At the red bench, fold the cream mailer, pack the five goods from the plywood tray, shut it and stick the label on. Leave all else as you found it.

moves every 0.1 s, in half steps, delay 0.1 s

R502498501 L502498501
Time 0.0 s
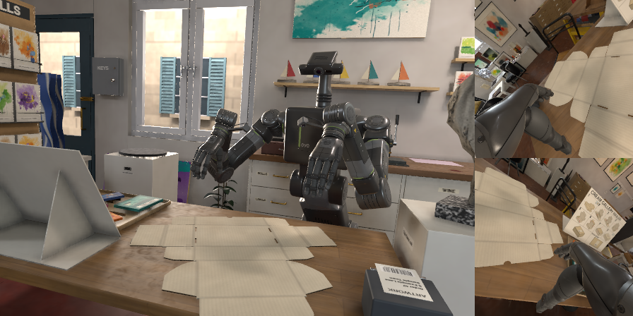C509 R481560526500600500448500415096t515488623i521606624m504606625r487607622l472604602e487570598 L558551456500600500552500585096t515512623i521394624m504394625r487393622l472396602e615563495

B500496503
B500487510
B500473520
B501461529
B502451536
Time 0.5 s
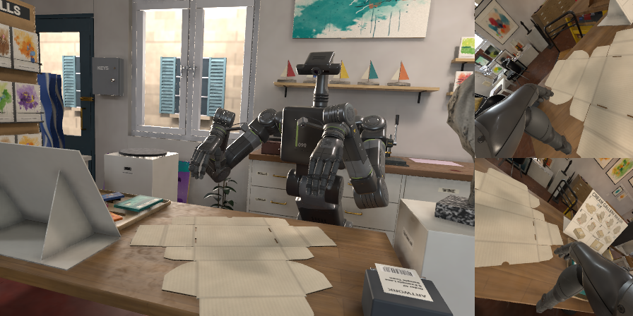C509 R478560525500600500451500413096t515488623i521606624m504606625r487607622l472604602e482570598 L558551457500600500549500587096t515512623i521394624m504394625r487393622l472396602e613563498

B502445541
B502442544
B503443543
B503447540
B502454535
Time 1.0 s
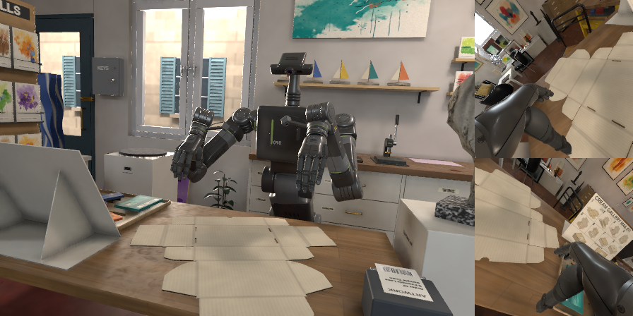C509 R462560522500600500465500406096t515488623i521606624m504606625r487607622l472604602e457570594 L551551467500600500535500594096t515512623i521394624m504394625r487393622l472396602e602563515

B501464528
B500476519
B500489509
hold
hold
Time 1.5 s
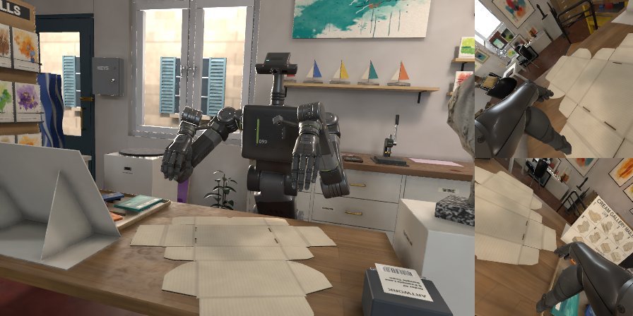C509 R456560519500600500472500404096t515488623i521606624m504606625r487607622l472604602e443570589 L549551471500600500528500596096t515512623i521394624m504394625r487393622l472396602e594563524

hold
hold
hold
hold
hold
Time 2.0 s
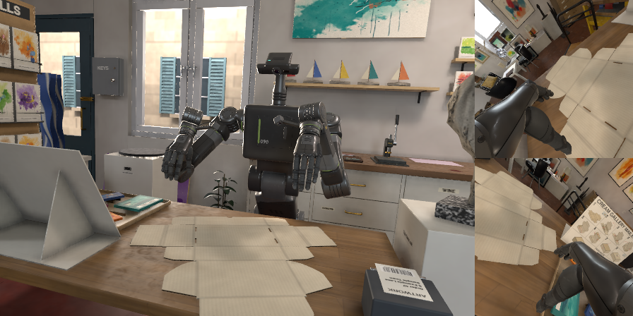C509 R456560519500600500472500404096t515488623i521606624m504606625r487607622l472604602e443570589 L549551471500600500528500596096t515512623i521394624m504394625r487393622l472396602e594563524

hold
hold
Li498500500m500512501r500507501l500501500
Li496500500m500543488r500533498l502518507
Li495500500m501559464r502562474l505549500
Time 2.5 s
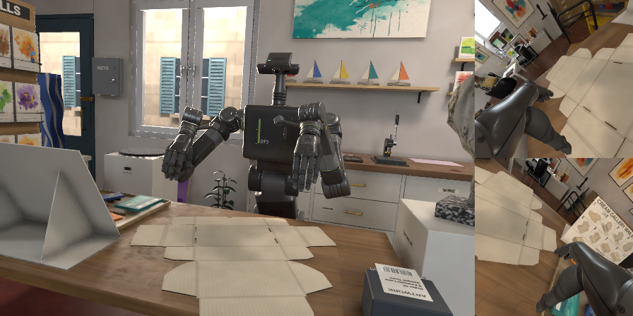C509 R456560519500600500472500404096t515488623i521606624m504606625r487607622l472604602e443570589 L549551471500600500528500596096t515512623i520394624m504401626r487397622l472397603e594563524

Lm502545454r502556453l507563475
Li498500500m502521464r503532451l505545455
Lm501505484l503517458
Lm501502493r500501490l500501479
Lm500500496l501500496
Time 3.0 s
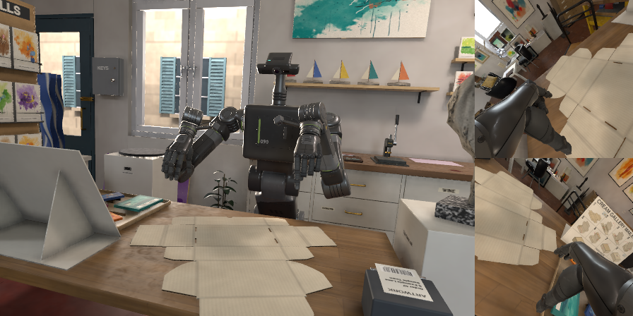C509 R456560519500600500472500404096t515488623i521606624m504606625r487607622l472604602e443570589 L549551471500600500528500596072t515512623i516395624m506456578r490460570l478461564e594563524

Rm500499500 Lm500500497r500500498l501500498
Ri498500500m500488501r500494501l500499500
Ri496500500m500457488r500467498l502482507 Lr500500498l500499497
Ri495500500m502442464r502438474l505451500 Lr500500498
Rm502455454r502444453l507437475
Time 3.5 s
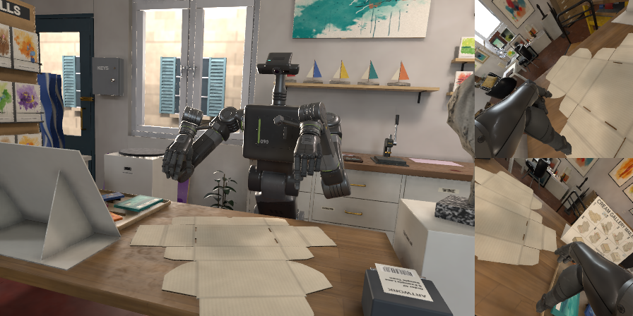C509 R456560519500600500472500404088t515488623i518605624m504577621r487586622l473594607e443570589 L549551471500600500528500596072t515512623i516395624m506456575r490460568l479461560e594563524

Ri498500500m502479464r503468451l505455455 Lr500499499
Rm501495484r502492471l503483458
Rm500498493r500499490l500499479
Rm500500496l501500496
R502498480500498500500t500505501i499495501m500500497r500501496l501500497e490488493 L508504498t500495501i499504501
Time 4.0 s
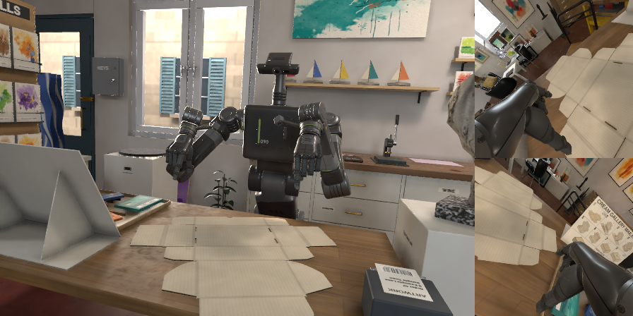C509 R456560519500600500472500404072t515488623i516605624m506544576r490540570l478539562e443570589 L549551471500600500528500596072t515512623i516395624m506456575r490460566l479461559e594563524

R499500438502494501500t500510501i499489501e475462475 L524518490503498499500t500490501i499510501e533502498
R497502405503490499500t500512501i500488501e476448455 L536532481505496498500t500489501i500511501e548502499
R497502393503490499500t500506500i500494500e500456441 L539536478505494498500t500494500
R500500391503490499500t500505500i500496500e519464431 L536536483504496500500t500495500i500505500
R499500393500490500500t500505501i500494501m500500499 L533536486504496500500t500496501i500505501r500500499
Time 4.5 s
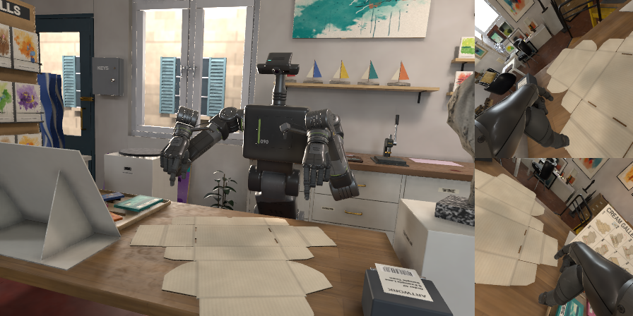C509 R456561498500600503479503402054t515499624i515593625m506544575r490540566l479539559e440561581 L556558467501600504525496597055t515501624i515406625m506456575r490460566l479461559e601564524

R499500393500488500500t500503500i500498500m500500499 L525538488t500490501i500510501m500500498r500500498l500500499
R498502394502488501500m500499500 L518540492503498499500t500498500i500502500m500500499r500500499l500500501
R498502394502488501500m500500501 L515542494t500495500i500504500m500500499l501500500
R499504393500490500500 L511542497t500503499i500495499m500500501r500500501l501500501
R500514400500490500500 L505540498
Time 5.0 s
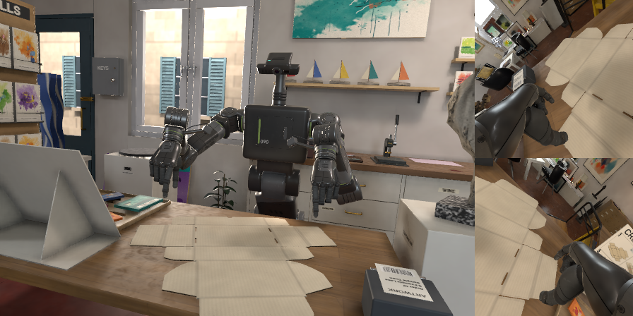C509 R455562469501600507489507401049t515503624i515591625m506543574r490540566l479539559e449550562 L561569464501600506523493597044t515494625i515413626m506456573r490460565l479461559e606569528

R498530415500492500500 L502538501500498500500
R499548436500494500500 L501538503i500499500
R499564463497496501500 L501536503500500500500
R501576485 L501538503
R501580498 L501538503
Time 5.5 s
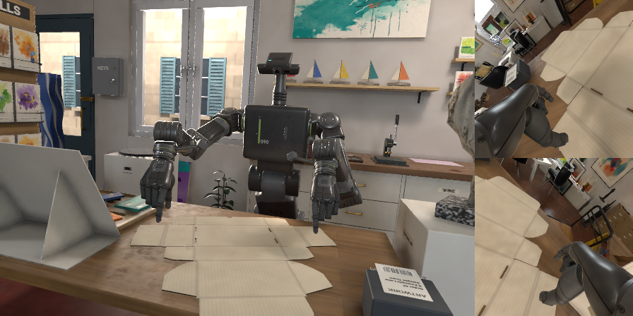C509 R455574452501600508495508400050t515503624i515591625m506544575r490540566l479539559e461537549 L562580464501600507522493597049t515497624i515409625m506456574r490460566l479461560e608574533

R502564501 L499530502
R501532503 L499514502
L501502503
hold
hold
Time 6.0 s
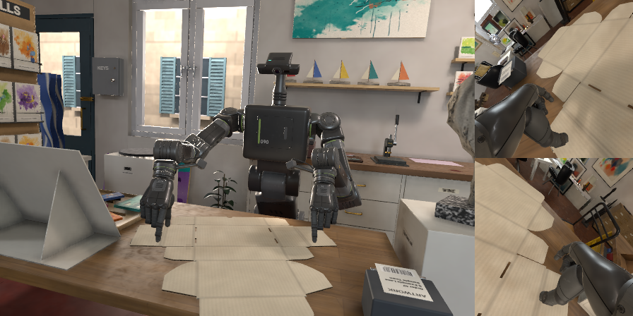C509 R455585452500600507495507400050t515503624i515591625m506544575r490540566l479539559e463542550 L562585464501600507523493597049t515497624i515409625m506456574r490460566l479461560e609576536

hold
hold
R501496503 L499496502
L499494502
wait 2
R501496503 L501498503
hold
R501506503 L501508503
R501516503 L503518504
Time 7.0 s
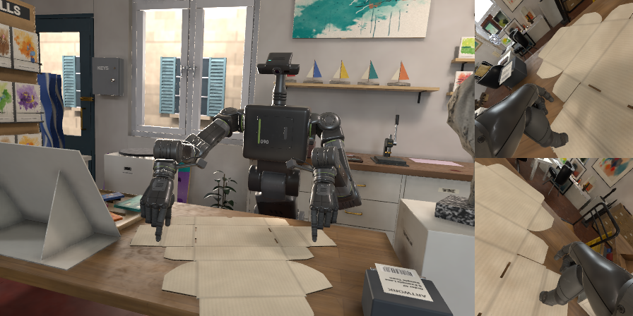C509 R455585452500600507495507400050t515503624i515591625m506544575r490540566l479539559e463542550 L562585464501600507523493597049t515497624i515409625m506456574r490460566l479461560e609576536

R503524504 L503522504
R503524504 L501522503
R503524504 L501524503
R503520504 L501522503
R501512503 L503514504
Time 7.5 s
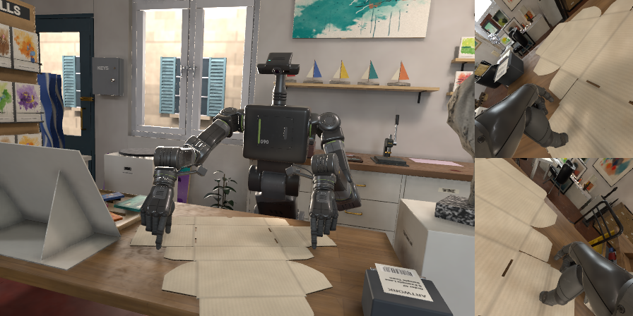C509 R456591452500600507495507400050t515503624i515591625m506544575r490540566l479539559e464544550 L562591464501600507523493597049t515497624i515409625m506456574r490460566l479461560e610578539

hold
hold
hold
R502500505 L499500502
R504496509 L496496507
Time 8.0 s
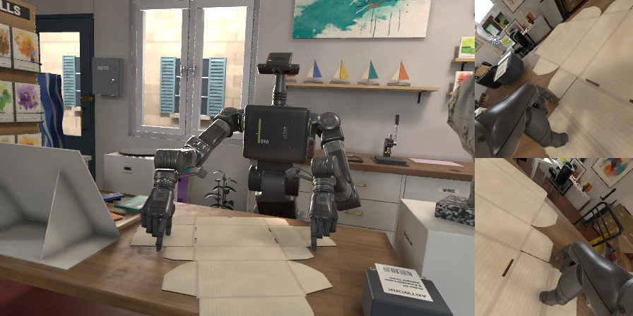C509 R456592452500600506495506400049t515503624i515591625m506544575r490540566l479539559e464544550 L562592464501600505523495597049t515497624i515409625m506456574r490460566l479461560e611579540

R508494514i501499501 L490494510
R512494520 L485494515
R511496522 L488496514
R505496523500498500500 L495496509500504500500
R504496530 L503498504500508500500
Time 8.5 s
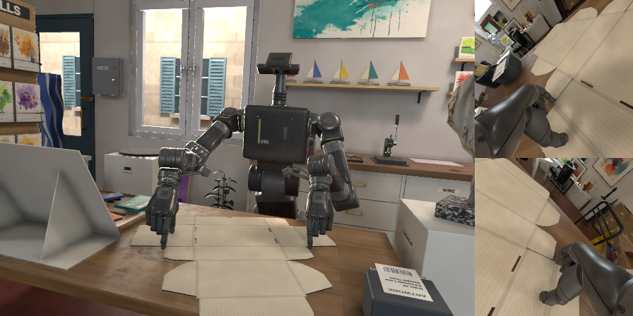C509 R458592456500600507495507400049t515503624i515590626m506544575r490540566l479539559e462550554 L560592467501600507523493597049t515497624i515409625m506456574r490460566l479461560e609579540

R502498538500496500500 L507498499500510500500
R501500548503496499500i500500499 L510498499500514500500
R502500558503496499500 L513496498500518500500
R504500568501494498500 L514496496500518500500
R506500572501494498500i500497500e464534558 L511498497500520500500
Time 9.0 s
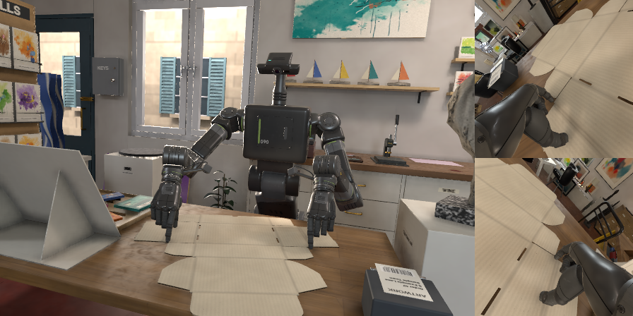C509 R459591467500600507499507400050t515503624i515592625m506544575r490540566l479539559e456558563 L562592466502600507535493593049t515497624i515409625m506456574r490460566l479461560e612578539

R506498572502494501500 L510498499500520500500
R509498571502494501500 L510498499500520500500
R511498568501494498500 L508498498500520500500
R509498562501494498500i500500501 L505498498499518502500
R509498555501494498500 L504498500499514502500
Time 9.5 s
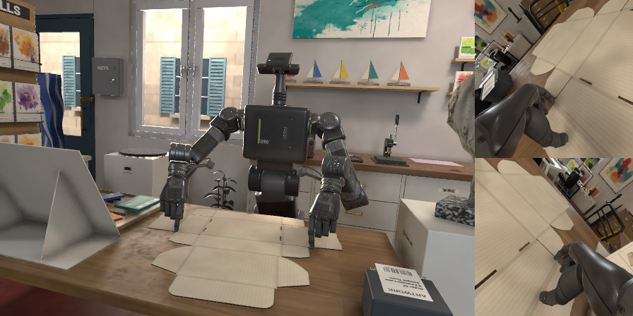C509 R460591486499600506504506400049t515503624i515591625m506544575r490540566l479539559e447567578 L564591465504600506552493585049t515497624i515409625m506456574r490460566l479461560e617576538

R507498545 L504498502500512500500
R506500531502498501500 L502498501500508500500
R506500519502498501500i500498500 L502498501500506500500
R503500511
R500496504 L502496501
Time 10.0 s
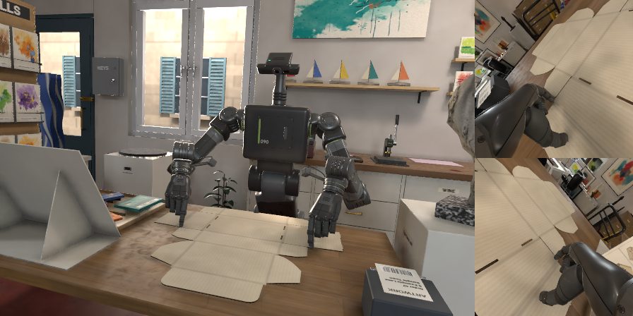C509 R462591494499600507507507400050t515503624i515592625m506544575r490540566l479539559e444570586 L565591465504600506559493581049t515497624i515409625m506456574r490460566l479461560e618576538

R492488498i500498500 L503488495
R487476495i500498500 L507476488
R488462493 L508462489
R493454496i500501500 L506456494
R496466498i500501500 L503466499
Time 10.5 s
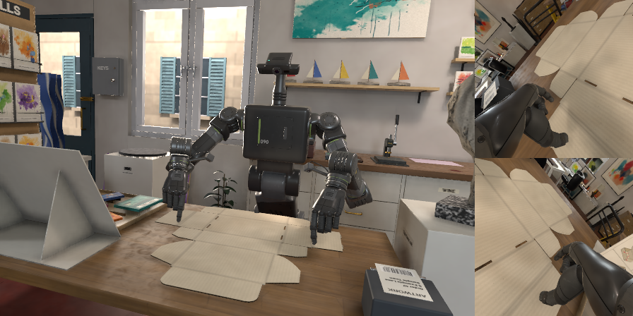C509 R460586493499600507507507400049t515503624i515590625m506544575r490540566l479539559e443568584 L566586463504600506559493581049t515497624i515409625m506456574r490460566l479461560e618573535

R499486502
hold
hold
R502500488496486498500t500501499i500498497 L491500491498512504500t500499499i500503496
R504500475491472495500t500506494i500492488 L483502482496526507500t500495494i500509487
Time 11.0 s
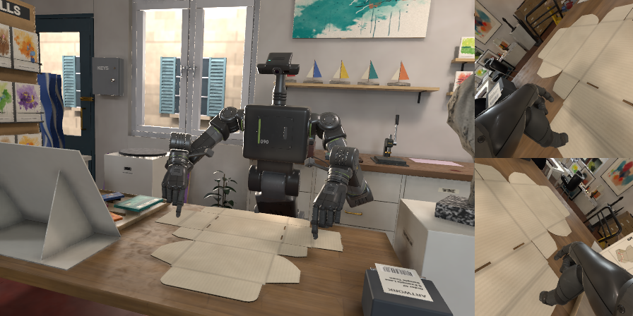C509 R459583493499600507508507401049t515503624i515590625m506544575r490540566l479539559e443566583 L566583462504600506559493580049t515497624i515410625m506456574r490460566l479461560e618572534

R504502468489466494500t500512486i501488483 L479502475493534508500t501489486i501512483
R503502470490468497500t500511484i501490486 L481502476493534510500t500489484i501510487
R503500470490468497500t501510488i502490493 L480500478494532511500t500490488i501510494
R505500471489468496500t501508495i500498499 L482502479495532509500t500490494i500503498
R505502471489466494500t500505498i500497498m500500498r500500499 L481502476493532508500t501494498i501505499
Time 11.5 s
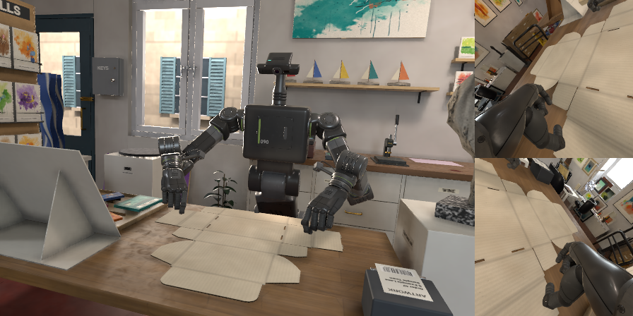C509 R460584484502600499537498407026t516517608i516574608m506544575r490540566l479539559e443564579 L560584456497600501581502559026t516483608i516426608m506456574r490460566l479461560e616569530

R504504472491468495500t500501499i500497500m500500499r500500499 L481504476493532510500t501496499
R503504470490468497500t500502499r499500500 L481504476494534511500i500503500
R505510471490468497500m500500501r500500501 L482508479495532509500t500499500
R503526474490472497500t500503500 L484524482493528508500t500502500
R502538480493476496500t500503499i501494498m500500499r500500499 L487540486494522506500t500500499i501503500m500500499r500500499l500500499
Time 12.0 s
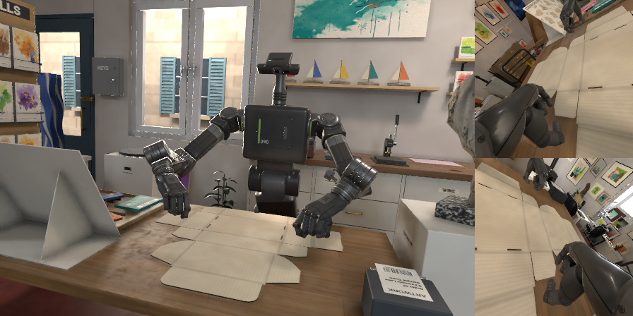C509 R462587476508599492563489423020t516522606i517571608m506544574r490540566l479539559e446560572 L555587449489599498594511532019t517477606i517430607m506456574r490460566l479461560e611563524

R500528491496486498500t500501500i500499500m501500500r500500499 L493530492498514504500t500499500i500500501m500500501r501500500l500501500
R501508498t501502500i501497499m500500499 Lt500498500i500501500m500500499r500500499l500500499
Rt501500501i500503501m500500501 Li499498500m500500501r500500501l500500501
Li500499500
Rt500499500
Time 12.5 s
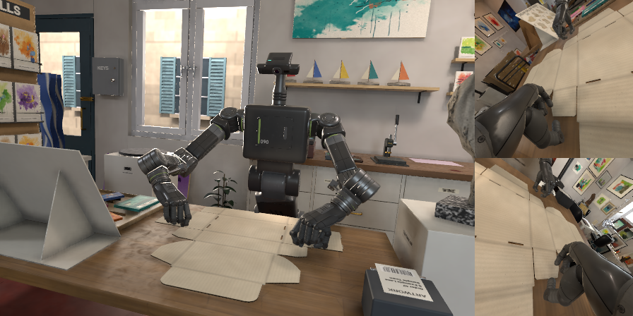C509 R462592473510599490569486429016t517525607i517569608m506544574r490540566l479539559e449559568 L554592447486599497596514524018t517476606i517430608m506456574r490460566l479461560e608561523

hold
R500498500
R500498500 L500498500l500500499
R500498500
hold
hold
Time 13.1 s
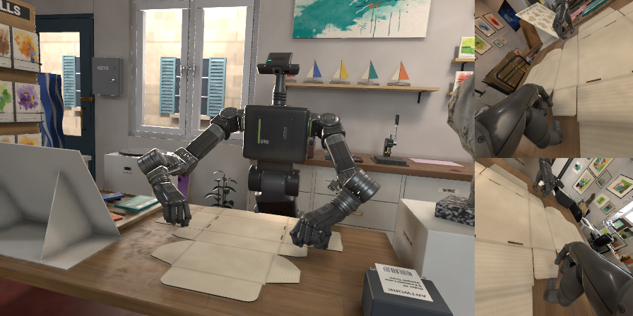C509 R462592473510599490569486429018t517524606i517570608m506544574r490540566l479539559e449559568 L554592447486599497596514524018t517476606i517430608m506456575r490460567l478461560e608561522

hold
R496510495500498500500 L498510504500498500500
R491522491500496500500 L495522504500496500500
R492522493 L495522504500496500500
R498512499 L496514503
R509504500 L490506506
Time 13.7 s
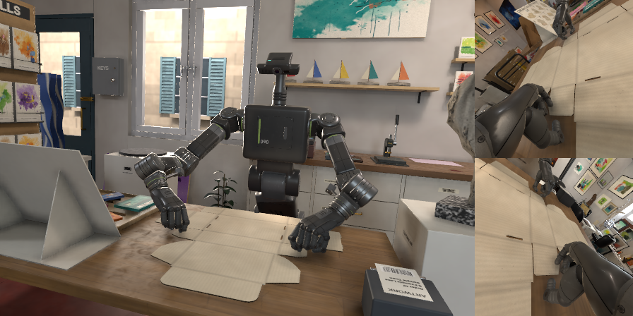C509 R460596471510599491570487430018t517524606i517570608m506544574r490540566l479539559e451558566 L553596447487599497596514526018t517476606i517430608m506456575r490460567l478461559e608563524

R517500498 L484500509
R521500495 L479500509
R521500495 L481500506
R521500495498498499500 L481500506t501500501
R523500495 L480500507
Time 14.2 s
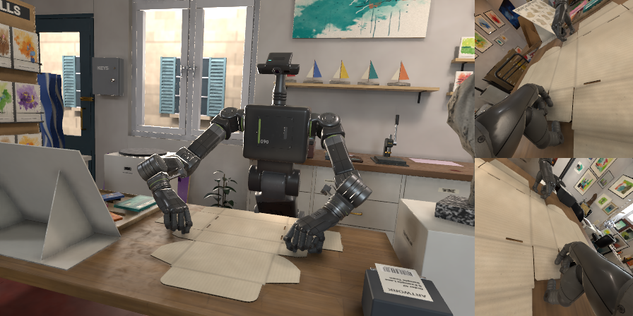C509 R463596471509599491570487430019t515522607i517570608m506544574r490540566l479539559e452558565 L550596448487599497596513526019t515477606i517430608m506456575r490460567l478461559e606563524

R521496495 L481496506
R518490496t504504499 L484490505500500504500t505497499
R518484496497500496500t505505498 L485484506499500506500t505495498
R520476497496500495500t506506497 L485476508t506493496
R524466497494500494500t507508496 L481468510499500506500
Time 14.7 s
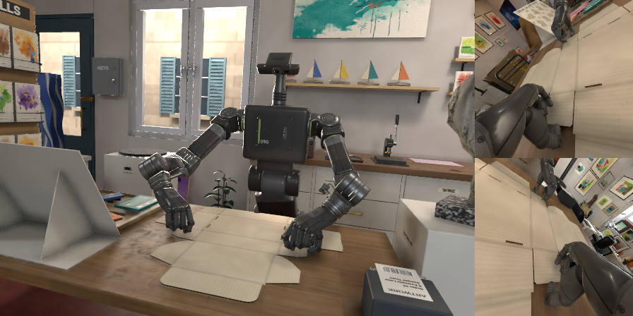C509 R464595470509599491571487431023t513519609i517570608m506544574r490540566l479539559e452558565 L549595448486599496595514526023t513481609i517430608m506456575r490460567l478461559e606564524

R530462496494500494500t507510495 L473464512498500508500t507490495
R541464492495500493500t508511495 L463464514500500509500t508489494
R549468490495500493500t509512495 L453466515500500509500t509488494
R558476486t509512496 L445474518t509488495
R561486483t509510497 L439488519t508491497
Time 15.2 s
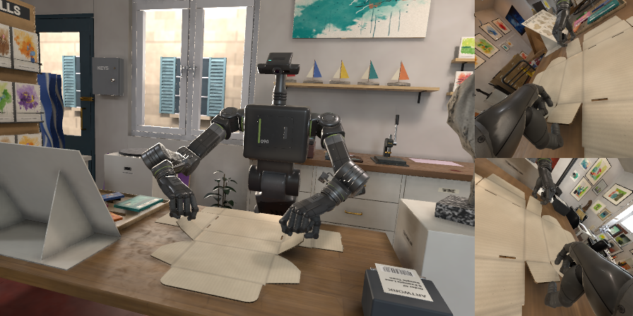C509 R468584469513598485570480431021t514520605i517570608m506544574r490540566l479539559e452557565 L545584449481598494595520526020t514478605i517430608m506456575r490460567l478461559e605562523

R561500483t508507499 L440500518t507495500
R559506484t505500502 L444504515t505501503
R557510488t502495504 L446508516t502506505e480502503
R556500489496502498500t500495504 L447500519498500504500t500505504e488498500
R549510493492502493500t499495503 L455508521497500510500t498505504e493508508
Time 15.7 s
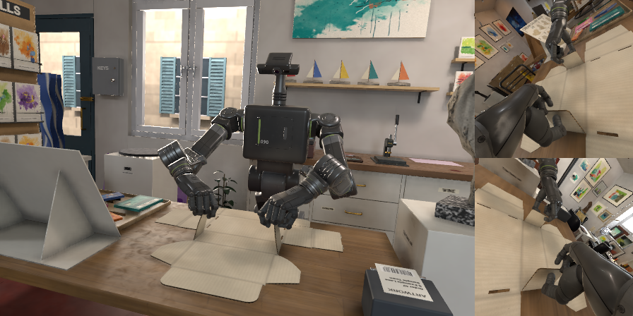C509 R483582465514598486570480431012t523530603i517570608m506544574r490540566l479539559e457558561 L530582452481598495595520526012t523470603i517430608m506456575r490460567l478461559e599562523

R542520493488500489500t499495503 L462518516494500515500t497504503e499518515
R533528493487500486500t498496502 L468530512495500518500t498504502e505520516
R528534495488500489500t497497501 L475534509495500518500t497503501e504522518
R517534498488500489500t496498500 L485534506496498516500t497502500
R509530500490500490500t496499500 L491530504497498514500t497501500
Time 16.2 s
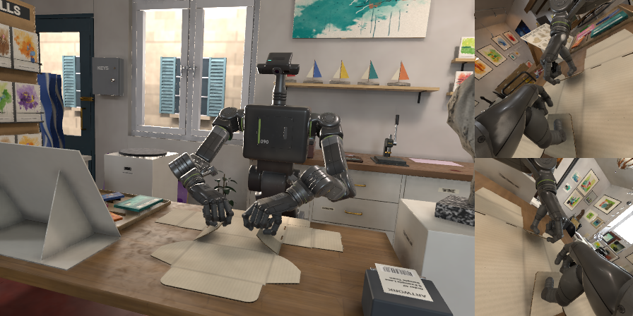C509 R494588463523595477567468433018t521523607i517570608m506544574r490540566l479539559e463564563 L519588456469595492591532525019t520477607i517430608m506456575r490460567l478461559e599566526

R506524501492500493500t496499500 L496524503497500510500t497501500
R504518502494500494500 L498518504498500508500t498500500
Rt498500500 L499514502
R500508500500500500500t499501500 L500508500500500500500
R499470497504500505500 L498470499501502494500
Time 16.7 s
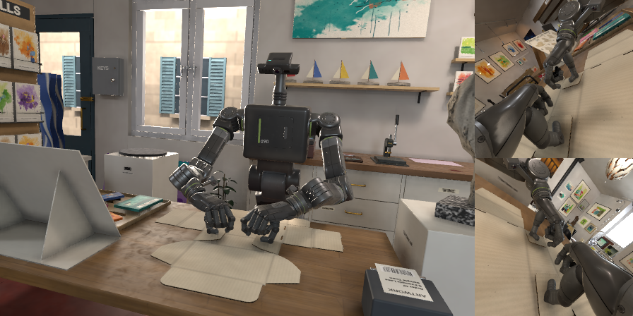C509 R495592463529591471565460436019t515523607i517570608m506544574r490540566l479539559e465568565 L518592457461591489588541525019t516477607i517430608m506456575r490460567l478461559e598570529

R499426497508500507500 L498426499503502490500
R499392506507498508500t501501499 L504392505503502490500t500500499
R496396525509496509500 L517398518502502488500
R486430556509492509500 L542430539502508488500t501499500
R475466584508488507500t501500500 L566466559501512489500
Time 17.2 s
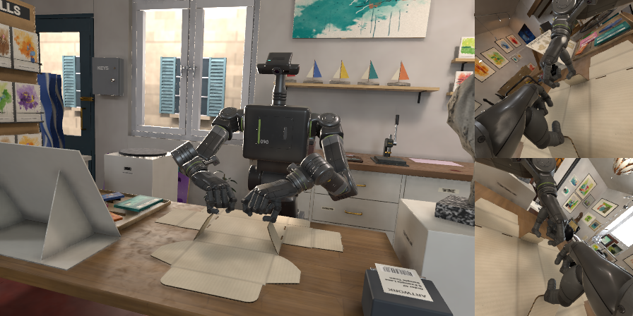C509 R495574464523595478568468434018t516524606i517570608m506544574r490540566l479539559e461561562 L519574457469595492592532524019t516477606i517430608m506456575r490460567l478461559e600563523

R467492598508486507500 L577490567503514490500
R468496601506486506500 L578496570503514490500
R470498602506486506500 L580498571502514492500
R470500602508488507500 L582500572502514492500
R471502603506490506500 L579502573504510493500
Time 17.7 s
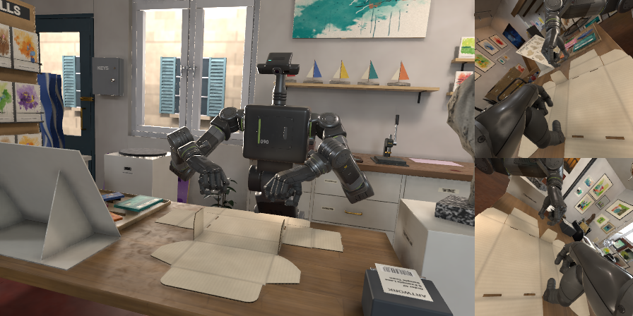C509 R486570488518597485577476441018t517524606i517570608m506544574r490540566l479539559e448565575 L538570475477597496596524514018t517476607i517430608m506456575r490460567l478461559e617566528

R473506604506494506500 L575506575504506493500
R475508605506496506500 L574508577502504492500
R478510604507498504500 L574510577502502492500
R478518599505498503500 L570518572504500493500e568510560
R481530585505500503500 L561530563503500495500
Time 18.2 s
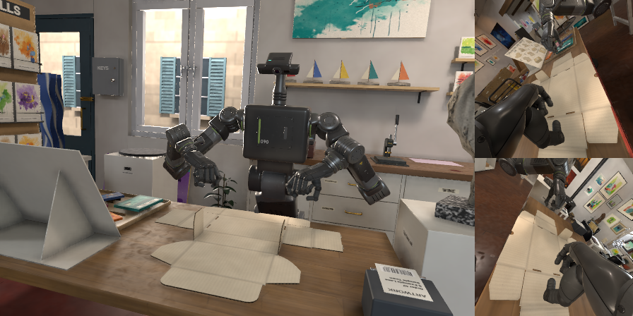C509 R479572516513599490581483444018t517524606i517570608m506544574r490540566l479539559e437568596 L558572495483599498598517509018t517476607i517430608m506456575r490460567l478461559e637569540

R487550557504500502500 L541552543
R494568528 L520568522
R498576508 L506576506
R498572499 L500572500
R500544500 L500544500
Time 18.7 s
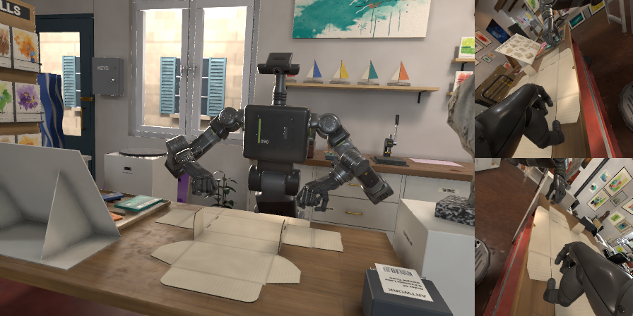C509 R476586529512599492581486444018t517524606i517570608m506544574r490540566l479539559e436571613 L568586505485599499598515509018t517476607i517430608m506456575r490460567l478461559e646573555

R500516500 L500514500
hold
hold
R502510501 L502512501
R504522502 L502522501
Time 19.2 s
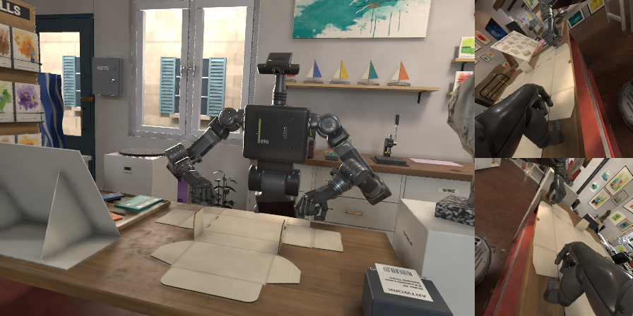C509 R476592529512599492581486444018t517524606i517570608m506544574r490540566l479539559e437573615 L567592504486599499598515509018t517476607i517430608m506456575r490460567l478461559e646575558

R504522502 L502522501
R502514501 L499514502
R508506498 L491508504
R516502495 L484502505
R519500494 L479502505
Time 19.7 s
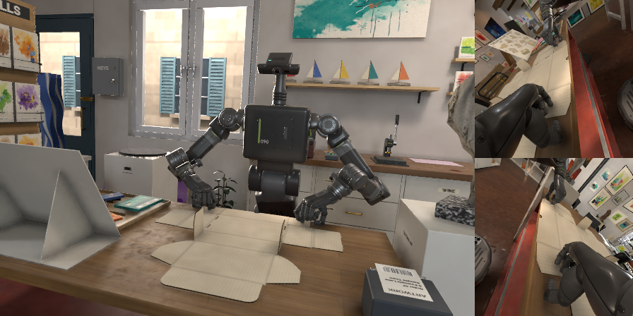C509 R477596529512599492581486443018t517524606i517570608m506544574r490540566l479539559e439574616 L567596505486599499599514509018t517476606i517430608m506456575r490460567l478461559e646576559

R519500494 L481502506
R519500494500500500500 L483502507
R521500495 L480502507
R518496496 L481498506
R516492495t503505499 L484492505t503495498e488508500
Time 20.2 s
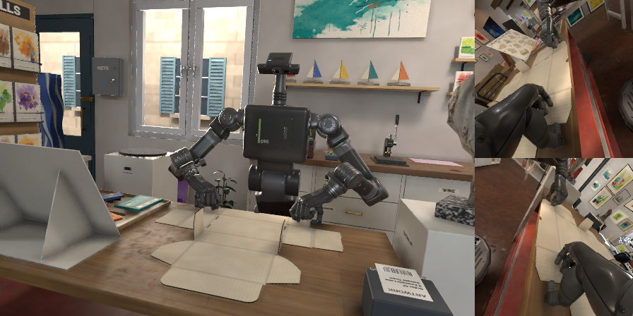C509 R480596528510599492581487443022t515520608i517570608m506544574r490540566l479539559e439575614 L564596506487599498599513509022t515480608i517430608m506456575r490460567l478461559e644577558

R515486494498500495500t503506497 L485486506500500504500t504493497
R515478497497500494500t504508496 L485478506501500507500t504491496
R520470497497500494500t504510495 L482470508501500507500t505490495
R527466496495500493500t505512494 L475466509501500507500t505488494
R536466492496500491500t506513494 L466466513500500509500t505486493
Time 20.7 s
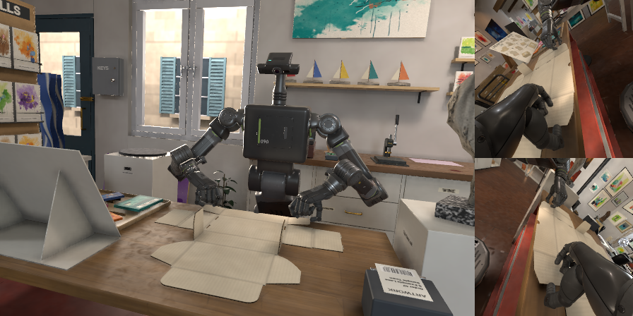C509 R481592527512599491581485444025t514517609i517570608m506544574r490540566l479539559e439574613 L563592506485599498598516509025t514483609i517430608m506456575r490460567l478461559e643577557

R547468489496500491500t506515493 L455468516500500512500t506486494
R555474487t507514495 L445474518
R560486485t507512496 L439484517t506489496
R560498482 L437498516t506494499
R557504483t505500502 L441504516t504500502
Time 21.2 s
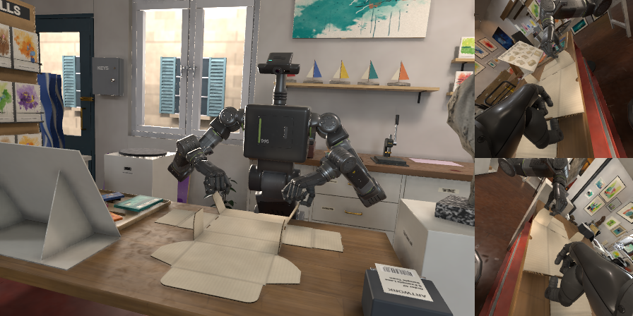C509 R490580525516598488581480445011t517530601i517570608m506544574r490540566l479539559e440574606 L554580508479598497597521508012t518470601i517430608m506456575r490460567l478461559e638576551

R558508486t503494504 L443508517t502505505
R555504487496502498500t500494504e534520480 L445504518t500505505
R549512490493502492500t499494505 L455512516498500508500t499506505
R541520491490500485500t498495504 L460520515498500517500t498505504
R533530493490500485500t497496503 L468528512498498520500t497505503e489530546
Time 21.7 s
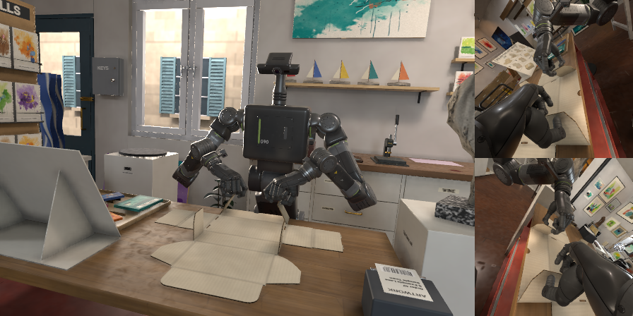C509 R504583521519597487580477444015t521527605i517570608m506544574r490540566l479539559e448579600 L539583512478597498597522509015t521473606i517430608m506456575r490460567l478461559e628581549

R528534495489500487500t497497502 L475534509499498518500t497503501e490528547
R518536496491500488500t497498501 L484536505498500517500t497502501
R511532497492500489500 L489532503497500514500t498501500
R505524498494500490500t498499500 L495524502499500511500t498501499
R502518501495500493500t499500499 L499518502501500507500t499500499
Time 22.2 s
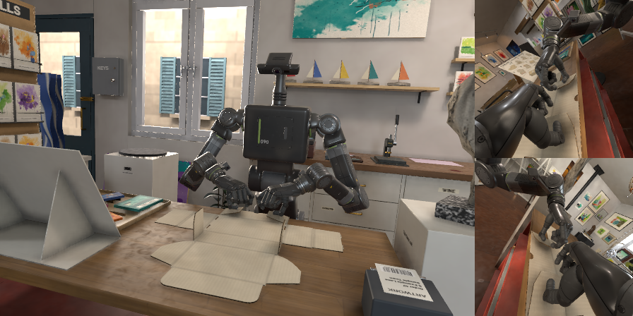C509 R511591519530593479577463447019t517522608i517570608m506544574r490540566l479539559e454585607 L533591514463593496592537509019t517478608i517430608m506456575r490460567l478461559e627587560

R500514500t499500499 L500514500500500504500t499500499
R499508497 L499506497500500500500
R500470496503500504500 L497470496502500496500t501500500
R500426496505500507500 L497426496502500492500
R494398494509502509500t501500500 L504398493502498488500t501500500
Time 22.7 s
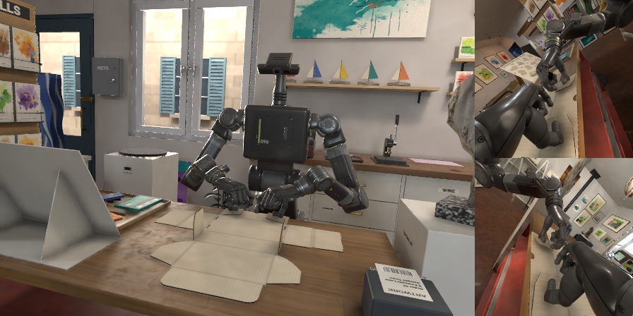C509 R511590520531592478576462448019t516523606i517570608m506544574r490540566l479539559e454585607 L533590514462592496592539509019t516477606i517430608m506456575r490460567l478461559e627587560

R483400493510508510500t501501500e479464429 L512400486501494485500e477466426
R456432485509518509500e479470455 L529434463502484488500t501499500
R428466474507526508500 L549468440502474488500
R410490469509530509500 L561488426502470488500
R405494469507530508500 L565494426503470490500
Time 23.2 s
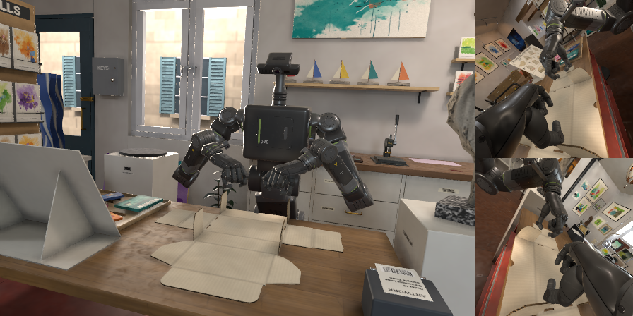C509 R502571516521596482572473436018t517523606i517570608m506544574r490540566l479539559e448577594 L539571506473596495594527520018t517476606i517430608m506456575r490460567l478461559e625579545

R402500474508524507500 L571500427503476490500
R400500480506516506500 L577502430502482492500
R398502486504510505500 L578502436501490494500
R396504491504504505500 L582504438501496494500e531478497
R396506494504502505500e476478510 L583504440501500494500
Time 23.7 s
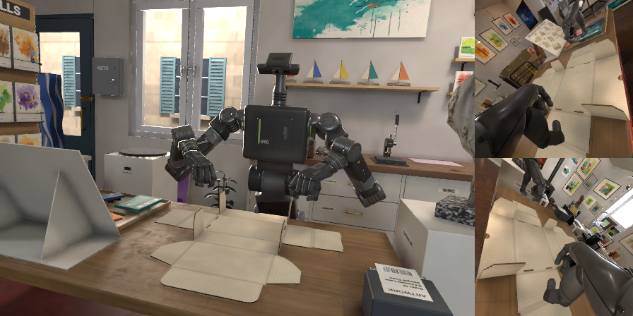C509 R475571509512598485560481422018t517523606i517570608m506544574r490540566l479539559e439570596 L559571487482598493590519539018t517476607i517430608m506456575r490460567l478461559e634573542

R399508493503500504500 L582508442501500494500
R407516495503500504500 L580518445
R416526495503500504500 L571528452500500496500
R445548497503500504500 L546548470
R475566500 L520564488
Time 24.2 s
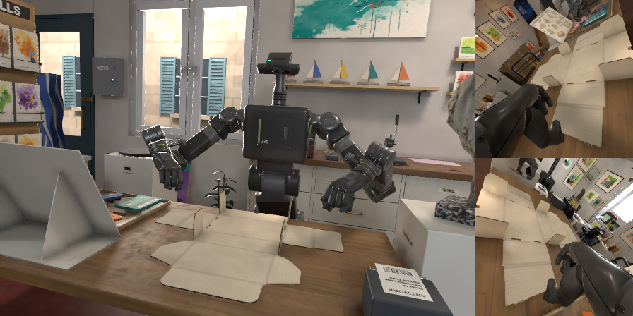C509 R449575506509599488560485421018t517523606i517570608m506544574r490540566l479539559e433565598 L580575472486599494591515539018t517476607i517430608m506456575r490460567l478461559e641567541

R495574502 L505574498
R501568503 L502568501
R501544503 L499544502
L499514502
hold
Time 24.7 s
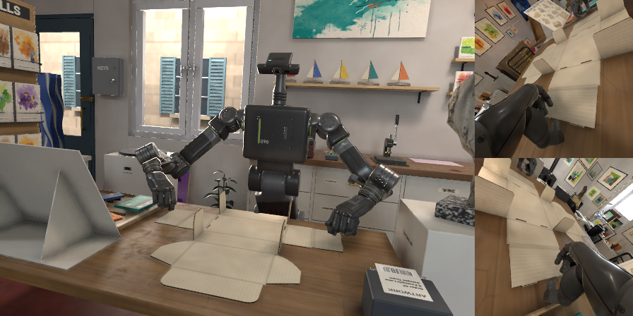C509 R446592506509599489560486421018t517523606i517570608m506544574r490540566l479539559e436569601 L583592470487599494591514539018t517476607i517430608m506456575r490460567l478461559e641571546

R502498501
hold
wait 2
L500496504
hold
L501498503
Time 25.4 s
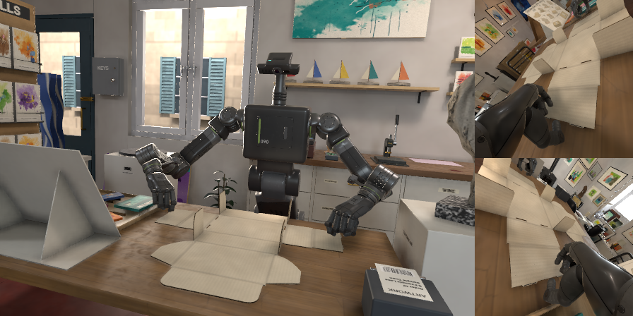C509 R446592506508599489560486421018t517523606i517570608m506544574r490540566l479539559e436569601 L583592470487599494591514539018t517476607i517430608m506456575r490460567l478461559e641572547

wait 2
R499510497500512500500 L500510496500488500500
R496522495500522500500 L501522494500478500500
R499522497500516500500 L500522496500484500500
R502514501 L500512500
R507506499 L494506503
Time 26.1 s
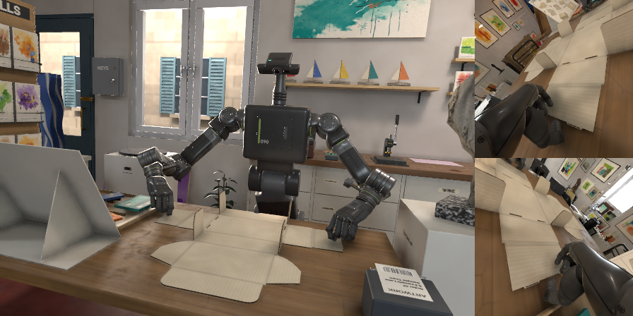C509 R445596505507599488552486415018t517523606i517570608m506544574r490540566l479539559e437571603 L583596469488599493587514548018t517476607i517430608m506456575r490460567l478461559e641573549

R513500498 L488502505
R516500495 L484500505
R518500496 L484500505t501500500
R521502495t503502500 L481502506t502499500
R521502495 L480502507
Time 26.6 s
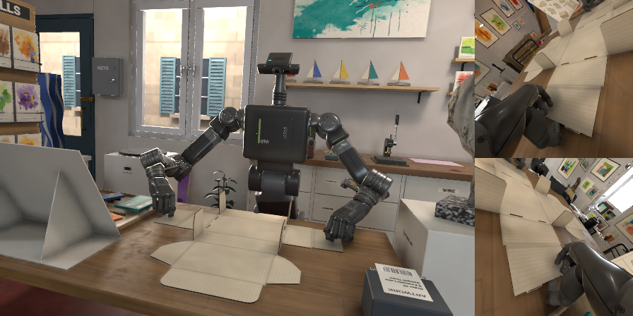C509 R447596505506599488551487415020t513522607i517570608m506544574r490540566l479539559e438571603 L581596470488599493586514548020t514478607i517430608m506456575r490460567l478461559e640574549

R519496494499500497500t507504499 L483498507501500503500t506497499
R516490495497500496500t509505498 L484492505
R516482495t510506497 L485484506500500504500t509495498
R517476498496500495500t511508496 L485474508499500506500t510493497
R524468497496500495500t512509496 L479468509499500506500t511492496
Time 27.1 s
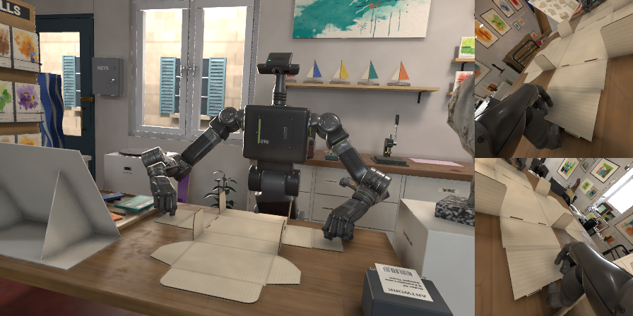C509 R448594504506599488552486415023t511519608i517570608m506544574r490540566l479539559e438571602 L580594470488599493586514548023t511481609i517430608m506456575r490460567l478461559e640574548

R530464496494500494500t512509496 L471466512498500508500t512491495
R541464491494500494500t513510496 L460464515498500508500t513490495
R551470489495500493500t514511496 L449468518498500508500t514489495e477512497
R560476487t514511496 L441474520
R564486483500500496500t514509497 L435486519503500504500t514492498
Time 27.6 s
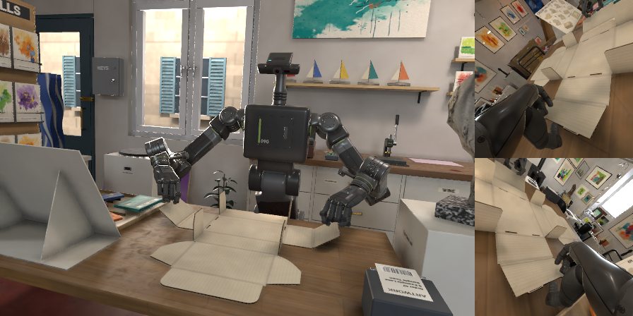C509 R452583503509598482551480416020t512522605i517570608m506544574r490540566l479539559e437570601 L576583471484598489586520548020t512478605i517430608m506456575r490460567l478461559e639573546

R565498481t512504500 L434498517t512496501
R564504483t507498503 L436504517t508501503
R561506483t505494504e529520480 L438506518t505505504
R560502485t503495504 L439502519t503505503
R557514488498500499500t500495504 L447514519499500502500t500505503
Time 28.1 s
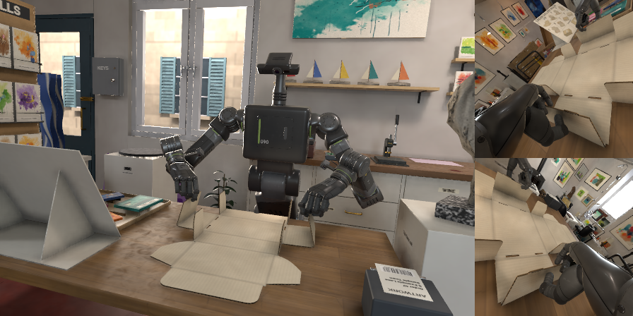C509 R468580499511598483551480416013t527529603i517570608m506544574r490540566l479539559e442573595 L560580475482598490585520548012t527471603i517430608m506456575r490460567l478461559e631575543

R551522489496500498500t498495503 L450522516498500504500t499505503
R546532491t496496502 L456532515498500504500t497504502
R540538490496500498500t496497501 L461538513498500504500t496503502
R529542493t496499501 L471542512t496502501
R520542497t496500501 L480540507496498503500t496501501
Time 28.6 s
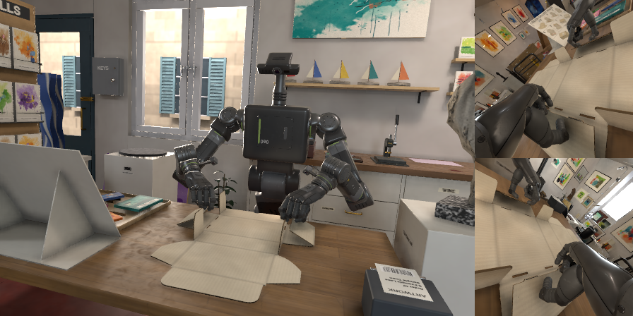C509 R481587495512597481551478417020t524522607i517571608m506544574r490540566l479539559e449577593 L547587478480597490585522547019t524478607i517430608m506456575r490460567l478461559e624579545

R512532500497502501500t495500500 L488534505t495500500
R507526499t495501500 L495526504499500502500t494499500
R503514499498500499500t495502499 L499514502t494498499
R500504500500498500500t496502500 L501504498500502500500
R498476499500490500500 L502472496501510498500t497499500
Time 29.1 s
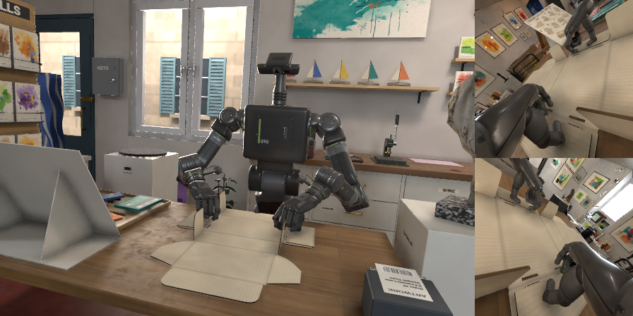C509 R484594495512597479550476417019t517522607i517571608m506544574r490540566l479539559e452580595 L544594480479597488585524547019t517477607i517430608m506456575r490460567l478461559e622582549

R498444499502482501500 L502436496501520498500
R498422499502478501500 L502412501501526498500e495462447
R503416504502476501500 L501408503502528496500e489458444
R509420505504476502500t501500500 L498414495498528495500e484454441
R517422502504478505500 L496424482497528494500t502500500
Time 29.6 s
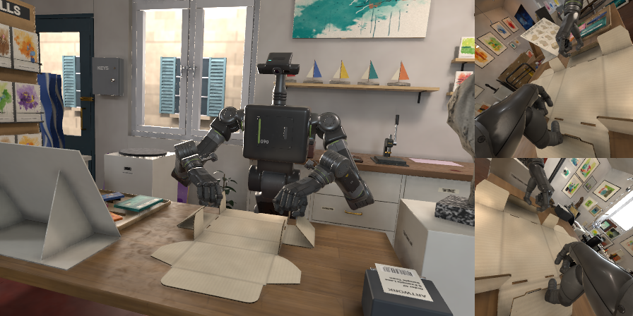C509 R484580495514598483563478425018t514524607i517571608m506544574r490540566l479539559e448573587 L544579480479598493592522532018t514476607i517430608m506456575r490460567l478461559e622575538

R536432497506482506500t502500500 L491438470496526491500
R548444492507486508500 L488452464493524492500t502500500
R534468496 L493472476494516494500
R513486500
R503498504500500500500
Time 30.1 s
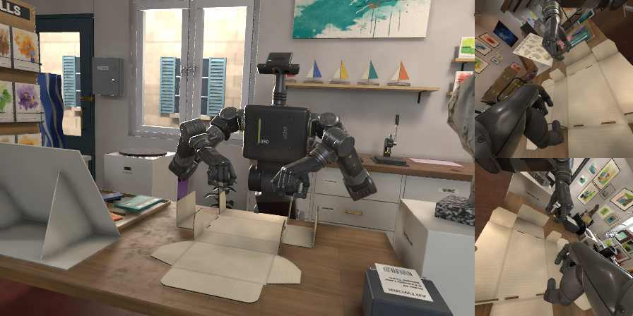C509 R492565494510599490574485434018t516524607i517571608m506544574r490540566l479539559e448564574 L542564472485599492598516510018t516476607i517430608m506456575r490460567l478461559e616562524

hold
R499498502
Lt501502504i499496506m500500504
Lt501511513i499486514m499497520r500502511l501502505
L499498502t501523517i501473516m498475542r498492537l501499526
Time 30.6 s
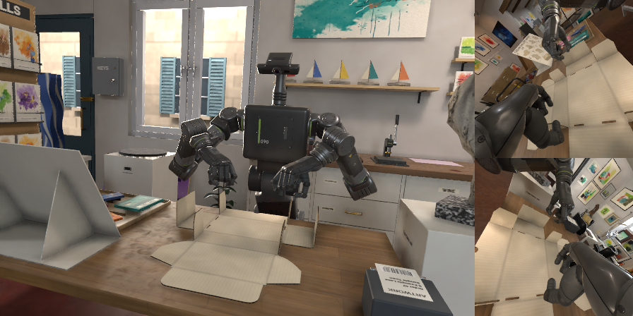C509 R493565495510599490574485434018t516524607i517571608m506544574r490540566l479539559e448564574 L542564472485599492598516510019t517477607i517429609m506457576r490460567l478461559e616562524

Lt498530512i503470509m498452544r497454554l497476546
Lt498524504i505480502m499442529r496436543l492440539
Lr497443518l492438518
Lm500480501r501475501l497461499
Lt499503499r501489498l500485494
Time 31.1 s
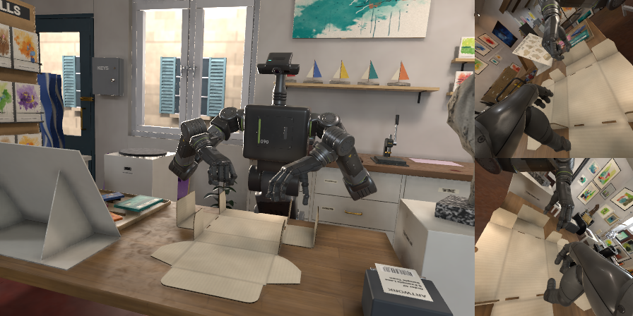C509 R492565495511599490574485434018t516524607i517571608m506544574r490540566l479539559e448564574 L542564472485599492598516510096t516509623i520395624m504400626r486404624l472412609e616562524

Ll500494497
R506500501502498501500t500497500i499502500 L501498498498502499500t500502500
R539514499506492506500t499492500i499508499 L493504483494512494500
R574528497511488513500t498487508i498513508 L488510464492524489500
R589542496513486514500t498485514i498516516 L484514455489530487500
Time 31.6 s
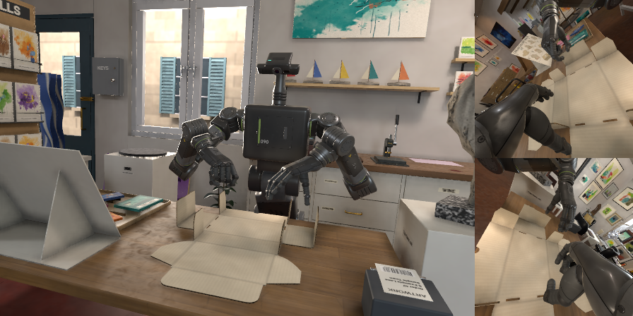C509 R495566495509599492576488436022t516521607i517573608m506544574r490540566l479539559e450564572 L542565471486599491599514507096t515513623i521395624m504394626r487393622l472396602e615561523

R579552497511486513500t499486516i499513516 L485514453489530487500
R552570501507490508500t502491510 L485514456487530486500
R523578503t502497504 L485510460488530489500
R506556506500498500500 L487504477492520493500
Rt499500500
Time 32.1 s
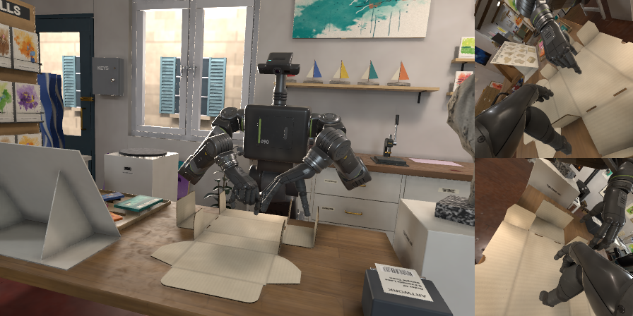C509 R512583494500600501582500443049t516503624i515591625m506544574r490540566l479539559e459567568 L538569458495599484597502478096t515513623i521395624m504394626r487393622l472396602e604549515

Rt499499500 L502498501498500499500
Rt499499500
R500500500 L502500501t500497501i500507501m500502499r500503500l500502501
R500506500 L499508502t500495501i500509501m500504499r500505500l500503502
R499512502 L499520502i500508501m500504500
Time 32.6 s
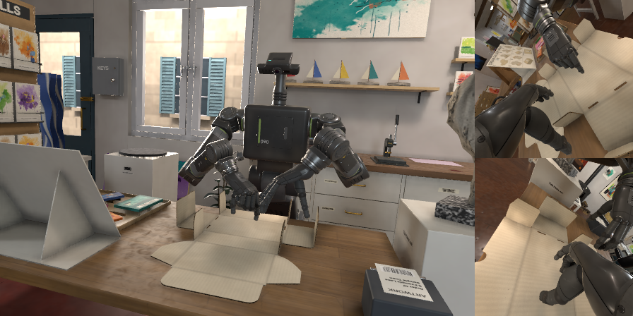C509 R512586494500600500583500444049t515503624i515591626m506544574r490540566l479539559e459568569 L538569457496598483597500475096t515512623i521396625m504395626r487394622l472396603e603548515

R501514503 L501524503t499496501i500506500m500506500r500504500
R501516503 L501524503t499494500i500505500m500506500r500504500l501503501
R502516501 L501524503t500494500i500505500m500505500r500504500l501503502
R500516500 L501524503i500505500m500505500r500504500
R499514502 L502524501t500496500i500505500m500505500r500504500l500499500
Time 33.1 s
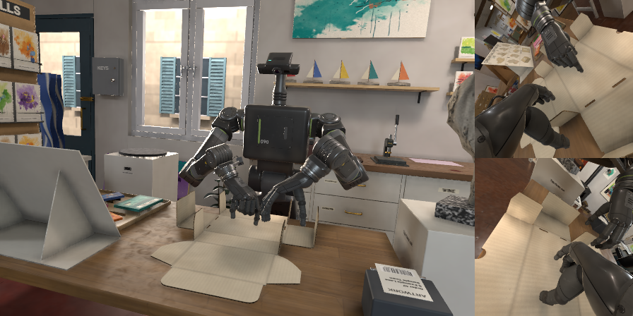C509 R512590494500600500583500444049t515503624i515591626m506544574r490540566l479539559e460569570 L538576457496598483597500475082t515503625i521408625m504403625r487401622l472401605e603551516

R499516502 L502522501t500494500i500505500m500505500r500504500l500500501
R499516502 L499512502i500505500m500505500r500504500l500502501
R499522502 Lt500495500i500505500m500505500r500504500
Lt500495500i500505500m500505500r500504500l500499500
R498522504 Lt500495500i500505500m500505500r500504500l500502501
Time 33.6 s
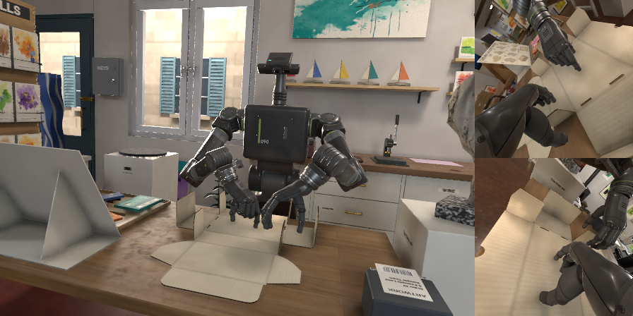C509 R512592494501600499583499444049t515502624i515590626m506544574r490540566l479539559e460570571 L538580457496598483597500475068t515496624i521416625m504411625r487407622l472403606e603553517

Lt500495500i500505500m500505500r500504500l500503501
Ri500502500 L500498500t500495500i500505500m500505500r500504500l500504502
Rt499502501 Lt500496500i500505500m500505500r500504500l500503501
Ri500503500 Lt500496500i500505500m500505500r500505500l500504502
Rt499503500 Lt500496500i500505500m500505500r500505500l500503501
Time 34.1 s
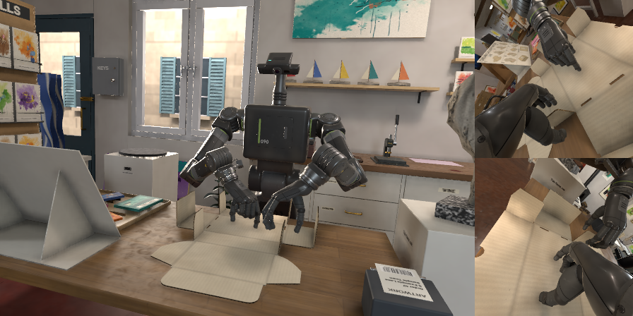C509 R512592494501600499583499444050t515502624i515589626m506544574r490540566l479539559e460570571 L538580457496598483597500475053t515489624i521423625m504418625r487413622l472406607e603553517

Rt499503500 Lt500496500i500505500m500505500r500505500l500507501
Ri500504499 Lt500496500i500505500m500505500r500505500l500507501
Lt500496500i500505500m500505500r500505500l500506500
Ri499504499 Lt500496500i500505500m500505500r500505500l500505500
Lt500496500i500505500m500505500r500505500l500505500
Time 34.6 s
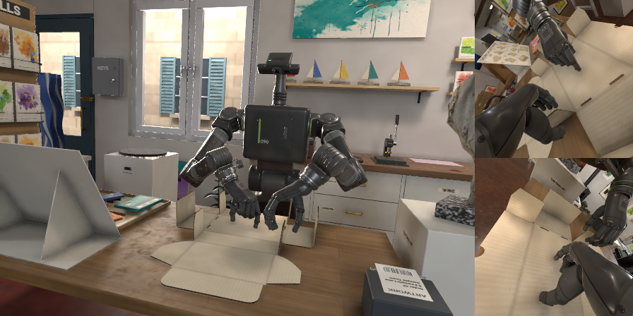C509 R512592494500600500583500444049t515502624i515590625m506544574r490540566l479539559e460570571 L538580457496598483597500475040t515483624i521431625m504426625r487421622l472415609e603553517

R498522504t498503500i499504500 Lt500496500i500505500m500505500r500505500l500506500
Lt500496500i500505500m500505500r500506500l500505500
Rt498504500 Lt500496500i500505500m500505500r500506500l500505500
Lt500496500i500505500m500505500r500506500l500506500
Lt500496500i500505500m500505500r500506500l500505500
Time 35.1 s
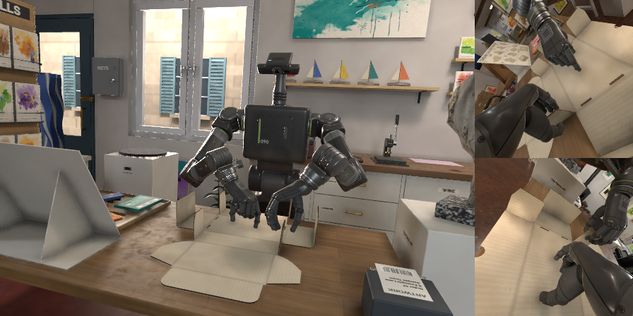C509 R512592494500600500583499444049t515502624i515590625m506544574r490540566l479539559e460570571 L538580457496598483597500475026t515478624i521439625m504434625r487429622l472423609e603553517

Ri500504500 Lt500496500i500505500m500505500r500506500l500505500
Rt499504501 Lt500495500i500506500m500505500r500506500l500505500
Lt500495500i500506500m500505500r500506500l500505500
Lt500495500i500505500m500505500r500506500l500505500
Ri500504500 Lt500495500m500505500r500506500l500505500
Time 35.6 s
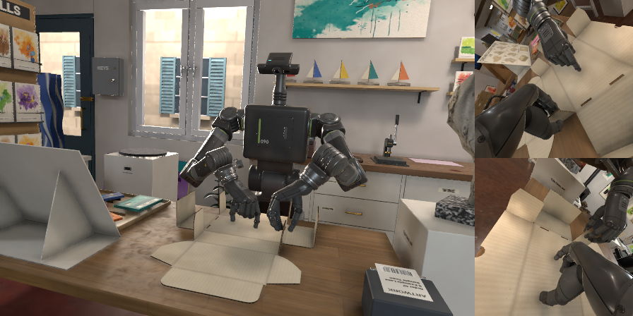C509 R512592494500600500583500444049t515503624i515591625m506544574r490540566l479539559e460570571 L538580457496598483597500475012t515471624i521446626m504441625r487438622l472432609e603553517

Lt500495500m500505500r500506500l501505500
Lt500495500m500505500r500506500l501505500
Rt498504500 Lt499495500r500505499l500505500
Lt500495498i500505498m500501499r500506499l500507500
Lt501484494i499512495m500503498r500506500l500511500
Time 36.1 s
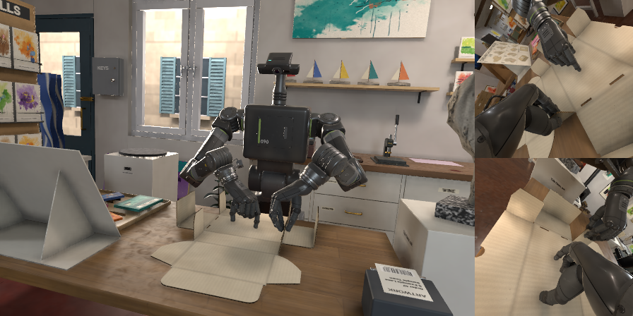C509 R512592494500600500583499444049t515503624i515591626m506544574r490540566l479539559e460570571 L538580457496598483597500475002t515465625i521449626m504448625r487447622l473439609e603553517

Lt503474488i499518492m500506496r500504500l500510500
L499500497t504471486i498518491r501504498
L500500496i499519491m500506497r502506497
Ri500504499
Rt498504500 Lt503472487r501505498
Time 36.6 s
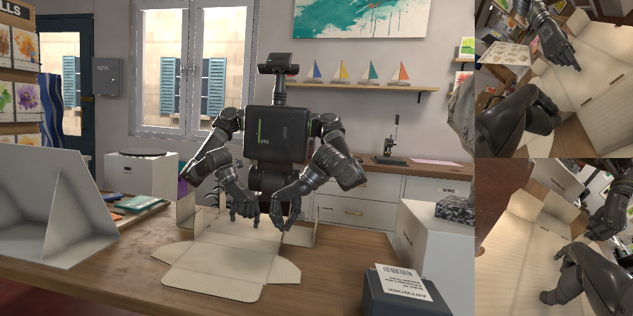C509 R512592494501600500582499443049t515503624i515591626m506544574r490540566l479539559e460570571 L538580457495598483597500475000t516463624i521451625m504450624r487451622l472451609e603552517

hold
hold
L502500501496498500500
Rt499504501 L501498507492498502500
L504496514487500502500
L505494521484500505500t503472487r501506497
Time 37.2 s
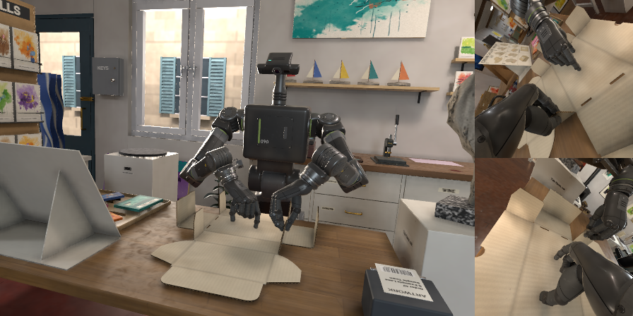C509 R512592494500600500582500443050t515503624i515591625m506544574r490540566l479539559e460570571 L538580457494598479597500475000t516463624i521451625m503450624r487451622l472451609e604554518

Ri499503500 L505496528481500506500
Rt499505501 L506496535478500506500
Ri499502500 L507498538479500505500
Rt499504500 L505500537484500505500
Rt498507500i500493501m500500499 L503504536
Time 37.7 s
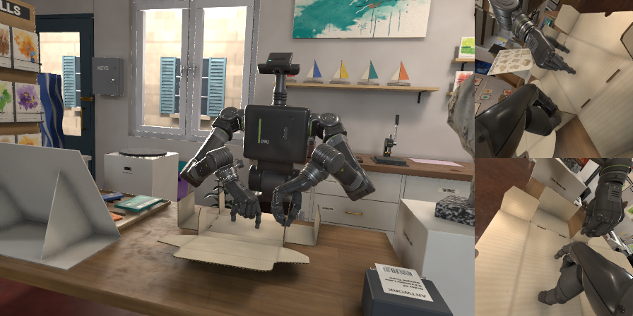C509 R513592494500600500583500444052t517502625i515594625m506544574r490540566l479539559e460570571 L540579464490592461597499475000t515463624i521451625m503450624r487451622l472451609e614563524

Rt498513500i500486501m500500497r500500497l500500498 L503510536499500502500
Rt499519500i501481501l501500497 L504514534l501501499
Rt498518500i500482500m500500497r500500497 L507520533503500499500
Rt499516500i501485500m500500497r500500497l501501497 L505526532
Rt499510500i501491500m500500497r500500497 L505530528
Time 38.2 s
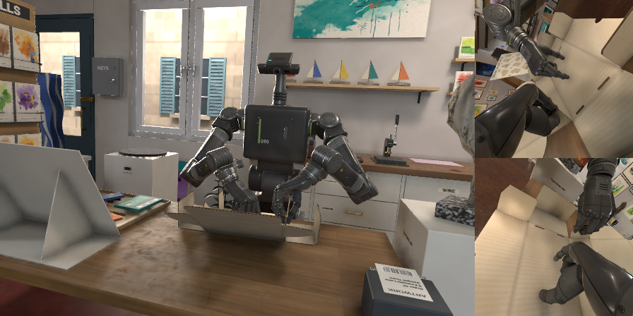C509 R513592494500600500583499444045t517505625i515586626m506544571r490540563l479539556e460570571 L541580471489590457597500475000t512463623i521451625m504451624r487452622l473451609e619567529

Rt499506500i501497500m500500497l500500498 L505534523t508472488m501504498l499500500
Rt498503500i500499500m500500497r500500497l500500498 L505536521
Rt498502500i500501500m500500497r500501498l500501499 L505538516
Rt498501500i500501500m500500499r500502500l500501500 L504536509t508472488l501500500
Rt499500500i501502500m500500501l500500501 L504532505
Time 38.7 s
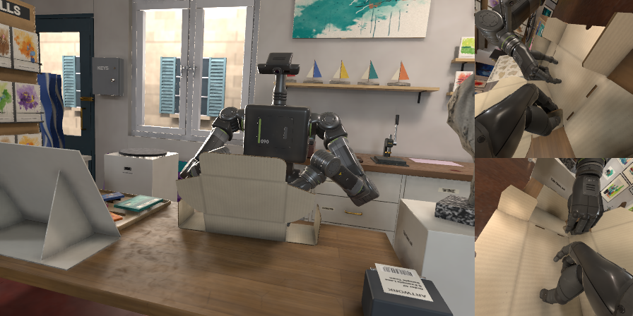C509 R512592494500600499582500443043t516506624i514586625m506544566r490540559l479540553e460570571 L542585477489590457597500475000t514463623i521450625m504451624r487452621l472451609e622570533

Rt499499500i501503500m500500503r499500503l500500502 L502526501
Rm500500504l500499503 L501522498
Rt499498500r500499503
Rm500500503
Rr500500502l501500501
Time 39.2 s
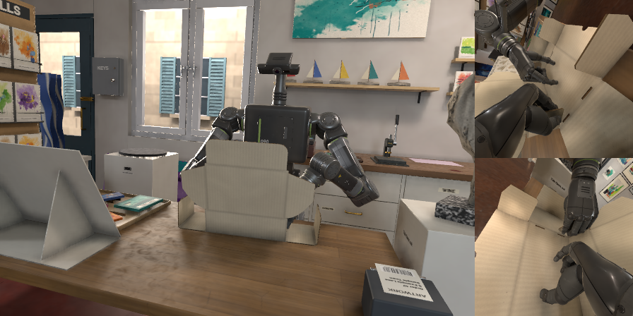C509 R512592494500600499582499443043t516506624i515586625m506544571r490540563l478539557e460570571 L542587478489590458597500475000t516462624i521450626m504451624r488453621l473451609e623571535

Rt499501500i500501501m500500502l501500501 L502518496t505475489i498518492m500503498
Rt500505500i501497501m500499500 L502528496t505479491i498516493m500502499
Rt500511499i501491500m500500497r500501498l500501498 L502538496t504482493i498515494r501503498
Rt500513499i502489500r500500497 L505544496t503484494i498514494m500501500
R497520501m500500497 L506542494t500484494r500502499
R497500501i501489500m500500497r500500497l501501498 L506534494t497483494i494509496r500499501
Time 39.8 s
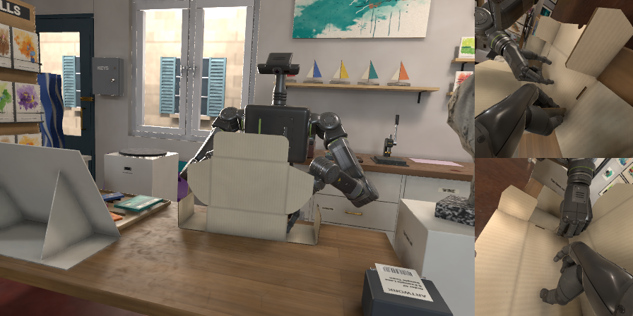C509 R512592494501600499582499443041t516508624i515586625m506544570r490541562l479540556e460570571 L542590478489590458597501475000t520464624i526452625m504451623r488454620l473451609e624573536

R499478502m500500497l501501498 Li493508497l500499500
R504448502500506500500m500500497r500501497l500501498e501492489 Lt498483495
R511434506496512498500m500500497r500501497l500500498 Lt500484495r500501500
R516454516494520499500t499486500i499513497m500500508r500499507l500498506
R523480524490528497500t499489494i499507487
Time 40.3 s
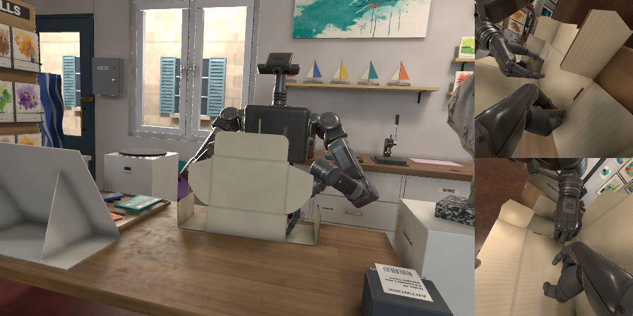C509 R513583496501600498580498440025t516519623i516575626m506543565r490542558l478541553e460569570 L542591478488590458597501475000t515465624i520453624m504451624r488452622l473451609e624573537

R528498529489532494500t500498486i501501483 Lt502484495
R529502527489532494500t500506485i501495486
R526502523491530495500t500503491i501498493 Lt502485495i500507497l500499500
R516502513t500502496i500499498
R504502502498506499500t499501498
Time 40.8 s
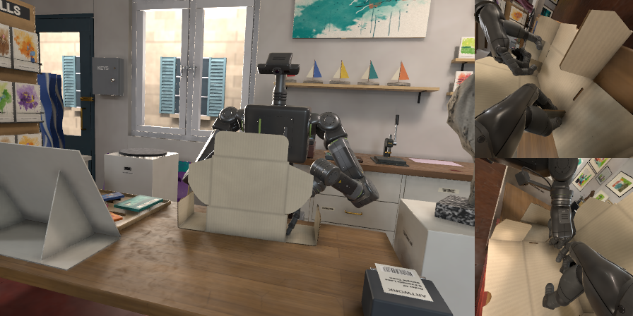C509 R520580503503599489560489421030t516516609i516577608m506544574r490540566l479539560e463577577 L542591478488590458597501475000t515465624i520453624m504451624r488453622l473450609e624573537

R497502496500500500500t500501498
hold
hold
L499502497500500500500
hold
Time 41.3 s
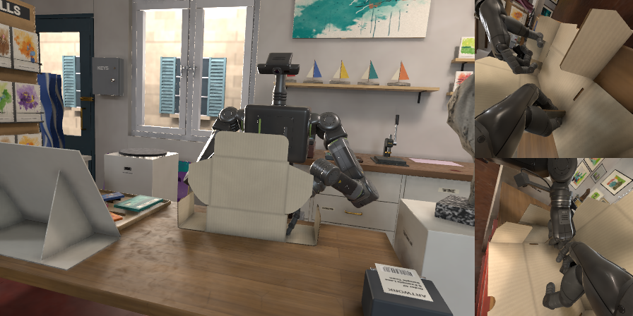C509 R521580504503599488559488420029t516516607i516577607m506544574r490540566l479539560e463577578 L542591478488590458597501475000t515466624i520454624m504451624r488453621l473449609e624573537

hold
L500504500
hold
R505500507498506499500 L500510500501500498500
R516500518495518497500 L502522501504500497500
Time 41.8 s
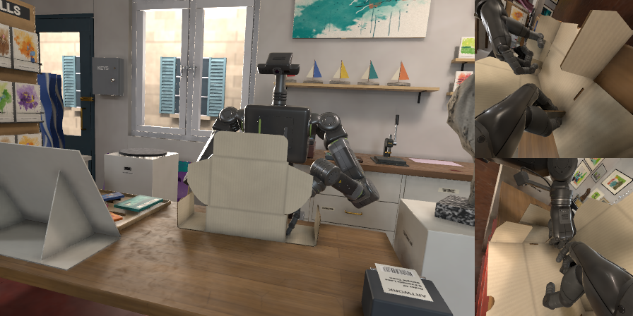C509 R521581503503599488559488420029t516516607i516577607m506544574r490540566l479539560e463577578 L542591478488590458597501475000t515466624i521453624m504451624r488452622l473449609e624573537

R526502528490528497500 L504528502505500496500
R528502531489530496500 L504530502
R528502529489530494500
R527502526489530494500e520520522
R528502524489530496500e509510512
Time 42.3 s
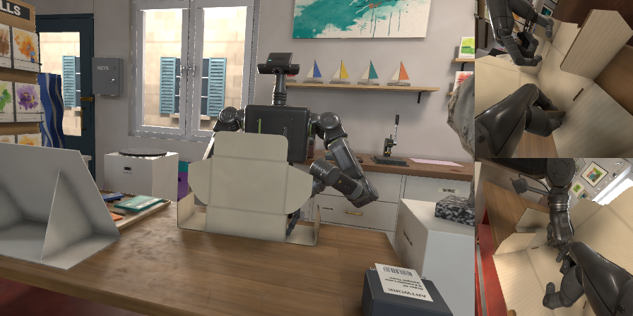C509 R526581510503598479538479410029t516516607i516577607m506544574r490540566l479539560e469584585 L542591478488590458597501475000t515466624i520454624m504451624r488453622l473449609e624573537

R527502526489530496500e510506507
R529502527489530494500e520510509
R527502526489530494500
R527506526491530495500
R527514526490530497500
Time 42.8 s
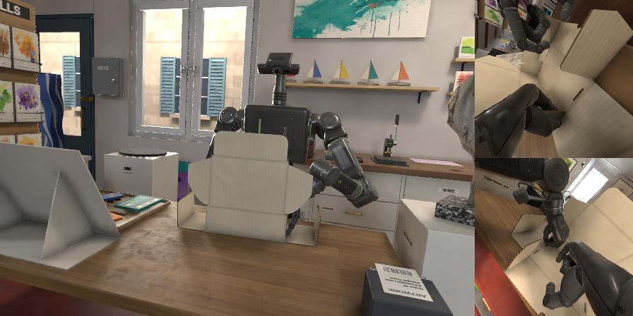C509 R534581517501595468511468406029t516516607i516577607m506544574r490540566l479539560e475587589 L542591478488590458597501475000t515466624i520454624m504451624r488453622l473449609e624573537

R523528521490526497500
R514544512495516497500
R505544503498506499500
R500526500
hold
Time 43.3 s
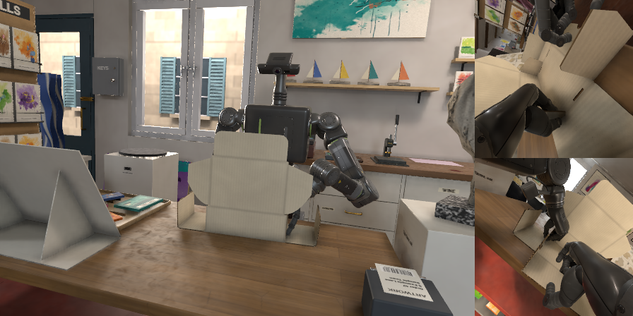C509 R539589521497593462492462408029t516516607i516577607m506544574r490540566l479539560e482592597 L542591478488590458597501475000t515466624i520454624m504451624r488453622l473449609e624573537

hold
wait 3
R497500494
hold
hold
hold
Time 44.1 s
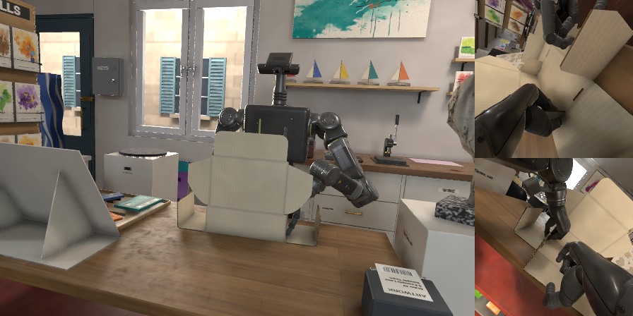C509 R538590521497593462493462408029t516516607i516577607m506544574r490540566l479539560e481592598 L542591478488590458597501475000t515466624i520454624m504451624r488453622l473449609e624573537

R496522503500496500500e479498509 L504532500
R493540508500492500500e464500519 L504534500
R492542502 L504538502
R495532493 L504540500
R496520482 L504542500
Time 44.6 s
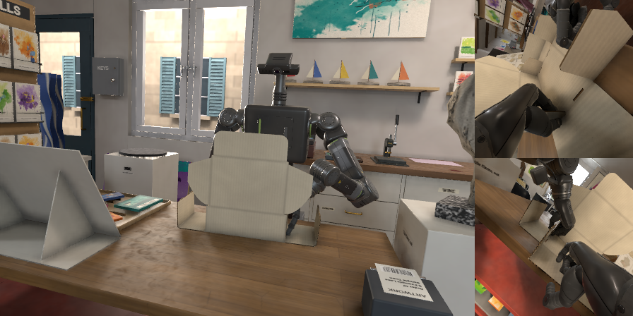C509 R537597522498592462496462408029t516516607i516577607m506544574r490540566l479539560e477592601 L542592478488590458597501475000t515467624i520455624m504451624r488453622l473449609e624573537

R495508477
R495500477
R494494481
R498490487 L506542501
R499484490
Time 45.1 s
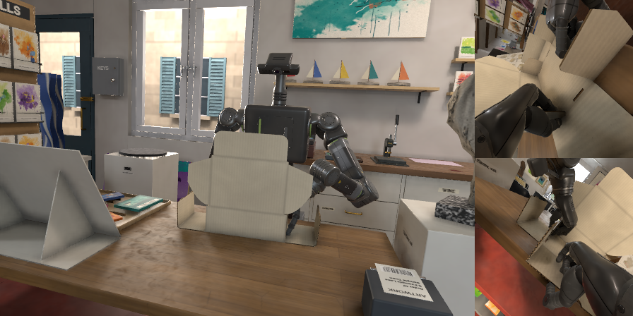C509 R537598518498593462496462408029t516516607i516577607m506544574r490540566l479539560e476591599 L542592478488590458597501475000t514467624i520455624m504451624r488453622l473449609e624573537

R498478492
R497470489
R496466486t500502499
R496464482e502490471
R495464479505498498500t500503498e506488464
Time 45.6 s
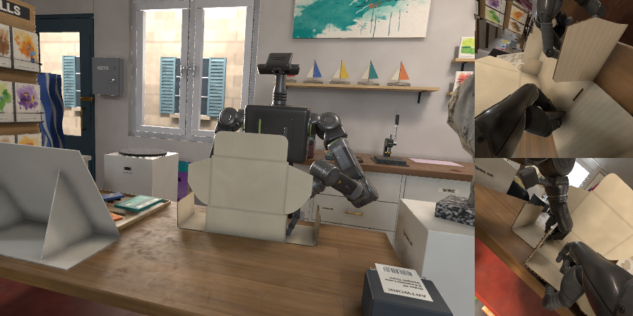C509 R536592516499593462496462408030t516515608i516577607m506544574r490540566l479539560e478591596 L542592478488590458597502475000t514467624i520455624m504451624r488453622l473449609e624573537

R494464474510498499500t499503498e511486458
R487466470513500500500t499503498
R477470467513500500500
R471474466514500499500t499502499
R468478467514500499500t498502499
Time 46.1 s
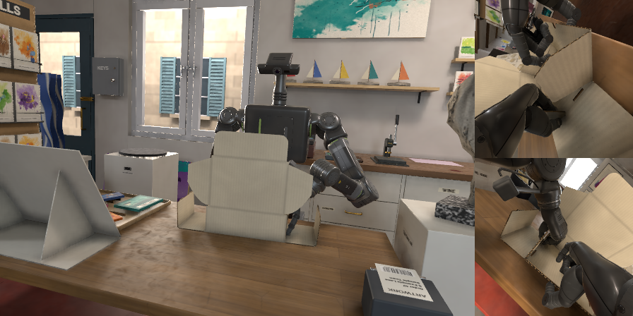C509 R533584511499596471497471404028t517517607i516577607m506544574r490540566l479539560e479587586 L542592478488590458597502475000t514467624i520455624m504451624r488453622l473449609e624573537

R468482467512502500500
R473486470509500500500
R479492472507500499500
R483494477 L506540501
R487496482t497501499 L506538501
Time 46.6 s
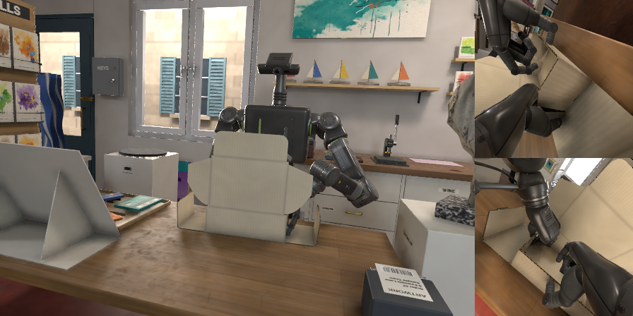C509 R527580504499598479496479402028t517517607i516577607m506544574r490540566l479539560e479584580 L542592478488590458597502475000t514467624i520455624m504451624r488453622l473449609e624573537

R492498485
R495500488 L504534500
R496500491t498500499 L506534501502500496500
L505532503491500500500
L507532504478502502500
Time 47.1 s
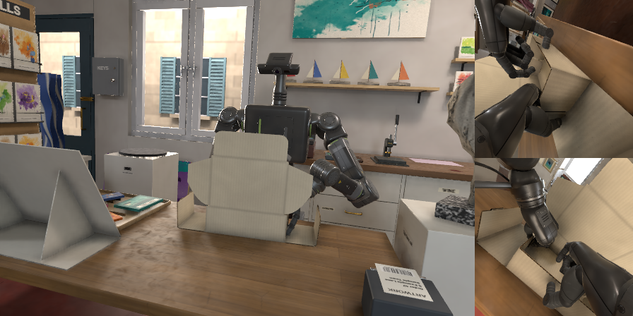C509 R527580502500598479496479402028t516517606i516577607m506544574r490540566l479539560e479583578 L542591478487589457597502476000t514467624i520454624m504451624r488453622l473449609e624573537

L506530506474502502500
L505530503476500503500
L504530500480500503500
Rt499500500 L504528500483500502500
L504526500487500500500
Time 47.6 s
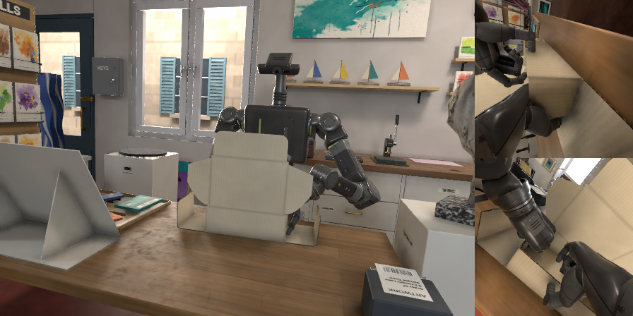C509 R527580502500598479496479402028t515517606i516577607m506544574r490540566l479539560e479583578 L542591478483576438597501475000t514467625i520454624m504451624r488453622l473449609e630577545

Rt500499500 L503526499491500500500
L502526501491500500500
R497500501
R502494513
R503484524
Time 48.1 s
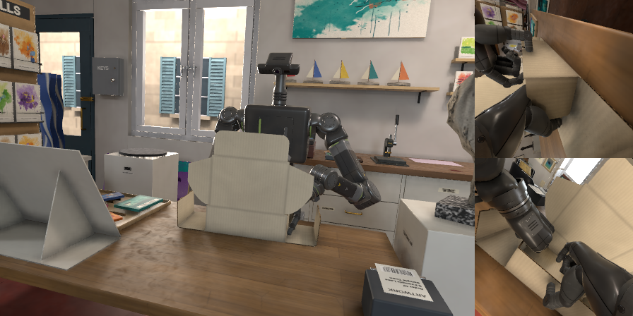C509 R526580502499598479496479402029t515516607i516577607m506544574r490540566l479539560e478583578 L543591478484575435597500476000t515467625i520454624m504451624r488453622l473449609e630577546

R497458521t501500500e492486482
R488438509e476464457
R488452500e477468463
R496484500
hold
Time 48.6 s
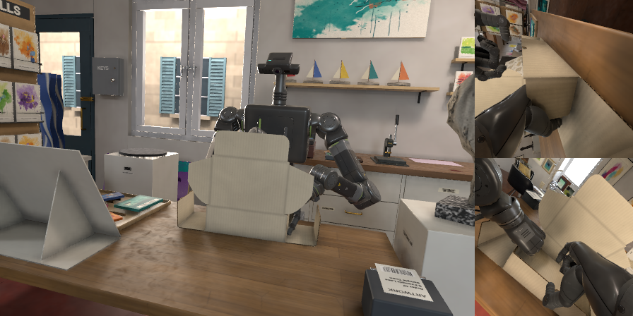C509 R525570506499598479496479402029t516516607i516577607m506544574r490540566l479539560e475578573 L543591478484575435597500475000t515467625i520454624m504451624r488453622l473449609e630577546

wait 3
Rt500500501i500501502m500500501
Rt501496508i500507510m499501510r500500503l500500501
Rt501487515i501518516m498513533r499502526l501498514
Rt500478515i504524514m498541547r497527551l499510538
Rt496477508i504519506m499554539r497553550l494542547
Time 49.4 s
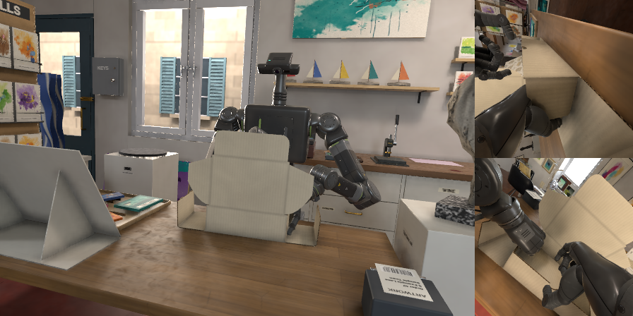C509 R525570506499598479496479402046t517508618i516591621m505548596r490539581l479537568e475578572 L543591478484575435597500475000t515467625i520454624m504451624r488453622l473449609e630577546

Rt501484502i504507501m500545518r498563529l492562530
Rt500493500i502503499m500523503l494552507
Rt500498500i501502500m500513500r501516499l499525495
Rt499499500r500507499l500510495
Rl500506497
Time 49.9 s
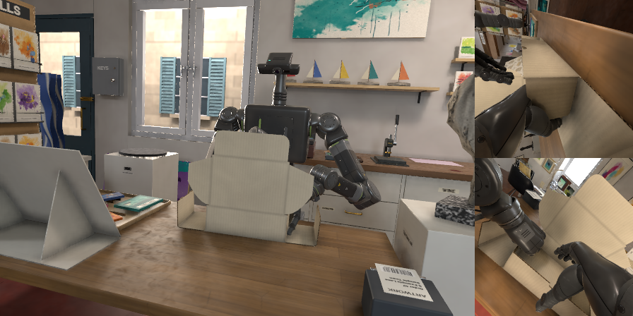C509 R525570506499598479496479402096t516488623i521606624m504603626r488603622l472599605e475578572 L543591478484575435597500475000t515467625i520454624m504451624r488453622l473449609e630577546

R487496500502492501500e479492497
R467492498506480501500e443478496
R449488497510472503500e425468500
R444486499510468503500
R445488500511466501500
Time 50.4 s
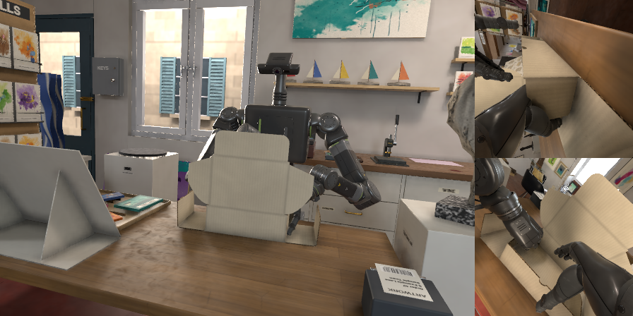C509 R518568506500599484512484402096t516488623i521606624m504606626r487607622l472604602e466574572 L543591478484575436597500475000t515467625i520454624m504451624r488453622l473449609e630577546

R447488501512468502500
R448488499512468502500
R446488498510468503500
R446490498508468502500
R446492498508466502500
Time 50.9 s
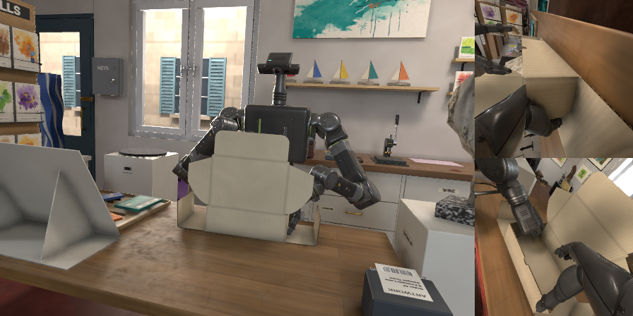C509 R504565506501600494541494409096t516488623i521606624m504606626r487607622l472604602e452567574 L543591478484575435597500475000t515467625i520454624m504451624r488453622l473449609e630577546

R446496498508466502500
R446498498506468501500
R446500495504466500500
R447504494504466502500
R447506494502466501500
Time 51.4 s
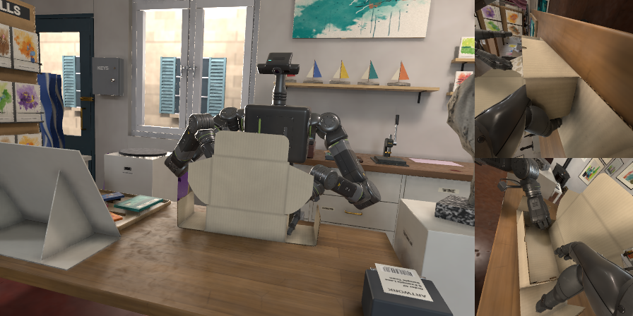C509 R489564506501600500568499426096t516488623i521606624m504606626r487607622l472604602e443561577 L543591478484575435597500475000t515467625i520454624m504451624r488453622l473449609e630577546

R448508495500466500500
R446508495500466500500
R446508495500466500500
R447508494500466500500
R447508494500466500500
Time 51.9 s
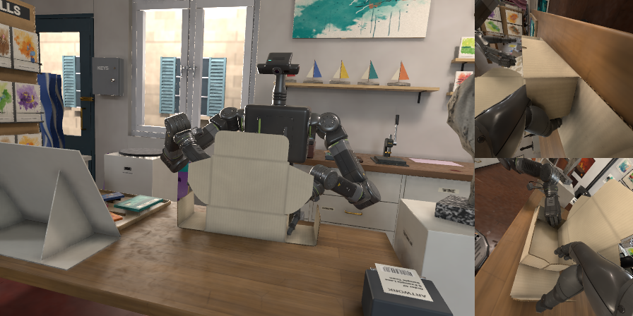C509 R475566504501600500587499451096t516488623i521606624m504606626r487607622l472604602e438557578 L543591478484575435597500475000t515467625i520454624m504451624r488453622l473449609e630577546

R447508494499466502500
R447508494499466502500
R459508496500474500500
R481504497502488501500
hold
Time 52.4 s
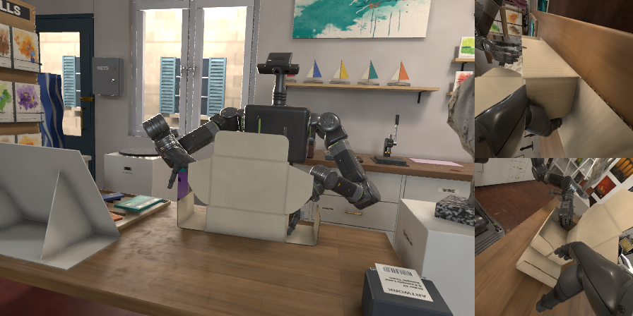C509 R462569503501600500597499477096t516488623i521606624m504606626r487607622l472604602e437551575 L543591478484575435597500475000t515467625i520454624m504451624r488453622l473449609e631577546

R503498499499500502500
hold
R500498500500500500500
hold
hold
hold
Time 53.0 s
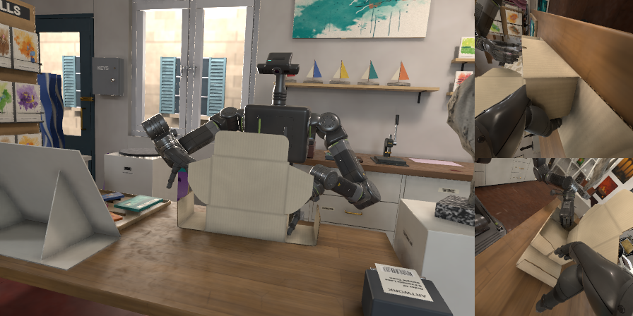C509 R462568503500600500597500477096t516488623i521606624m504606626r487607622l472604602e437551574 L543591478484575435597500475000t515467625i520454624m504451624r488453622l473449609e630577546

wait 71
R501504498t499507501i500494501m500498499r500497500l500498501
R503510499t499509501i500492501m500495499r500495500l500497502
R503512499t500509501i500493501m500495500
R503512499t500506500i500495500m500494500r500496500
R503512499t500506500i500495500m500494500r500496500l501497501
R502512501t500506500m500495500l501496502
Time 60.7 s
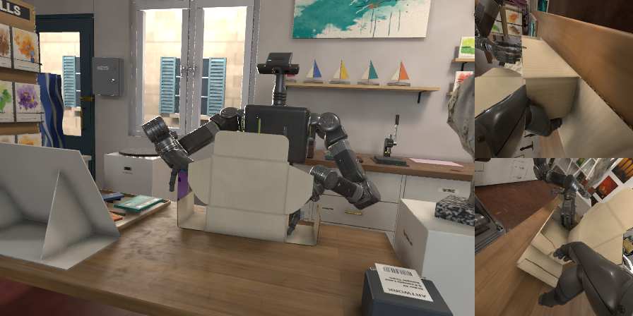C509 R462571503500600500597500477086t515498624i521597625m504600625r487602622l472601604e437552575 L543591478484575435597500475000t515467625i520454624m504451624r488453622l473449609e631577546

R502510501t500506500i500495500m500494500r500496500l500498501
R503510499t500507500i500495500m500494500r500496500l500501500
R503510499t500506500i500495500m500495500r500496500l500497501
R503512499t500506500i501495500m500495500r500496500l500496502
R500512500t500505500i501495500m500495500r500496500l500498501
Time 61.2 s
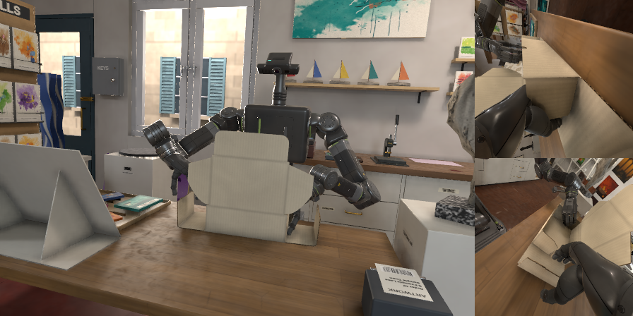C509 R463574503500600500597500477068t515507624i520589625m504591625r487595622l472598605e437553576 L543591478484575435597500475000t515467625i520454624m504451624r488453622l473449609e631577546

R500512500t500504500i500495500m500495500r500496500l500498501
R503510499t500504500i500495500m500495500r500496500l500497501
R503510499t500503500i500495500m500495500r500496500l500496502
R503510499t500503500i500495500m500495500r500496500l500498501
R503512499t500503500i500495500m500495500r500496500l500494501
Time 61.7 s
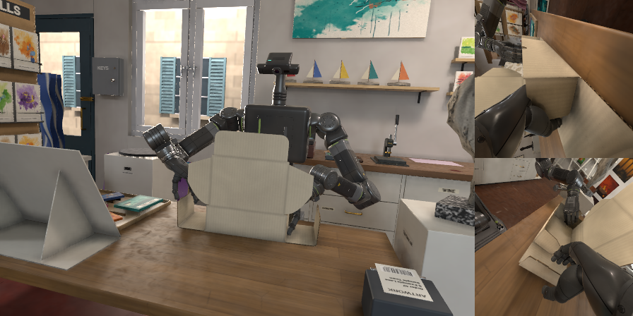C509 R463577503500600500597500477054t515513624i521581625m504584625r487589622l472593608e438555577 L543591478484575435597500475000t515467625i520454624m504451624r488453622l473449609e631577546

R503512499t500503500i500495500m500495500r500495500l500492501
R503510499t500503500i500495500m500495500r500495500
R503510499t500503500i500495500m500495500r500495500l500495500
R502512501t500503500i500495500m500496500r500495500l500495500
R502512501t500503500i500495500m500496500r500495500l500495500
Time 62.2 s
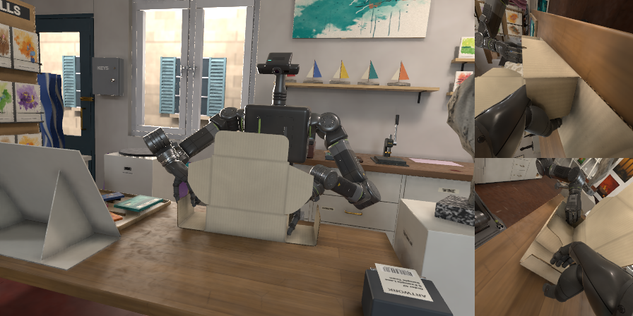C509 R463580503500600500597500477042t515517624i521574625m504576625r487582622l472584609e438556577 L543591478484575435597500475000t515467625i520454624m504451624r488453622l473449609e631577546

R501510498t500503500i500495500m500496500r500495500l500495500
R501510498t500503500i500495500m499496500r500495500l500495500
R503510499t500503500i500495500m499496500r500495500l500495500
R503512499t500504500i500495500m500496500r500494500l500495500
R503512499t500504500i500495500m500496500r500494500l500495500
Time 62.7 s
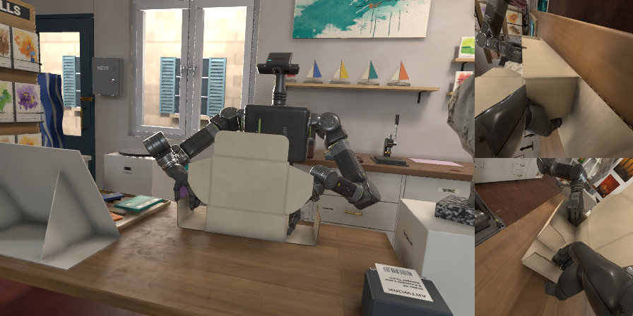C509 R464583503500600500597500477031t515522624i521566625m504570625r488575622l472576609e439557578 L543591478484575435597500475000t515467625i520454624m504451624r488453622l473449609e631577546

R502510501t500504500i500495500m500496500r500494500l500495500
R502510501502500501500t500504500i500495500m500496500r500494500l500495500
R501510498t500504500i500494500m500496500r500494500l500495500
R501510498t500504500i500494500m500496500r500494500l501495500
R500506500t500504500i500494500m500496500r500494500l501495500
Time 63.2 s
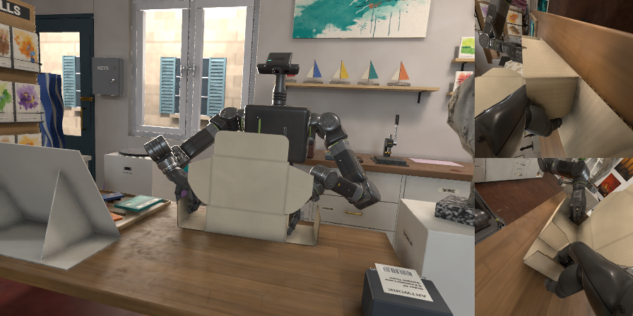C509 R464586503500600500597500477019t515527624i521558626m504564625r488565622l472568609e439558578 L543591478484575435597500475000t515467625i520454624m504451624r488453622l473449609e631577546

R502502501t500504500i500494500m500495500r500494500l500495500
Rt500504500m500495500r500494500l500495500
Rt500505500m500495500r500494500l500495500
Rt500505500m500495500r500494499l500495500
Rt500505500m500495500r500495499l500495500
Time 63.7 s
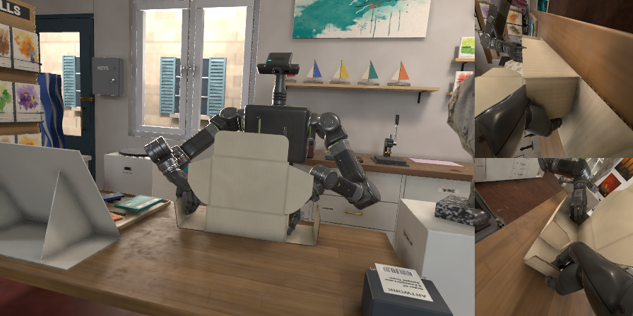C509 R464587504500600500597500477006t515533624i521551626m504557625r487556622l472560609e439559579 L543591478484575435597500475000t515467625i520454624m504451624r488453622l473449609e630577546

Rt499500500m500495500l500495500
Rt500506498i499494498m500500499r500494500l500492500
R503500499t501517494i499488495m500498498
Rt503527489i498484493m501496497r501495499
Rt503528487i498484492r501495498
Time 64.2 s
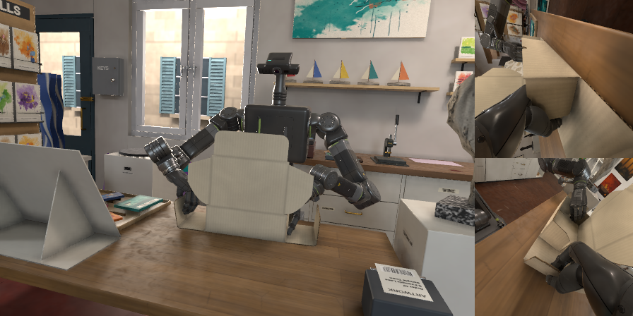C509 R464587504500600500597500477000t515535624i521549625m504552624r487550622l472551609e439559579 L543591478484575435597500475000t515467625i520454624m504451624r488453622l473449609e630577546

Rt503528487m500496498r501494497
Ri495484493r501495497
R500498500
R501492498499500497500
R503480499498500492500
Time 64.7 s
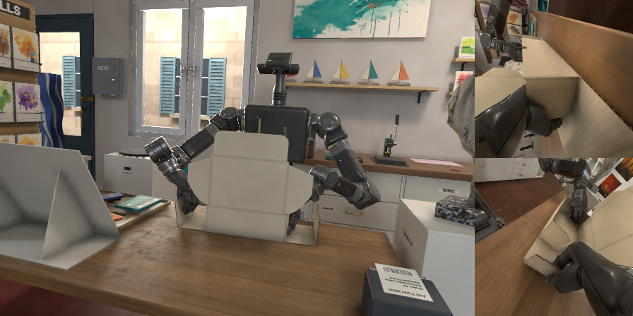C509 R464587504500600500597500477000t515537624i522549625m504550623r487550622l472549609e439559579 L543591478484575435597500475000t515467625i520454624m504451624r488453622l473449609e630577546

R511470497500502500500
R519462494505502516500l501498499
R532460492507500529500
R540458490509500534500
R548462487510500535500
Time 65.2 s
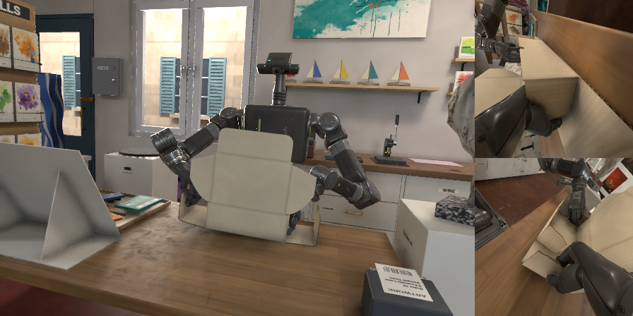C509 R467580503491600502597509477000t515536624i522548625m504550623r487550622l472550609e440555575 L543591478483574435597500475000t515467625i520454624m504451624r488453621l473449609e631577546

R555464487509500537500e517454448
R558472486508500536500t504529488i498487494m501498500l502497499e516448450
R558478486508500536500e523448449
R558484486509502534500e533450447
R553490486508502532500e536452451
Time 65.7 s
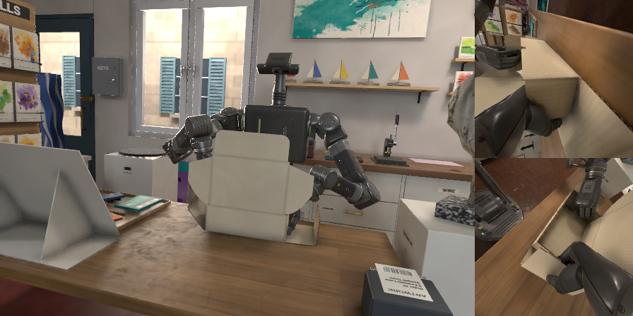C509 R478571501459590510588543480000t515536624i520548625m504550624r487549622l472551610e445543562 L542591478484574435597500476000t515467625i520454624m504451624r488453622l473449609e630577546

R547496489505500528500e535456457
R541500491504500525500e533460464
R529500493502502517500e525472475
R515502494501502507500e513488489
R504502497
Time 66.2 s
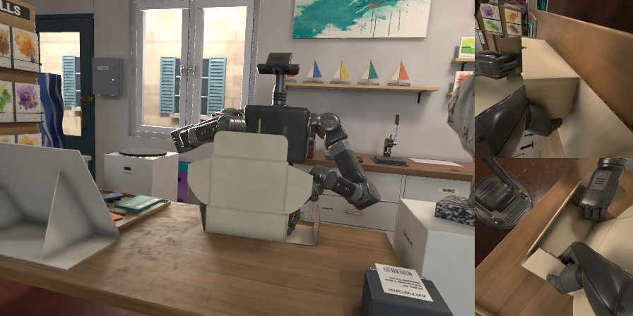C509 R488569499438577515575564483000t515536624i519548625m505550624r487550622l472551610e454532551 L543591478484574435597499476000t515467625i520454624m504451624r488453622l473449609e630577546

hold
hold
R501498498497500496500t504526489m500498498l501497499
R494492494496496486500t502513496i500494498m500499499r500498499l500498499e478492511
R485484490494490474500t500499500i500501500m500500501r500501500l500501500e464484519
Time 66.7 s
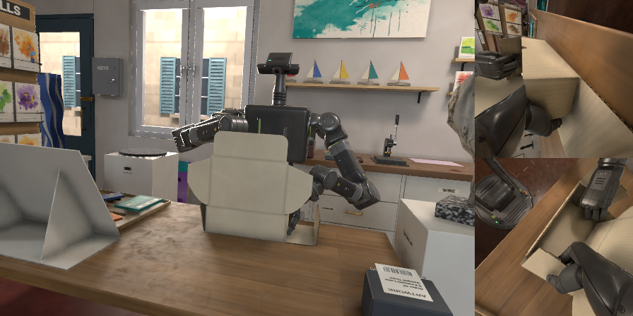C509 R489569499438577515575564483000t515536624i519548625m505550624r487550622l472551610e454532551 L542591478485574435597499476000t515467625i520454624m504451624r488453622l473449609e630577546

R478480490492490468500m500501500e458492527
R473482495491494466500t499499500i500502500m500502500r500502500l500502500
R469488499493498467500t499500499i499506502m500503500r500503500l500503500
R467488502494500469500t499499499m500504500r500504500l500504500
R472494505495500468500t499494499i500517500m500511501r500510500l500511500
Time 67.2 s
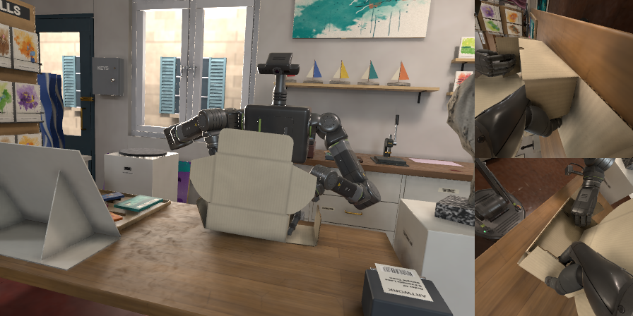C509 R484566497460591507590541485004t516531625i519549625m505552624r487551622l472553610e444532558 L543591478484574435597500476000t515467625i520455624m504451624r488453621l473449609e631577546

R474498506494500465500t499487499i501517499m500512500r500514500l500515500
R477504505494500465500t500485500i502519499m500515501r500517500l500519500
R481506506494500465500t500484500i502517500m500516501r500517500l500518500
R484508505495500463500t500484500i501519500m500518501r500520500l499520500
R482508504493500462500t500483500i501519500m500520500r501516501l501516499
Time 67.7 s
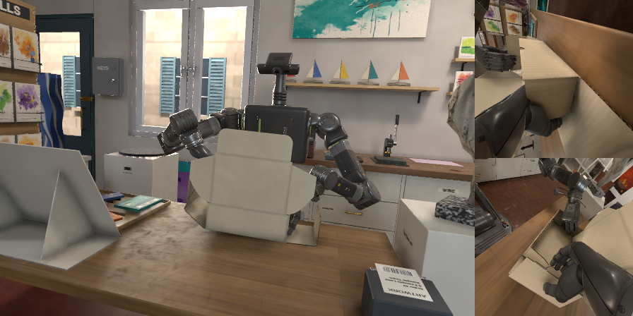C509 R479566499490599502598510484039t515516624i520573625m505570625r487571622l472574610e436538567 L543591478484574435597500476000t515467625i520455624m504451624r488453621l473449609e631577546

R480508503492500464500t500483501i500519500m500518501r500520500l501514497
R480508503494500465500t501484500i500515501m500521500r500517499l501514494
R480510503494500465500t500487499i500515499m500518500r500516499
R480512503494500465500t500493498
R482516504495500463500r500506500l499507497
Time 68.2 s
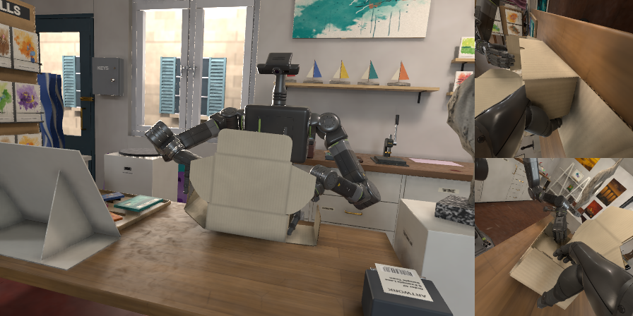C509 R475568499524597496596476485094t515492624i521601626m504601626r487599622l473598606e434546575 L543591478484574435597500476000t515467625i520455624m504451624r488453621l473449609e631577546

R485520503493500462500r500504500
R488524500492500464500
R493526501494500465500
R498530499494500465500
R508530498496500466500l500499501
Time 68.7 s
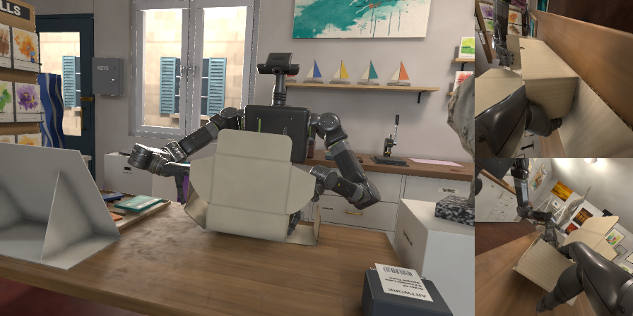C509 R472573500555583491582444487096t515488623i521604625m504606626r488607621l472604602e436555578 L543591478484574435597500476000t515467625i520455624m504451624r488453621l473449609e631577546

R526518494496500473500
R545498488496500482500i500502499l500500501
R552478487498500487500
R552462487500500488500
R551456489498500487500
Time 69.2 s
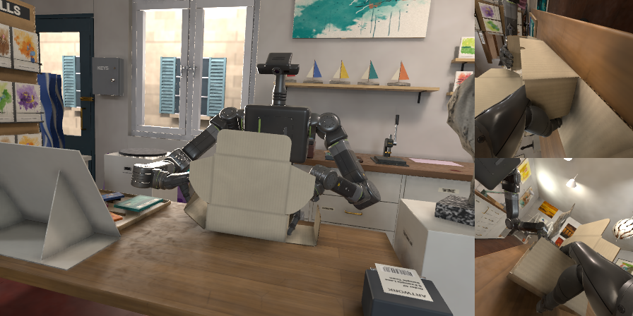C509 R480574498573568488567427489096t515487623i521603625m504606626r488607621l472603603e443562577 L543591478484574435597500476000t515467625i520455624m504451624r488453621l473449609e631577546

R547458489498500487500i500505499l500502499
R532474492i500505498
R514490496t501507502i500505498
Rt501506502i500501500
Rt501506502
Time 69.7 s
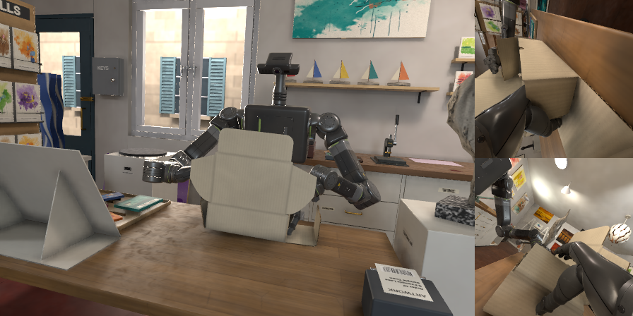C509 R490566496577562487561422490096t515485622i521607624m504606626r488607621l472605602e445563576 L543591478484574435597500476000t515467625i520455624m504451624r488453621l473449609e631577546

Ri500498501
hold
Rt500507502i500496501m500497499r500496500l500497502
R501502498t500505502i500491502m500492500r500491500l500493504
R501504498i500488501m500488500r500488500l500491505
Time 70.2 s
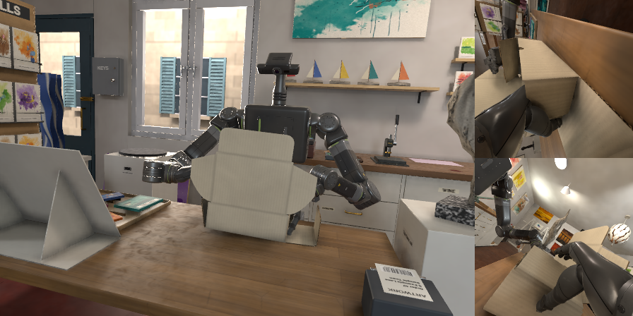C509 R490566497577562487561422490096t515489623i521605624m504605625r488606622l472604602e445563576 L543591478484574435597500476000t515467625i520455624m504451624r488453621l473449609e631577546

R501506498499500502500t500502501i500487500m500487500r500488500l500491504
R501506498501500503500t500501500i500490500m500488500r500488500l500490504
R500506500502500505500t500499500i500489500m500488500r500488500l500491503
R498508499502500505500t500501500i500488500m500488500r500488500l500491501
R498508499502500505500i500490500m499490500r500495500
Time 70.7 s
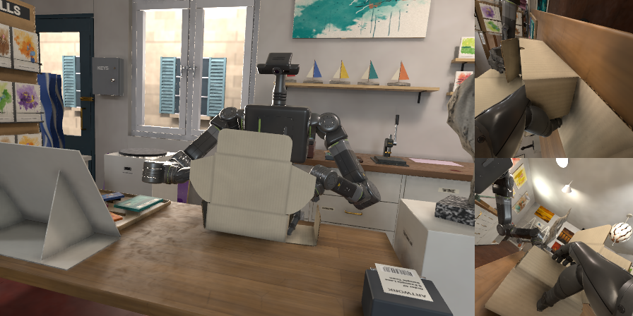C509 R489568497576564488563423489082t515490623i521587626m505587625r488587622l472590609e445563576 L543591478484574435597500476000t515467625i520455624m504451624r488453621l473449609e631577546

R500508500502500505500t500510503i500502500m500501500
R500506500500500504500m500505500
R498506499500500504500t500514502i500500499m500500499r500496500l500495500
R498506499502500505500r500495500
R498506499502500505500t500508500i500496500m500496500
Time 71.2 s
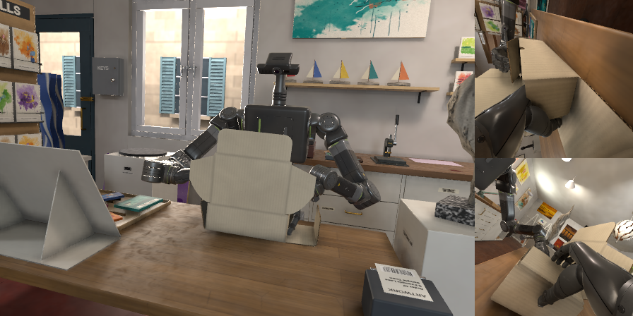C509 R488570497573568488567426489071t515497625i521583626m504583625r488581622l472583609e445563576 L543591478484574435597500476000t515467625i520455624m504451624r488453621l473449609e631577546

R498506499
R496504500t500504500l500499500
R496504500i500498500m500498500r500498500l500498500
R498504499t500504500
R498504499m500498500
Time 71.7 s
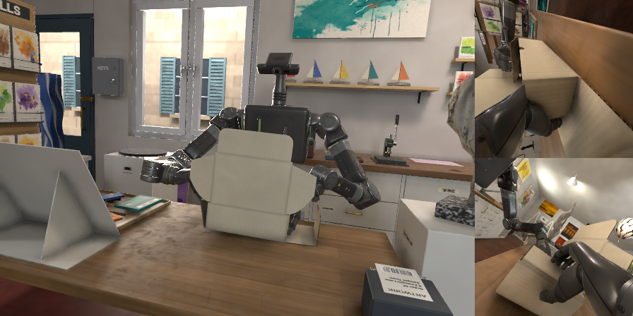C509 R487571497571570488569428489060t515504625i521579626m504579625r488577622l473578609e444562577 L543591478484574435597500476000t515467625i520455624m504451624r488453621l473449609e631577546

R500504500t500504500i500498500m500498500r500498500l500498500
R501504498m500497500
R501504498t500504500i500498500r500498500l500498500
Ri500498500r500498500l500498500
Rt500505500i500497500m500498500r500498500l500498500
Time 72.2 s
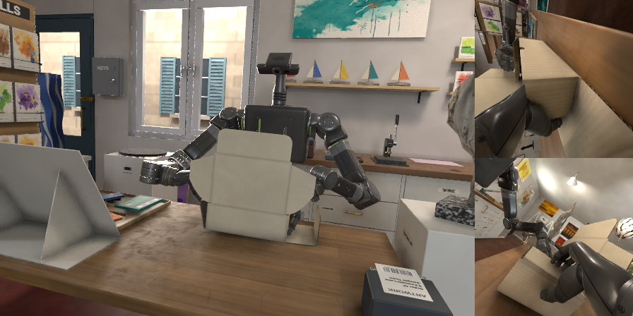C509 R487572497571570488569428489055t515506625i521576625m504576625r488574622l473576609e444563577 L543591478484574435597500476000t515467625i520455624m504451624r488453621l473449609e631577546

R503500499m500497500r500498500l500498500
Rt500505499i500497499r500498500l500497500
Rt500505499m500497499r500497500
Rt501506499i500497499m500496499r500497500l500496500
Rt501507500i500496500m500495500r500495500l500496500
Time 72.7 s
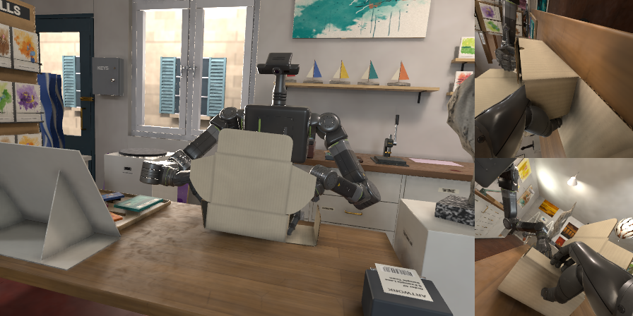C509 R487573497571570488569428489048t515509625i521573625m504574625r488570622l473572609e444563577 L543591478484574435597500476000t515467625i520455624m504451624r488453621l473449609e631577546

Ri500495500m500495500l500496500
Rt500507500m500496500r500496500l500496500
Rt500507500i500495500m500496500r500496500l500496500
Rt500508499m500496500r500496500l500496500
Rt501508499i500496500m500495500r500496500l500496500
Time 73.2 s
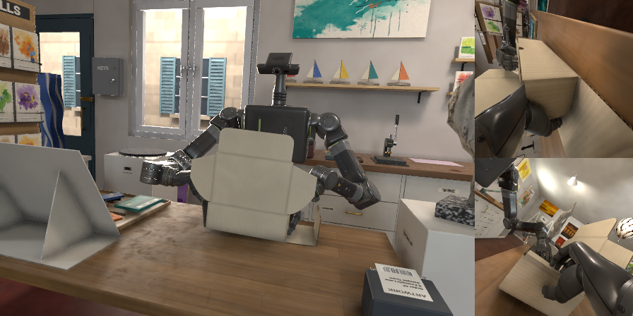C509 R487573497571570488569428489039t515513625i521567625m504568625r488565622l473566609e444563577 L543591478484574435597500476000t515467625i520455624m504451624r488453621l473449609e631577546

Rt501508499i500496500m500495499r500496500l500496500
Rt501506500i500497500r500499499
Rt500503500i500499500m500499500r500498499
Rt500502500
R506500497501500503500t501508499i500499499m500499500r500499500
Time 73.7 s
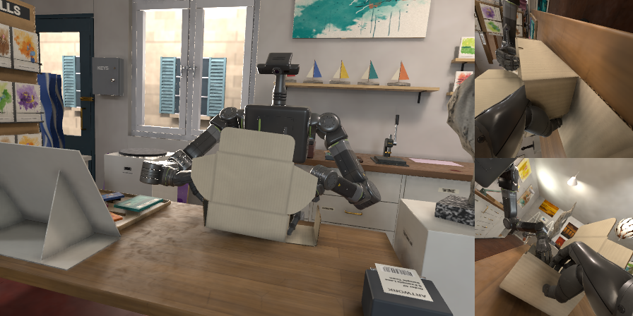C509 R487573497571570488569428489033t515516624i521564625m504563625r488562621l473561609e444563577 L543591478483574435597500475000t515467625i520455624m504451624r488453621l473449609e631577546

R514498496502500505500t501508499i500498499r500501500e496494498
R518498496501500510500t501510499i500496499m500496499l500498500e492490498
R515502497503500520500t500508499i500496500r500499500
R513508498506500531500r500499500
R514516496508500536500
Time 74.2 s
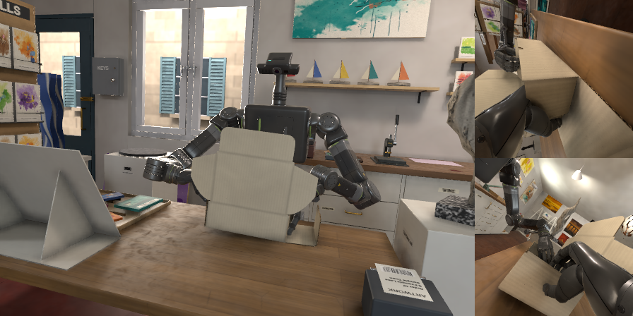C509 R489573496564576489575435488029t515517624i521562625m504562625r488562621l473560609e443561576 L543591478483574435597500475000t515467625i520455624m504451624r488454621l473449609e631577546

R513524498503502536500t501509500i500497500m500497500l500498500
R510528499496504537500t501509499
R509528500493506535500
R508522502492506527500t500509499
R506518501491504520500
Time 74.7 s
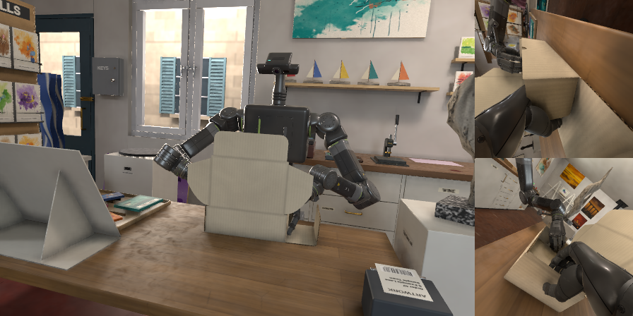C509 R490579496536593488592463485024t515519624i521559625m504559625r488561621l473557609e439557576 L542591478485574435597499476000t515467625i520455624m504451624r488453621l473449609e630577546

R506518501492504519500i500498499
R506518501489504519500t500508499i500497499m500499500r500499500
R504520502481504522500t501512498i500494498m500496499l499499500
R502520505476506523500t501512498i500494499m500496499l499497500
R501518507474506522500t501513498i500493499m500496499r500499500
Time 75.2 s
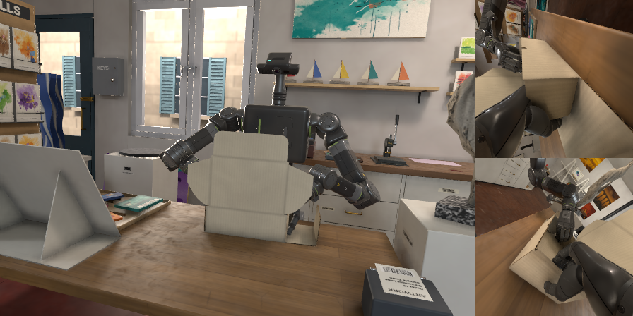C509 R490583497517596476597479485020t515522624i521558624m504557625r488560621l473557609e436557580 L543591478485574435597499476000t515467625i520455624m504451624r488453622l473449609e630577546

R499518506473504520500t501513498i500492498m500496499l500497500
R497520505473504517500t502514498i500491497m500495499r500499500
R494522506474502515500t502514497m500494498r500499500
R493522505476502514500t502510498i499492497m500495498
R493522505480502512500t503505499i499495498m500497499
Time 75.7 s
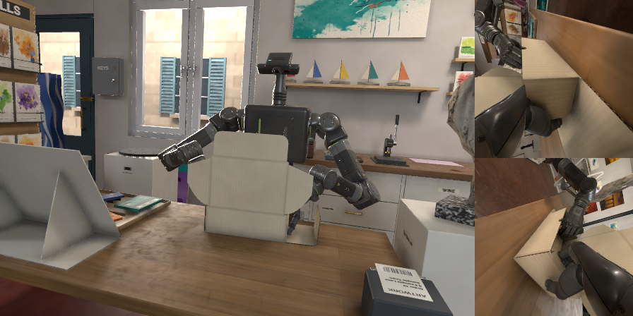C509 R489584497500587451598491484014t514527624i521557625m504556625r488559621l472553609e433559589 L543591478485574435597499476000t515467625i520455624m504451624r488453622l473449609e630577546

R491524504483502511500t503501500i499496499
R489522503486500508500t502500500i500497499m501498499
R488518500t501499500i500497499
R487518500t500498500
R486518497i500497499m500498499
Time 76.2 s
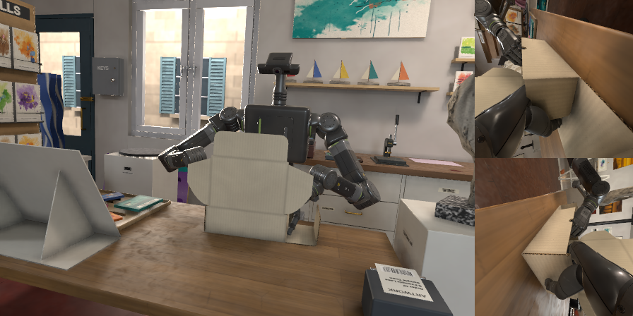C509 R488586498494578438599496485016t515527624i521559625m504557625r488559621l472553609e431561595 L543591478485574435597499476000t515467625i520454624m504451624r488453622l473449609e630577546

R485516494t500505501i500502500m500505500r500504500l500504501
Ri500502500l500508500
Ri500501499m500504499r500503500l500509500
Rl500507500
Ri501497499
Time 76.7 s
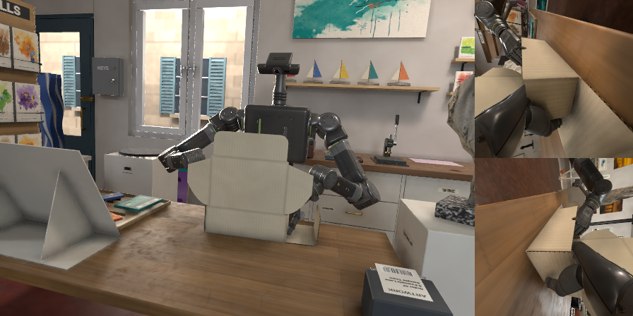C509 R487588498494579439599496485018t515531625i521565626m504563626r488562621l472560609e432561596 L543591478485574435597499476000t515467625i520454624m504451624r488453622l473449609e630577546

Ri501496499m500499500l500502500
Rt500506500i500499500m500501500r500496500l500495500
R494504499
R494502499t500502500m500499500r500497500l500497500
Rt501510496i500492498m500497499
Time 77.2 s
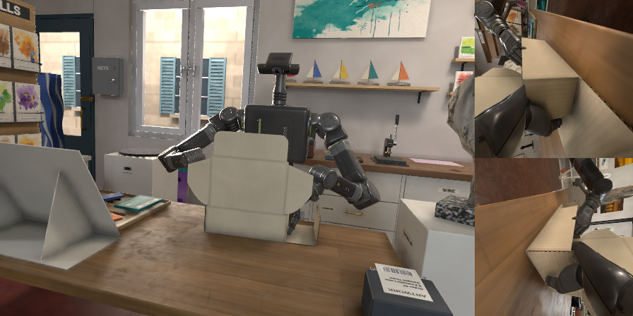C509 R487588498493579439599496484017t515533625i521566626m504565625r487561622l472560609e431561595 L543591478485574435597499476000t515467625i520455624m504451624r488453622l473449609e630577546

R495502497t502520492i500486496m500494498r500496499
Rt503528488i499482494m500492497r500495498l500501500
Rr501495498
Rr501495498l500499500
R497504496l500499500
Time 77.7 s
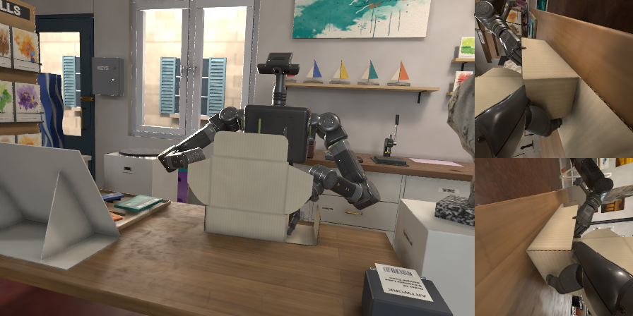C509 R487588498492579439599497484011t515536624i521562625m504562624r488560622l473561609e431561595 L543591478485574435597499476000t515467625i520455624m504451624r488453622l473449609e630577546

R497508496498500499500
R496514498
R496518498
R496524498
R496530498
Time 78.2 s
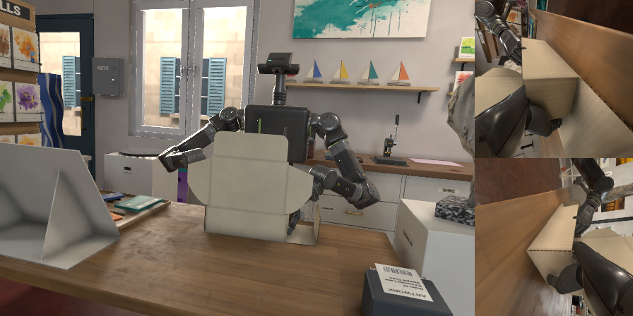C509 R487589498492579439599497483010t515536624i521561625m503561624r488559621l473560609e432561595 L543591478485574435597499476000t515467625i520454624m504451624r488453622l473449609e630577546

R496532498m501495498r500497499
R496532498
hold
Rt504525489i500489496
hold
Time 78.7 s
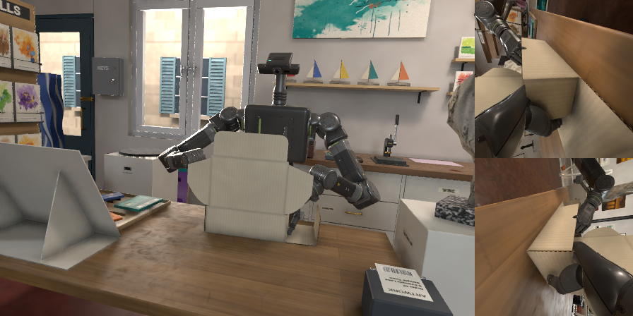C509 R487589498491580440598497482008t514537624i520560624m504560624r487559621l473560609e432561595 L543591478485574435597499476000t515467625i520454624m504451624r488453622l473449609e630577546

Rt502514495i500494498m500498499r500499500
R496532498t500501500i500499500m500499500r500499500
Rt500499500i499501500m500501500r500501500l500501500
Rt500499500i500502500m500502500r500502500l500502500
R495532497t501500499i500503500m500503500r500503500l500503500
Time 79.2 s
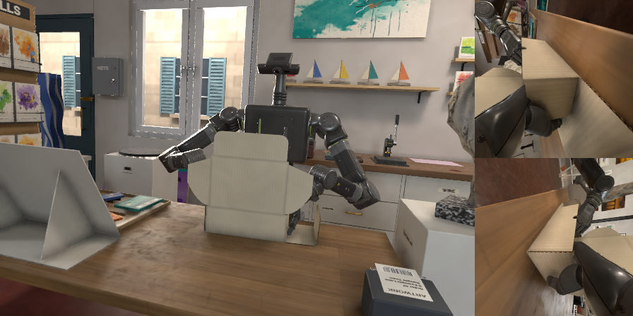C509 R487589498492580440598497482012t513533624i520561625m504560624r487559621l473560609e432561595 L543591478485574435597499476000t515467625i520454624m504451624r488453622l473449609e630577546

Rt501500499m500503500r500503500l500503500
Ri500502500
hold
Rm500499500
R492534498
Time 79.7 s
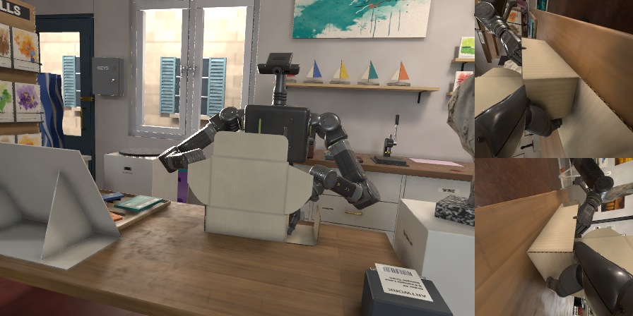C509 R487589498493580441599496483017t513532624i521565625m504564624r487562621l473564609e432561595 L543591478485574435597499476000t515467625i520454624m504451624r488453622l473449609e630577546

R492536498t501502500
R492538498i499499499m500499500
R492540498t502503500
Ri500499500m500499500
hold
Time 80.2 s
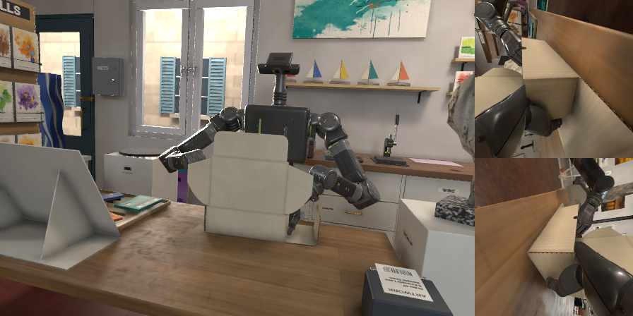C509 R488590498493580441598496483017t513531624i520564624m504562624r487563621l473564609e432561595 L543591478485574435597499476000t515467625i520454624m504451624r488453622l473449609e630577546

Rm500499500
Rt501504499
R489528499 Lt501491498i500503499
R489512499t501505499 L502524501t500499500i500501500r500501500
R489486499 Lt500501500i500499500m500499500r500499500l500499500
R490454497t501505499m500498499 Lt500501500i500498501m500498500r500498500l500498500
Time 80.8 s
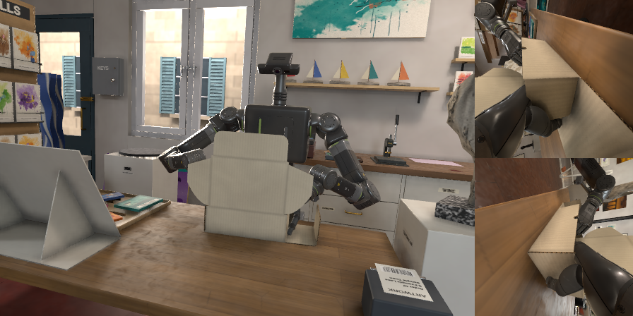C509 R487590498492581442598497483016t514532624i520564625m504562624r487563621l473564609e432561594 L543591478485574435597499476001t515469625i521454624m504451624r488453622l473449609e630577546

R495424497 L504512505496502503500t500501499i500496501m500497500r500497500l500497500
R501412498t499499500e484464484 L506486510504500500500t500501499i500494502m500496500r500496500l500497500
R512420495504498500500t499497501i500499500 L505460512510500499500t501505499i500485501m500489501r500490500l498489500
R538438489515500501500 L503440511513498498500t501512499i500475500m500485501r500478502l499485501
R562460482526500503500t499498500i500498500m500501500 L503436511517496498500t501515500i500475500m500481502r500477500l499481501
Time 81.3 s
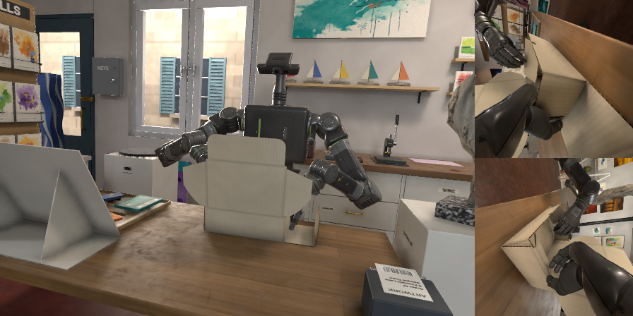C509 R488571497493581441599498484013t514534624i520563625m504561623r487563621l473564609e429554590 L543586480486579440597500476013t515473624i520447625m504443624r488445622l472442609e630576544

R574482477532500504500t500496500i500499500m500502501r500502500l500504500 L503436511517496498500t500516500i501478500m500481501r500478499l500480500
R570506476529500505500t501496500i500501500m500503501 L508438511518496496500t500516501i501482501m500481501r500487499l499481500
R554536484523500503500m500503501r500502500 L512440511521496495500t500510500m500486500r500488500l501488500e482474463
R533558493515500501500i501502500m500502501 L520450509523498495500t500503500i500493500r500493500
R514570499i501501501 L534470505528498495500t500498500l501497500
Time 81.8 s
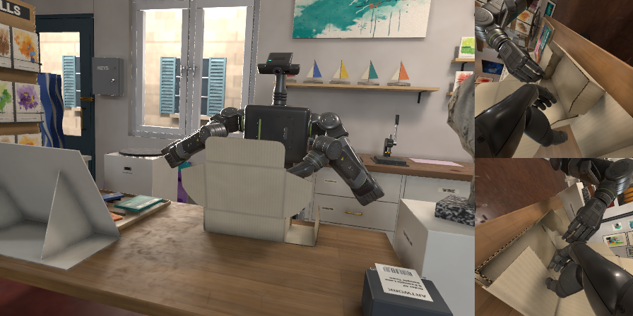C509 R504572492489592462599505484018t513530624i520563625m504564624r487565621l473567609e441550570 L546571483490588454598500480064t515495625i521416626m504416625r487417622l472414610e627569534

R502578501t504499501 L548488499528498495500
R496594500t508500501 L557502492529498493500
R498504492500500500500t513499503i500502500m500502500r500502500l500501500 L493504492500500500500t500499500l500499500
R495496488t523498505 Ll500501500
Rt522498504
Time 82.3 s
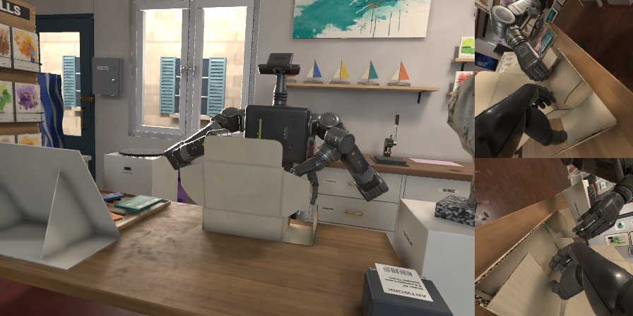C509 R507574492486591460598507484022t509528624i521565626m504565625r487566621l473568609e443553569 L552569484492594466598501481063t515492625i521415625m504414625r487414622l473412609e629564531

Rt513498501
Ll500500499
Rt512497500 L498498504497500501500t500499500i500502500m500502500r500502500l499495499
L481500494495502502500t500495500i500505500m500505500r500505500l499498499
L460504485490506501500l499498498
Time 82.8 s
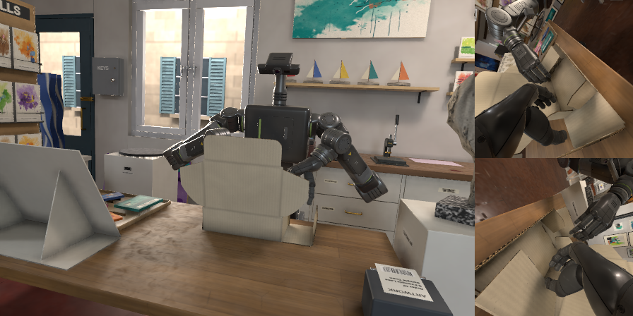C509 R507574491488591460599506484022t515529624i521566626m504566625r487567621l473568609e443552568 L551568483492593465598501481061t515492625i521416625m504415625r487415622l473415610e628565531

Rt510497501 L455510482488508500500i500505500m500505500r500505500
L461520488491506500500t500496500i500505500m500505500r500505500l499499499
Rt510496501 L476530494495504502500t500496500i500505500m500505500r500505500l499503499
L489538499497502501500t500496500i500505500m500505500r500505500l500505500
R497510505 L498540499t500496500i500505500m500505500r500505500
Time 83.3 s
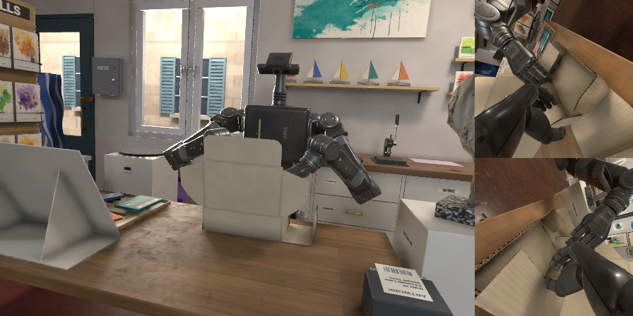C509 R507574491488591460599506484022t515529624i521566626m504566625r487567621l473568609e443552568 L542574479490591459597500476046t515485625i521424625m504423625r487423622l472417609e622567530

Rt510495501 L499542502t500496500i500505500m500505500r500505500l500505500
L499542502t500496500i500505500m500505500r500505500l500505500
Rt509495500 L499540502t500496500i500505500m500505500r500505500l500505500
L501528503t499495500i500505500m500505500r500505500l500505500
Lt499495500i500505500m500505500r500505500l500505500
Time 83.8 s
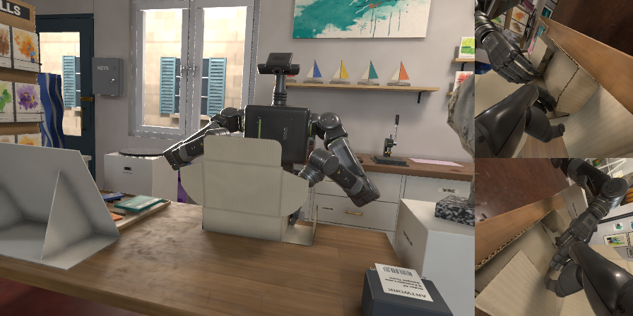C509 R507575491488591461599506484023t516528624i521566626m504566625r487567621l473568609e443552568 L541585479490590459597500476033t516479625i521431625m504431625r488431622l473425609e623571534

Rt508495501 Lt500495500i500505500m500505500r500505500l500505500
Rt507495501 Lt500495500i500505500m500505500r500505500l500505500
Rt506495501 Lt500495500i500505500m500505500r500505500l500505500
Lt500494500i500505500m500505500r500505500l500505500
Rt505495501 Lt500495500i500506500m500505500r500505500l500505500
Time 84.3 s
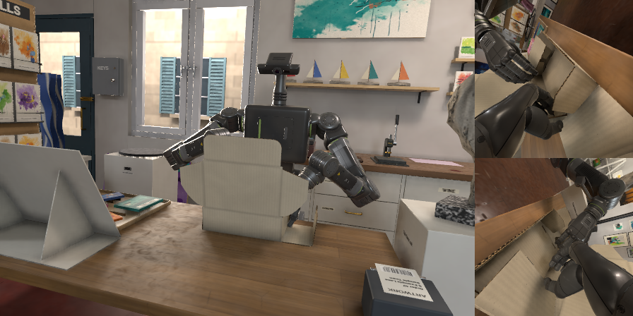C509 R507575491489591461599506484024t517528624i521566626m504566625r487567621l473568609e443552568 L542585479490590458597500476018t515472625i521439626m504439625r488438622l473432609e624571535

Lt500494500i500506500m500505500r500505500l500505500
Rt504495502 Lt500494500i500506500m500506500r500505500l500505500
Lt500494500i500506500m500506500r500505500l500505500
Rt504495502 Lt500494500i500505500m500505500r500505500l500505500
Rt504495501 Lt500494500l500505500
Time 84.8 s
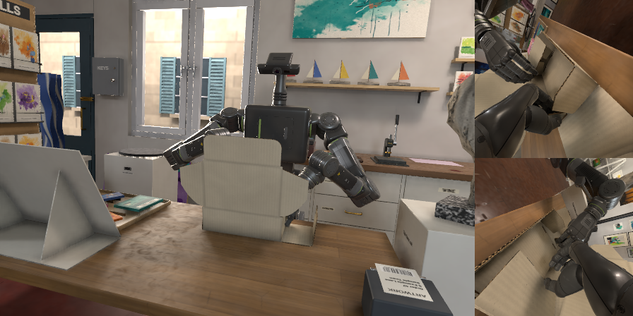C509 R507575491489591461599506484024t517528625i521566626m504566625r487567621l473568609e443552568 L542585479490590458597500476002t515464625i521447626m504447626r487446622l473440609e624571535

Rt503495501 Lt500496499i500503499m500501499r500506500l500507500
Lt501491496i500505498m500503498r500502499l500509500
Lt501486494i499508497m500504497r501503498
Rt503495501 Lt502484494r501504498
Rt502495501 L499500502t502484494i499508497m500504498r501503499l501502499
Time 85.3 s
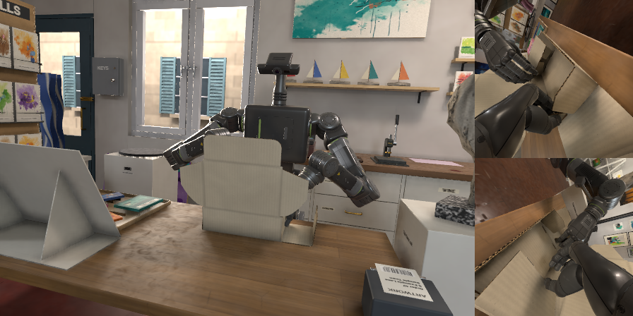C509 R507575491489591461599506484023t516528625i521566626m504566625r487567621l473568609e443552568 L541585479490590458597500475000t515463624i521450626m504449625r487448622l472449610e624571535

L502506505r500502499
L502512508r500502499
L503516511
Rt502494500 L503522511
L503526506
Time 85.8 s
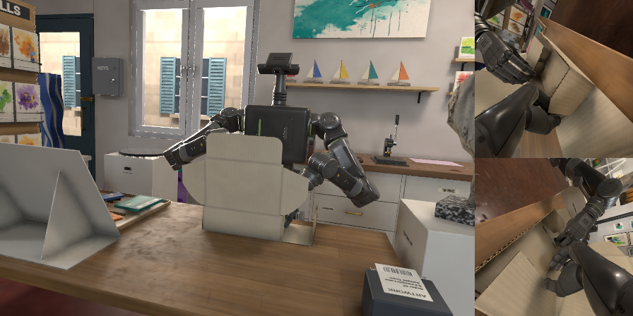C509 R507575492489591461599506484024t516527625i521566626m504566625r487567621l473568609e443553568 L542587481490590458597500475000t514463624i521450626m503449625r487449622l472449609e624572536

Rt501495500 L504530505
L505536503
L505536503497500501500
L505530503486500504500
Rt502497501 L507528504477498505500e520524543
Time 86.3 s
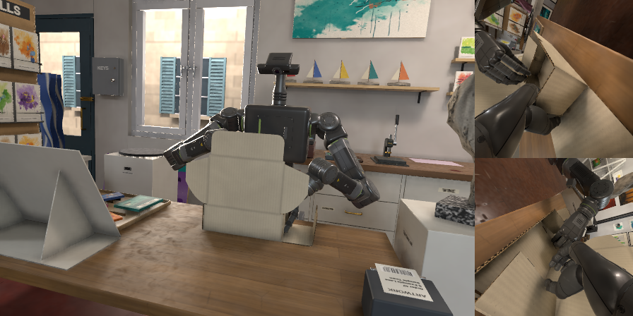C509 R507575492489591461599505484025t515526624i521566626m504566625r487567621l473568609e443553569 L542591481487588455597501475000t513463624i521451625m503449625r487449622l472449609e626574539

L507528504473498504500
L506528501476498503500
L506526501478500502500
Rt503497501 L504526502480500503500
L503528504482500504500
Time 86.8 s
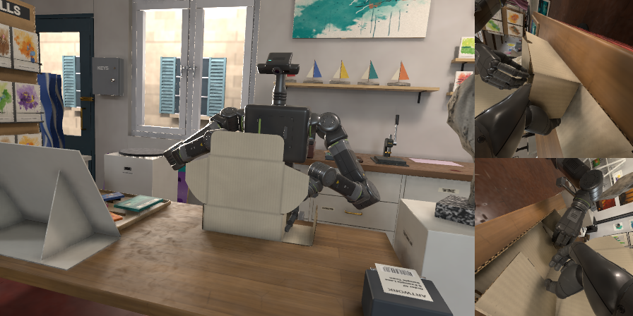C509 R507575492489591461599505484025t515526624i521566626m504566625r487567621l473568609e443553569 L542590481485577438597500476000t514463624i521451625m503449625r487448622l472449609e630577546

L502528505484500505500
Rt503498501
L502530505486502504500
hold
hold
R496476500t502493501i500504500m500504500r500504500l500505500
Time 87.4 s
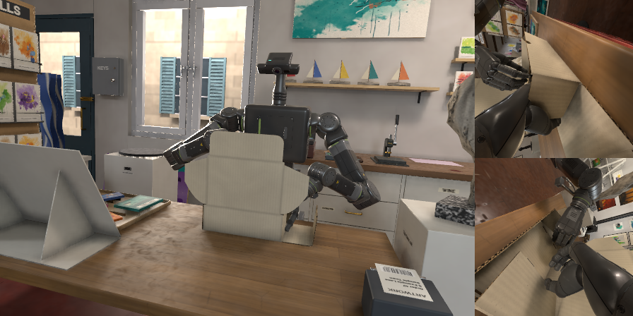C509 R507575492489591461599505484024t515527625i521566626m504566625r487567621l473568609e443553569 L542590481485575436597499476000t514463624i521451625m503449625r487448622l472449609e631577546

R496450500t502486500i500510500m500510500r500510500l500511500
R502434501500506496500t501484500i500510500m500510500r500510500
R508438507501514494500t499493499
R512458511500524491500t498500499
R516480513501530489500t498504500
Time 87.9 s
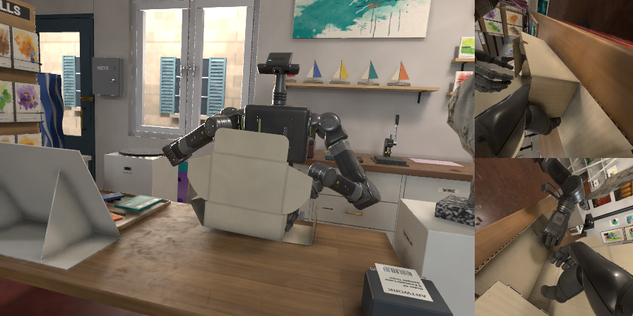C509 R507563493489592462597503477049t516513625i521577626m504577625r487577621l473579609e443548566 L542590481484575436597500476000t514463624i521450625m503449625r487449622l473450609e631578547

R519496515502534488500t499503500
R519500515502534488500
R518500517502534488500
R518500517500534487500
R519502515500534487500
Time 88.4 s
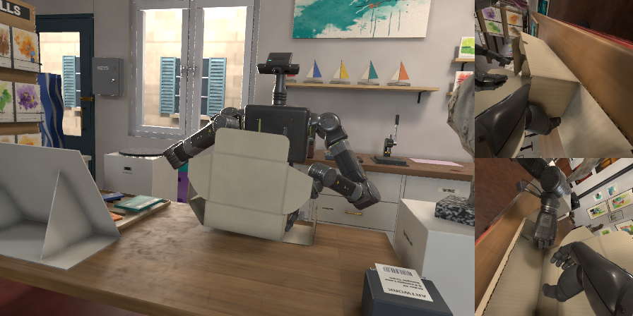C509 R512562497488594468585493448045t515516625i521577626m504577625r487577621l473579609e443551568 L542590481484575436597500476000t514463624i521450625m503449625r487449622l473450609e631578547

R519502515502534488500
R521502516502534488500
R520502518502534488500
R518502517502534488500
R517502514502532488500
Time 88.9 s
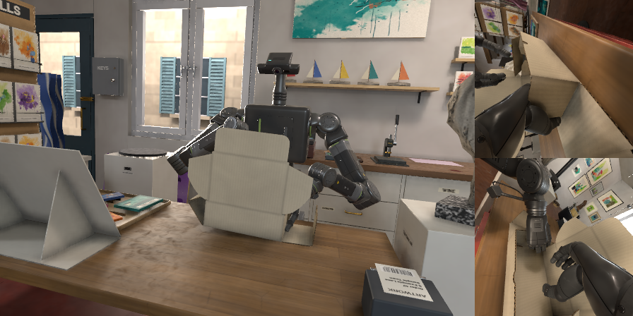C509 R517562502491596473563485424045t515516625i521577626m504577625r487577621l473579609e447557569 L542590481484575436597500476000t514463624i521450625m503449625r487449622l473450609e631578547

R519502515502534488500
R518502517502534488500
R518502517502534488500
R516502516502534488500
R519502515502534488500
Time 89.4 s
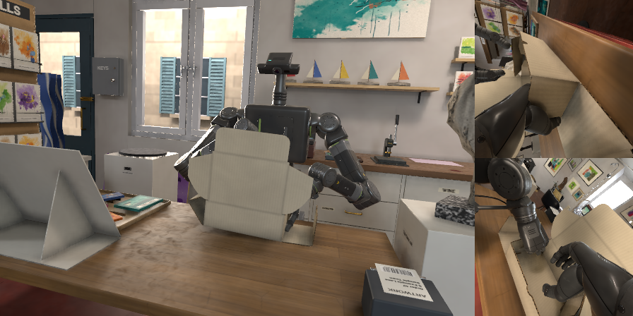C509 R522563507495597477534480408045t515516625i521577626m504577625r487577621l473579609e455563568 L542590481484575436597500476000t514463624i521450625m503449625r487449622l473450609e631578547

R519502515502532488500
R518506517502534488500
R516510516502532488500e524506493
R514528512500526491500e504500497
R509542509501518494500e498508508
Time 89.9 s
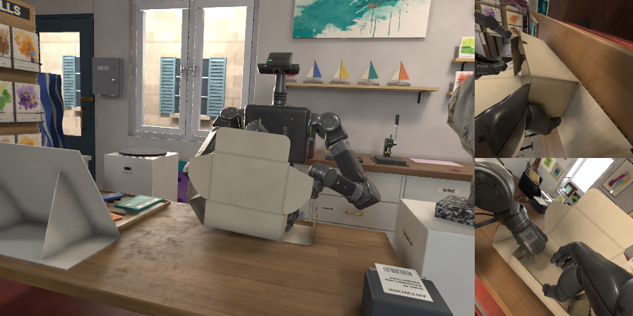C509 R527565511500598480503480402045t515516625i521577626m504577625r487577621l473579609e464568566 L543590481484575436597500476000t514463624i521450625m503449625r487449622l473450609e631577547

R504532505502510496500
hold
hold
R498500499
R498502499
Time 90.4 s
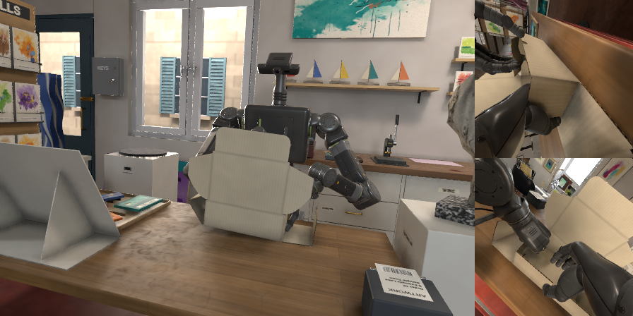C509 R528570512500598480496480402045t515516625i521577626m504577625r487577621l473579609e464569567 L542590481484575436597500476000t514463624i521450625m503449625r487449622l473451609e631578547

R499516502 L500526504490500501500
R501532503 L500524504493500501500
R500538500 L498522504499500502500
R498534495 L499520502505500498500
R497520489 L500520500514500496500
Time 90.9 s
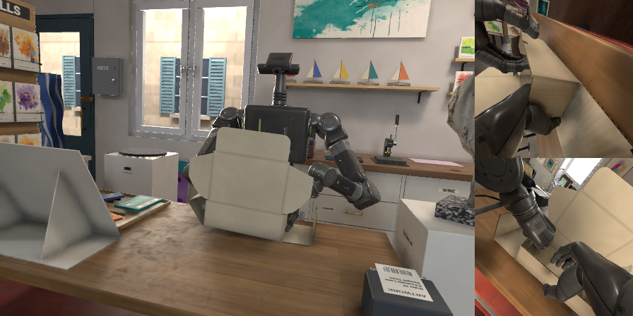C509 R528577512500598480496480402045t515516625i521577626m504577625r487577621l473579609e463571570 L542591481485578439597500476000t514463624i521450625m503449625r487449622l473451609e630577546

R495508488 L501522498523500495500
R495500488 L501522498529500493500
R497498489 L502524496532500492500
R497498489 L501526498524500493500
R498498487 L502528501517500493500
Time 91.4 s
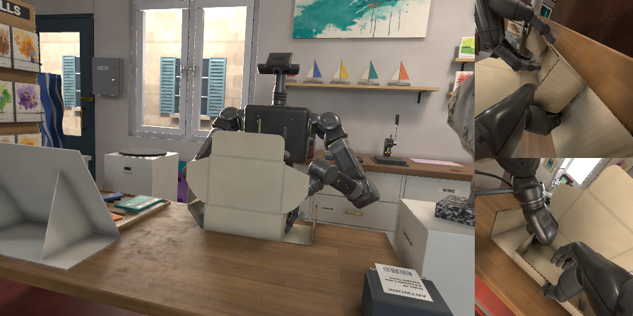C509 R527578510500598480496480402047t515515625i521577626m504577625r487577621l473579609e463572571 L542591481488589456597501475000t514464624i520451625m503450624r487449622l473449609e626574539

R496498486 L504530502
R497496485
R496498486t500504500
R497498489
R498500492t500505499 L504530502504500497500
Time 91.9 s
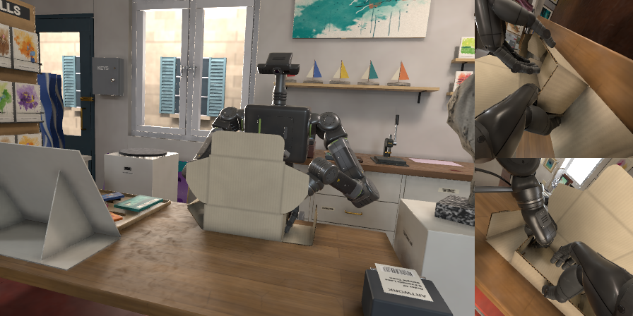C509 R526578507500598480496480402048t515514625i521577626m504577625r487577621l473579609e463571570 L542591481489590459597501475000t514464624i520452625m503450624r487449622l473449609e625573538

R499500493 L504530505498500499500
Rt500505499 L504530505486498501500
Rt500505500 L504528505477498504500
Rt500506500 L506526506475500504500e520524543
L505526503475500504500
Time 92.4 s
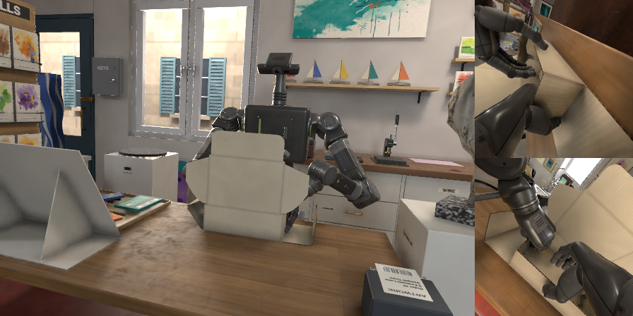C509 R526578506500598480496480402047t515515624i521577626m504577625r487577621l473579609e463571570 L542591482486583447597501476000t513464624i520452625m503450624r487449622l473449609e628575541

L504526502478500502500
L504524502483500502500
L504524502485500503500
L503524504485500503500
hold
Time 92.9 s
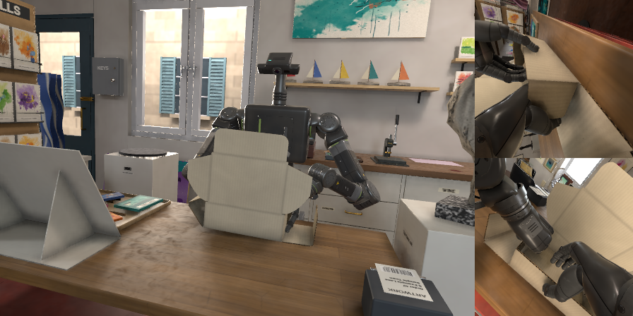C509 R526577506501598480496480402045t515517624i521577626m504577625r487577621l473579609e463571570 L542591481484575436597500476000t514464624i521451625m503450624r487449622l473450609e631578547

R498500499 L502526505490502501500
R501494510
R505484521
R504454518t499502500
R501432507t500498500e508470464 L500526504
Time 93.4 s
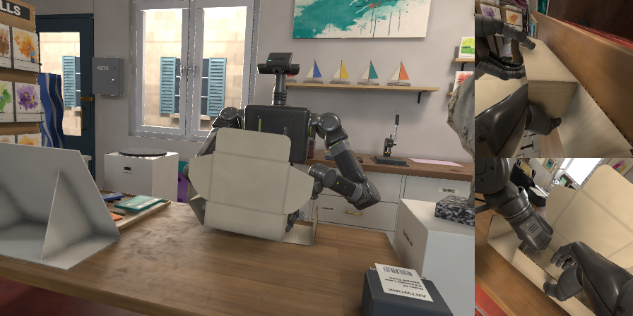C509 R527575509500598480496480402042t515520624i521577626m504577625r487577621l473579609e463571570 L543591481484574435597500476000t514464624i521451625m503450624r487450622l473451609e631578547

R500450500t500496500
R500482500
hold
hold
hold
hold
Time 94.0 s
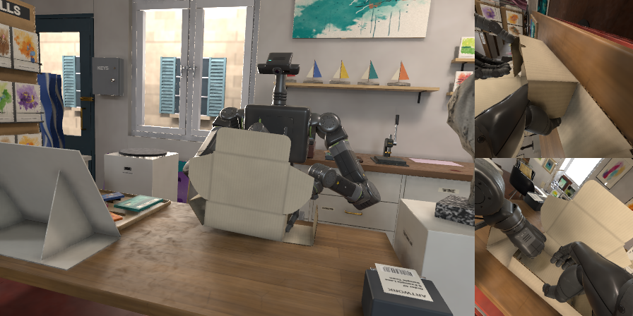C509 R527567509500598480496480402045t515516624i521577626m504577625r487577621l473579609e465567565 L543591481484574435597500476000t514464624i521451625m503450624r487450622l473451609e631578547

R498500499
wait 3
R481494501500484500500t500495500i500506500m500506500r500506500l500505500
R464488503500468500500t500489500i500511500m500511500r500511500l500511499
R454484505500462500500t500484500i500516500m500516500r500516500l500515498
R456482506500462500500t500482500i500517500m500517500r500517500l499515496
R457482504499462497500t500482499i500517499m500518500r500517500l499514494
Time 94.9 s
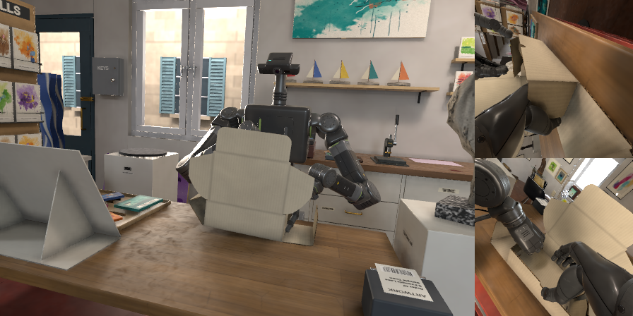C509 R521565510504598481514480403065t515507624i521587626m504587625r487588622l473590608e455565569 L543591481484574435597500476000t514464624i521451625m503450624r487450622l473451609e631578547

R459484505499464497500t500487499i500512499m500513500r500510500l499510495
R457486504500464500500m500508500r500507500l500506497
R458486502500462500500r500504500
R455488498501462498500
R455490496501464498500t500499500i500502499
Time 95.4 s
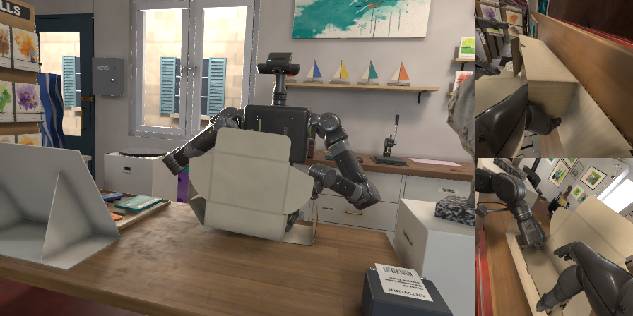C509 R510561511510598483547480414096t515488623i521603625m504606625r487606622l472605602e439559579 L542591481484574435597500476000t514464624i521451625m503450624r487450622l473451609e631578547

R454492493500464500500
R454494493498462499500
R451498489498462499500
R450500487500462500500
R451502485500462500500
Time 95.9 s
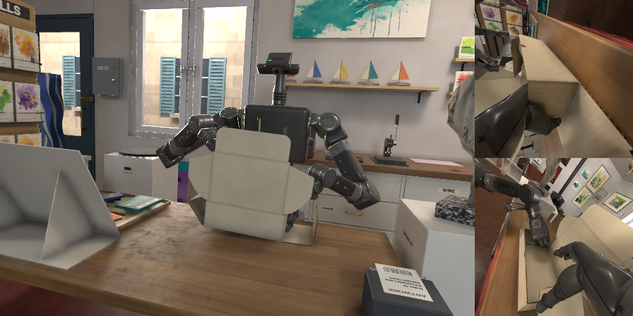C509 R497559509516598487573479435096t515488623i521601626m504606626r487607622l472604602e432554585 L542591481484574435597500476000t514464624i521451625m503450624r487450622l473451609e631578547

R450502484500462500500
R450502484500464500500
R450504484500464500500
R450510484498464495500
R449514488496468486500
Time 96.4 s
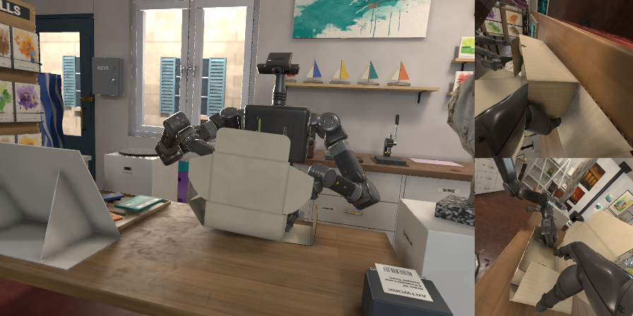C509 R484560505521598493591478463096t515488623i521601626m504606626r487607622l472604602e432550581 L542591481484574435597500476000t514464624i521451625m503450624r487450622l473451609e631578547

R457524495494478478500
R468532501491490470500
R476538503491498466500
R482538504491500466500
R492538502492500464500
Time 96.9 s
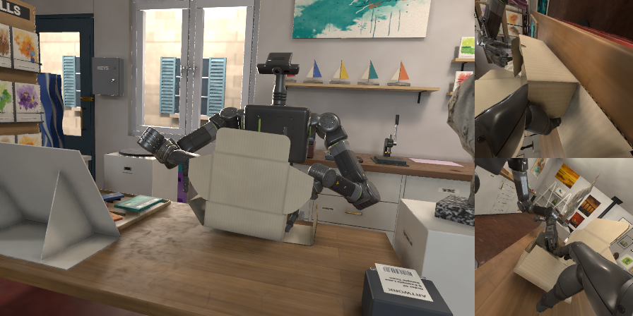C509 R474566504543590492588456481096t515488623i521601626m504606625r487607622l472604602e434555582 L542591481484574435597500476000t514464624i521451625m503450624r487450622l473451609e631578547

R503536499492502464500
R519528494493502467500
R534516491494500469500
R545500488494500474500e526522494
R546484486497500480500e520514493
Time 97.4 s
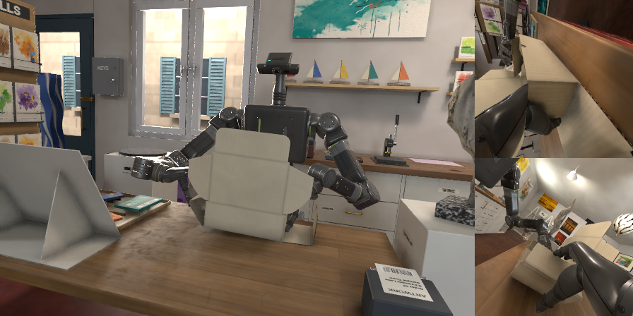C509 R477573503569571486569429484096t515488623i521601626m504606625r487607622l472604602e441565584 L542591481484574435597500476000t514464624i521451625m503450624r487450622l473451609e631578547

R543472487496500486500
R538472489497500489500
R524480493
hold
hold
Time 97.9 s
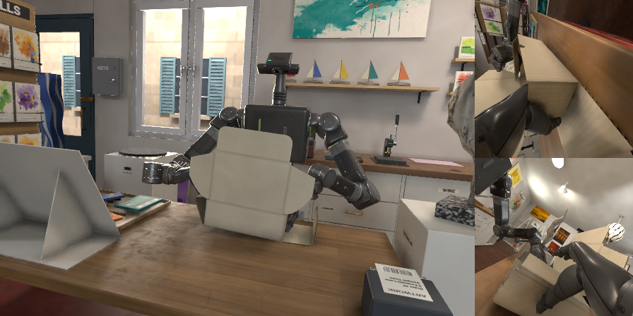C509 R488568501578561484559421487096t515487623i521601626m504606625r487607622l472604602e445568582 L542591481484574435597500476000t514464624i521450625m503450624r487450621l473451609e631578548

Rt501502501
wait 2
R503500499
hold
Rt500502501
hold
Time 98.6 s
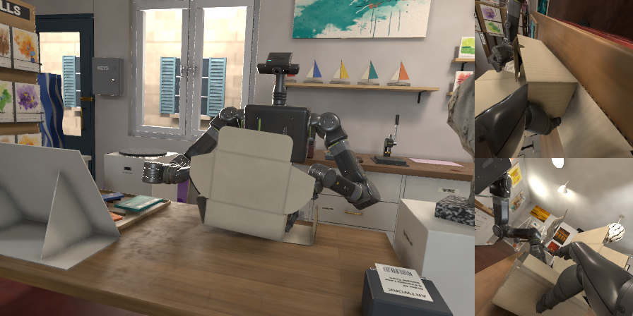C509 R488568501578561484560421487096t515487623i521601626m504606625r487607622l472604602e445568582 L542591481484574435597500476000t514464624i521450625m503450624r487450621l473451609e631578548

hold
R503502499t500501501i500497500m500494500r500494500l500496502
R502504501i500492500m500489500r500489500l500492504
R500506500502500501500t501500500i500492499m500489500r500489500l500490505
R500506500503500504500t501500500m500488500r500489500l500490504
R501508498502500505500t500500501i500494499m500488500r500488500l500488502
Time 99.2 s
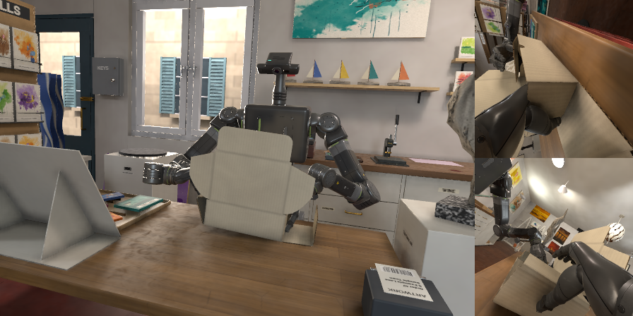C509 R488569501577561484560421486092t515488623i521593627m504597625r487597622l473595607e445568583 L542591481484574435597500476000t514464624i521450625m503450624r487450621l473451609e631578548

R498508499502500505500i500489500m500488500r500489500l500489501
R498506499502500505500i500487500m500488500r500488500l500495500
R497506501501500507500t500507502i500501500m500501500r500495500l500501500
R500506500t500515503i500501500m500502499
R498506499500500504500t500519503i500499500m500499500r500497500l500497500
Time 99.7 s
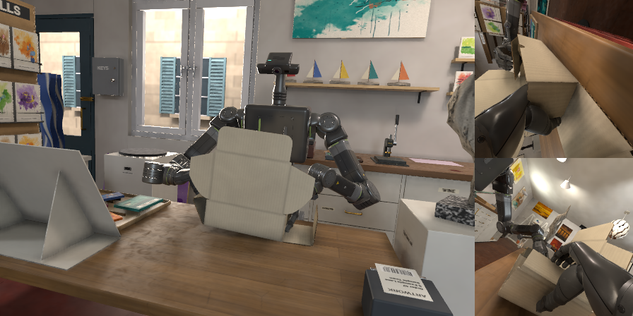C509 R487571501574566485564424485077t515489623i521581625m504581626r487581622l473583609e445567583 L542591481484574435597500476000t514464624i521450625m503450624r487450621l473451609e631578548

R500506500502500505500i500495500m500496500r500497500
R497504501502500505500t500507500i500497500m500497500
R497504501t500503500i500498500m500498500r500498500l500498500
R497504501t500503500r500498500
R498504499t500504500i500497500m500497500r500497500l500497500
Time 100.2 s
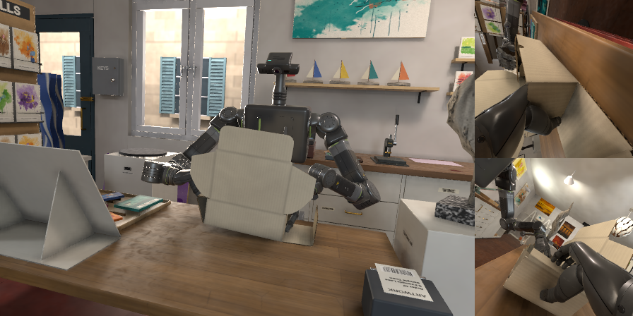C509 R486573501571569486567427485060t515505625i521580626m504581625r487578622l473580609e444567583 L542591481484574435597500476000t514464624i521450625m503450624r487450621l473451609e631578548

R498504499
R498504499
R497504501t500504500i500497500m500498500r500498500l500498500
R500504500m500497500r500498500
Rr500497500
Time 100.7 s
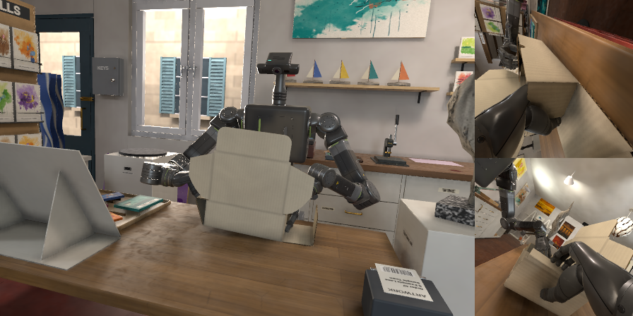C509 R485574501572568486567427485056t515507625i521578626m504579625r487576622l473577609e444567583 L542591481484574435597500476000t514464624i521450625m503450624r487450621l473451609e631578548

Rt500504499i500497499m500497499l499498500
hold
R503500499t500505499m500497499l500498500
Rt500507500i500496500m500496500l500497500
R504500497501500503500t500508500m500495500l500497500
R511500497502500505500i500496500l500497500
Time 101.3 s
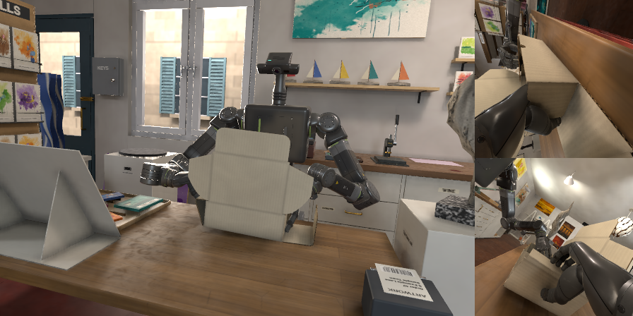C509 R485574501572568486567427485053t515508624i521575625m504577625r487574622l472573609e444567583 L542591481485574435597499477000t514464624i521450625m503450624r487450621l473451609e631578548

R516498495502500508500t500508500i500496500m500494499r500498499l500498500
R516500495504500518500t500508500i500496500l500498500
R514504496506500526500
R513514498507500533500
R513522498507500538500
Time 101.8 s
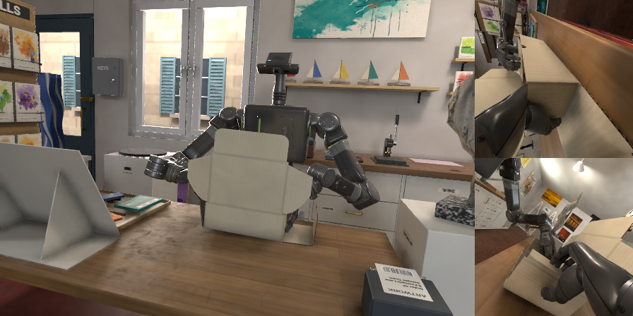C509 R488575501560579488577439483049t515510625i521573625m504574625r487572621l472570609e443565582 L542591481485575435597499477000t514464624i521451625m503450624r487450621l473451609e631578547

R512528500504504539500
R511534501497506539500i500496500m500495500e481488510
R505538503495506534500i500494499
R498540504496506528500
R496548503497504526500
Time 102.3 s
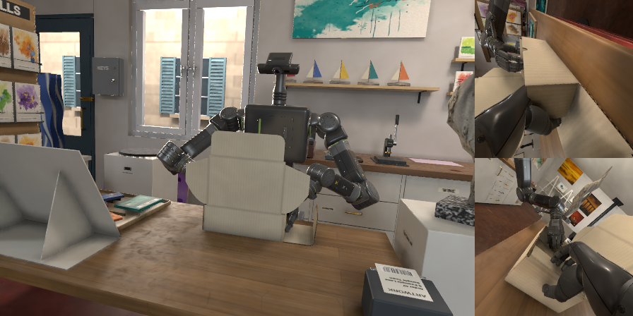C509 R489577501535592483591462481048t515516625i521578626m504579626r487572621l472570609e438561582 L542591481486574435597499477000t514464624i521451625m503450624r487449622l473450609e630578547

R496554503498504529500
R495562504493506533500
R494568506487508536500
R499502493503500499500 L500502496500500500500
hold
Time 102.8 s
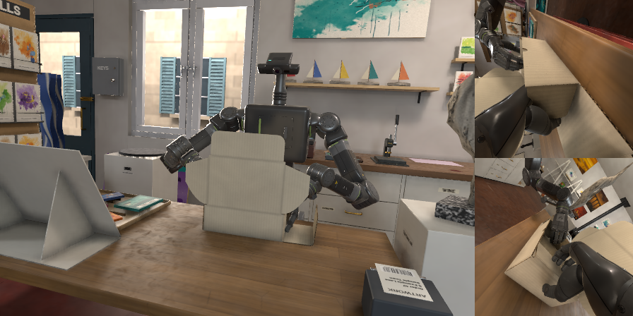C509 R489577501521593469594473481051t515516625i519583625m503581626r487572621l472570609e435560587 L542591481486575435597498478000t514464624i521451625m503450624r487449622l473450609e630578547

hold
L504504502
R498508504
hold
hold
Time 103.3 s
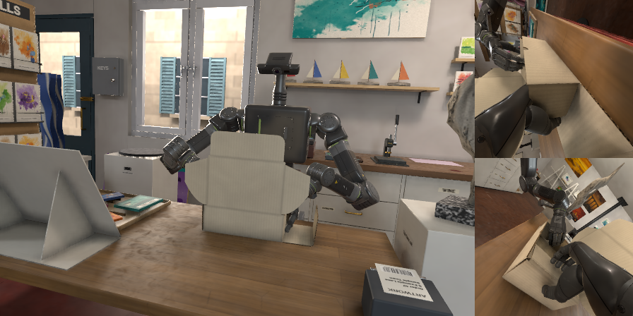C509 R490576500526593475593469481046t515514625i521576625m504574626r487572621l472570609e436560584 L542591481487575435597498478000t514464624i521451625m503450625r487449622l473450609e630578547

R498516504
R498522504
R496526503 Lt502484495m501503499r501503499
R496530503
hold
hold
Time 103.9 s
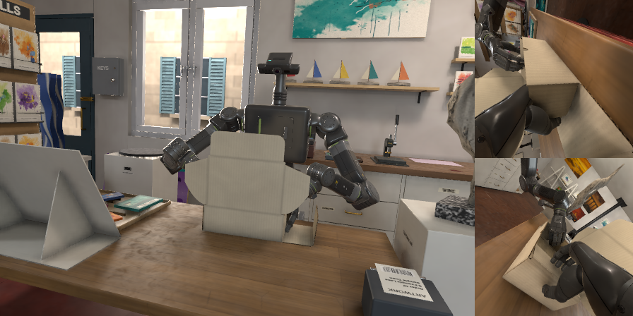C509 R490577500527593474593468482047t515515625i521577625m504576626r487572621l472570609e437561585 L542591481487575435597498478000t514464624i521451625m504449625r488449622l473450609e630578547

R490514497504498500500
R487502491507496495500i500494500m500496500r500502500l500502500
R484498491507496483500i500497500m500499500r500504501l500507500
R485496494508496473500i500501500m500502500r500506501l500510500
R489494499507494467500i500503500
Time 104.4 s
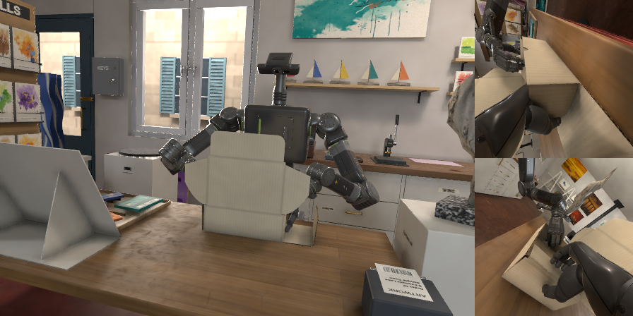C509 R488576499534591477591462482044t515515625i521574626m504574626r487573621l472572609e438561583 L542591481486575435597498478000t514463624i521450625m504449625r488449622l473450609e630578547

R492492498504492468500
R496494500503496479500
Rt499502500
R502498501500500500500
hold
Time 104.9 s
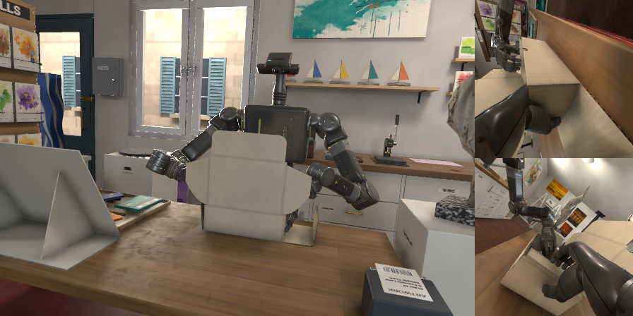C509 R487575499554583483581444484047t515515625i521577626m504577626r487578622l472580609e441563582 L542591481486575435597499478000t514463624i521450625m504449625r488450622l473450609e630578547

Ri500497500m500496500r500497500l500498500
R504500500t500501500i500491500m500491500r500491500l500492500
R507502499501500503500i500488500m500487500r500487500l500488500
R510510499502500513500i500488500m500488500r500488500l500489500
R508518498504500523500t501509499i500499499m500501499r500497499l500497500
R506524501504500530500t501510499i500503499m500505499
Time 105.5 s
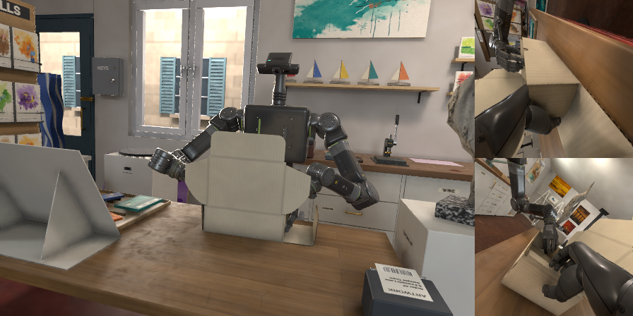C509 R488577498548586484585449484035t515515625i521565626m504565626r487565622l472568609e441563581 L542591481486575435597498478000t514463624i521450625m504449625r488450622l473450609e630578547

R505528503502502533500t501514498i500500499m500501499r500500499l500499500
R504526502497504535500t500508499i500495499r500497500l500496500
R504524502493504535500
R504520505485506533500t500504500i500495499m500498500r500497500l500497500
R502516508478506529500t500505499i499495499m500498499r500498500l500498500e481498531
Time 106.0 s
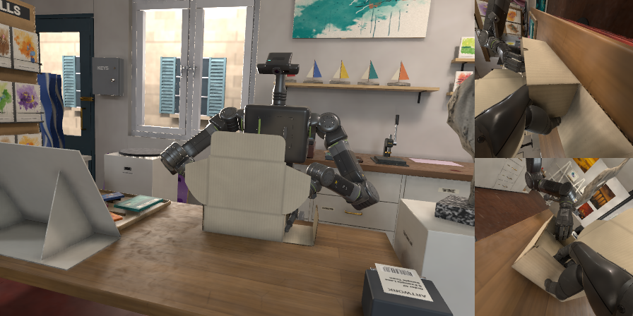C509 R487584498520596480596477482024t515526623i521564624m504566625r487563621l473565609e438560581 L542591481486575435597498478000t514463624i521450625m504449625r488450622l473450609e630578547

R500512509473506524500t500506499i499495499m500497499r500498500l500498500
R498510508472504521500t500507499i500494499m500497500r500498500l500498500
R496510507472502519500t500506499i500495499m500497500r500498500l500498500
R496508507473502517500t500506499i500494499m500497500r500498500l500498500 Li499508497m500504498r500502499l501500500
R496508507474502515500t500507498i500494498m500496499r500497500l500497500
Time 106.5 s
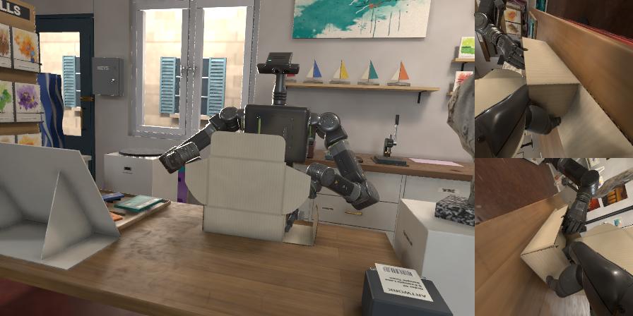C509 R486587499499590456598492482012t515533623i521560624m504562624r487560621l473562609e434561590 L542591481486575435597498478000t514463624i521450625m504449625r488450622l473450609e630578547

R497508505477502513500i500492498m500496499l500497500
R497510505481502510500t501507499i500491498r500497500l500497500
R498510504484500509500t502508498i499490497m500497499r501496499
R496510503490500506500i499491497m500497499l500498500
R495510502t501505499i500496499m500497500l500498500
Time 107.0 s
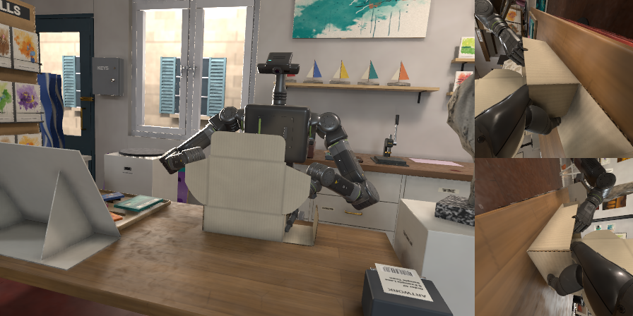C509 R485588500490579440598498481005t514537622i521557624m504558624r488558622l473558609e432563598 L542591481487575435598498478000t514463624i521450625m504449625r487449622l473450609e630578547

R494514499t501502500i500498500m500499501
R490516497t501499501i500499501r500498499l500499500
Rt501497501i500500501r500499499 L500506500
Rt501496501m501500500
Rr500501500
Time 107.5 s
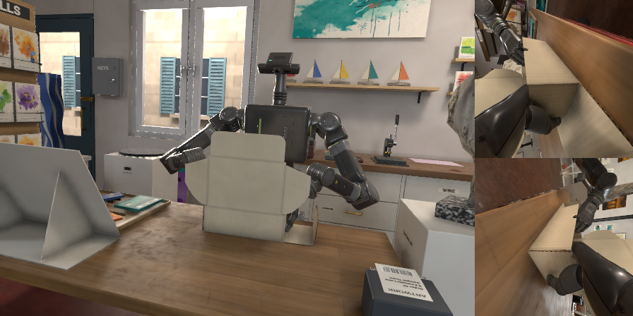C509 R485588500490579440598498481008t515535623i521559625m504558625r488558621l472558610e432563598 L542591481487575435598498478000t514463624i521450625m504449625r487449622l473450609e630578547

Rt500497501i500503500m500504500r500505501l500507500
Rt500501501i500499500m499501500r500501501l500499500
R492512498t500504501i500499500
R492510498t500505500i500498499m500501500r500499500l500498499
R492508498t500506500i500499499m500501500
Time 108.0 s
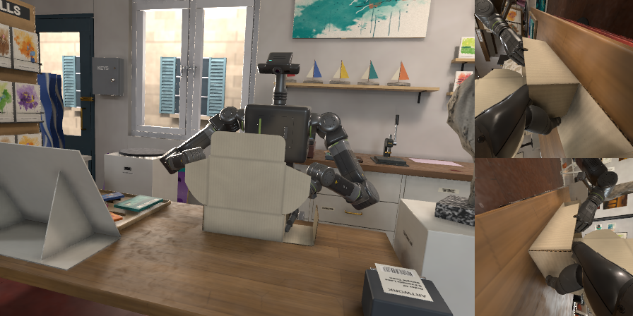C509 R485588500489580440598499481010t515535625i521560626m504560625r488560622l472558610e433563598 L542591481486575435598498478000t514463624i521450625m504449625r487449622l473450609e630578547

Rt500505500 Ll499500500
Rt500505500
Rt500505498i500496499m500499500r500498499
Rt501515494i499490497m500496499r500497499
R495510497t503524488i499485494m501493497r500496498l501499500
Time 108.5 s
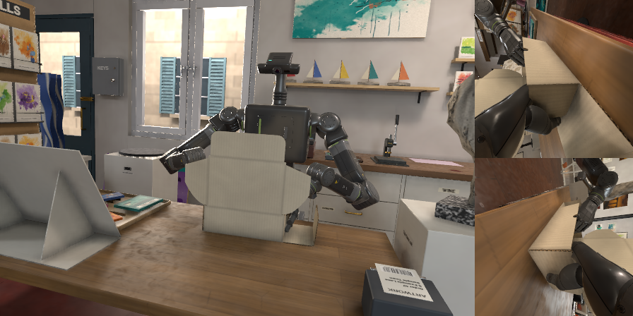C509 R485588500489580440598499480007t515539625i521560625m504561625r488560622l472560609e432563598 L542591481486575435598498478000t514463624i521450625m504449625r487449622l472450609e630578547

R495514497t503526487i499485494r500496498
R494520499m500494497l500498500
R494524499t503526488m500494498
R494530499r501498499l500499500
R494536499l501499500
R492540498l501498500
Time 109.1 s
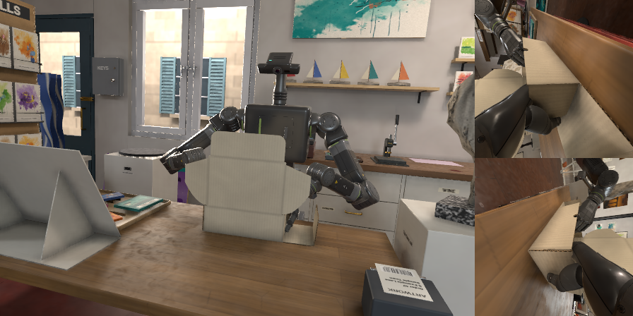C509 R485589500489580440598499480004t515540624i521558625m504559624r487559621l472559609e433563598 L542590481486575435598498478000t514463624i521450625m504449625r487449622l472450609e630578547

R492540498
hold
R492540498
hold
hold
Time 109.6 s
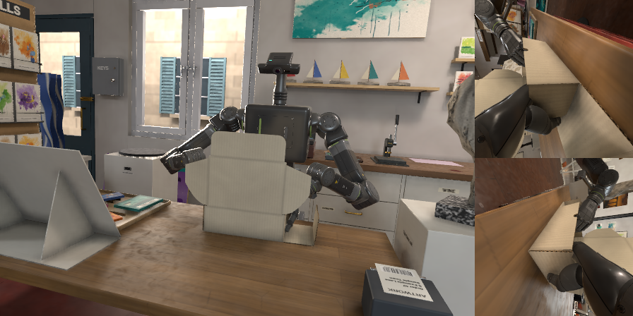C509 R485589500489580441598499480003t514540624i520558625m504559624r488559621l472559610e433563598 L542590481487575435598498478000t514463624i521450625m504449625r487449622l472450609e629578547

hold
R493540496497494501500
R492540493497492501500t503521491i500489496m500496498r500499500
Rt503516494i500492498m500497499
R492544493t502513495i500493498m500498499
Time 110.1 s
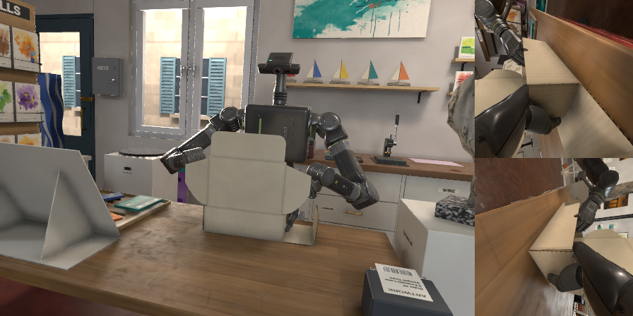C509 R485589500489580441598499481004t514540624i521558625m504559624r488559621l473558609e433563597 L542590481487575435598498478000t514463624i521450625m504449625r487449622l472450609e629578547

R492546493t502511497i500495499m500499500
R491548495t502510497
R491548495t502509497i500496499l500499500
Rt502509497i500497499m501500500
Rt502509498r500501500
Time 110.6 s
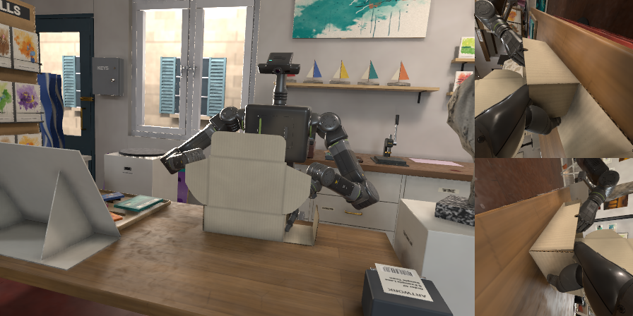C509 R485590500490580441598499481005t514537624i521557625m504558624r488559621l473558609e433563597 L542590481487575435598498478000t514463624i521450625m504449625r487449622l472450609e629578547

Rt502508498i500498499m500501500
hold
hold
R488546493t501504499i500499500
R489546492t500501500i500500501m501499500
R488546489t500499500i500501500m501501500r500501500l500501500
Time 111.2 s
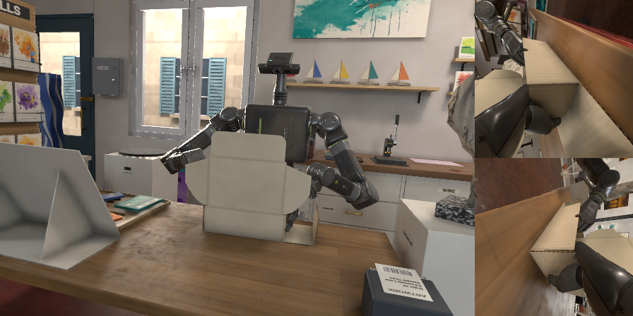C509 R486590499490581442598499481007t513536625i521558625m504559624r488559621l473557609e433563597 L542590481487575435598498478000t514463624i521450625m504450625r487450622l472450609e629578547

R486548488t500499500i500502500m500502500r500502500l500502500
R485546490t500499499i500503499m500503500r500503500l500503500
Rt500499499i500504500m500503500r500503500l500504500
Rt501494499i500505500m500505500r500505500l500507500
Rt501494500m500503501r500503500l500507500
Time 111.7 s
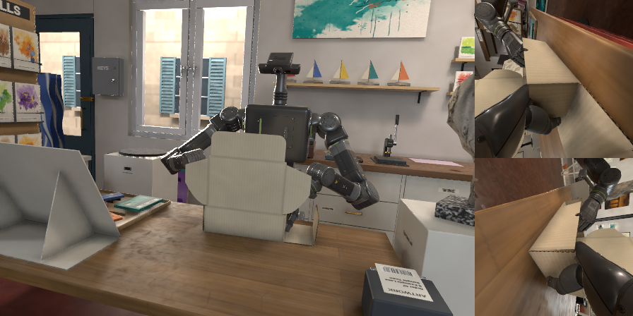C509 R486590499490581442598499481014t513533625i521561625m505562624r488563621l473561609e434564596 L542590481487575435598498478000t514463624i521450625m504449625r487449622l472450609e629578547

Rt501495500m499502501
Rt501499500
R484542496t501498500i500503500m499502500r500503501l500504500
R485524499t500495500i500507500m500506500r500507501l500507500
R487506502
R489494503t500496500
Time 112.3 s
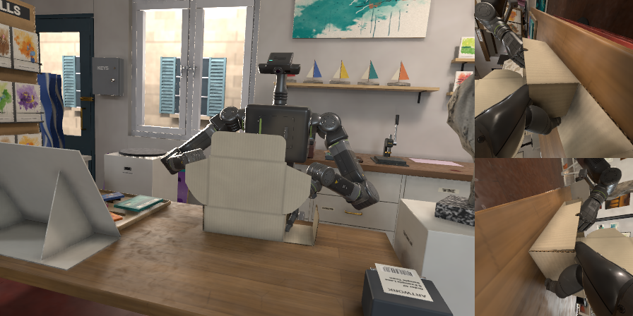C509 R486590499489581443598500481026t515526624i521567625m504567625r488568622l473570610e434563596 L542590481487575435598498478000t514463624i521450625m504450625r487450622l472450609e629578547

R492486502
R497478501 Lt501485495m500505497l500501500
R500474500
R503482499
R503492499
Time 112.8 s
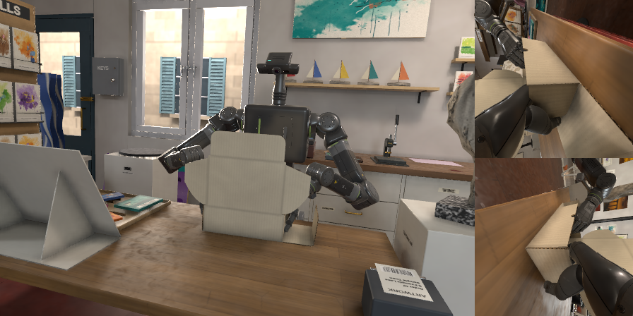C509 R484586499490579440598499483033t515523624i521571625m504571625r488572622l473574609e432562597 L542591481486575435597498478000t514463624i521450625m503450624r487450622l472450609e630578547

Lm501504498l500501500
hold
R501494498t500504500i500498500m500497500r500496500l500498500 Lt501488497i500506498m501503499r500501500
R501464498t500506500i500496500m500495500r500494500l500496500 L503504499t500496499i500502499m500501499
R505432498m500495500 L500502500t500501500i500499500m499500500r500499500l500499500
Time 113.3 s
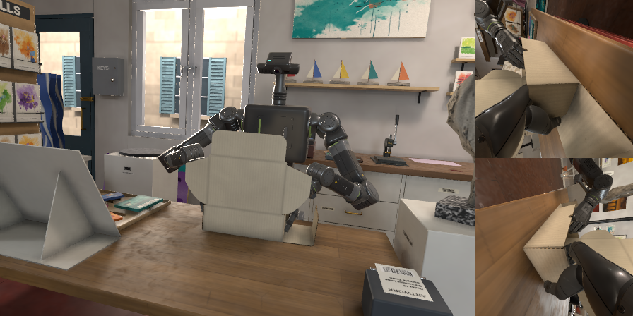C509 R484584499491579440599499483031t515524624i521570625m504570625r488570622l473573609e432561597 L542590481486575435597498478000t514464625i521450626m504450625r487450622l472451610e630578547

R522422494509500500500i500496500l500496500 Li500497501m499499500r500498500l500498500
R542432486518500501500t500503499i500499500 L502498501500500500500t500501499i500496501m500497500r500497500l500497500
R562458479526500503500t501507498i500497499m500498499 L504468502509500500500t500501499i500496500m500496500r500497500l500496500
R575486475532502504500t501500500i500501500m500499500 L504434505519500499500t500505499i500492500m500492500r500493500l500495500
R569518478529502505500t500503500i500499500m500499500 L505418507523500496500t501509500i500491499m500488500r500487500l500484500
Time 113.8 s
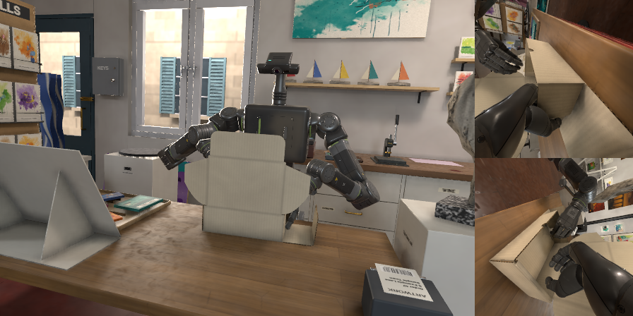C509 R494569496490587451599503483018t515532623i521565625m504565625r488566622l473568609e435555582 L542586481487578439598499478004t514467624i521448625m503447624r487447622l473447609e629577545

R554544484523500503500t500505499i500497500m500498500 L507416508525498496500t501513500i500479501m501488500r500483500l500481500
R529562493512500502500t499497501i500499501m500501500 L510418507527498496500t501516500i500480500m501487500r500482500l499480500
R509568500504500500500 L519426506530498496500t500518500i500479500m501485501r500482500l499484500
R498566504 L540452501533498493500t500515500i500485499m500482501l501486500e496466466
R496558503 L561480497536498492500t500508500m500485501r500489500e511474481
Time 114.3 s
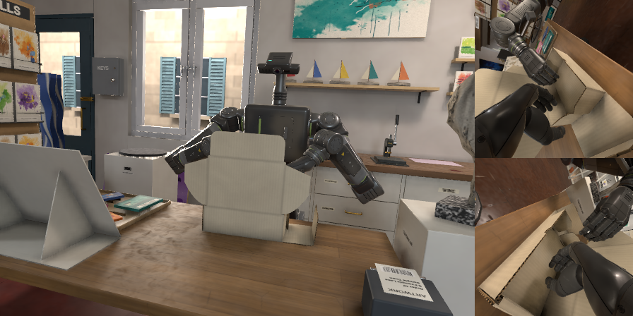C509 R504583493487593465598508483020t515530624i521565626m504565625r488566622l473568609e445557571 L546566483491591460598501479049t515487624i521421626m504426625r487422622l472421610e625566531

R499548502 L572498494536498492500t500502500m500491500e521480491
R502538501 L577502492536498492500l500496500
R501530503 L576502494536496492500
R496536503 L570504493534496491500e529472493
R492536502i501505501 L542504493522498494500e521478495
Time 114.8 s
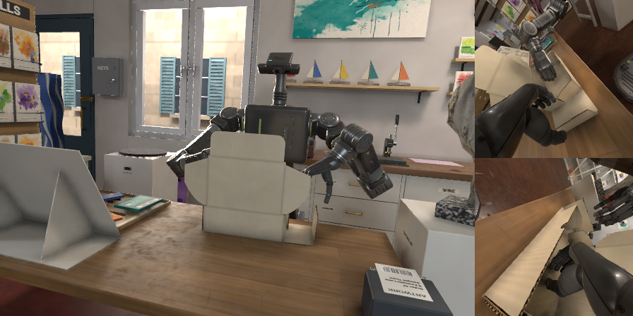C509 R505591493488592463598506484020t515528625i520560624m504566625r488566622l473568609e445562574 L566566483497600492598502482062t515492624i521415625m504414625r487414622l473411609e631560529

Ri501508502 L514500496508500498500
Ri501510503
Ri502511504
Ri502512504 L496500498
Ri502513505
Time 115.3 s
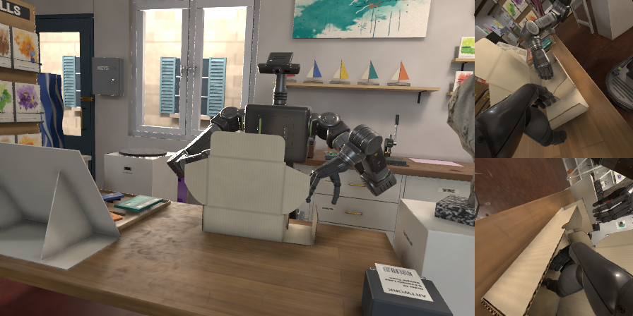C509 R505592493489592463599505483019t515528625i520560623m504566625r488566622l473568609e446562575 L570567483499600498598501482062t515492624i521415625m504414625r487414622l473411609e633557528

Ri503514505 L495502497
Ri503515505
Ri503516504
Ri503517504
Ri503518504 L497500496
Ri503519504
Ri504520504 L496506498t500494500i500506500m500505500r500505500l500503500
Ri504520504 L495514497
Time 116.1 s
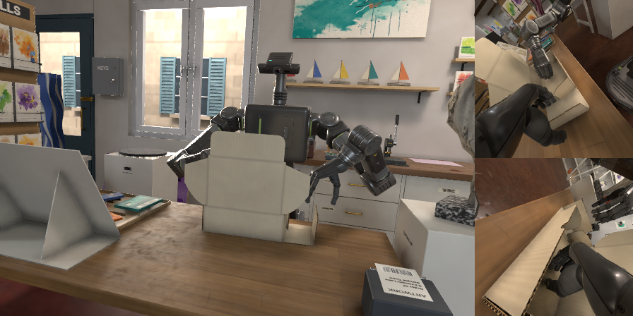C509 R504591493489592463598505483020t515528625i521561624m504566625r488566622l473568609e445562575 L569567483499600498598501482062t515492624i521415625m504414625r487414622l473411609e633558528

Ri504521504 L495522497501500498500m500505500l500503500
Ri504522503 L495526497t500496500i500505500m500505500r500505500l500503500
L495526497t500496500i500505500m500505500r500505500l500504500
Ri504523503 L494526494t500496500m500505500r500505500
L496526495t500496500i500504500m500505500r500506500l499503500
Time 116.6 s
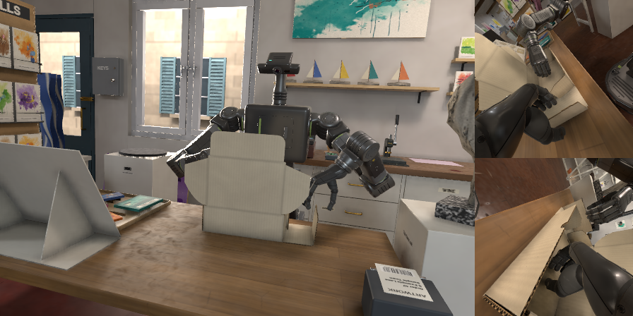C509 R504591493489592463598505483021t515528625i521562625m504566625r488566622l473568609e445562575 L569572483499600499598500483047t515485624i521423625m504422625r487421622l473417610e633560529

Ri504523503 L495526497503500499500t500496500i500504500m500505500r500506500l499503500
Ri504524503 L495524497t500496500i500504500m500505500r500506500l500503500
L495524497t500496500i500504500m500505500r500506500l500503500
Ri504525503 L495526497t500496500i500504500m500505500r500506500l500503500
L496526495t500496500i500504500m500505500r500506500l500503500
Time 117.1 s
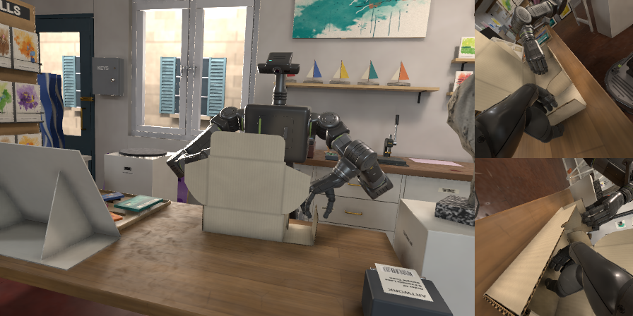C509 R504591493489592463598505483021t515528625i521563625m504566625r488566622l473568609e445562575 L568579483500600500598500482035t515479624i521429625m504430625r487430622l473422610e632562531

Ri503526503 L496526495t500496500i500504500m500505500r500506500l500504500
L496526495t500496500i500504500m500505500r500506500
L495526497501500498500t500495500i500504500m500505500r500506500l500504500
Ri504527502 L495526497t500495500i500504500m500505500r500506499l500504500
L497520496t500495500i500504500m500505500r500506499l500504500
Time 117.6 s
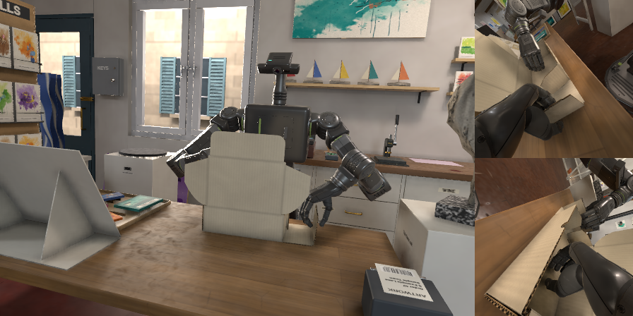C509 R504591493489592463598505483021t515528625i521564625m504566625r488566622l473568609e445562575 L567586483500600500598500482022t515473624i521435625m504437625r487439622l472427610e632564532

Ri504527502 Lt500495500i500504500m500505500r500506500l500505500
Ri504527502 Lt500495500i500504500m500505500r500505500l500505500
Lt500495500i500504500m500505500r500505500l500506500
Ri504527502 Lt500495500i500504500m500505500l500506500
Lt500495500i500504500m500505500l500506500
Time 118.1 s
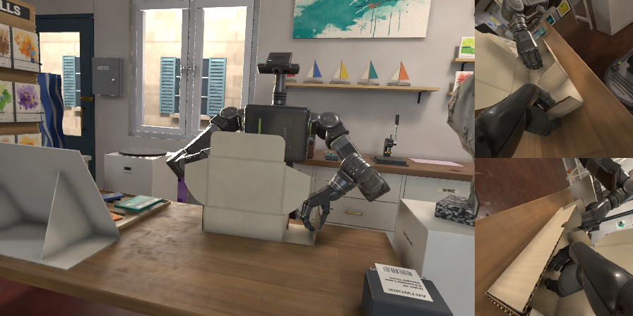C509 R503591493489592463598505483022t515528625i521564625m504566625r488566622l473568609e445562575 L566588483500600500598500483008t515466625i521441625m504445626r487447622l472435610e632565533

Lt500500499i500504500r500501500l501506500
L502502496t500500499i500505500m500501499l501507500
Li500505500l500506499
Lt500491498i500502499m500503499r501502499l500508499
L500500496t502481494i500506497m500506498r501503499
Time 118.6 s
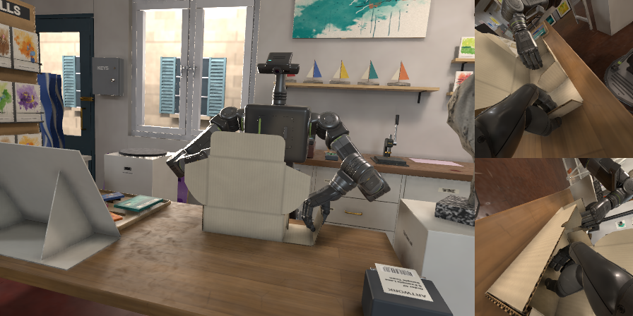C509 R503591493489592463598505483022t515528625i521565625m504566625r488566622l473568609e445562575 L567588483500600500598500482003t515465624i521448626m504448625r487448622l472445610e632565533

Ri504526503 Lt503472489i499510494m501508496r501504498
Lt503472488i499511494m501509495r501505498
Lm501510495l500501500
L499500497l501501500
Ri505526502 L497488496502498505500
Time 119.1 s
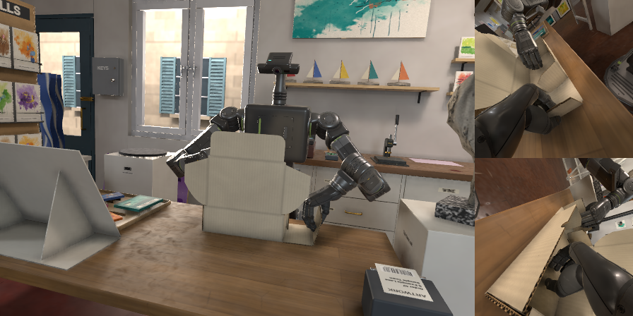C509 R503591493489592463598505483022t515528625i521564625m504566625r488566622l473568609e445562575 L567588483500600500598500482000t515462624i520449624m504448626r488448622l472450609e632565533

L492472498502498508500i500510496
L485464499500498496500
L474460502496500477500
Ri504527502 L464460503495500468500
Ri504528502 L456460506494498465500e456456451
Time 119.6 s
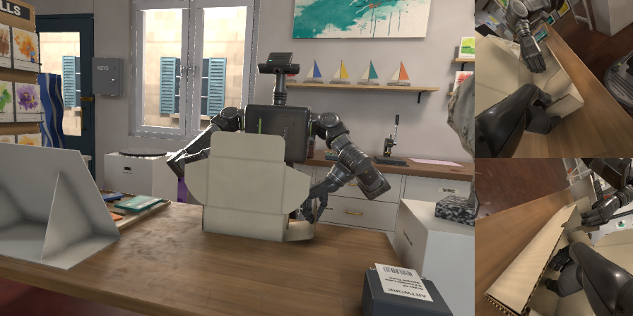C509 R504591493489592463598505483021t515528625i521564625m504566625r488566622l473568609e445562575 L564581483505600499598495482000t515462624i520450624m504449626r488448622l473449609e629562529

L452464508493498462500e455448448
L451468507493498462500e450442450
L446476507492498464500e442442457
L445482509492498464500i500508496l500504499e436444463
L446490507493498467500e433446468
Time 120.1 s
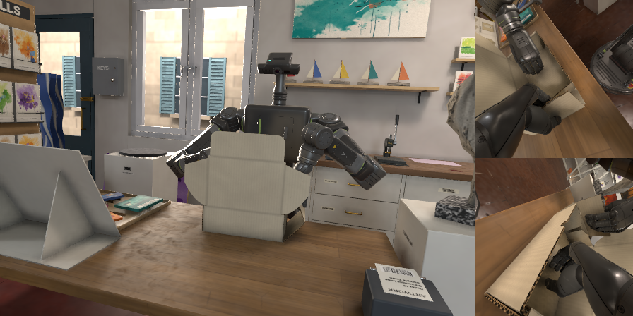C509 R503591493489592463598505483022t515528625i521564625m504566625r488566622l473568609e445562575 L554572485538592493591461483000t515462624i520450624m504449626r488449622l473448610e617548517

L449496506494498469500e434450475
L456500506495498472500e440452481
L463502505495498477500e449460488
L477504501e472476494
Le492492498
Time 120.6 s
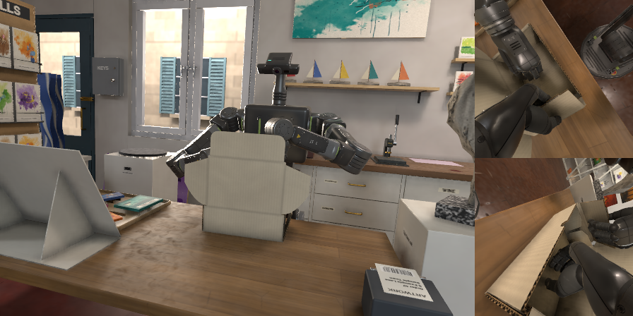C509 R503591493489592463598505483022t515528625i521565625m504566625r488566622l473568609e445562575 L543569488563577489576437486000t515462624i520450624m504450626r488449622l472449610e600535510

Ri503526502 L500504496499498502500
Ri503525502 Li500507497m500508496l501505498
L501502494501500503500t502479492i500505498m500506497r500504498l501504499
L505494487503504515500t501493498i500502499m500502499r500501499l500501500e526494498
L511486481505508528500t500501500i499500500m501500500r500499500l500499500e551488498
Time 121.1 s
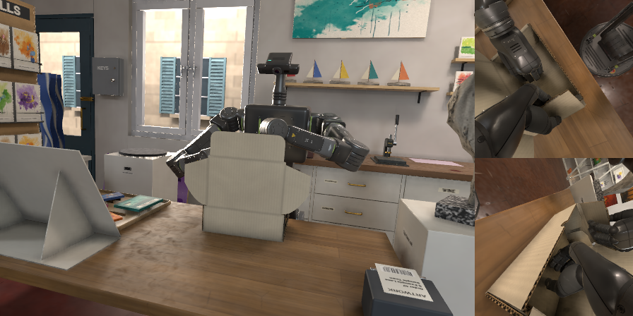C509 R503591493489592463598505483022t515528625i521565625m504566625r488566622l473568609e445562575 L542569488564576488575435485000t515463624i521450624m503450626r488449622l472449610e599534510

Ri504524503 L520482477507506533500t499501500i500499500m500499500r500498500l500499500e562494499
L525482479507504533500t498502500i500498500m500498500r500498500l499497500
Ri504523503 L528488486508502532500t499502500i500497500m500497500r500497500l500498500
L529490488508502532500t500504499i500494500m501492499r500493500l500495500
L528496490510500533500t500510499i500487501m501487499r500487500l500486500
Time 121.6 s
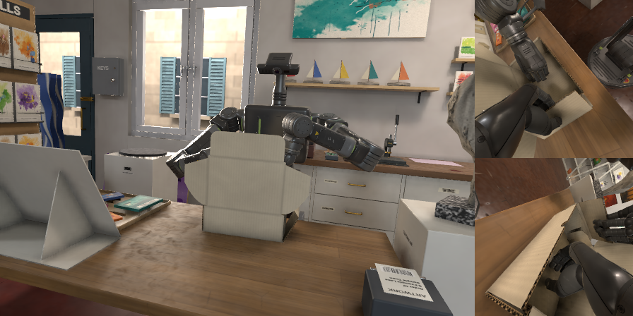C509 R503591493489592463598505483022t515528625i521565625m504566625r488566622l473568609e445562575 L546566485540591490588459478004t515466625i521447624m503447626r488447622l473446610e613534511

Ri505524502 L527500492511500534500t500514499i500483501m500483500r500483500l499480499
L523506492510500535500t500516500i500481501m500482500r500482500l500479499
L517508493510500535500t500517500i500480500m500482500r500481500l500481499
L516510495510500535500t500517500i500480500m500485500r500486500l501484500e540540531
Ri504525503 L519510494510500535500t500518500i500480500m500482500r500482500l500485498
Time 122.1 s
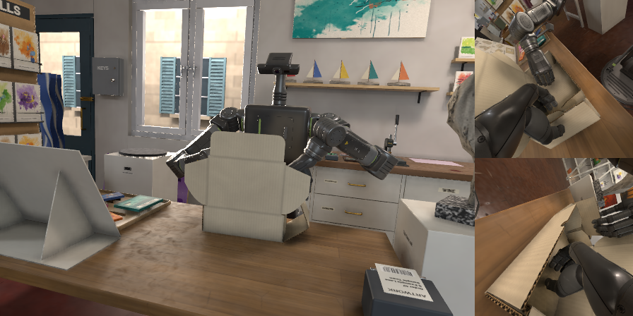C509 R504591493489592463598505483022t515528625i521564625m504566625r488566622l473568609e445562575 L551566484509600498596490476045t515484624i521424625m504424625r488424622l473421609e628541516

L520510493510500535500t500518500i500481500m500481500r500483499l500487496
L520510493510500535500t500514500i500486500m500480500r500479499l500489495
Ri504525502 L520512493510500535500t500511499m500486500
L518514492510498535500i500495499r500492500
L516516491510498535500t500503499l499494497
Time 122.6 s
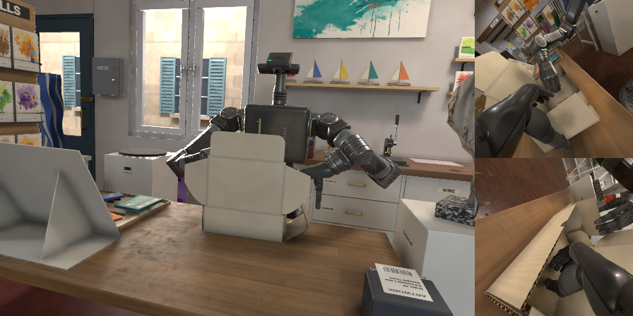C509 R504591493489592463598505483022t515528625i521564625m504566625r488566622l473568609e445562575 L555568483476597506594525476096t515509624i521397625m504396626r487395621l474404606e636550525

Ri504526502 L515520492510500535500l499494497
L513526493510500535500l499494497
L507528495509500534500l499495497
L502532496509500534500
L494532499509500534500l499498499
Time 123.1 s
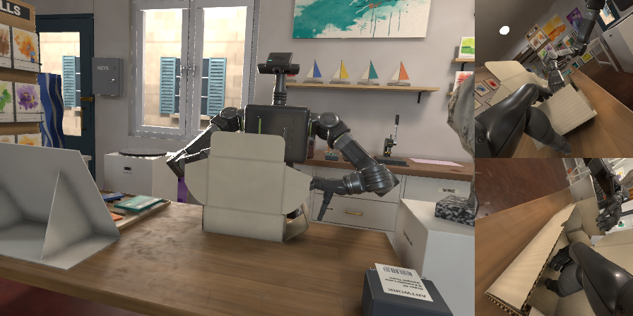C509 R504591493489592463598505483022t515528625i521564625m504566625r488566622l473568609e445562575 L558573482446583513581556480096t515512623i521394624m504394626r487393622l473398603e638560533

L473520504508500527500
L453502506506500519500
L446480507504500514500
L448464508503500511500
Ri504526502 L450456509503500511500e481502492
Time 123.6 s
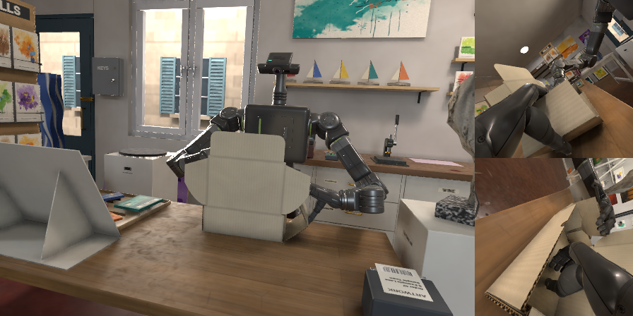C509 R504591493489592463598505483022t515528625i521565625m504566625r488566622l473568609e445562575 L549575484428568518566574484096t515513623i521394624m504394626r487393622l472396602e631568536

L454458509503500511500e483502493
L470474504502500508500e487502495
Lt500497501
hold
Lt500496501
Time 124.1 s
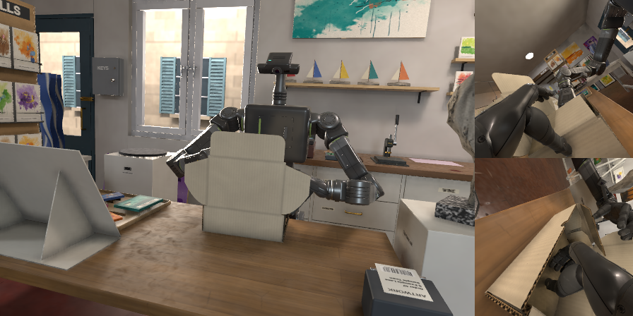C509 R503591493489592463598505483022t515528625i521565625m504566625r488566622l473568609e445562575 L540566486424562519560579485096t515515622i521394624m504394626r487393622l472396602e628569535

Lt500492503i500503501m500502500r500503500l500502501
Lt500493502i500508501m500508500r500508500l500506503
L500504496i500512501m500511500r500512500l500508504
L500506496501500498500t500496501i500509500m500511500r500512500
L499508497500500496500i500505499m500511500r500512500l500505502
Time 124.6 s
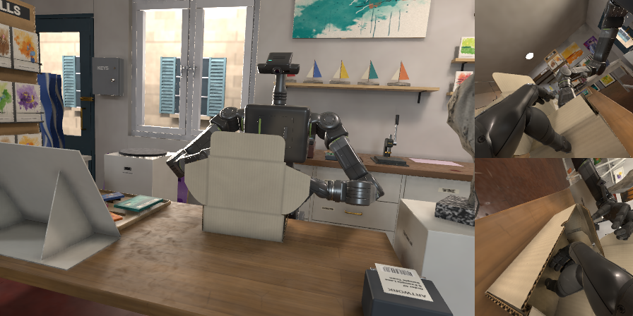C509 R503591493489592463598505483022t515528625i521565625m504566625r488566622l473568609e445562575 L540567486424562519560579485091t515510624i521406627m504403626r487403622l472402606e628569535

L499510497498500495500i500507499m500512500r500512500l501507503
Ri504525503 L502510496498500495500i500510500m500512500r500512500l500511503
L502510496498500495500i500510500m500512500r500510500l500511502
L502508496498500495500i500510500m500505500r500505500l500506501
Ri504525502 L500508496500500496500i500504500m500504500r500503500l500504500
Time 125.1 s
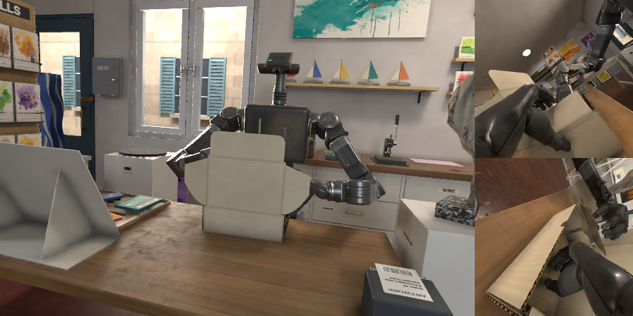C509 R504591493489592463598505483022t515528625i521564625m504566625r488566622l473568609e445562575 L541569486427566518564575484075t515509624i521418626m504420626r488421622l472416609e628568534

L500508496500500496500t500498501i500501500m500501500r500502500l500505500
Ri504526502 L502508496498500495500t500489502i500501499m500503499r500504500l500508500
L502506496498500495500
L503506495r500503500
L503506495t500494501i500502500m500501500r500502500l500502500
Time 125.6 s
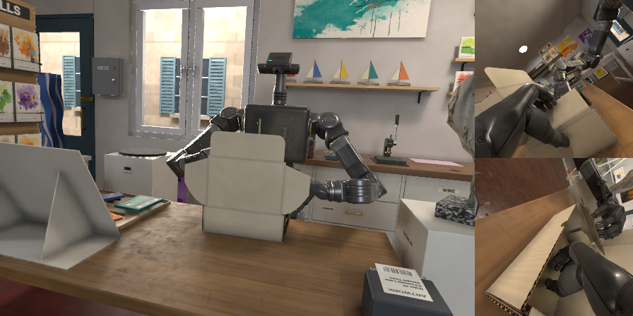C509 R504591493489592463598505483022t515528625i521564625m504566625r488566622l473568609e445562575 L542571486430570517568572483064t515502625i521422625m504424625r488425622l473424610e629567534

L503506495m500502500r500502500
Ri504527502 L502506496t500496500
L502506496
L502506496i500501500r500501500l500501500
L499506497t500497500i500502500m500502500r500502500l500502500
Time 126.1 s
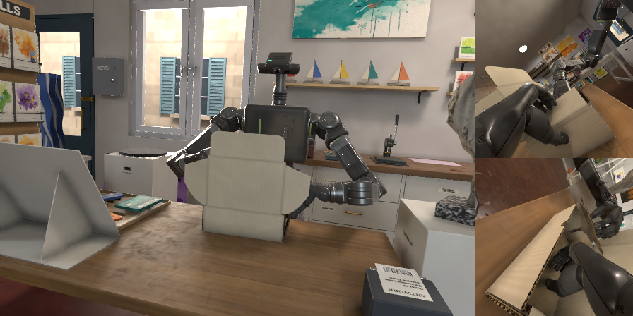C509 R503591493489592463598505483022t515528625i521565625m504566625r488566622l473568609e445562575 L543572485430570517567572483058t515498625i521424625m504425625r488427622l473425610e630567534

hold
Lt500497500i500502500m500502500r500502500l500502500
Ri504528502 Lt500497500m500502500l500502500
Lt500497500i500502500r500502500
L497502496t500497500m500502500l500502500
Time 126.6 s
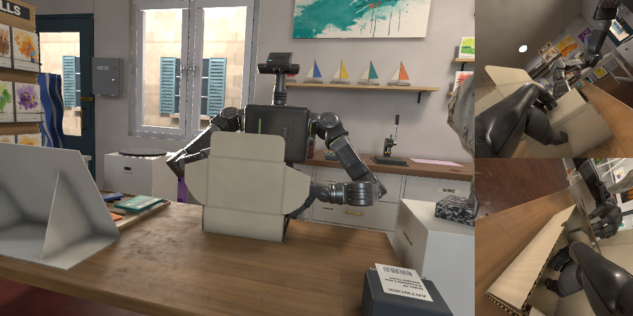C509 R503591493489592463598505483022t515528625i521565625m504566625r488566622l473568609e445562575 L543572485430570517568572483054t515496625i521427625m504428625r488430622l473428609e630568534

Lt500496500i500502500m500502500r500502500
Lm500502500l500502500
L496500498t500496500i500502500m500502500r500502500
L487498500501500498500t500496500i500502500m500503500r500502500l500502500
Ri505529502 L478496499499502493500t500495500r500502500l500502500
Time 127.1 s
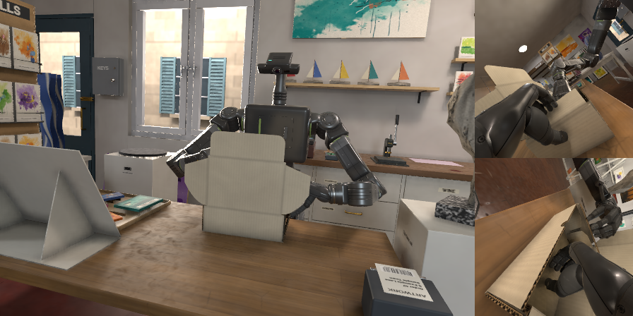C509 R503591493489592463598505483022t515528625i521565625m504566625r488566622l473568609e445562575 L543572485430570517568572483050t515495625i521429625m504430625r488432622l473430610e629568534

L478500499496502482500i500502500m500502500r500502500l500502500
L482506499493500471500t500494500i500502500m500502500r500502500l500503500
L487516500490500465500i500502500m500502500r500502500
L489524499488500464500i500502500m500502500r500502500
Ri505529501 L493532501482496465500
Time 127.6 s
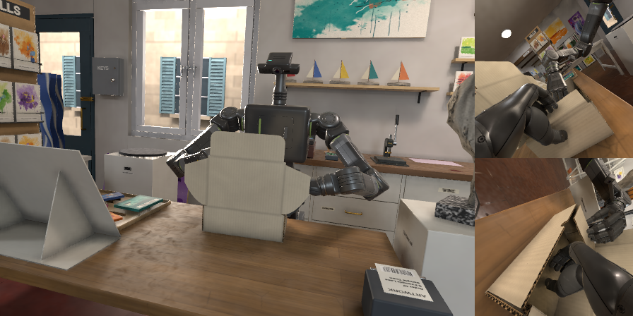C509 R503591493489592463598505483022t515528625i521565626m504566625r488566622l473568609e445562575 L539574486448584513582554479044t516492625i521432625m504434625r488435622l473434610e629563530

L495532502480492471500t500493500i500504500m500504500r500504500l500504500
L497526501480494478500t500493499i500505499m500506499r500505500l500505500
L500518500484496484500t500492499i500506499m500506499r500505500l500506500
L500516500484496487500t500492499i500506500m500506500r500505500l500505500e513490498
L500516500483496489500t501492499r500504500l500504500
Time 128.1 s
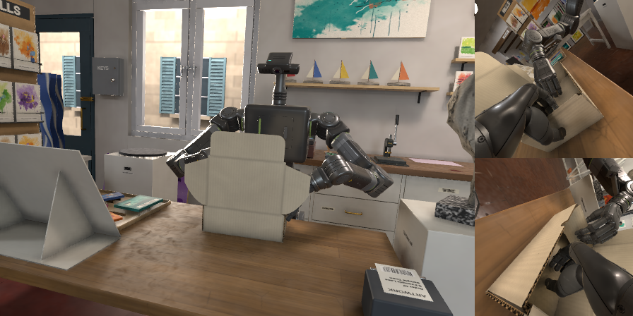C509 R503591493489592463598505483022t515528625i521566625m504566625r488566622l473568609e445562575 L539581486468595496592530476033t515486624i521438624m504439624r488441622l473439610e631559528

L503518499477494488500t501491499i500505500m500504500r500504500l500504500
L504518500470494488500t501489499i500506499m500505499r500504500l500504500
Ri504528502 L506516501468494492500t501489499i500507498m500506499r500504500l500504500
Ri504527502 L506516501469496494500t501489499i500507498m500506499r500504500l500504500
L506518501467496493500t501489498i500508498m500507498r500503499l500504500
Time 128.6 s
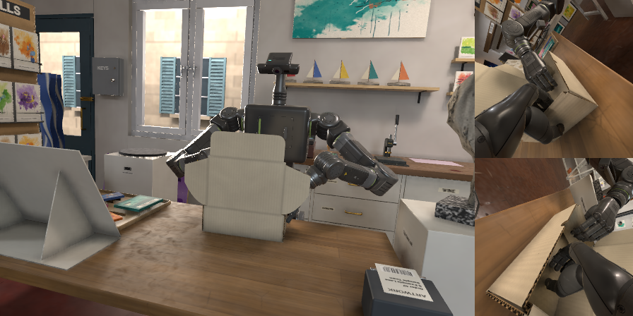C509 R503591493489592463598505483022t515528625i521566625m504566625r488566622l473568609e445562575 L540584486478593471596515476020t515479624i521444624m504445625r488446622l473446610e636558530

L509518500468496496500t502487498i500509498m500508498r500504498l500504500
L510518499471498498500t502487498i500510498
Ri505526502 L513520498476498498500t502487497m501508497
L513522498479498497500t502492499i499507498m501505498r501501500
Ri505525502 L514522496483498498500t502497500i499505498
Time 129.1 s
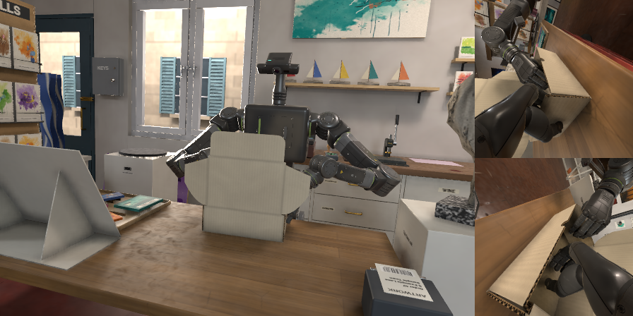C509 R503591493489592463598504483023t515528625i521566625m504566625r488566622l473568609e445562575 L541585486481582446597505475012t514474623i522446625m504447626r487449621l473450610e641560534

L515520494t503500500i499503498m500503498
L516520491498500499500t502502501i500502499
L514520487t501503500i500502499
Ri505524502 L513520484t499503501i500502500m500503500r500501499
Ri505520501 Lt499503500i500501500m500502500
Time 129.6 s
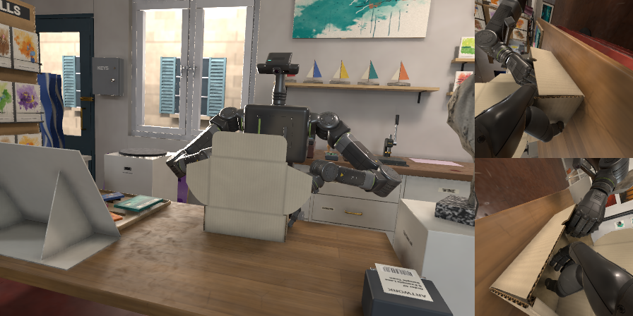C509 R503591493490592462598504483025t515528625i521570626m504566625r488566622l473568609e445562575 L543588486481578441597504474015t516476624i521445625m504447625r488448622l473450610e644561537

Ri505518501
Ri505515501 Lr500499500
Ri505512501 Lt499501500
Ri504510501
Ri504508501 L501502494t500496500i500503499m500503499
Ri504506501 L500500491t501487497i499508497m500505497r500501500l500500499
Ri504505501 L500500488t502477494i499513495m501508496r500502499
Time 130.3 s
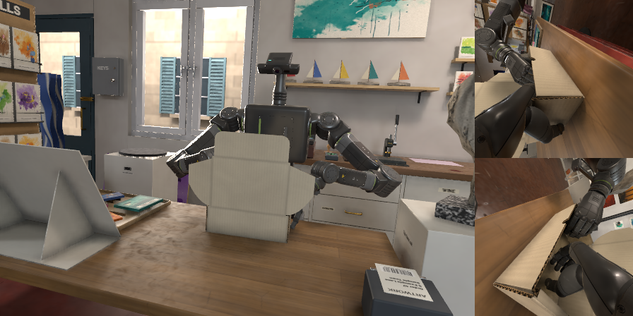C509 R504591493490592462598503483027t514528625i521574627m504566625r488566622l473568609e445562575 L543589485482579441597503475017t515478624i521445626m504447626r488448621l473450610e644561537

Ri504503501 L500498488t502475492i499514494m501509496r500503499
Ri504502501 Lt502474492i499514494m501510496
Ri504501501 Lt502474492i499516494m501512496
Ri504500501 L497500494i499516494m501512495r500502499
Ri504500501 L497506494m500512495
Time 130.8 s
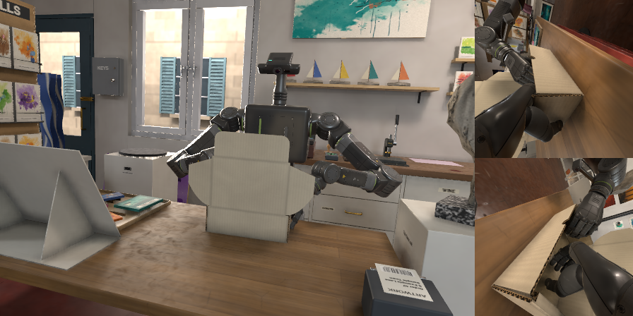C509 R505591493491592462599503483025t514528625i521571626m504566625r488566622l473568609e445562575 L544589484482579441597503475008t516472623i520449624m505450625r488449621l473450609e644561537

Ri504499501 L497510494t501474491
Ri504498501
Ri504497500 L495508493
Ri504497500
Ri504496500
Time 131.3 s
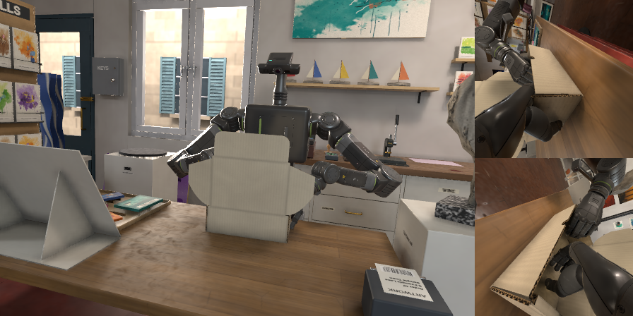C509 R505591493491592462598503483024t514528625i521570626m504566625r488566622l473568609e446562575 L544589485483579441597503475004t514472623i517452624m503452625r488451620l473450609e644561537

Ri503495500 L495510493t502479494i502510497m502507497
L495516493t501485496i503507497m502505497r500499501
Ri503494499 L495522493t501488497i503505498m501504498
L495528493t500491498i501502499
Ri503493499 L497532494t501492499m500503499
Ri502492499 L497536494t501492499l500499500
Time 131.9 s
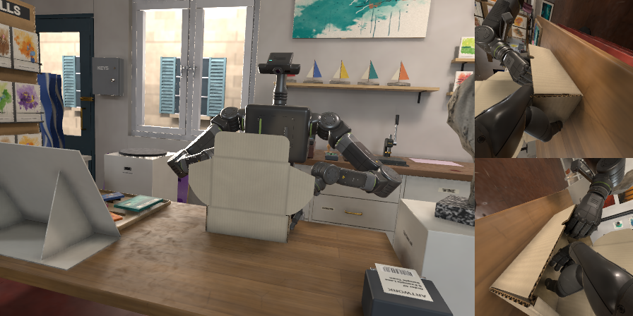C509 R505591493491592462598503483024t514528625i521569626m504566625r488566622l473568609e446562575 L544590484482579441597503476005t514473624i521453624m504453625r488450621l473450609e643561537

L498536495t502493499i500501500
Ri502491499 Lm500501499
Ri502490498 L499534493t502493499
Ri502489498 Ll500499500
hold
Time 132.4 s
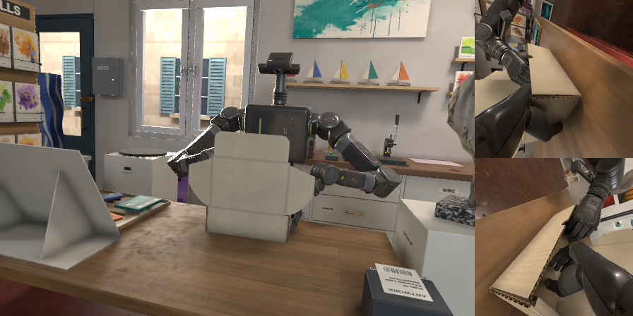C509 R505591493491592462598503483024t514528625i521569626m504566625r488566622l473568609e446562575 L544591484483580442597503476006t513475624i521454624m504454625r488450621l473449609e642561537

Ri502489498 Lt501496499m500501500
Ri502488498 Lt500499500m500501500l500501500
L499532493t500501500i500499500m500499500r500499500l499500500
Ri502487497 Lt500501500i500498500m500498500r500498500l500499500
L501532494t500502500i500497500m500497500r500497500l500497500
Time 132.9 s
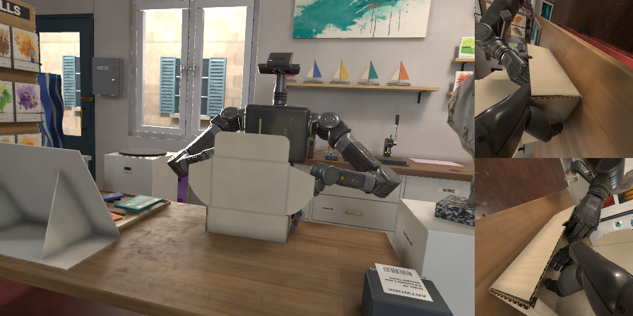C509 R505591493491592462598503483024t514528625i521568626m504566625r488566622l473568609e446562575 L543591485483580443597503476008t513477624i521454624m504454625r488450621l473449609e642562537

Ri502487497 Lt500502500i500496501m500496500r500497500l500496500
Lt501505500i500487502m500489501r500489500l500490500
Lt502503500i500483502m500486501r500489500l500490500
Lt503502500i500486501m500489500
Ri501495500 Lt502499500i501488500m500492500r500495501l500493500
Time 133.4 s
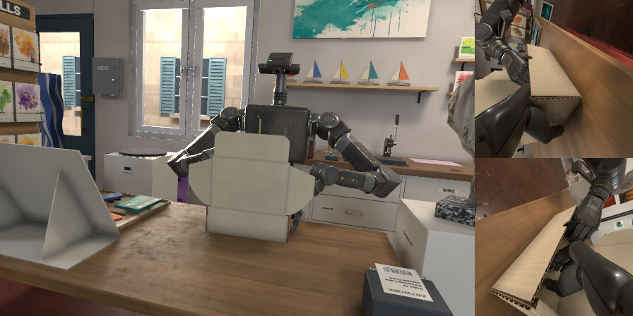C509 R505591493490592462599503483020t514528625i522561624m504566625r488566622l473568609e446562575 L543591485483581443597503476023t514482624i520444625m504443625r488440621l473439609e642561537

Ri501496500 L503522495t501501500i501488499m500493500r500495501l500493500
Ri501497500 L504504497t500504500i501486499m500491500r500492500l500490500
Ri501499501 L503488499i500491500
Ri501500501 L503478499t500502500i500499501r500496500
Ri501501501 L498472499t500499500i500504501
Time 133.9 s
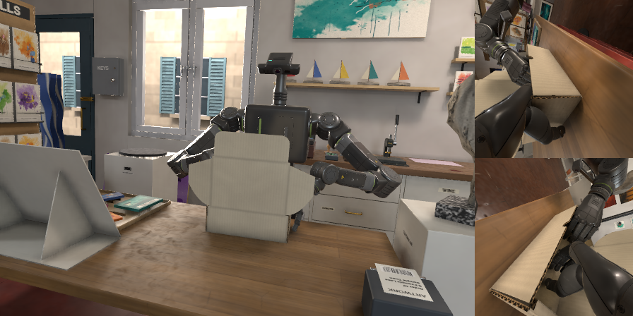C509 R506591493490592463599504483019t514528625i522560624m504566625r488566622l473568609e446562575 L544590485484580443597502476042t515484624i521425624m504430625r488430621l473427609e643561537

Ri501502502 L496472500t500497500
Ri500503502 L494478499t500495500
Ri500504502 L496490498t500495500
Ri500505502 L496498498t500495500
Ri501505502 Lt500497500
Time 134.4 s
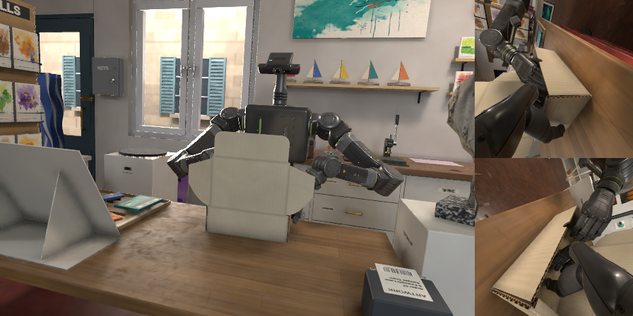C509 R505591493490592463599504483020t514528625i521561625m504566625r488566622l473568609e446562575 L544584485482579441597503475037t515481624i521429625m504429625r488428622l473426609e644559536

Ri501506502
hold
Ri502507502
Ri502507502 L495504497
Ri502508502
Ri502508502
Ri502509503
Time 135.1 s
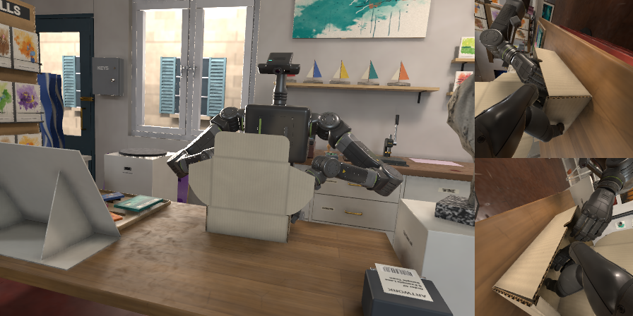C509 R505591493490592463599504484021t514528625i521563624m504566625r488566622l473568609e446562575 L544584485482579441597503475034t515478624i521429625m504429625r488428622l473426609e644559536

hold
R488532500i502509503 L497498496
R488500500i502510503 L501474494
R489460499 L507444492
R497422496i502507501 L515428494502498501500
R503398499i499497499 L523426503505494503500
R495402509500508500500i499494498 L530442512511486506500
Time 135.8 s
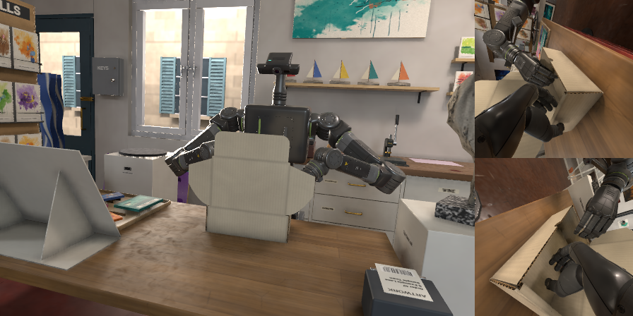C509 R503583493488593465598507483026t515528625i523573627m504566625r488566622l473568609e445558572 L545575483482579441597504475034t515478624i521429625m504429625r488428622l473426609e645555534

R481414515502516496500i498493498 L532462517513480509500
R466442520506524494500i499496499 L531480519515476510500
R458468523507530492500 L531488519516474509500
R454488525507534490500 L531490519516476509500
R453492527507534490500 L532490520515476510500
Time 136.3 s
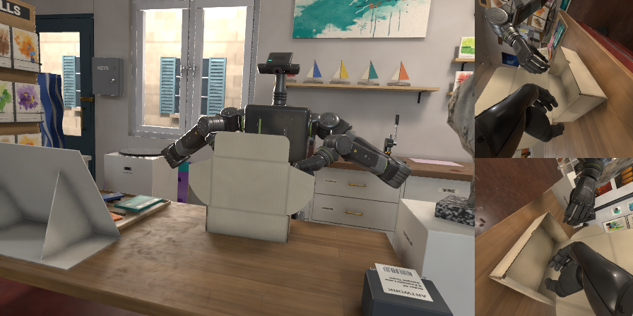C509 R498565496486594470595504468022t515528625i521565625m504566625r488566622l473568609e440551571 L554565488486584448599513494034t515478624i521429625m504429625r488428622l473426609e652551537

R453492527507534492500 L531490522515476510500
R456492526507532492500 L531490522515476510500
R454492525507532492500 L531490519515476510500
R453494527507534492500 L531492519516476509500
R453492527507534492500 L532492520516476509500
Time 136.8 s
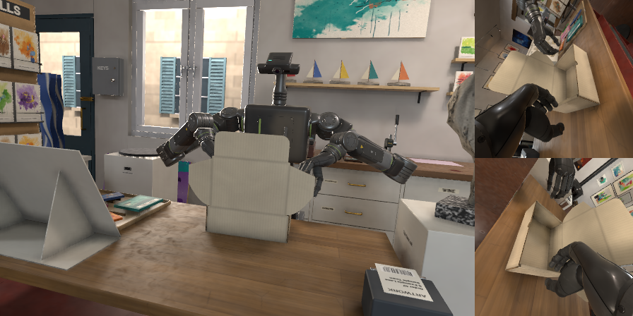C509 R485563503486597480580500440022t515528625i521565625m504566625r488566622l473568609e433551581 L562563493487589457596523519034t515478624i521429625m504429625r488428622l473426609e660548544

R454492525507532490500 L532490520515476510500
R453492524507534490500 L532490520515474510500
R454492525507534492500 L532492520516474509500
R453492527507534492500 L533492518518476510500
R453492527507532492500 L533490518517476511500
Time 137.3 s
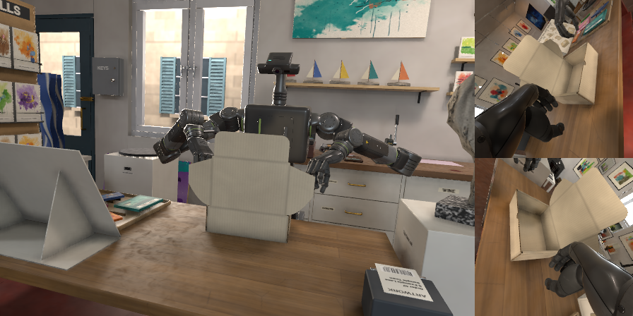C509 R473561510489599491557499418022t515528625i521565625m504566625r488566622l473568609e427550591 L571561499487594467586527544034t515478624i521429625m504429625r488428622l473426609e668542551

R454492525507532492500 L533490518515476510500
R453492524507532492500 L532490520516476509500
R455492524507532492500 L532492517514478508500
R461494522507528492500 L528492515511478508500
R470494518506522494500 L520494513511484506500e513352518
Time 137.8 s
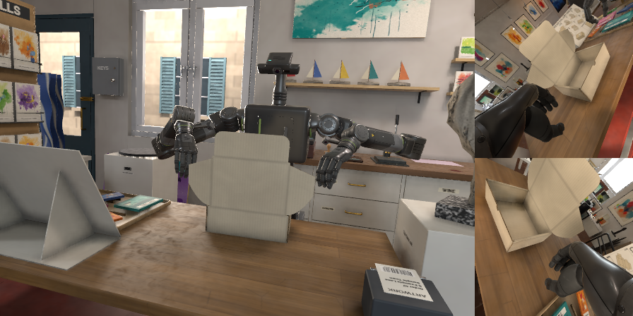C509 R462559516495600498533500406022t515528625i521565625m504566625r488566622l473568609e422547600 L579559503484596477573527563034t515478624i521429625m504429625r488428622l473426609e677525560

R484498509 L509496509507494504500
L502498501
hold
hold
R500498500
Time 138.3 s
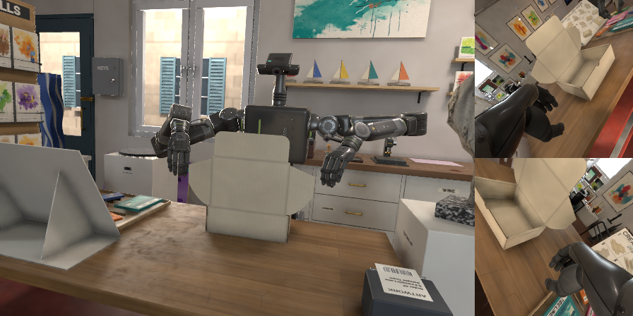C509 R457559519498600502521502402022t515528625i521565625m504566625r488566622l473568609e421547603 L582558506482597481566526571034t515478624i521429625m504429625r488428622l473426609e678505563

hold
L502496501
R497498501 L503496504
L503496504
hold
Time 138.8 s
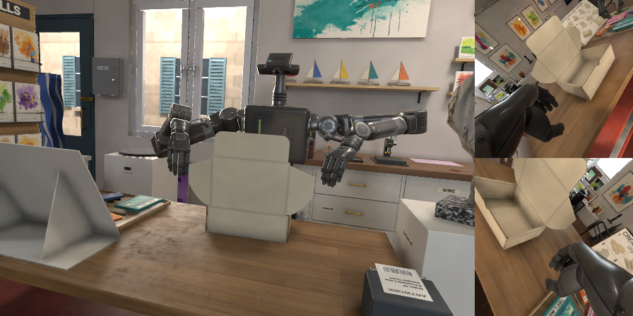C509 R457558519498600502521502402022t515528625i521565625m504566625r488566622l473568609e421547602 L582558506482597481566526571034t515478624i521429625m504429625r488428622l473426609e678503563

R500500500
L500500500
B500497500
B500487500
B500472500
B500458500
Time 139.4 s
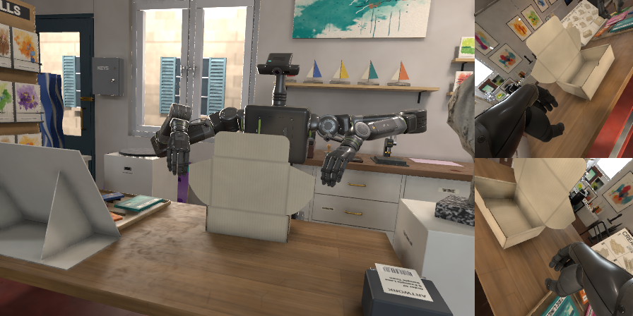C509 R456558519498600502521502402022t515528625i521565625m504566625r488566622l473568609e418547603 L582558506482597481566526571034t515478624i521429625m504429625r488428622l473426609e676502564

B500448499
B500445499
B500448500
B500455500
B500466500
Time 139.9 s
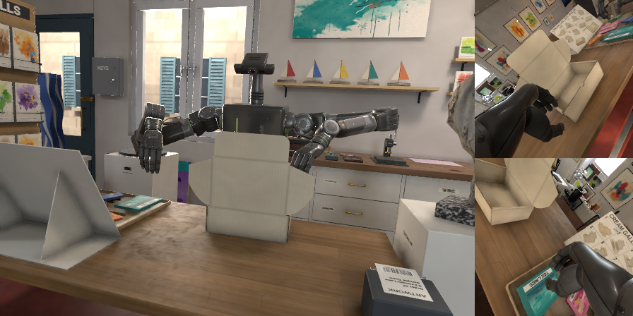C509 R429559527498600502521502402022t515528625i521565625m504566625r488566622l473568609e394547611 L555558514483597481566526571034t515478624i521429625m504429625r488428622l473426609e651502571

B500481500
hold
hold
hold
hold
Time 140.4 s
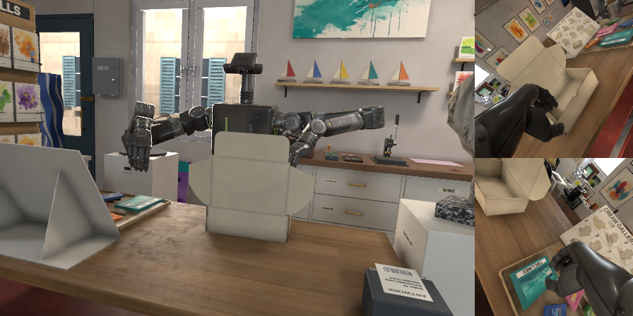C509 R421558529498600502521502402022t515528625i521565625m504566625r488566622l473568609e385547613 L547558516482597481566526571034t515478624i521429625m504429625r488428622l473426609e642502574

hold
hold
hold
hold
hold
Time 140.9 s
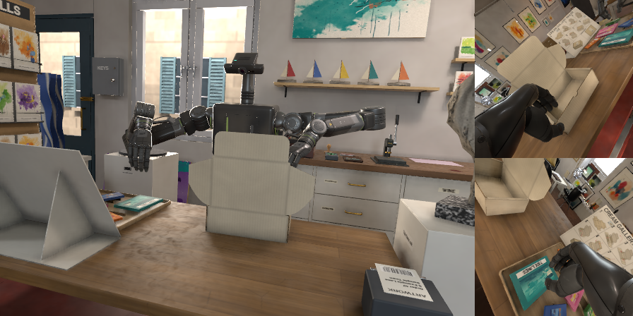C509 R420559530498600502521502402022t515528625i521565625m504566625r488566622l473568609e385547613 L546558517482597481566526571034t515478624i521429625m504429625r488428622l473426609e642502574

Rt500498500i500504500
Rt500484502i501520500m500511501r499504500l499501500
Rt499464499i501544494m500532499r499519501l498511500
Rt499449490i500551487m500548492r499541496l496530495
Rt499454483i499541484m500550484r500555485l494546483
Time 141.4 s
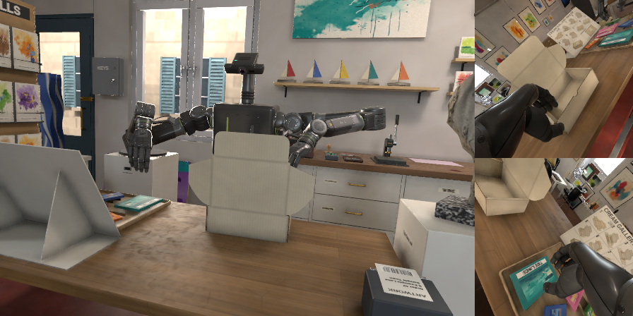C509 R421558530498600502521502402053t514513626i522585625m504577626r487572622l472571610e385547613 L547558517482597481566526571034t515478624i521429625m504429625r488428622l473426609e642502574

Rt499470485i499522488r501543484l496542477
Rt500485489i500512492r501523488l499527480
Rt502494495m500507495r500510493l503512488
Rt502497496m500504497l503505494
hold
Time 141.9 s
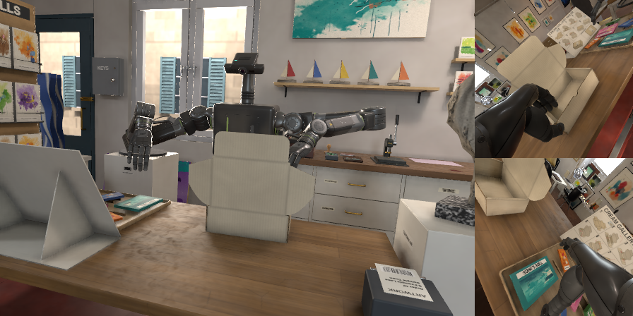C509 R421558529498600502521502402096t514465608i521629608m504628610r488628607l468623586e385547613 L547558517482597481566526571034t515478624i521429625m504429625r488428622l473426609e642502574

R498502499500492500500t500507506i500493506m500494506r500493506l502495506 L508498498
R497510496500478500500t500512510i500488510m500488510r500488510l502490510 L524498493
R496516495500470500500i500487510m500488510r500488510l502489511 L536498488
R496518495499466497500t500509506i500487509m500487509r500487509l501489509 L541498488
R496516495499466497500i500493504m500494504r500494504l500496503 L542500489
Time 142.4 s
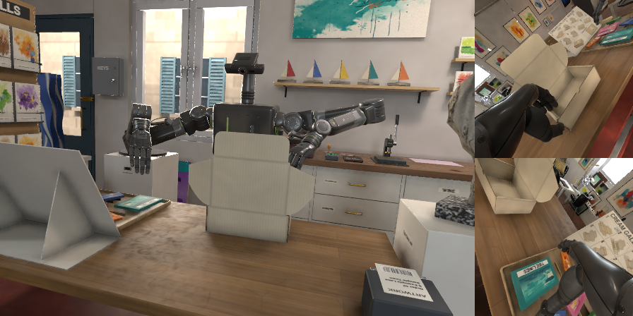C509 R420561529498600502534502406096t515474615i521620616m504620617r487620614l472616593e385547613 L551558515482597481566526571034t515478624i521429625m504429625r488428622l473426609e641493577

R497516494498466499500t500504502i500494503m500494503r500495503l500496503 L542500486
R498516495500466500500t500504501r500498501 L542498486
R498518495500466500500t500502501i500499500m500499500 L541498488
R496518495500464500500t500501499i500496502m500497501 L542498486
R496516495501466498500t500495497i500500501m500500501 L541500488
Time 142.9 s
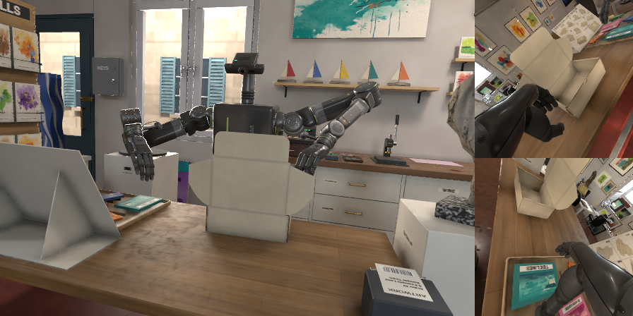C509 R420565527498600501562501421096t515481619i521611621m504612622r487612619l472609599e386549612 L562558512482597481566526571034t515478624i521429625m504429625r488428622l473426609e637478583

R496516495499466497500t500501500i500502499m500501500 L541500488
R497516494498466499500t500509504i500500499m500499500 L541500488
R497516494500466500500t500501501i500501500m500500499 L541498488
R496516495500466500500t500500501 L541498488
R496518495500466500500t501500500i500501499m500500501 L541500488
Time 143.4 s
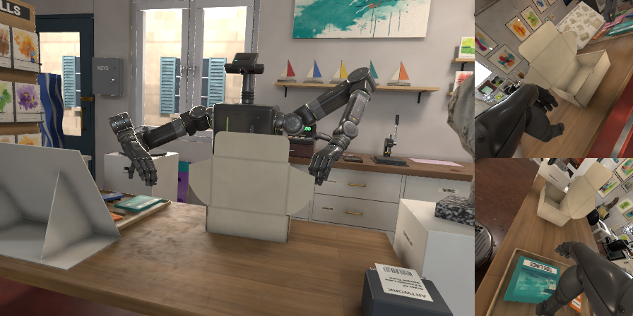C509 R419570526499600500584501445096t515485621i521610621m504611622r487612619l472609599e388550607 L574558509482597481566526571034t515478624i521429625m504429625r488428622l473426609e628465582

R496518495501466498500t500500501i500499500m500500501 L541500488
R497512496500474500500 L531498489
R499504497500486500500t500499500 L516498495
hold
R499498502
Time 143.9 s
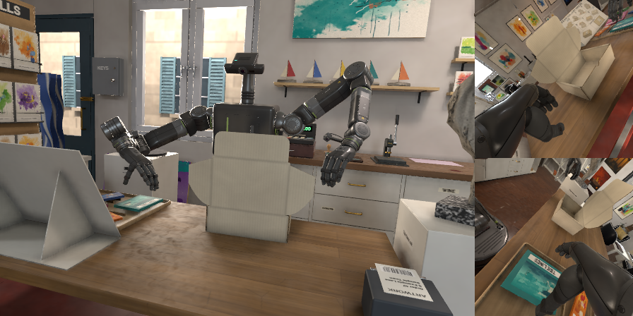C509 R418574524500600500595500468096t515482621i521611621m504611623r487612619l472609599e391550601 L582558506482597481566526571034t515478624i521429625m504429625r488428622l473426609e624461580

hold
hold
hold
L497498501
hold
hold
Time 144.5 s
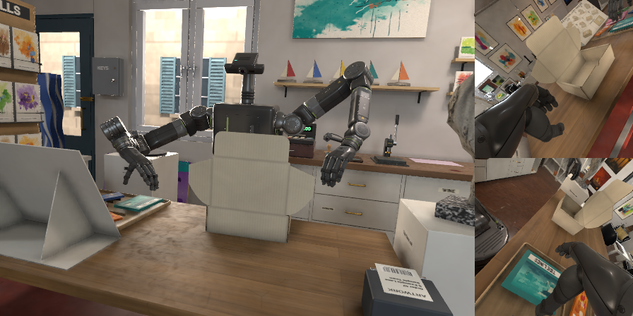C509 R418574525500600500595500468096t515483621i521611621m504611623r487612619l472609599e391550601 L582558506482597481566526571034t515478624i521429625m504429625r488428622l473426609e624461580

hold
R499518502
R499536502
R499546502
R501544503
R501540503
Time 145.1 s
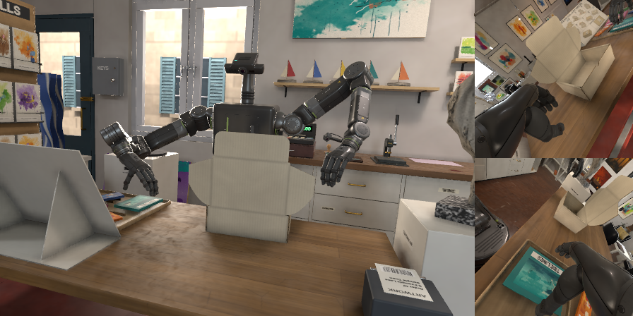C509 R418580525500600500595500468096t515483621i521611621m504611623r487612619l472609599e391553602 L582558506482597481566526571034t515478624i521429625m504429625r488428622l473426609e624461580

R500534500
R500530500
R499526502
R499514502
hold
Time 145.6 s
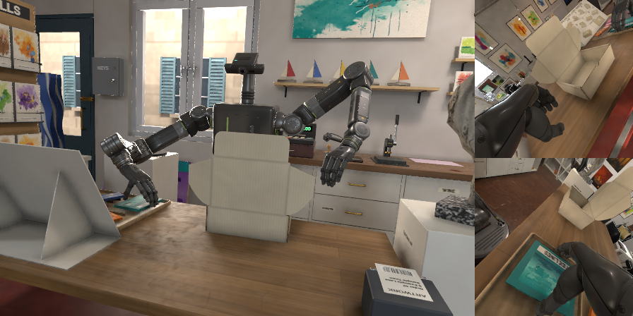C509 R418590525500600500595500468096t515483621i521611621m504611623r487612619l472609599e393556604 L582558506482597481566526571034t515478624i521429625m504429625r488428622l473426609e624461580

hold
Rt500504502i500497502m500497502r500497502l500497502
Rt500506503i500495503m500494502r500494503l500495503
Rt500507503i500494503
Rt500502501i500494503m500494501r500494501l500497502
Ri500499500m500496500r500495500
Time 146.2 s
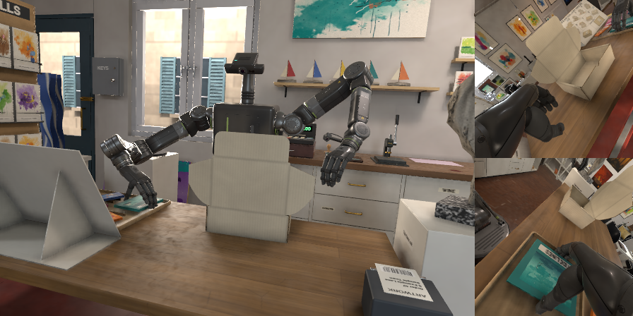C509 R418590525500600500595500468096t515486622i521608623m504606625r487607621l472605602e393556604 L582558506482597481566526571034t515478624i521429625m504429625r488428622l473426609e624461580

Rt500502500i500499500m500499500r500495500l500499501
Rt500512503i500497501m500499500l500496502
Rt500521505i500491503m500497501
Rt499526505i500488504m500494501r500497501
Rm500493501r500496501
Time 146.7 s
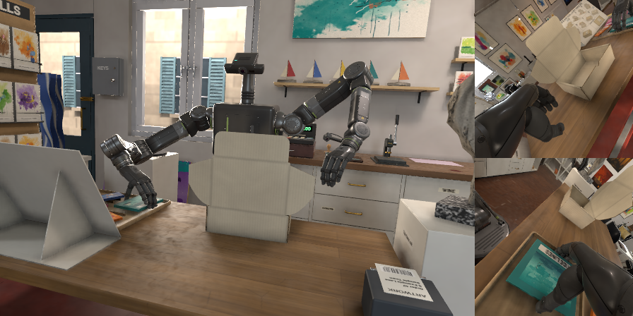C509 R418590525500600500595500468096t516487623i521606624m504605625r487603621l472600604e393556604 L582558506482597481566526571034t515478624i521429625m504429625r488428622l473426609e624461580

R500498500
R500490500
R500480500
R500466500
R500454500
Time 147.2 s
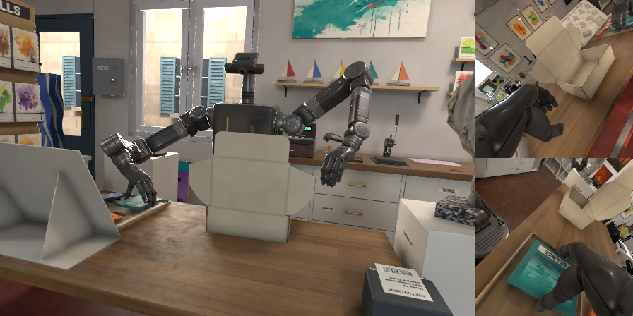C509 R418588525500600500595500468096t515488623i521606624m504604625r487604621l472600604e392556604 L582558506482597481566526571034t515478624i521429625m504429625r488428622l473426609e624461580

R499440502
R499436502
R500456500
R500482500
hold
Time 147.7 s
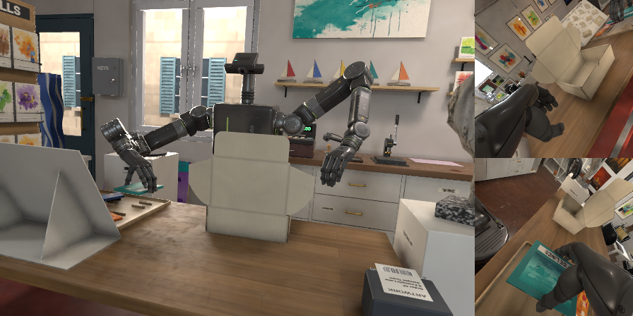C509 R418575525500600500595500468096t515488623i521606624m504604625r487604621l472600604e391551601 L582558506482597481566526571034t515478624i521429625m504429625r488428622l473426609e624461580

R499498502
R504498500500504500500
R522492494498516499500
R539484487498528499500
R547480485500534500500
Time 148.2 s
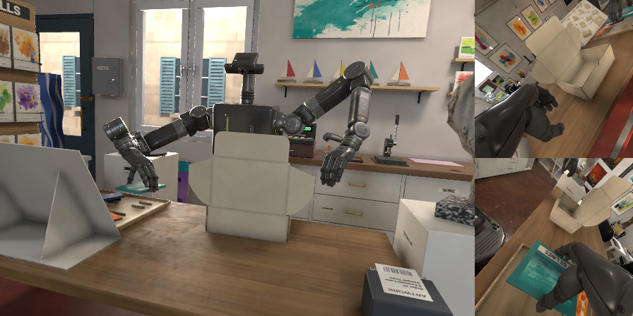C509 R421574524500600500592500460096t515488623i521606624m504604625r487604621l472600604e391552602 L582558506482597481566526571034t515478624i521429625m504429625r488428622l473426609e624461580

R550480484500536500500
R551482482500536500500
R551482482500536500500
R550480484500536500500
R550480484500538500500
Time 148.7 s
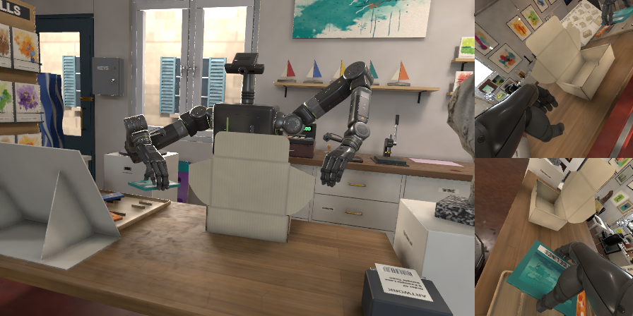C509 R434570519500600500574500433096t515488623i521606624m504604625r487604621l472600604e393553600 L582558506482597481566526571034t515478624i521429625m504429625r488428622l473426609e624461580

R552482483498536499500
R553484481498536499500
R556486480500536500500t499523504i499488503r501495501
R559484480500536500500
R563486480500536500500
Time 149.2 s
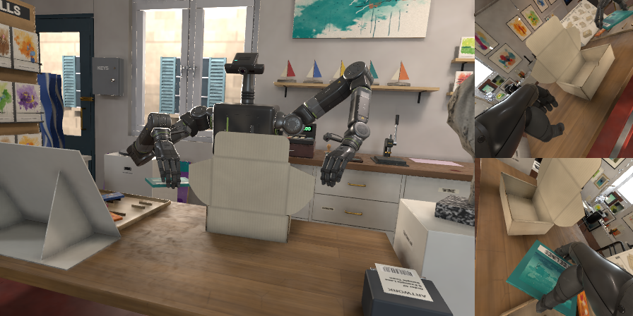C509 R449566514500600500547500412096t515488623i521606624m504604625r487604621l472600604e398555592 L582558506482597481566526571034t515478624i521429625m504429625r488428622l473426609e624461580

R566488479500536500500
R571490477498536499500
R575492475498536499500
R582496474500536500500
R586498472500536500500
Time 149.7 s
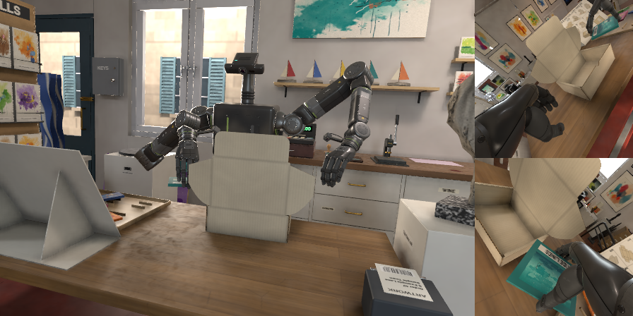C509 R468564508500600500515500401096t515488623i521605624m504604625r487604621l472600604e411556578 L582558506482597481566526571034t515478624i521429625m504429625r488428622l473426609e624461580

R590498472500536500500e576478436
R590498472500534500500e564454437
R591500470500530500500e559436437
R591502470498526499500e564432441
R589504471498518499500e569444453
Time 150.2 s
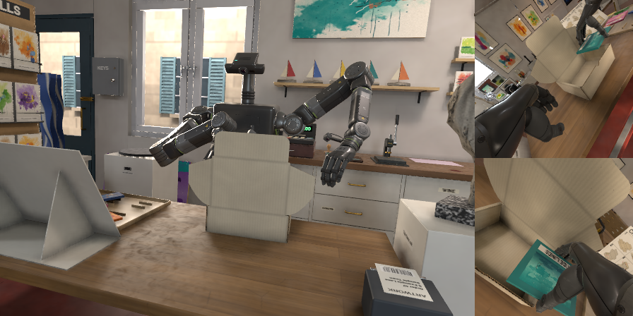C509 R493565500500600501484501401096t515488623i521605624m504604625r487604621l472600604e431548561 L582558506482597481566526571034t515478624i521429625m504429625r488428622l473426609e624461580

R585506473498510499500e572454464
R581512476e566456470
R572518476e558456477
R549536481e540466485
R526550487e520476493
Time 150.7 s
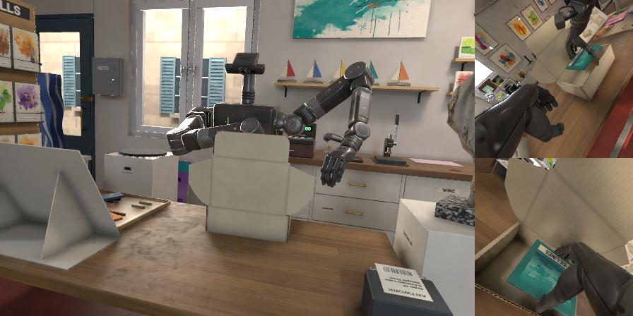C509 R515569493500600500478500403096t515488623i521605624m504604625r487604621l472600604e448535552 L582558506482597481566526571034t515478624i521429625m504429625r488428622l473426609e624461580

R508562493e509492496
R502564496e506512501
R500564500
R501560503
R501544503
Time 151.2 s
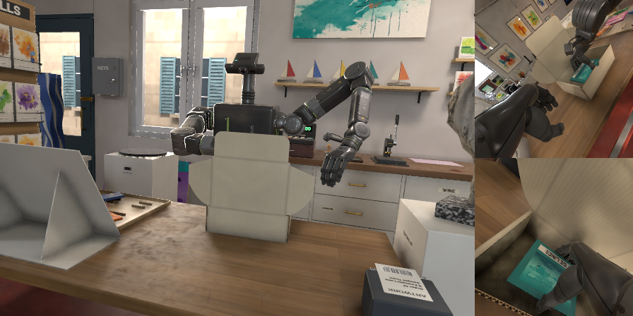C509 R517586491500600500478500402096t515488623i521605624m504604625r487604621l472600604e451535551 L582558506482597481566526571034t515478624i521429625m504429625r488428622l473426609e624461580

R501524503
R499512502
R497506501
R497502501
hold
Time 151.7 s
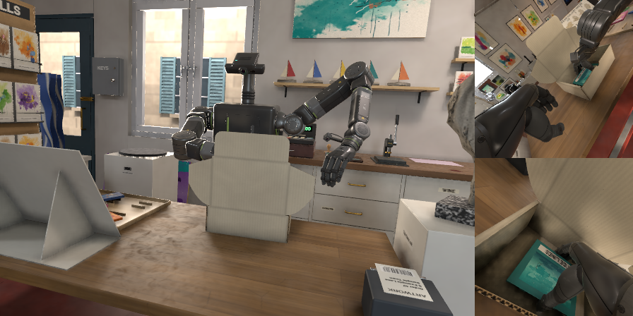C509 R518592491500600499478499402096t515488623i521605624m504604625r487604621l472600604e452539553 L582558506482597481566526571034t515478624i521429625m504429625r488428622l473426609e624461580

hold
Rt499511503i500495502m500497501r500497501
Rt500501500i500499500m500500501r500500501
Rt500499500i500501499m500501500r500501500l500501499
R497502501t500499500i500502499m500502500r500502500l500502499
Rt500499499i500503498m500503499r500503499l500503498
Rt500498499i500504498m500504499r500504499l500504498
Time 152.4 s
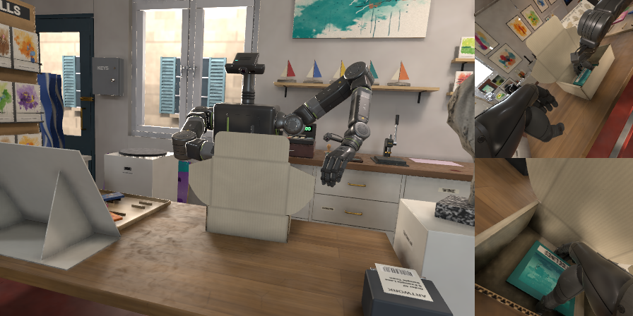C509 R518592491500600499478499402096t515485622i521606624m504604625r487604622l472601604e452539553 L582558506482597481566526571034t515478624i521429625m504429625r488428622l473426609e624461580

Rt500498499m500506498r500504499
Ri500501500m500506498l500500501
Rt500499500i500497502m500505499l500497502
Rl500495502
R499494502
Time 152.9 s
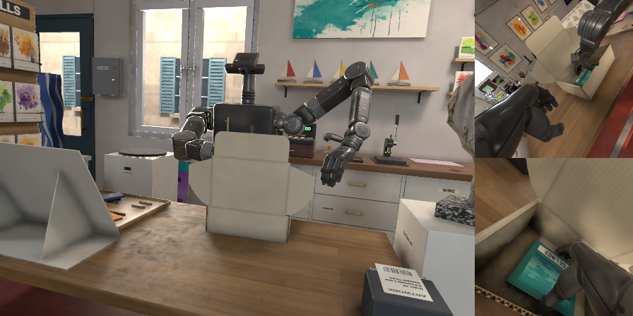C509 R517592491500600499478500402096t515483621i521609622m504611623r487609621l472603603e452539553 L582558506482597481566526571034t515478624i521429625m504429625r488428622l473426609e624461580

R499486502i500499500
R499462502t500499499m500498500r500501499l500502499
R496432503t500501500i500502499m500497501l500504499e497462489
R495412504l500504498
R495404504l500504498e496436486
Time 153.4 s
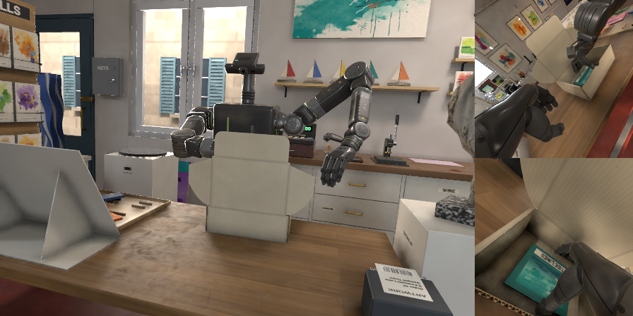C509 R517585491500600500478500403096t515483621i521607623m504610623r487610620l472602603e451536552 L582558506482597481566526571034t515478624i521429625m504429625r488428622l473426609e624461580

R478418511502504501500t500501500l500503498e480436491
R445436522501512498500l500502499e451438498
R416462534502518496500r500499500l500502498e424456511
R398480540500520496500l500503498e414476519
R392492544502522496500l499504498e410496528
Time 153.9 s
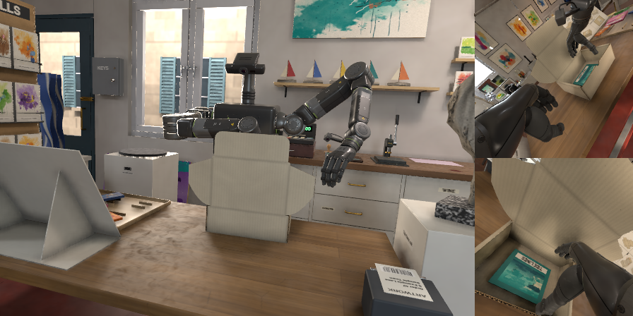C509 R507566495501600500471500404096t515485621i521608623m504609624r487610620l472604602e440521551 L582558506482597481566526571034t515478624i521429625m504429625r488428622l473426609e624461580

R392496544502522496500l499502499e413504535
R395496543502522496500l499502498e414504542
R395496543502522496500e415502547
R392498544502522496500e417504553
R393498542501520498500l499503498e421504557
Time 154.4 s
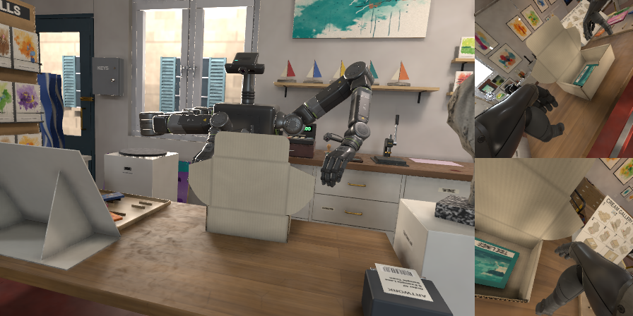C509 R479565505505600500452502412096t515485621i521608623m504609624r487609620l472605602e416520561 L582558506482597481566526571034t515478624i521429625m504429625r488428622l473426609e624461580

R393502542501518498500e424504564
R396502541502518496500e428502570
R394506540502516496500e431502576
R394508540501516498500e435502581
R397510539501514498500e443504583
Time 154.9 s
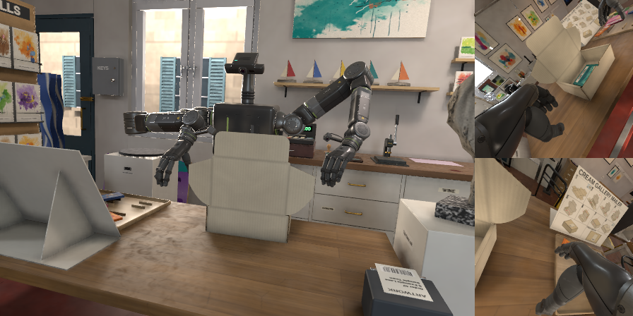C509 R451566516508600499438504422096t515485621i521608623m504609624r487609620l472606601e395521578 L582558506482597481566526571034t515478624i521429625m504429625r488428622l473426609e624461580

R398510538499514497500e447498589
R395512538501514498500e456506590
R394512540501514498500l500502499
R398512538501512498500
R395512538501512498500l500501499
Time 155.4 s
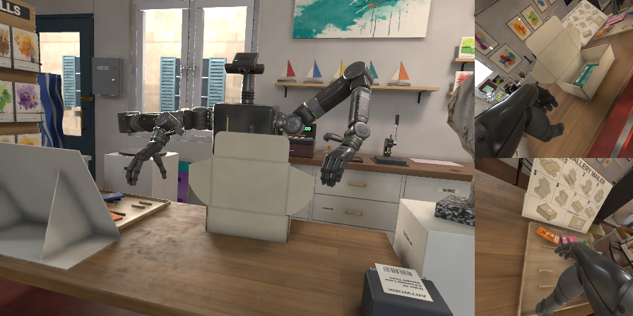C509 R423569525510599498428506430096t515485621i521608623m504609624r487609620l472607601e382522602 L582558506482597481566526571034t515478624i521429625m504429625r488428622l473426609e624461580

R395512538499514497500l500499500
R398512538498514499500
R398512538500514500500
R398512538501514498500
R419508531501510498500
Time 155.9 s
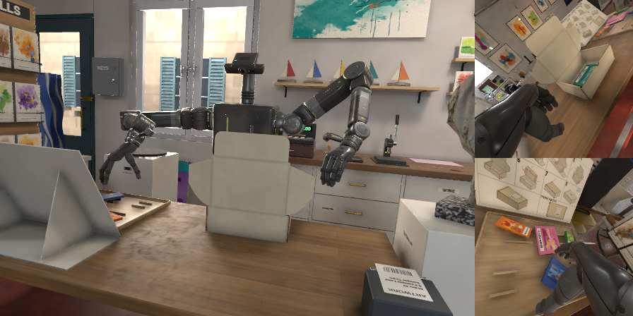C509 R395572535511599497421507439096t515485621i521608623m504609624r487609620l472607600e377521624 L582558506482597481566526571034t515478624i521429625m504429625r488428622l473426609e624461580

R460504515
R492500502500502500500
hold
hold
hold
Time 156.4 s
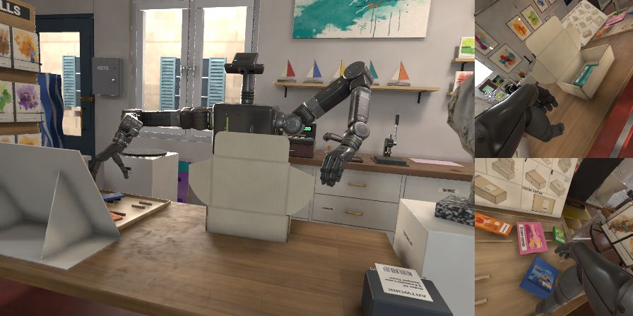C509 R384574539512599497418508444096t515485621i521608623m504609624r487609620l472607600e376520631 L582558506482597481566526571034t515478624i521429625m504429625r488428622l473426609e624461580

hold
R503500499
hold
hold
hold
R498518499498500499500t500502500i500499500m500499500r500500501l500500501
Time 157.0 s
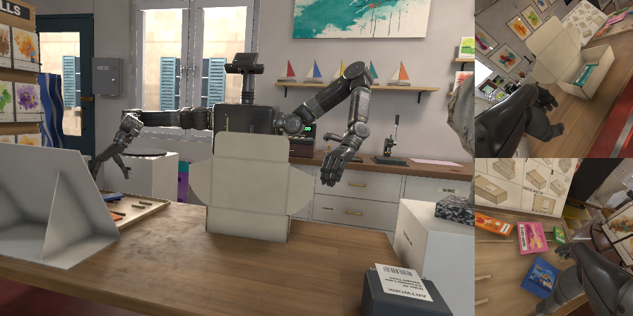C509 R385574539512599497418508444096t515485621i521608623m504609624r487609620l472607600e376520631 L582558506482597481566526571034t515478624i521429625m504429625r488428622l473426609e624461580

R496538500496500498500t500506502i500497501m500498500
R495548502496500498500t500501500i500499500m500499500
R495544502496500498500t500504502i500498501m500498501
R497540501496500498500t500506502i500497501m500498501
R500534500t500507502e500500496
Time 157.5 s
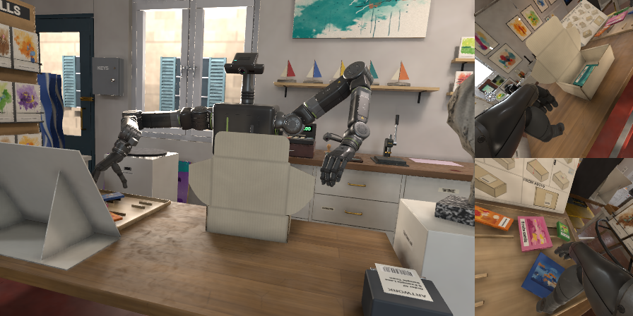C509 R384584539514599494418508443096t515489623i521606624m504607625r487609621l472607601e376522632 L582558506482597481566526571034t515478624i521429625m504429625r488428622l473426609e624461580

R500530500t500496499i500503499m500502499
R500524500500500500500
R500514500
Rt500497499m500501500
hold
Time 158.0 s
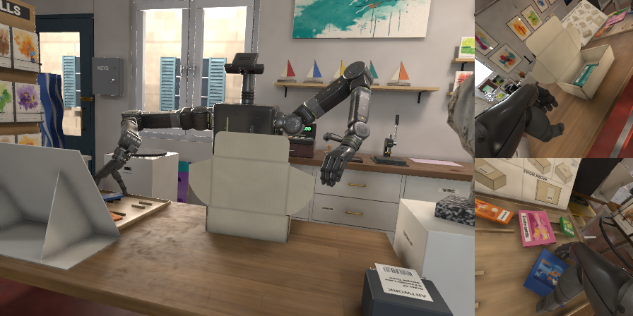C509 R384590539514599493418508443096t515487622i521608623m504608624r487609621l472607601e376523631 L582558506482597481566526571034t515478624i521429625m504429625r488428622l473426609e624461580

hold
R500502500t500501501i500499501r500498501l500498501
Rt500504502i500496502m500497501r500494501l500495503
Ri500495502r500494501
Rt500505502i500495502r500495500l500498501
Rt500505501i500497501m500497501r500495500
Ri500494501r500495500
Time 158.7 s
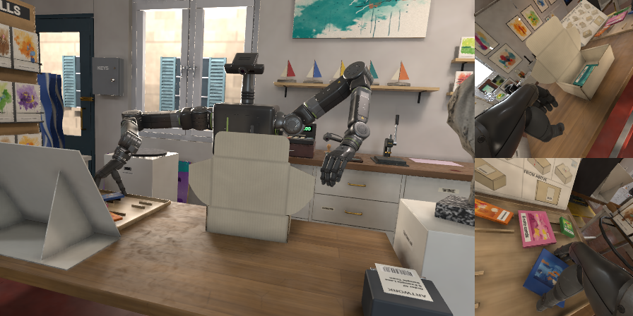C509 R384590539514599493418507443096t515490624i521604625m503607624r487603622l472602603e376523631 L582558506482597481566526571034t515478624i521429625m504429625r488428622l473426609e624461580

Rt500505500i500496500m501501500r500495500
Ri500496500r500495500
Rt500501501i500501500r500501500l500499501
Rt500509503i500496501m500498500l500497502
Rt500518504i500491502m500495501
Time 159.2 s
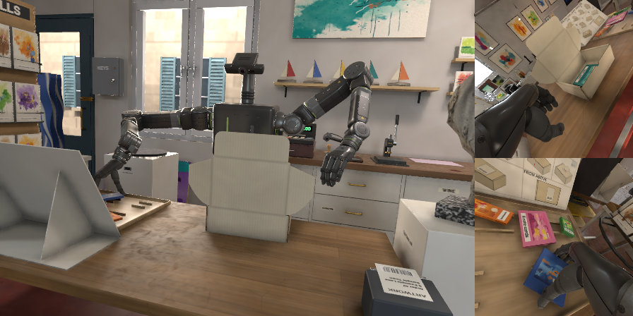C509 R384590539514599493418507443095t515493624i521599625m504607624r487598621l472603603e376523631 L582558506482597481566526571034t515478624i521429625m504429625r488428622l473426609e624461580

Rt500521503i500489502m500494501r500497500
Ri500488502m500493501
hold
R502500501t501518501i500485502m500495502r500495501l500498501
R502494501r500494501
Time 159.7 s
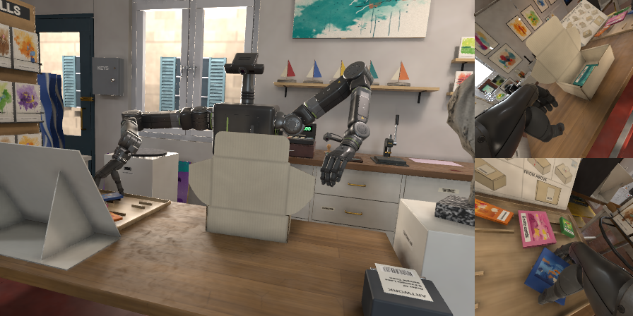C509 R384590539514599493418507443088t515498626i521600626m504603624r487600621l472600605e376523631 L582558506482597481566526571034t515478624i521429625m504429625r488428622l473426609e624461580

R502486501m500497501
R500472500
R500458500
R500444500
R500434500
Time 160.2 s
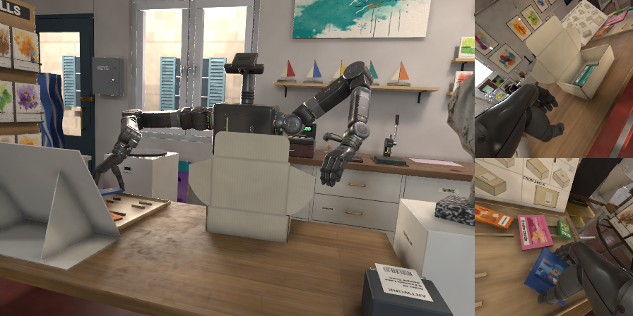C509 R384583539514599493418508443086t516498625i521598626m504600626r487598622l472598606e376521632 L582558506482597481566526571034t515478624i521429625m504429625r488428622l473426609e624461580

R500450500
R501478498
hold
hold
R541492484500492500500
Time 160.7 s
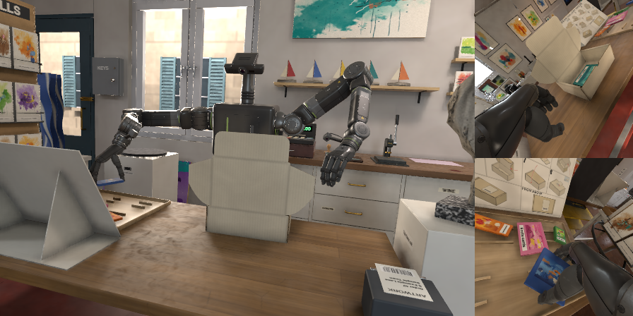C509 R384575539514599494418508443086t516498625i521598626m504600626r487598622l472598606e376520633 L582558506482597481566526571034t515478624i521429625m504429625r488428622l473426609e624461580

R583484468501484503500
R603480461502482505500
R603482461500482504500e507504424
R603482461500480504500
R601480461500480504500
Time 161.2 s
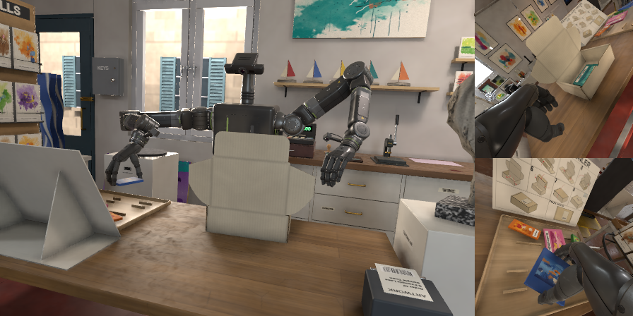C509 R406572531512599496427506432086t516498625i521598626m504600626r487598622l472598606e377521620 L582558506482597481566526571034t515478624i521429625m504429625r488428622l473426609e624461580

R602480462501480503500
R602482462501480503500
R603482461501480503500
R603482461500482504500e541496408
R601484461500482504500t499518502i499487502r501496501e545492413
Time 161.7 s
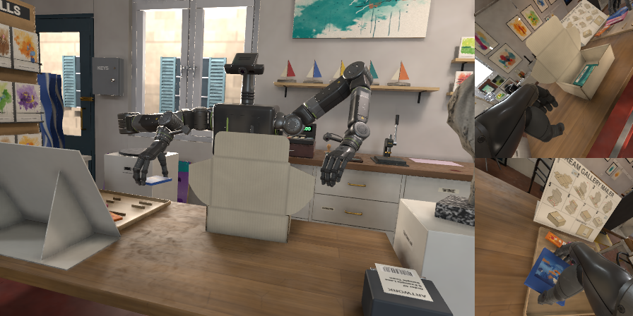C509 R434567521509600498440504420086t516498625i521598626m504600626r487598622l472598606e384523597 L582558506482597481566526571034t515478624i521429625m504429625r488428622l473426609e624461580

R600486463500480504500e552494417
R601488464501480503500e558498418
R601490464499480502500e562498424
R602494462498480504500e570498426
R604496463500478504500e574496431
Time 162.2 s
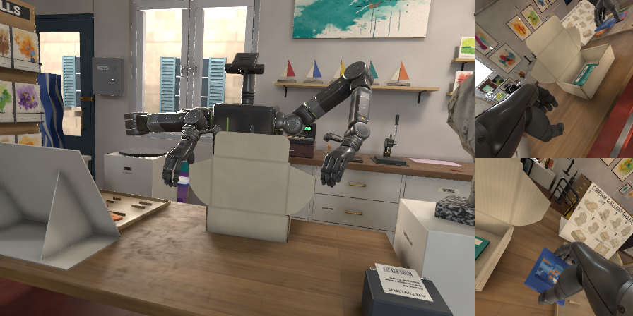C509 R462564511505600499455502411086t515498626i521599626m504600626r488599622l472598606e399522574 L582558506482597481566526571034t515478624i521429625m504429625r488428622l473426609e624461580

R601498466500480504500e575496438
R601498464498480504500e579496443
R599500465498480504500e582496449
R598502467499482502500e583498456
R594502469499488502500e585500462
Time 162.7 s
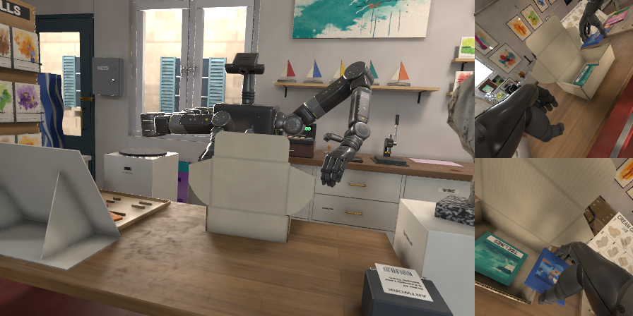C509 R489564501501600500473501404086t515498626i521599626m504600626r488599622l472598606e420521558 L582558506482597481566526571034t515478624i521429625m504429625r488428622l473426609e624461580

R589504471499492502500e586500467
R586508472e585504473
R579512472498498499500e582504479
R563526477
R545542481
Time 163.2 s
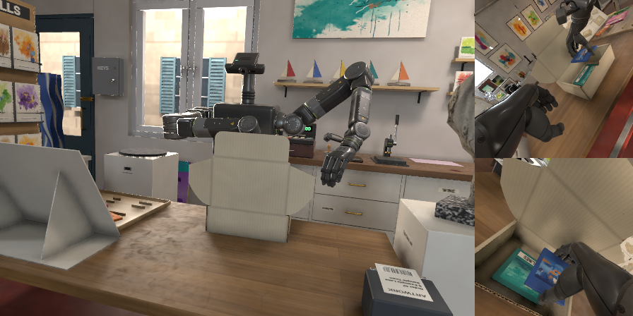C509 R513567493500600500478500402086t515498626i521599626m504600626r488599622l472598606e443521550 L582558506482597481566526571034t515478624i521429625m504429625r488428622l473426609e624461580

R522556489
R510562494t501517502i500486502m500499501r500496500
R501564498
R502562501
R499544502e508518502
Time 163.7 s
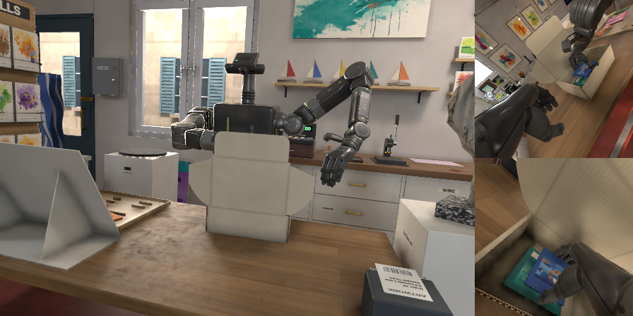C509 R517584491500600500478500402086t516498626i521599626m504600626r488598622l472598606e451529550 L582558506482597481566526571034t515478624i521429625m504429625r488428622l473426609e624461580

R499524502
R499512502
R499508502
hold
hold
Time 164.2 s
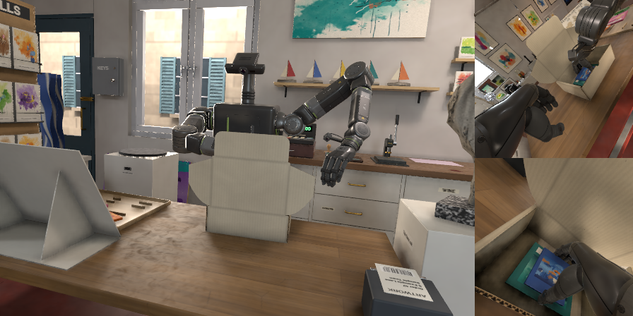C509 R518589491500600500478500402086t516498626i521598626m504600626r488598622l472598606e452533551 L582558506482597481566526571034t515478624i521429625m504429625r488428622l473426609e624461580

hold
Rt500509501i500493501r500498500
Rt500499500i500499500r500499500
Ri500501500m500501500r500501500l500501500
Rt500499500m500502500r500502500l500502499
R498500504t500499500i500500501m500503500r500503500
Ri500501500m500504499r500504500l500503498
Rt500497499i500504499r500504500l500503498
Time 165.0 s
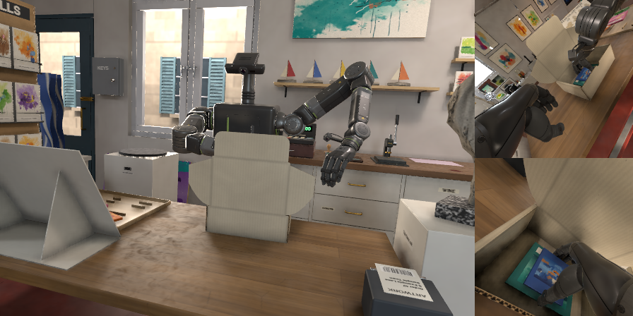C509 R518590491500600500478500402092t516495625i521601626m504602627r487601621l472599605e452533551 L582558506482597481566526571034t515478624i521429625m504429625r488428622l473426609e624461580

Rt500497499m500501500
Rt500497499i500505498r500501500
Rt500497499i500503499
Ri500501499
Rt500499500
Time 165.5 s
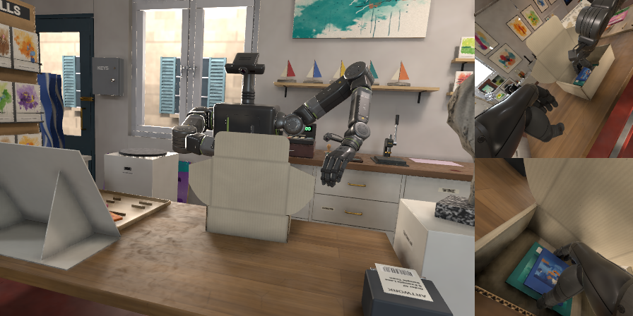C509 R518590491500600500478500402096t516491624i521602625m504604626r487604622l473598605e452533551 L582558506482597481566526571034t515478624i521429625m504429625r488428622l473426609e624461580

Rt500501501
Ri500503499
hold
Ri500504499
Rt500501501
Ri500502500
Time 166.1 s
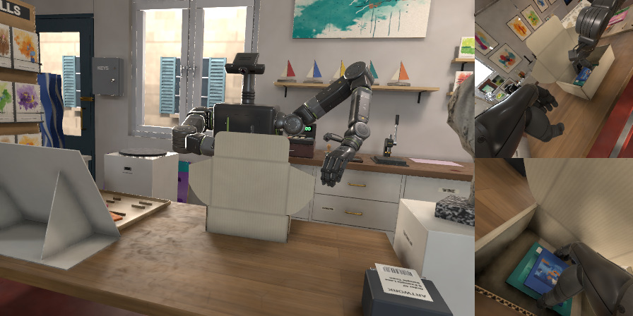C509 R518590491500600500478500402096t516491624i521603625m504604626r487604622l473598605e452533551 L582558506482597481566526571034t515478624i521429625m504429625r488428622l473426609e624461580

Rt500502501
hold
hold
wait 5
Rt500501500
hold
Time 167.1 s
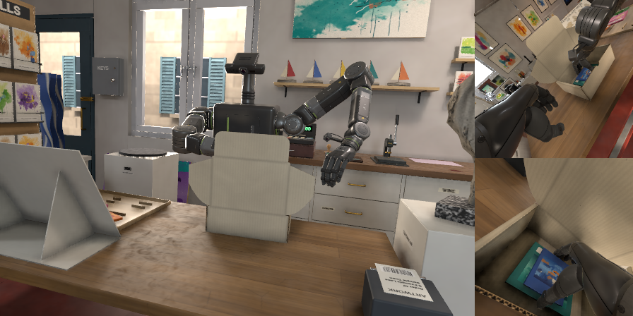C509 R518590491500600500478500402095t516492624i521602625m504604626r487604622l473598605e452533551 L582558506482597481566526571034t515478624i521429625m504429625r488428622l473426609e624461580

hold
hold
Rt500500499
Rt500499499
hold
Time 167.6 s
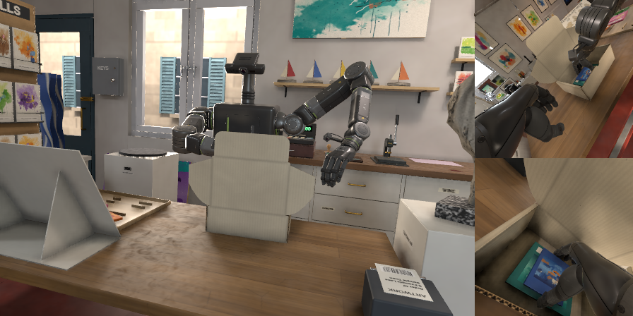C509 R518590491500600500478500402095t516493624i521602625m504604626r487604622l473598605e452533551 L582558506482597481566526571034t515478624i521429625m504429625r488428622l473426609e624461580

hold
Rt500500501
hold
hold
hold
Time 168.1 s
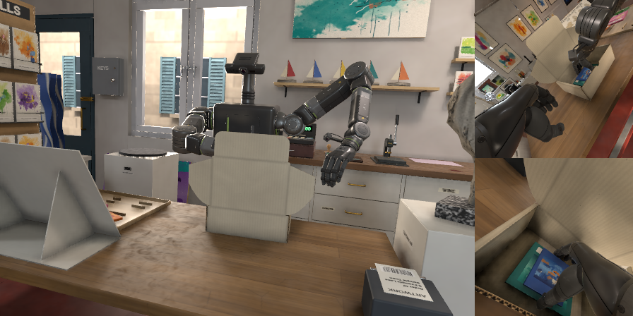C509 R518590491500600500478500402096t516492624i521602625m504604626r487604622l473599605e452533551 L582558506482597481566526571034t515478624i521429625m504429625r488428622l473426609e624461580

hold
Rt500501500
hold
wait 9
R499494502t501501500
R499486502
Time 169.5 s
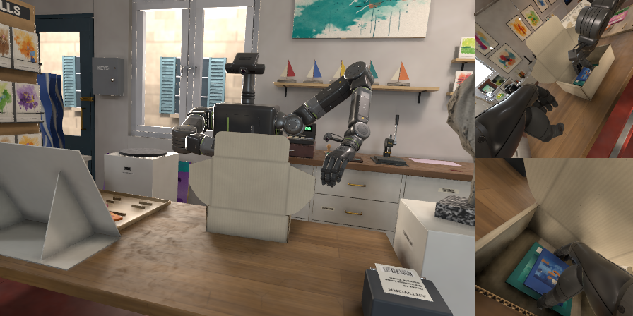C509 R518590491500600500478500402096t516492624i521602625m504604626r487604622l473599605e452533551 L582558506482597481566526571034t515478624i521429625m504429625r488428622l473426609e624461580

R497464501t500499500i500502499r500501500l499504498
R497432501t499496499i500503499m500502499r500504500l499505497
R494412503t499496499i500504499l499505497
R489406508500502500500t499496499m500502499e489448494
R464424517500504500500m500502499
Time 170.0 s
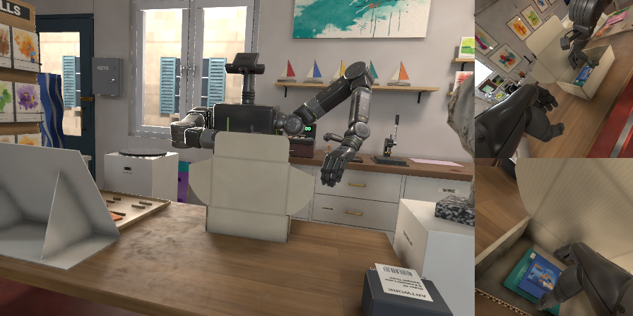C509 R517577491500600500478500402096t516490624i521604625m504605626r487607621l472602604e450527550 L582558506482597481566526571034t515478624i521429625m504429625r488428622l473426609e624461580

R428454527500508500500
R402480533502512501500
R391488536502514501500e409496525
R392494539500514500500e409496533
R392494539500514500500e411496538
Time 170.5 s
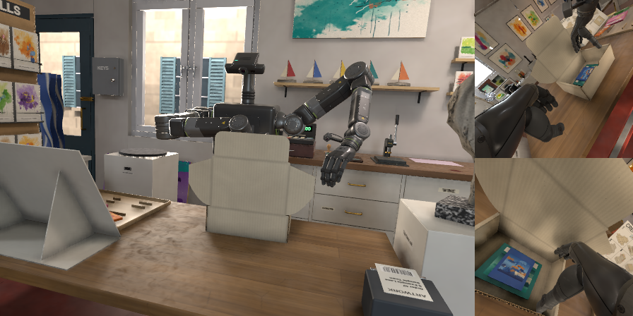C509 R498566497500600500470500405096t515487623i521606624m504607625r487608621l472602604e432522553 L582558506482597481566526571034t515478624i521429625m504429625r488428622l473426609e624461580

R391494536502514501500e414498544
R393496533502512501500e419500549
R390498527500512500500e423500554 L499498502
R390502518501514498500e429500555
R390504506503514499500e439500553
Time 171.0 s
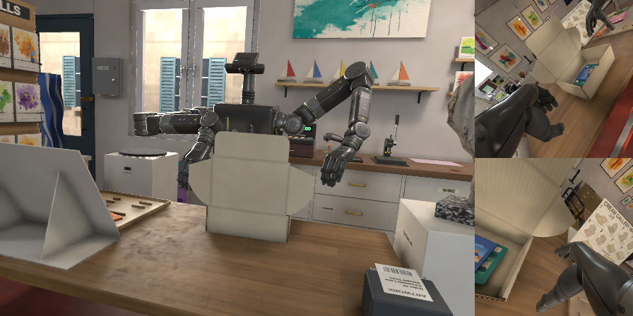C509 R469565505500600499459499409096t515487623i521606624m504607625r487608621l472602604e409521565 L582558506482597481566526571034t515478624i521429625m504429625r488428622l473426609e624461580

R390506493502512501500e447500551
R390510481499512502500e456502547
R394512472500510500500e467502539
R397514467500510500500e477502531
R395514463500512500500
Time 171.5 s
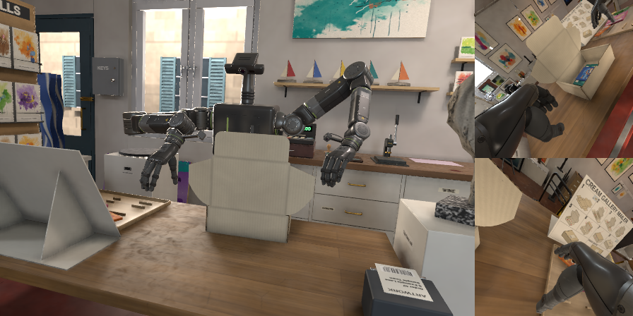C509 R441567502500600500449500414096t515487623i521606624m504607625r487608621l472602604e395522578 L582558506482597481566526571034t515478624i521429625m504429625r488428622l473426609e624461580

R397516464499512502500
R397514464499510502500
R397514464497510501500
R397514462498510499500
R420512472500508500500e502498496
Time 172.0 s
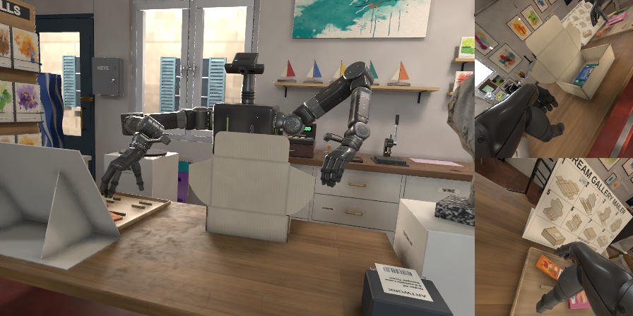C509 R413572491500600500440500420096t515487623i521606624m504607625r487608621l472602604e392523583 L582558506482597481566526571034t515478624i521429625m504429625r488428622l473426609e624461580

R459504487
R492498498497502501500
hold
hold
R502504501t500505501i500495501m500495500r500493500l500494503
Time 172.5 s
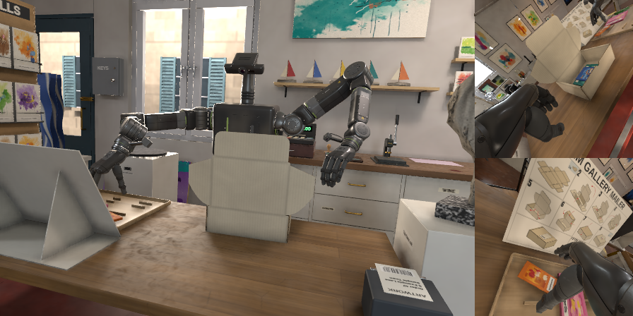C509 R403574487500600500437500422096t515487623i521606624m504607625r487608621l472602604e392523582 L582558506482597481566526571034t515478624i521429625m504429625r488428622l473426609e624461580

R502510501t500511501i500490501m500489500r500488500l500490505
R500514500i500491501r500488500l500489505
R499514502t500511500i500490500m500488500r500488500l500496502
R499514502t500507500i500489500m500488500r500489500l500496501
R500512500t500507501i500496501m500497501r500495500l500499500
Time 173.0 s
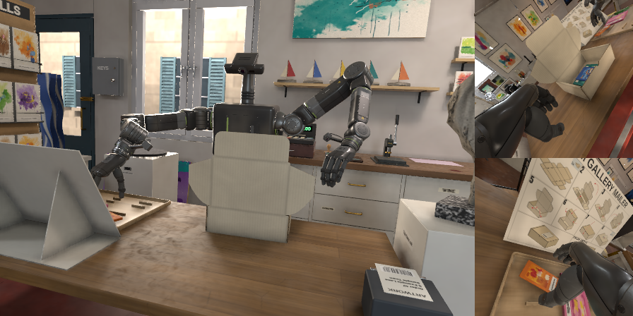C509 R403577487500600500437500422081t515499624i521595625m504596625r487594622l472591609e393524582 L582558506482597481566526571034t515478624i521429625m504429625r488428622l473426609e624461580

R500512500t500504500i500499500m500499500l500499500
R499514502t500502500i501500500m500500501r500498500
R499514502t500508500i500494500m500496500r500498500l499502499
R502514501t500502500i500499500m500498500l499503499
R502512501t500502500i500499500
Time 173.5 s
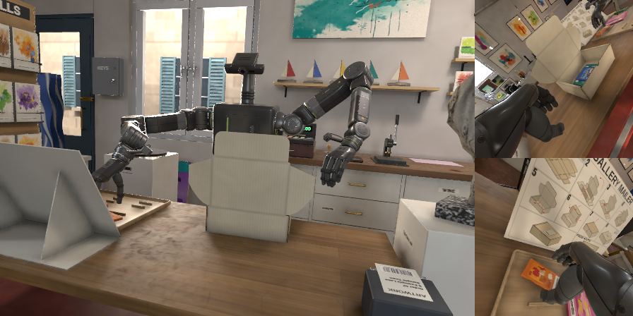C509 R403581487500600500437500422067t515507624i521588626m504589626r487587622l473585610e393526582 L582558506482597481566526571034t515478624i521429625m504429625r488428622l473426609e624461580

R500514500t500498500i500499500m500498500l500501500
R499522502
R499528502i500499500
R499528502l499502499
R499524502
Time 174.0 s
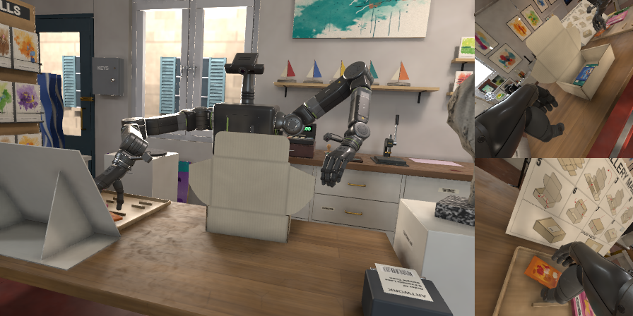C509 R403586487500600500437500422063t515508624i521586626m504586625r487587622l473585610e394529582 L582558506482597481566526571034t515478624i521429625m504429625r488428622l473426609e624461580

R501514503
Rl500501500
Rl500501500
hold
Rl500502499
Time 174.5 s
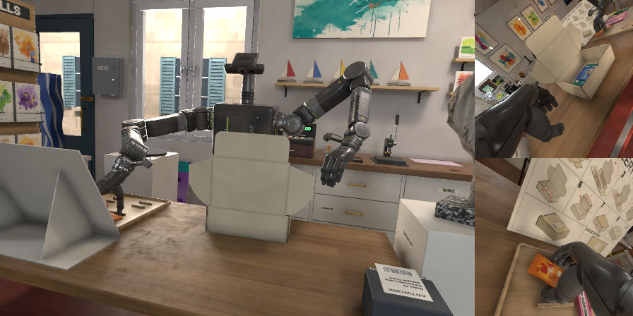C509 R403590487500600500437500422063t515508625i521586626m504586625r487587622l473585611e394531582 L582558506482597481566526571034t515478624i521429625m504429625r488428622l473426609e624461580

hold
R496498503l499504499
R496496503
hold
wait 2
Rt500505500i500496500m500495500r500495500l500497500
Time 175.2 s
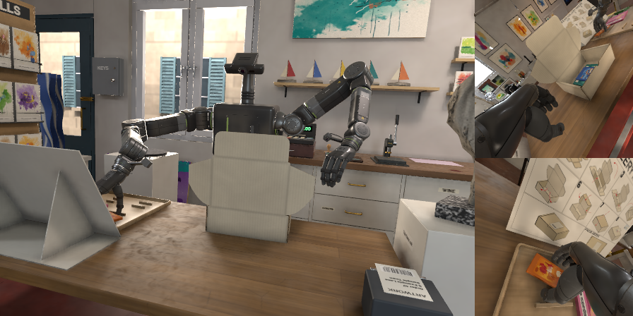C509 R403590487500600500437500422063t515508625i521586626m504586625r487587622l473588609e394531582 L582558506482597481566526571034t515478624i521429625m504429625r488428622l473426609e624461580

hold
Rm500495500r500495500
Rt500504500i500495500m500495500r500495500l500497499
Rt500504500m500495500r500495500l500497500
Rt500504500i500495500m500495500r500495500l500496500
Rt500504500i500495500m500495500r500495500l500495500
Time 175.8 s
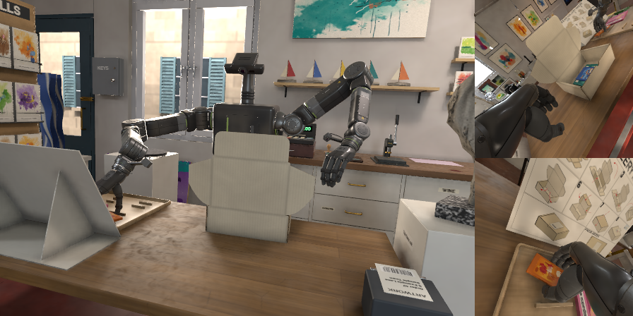C509 R403590487500600500437500422049t515514625i521579626m504578625r488579622l473583609e394531582 L582558506482597481566526571034t515478624i521429625m504429625r488428622l473426609e624461580

Rt500504500i500494500m500495500r500495500
Rt500504500i500494500m500495500r500495500l500496500
Rt500499500i500494500m500500499r500495500l500496500
Rt500506499i500497499m500499499r500499500l500492500
Rt500515498i500494499m500497499r500499500
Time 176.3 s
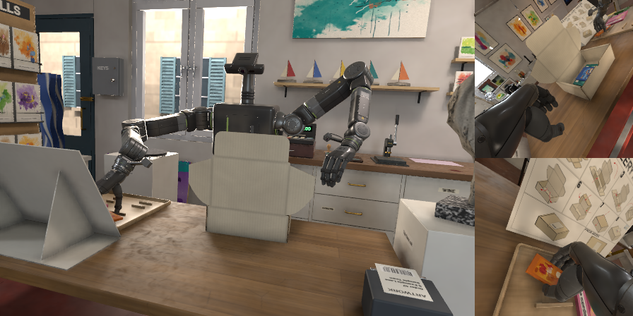C509 R403590487500600500437500422042t515516625i521573626m504573626r487572622l473577609e394531582 L582558506482597481566526571034t515478624i521429625m504429625r488428622l473426609e624461580

Rt501524495i500491498m500494499r500498499
Rt501523495i500490498
Rt501523495i500487497m500492498l500498500
hold
R499492502
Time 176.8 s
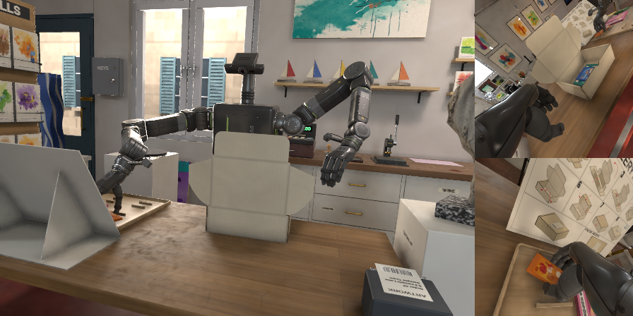C509 R403590487500600500437500422039t516518624i521573626m504573625r487573622l473570609e394531582 L582558506482597481566526571034t515478624i521429625m504429625r488428622l473426609e624461580

R499484502
R499470502
R499460502e495476502
R498448504
R499436502
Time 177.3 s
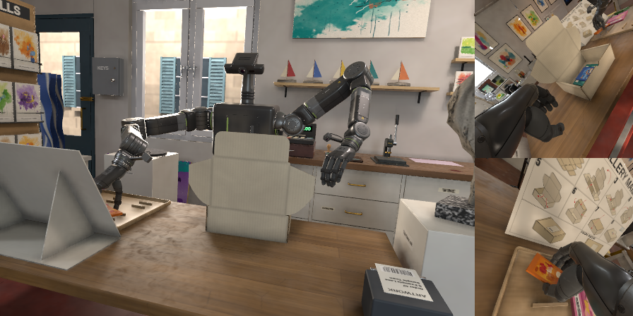C509 R403584487500600500437500422039t516518624i521573626m504573625r487573621l473568609e393528582 L582558506482597481566526571034t515478624i521429625m504429625r488428622l473426609e624461580

R501446503
R501470503
hold
hold
hold
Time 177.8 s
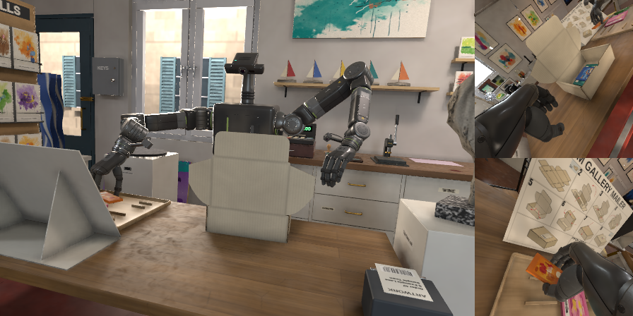C509 R403575487500600500437500422039t516518624i521573626m504573625r487573621l473568609e393524582 L582558506482597481566526571034t515478624i521429625m504429625r488428622l473426609e624461580

R539490521500494500500
R578480540500486500500t499523495i499487497
R596476550500484500500
R598476551500486500500e495488504
R595476552500486500500
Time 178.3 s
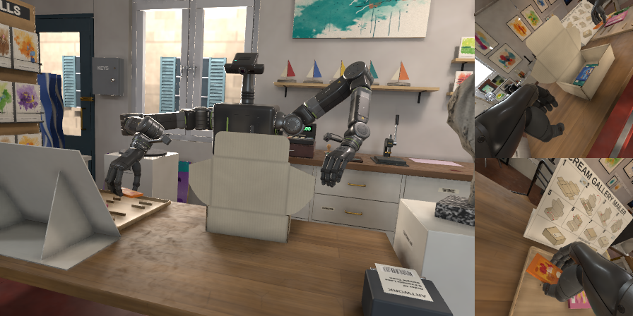C509 R419571495500600500445500417039t515518624i521573626m504573625r487573621l473568609e391523584 L582558506482597481566526571034t515478624i521429625m504429625r488428622l473426609e624461580

R596476550502484501500
R598478546503484499500
R602480542501484498500
R604482531501484498500e527492462
R604484518500486500500e541490450
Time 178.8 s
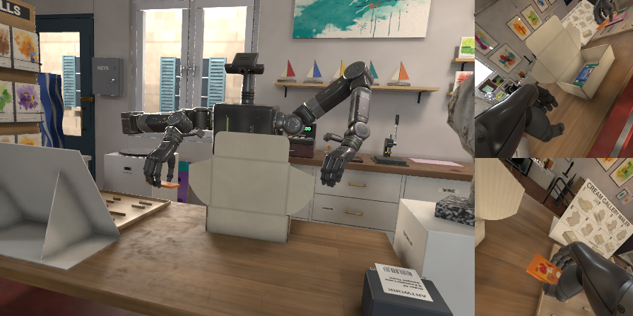C509 R445566507500600500457500410039t515518624i521573625m504573625r487573621l473568609e393522581 L582558506482597481566526571034t515478624i521429625m504429625r488428622l473426609e624461580

R606488505500486500500e552494442
R609492493501486498500e561498438
R606498480501486498500e571500436
R601500473500486500500e575500441
R599500469500488500500e580500445
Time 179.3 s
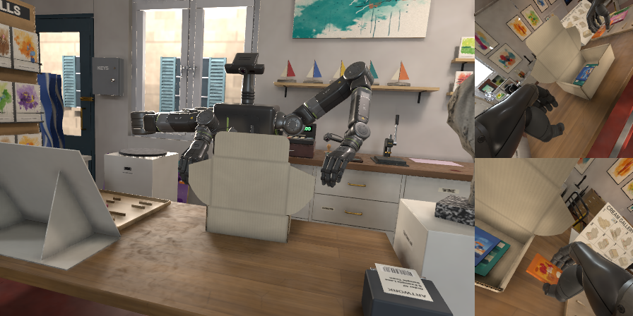C509 R474564506500600500469500405039t515518624i521573625m504573625r487573621l473568609e408520566 L582558506482597481566526571034t515478624i521429625m504429625r488428622l473426609e624461580

R600500468500488500500e584500450
R599500469500490500500e586500456
R594502469498492499500e585502462
R589506471e583502468
R583508472
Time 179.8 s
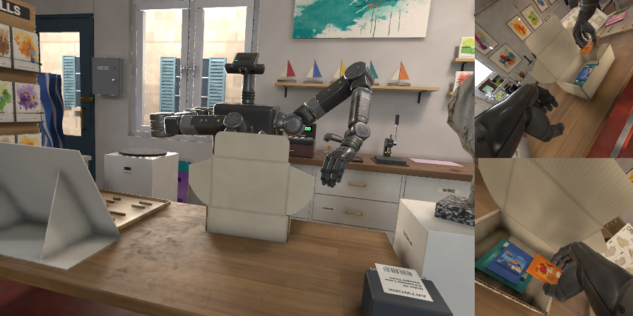C509 R500565498500600501478500403039t515518624i521573625m504573625r487573621l473568609e430520554 L582558506482597481566526571034t515478624i521429625m504429625r488428622l473426609e624461580

R572516476
R564530478
R539546483
R517556489
R505564496e514530503
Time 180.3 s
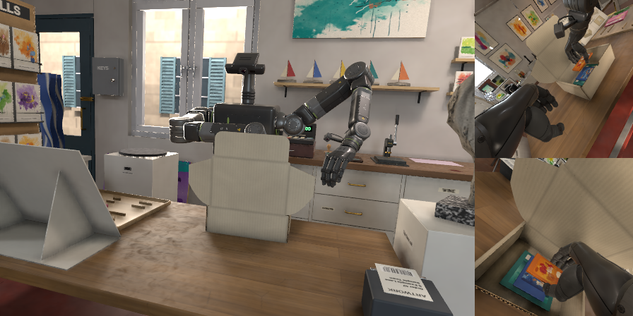C509 R517573492500600500478500403039t515518624i521573625m504573625r487573621l473568609e449524550 L582558506482597481566526571034t515478624i521429625m504429625r488428622l473426609e624461580

R500562500e510528503
R500542500
R501526503
R499512502
R499508502
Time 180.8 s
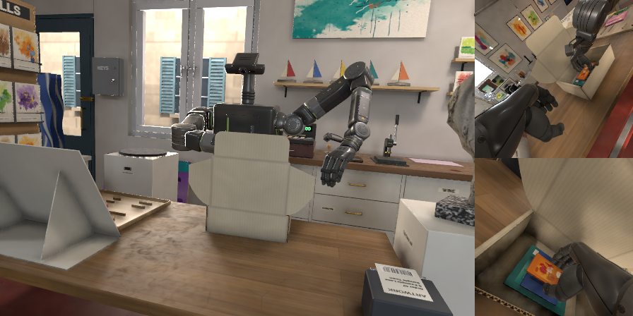C509 R517586491500600500478500403039t515518624i521573625m504573625r487573621l473568609e451531550 L582558506482597481566526571034t515478624i521429625m504429625r488428622l473426609e624461580

R499502502
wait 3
Rt500512498i500494499m501496499r500499500
Rt500499500i500499500m500499500r500499500
Ri500501500m500501500r500501500l500501500
Rt500499500i500502500m500502500r500502500l500502500
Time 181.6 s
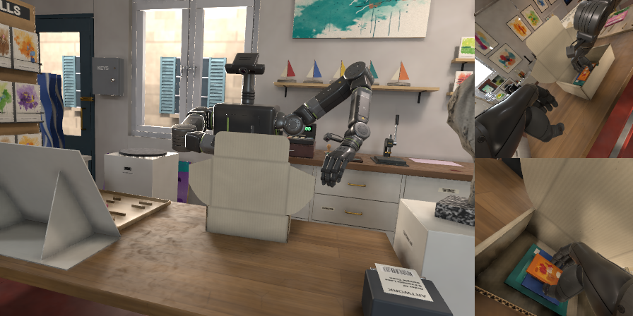C509 R517587491500600500478500403042t515516625i521573626m504573625r487573622l473568609e451531551 L582558506482597481566526571034t515478624i521429625m504429625r488428622l473426609e624461580

Rt500499500i500503500m500503500r500503500l500503500
Rt500498500i500503500m500503500r500503500l500504500
Rt500497500i500503500m500503500r500504500l500504500
Rt500499500i500503500l500508500
Rt500501500l500508500
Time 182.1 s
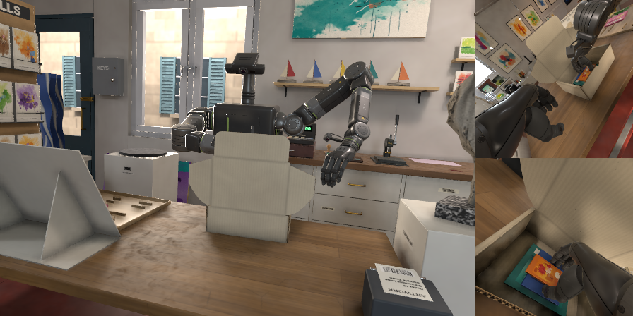C509 R517587491500600500478500403049t515513625i521577626m504577625r487577622l473573609e451531551 L582558506482597481566526571034t515478624i521429625m504429625r488428622l473426609e624461580

Ri500501500m500501500
R499494502
R499486502
R498464504
R496436503
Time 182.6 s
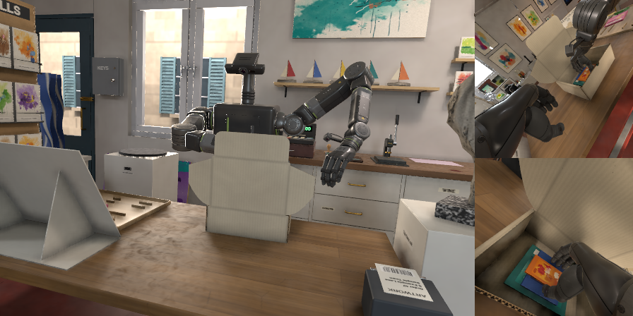C509 R518585491500600500478500403048t515515625i521579626m504578625r487578622l473581609e451531550 L582558506482597481566526571034t515478624i521429625m504429625r488428622l473426609e624461580

R488418505500496500500e487454495
R475414512502490501500
R454434518501482503500
R434466525500472504500
R418486528500466504500
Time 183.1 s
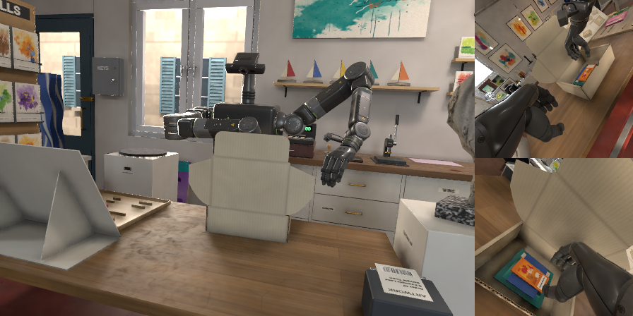C509 R511567494498600500487500401048t515515625i521579626m504578625r487578622l473581609e443521550 L582558506482597481566526571034t515478624i521429625m504429625r488428622l473426609e624461580

R416494529502464505500e402492533
R416496529502464505500e406490540
R418494530502466505500e411494547
R418494530502466505500e414496553
R418496530502464505500e418496558
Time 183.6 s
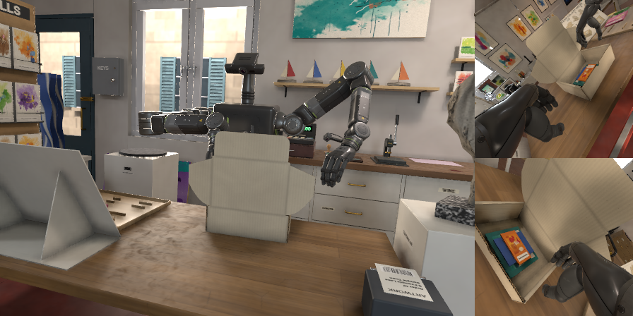C509 R488565501493600499520500402048t515515625i521579626m504578625r487578622l473581609e417520560 L582558506482597481566526571034t515478624i521429625m504429625r488428622l473426609e624461580

R416496529502464505500e424496561
R414494528500466504500e428496566
R407498525500466504500e432496570
R402500522502464505500
R397502517502464505500
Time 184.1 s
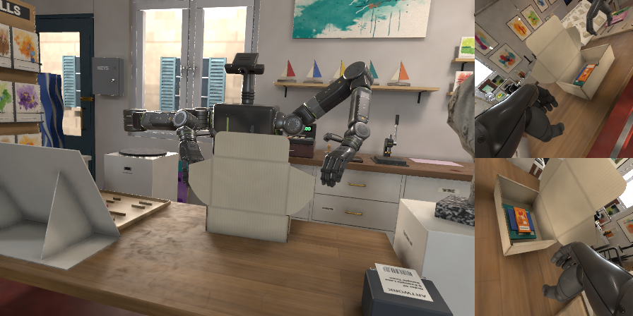C509 R464565507489599496551502414048t515515625i521579626m504578625r487578622l473581609e396519577 L582558506482597481566526571034t515478624i521429625m504429625r488428622l473426609e624461580

R396504512503468504500
R392506505501470503500
R391510500500472504500
R390510497500472504500
R393512496502472505500e488502526
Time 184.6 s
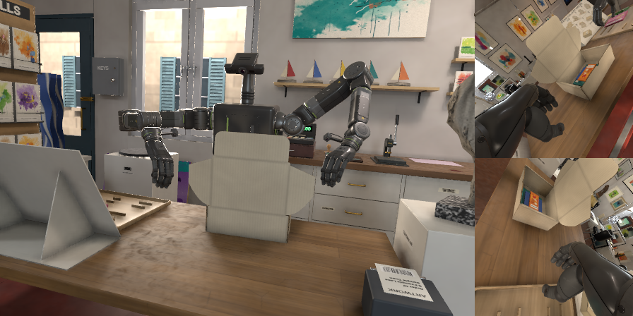C509 R436567508487599493573505431048t515515625i521579626m504578625r487578622l473581609e386520593 L582558506482597481566526571034t515478624i521429625m504429625r488428622l473426609e624461580

R394512495500474504500
R394510495500474504500
R393512496500474504500
R394510495500474504500
R394510495500474504500
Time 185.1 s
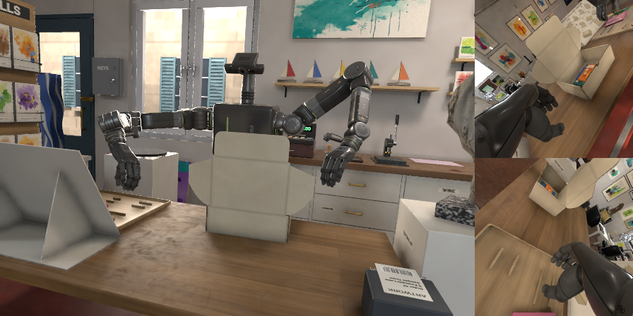C509 R408570506486599490587507451048t515515625i521579626m504578625r487578622l473581609e384522596 L582558506482597481566526571034t515478624i521429625m504429625r488428622l473426609e624461580

R394512495501474507500
R401512494501476507500e522492455
R413508496500478504500
R422504496500480504500
R448504499500488504500
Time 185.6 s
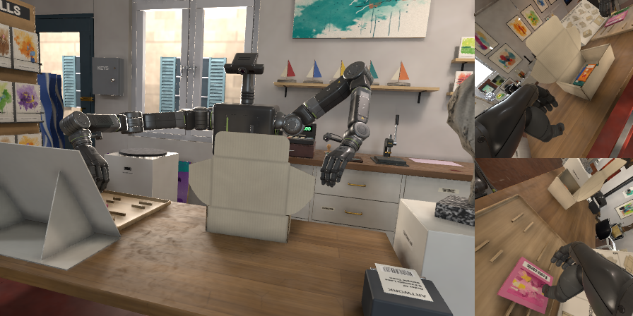C509 R382573504486598487595510471048t515515625i521579626m504578625r487578622l473581609e389522587 L582558506482597481566526571034t515478624i521429625m504429625r488428622l473426609e624461580

R478500499
hold
hold
hold
R499498502500500500500
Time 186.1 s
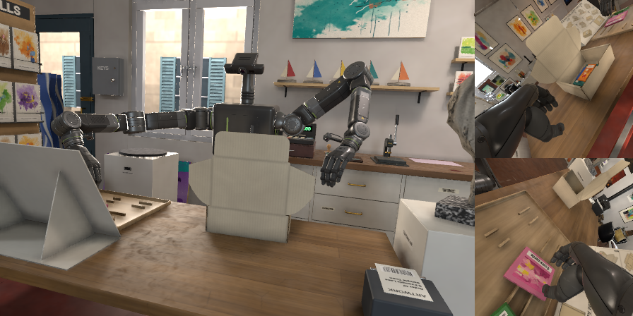C509 R377574504484598487596512475048t515515625i521579626m504578625r487578622l473581609e393522581 L582558506482597481566526571034t515478624i521429625m504429625r488428622l473426609e624461580

hold
Rt500496500i501505501m500503500r500498499
Rt500487501i502514501m501511501r501483492l501490499
Rt500479500i502523500m502520501r502467474l504472490
Rt500479499i502521498m502523500r502466456l506460469
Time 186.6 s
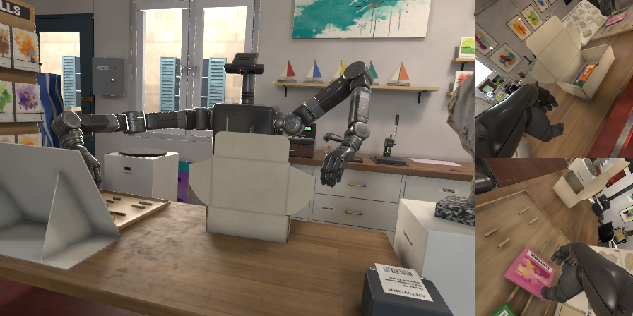C509 R377574504484598487596512475064t515507625i522588627m504585626r488568617l474575609e393522581 L582558506482597481566526571034t515478624i521429625m504429625r488428622l473426609e624461580

Rt500485498m502517499r503479457l504470455
Rr501493474l502488464
Ri500502499r500499491l501498483
Rr500500495l501500494
Rt500499500m500501500r500501496l501500496
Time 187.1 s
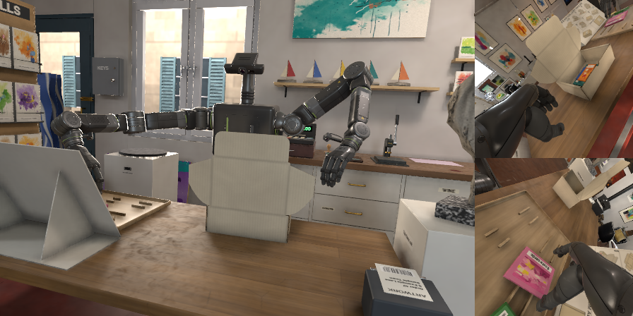C509 R377574504484598487596512475096t515489623i523604625m506606626r490539570l479539563e393522581 L582558506482597481566526571034t515478624i521429625m504429625r488428622l473426609e624461580

Rr500500498l500500498
Rr500500499l500500499
Ri501504499r500500499
R501508503
R501526503500498500500
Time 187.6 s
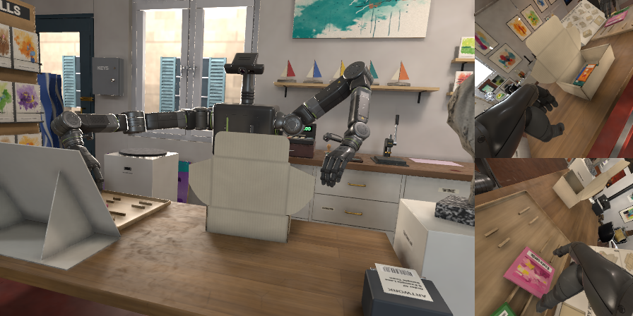C509 R377574504484598487596512475096t515488623i523603625m506606626r490540567l479539560e393522581 L582558506482597481566526571034t515478624i521429625m504429625r488428622l473426609e624461580

R500540504
R501544503
R500542504501500503500
R501538503
R499530502
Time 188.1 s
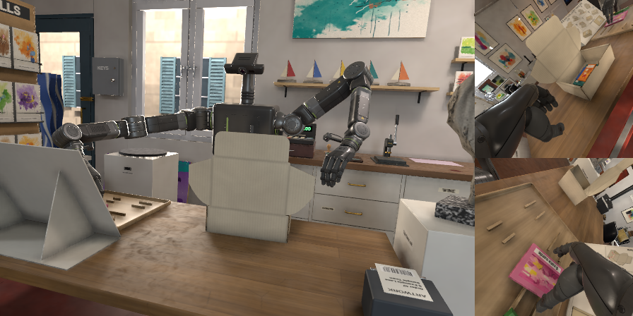C509 R377585504484598487596513476096t515488623i524606624m506606626r490540566l479539560e394526580 L582558506482597481566526571034t515478624i521429625m504429625r488428622l473426609e624461580

R501526503
R501518503
hold
R499502502m500499500
hold
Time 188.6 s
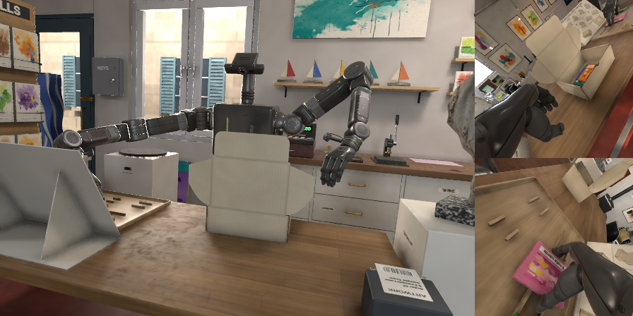C509 R377590504484598487596513476096t515488623i524606624m506606625r490540566l479539560e395529580 L582558506482597481566526571034t515478624i521429625m504429625r488428622l473426609e624461580

hold
R500500500500500500500t500505501i500495501m500495500
hold
R499500502t500504501i500495501m500495500
Rt500507500i500493500m500495500
Rm500495500
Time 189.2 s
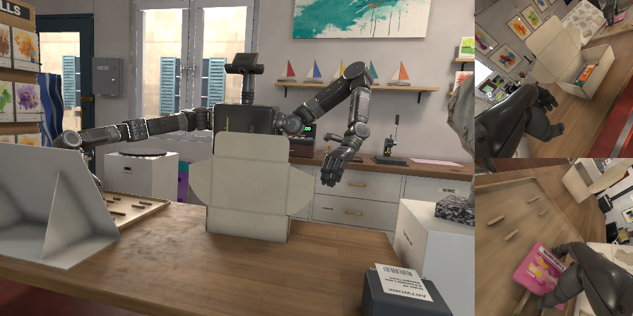C509 R377590504484598487596512476095t515492624i524603625m506601625r490540566l479539560e396529579 L582558506482597481566526571034t515478624i521429625m504429625r488428622l473426609e624461580

Ri500493500m500495500
Rt500502500i500497501m500499500
Rt500510502i500493502m500495501r500501499l500501499
Rt500519502i500489502m500491500r500500497l501500497
Rt500525501i500486502m500488500l501500497
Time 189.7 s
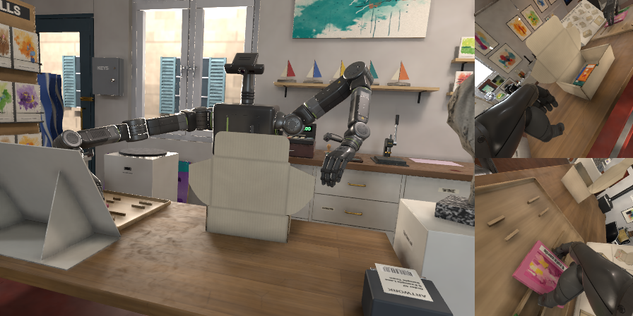C509 R377590504485598487596512476086t515497624i524599625m506598625r490540566l479539559e396529579 L582558506482597481566526571034t515478624i521429625m504429625r488428622l473426609e624461580

Rr500500497l501500497
R497500501i499486502r500500497l501500497
R497494501m500488500r500500497
R497486501r500500497l500500498
R499472502r500500497l500500498
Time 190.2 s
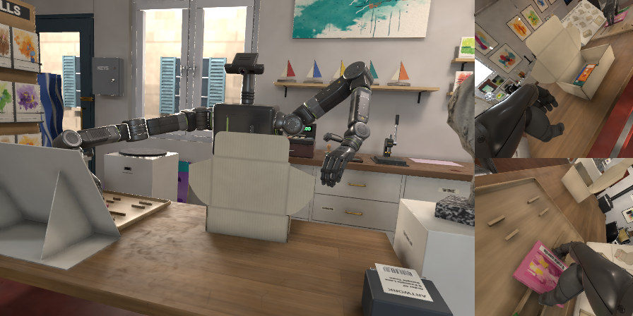C509 R377589504484598487596512476084t515499625i524598625m507598625r490540561l480539555e396529579 L582558506482597481566526571034t515478624i521429625m504429625r488428622l473426609e624461580

R502458501
R502444501r500501498l500501498
R502436501e491466504
R499444502
R501470503t501523501m499488500r500501499l500501499
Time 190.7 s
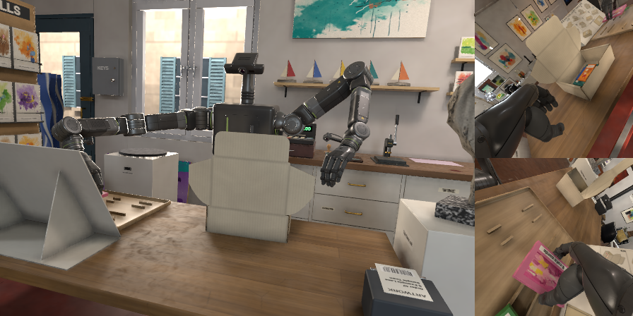C509 R377577504484598487596513476084t515499625i524598625m507598625r490540558l479540552e393524581 L582558506482597481566526571034t515478624i521429625m504429625r488428622l473426609e624461580

hold
hold
Rr499501499l500501499
hold
hold
R502498501r500502499
hold
R502498501
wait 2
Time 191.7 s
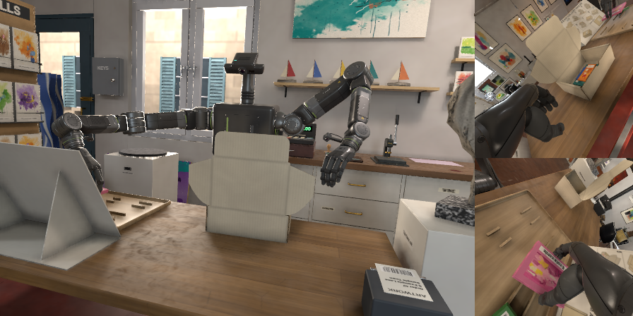C509 R377575504484598487596513476084t515498625i523597625m506598625r490543556l478542551e393522581 L582558506482597481566526571034t515478624i521429625m504429625r488428622l473426609e624461580

R528492504500510500500
R555488507498520499500
R571486511498524499500
R585484512496528498500
R596482511496532498500e474492552
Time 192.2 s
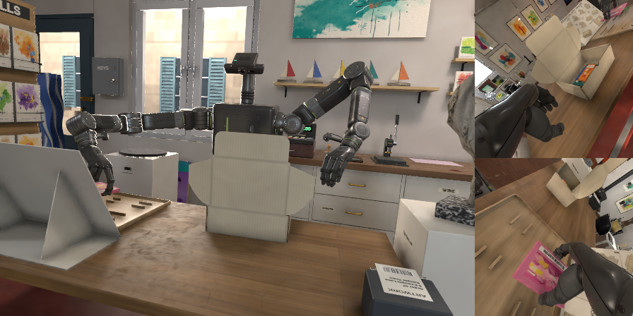C509 R389573505482598489592512462084t515498625i523597625m506597625r490543556l478542551e387523591 L582558506482597481566526571034t515478624i521429625m504429625r488428622l473426609e624461580

R602482513497536496500e480486541
R605482512497536496500
R602484513496534498500
R601484512496534498500
R601482512496536495500
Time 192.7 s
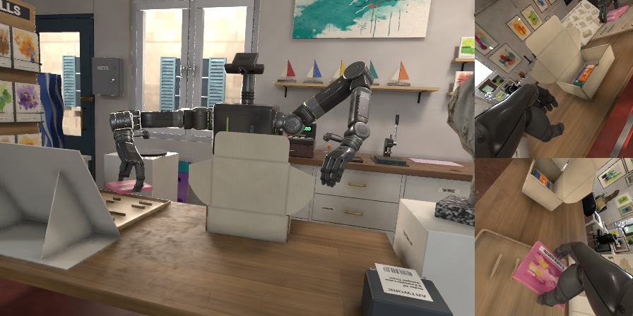C509 R415569509480598492576510435084t515498625i523597625m506597625r490543556l478542551e382521600 L582558506482597481566526571034t515478624i521429625m504429625r488428622l473426609e624461580

R603480511496536495500
R602484510497536496500e514486466
R601486507497536496500
R597486502498536499500
R595488497498536499500
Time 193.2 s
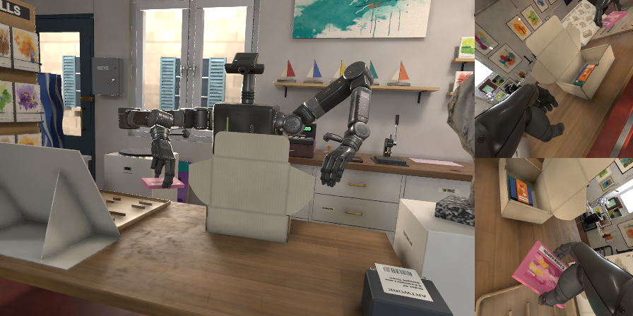C509 R442565512480598495551506414084t515498625i523597625m506597625r490543556l478542551e385518593 L582558506482597481566526571034t515478624i521429625m504429625r488428622l473426609e624461580

R593490492496536498500
R591492488497536496500
R589496483497536496500e570494417
R587498479496536498500
R586498476496536498500
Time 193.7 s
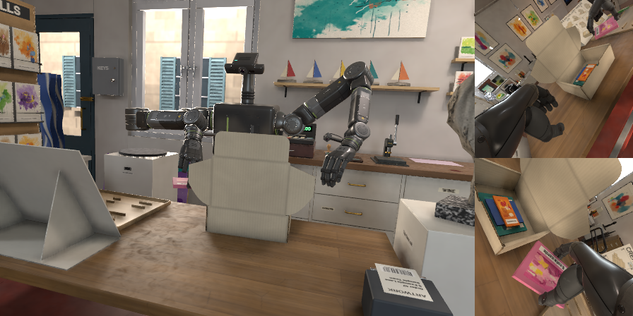C509 R467564509481598499520503402084t515498625i523597625m506597625r490543556l478542551e399517573 L582558506482597481566526571034t515478624i521429625m504429625r488428622l473426609e624461580

R584498475496536498500
R585500473496534498500
R585500473498534499500e603498445
R588502473498530499500e612496449
R590502472497524501500e611498460
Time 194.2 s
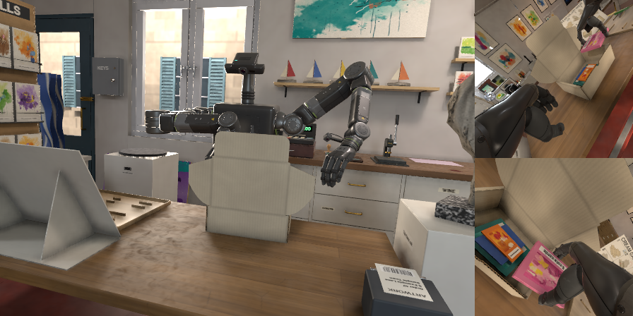C509 R491564501483598504488501401084t515498625i523597625m506597625r490543556l478542551e425518556 L582558506482597481566526571034t515478624i521429625m504429625r488428622l473426609e624461580

R588506473498514499500e605504471
R582506474498506499500e595504481
R574516477e586508488
R564526478
R540540481
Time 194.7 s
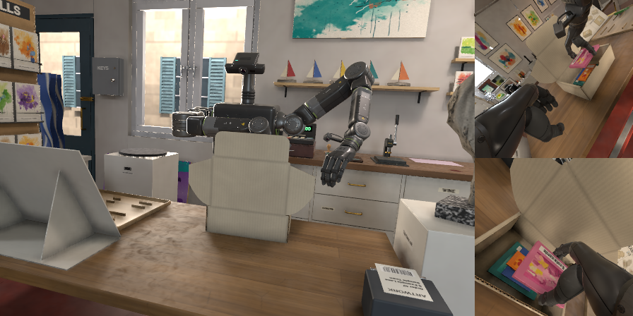C509 R513568494483598505478501402084t515498625i523597625m506597625r490543556l478542551e452519549 L582558506482597481566526571034t515478624i521429625m504429625r488428622l473426609e624461580

R518554487
R497562496498500499500
R487558502
R486542504
R494524503
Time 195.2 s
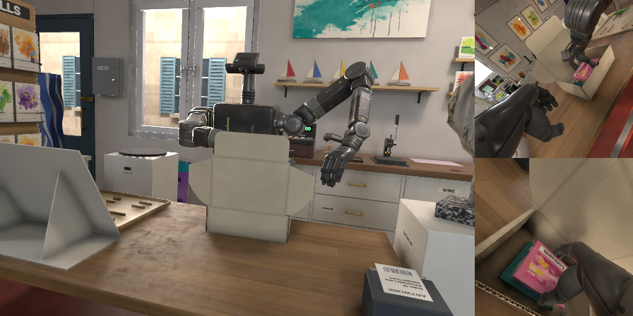C509 R516583492483598504478501402084t515498625i523597625m506597625r490543556l478542551e458527550 L582558506482597481566526571034t515478624i521429625m504429625r488428622l473426609e624461580

R499514502e505520503
R499508502e505522503
hold
R498506504
hold
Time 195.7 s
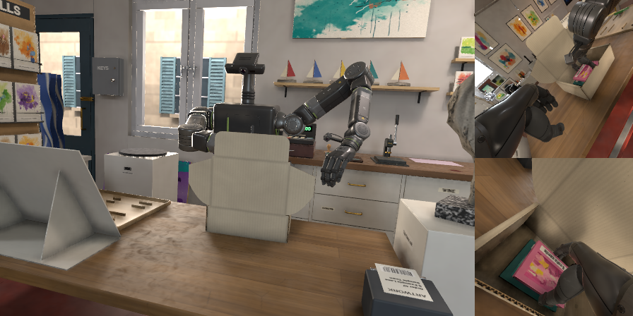C509 R516585492483599503479500402084t514498625i523597625m506597625r490543556l478542551e457531550 L582558506482597481566526571034t515478624i521429625m504429625r488428622l473426609e624461580

hold
Rt502518501i500491501m501492500
Rt501506501i500497501m500497500
Rt500499500i500501500m500501500
Rt500499500i500501500m500501500
Rt500498500i500501500m500502500
Rt500498500i500502500m500502500
Rt500497500i500502500m500503500
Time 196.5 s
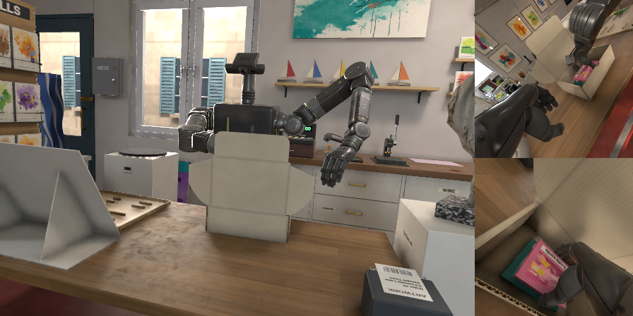C509 R516586492483598504479500402092t514494624i523601625m506601625r490543556l478542551e457531550 L582558506482597481566526571034t515478624i521429625m504429625r488428622l473426609e624461580

Ri500502500
hold
Rr500499502l500499501
R497496501t501499500r500498504l500498504
R497490501r500496505l501497504
R499478502r500498506l501499505
R504450502r500500504
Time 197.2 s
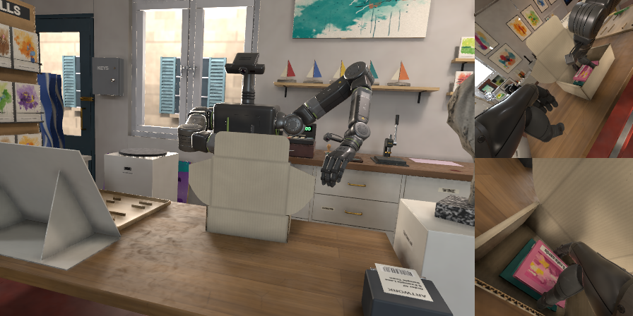C509 R516585492483598504479500402096t515491624i523603625m506602625r490540560l478539554e457531550 L582558506482597481566526571034t515478624i521429625m504429625r488428622l473426609e624461580

R505424503i501500500r500501503l500500503
R488416509499502497500r500500502
R462428516498506495500r500500502l500500502e454452497
R425454525497508489500r500500502e416458504
R402478533499510486500e390484518
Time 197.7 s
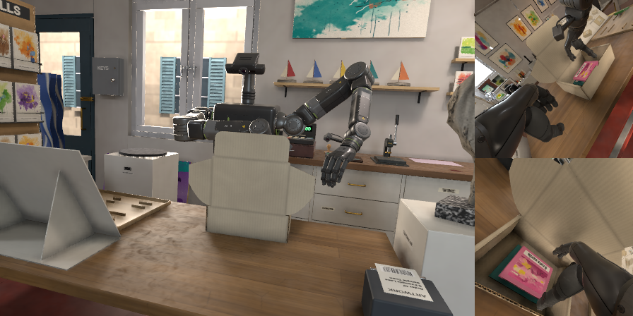C509 R511567494486599503476499403096t515491624i524603625m506602625r490540565l478539558e452522549 L582558506482597481566526571034t515478624i521429625m504429625r488428622l473426609e624461580

R390492538498510483500e381506531
R389496537497512485500e382512541
R390496538499512486500e388512551
R392496539499510486500e392512560
R390496536499510486500e396510569
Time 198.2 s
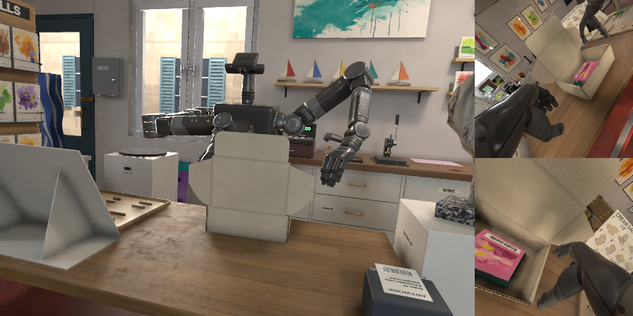C509 R483565503501600501467501406096t515491624i524603625m506602625r490541566l478539559e422522558 L582558506482597481566526571034t515478624i521429625m504429625r488428622l473426609e624461580

R391498534499510486500e407516575
R392496528498510487500e417520578
R390500522499508490500
R388504517499506493500
R390504513500506496500
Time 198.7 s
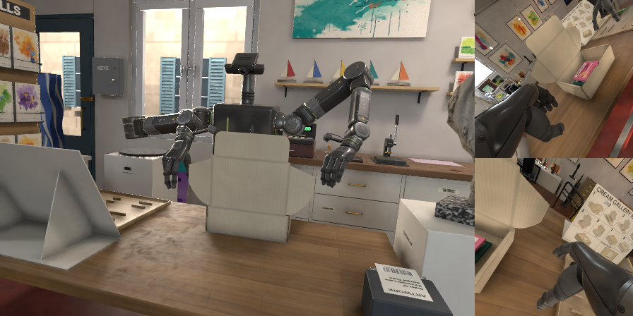C509 R454565510512599499459504409096t515491624i524603625m506602625r490541566l478539559e396526578 L582558506482597481566526571034t515478624i521429625m504429625r488428622l473426609e624461580

R391506511500506496500
R391506509499506497500e460492574
R390506506499504497500e467490569
R389506503499504497500e473492563
R390510506499506497500e478496557
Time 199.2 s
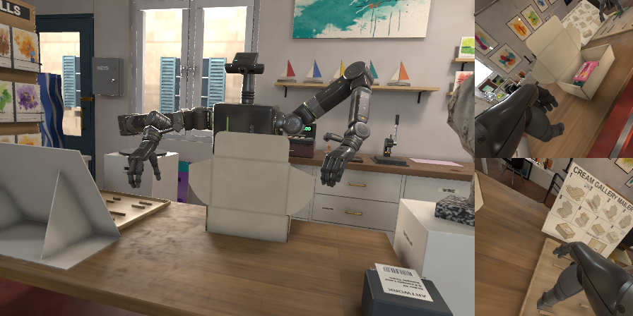C509 R425567511515599498455505411096t515491624i524603625m506602625r490541566l478539559e384525598 L582558506482597481566526571034t515478624i521429625m504429625r488428622l473426609e624461580

R390508506499506497500e482496554
R390506506499504497500e487494545
R391506504499504497500e490492535
R392508505501506498500
R391506504501506498500
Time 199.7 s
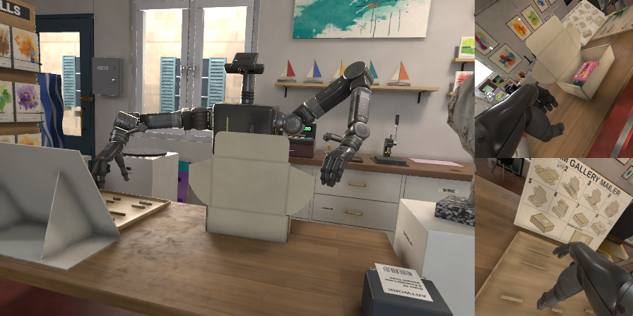C509 R396569512518598497452506413096t515491624i524603625m506602625r490541566l478539559e379524611 L582558506482597481566526571034t515478624i521429625m504429625r488428622l473426609e624461580

R391506504499504497500
R392508505499504497500
R392508505499506497500
R391506504498506499500
R391506504498506499500
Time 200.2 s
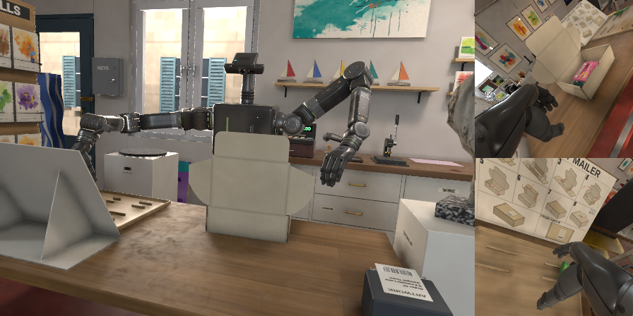C509 R367572513521598497448508415096t515491624i524603625m506602625r490541566l478539559e378524614 L582558506482597481566526571034t515478624i521429625m504429625r488428622l473426609e624461580

R400506505
R439504503500502500500
R480500503500502500500
hold
hold
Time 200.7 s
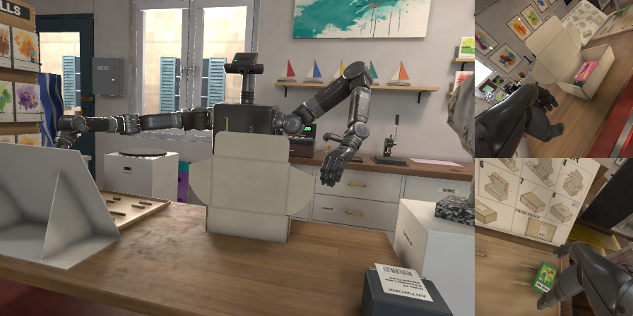C509 R350573513522597496446509416096t515491624i524603625m506602625r490541566l478539559e380525609 L582558506482597481566526571034t515478624i521429625m504429625r488428622l473426609e624461580

R501516498t500503501i500497501m501499500
R501536498499500502500t500508502i499495501m500496500r500500498l501500499e500506500
R503546499499498502500t500502500i500498500m500499500r500499500l501500501
R499540502t500505501i500498500m500497500r500500499l500500499
R502538501499500502500t500496499i500502500m500501500r500500501l500500501
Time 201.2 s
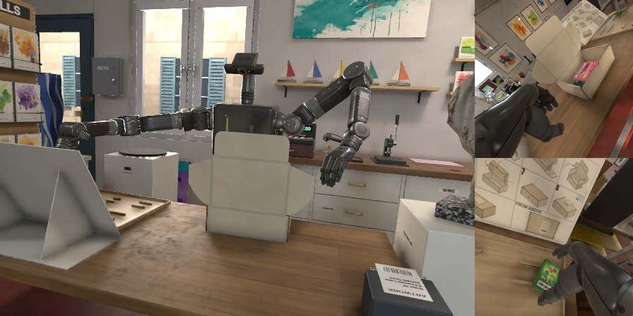C509 R350580513521598495446508416088t515496625i524599626m506600625r490540565l479539559e380527609 L582558506482597481566526571034t515478624i521429625m504429625r488428622l473426609e624461580

R502534501
R502530501
R500524500
R500512500
hold
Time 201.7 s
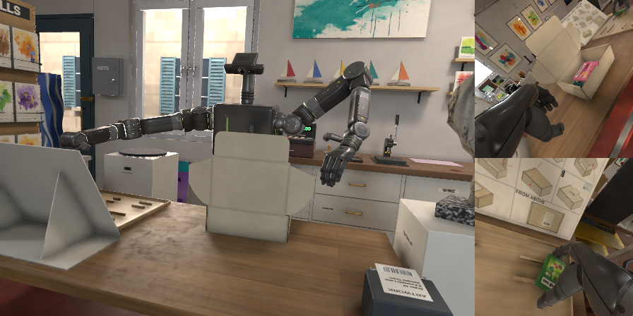C509 R350589513520598495446507416093t515493625i524601626m506601625r490540566l479539560e381530609 L582558506482597481566526571034t515478624i521429625m504429625r488428622l473426609e624461580

hold
R502498501t500502500i500499500m500497500
Rt500504500i500497500m500495500
Rt500504500m500495500
Rt500504500i500497499m500495500
Rt500504500i500497499m500495500
Rt500504500i500497500m500495500
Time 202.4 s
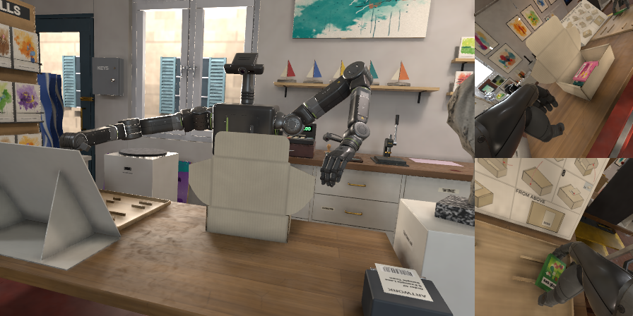C509 R350589513520598495446507416084t515497625i523597626m506595625r490540566l479539560e381531608 L582558506482597481566526571034t515478624i521429625m504429625r488428622l473426609e624461580

Rt500503500i500495500m500495500
Rt500503500i500494500m500495500
Rt500503500i500496500m500495500
Rt500499500i500495500m501500500
Ri500495500m500501500
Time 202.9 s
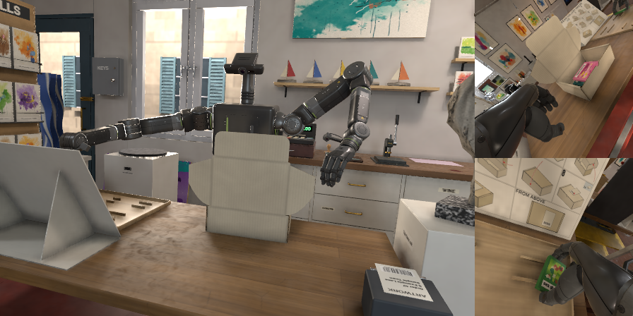C509 R350589513520598495446507416073t515501625i523590625m506589625r490540566l479539560e381531608 L582558506482597481566526571034t515478624i521429625m504429625r488428622l473426609e624461580

hold
Rt500505500i500499500m500497500
Rt500515500i500497500m500493499r500500498l500500498
Rt501524500i500492500m500489499r500500497
Rt501523500i499490500m500489499l501500497
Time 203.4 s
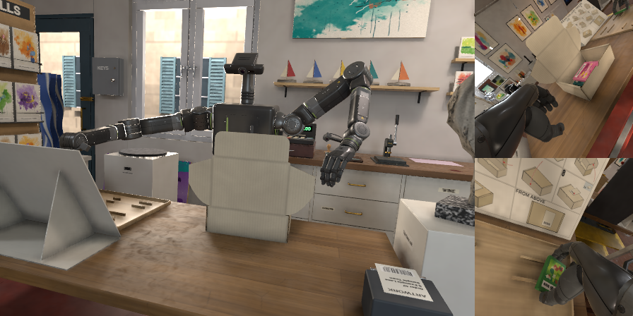C509 R350589513520598495446507416071t515502624i524588625m506588625r490540565l479540559e381531608 L582558506482597481566526571034t515478624i521429625m504429625r488428622l473426609e624461580

Rt501523499i499487500m500487499r500500497
Rt501522499r500500497l501501498
R500496500l500500498
R500488500r500500497l500500498
R502478501
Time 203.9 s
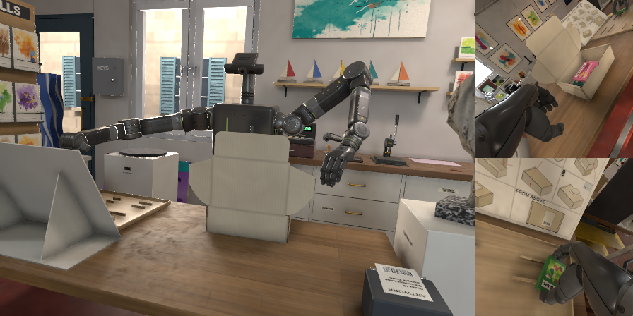C509 R350589513520598495446507416069t515503625i524587625m506587626r490540561l479540555e381531608 L582558506482597481566526571034t515478624i521429625m504429625r488428622l473426609e624461580

R502464501r500501497l500501498
R499454502
R499442502
R501438503r499501498l500501498
R502456501
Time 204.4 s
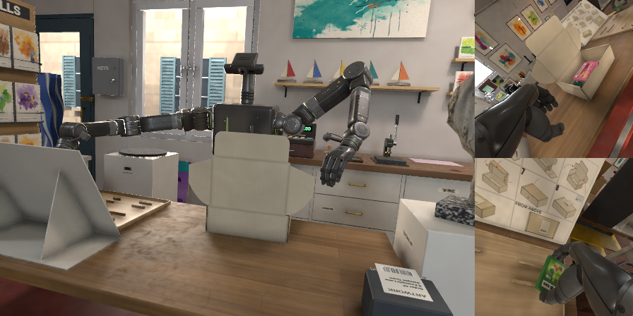C509 R350578513520598495446507416069t515503625i524587626m506587626r490541558l479541553e380527609 L582558506482597481566526571034t515478624i521429625m504429625r488428622l473426609e624461580

hold
Rr500502499
hold
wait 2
R548492499499496502500
R594488499501494503500e493488530
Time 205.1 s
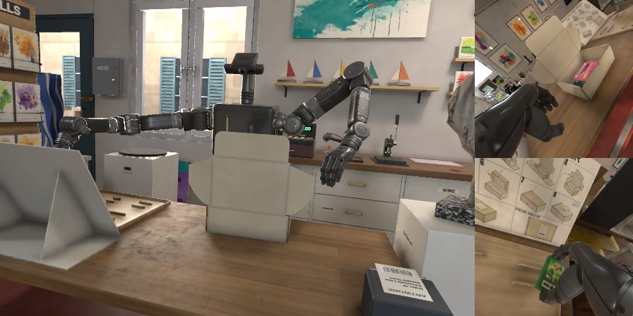C509 R350574513520598495446507416069t515503625i524587626m506587626r490543556l478542551e380526610 L582558506482597481566526571034t515478624i521429625m504429625r488428622l473426609e624461580

R614486500502494505500
R614484500500494504500
R616488500501492503500
R612486499501492503500
R612486499501494503500
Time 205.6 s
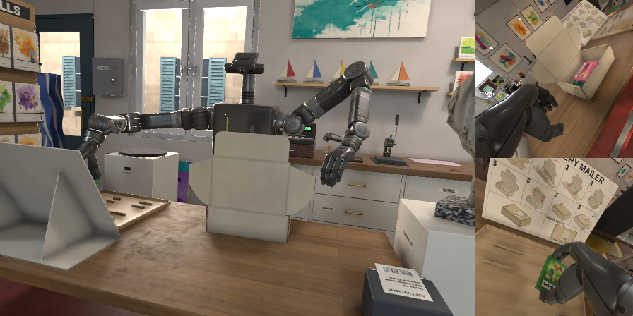C509 R378571513517599496451505413069t515503625i524587626m506587626r490543556l478542551e378524615 L582558506482597481566526571034t515478624i521429625m504429625r488428622l473426609e624461580

R613486498501494503500e503498481
R615488499501492503500e507496467
R615486499501492503500
R615488499501492503500
R612486499501494503500
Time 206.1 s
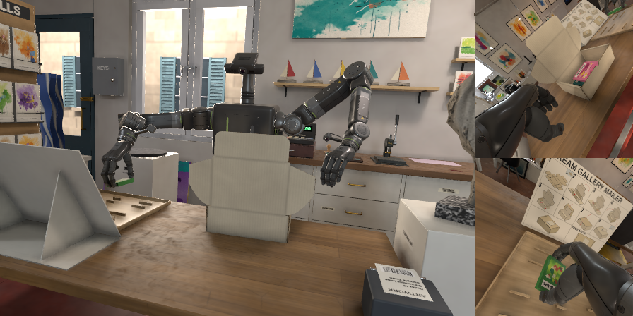C509 R408568513513599497456503410069t515503625i524587626m506587626r490543556l478542551e379524609 L582558506482597481566526571034t515478624i521429625m504429625r488428622l473426609e624461580

R612488499503494504500
R613486498503492504500e525500434
R614488496500492504500e533498427
R610490494500492504500e543500421
R610492490501492503500e548500419
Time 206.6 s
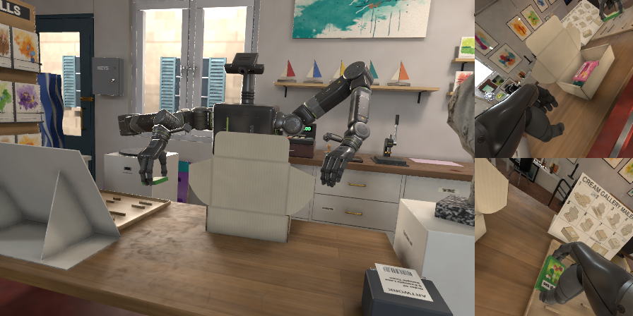C509 R438565513510600498462502408069t515503625i524587626m506587626r490543556l478542551e386525593 L582558506482597481566526571034t515478624i521429625m504429625r488428622l473426609e624461580

R611494485501490503500
R610494478502490505500
R609496475502490505500
R608498470500490504500
R609500468499490506500e589492428
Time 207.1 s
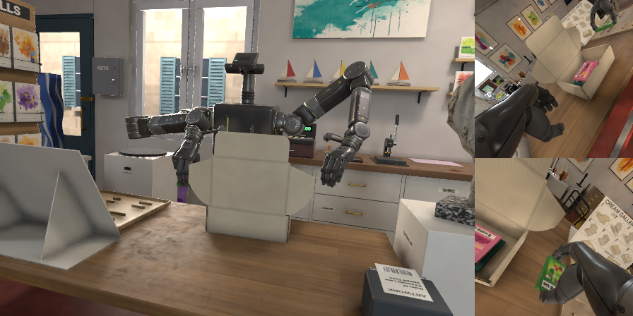C509 R465564509506600500469502405069t515503625i524587626m506587626r490543556l478542551e403525571 L582558506482597481566526571034t515478624i521429625m504429625r488428622l473426609e624461580

R604500468499492506500e592488436
R604500468500492504500e594492444
R599504469499492502500e593498455
R594504469499494502500e591498463
R589506471e591500470
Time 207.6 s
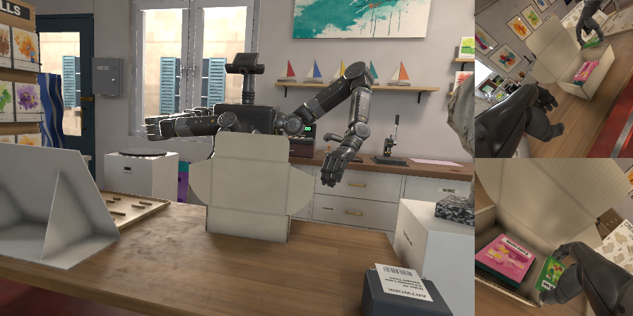C509 R496565500501600501477501403069t515503625i524587626m506587626r490543556l478542551e428524555 L582558506482597481566526571034t515478624i521429625m504429625r488428622l473426609e624461580

R583510472e587492474
R567524477e570496484
R549542481
R527556488
R511560492
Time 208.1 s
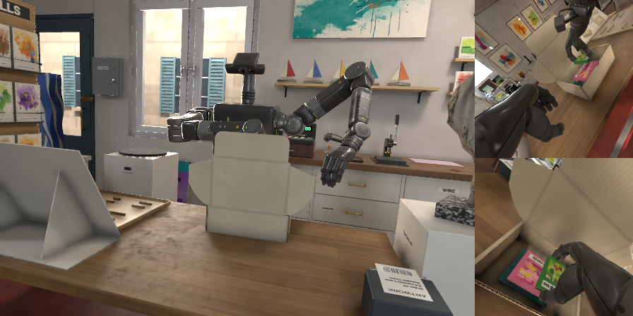C509 R516571493500600501478501402069t516503625i524587626m506587626r490543556l478542551e448524550 L582558506482597481566526571034t515478624i521429625m504429625r488428622l473426609e624461580

R502544496
R500526500
R501514503
R499508502
hold
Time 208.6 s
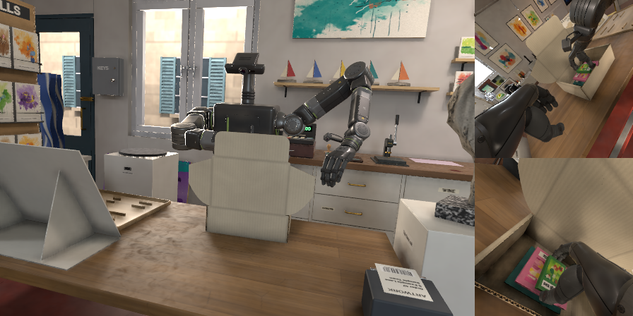C509 R518582492500600500478501402069t515503625i524587626m506587626r490543556l478542551e451530550 L582558506482597481566526571034t515478624i521429625m504429625r488428622l473426609e624461580

hold
Rt501517500i500491500m500491499
Rt500506500i500497500m500497500
R498500504t500499500i500501500m500501500
R498500504500500500500t500499500i500502500
Rt500499500i500502500m500502500
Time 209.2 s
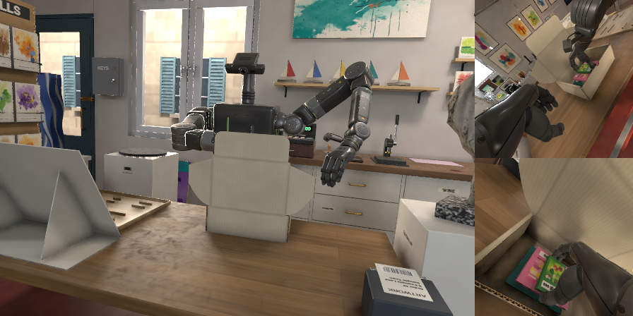C509 R518582492500600500478500402072t515501624i524588626m507588625r490543556l478542551e451531550 L582558506482597481566526571034t515478624i521429625m504429625r488428622l473426609e624461580

Rt500499500i500502500m500503500
Rt500497500i500504500m500505500
hold
Rt500499500m500504500
Rt500502500m500503500
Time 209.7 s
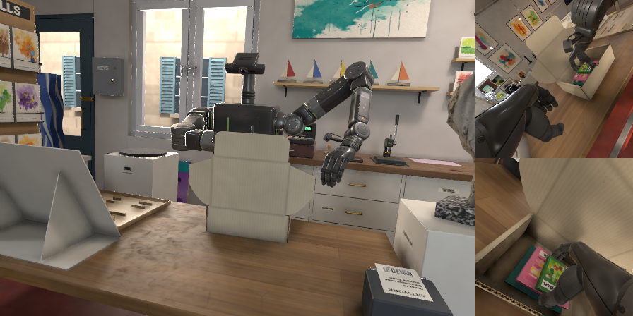C509 R518582492500600500478500402080t515497624i524592626m507593625r490543556l478542551e451531550 L582558506482597481566526571034t515478624i521429625m504429625r488428622l473426609e624461580

hold
R499492502m500502501
R499478502
R498448504m500499500e498468495
R494420506i500502500m500500499r500499502l500499501e491454495
R485402515496494498500r500496504l500499504e471448498
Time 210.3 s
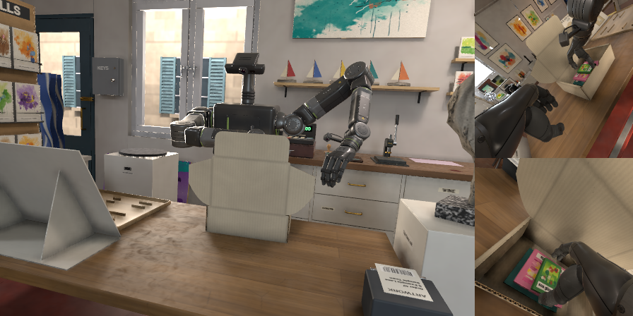C509 R518575492500600500478500402079t516500624i524593626m507594626r490543556l478542551e450528550 L582558506482597481566526571034t515478624i521429625m504429625r488428622l473426609e624461580

R474402527494486494500t499499500m500501500r500499505l500499503e448444504
R460404535493480492500r500499503l501499505e424450513
R448404540492476489500r500501505l500500503e411462522 L493496501
R442408544491476488500l500500503e406472531 L467496493496498503500
R440412540492476489500l500500502e409476537 L440494485492498507500
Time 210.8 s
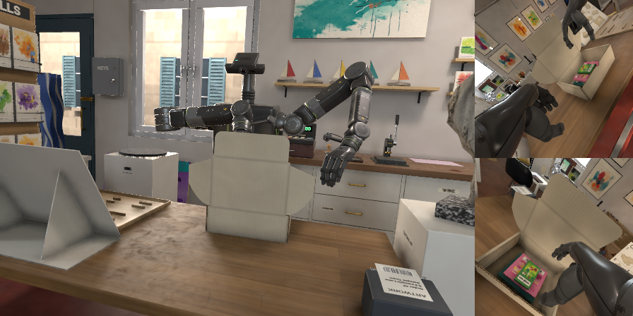C509 R509550500507600494493495400081t515499624i524594626m507595625r490541562l478540557e434515552 L581558506482597481566526571034t515478624i521429625m504429625r488428622l473426609e624461580

R430414532493478492500r500500502e413478544 L426492480491498509500
R423422524493482492500e417482548 L426494478492498507500
R414430515495486493500r500499501l501499501 L425494479492498507500
R410434510497488494500r500499501 L424492481489498508500
R408436509497488494500 L423492479489498508500
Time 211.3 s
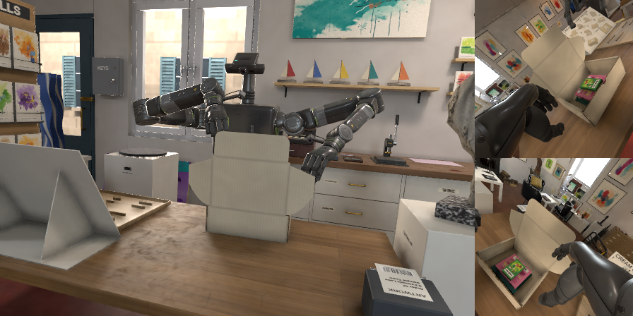C509 R489529506516598490510488401081t515499624i524594626m507595625r490541565l479539559e411510564 L562557500476593473562536570034t515478624i521429625m504429625r488428622l473426609e639485578

R414442508496490495500 L429492480491498509500
R443462505497494496500 L455494487
R480484503
R499496502
hold
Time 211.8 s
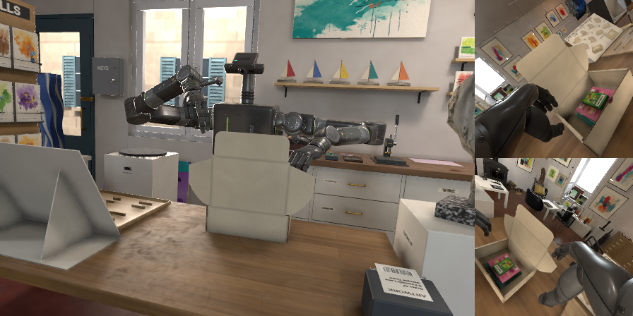C509 R475519506520597488515485402081t515499624i524594626m507595625r490540566l479539559e399509574 L550555495472591468560542568034t515478624i521429625m504429625r488428622l473426609e642517571

hold
hold
R496500503 L496498503
R495500502 L495498504
hold
hold
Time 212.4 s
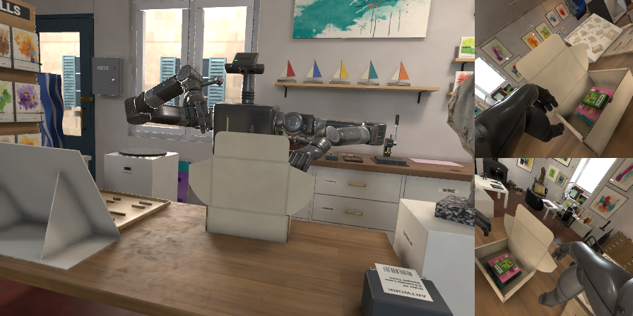C509 R475519506520597489515485402081t515499624i524594626m507595625r490540566l479539559e399509574 L550556496472591468560542568034t515478624i521429625m504429625r488428622l473426609e642517571

hold
B499503501
B494512503
R501498503 B486525506
B479538508
B475547511
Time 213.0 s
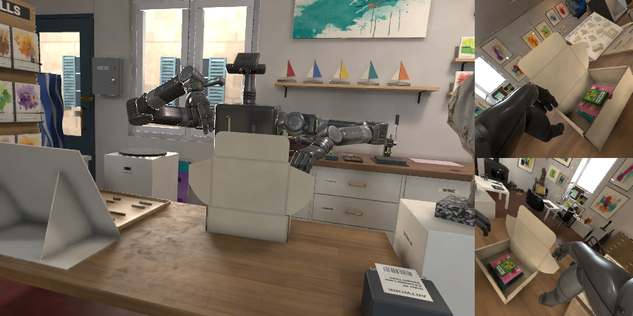C509 R479520507521597489516485402081t515499624i524594626m507595625r490540566l479539559e405509574 L554555497473591468559542569034t515478624i521429625m504429625r488428622l473426609e648517574

B473550512
B474548511
R489502499500500500500 B477543510
B483532508
B490519505
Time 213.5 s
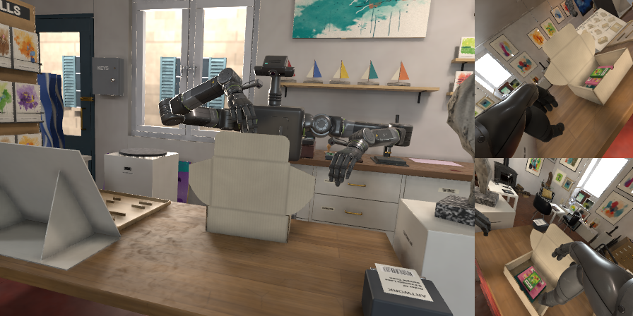C509 R514519512520597489520485403081t515499624i524594626m507595625r490540566l479539559e435509576 L590556505473591467556542571034t515478624i521429625m504429625r488428622l473426609e678517585

hold
hold
hold
hold
hold
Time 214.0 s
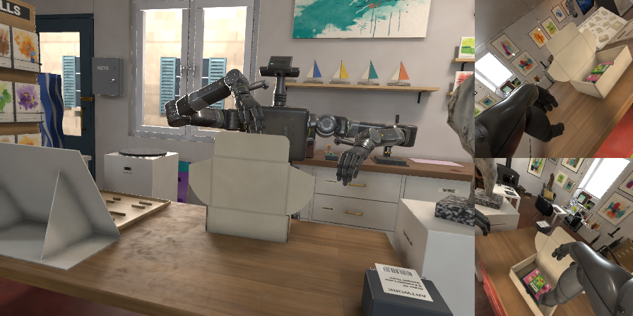C509 R518520513521597490521485403081t515499624i524594626m507595625r490540566l479539559e440509577 L594555507474591467556542572034t515478624i521429625m504429625r488428622l473426609e683518587

hold
hold
hold
hold
hold
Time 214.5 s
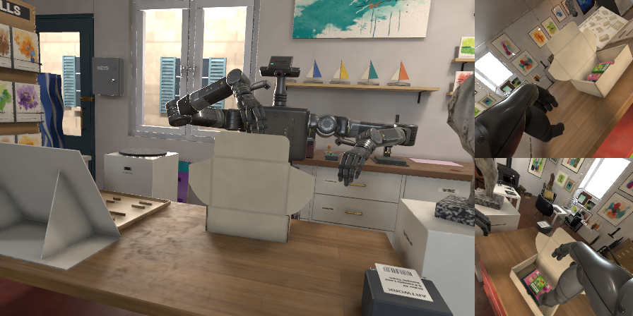C509 R520519513520597490521485403081t515499624i524594626m507595625r490540566l479539559e441509576 L595556507474591467555542572034t515478624i521429625m504429625r488428622l473426609e683517588

hold
Lt512494500i500490501m500496501r500499500
Lt537477494i502468497m500483503r499489502l499497500
Lt550457479i504443483m500449498r498464499l495486499
Lt540442463i504445477m501432485r496445489l490467490
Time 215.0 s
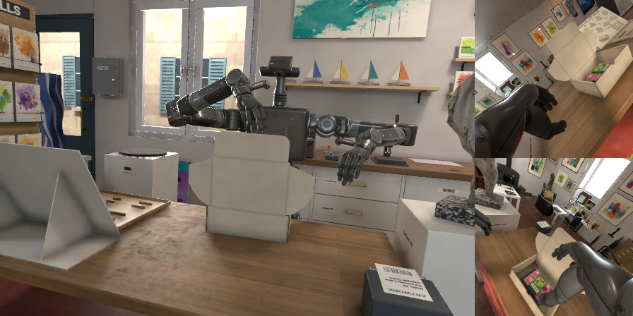C509 R520519513520597490521485403081t515499624i524594626m507595625r490540566l479539559e441509576 L595556507474591467555542572036t529472625i522417626m504424626r487426622l473425609e683517588

Lt507438455i503463478m501445480r496447481l490462483
Li501486489m501472483r497462478l493470482
Lt485477483i501492492m500489491
Lt491494497i501495494m500491491r500493493l498492493
Ri500501500 Lt496498500r500497496l499495494
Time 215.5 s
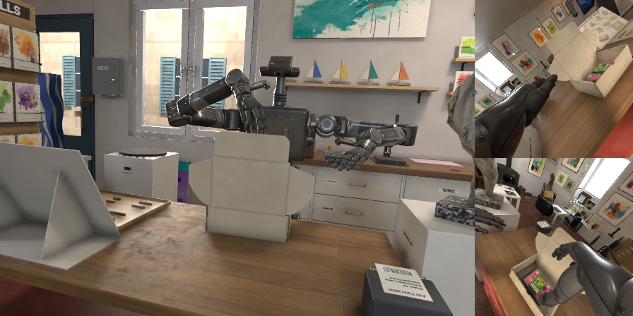C509 R520519513520597490521485403081t515499624i524594626m507595625r490540566l479539559e441509576 L595556507474591467555542572026t560398575i526361601m504353608r482358601l462382591e683517588

Rt514508502i500508498m500503500r500500501 Lt498499500i500498498l499497496
Rt543532496i501521493m499517499r500499513l500499504 Ll500498497
Rt557559480i502532486m499538492r496522546l497505526 Ll499498498
Rt542578461i502537477m498547482r491573549l489537544
Rt501578453i501525482m498539479r492603516l484575528
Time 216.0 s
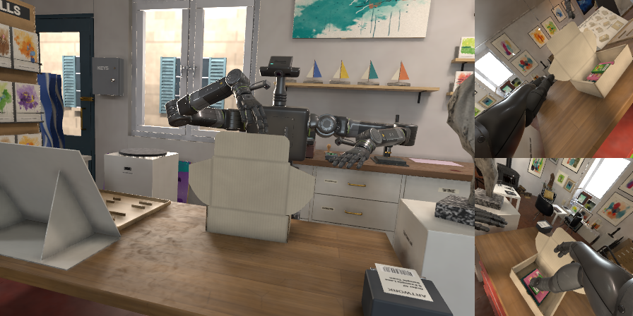C509 R520519513520597490521485403073t555525622i525614619m506613625r490539583l477537567e441509576 L595556507474591467556542572029t556396574i527356597m504347602r482355597l461378587e683517588

Ri501514488m499517488r496584487l484578501 Lt501501500l500498498
Ri501508492m500507493l487549483
Rt491507496m500504496r501510491 Lt500500501
R496498498t496502499r500503497l498505495
R489504462t498501500
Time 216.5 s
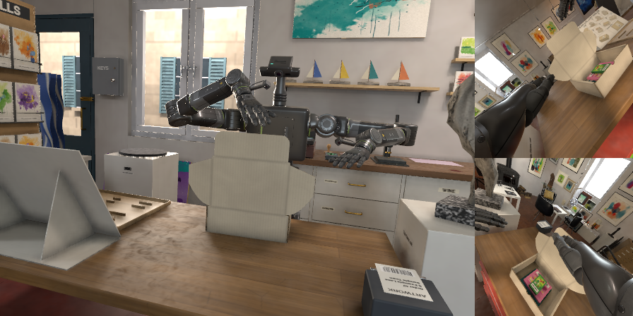C509 R520519513520597490521485403029t557603575i527643598m505651604r483643599l461621588e441509576 L595556507474591467556542572030t556397574i527356597m504347602r482355597l460376585e683517588

R479510421
R474516397
R474516397t500500499
R483520436t501500499
R494522485t500500499
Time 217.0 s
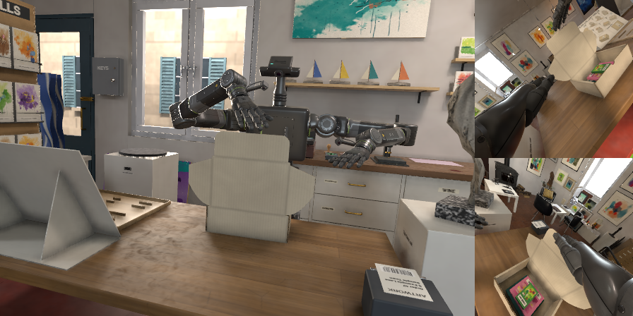C509 R515522493520597490521486403030t555604575i527644597m504653602r482645598l460623585e447511571 L595556507474591467556542572030t556396575i527356597m504347602r482355597l460376585e683517588

R501520523495500502500
R506516540490500501500e476510519
R508520541487500502500
R506526535485500503500l500499501
R505536532482502504500l500499501
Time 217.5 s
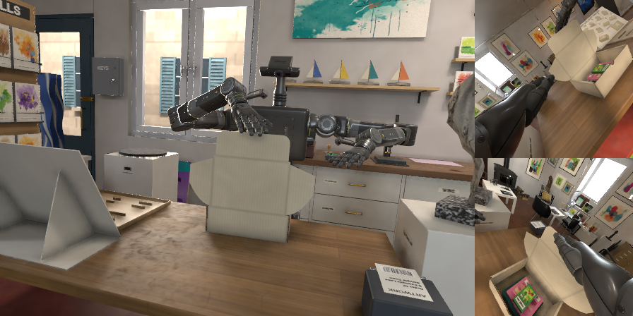C509 R516528496519597484522480404030t555604574i527644597m504654602r482645597l460624584e443515574 L595555507474591467556542572030t556396575i527356597m504347602r482355597l460376585e683517588

R505544532481502506500
R504552530481500506500
R504560527484500505500i499499501r500499501l500497503
R503570524489500503500m500497503l500496504
R503578520495500502500i498498502r500497504
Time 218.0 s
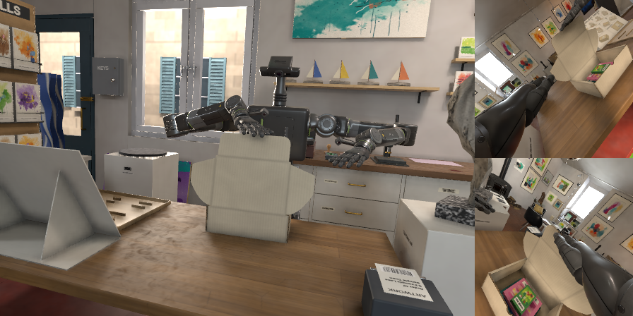C509 R518536504515591462523459412032t555604574i528645595m505656599r483648594l460626581e437523580 L595555507474591467555542572030t556396575i527356597m504347602r482355597l460376585e683517588

R499576506509502500500m499495506l500493508e497530510
R495566493523502496500i498499501m499496505r500495506l500493508
R495534488528502495500m499496504r500495505l500494507
R496518498532502492500m500496504
R497506501532500492500r499497503l500497504
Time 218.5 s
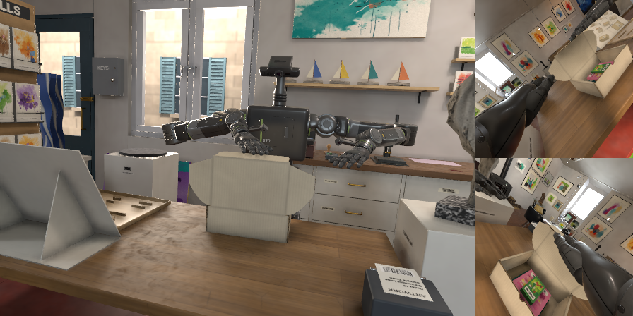C509 R518549506515592464523461411029t555604574i526643597m504653602r483645597l460621586e436530582 L595556507474591467555542572030t556396575i527356597m504347602r482355597l460376585e683517588

R497506501526500494500m499498503l500501499
R497498501511500497500i501501499r499497503l500504496
R497488501496502503500
R492486482489502503500 L496496495505498503500
R487490457489500503500m499500501r499498502 L490492493510496507500
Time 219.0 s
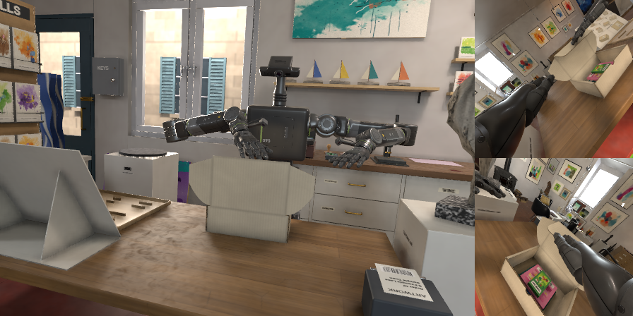C509 R518549507517595476522472406029t555604574i527644597m504652604r483643599l460622586e437527581 L595556507474591467556542572030t556396575i527356597m504347602r482355597l460376585e683517588

R484494441490500501500m499500500e511496488 L487490491511494508500
R483490443490500501500 L488488489513494509500
R492462485499502502500m500498502 L484486484518492512500
R503432531508502498500m500500499r499499501 L480484482524490515500
R497420555513504489500m500501498r499502498 L478480481524490518500
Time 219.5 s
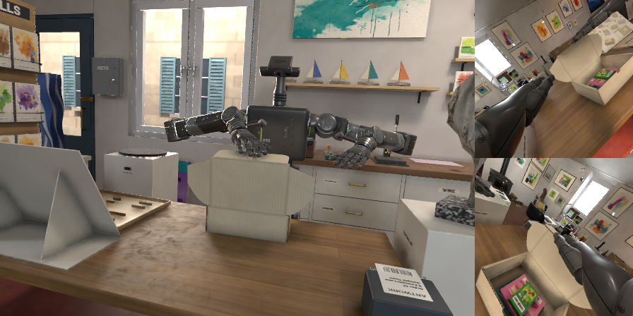C509 R516545496515594468522465409029t555604574i527644597m504652604r482642600l460623585e439526578 L592553504467592476548538579030t556396575i527356597m504347602r482355597l460376585e680529583

R481432556515508481500m500502497r500503497 L477480483524490518500
R463452546516512475500 L476480482526490519500
R453468536515514472500e464492542 L477482480526490519500
R447478530516514470500 L478482481524488518500
R448480529516514470500 L478482481524488518500
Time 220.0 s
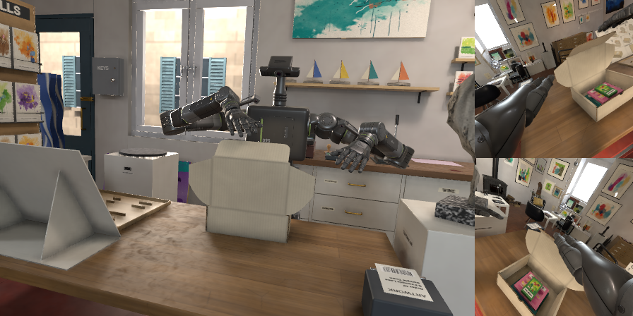C509 R511530509530593479509475404029t555604574i527644596m504653602r482644598l460623585e432519585 L586549499453588495534524591030t556396575i527356597m504347602r482355597l460376585e672540573

R451482528516514470500 L478482481524490518500
R452482526516514470500 L480484482524490518500
R453488520516514470500 L480484482524488518500
R454492514514516469500 L480484482526488519500
R458498507514516469500 L478484481526490519500
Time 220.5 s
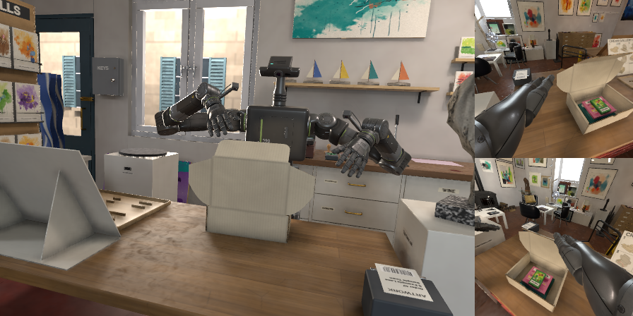C509 R498525515552584487491490401029t555604574i527644596m504653602r482644598l460623585e424521597 L580545494438578508522507597030t556396575i527356597m504347602r482355597l460376585e665544564

R459500500516514470500 L478484481524490518500
R461504497516514470500 L480482482524488518500
R460506494514516469500 L480482482524488518500
R464508492514514469500 L480484482524490518500
R463510489516514470500 L480484482526490519500
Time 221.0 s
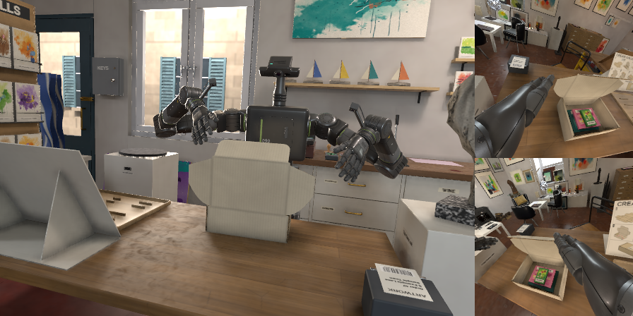C509 R488526515573568489477509403029t555604574i527644596m504653602r482644598l460623585e421524605 L574540489424563519512486598030t556396575i527356597m504347602r482355597l460376585e657546557

R465512485516516470500 L480486482526488519500
R466512486515516472500e496508516 L479486484524488518500
R466512484514514471500e498504508 L479486484524488518500
R467516477514514469500e502512501 L478486481524490518500
R475524459516516470500 L469490477526490519500
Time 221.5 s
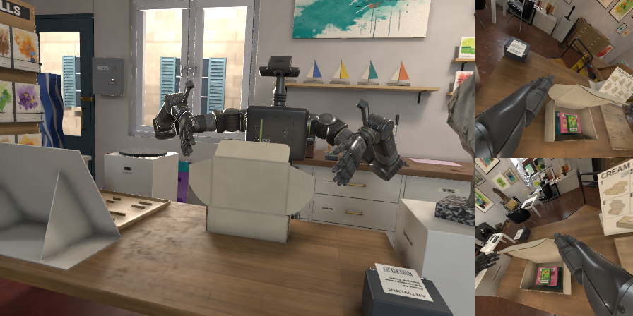C509 R479528510587548487470531410029t555604574i527644596m504653602r482644598l460623585e420527609 L568536484413543523507465593030t556396575i527356597m504347602r482355597l460376585e651547552

R483530439515514472500 L462494470524490518500
R495536417513512475500 L448510458517492514500
R503538411511510481500 L441520450510494507500
R506524439506508489500 L457516465
R504508480 L483504489
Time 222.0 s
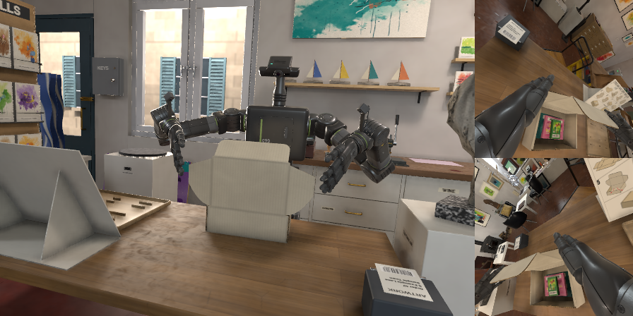C509 R475536492594527482470550419029t555604574i527644596m504653602r482644598l460623585e427533597 L556537473406526523506449586030t556396575i527356597m504347602r482355597l460376585e638549545

hold
hold
hold
hold
R501498498 L503500499
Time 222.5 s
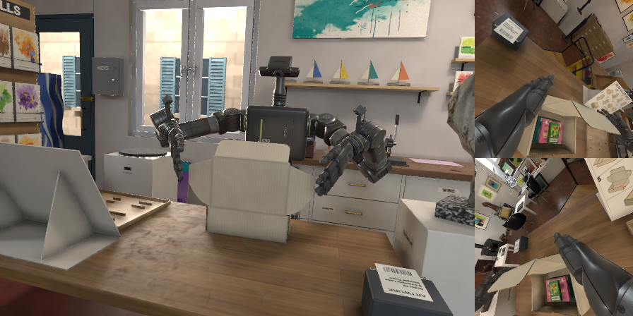C509 R476537489594526480469551420029t555604574i527644596m504653602r482644598l460623585e428534595 L554537472406526522506449586030t556396575i527356597m504347602r482355597l460376585e636549544

R504496497 L505498498
R504496500
L504498502
hold
hold
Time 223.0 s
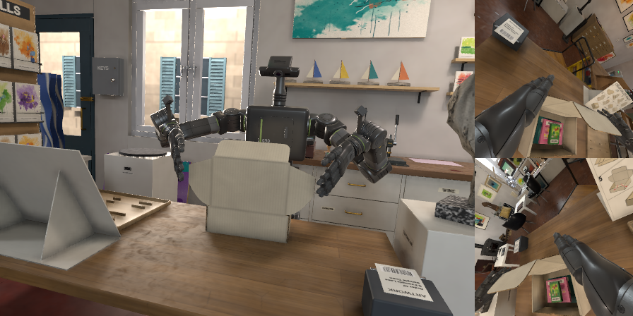C509 R476537489594526480469551420029t555604574i527644596m504653602r482644598l460623585e428534594 L554538471406527522506449586030t556396575i527356597m504347602r482355597l460376585e636549544

R516496500503500499500 L483496507503500499500
R531494501505502498500 L467494514505500498500
R538494509 L469494524505498498500
R531496522502506501500 L480498532503496499500
R528500531501508503500 L490500540498494499500
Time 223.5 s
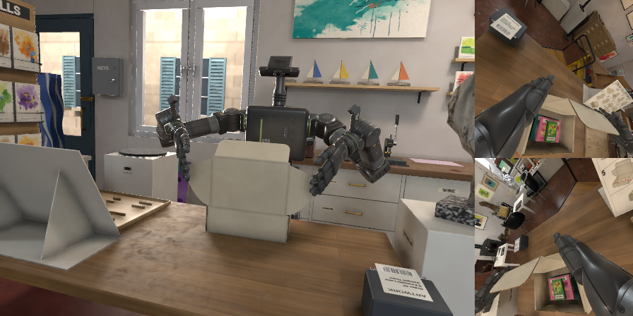C509 R481537489594526480469553421029t555604574i527644596m504653602r482644598l460623585e429533593 L549537474406527522505446584030t556396575i527356597m504347602r482355597l460376585e634549543

R528500536498510504500e482492529 L491500545494492499500
R532504538495510504500r501499501e481492531 L492504548492490498500
R538504539493512505500r501499502 L487506552492488498500r500502502
R543508537492514507500 L480508553492484498500r500503503
R550508534493516508500 L472508551490482497500l499500500
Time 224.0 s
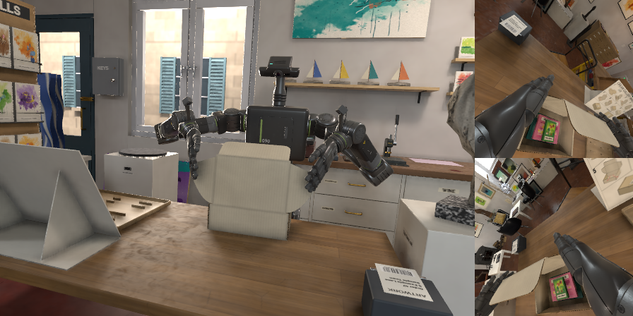C509 R488538497591530470458550424029t555604574i527644596m504653602r483647595l460623585e424532601 L547539484405530512496451587030t556396575i527356597m504347602r482353595l460376585e640553548

R558510527493518508500 L463510548490482497500r500502503l500501501
R561508517492516507500r500494507 L456510542492484498500m500501501r501505506l501501501
R556506506494516506500r500493508l501502498 L454506530494486499500l502500500
R550500495498516504500r500494508l501503497 L455502521496486498500m500501502r500504505l502499499
R543496492499514502500m501500500r500495506l501504496 L460498515496486498500m500499500r499503504l502500499
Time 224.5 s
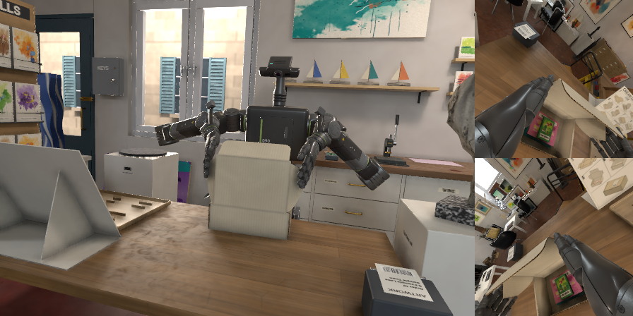C509 R500541503581535453442541430029t555604574i527644596m504653602r482646595l460620588e425534600 L538541494406535493478459588030t556396575i527356597m505347602r483355597l459377585e637558549

R534496491498510504500r500495507 L466496509498490499500m500500501e462500486
R532496492498506504500r500496505l501505495 L468496508499494497500m500500499l502500500
R530496491499502502500i499497503m500500501r500495506l501505494 L472496505m500499498
R522498494i499496505l501507492 L481496506i502502503m500500499l500500501
R509498500i500496505l501508491 L494496503i502504505m500502502r500499498l499500500
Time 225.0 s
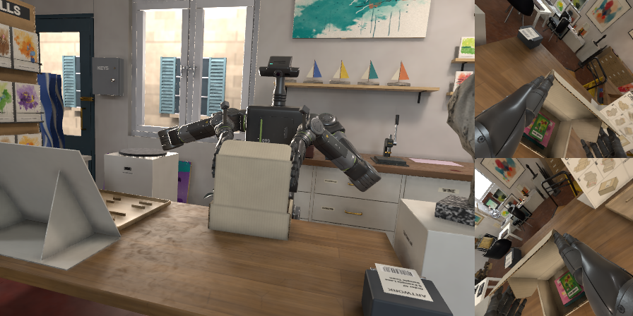C509 R508541501575536444434540437033t555604574i527647592m504656599r482648594l460618591e431537591 L530541496409537483468461586033t556396575i525353592m504345600r482357600l461377585e627558546

R483496511498490499500i500494508m501497504l501508490e482490524 L523498499500508504500i503505507m500502502r500497497
R455496516499484497500i500493508m501496505r500494507e461482554 L552498492502516505500i503506507
R430496512500478496500m501496505r500494507l501508490e456476567 L569496478503522506500i503505506m501502503
R418496503502476492500i500498502r500494506l501508490e460474565 L574494465505524507500i501504504m500501502
R413492489505476491500i500502498m500498502r500493506l501509489 L573492449508524507500i499500500m500500501r500500499
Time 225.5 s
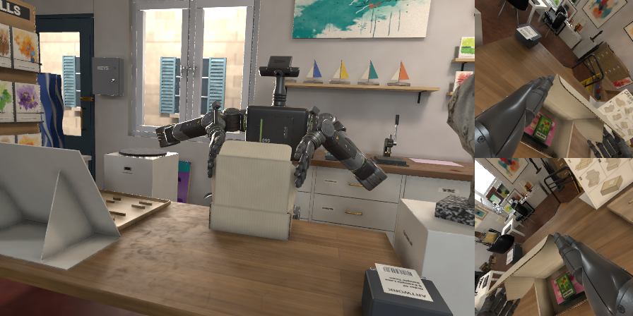C509 R500540503581534452441542431028t555604574i527641600m505653602r483646597l460619589e425534600 L538541494407535491477459588030t556396575i528357598m504346601r482355597l460377585e637557549

R420488479507478492500i500503497m499500500r500493506l501508489 L562488445509522505500i498499498r501500500
R448488483m499501498r499494505 L536488463507514504500
R481492494500496500500m499502498r499500500l500500499 L513496489
Rm500501498r500503497l499498503 Lr500501500
R502498505r500504496l499497505
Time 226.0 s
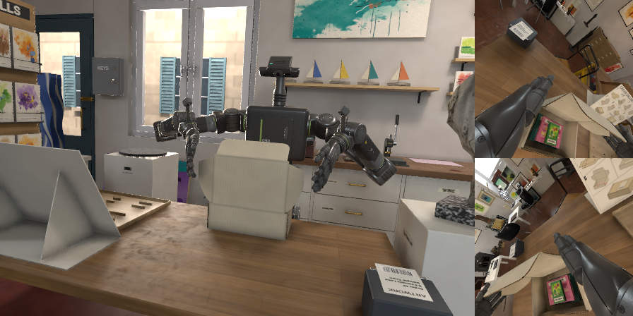C509 R485539499589530465454548425029t555604574i527643597m504652604r483638603l461627578e422530605 L551539484405531508492452588030t556396575i527357597m504346602r483355597l460377585e645552550

R503500504500500500500r500503497
Rl500498504
Rr500502499l500498503 L501498503
L500496504
R501496503r500502499
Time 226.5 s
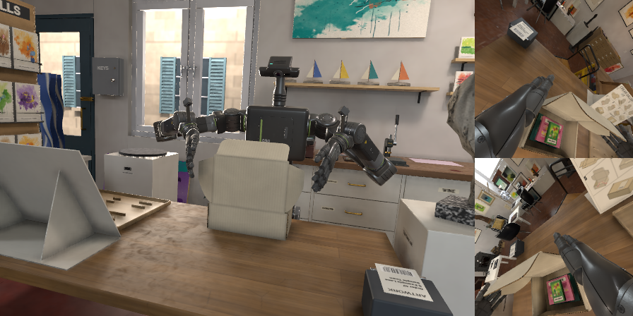C509 R485539500589530465454547425029t555604574i527643597m504653602r483643599l460624584e422530606 L551539485405531508492453588030t556396575i527357597m504346602r483356597l460377585e645552550

hold
hold
hold
R485496494491492509500 L510498490488508498500
R471496486482484516500 L518496476477518497500
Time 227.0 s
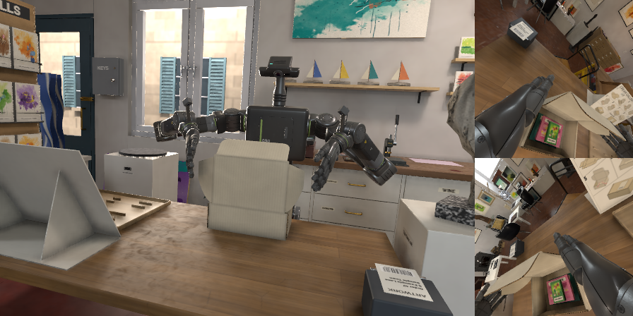C509 R485539500589531466455546424029t555604574i527643597m504653602r482645598l460623585e422530606 L551539485405531508492453588030t556396575i527357597m504346602r483356597l460377585e645552550

R464496483479480518500 L523496469473522495500
R464494483479480518500 L522494471472522494500
R466494484479482518500 L520494472472520494500
R469496486479482518500 L519496474472520494500
R472498485478480520500 L516496475473522495500
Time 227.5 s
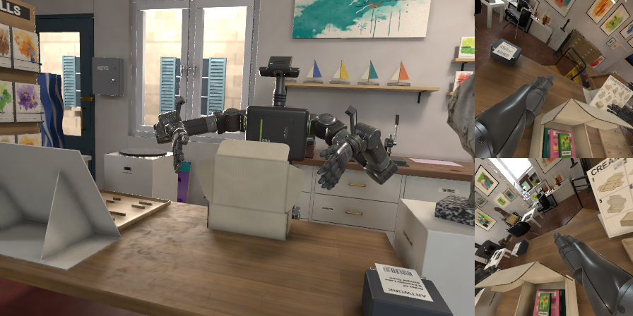C509 R475538495588539475464524410029t555604574i527643597m504653602r482645598l460623585e422532604 L556539477410540517509477597030t556396575i527357597m504346602r483356597l460377585e645551550

R474496481478480520500 L512498474473522495500
R479498480481480519500 L506500476472522494500
R485500478481482519500 L503500479472522494500
R489500478478482520500 L497500480472522494500
R494502478478480520500 L493502480472520494500
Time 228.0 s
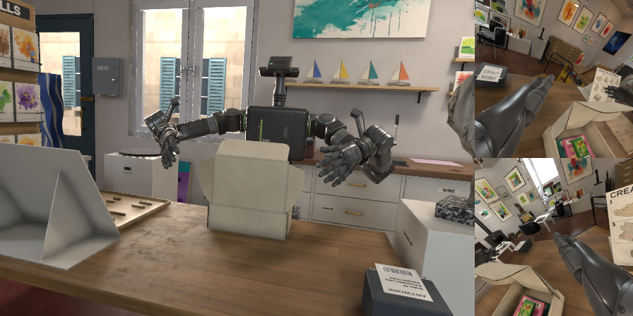C509 R469539489584550482479500402029t555604574i527643597m504653602r482645598l460623585e426535599 L559539471417550524528500596030t556396575i527357597m504346602r483356597l460377585e640550546

R499504477479480518500 L487502482473520495500
R503504474479482518500 L485504485473522495500
R504504472478482520500 L484504484472522494500
R505502473481482519500 L483506486472520494500
R507504474481480519500 L481504485473520495500
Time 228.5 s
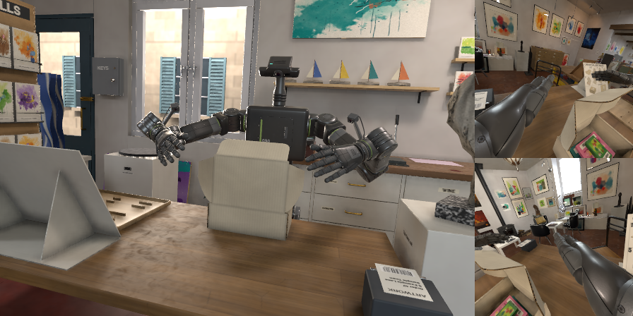C509 R469541482578561486499478402029t555604574i527643597m504653602r482645598l460623585e433537589 L555541465425561526547521585030t556396575i527357597m504346602r483356597l460377585e631548541

R505504478481482519500 L483504486475520496500
R503502486487490511500 L490502493483514498500
L497500501
R501496503499500502500 L500498504498500499500
hold
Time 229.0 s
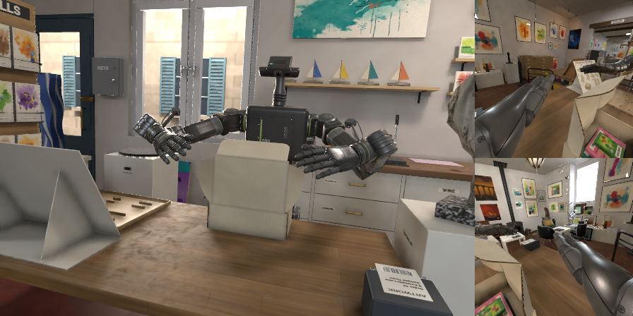C509 R470542478573567486511468406029t555604574i527643597m504653602r482645598l460623585e439536582 L552543463430567525558532575030t556396575i527357597m504346602r483356597l460377585e624545537

hold
Lt510508504i498504506m500505505r500501502
Lt523532520i494515516m499545524r500519515l501508508
Lt515562538i491524521m500592510r504572520l506541520
Lt481586546i491532521m502598472r507599486l515575502
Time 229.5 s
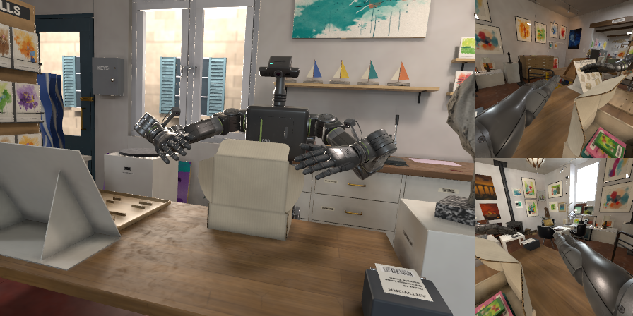C509 R469542478573567486511469406029t555604574i527643597m504653602r482645598l460623585e438536582 L552543463430567525558531575029t572412585i523365607m503371620r483366607l461382590e624545537

Lt441588531i494524513m503564450r506579456l517572472
Lt448555515m502522461r504535449l507544460
Lt465530499l506512470
Lt488512497m500501496
Lt493507498l502500495
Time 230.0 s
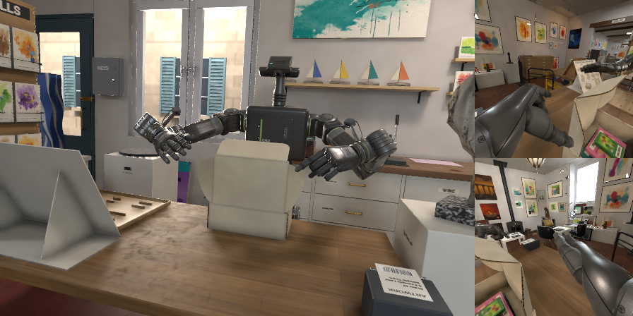C509 R469542478573567486511469406029t555604574i527643597m504653602r482645598l460623585e438536582 L552543463430567525558531575067t520507624i515394624m506456576r490459567l478462563e624545537

Rt511493504i498496505m500493508r500499500 Lt497503499l501499497
Rt523468521i494485515m499454524r501475518l500492507 Ll501499499
Rt514438539i490476521m500408508r504429519l505460519 Ll500500499
Rt481414546i491468521m502403470r507402486l515425502
Rt442412531i494475513m503438450r506423451l518427469
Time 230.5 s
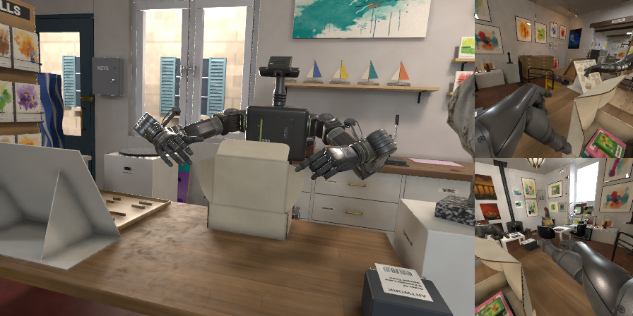C509 R469542478573567486511469406026t576563601i519625614m504583623r485597620l464599601e438536582 L552543463430567525558531575072t515512623i515394624m506456575r490459566l479461560e624545537

Rm502479462l507455461
Rt469470500i499495502l506488470
Rt492488497m500499496r500500493l504500492
Rt494496499l502501495
Rl501501497
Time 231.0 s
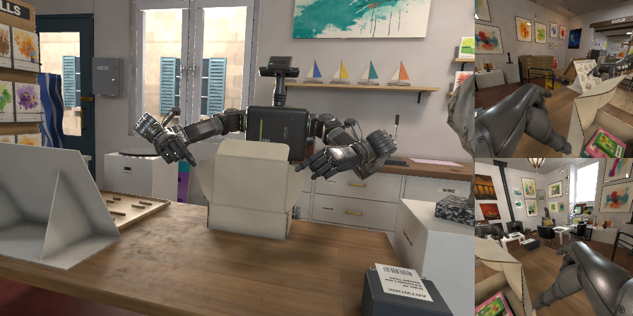C509 R469542478573567486511469406071t521489623i515606623m506543575r490540567l478538562e438536582 L552543463430567525558531575072t515512623i515394624m506456575r490459566l478461559e624545537

Rt495505501i500490502 Lt500491501i500504501
R500498504t498510501i500484502 L502496501t500486502i500509502
R499498506t500514501i500484501 L502496501500498500500t500484501i500511501
Rt500512501i500488500 Lt500487500i500513500
Ri500495500 Lt500489500i500512500
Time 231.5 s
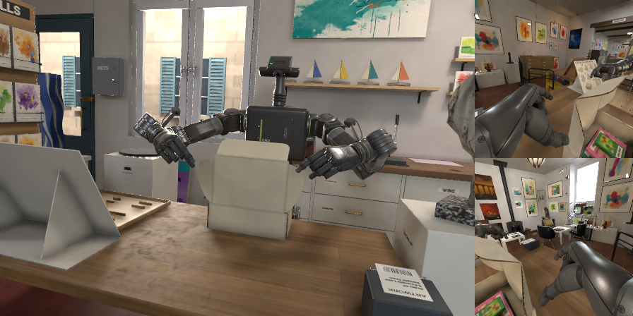C509 R469542478573567486511469406053t515498624i515589625m506543575r490540566l479539560e438536582 L552543463430567525557531576052t515497625i515405625m506456575r490459566l478461559e624545537

Rt500503499i500494500 Lt500495500i500511500
Rt500501498 L502496501t500496500
Rt500506499 Lt500495500i500503500m500500499
Rt500503500i500494500m500500499 L501496503t500501500i500501500
Rt500499500i500499500 Lt500501500
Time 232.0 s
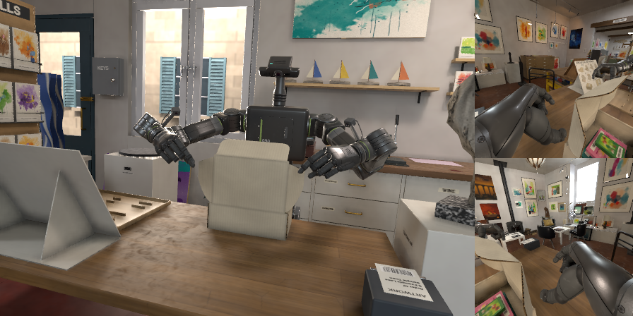C509 R469542478573567486511469406040t515507625i515582625m506543575r490540566l479539560e438536582 L552542463430567525557531576036t515488625i515417625m506456574r490459566l478461559e624544537

R503496504t500502500i500501500 Lt500501500
Rt500506500i500497500 Lm500500501
Rt500499500i500502500m500500501
Rt500502500
Ri500503500
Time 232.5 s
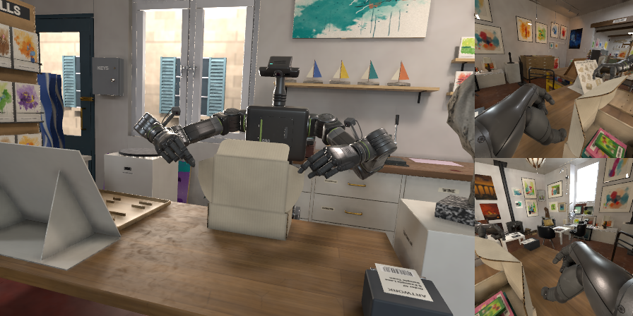C509 R469542478573567486511469406037t515509625i515580625m506543574r490540566l479539560e438536583 L552542463430567525557531576037t515489625i515417625m506456575r490459566l478461559e624545537

hold
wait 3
R503496504 L501496503
R502494505
L503496504
hold
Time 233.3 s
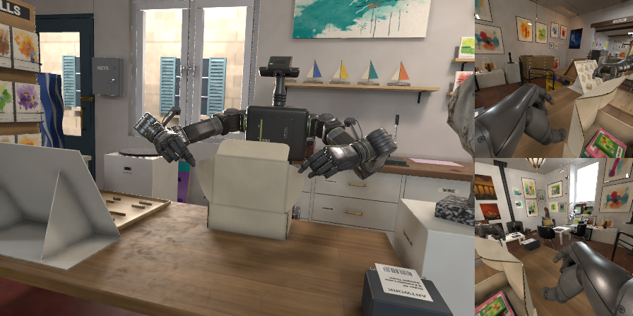C509 R469542479573567486511469406037t515511625i515582625m506543575r490540566l479539560e438536583 L552542463430567525557531576037t515489625i515417625m506456575r490459566l478461559e624545537

L501498503
hold
R508500511e494498506 L497498510
R515500522501498498500e488504518 L490498522
R521500532 L484500534
R526500537 L478500540
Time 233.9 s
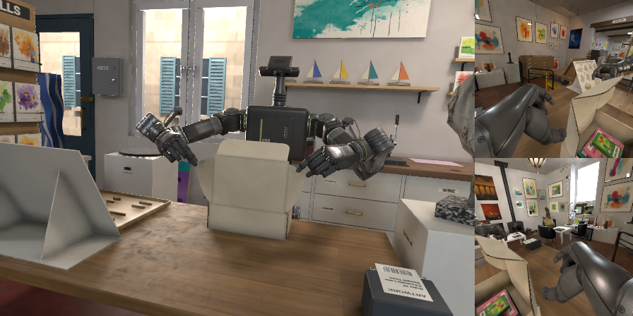C509 R471542482573567487512469406037t515511625i515582625m506543575r490540566l479539560e436536585 L551542466430567525557531576037t515489625i515417625m506456575r490459566l478461559e625546538

R535500537 L476498539
R545500538 L475498537
R552500530 L473500533e505508507
R553500520 L470500527e501504503
R552498510 L471498520
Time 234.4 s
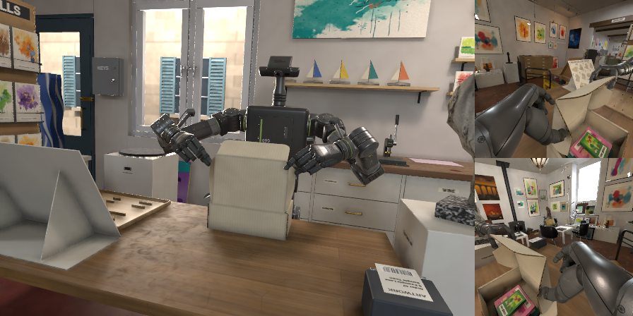C509 R482543490573567487512469406037t514511625i515582625m506543575r490540566l479539560e431540593 L544543475430567524557531576037t514489625i515417625m506456575r490459566l478461559e628551541

R543498501 L474498513
R533500502498500499500t502500500 L482500513499500502500
R520504509494500499500t503501500 L492504514496498503500
R513514523489500499500 L503514524492498507500
R514522537485500499500 L510522540488500509500
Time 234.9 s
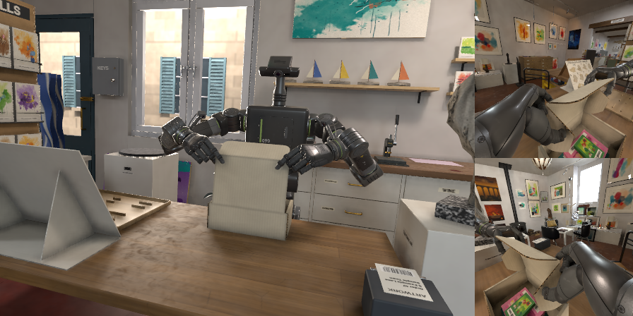C509 R490544492573566485512466407036t514511624i515582625m506543575r490540566l479539560e432541593 L539544478429567523556534576037t514489624i515417625m506456575r490459566l478461559e628552542

R515530544483500498500t502500500e484528550 L513530548485500510500
R515532544480500498500 L511534547484500512500t502499500
R512536541480500498500t502500500 L509538541486500513500
R510542535481500497500 L508542536486502513500
R509544530486500497500 L508544532488502509500m500500499
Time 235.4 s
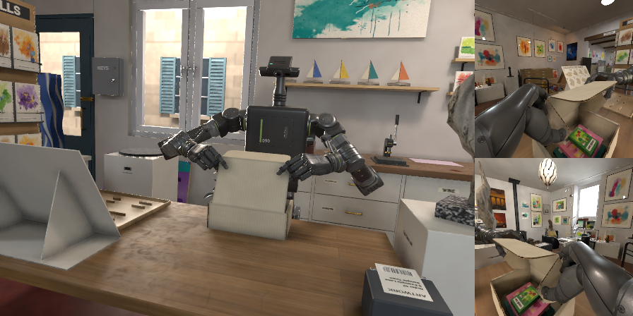C509 R493552502574562475511451414037t515511624i515583625m506543575r490540566l479539560e428549605 L542552489423562514552549570037t515488624i515417625m506456575r490459566l478461559e635564553

R508542527492500498500 L508544527493500505500
R504532525503500499500i500498500 L511534522503500499500
R498520520515500501500 L514520517514500492500i500502500
R495510518523500503500 L514510512519500485500m500500501
R493508517528500504500t500504500i500495500m500500499 L515508510520500484500t500496500i500505500m501500500
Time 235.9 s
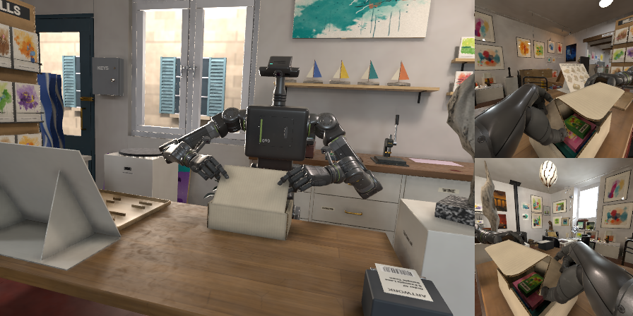C509 R493561508575562475511452413038t516511624i515585625m506543575r490540566l479539560e428554613 L544561494423562515552547571038t515489624i515415625m506456574r490459566l478461559e639570561

R493510517528500504500t500508500i501492500m500500497r500500497l501501498 L514510512521500482500t500492500i500509500m500500497r500500497l501499498
R497510514528500504500l501500497 L512512511521500482500
R494500506512500502500t500507500i500492500m500500497r500500497 L509500500508500493500m500500497r500500497l501500497
R489482492485500499500t499495500i499502500m500500502r500500502l500500502 L505482487488500509500m500500497r500500497l500500498
R486474483471500495500i499505500r500500502l500500502 L503474479477500517500i500503500m500500497l500500498
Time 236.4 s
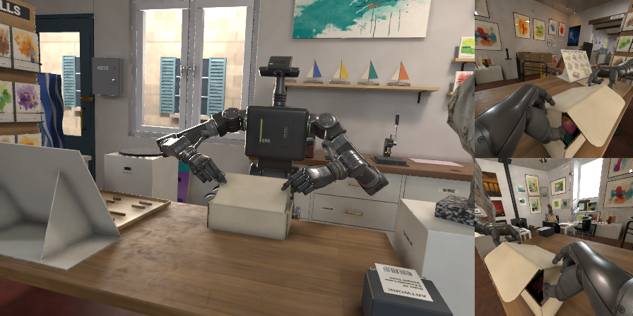C509 R492563511573567487512468406027t516519624i516578625m506543571r490540563l479539557e425547612 L547563496430567524556532576030t515484625i515422625m506456571r490459563l479461557e642565558

R484476482471500495500 L503476477477500517500i500502500r500499498
R482480483474500497500t500497500i500502500r500500501l500500501 L506480476480500516500t500503500i500497500m500500501r500499500
R481482485476500498500 L508482477481500515500t500499500i500502500r500500501l500500501
R470476488483500498500e507512499 L522476473487500511500t500507500i500495500m500500506r500500502l500500502
R451470489494500499500 L538470464r500500502
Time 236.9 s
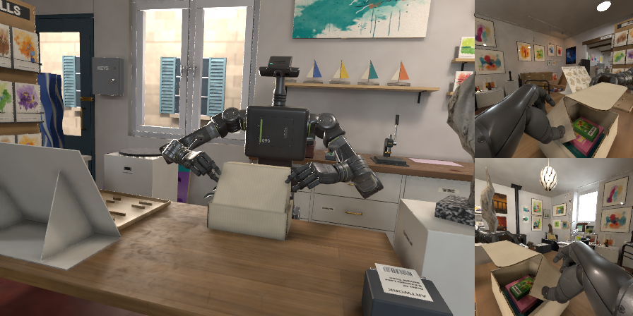C509 R487557506575559471511446417036t515512624i515583625m506543574r490540566l478539560e428555613 L549557489421560512551554567028t515483625i515423625m506456570r490459562l479461556e638569560

R435470494502500501500 L552472462500500500500i500495500r500500502l500500502
R431478501 L562478465502500496500r500500502
R449488506503500499500 L548486478r500500502l500500502
L523494492
R496498503 L504498500r500501501
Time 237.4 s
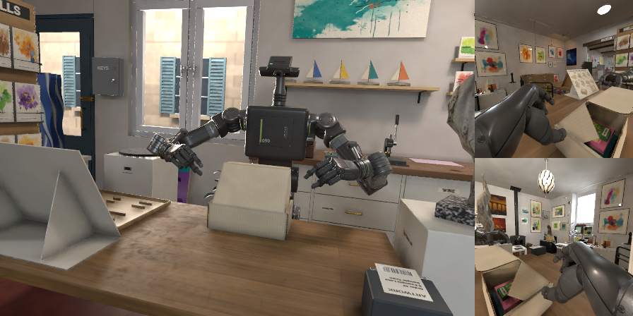C509 R472552505575559472511446416036t515512624i515583626m506543574r490540566l478539560e427552613 L561552481421560512551554567036t515489624i515418625m506456574r490459565l478461559e640564556

Lr500501501
hold
Ll501500500
B499501499
B493508494
B484517487
B479523482
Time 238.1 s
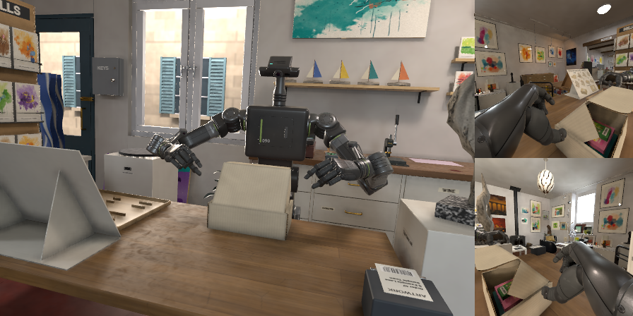C509 R472552505576559472510447416036t515512624i515583626m506543574r490540566l478539560e428552615 L561552481421560512551553567037t515489624i515418625m506456574r490460566l479461559e641564557

B482519485
B491510493
hold
hold
hold
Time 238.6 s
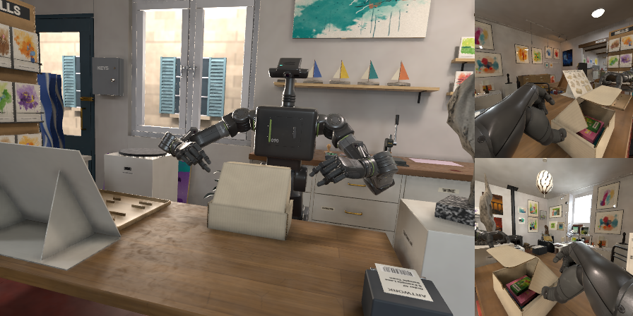C509 R478551515574559468507446416036t515512624i515583626m506543574r490540566l478539560e437552625 L566552487421560515553554565037t515489624i515418625m506456574r490460566l479461559e647564558

hold
R508492507499500502500
hold
R502498501
hold
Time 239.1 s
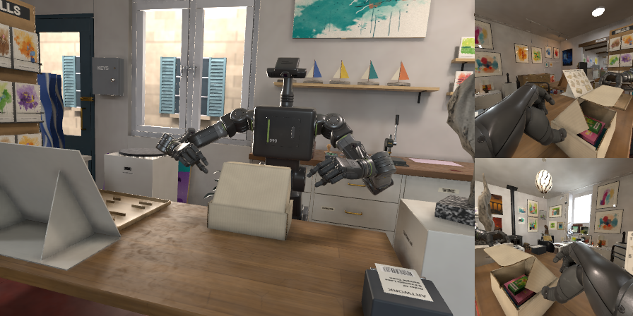C509 R476552514574560468507446416036t515512624i515583626m506543574r490540566l478539560e436552625 L565552486421560515554554565037t515489624i515418625m506456574r490460566l479461559e647564558

hold
hold
Lt506497501i500495500m500500502
Lt533480498i502478497m499499517r500501508l500500502
Lt552456484i506458487m497467547r498488538l499499518
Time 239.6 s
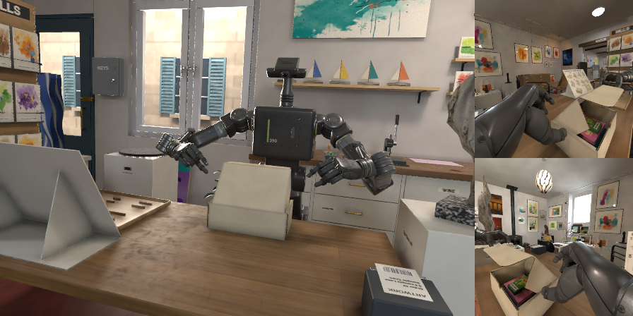C509 R476552514574559468507447416036t515512624i515583626m506543574r490540566l478539560e436552624 L564552486422560515554554565037t519488625i515415625m506457576r490460566l479461559e647564558

Lt548436466i508449476m498414541r493443553l492477541
Lt516429454i509462477m499395509r492400525l482434535
Lt491446463m501421481r495411499l481422511
Lt483469478i504493492r498450481l486443489
Lt491490493i502497496m500491491r500486489l497478487
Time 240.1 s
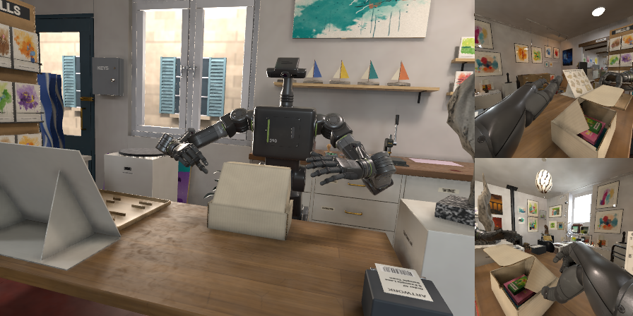C509 R476552514574559468507447416036t515512624i515583626m506543574r490540566l478539560e436552624 L564552486422560515554554565032t565403577i526359600m504351607r483365607l461392598e647564558

Lt493497500r500493493l501493494
Rt500499500i500501500m500500501 Lt496499500l501494494
Rt500493501i501507501m499501514r500499505l501499501
Rt500485501i503514501m498514535r499503528l501498516
Rt500480499i505516500m498545547r497531552l499512540
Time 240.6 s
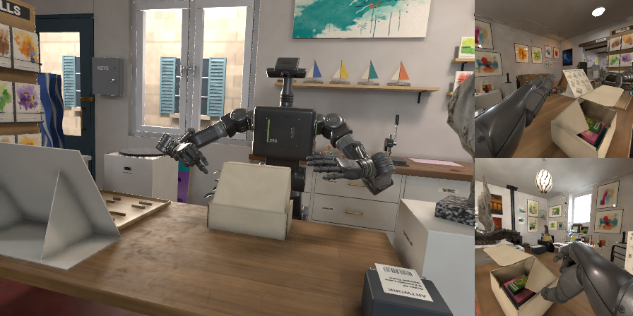C509 R476552514574559468507447416042t515508625i515587626m506543582r490539569l479538561e436552624 L564552486422560515554554565029t555396574i527357597m504347602r483355598l461379588e647564558

Rt500483498i505515498m499554536r497561549l494544546
Ri503509498m500544516r498563527l493563527 Lr500500499
Rm500525502r500535505l493551505
Rm500512500r501515498l499523495
Rl500508496
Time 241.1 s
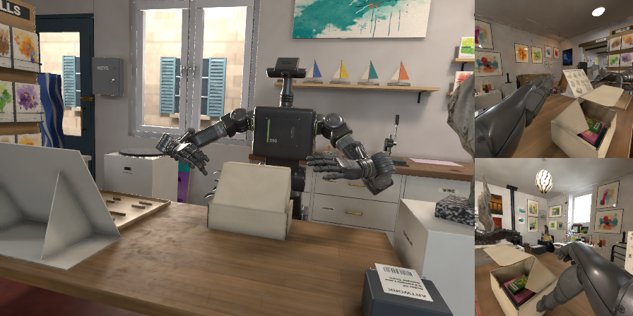C509 R476552514574559468507447416096t515488623i521605624m504602625r487602623l472598606e436552624 L564552486422560515554554565030t555396574i527357597m504347602r483355597l461379588e647564558

Rm500503500l500506497
Rl500503498
Rl500502499
Rl500501500
hold
hold
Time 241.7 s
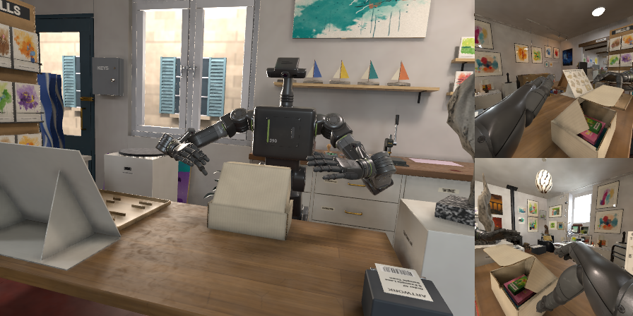C509 R476552514574559468507447416096t515488623i521605624m504606625r488606622l472605602e436552624 L564552486422560515554554565030t555396574i527357597m504347602r483355597l461379587e647564558

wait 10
Ll499498497
hold
R503498511501502503500 L499496502502500496500
R508498536508506511500 L494494503506496485500l500498498
R515498560512508520500 L488492505510494473500r500500501
R518496571513510523500 L487490507513492468500
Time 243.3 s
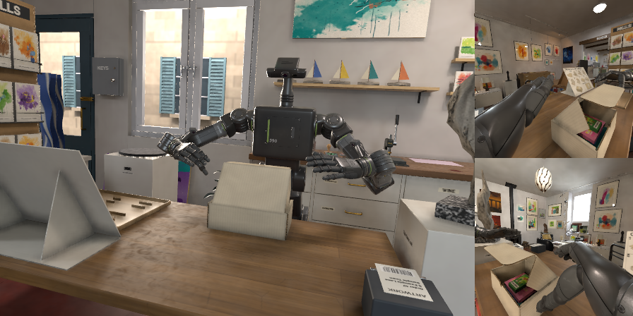C509 R477552517571563468507449414096t515488623i521605624m504606625r488606622l472603603e434550628 L564552486424563516556550567030t555396574i527357597m504347602r483355597l460378587e648562557

R518496571513510523500 L485492506514492469500l500498498
R515496569513510523500 L483494502514492469500
R516498568514510521500 L479496500513492468500
R517498569515510522500 L476496498513492468500r500500499
R519498570515510522500 L472498496513492468500
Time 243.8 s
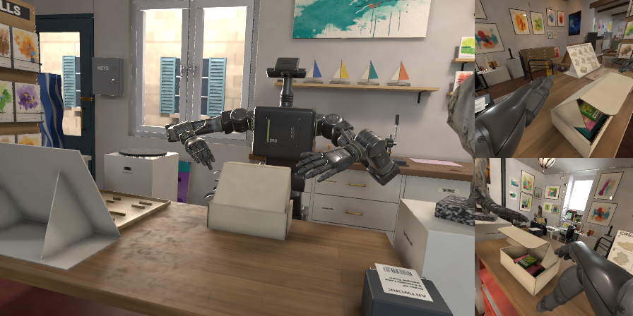C509 R480553535553580471508461408096t515488623i521605624m504606625r488606622l472603603e426532645 L560551486444580521561523576030t555396574i527357597m504347602r483355598l460376585e647551549

R520498568513510523500 L467500493513492468500r500500499
R529498559513508523500 L461504492513492468500
R547500544515508522500 L457506490512492470500
R562502525515508522500 L457506488512492470500
R574502502512508520500 L457508488513492468500
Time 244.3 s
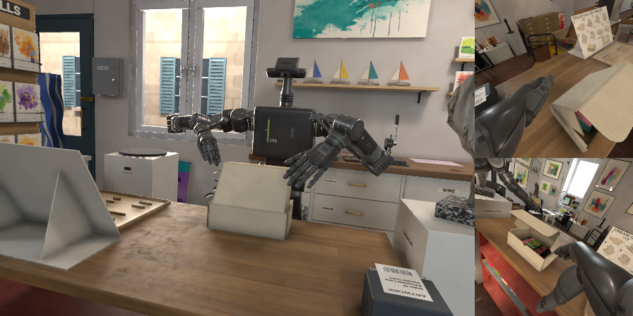C509 R486554552532592478507474404096t515488623i521605624m504606625r488606622l472603603e425525651 L551553485467590529558495582030t555396574i527357597m504347602r483355597l460376585e634541539

R585502487511508517500e524564360 L455510491513492468500
R589502483511508517500 L450516496513494468500
R588500484510508519500 L443520503512494470500
R590502485512508520500 L434528517512492470500
R587502486512508520500 L427538529510492473500
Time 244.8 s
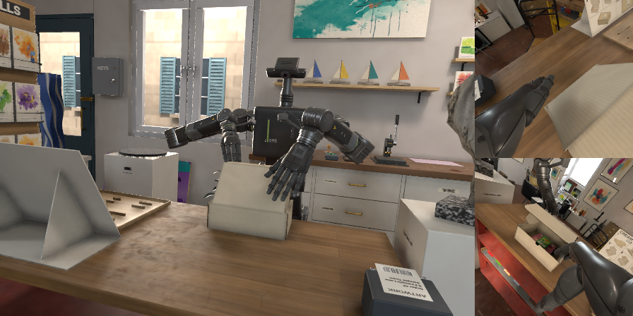C509 R507555550515598485502485401096t515488623i521605624m504606625r488606622l472603603e433539616 L538557483491591540547469582030t555396574i527357597m504347602r483355597l460376585e610529534

R587502486511508517500 L423546538508494477500
R577502487509506516500e579478393 L432544538506496481500
R545500493e542474443 L463524523504498489500
L491504509
R503498504500500500500 L501496503
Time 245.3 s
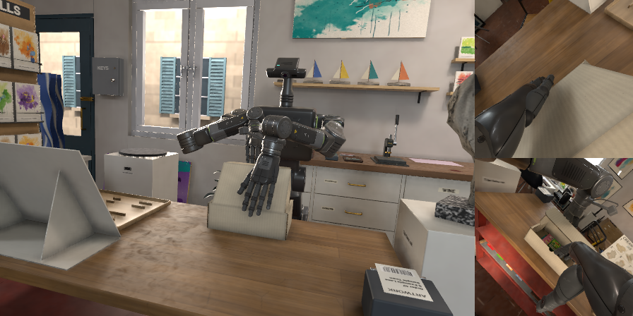C509 R525556546500600493498493400096t515488623i521605624m504606625r488606622l472603603e453538586 L522568490506588548535453581030t555396574i527357597m504347602r483355597l460376585e587525538

hold
hold
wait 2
R502498501 L502498501
hold
hold
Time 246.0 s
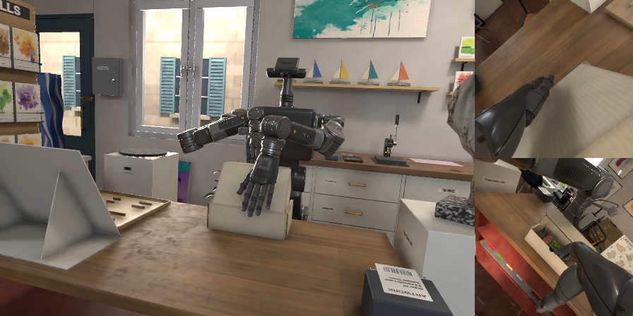C509 R526556546500600493498493400096t515488623i521605624m504606625r488606622l472603603e453537586 L522568490506588547535454581030t555396574i527357597m504347602r483355597l460376585e587525538

R502498501
hold
hold
hold
hold
L502498501
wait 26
R501498494 L504506509495500502500
R500496484 L507514517489500503500
R500494479 L509520521487500502500
R502494480 L509518521487500502500e541526495
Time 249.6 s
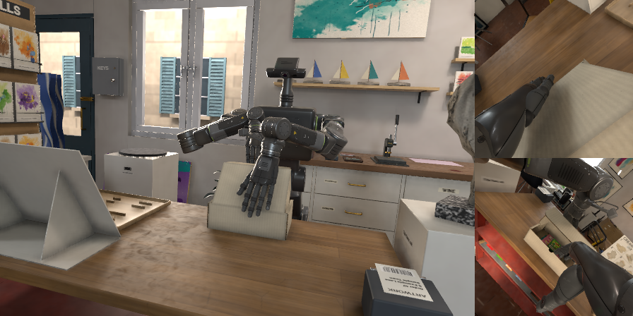C509 R525556545500600493498493400096t515488623i521605624m504606625r488606622l472603603e453537586 L522569491505590544536457583030t555396574i527357597m504347602r483355597l460376585e591529537

R502496480 L507518520488500505500
R501494482 L506516519490500506500
R499494481 L504510514495500502500
R498494483 Lt503501500
R498502487 L501498503500500500500
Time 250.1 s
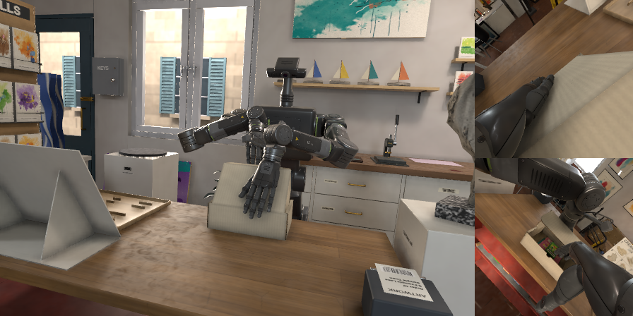C509 R525555539500600493498493400096t515488623i521605624m504606626r488606622l472603603e454536585 L523574495502594535536467587029t555396574i527357597m504347602r483355597l460376585e600535536

R497512489
R497520489r499503499
R497522489m500504499 Lt501500501
R496524486497500501500r499504499 Lt500500501
R496526482496500500500m499505498 Lt498499501
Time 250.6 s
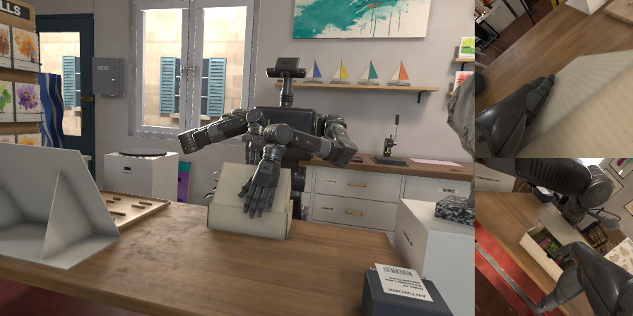C509 R525559536500600493498493400096t515488623i521605624m504604626r488605622l472603603e454539586 L523574495502593535536466587030t558397574i527357597m504347602r483355597l460376585e600535536

R494526481493500501500m499506498r499505498 Lt496499501
R494526478490500501500 L504504505t495498501
R494528478488500500500 Lt497499501
R494530478486500501500m500506499 Lt497499501
R495530479486502501500 Lt496499500
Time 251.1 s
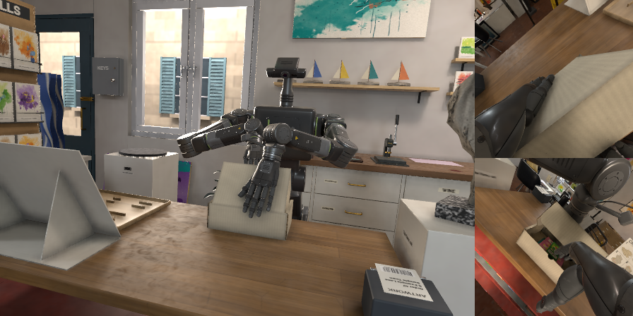C509 R523567531500599487498487401096t515488623i521605624m504605625r487606621l472603603e453543590 L523573495502594535536466587029t556396575i527357597m504347602r483355597l460376585e599535536

R496526482487502500500m500505499
R497522485489500499500 Lt494498500
R497520489491500500500m500503499 Lt498499500
R497512494m500502499r500499501e495502504
Rm500501500r500498501e497496501
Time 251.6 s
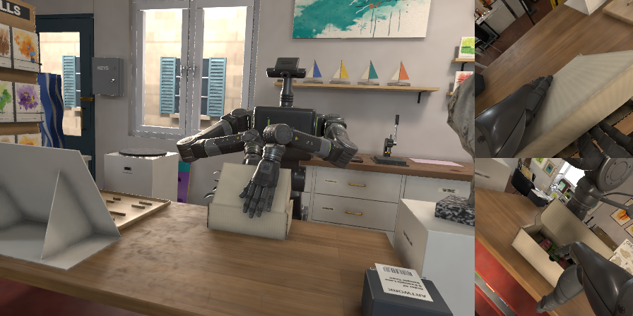C509 R522574526500597476498476403096t515488623i521605624m504609625r487609620l472603603e452549594 L523574495502594535536467587028t551395574i527357597m504347602r483355597l460376585e600535536

R500498500500500500500m499500500
Rm499500500 Lt501501501
R502498501 Lt502501501
Rm499500500
Lt503501500
Lt502501500
Lt502501500
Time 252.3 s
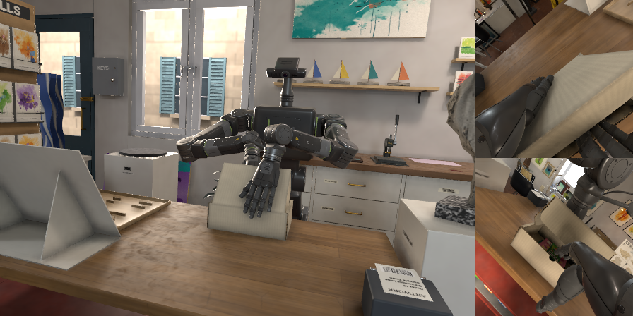C509 R522574526500597475498475403096t515488623i521605624m504607625r487608621l472603603e451548594 L523574495502594535536467587029t554396574i527357597m504347602r483355597l460376585e600535536

Lt503502500
hold
hold
Rm500501499 Lt501501500
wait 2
Lt502501501
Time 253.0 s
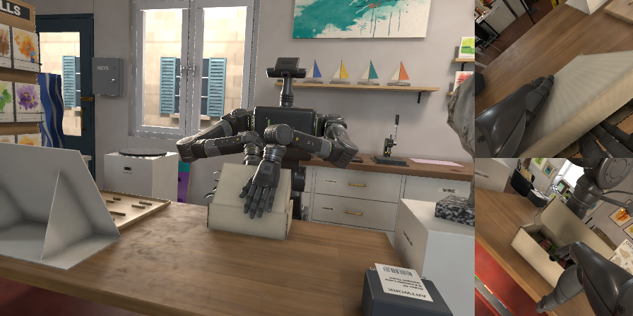C509 R522574526500597476498476403096t515488623i521605624m504605625r487608621l472603603e451548594 L523574495502594535536466587030t555397574i527357597m504347602r483355597l460376585e600535536

Lt502500501
Lt503501501
Lt499499501
Rm499503500 Lt500500501
hold
Lt502501500
Lt502501500
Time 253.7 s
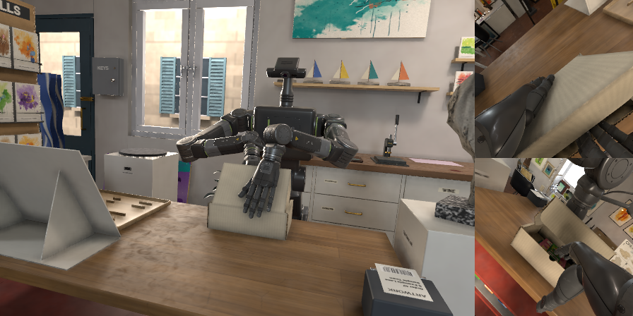C509 R522574526500597476498476403096t515488623i521605624m504607625r487608621l472603603e451548594 L523574495502594535536467587029t556396575i527357597m504347602r483355597l460376585e600535536

Lt500500501
hold
hold
Lt501500500
Lt499500500
hold
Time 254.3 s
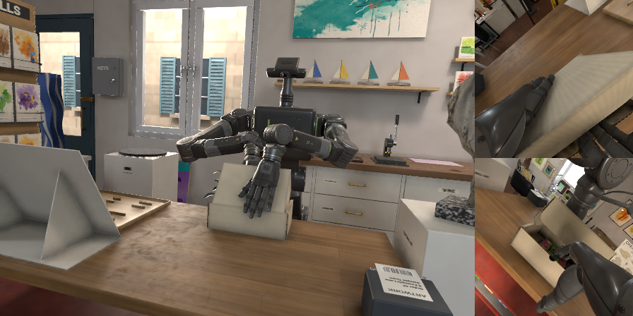C509 R522574526500597476498476403096t515488623i521605624m504607625r487608621l472603603e451548594 L523574495502594535536467587030t557397574i527357597m504347602r483355597l460376585e600535536

Lt499500500
Rm500501500 Lt498499501
Lt497499501
hold
hold
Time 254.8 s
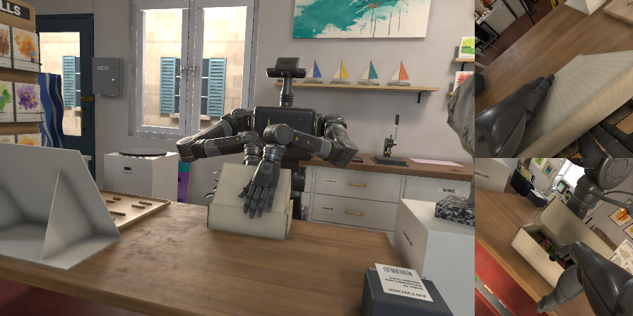C509 R522574526500597475498475403096t515488623i521605624m504606626r487608621l472603603e451548594 L523574495502594535536467587029t555396574i527357597m504347602r483355597l460376585e600535536

Lt500501500
Rm499501499
Lt501501500
Lt500500501
Lt502501500
Rm500503499 Lt500500501
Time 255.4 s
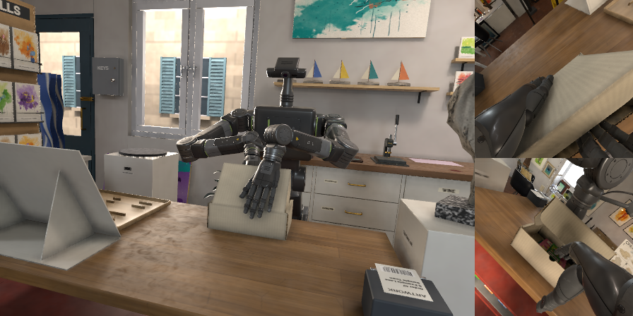C509 R522574526500597476498476403096t515488623i521605624m504605625r487608621l472603603e451548594 L523574495502594535536466587029t554396574i527357597m504347602r483355597l460376585e600535536

Lt503501500
Lt502501500
Lt502501500
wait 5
Rm500503500
hold
Lt501500501
hold
hold
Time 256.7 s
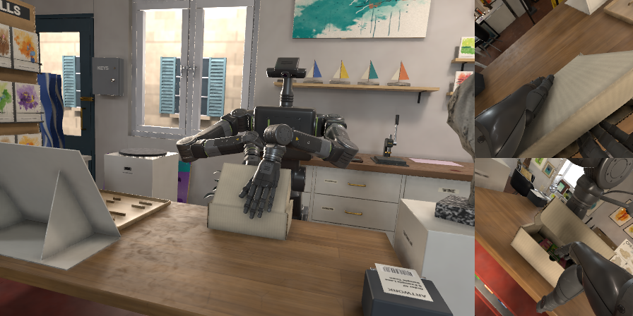C509 R522575526500597476498476403096t515488623i521605624m504607626r487608621l472603603e451548594 L523574495502594535536466587029t556396574i527357597m504347602r483355597l460376585e600535536

Lt500500501
Rm499502499 Lt500500501
Lt499500501
Lt501501500
Lt499500500
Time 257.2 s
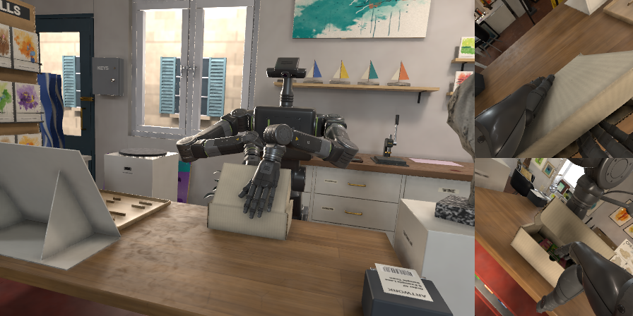C509 R522575526500597476498476403096t515488623i521605624m504606625r487608621l472603603e451548594 L523574495502594535536467587029t556396575i527357597m504347602r483355597l460376585e600535536

Lt502501500
Lt501501500
hold
Lt500500501
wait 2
Lt501501500
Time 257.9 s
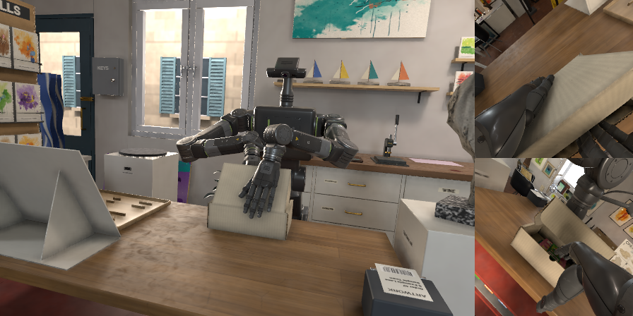C509 R522575526500597476498476403096t515488623i521605624m504606625r487608621l472603603e451548594 L523574495502594535536466587029t555396574i527357597m504347602r483355597l460376585e600535536

hold
hold
R504500497490502501500 L502496501503502499500t500500501
R508502493478502502500 L503494499505502498500t503501501
R508508493472502501500 L504498500498502499500
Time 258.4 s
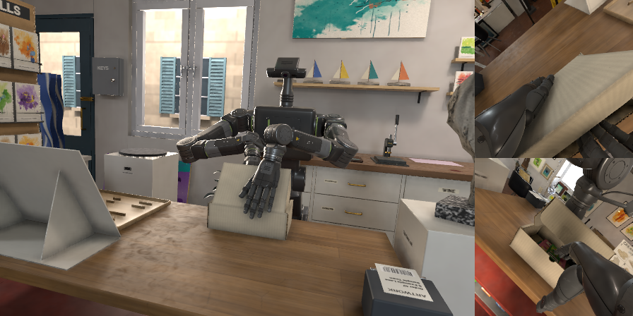C509 R522575525499596471497471404096t515488623i521605624m503606625r487608621l472603603e451549594 L523574495503593537537465586029t556396575i527357597m504347602r483355597l460376585e600535536

R503514495472500501500 L504506502490502501500t501500500
R501514498478500502500m501502500 L504512505486502504500t499500500
R503508499486500501500 L503514506484500505500
R502502501 L506520506478500506500
R501498503 L506526506473500508500t495498501
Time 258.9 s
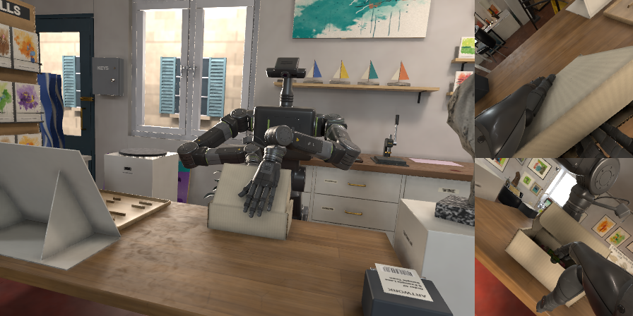C509 R523578524498589454497454412096t515488623i521605624m504604626r487607622l472603603e452555599 L523575495500596527538475589030t558397574i527357597m504347602r483355597l460376585e603537536

R503492504m500506498r500501500 L503530506470500509500t497499500
R503490504m499507498 L503530506470500509500
R503494506 L503526504473500508500t501500500
R502492508r501506498 L501526503474500506500
R502486508m499508498r501509497 L501528503478500506500t501500500
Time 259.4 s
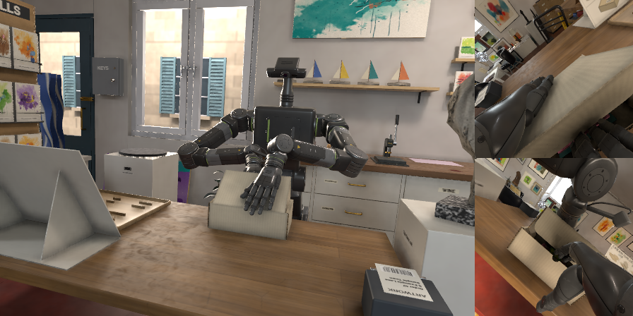C509 R524579525499589455497455411096t515488623i521605624m504602626r487599624l472603603e452556599 L523580494494600503538500592029t555396575i527357597m504347602r483355597l460376585e611543538

R502482508495500502500m499510498r501511497 L500526504481500506500t501500500
R502494508r500508497 L502514501486500504500
Rr499507497 L502508501t502501500e507502499
Rm500501500r499507497e497494496
Rr499506498
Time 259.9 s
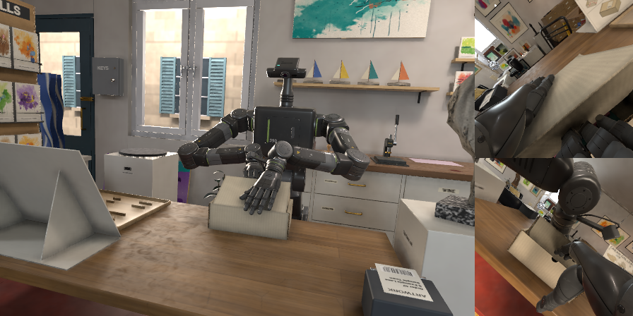C509 R524578527499588453497453412096t515488623i521605624m504610624r488607621l472603603e452557600 L523583493491599492538511592029t556396574i527357597m504347602r483355597l460376585e614547539

Rm501500500 Lt501500500
Rm500499500
hold
Rm500498500r499506499
Rm500498501
Rm500498501
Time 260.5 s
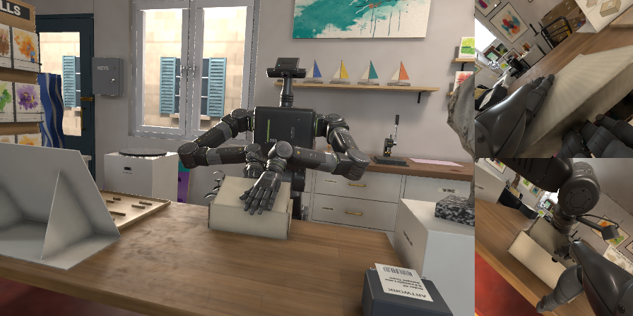C509 R524578527498588453497453412096t515488623i521605624m504608625r488607621l472603603e451556599 L523583493491599492538511592029t557396574i527357597m504347602r483355597l460376585e614547539

Lt499500500
hold
Rr498506498
Lt501501501
Lt500501501
hold
Rr499506498
Lt502501500
Lt503501500
Lt504501500
Lt504501500
hold
Lt501500500
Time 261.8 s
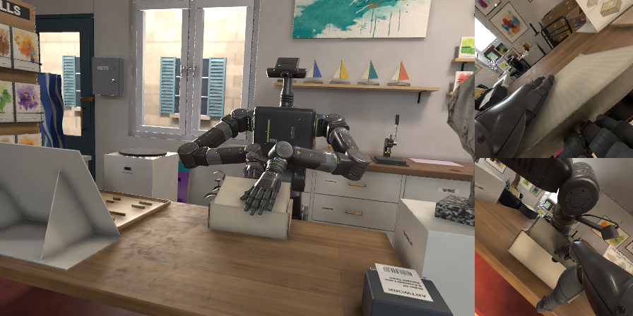C509 R524578527499588453497453412096t515488623i521605624m504607626r487607622l472603603e451556599 L523583493490599492538511592029t556396574i527357597m504347602r483355597l460376585e614547539

hold
hold
hold
Rr499506497
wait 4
Rr499505499
Lt499500501
hold
hold
Lt500501500
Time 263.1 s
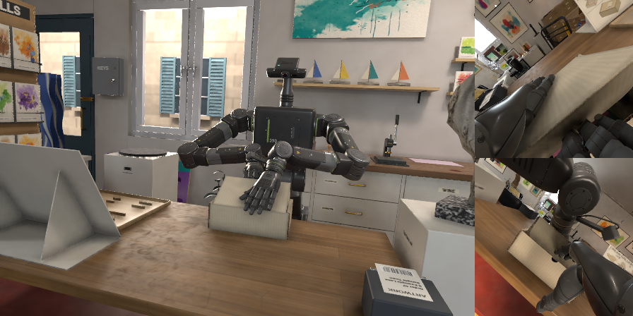C509 R524577527499588453497453412096t515488623i521605624m504607626r487607621l472603603e451556599 L523583493491599492538511592030t556396575i527357597m504347602r483355597l460376585e614547539

hold
Lt499500500
Lt501500500
Lt503501500
Lt501500500
Rr500506499 Lt499500500
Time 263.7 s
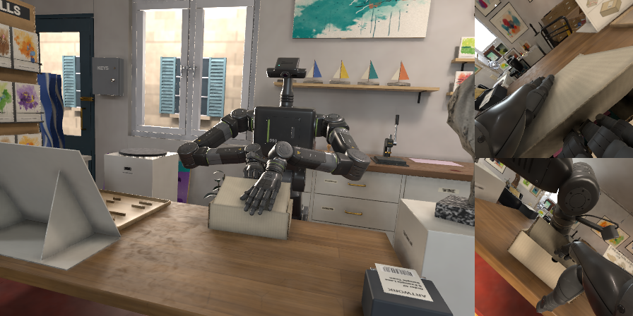C509 R524577527498588453497453412096t515488623i521605624m504607626r487607621l472603603e451556599 L523583493491599492538511592029t556396574i527357597m504347602r483355597l460376585e614547539

hold
hold
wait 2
Rr499506497 Lt502501501
hold
hold
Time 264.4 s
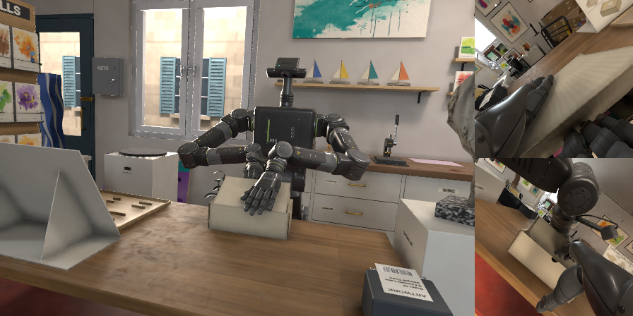C509 R524577527498588453497453412096t515488623i521605624m504607626r488607622l472603603e451556599 L523583493491599492538511592029t554396574i527357597m504347602r483355597l460376585e614547539

Lt499499500
hold
L503500504503504499500t499500500
L511482508513510500500t500500501
L519462515524516502500
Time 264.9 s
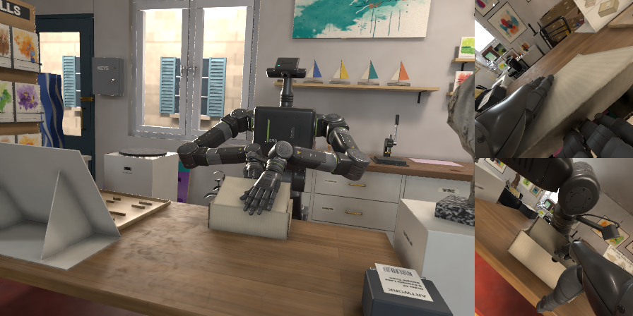C509 R524578527499588453497453412096t515488623i521605624m504607626r488607621l472603603e451556599 L523583494491599495540509591029t554395574i527357597m504347602r483355597l460376585e614546539

L522448519528520504500
Rr500502500 L521448525526520503500t501500500
Rr501500500 L522452551521512500500m500500501
Rr501498501 L525458575514504499500m501500500
Rr501497501 L526458590510500499500e530488498
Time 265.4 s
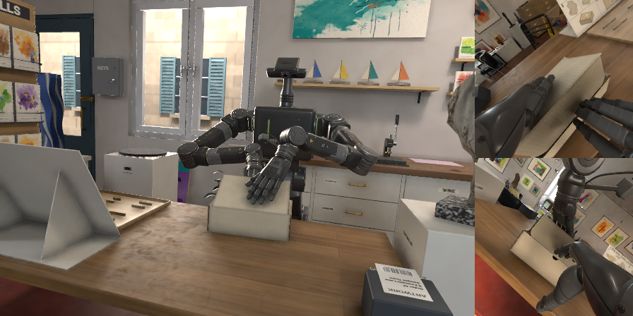C509 R524577526498588453497453412096t515488623i521605624m504607626r487612620l472603603e451556599 L529571504490598517552490585030t556396575i527357597m504346601r483355597l460376585e620541537

Rr500496501 L528460595508500498500t501500500m500501500r500501501
Rr500497501 L528470595m500502502r500501502
R502496505r500498501 L524482581m500502502r500501502
R500494516 L515500552t498499500
R498492529 L506514526t499499500m500502503r500502503
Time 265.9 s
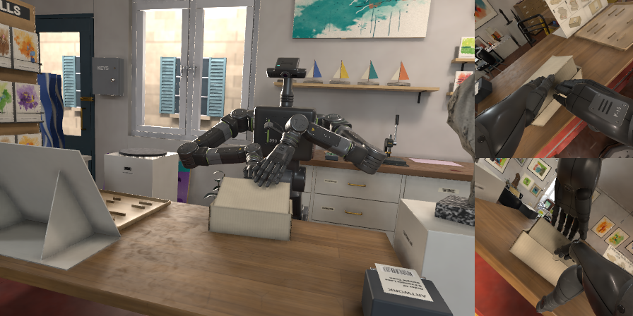C509 R524577527498588453497453412096t515488623i521605624m504607626r488607622l472603603e451556599 L535563526490597520552488585031t557397575i527356596m504345599r482354596l460376585e627540537

R494488536 L502522513m500504506
R487484536 L501524510t501500500r500501502
R473480529 L502524508503500499500t501500500r500502502
R461478517e463472530 L502524508m501502502r500502502
R454474509e459464533 L503526506t499500500
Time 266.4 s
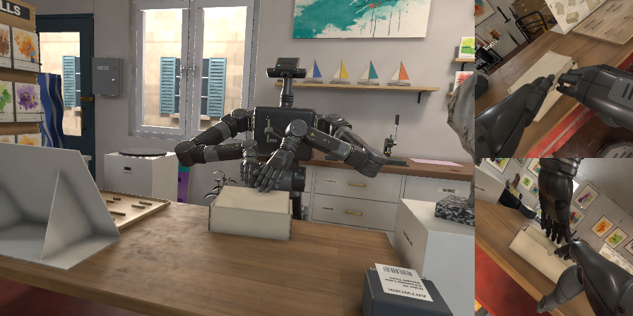C509 R519574535498588453497453412096t515488623i521605624m504607626r488606622l472603603e447555604 L536568528491597521552487584030t556396574i527357597m504346602r482356599l460376585e628543539

R451474507e459464537 L502526505m500501501r500500499
R451474507e460466540 L502522505m500502502
R451474507e464466542 L503518504r500499498
R451474507e465464543 L502514501m500501501r500499497
R449474506 L502510501r499498496
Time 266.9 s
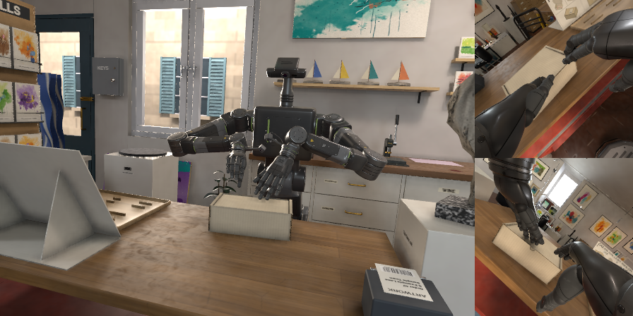C509 R506567536498588453497453412096t515488623i521605624m504607626r488606622l472603603e437546614 L536574529491597521552486584029t556396574i527357597m505348603r483358601l460376585e630546540

R451474505 L501508503r499498496
R456476506 L500498500m499501501r499498495
R474486502 L500470500r498497494
R493494501 L501438498m499501501r498497494
R502498501 L501414498m500500499r500499499
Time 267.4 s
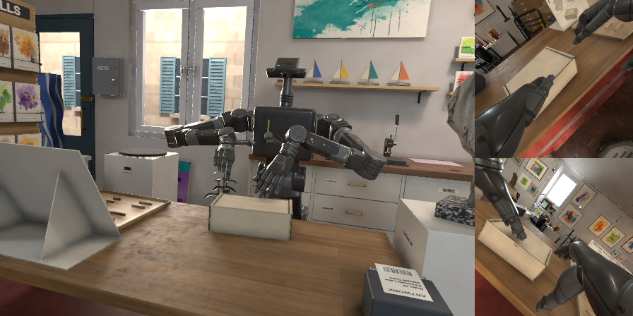C509 R495562537499588453497453412096t515488623i521605624m504607626r488606622l472603603e430537624 L536571529491597521552486584029t556396574i527357597m504348603r482355596l460376585e630546540

L502416501m500499499r501502504e484452482
L503448504r501502504
Lr500501502
hold
hold
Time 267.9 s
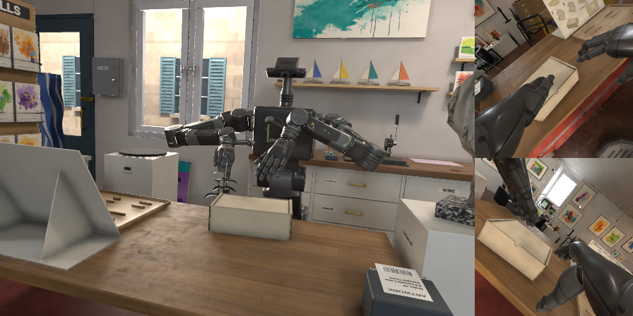C509 R495563537498588453497453412096t515488623i521605624m504607626r488606622l472603603e430537624 L536558529491597522552486584030t556396574i527357597m504347602r482355598l460376585e627537537

hold
hold
hold
hold
L502498501
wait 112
B501499500
B508495500
B520487500
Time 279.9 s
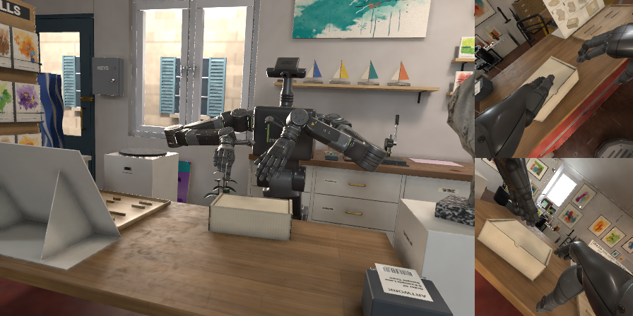C509 R495562537498588453497453412096t515488623i521605624m504607626r488606622l472603603e430537624 L536558529491597522552486584030t556396574i527357597m504347602r482355598l460376585e627537537

B532478500
B541472500
B543471500
B538474500
B527481500
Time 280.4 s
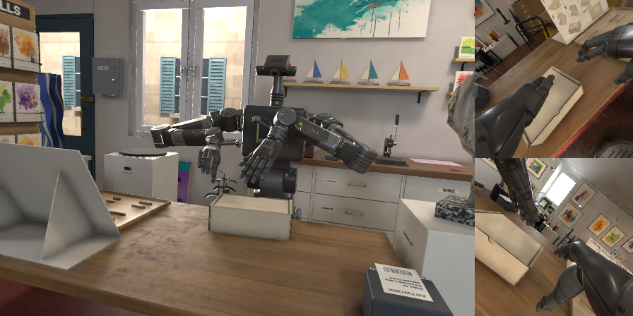C509 R480563524498588453497453412096t515488623i521605624m504607626r488606622l472603603e415537611 L520558516491597522552486584030t556396574i527357597m504347602r482355598l460376585e611537524

B513491500
hold
hold
hold
hold
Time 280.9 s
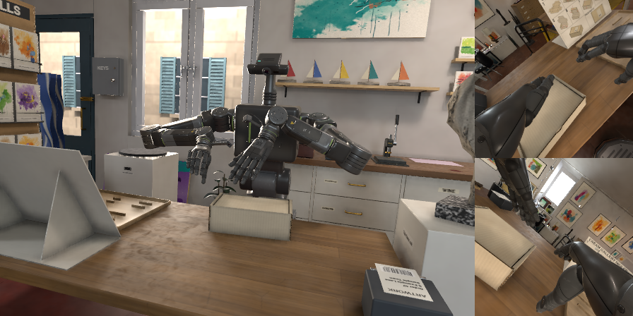C509 R474562519498588453498453412096t515488623i521605624m504607626r488606622l472603603e408537605 L514557511491597522552486584030t556396574i527357597m504347602r482355598l460376585e605537518

hold
hold
hold
hold
hold
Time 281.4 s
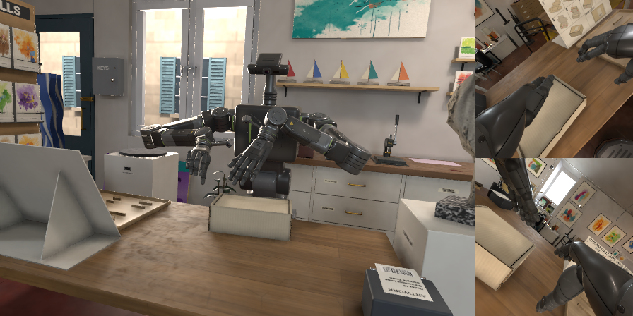C509 R473563518498588453497453412096t515488623i521605624m504607626r488606622l472603603e408537606 L513558510491597522552486584030t556396574i527357597m504347602r482355598l460376585e605537518

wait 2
R502498501
R502498501
hold
L502498501
hold
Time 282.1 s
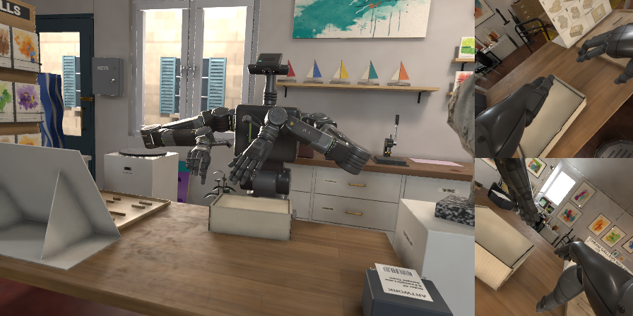C509 R473563518498588453497453412096t515488623i521605624m504607626r488606622l472603603e408537606 L514558510491597522552486584030t556396574i527357597m504347602r482355598l460376585e605537518

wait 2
Lt507504502i499503504m500501501
Lt522527516i499509510m501510509r501516513l500504504
Lt518557535i498524521m502526518r503561522l504535519
Lt489582546i497533523m502535520r507596495l514572507
Lt443592534m501533514r507584459l517577475
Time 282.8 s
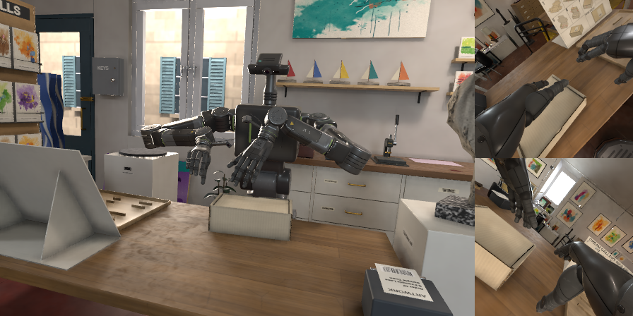C509 R473563518498588453497453412096t515488623i521605624m504607626r488606622l472603603e408537606 L513558510491597522552486584049t577432598i525372612m506364616r483394619l463396601e605537518

Li499516508m500521506r509544448l510550457
Lt460533502m500512502r503510468l506514467
Lt486513497r499502493l504501489
Lt495505498r500500497l502499496
Lr500500498
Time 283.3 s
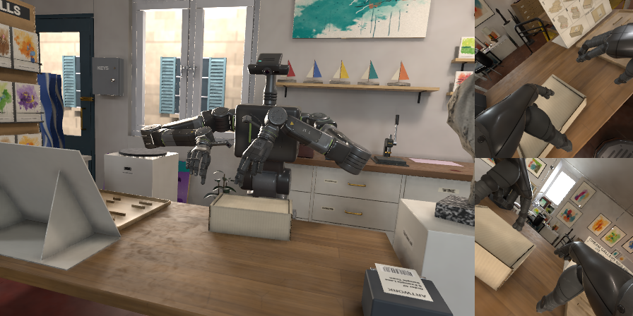C509 R473563518498588453497453412096t515488623i521605624m504607626r488606622l472603603e408537606 L513558510491597522552486584096t517510624i524394624m506393625r490460569l478462562e605537518

Rt509505502i501504498m500501500r500501500
Rt539529501i502512495m500510498r499505498l499502499 Ll500500499
Rt559559486i504527484m500523495r498512496l497504498
Rt550584465i505536474m501534487r496527486l493511492
Rt509589452i504526480m501535479r496530480l490516486
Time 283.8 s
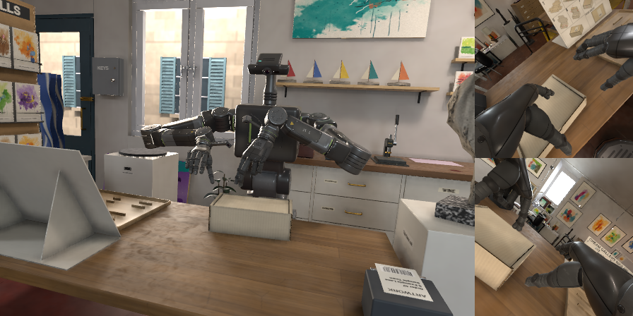C509 R473563518498588453497453412082t564525619i523622616m504623623r486615619l470605602e408537606 L513558510491597522552486584096t516513623i524394624m506393625r490460566l479461560e605537518

Rt485562463i502512488r497520485l491517483
Ri501503496m500512489r499510491l494511489
Rt488509496i501503496m500504495r499506494
Rt493504499l499502497 Lt499495502i500501501m500501500
R498496499504492500500t495502500i500502498 L520498479493496501500t499490502i500507501m500507500
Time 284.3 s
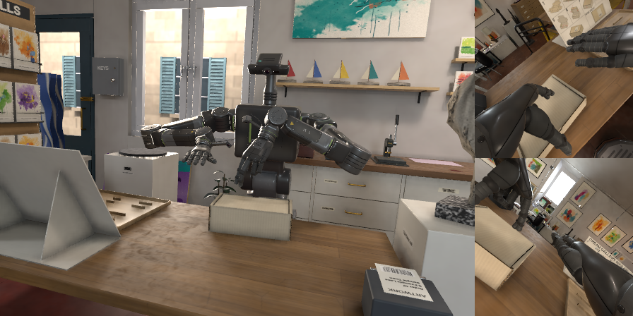C509 R473563518498588453497453412031t559601575i527642598m505653603r483643600l460622587e408537606 L513558510491597522552486584096t516512623i524394624m506393625r490460566l479461560e605537518

R494494494512480502500l500501499 L547498448485492503500t500485501i500512501m500512500
R490492490514474503500t499501499 L566498429480490503500t500489500i500514501m500511500
R491492488515472501500 L571498425477488504500t500491499i500512500m500511500
R490492490515472501500l500501499 L566498424477488504500t500490500i500512500m500512500
R490492490515472501500l500501498 L566498424477488504500t500486500i500511500m500512500
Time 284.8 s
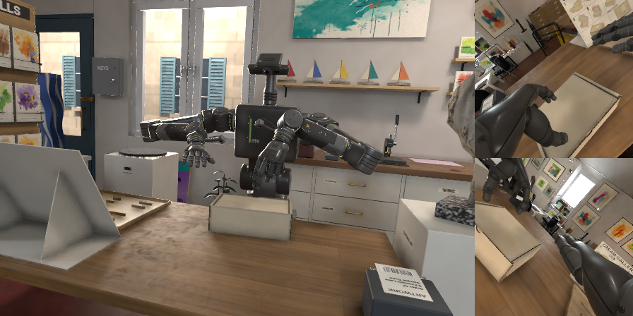C509 R471562516505593464516464408029t556604574i527644597m505653602r482644598l460623585e406531608 L527558494488599506545500589070t515495624i524411626m506408625r490460566l479461560e617537521

R490492490515472501500 L565500426478488502500t500487500i500512500m500512500
R490492490515472501500 L566500424478488502500t500489500i500512500m500512500
R490492490517472502500l499501499 L566500424477490504500t500491500i500511500m500512500e550494525
R490494490517472502500 L565500426477490504500t500493500i500506500m500505500
R490492490515474501500 L565498426476488503500t500498500i500504500m500506500
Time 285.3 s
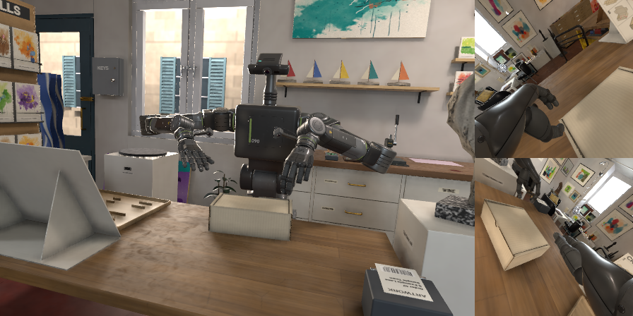C509 R468561513510597480540478411029t556604574i527644597m505653601r482644598l460623586e405524607 L544558473486598485536519591035t515478624i524429626m506427626r490460566l479461560e631537528

R491494491515472501500l500501498 L565498426476488503500t500501500m500501500
R491492491515472501500 L565498426477488504500t500496499i500504499m500505499r500500499l500500499
R490492490517472502500 L566500424477488504500t500500499i500501500m500501500l501500500
R491494488515472501500l500501499 L563500425477488504500t500495499i500502499m500503499l500500499
R491494488515472501500 L563500425477488504500t500500501i500498500m501500500l500500501e516502513
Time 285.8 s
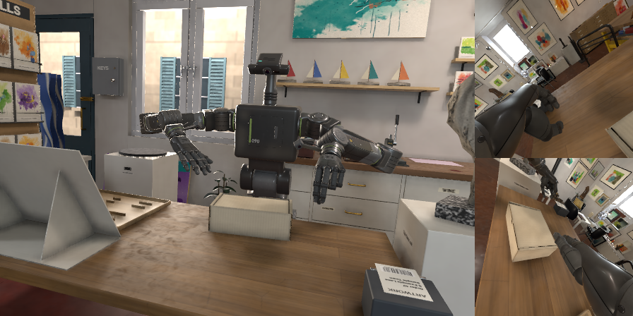C509 R465559511511599497562491422029t556604574i527644597m505653601r482644598l460622587e407522599 L562558452486592464525538589027t515475624i524433625m506432625r490460566l479461559e640538534

R490494490517472502500 L563500425477488504500t500500501r500500501
R491492491517472502500l500502498 L563500425476488503500
R492494489515472501500e522490451 L565502426476488503500l501500500
R492494489514474503500 L562500427477490504500m499500500
R490494490516474504500 L563500425477488504500
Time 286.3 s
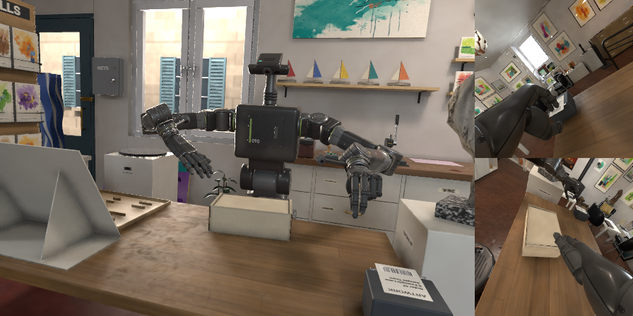C509 R463559508508599514580502440029t556604574i527644597m505653601r482644598l460624585e412521587 L579559431489583445515556581028t515475625i524431625m507432625r490460566l479461560e642540536

R490494490517472502500 L561498426477488504500
R492496493511480501500 L544500449484492500500
L519498478491496500500
hold
R500498504500500500500
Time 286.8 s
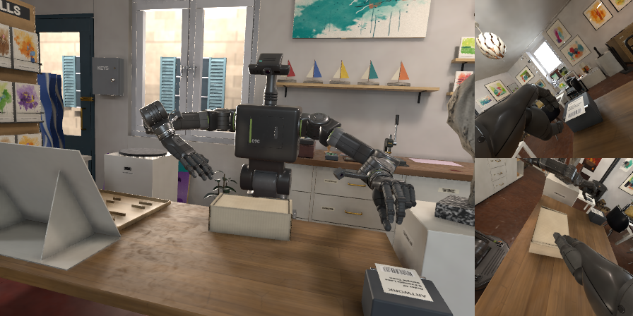C509 R461558506503597524589508455029t556604574i527644597m505653601r482644598l460624585e418520577 L591559417492574434509567574028t515475625i524431625m506432625r490460566l479461560e638544535

hold
hold
hold
hold
R498498504 L498496504
hold
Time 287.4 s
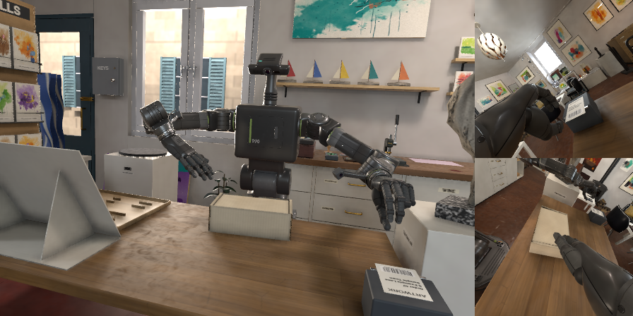C509 R461558506503597525589508455029t556604574i527644597m505653601r482644598l460624585e418520577 L591559417492574433509567574028t515475625i524431625m506432625r490460566l479461560e638545535

hold
hold
L494520485490500501500
L488544471480502503500
L487558466476502503500
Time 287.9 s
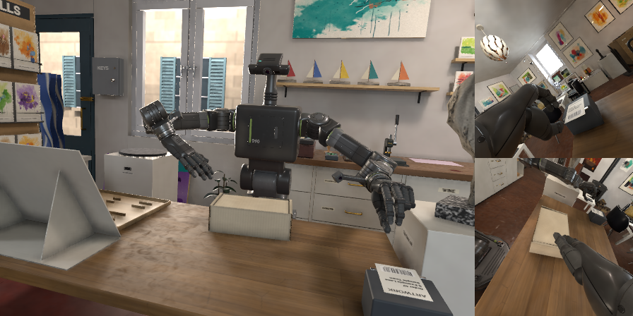C509 R461558507503597525589508455029t556604574i527644597m505653601r482644598l460624585e418520577 L590562415491571430509570571028t515475625i524431625m506432625r490460566l479461560e636547535

L490552465476502503500
L491544466480500503500
L492536468486500501500
L490528472
L490516472497498501500
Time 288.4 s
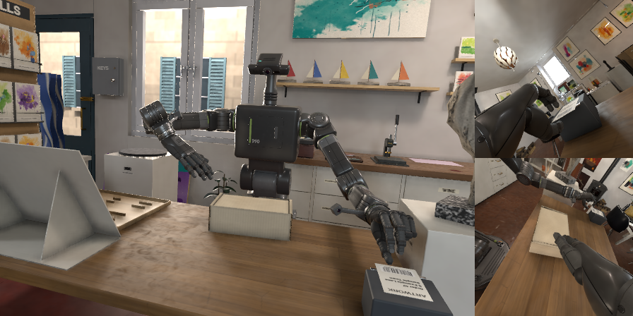C509 R461558506503597525589508455029t556604574i527644597m505653601r482644598l460624585e418520577 L587574405489558419508581558028t515475625i524431625m506432625r490460566l479461560e612565534

L490506472
L490504476
L493500487
hold
L502496501500500500500
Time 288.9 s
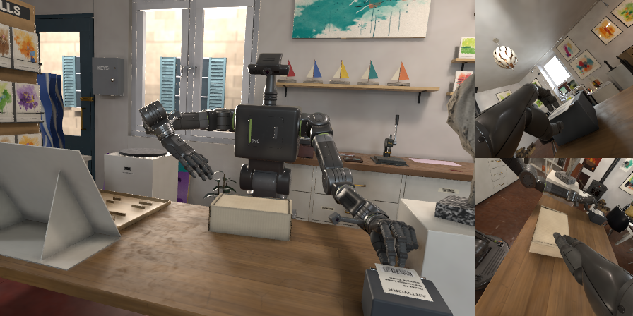C509 R461558506503597525589508455029t556604574i527644597m505653601r482644598l460624585e418520577 L585576399489558419507582557028t515475625i524431625m506432625r490460566l479461560e596561528

hold
hold
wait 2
L503494504
hold
L502496505
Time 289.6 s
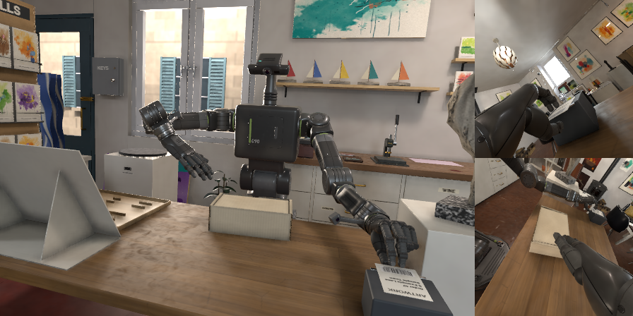C509 R461558506503597525589508455029t556604574i527644597m505653601r482644598l460624585e418520577 L585576398489558419508582557028t515475625i524431625m506432625r490460566l479461560e596561528

hold
hold
L501496503
Lt500494500i500504500m500504500
hold
Li500504500m500504500
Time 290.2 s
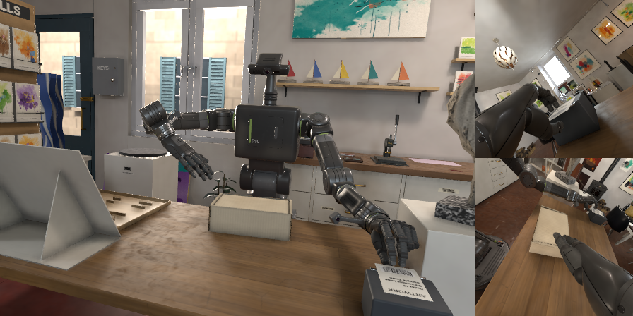C509 R461558506503597525589508455029t556604574i527644597m505653601r482644598l460624585e418520577 L585576399489558419508582557024t515472625i524433625m506434625r490460566l479461560e597561528

Lt500495500i500504500m500505500
Lt500495500i500504500
Lt500495500i500504500m500505500
Lt500495500i500504500m500505500
Lt500495500i500504500m500505500
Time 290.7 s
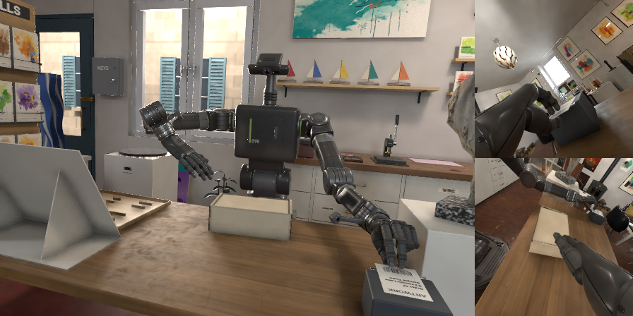C509 R461558506503597525589508455029t556604574i527644597m505653601r482644598l460624585e418520577 L585576399489558419507582557010t515464625i524439625m506440625r490460566l479461560e597561528

Lt500495500i500504500m500505500
Lt500495500i500504500m500505500
Li500505500m501500500
Lt500497499i500505500m500500499
Lt500497499i500502500m500502499
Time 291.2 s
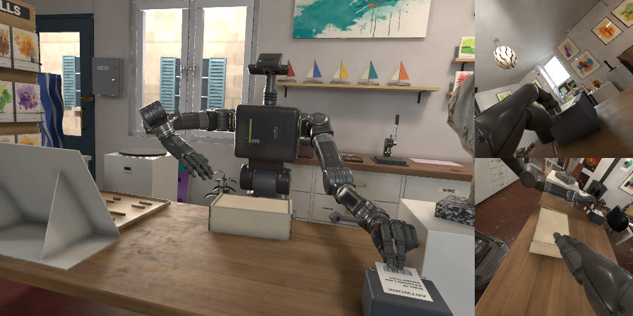C509 R461558507503597525589508455029t556604574i527644597m505653601r482644598l460624585e418520577 L585576399489558419507582557002t515461626i524445626m506444626r490460566l479461560e597561528

Lt500492497i499502499m500506498r500500499l500500499
Lt501485495i498504498m500507498r500500497l500500497
Lt502482493i498506497m499508496
L503490504m499509496r500500497
L503474506t501486495i499507497r500500497l501499497
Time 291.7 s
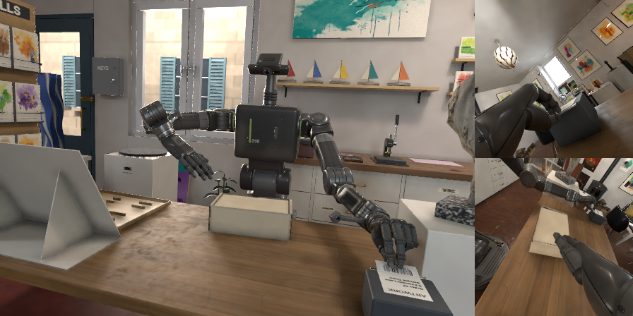C509 R461558506503597525589508455029t556604574i527644597m505653601r482644598l460624585e418520577 L585575399489557419507582557000t515458624i523445625m506444626r490460564l479461557e597561528

L504454509500500500500m499510495r500500497
L504434514t501488496r500500497
L504426514m499508496r500500497l500500498
L499420518l500500498
L491414525r500499497l500500498
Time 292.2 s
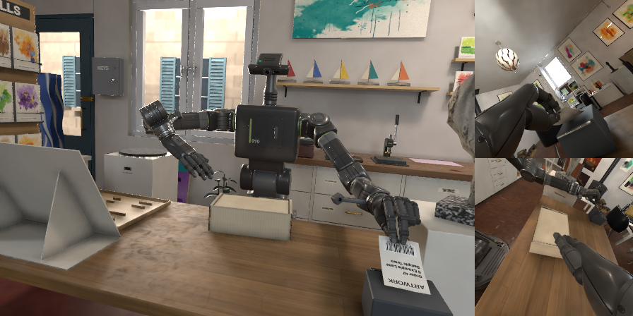C509 R461558507503597524589508455029t556604574i527644597m505653601r482644598l460624585e418520577 L586561401489557419507582557000t515457624i524446625m506446625r490460559l479460554e612558529

L475424546500500500500
L456448567l500499499
L441474584500498500500e534506521
L436488588r499499499l500499499
L436498588500498500500
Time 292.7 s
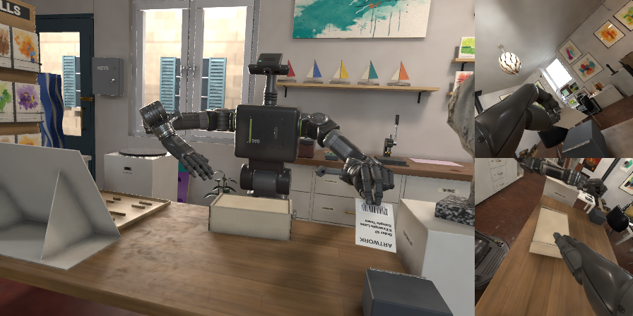C509 R461558506503597525589508455029t556604574i527644597m505653601r482644598l460624585e418520577 L576548416490557419506582557000t515457624i524446625m506446625r491459557l479459552e628551532

L434500587500498500500
L434498587500496500500r500498499l500499499
L434496587e482526508
L434498587e478526506
L434498587498496499500e469530506
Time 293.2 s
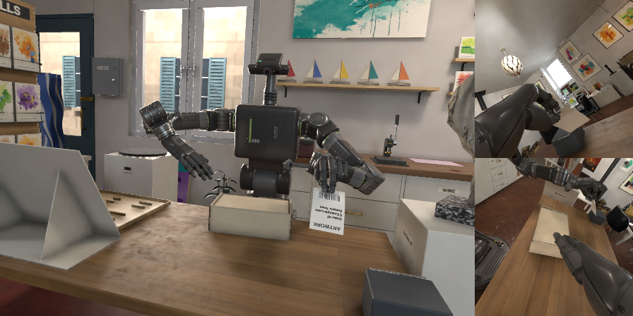C509 R461558506503597525589508455029t556604574i527644597m505653601r482644598l460624585e418520577 L558548439492558419505582557000t515457624i524446625m506446625r490457556l478458551e627559537

L434498587e459532505
L433498586500496500500e452532504
L434498587
L434498587500496500500
L434498587
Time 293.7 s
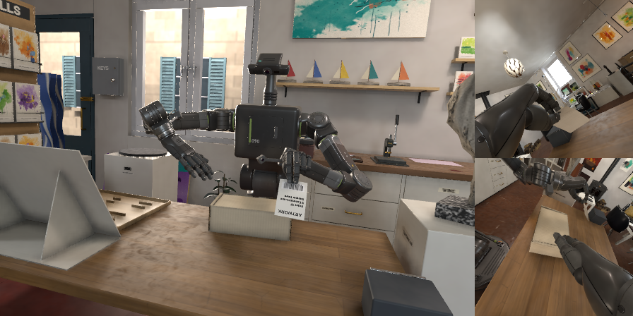C509 R461558506503597525589508455029t556604574i527644597m505653601r482644598l460624585e418520577 L540549462494558419504582558000t515457624i524446625m506446625r490457556l478458551e617567538

L434498587e432528508
L436500588500496500500e429524509
L436498588e423524513
L437500586500496500500e420524518
L437500586t501489496i498507497m500509495e418520521
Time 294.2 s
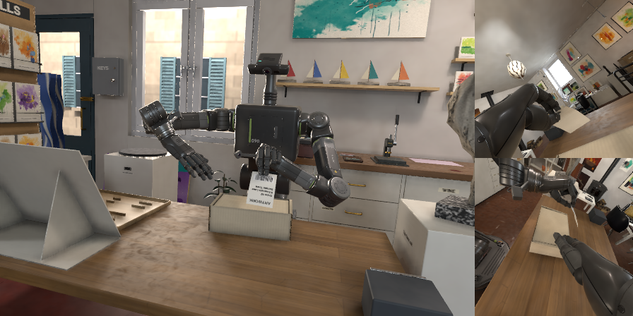C509 R461558506503597525589508455029t556604574i527644597m505653601r482644598l460624585e418520577 L524549483497558418502582558000t515457624i524446625m506446625r490457556l478458551e598575541

L453498565
L480498528
hold
hold
hold
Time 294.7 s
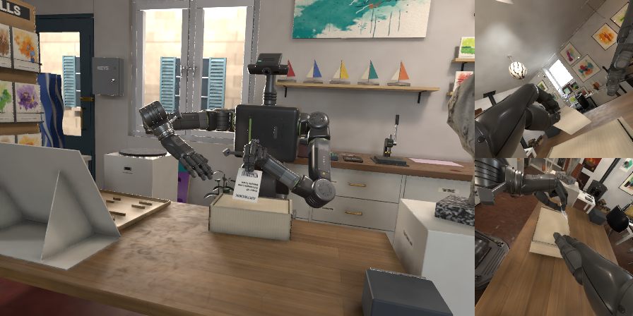C509 R461558506503597525589508455029t556604574i527644597m505653601r482644598l460624585e418520577 L514549496498558418502582558000t515457624i523446625m507446625r490457556l478458551e586578544

hold
hold
L502500501
hold
hold
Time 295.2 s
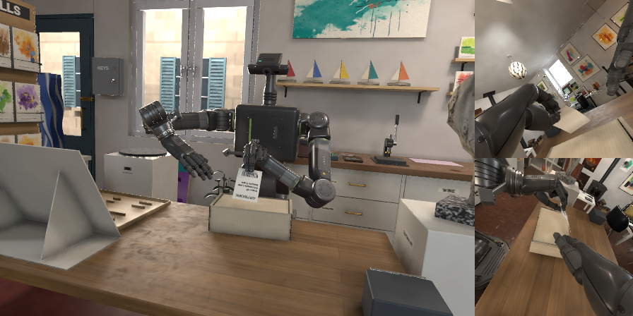C509 R461558506504597525589508455029t556604574i527644597m505653601r482644598l460624585e418520577 L514550496498558418502582558000t515457624i523446625m507446625r490457556l478458551e586578544

R504498500 L502502501
R521506495 L499518502
R535514490 L498534504
R543518487 L500534512497500501500
R544518485 L503528520496500500500
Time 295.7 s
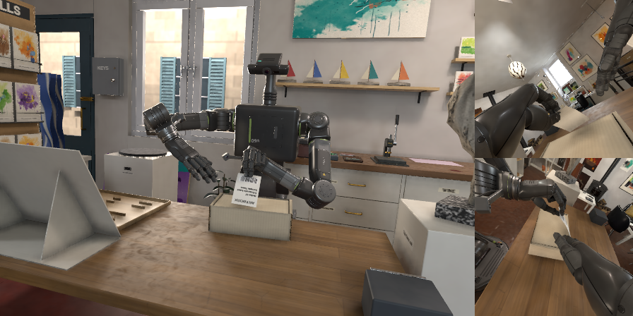C509 R465560505503597525589508455029t556604574i527644597m505653601r482644598l460624585e420521575 L513555496498558418502582558000t515457624i523446625m507446625r490457556l478458551e587579546

R546518486 L506528526493500501500
R546518486 L508530527491500500500e518510512
R543518487 L507534524491500500500e519508511
R542518486 L505534521490500501500
R542518486 L505532516493500501500t500490496
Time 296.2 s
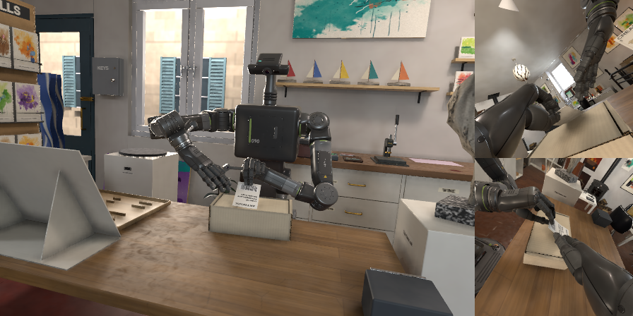C509 R477566501503597525589508455029t556604574i527644597m505653601r482644598l460624585e425524570 L514563502498551414502586551000t515457624i523446625m507446625r490457556l478458551e591582550

R543520487e519504481 L503526511496500500500
R539532492 L503514506
R530542498 L503504504
R520548502
R506542501
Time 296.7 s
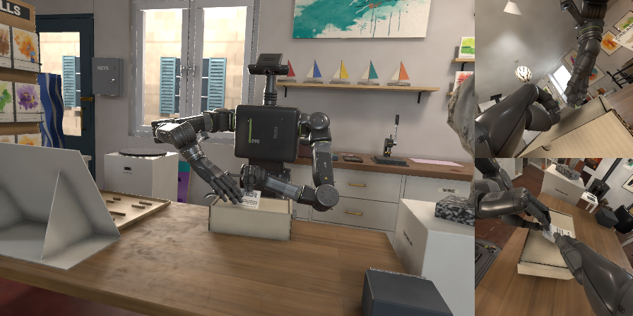C509 R486575499503597525589508455029t556604574i527644597m505653601r482645598l460624585e430527565 L515568504498549413502587549000t515457624i523446625m507447625r490457556l478458551e593584552

R499528502m499501500 Li499505498
R500520504m498500500
Rm497499502r497497504
Rm496496505r496496505
Rm496495507r495495506 Lt501491497i500503499m499507496
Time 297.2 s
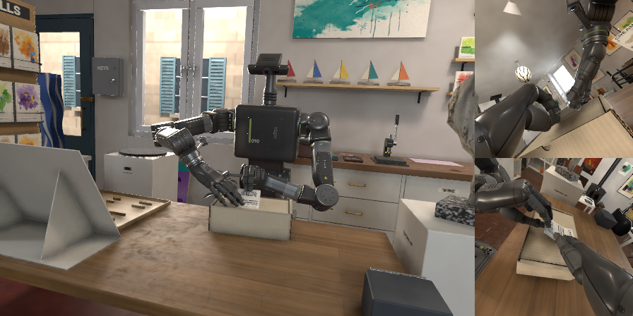C509 R486578499507597522589504454031t556604574i527644597m507657597r485649592l460624585e429530567 L514568504498549413502587549000t515458624i523447624m507447625r490457556l478458551e593584552

Rm496495506r495494507 Lt500497499i500501500m500502499
Rm496494507r495494507 Lt500501500i500499500m500499500
Rm496494507r495493508 Lt500501500i500499500m500499500
Rm496493508 Lt500502500i500498500m500498500
Rm496493508r495492508 Lt500502500i500497500m500497500
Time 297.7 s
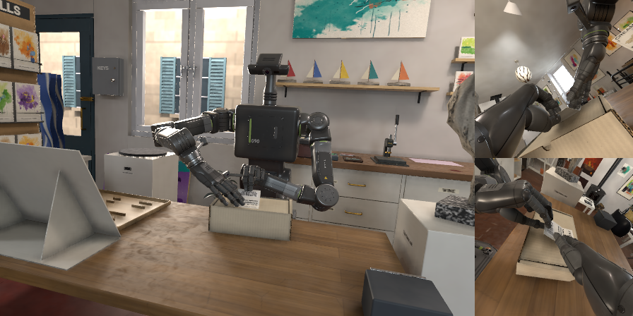C509 R487577498507598521589503455031t556604574i527644597m505656599r483647594l460624585e429530567 L514568504498549413502587549000t515459624i523446624m507445625r490457556l478458551e593584552

Rm496493508r496492509 Lt500507500i500494500m500494500r500501501l500501501
Rm496492508r496492509 Lt499508499r500501502
Rm496492508 Lt499508499r500502506l501502505
Rm496492508r496492508 Lt499506499i500498501m499498500r500501504l501501504
Lr500503504l501502506
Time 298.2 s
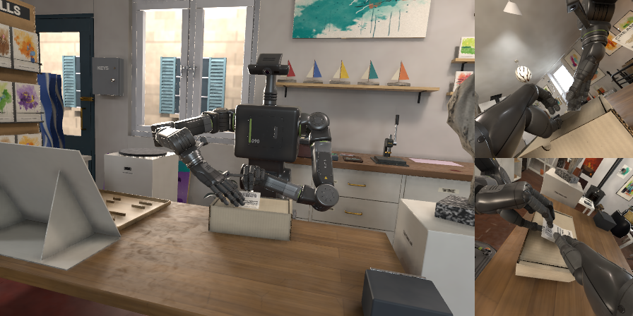C509 R487577498508598521589503455030t556604574i527644597m504654601r483646597l460624585e429530567 L514568504498549413502587549014t515469624i523440625m507439625r490459559l478460554e593584552

Rm496493508 Lr500501505
Rr496492508 Lt499500500l500501504
L502498505t499499501l500500502
Rr496492508 L502498508t500498501r500500502
Rm497493508 L503498511t500497500r500500501
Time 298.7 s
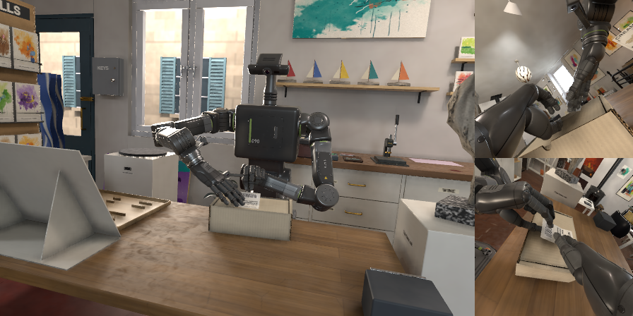C509 R487577498508598520589502455030t556604574i527644597m504654602r482645597l460624585e429530567 L515568504498549413502587549017t515471624i523439625m506439625r490460565l478461559e593584552

L504498514t499497500
L503498520t499497499
Rm497490509 L504496525
Rm496490510 L506496531t498498499
Rm495491509r495492508 L507498529t499499500
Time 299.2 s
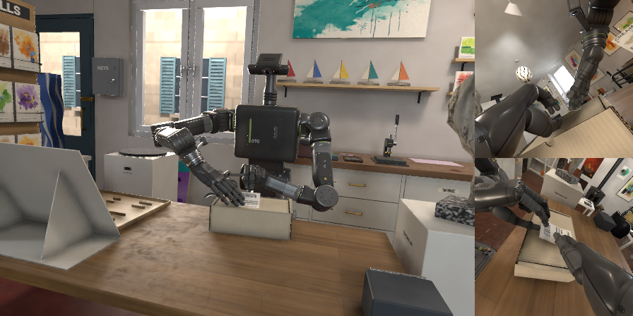C509 R487577498508598520589502455029t556604574i527644597m505653602r482645597l460624585e429531567 L515568508498549413502587549013t515467624i523439625m506439625r490460566l479461559e594585554

Rm496493506r496492508 L506500526t500500501
Rm496494506 L504500525t501501500e501502507
L504500518
Rr497492508
L501500498500500500500
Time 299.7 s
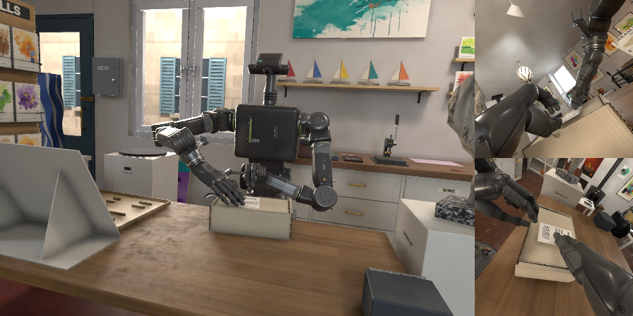C509 R487577498507598520589503455029t556604574i527644597m504653602r481645597l460624585e429530567 L516568515498549413502587549014t515468624i523439625m506439625r490460566l479461559e594586557

hold
Rr498492508
hold
L499500497
L500502496
Rm496493507
hold
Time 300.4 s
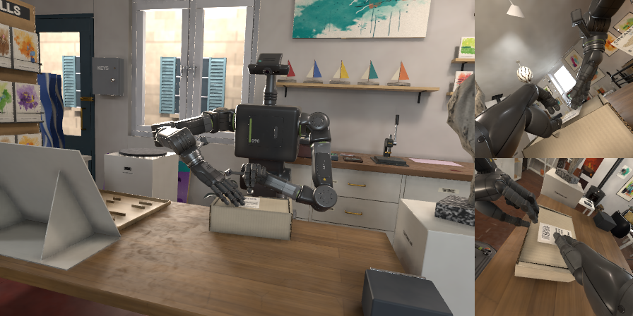C509 R487577498507598520589503455029t556604574i527644597m504654602r482645597l460624585e429530567 L516568514497549413502587549014t515468624i523439625m506439625r490460566l479461559e594586556

hold
L517512514504500500500
Rr498492508 L534526530509500500500e533518536
L537536532512500500500e538524552
L533542523514500499500
L517548498516500500500
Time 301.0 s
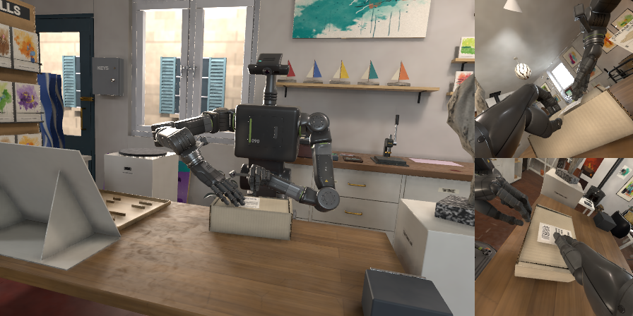C509 R487577498508598520589502455029t556604574i527644597m504653602r482645597l460624585e429530567 L521573519497553415502585553014t515468624i523439625m506439625r490460566l479461559e599589563

R495516504 L503552479516500500500
R499514511r499492508 L495534479
R502510522
R507508533 L500502496
R510508540m500494506r502493508 Li501499500m501498501
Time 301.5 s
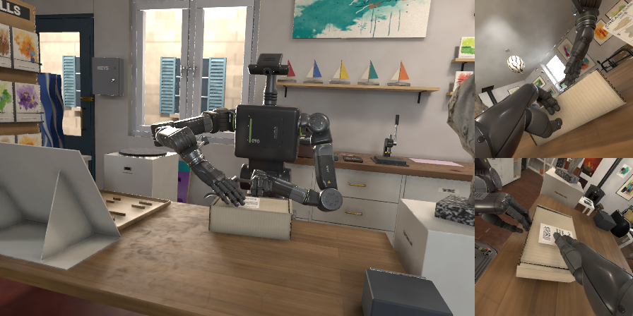C509 R488576500507598521589503454029t556604574i527644597m501653602r480644598l460624585e428530567 L523582518497561421502579561013t515468624i523440625m506440624r490460566l479461559e602590566

R513508543 Li501498500m501498502
R515508544r503494507e487492511
R513510543m502495505e487490511 Lm500497502
R510510544m503495505r503496504 Li500498501
R510510544 Lm500497501
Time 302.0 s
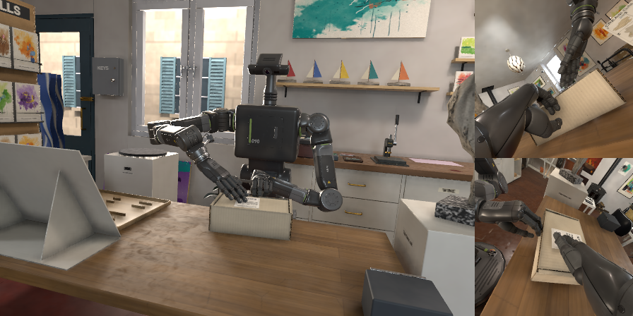C509 R491576509506598521588505453029t556604574i527644597m499652603r481643600l460624585e423529572 L523583518497561421502579561013t515468624i524439625m506440625r490460566l479461559e603590566

R508510543m504495505r503496504 Lm500496501
R507510538m505495505r502495505
R505506532
R505492521m504496505r501496504
R501480510m502497504
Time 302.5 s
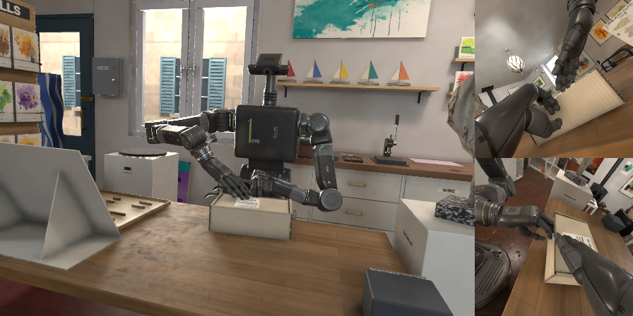C509 R493576519506597522589505454028t556604574i527644597m505650605r483643600l460624585e419529577 L523583518497561421502579561013t515468624i524439625m506440625r490460566l479461559e603590566

R499482502m501499501r500497503 Lm501496502
Rm498504495r499503496 Lm501497501
Rm498506494r498505494
Rm498505495r499505494 Li500501500
R502498501r499503497 Lm500499500
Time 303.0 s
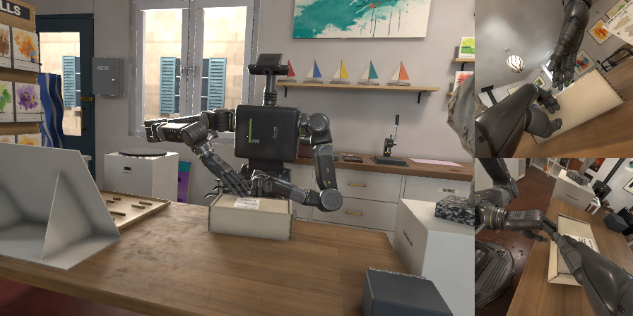C509 R492573520504597524589508455028t556604574i527644597m505651604r483642601l460624585e419528577 L523583517498561421502579561015t515468624i524438626m507437626r490460566l479461559e603590566

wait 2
R503498499 L501498503m499500500
hold
Lm500501500
hold
Lm500501499
R496478503 L504486509t500506500i500494499m500495499
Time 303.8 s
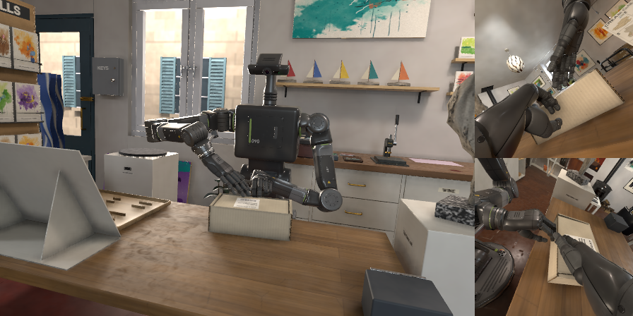C509 R493573520503597525589508455029t556604574i527644597m505653602r482645598l460624585e420528576 L523583517497561421502579561014t515468624i524439626m507438626r490460566l479461559e602590566

R485444503 L505466523t500512501i500488500m500489500
R459426505 L506442526t500516500i500483500m500484500e481498497
R429432509 L505420512t500514500i500486500m500486500e473496487
R408444509 L507408492e469502499
R401450510 L513408480500504500500e473500495
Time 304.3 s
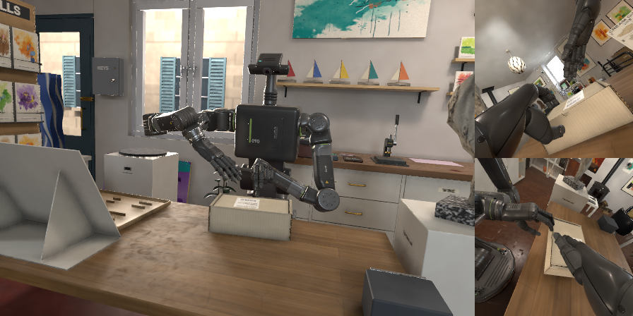C509 R481559521504597524589508455029t556604574i527644597m505653602r482645598l460624585e416522580 L524569521497561421502579561047t515484624i524422625m506422625r490460566l479461559e599590565

R401450510 L522410473500506500500e484490475
R405448507 L528412470500506500500e489482458
R426458505 L524430477500506500500
R466480504 L513466489
hold
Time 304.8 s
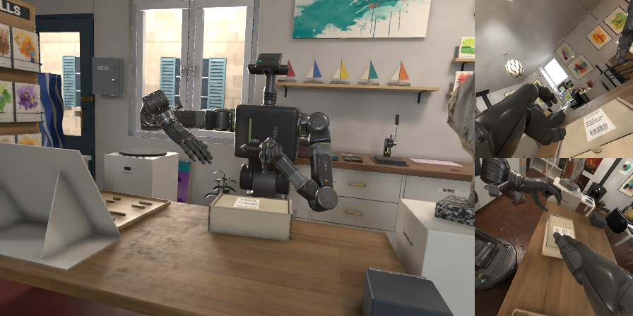C509 R458548522504597524589508455029t556604574i527644597m505653602r482645598l460624585e410517590 L529548515493562422506578562052t515487624i524420625m506420625r490460566l479461559e594588559

hold
hold
hold
hold
hold
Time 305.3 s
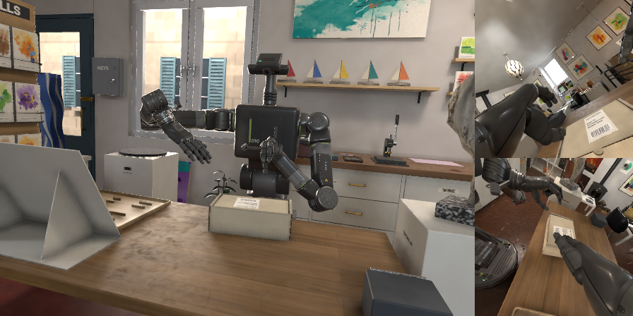C509 R458548522504597525589508455029t556604574i527644597m505653602r482645598l460624585e410517590 L529548514494562422505578562052t515487624i524420625m506420625r490460566l479461559e594587558

hold
hold
hold
hold
hold
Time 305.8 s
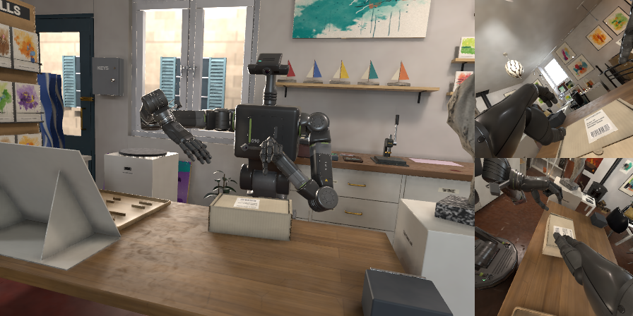C509 R458548522503597525589508455029t556604574i527644597m505653602r482645598l460624585e410517590 L529548514494562422505578562052t515487624i524420625m506420625r490460566l479461559e594587559

done
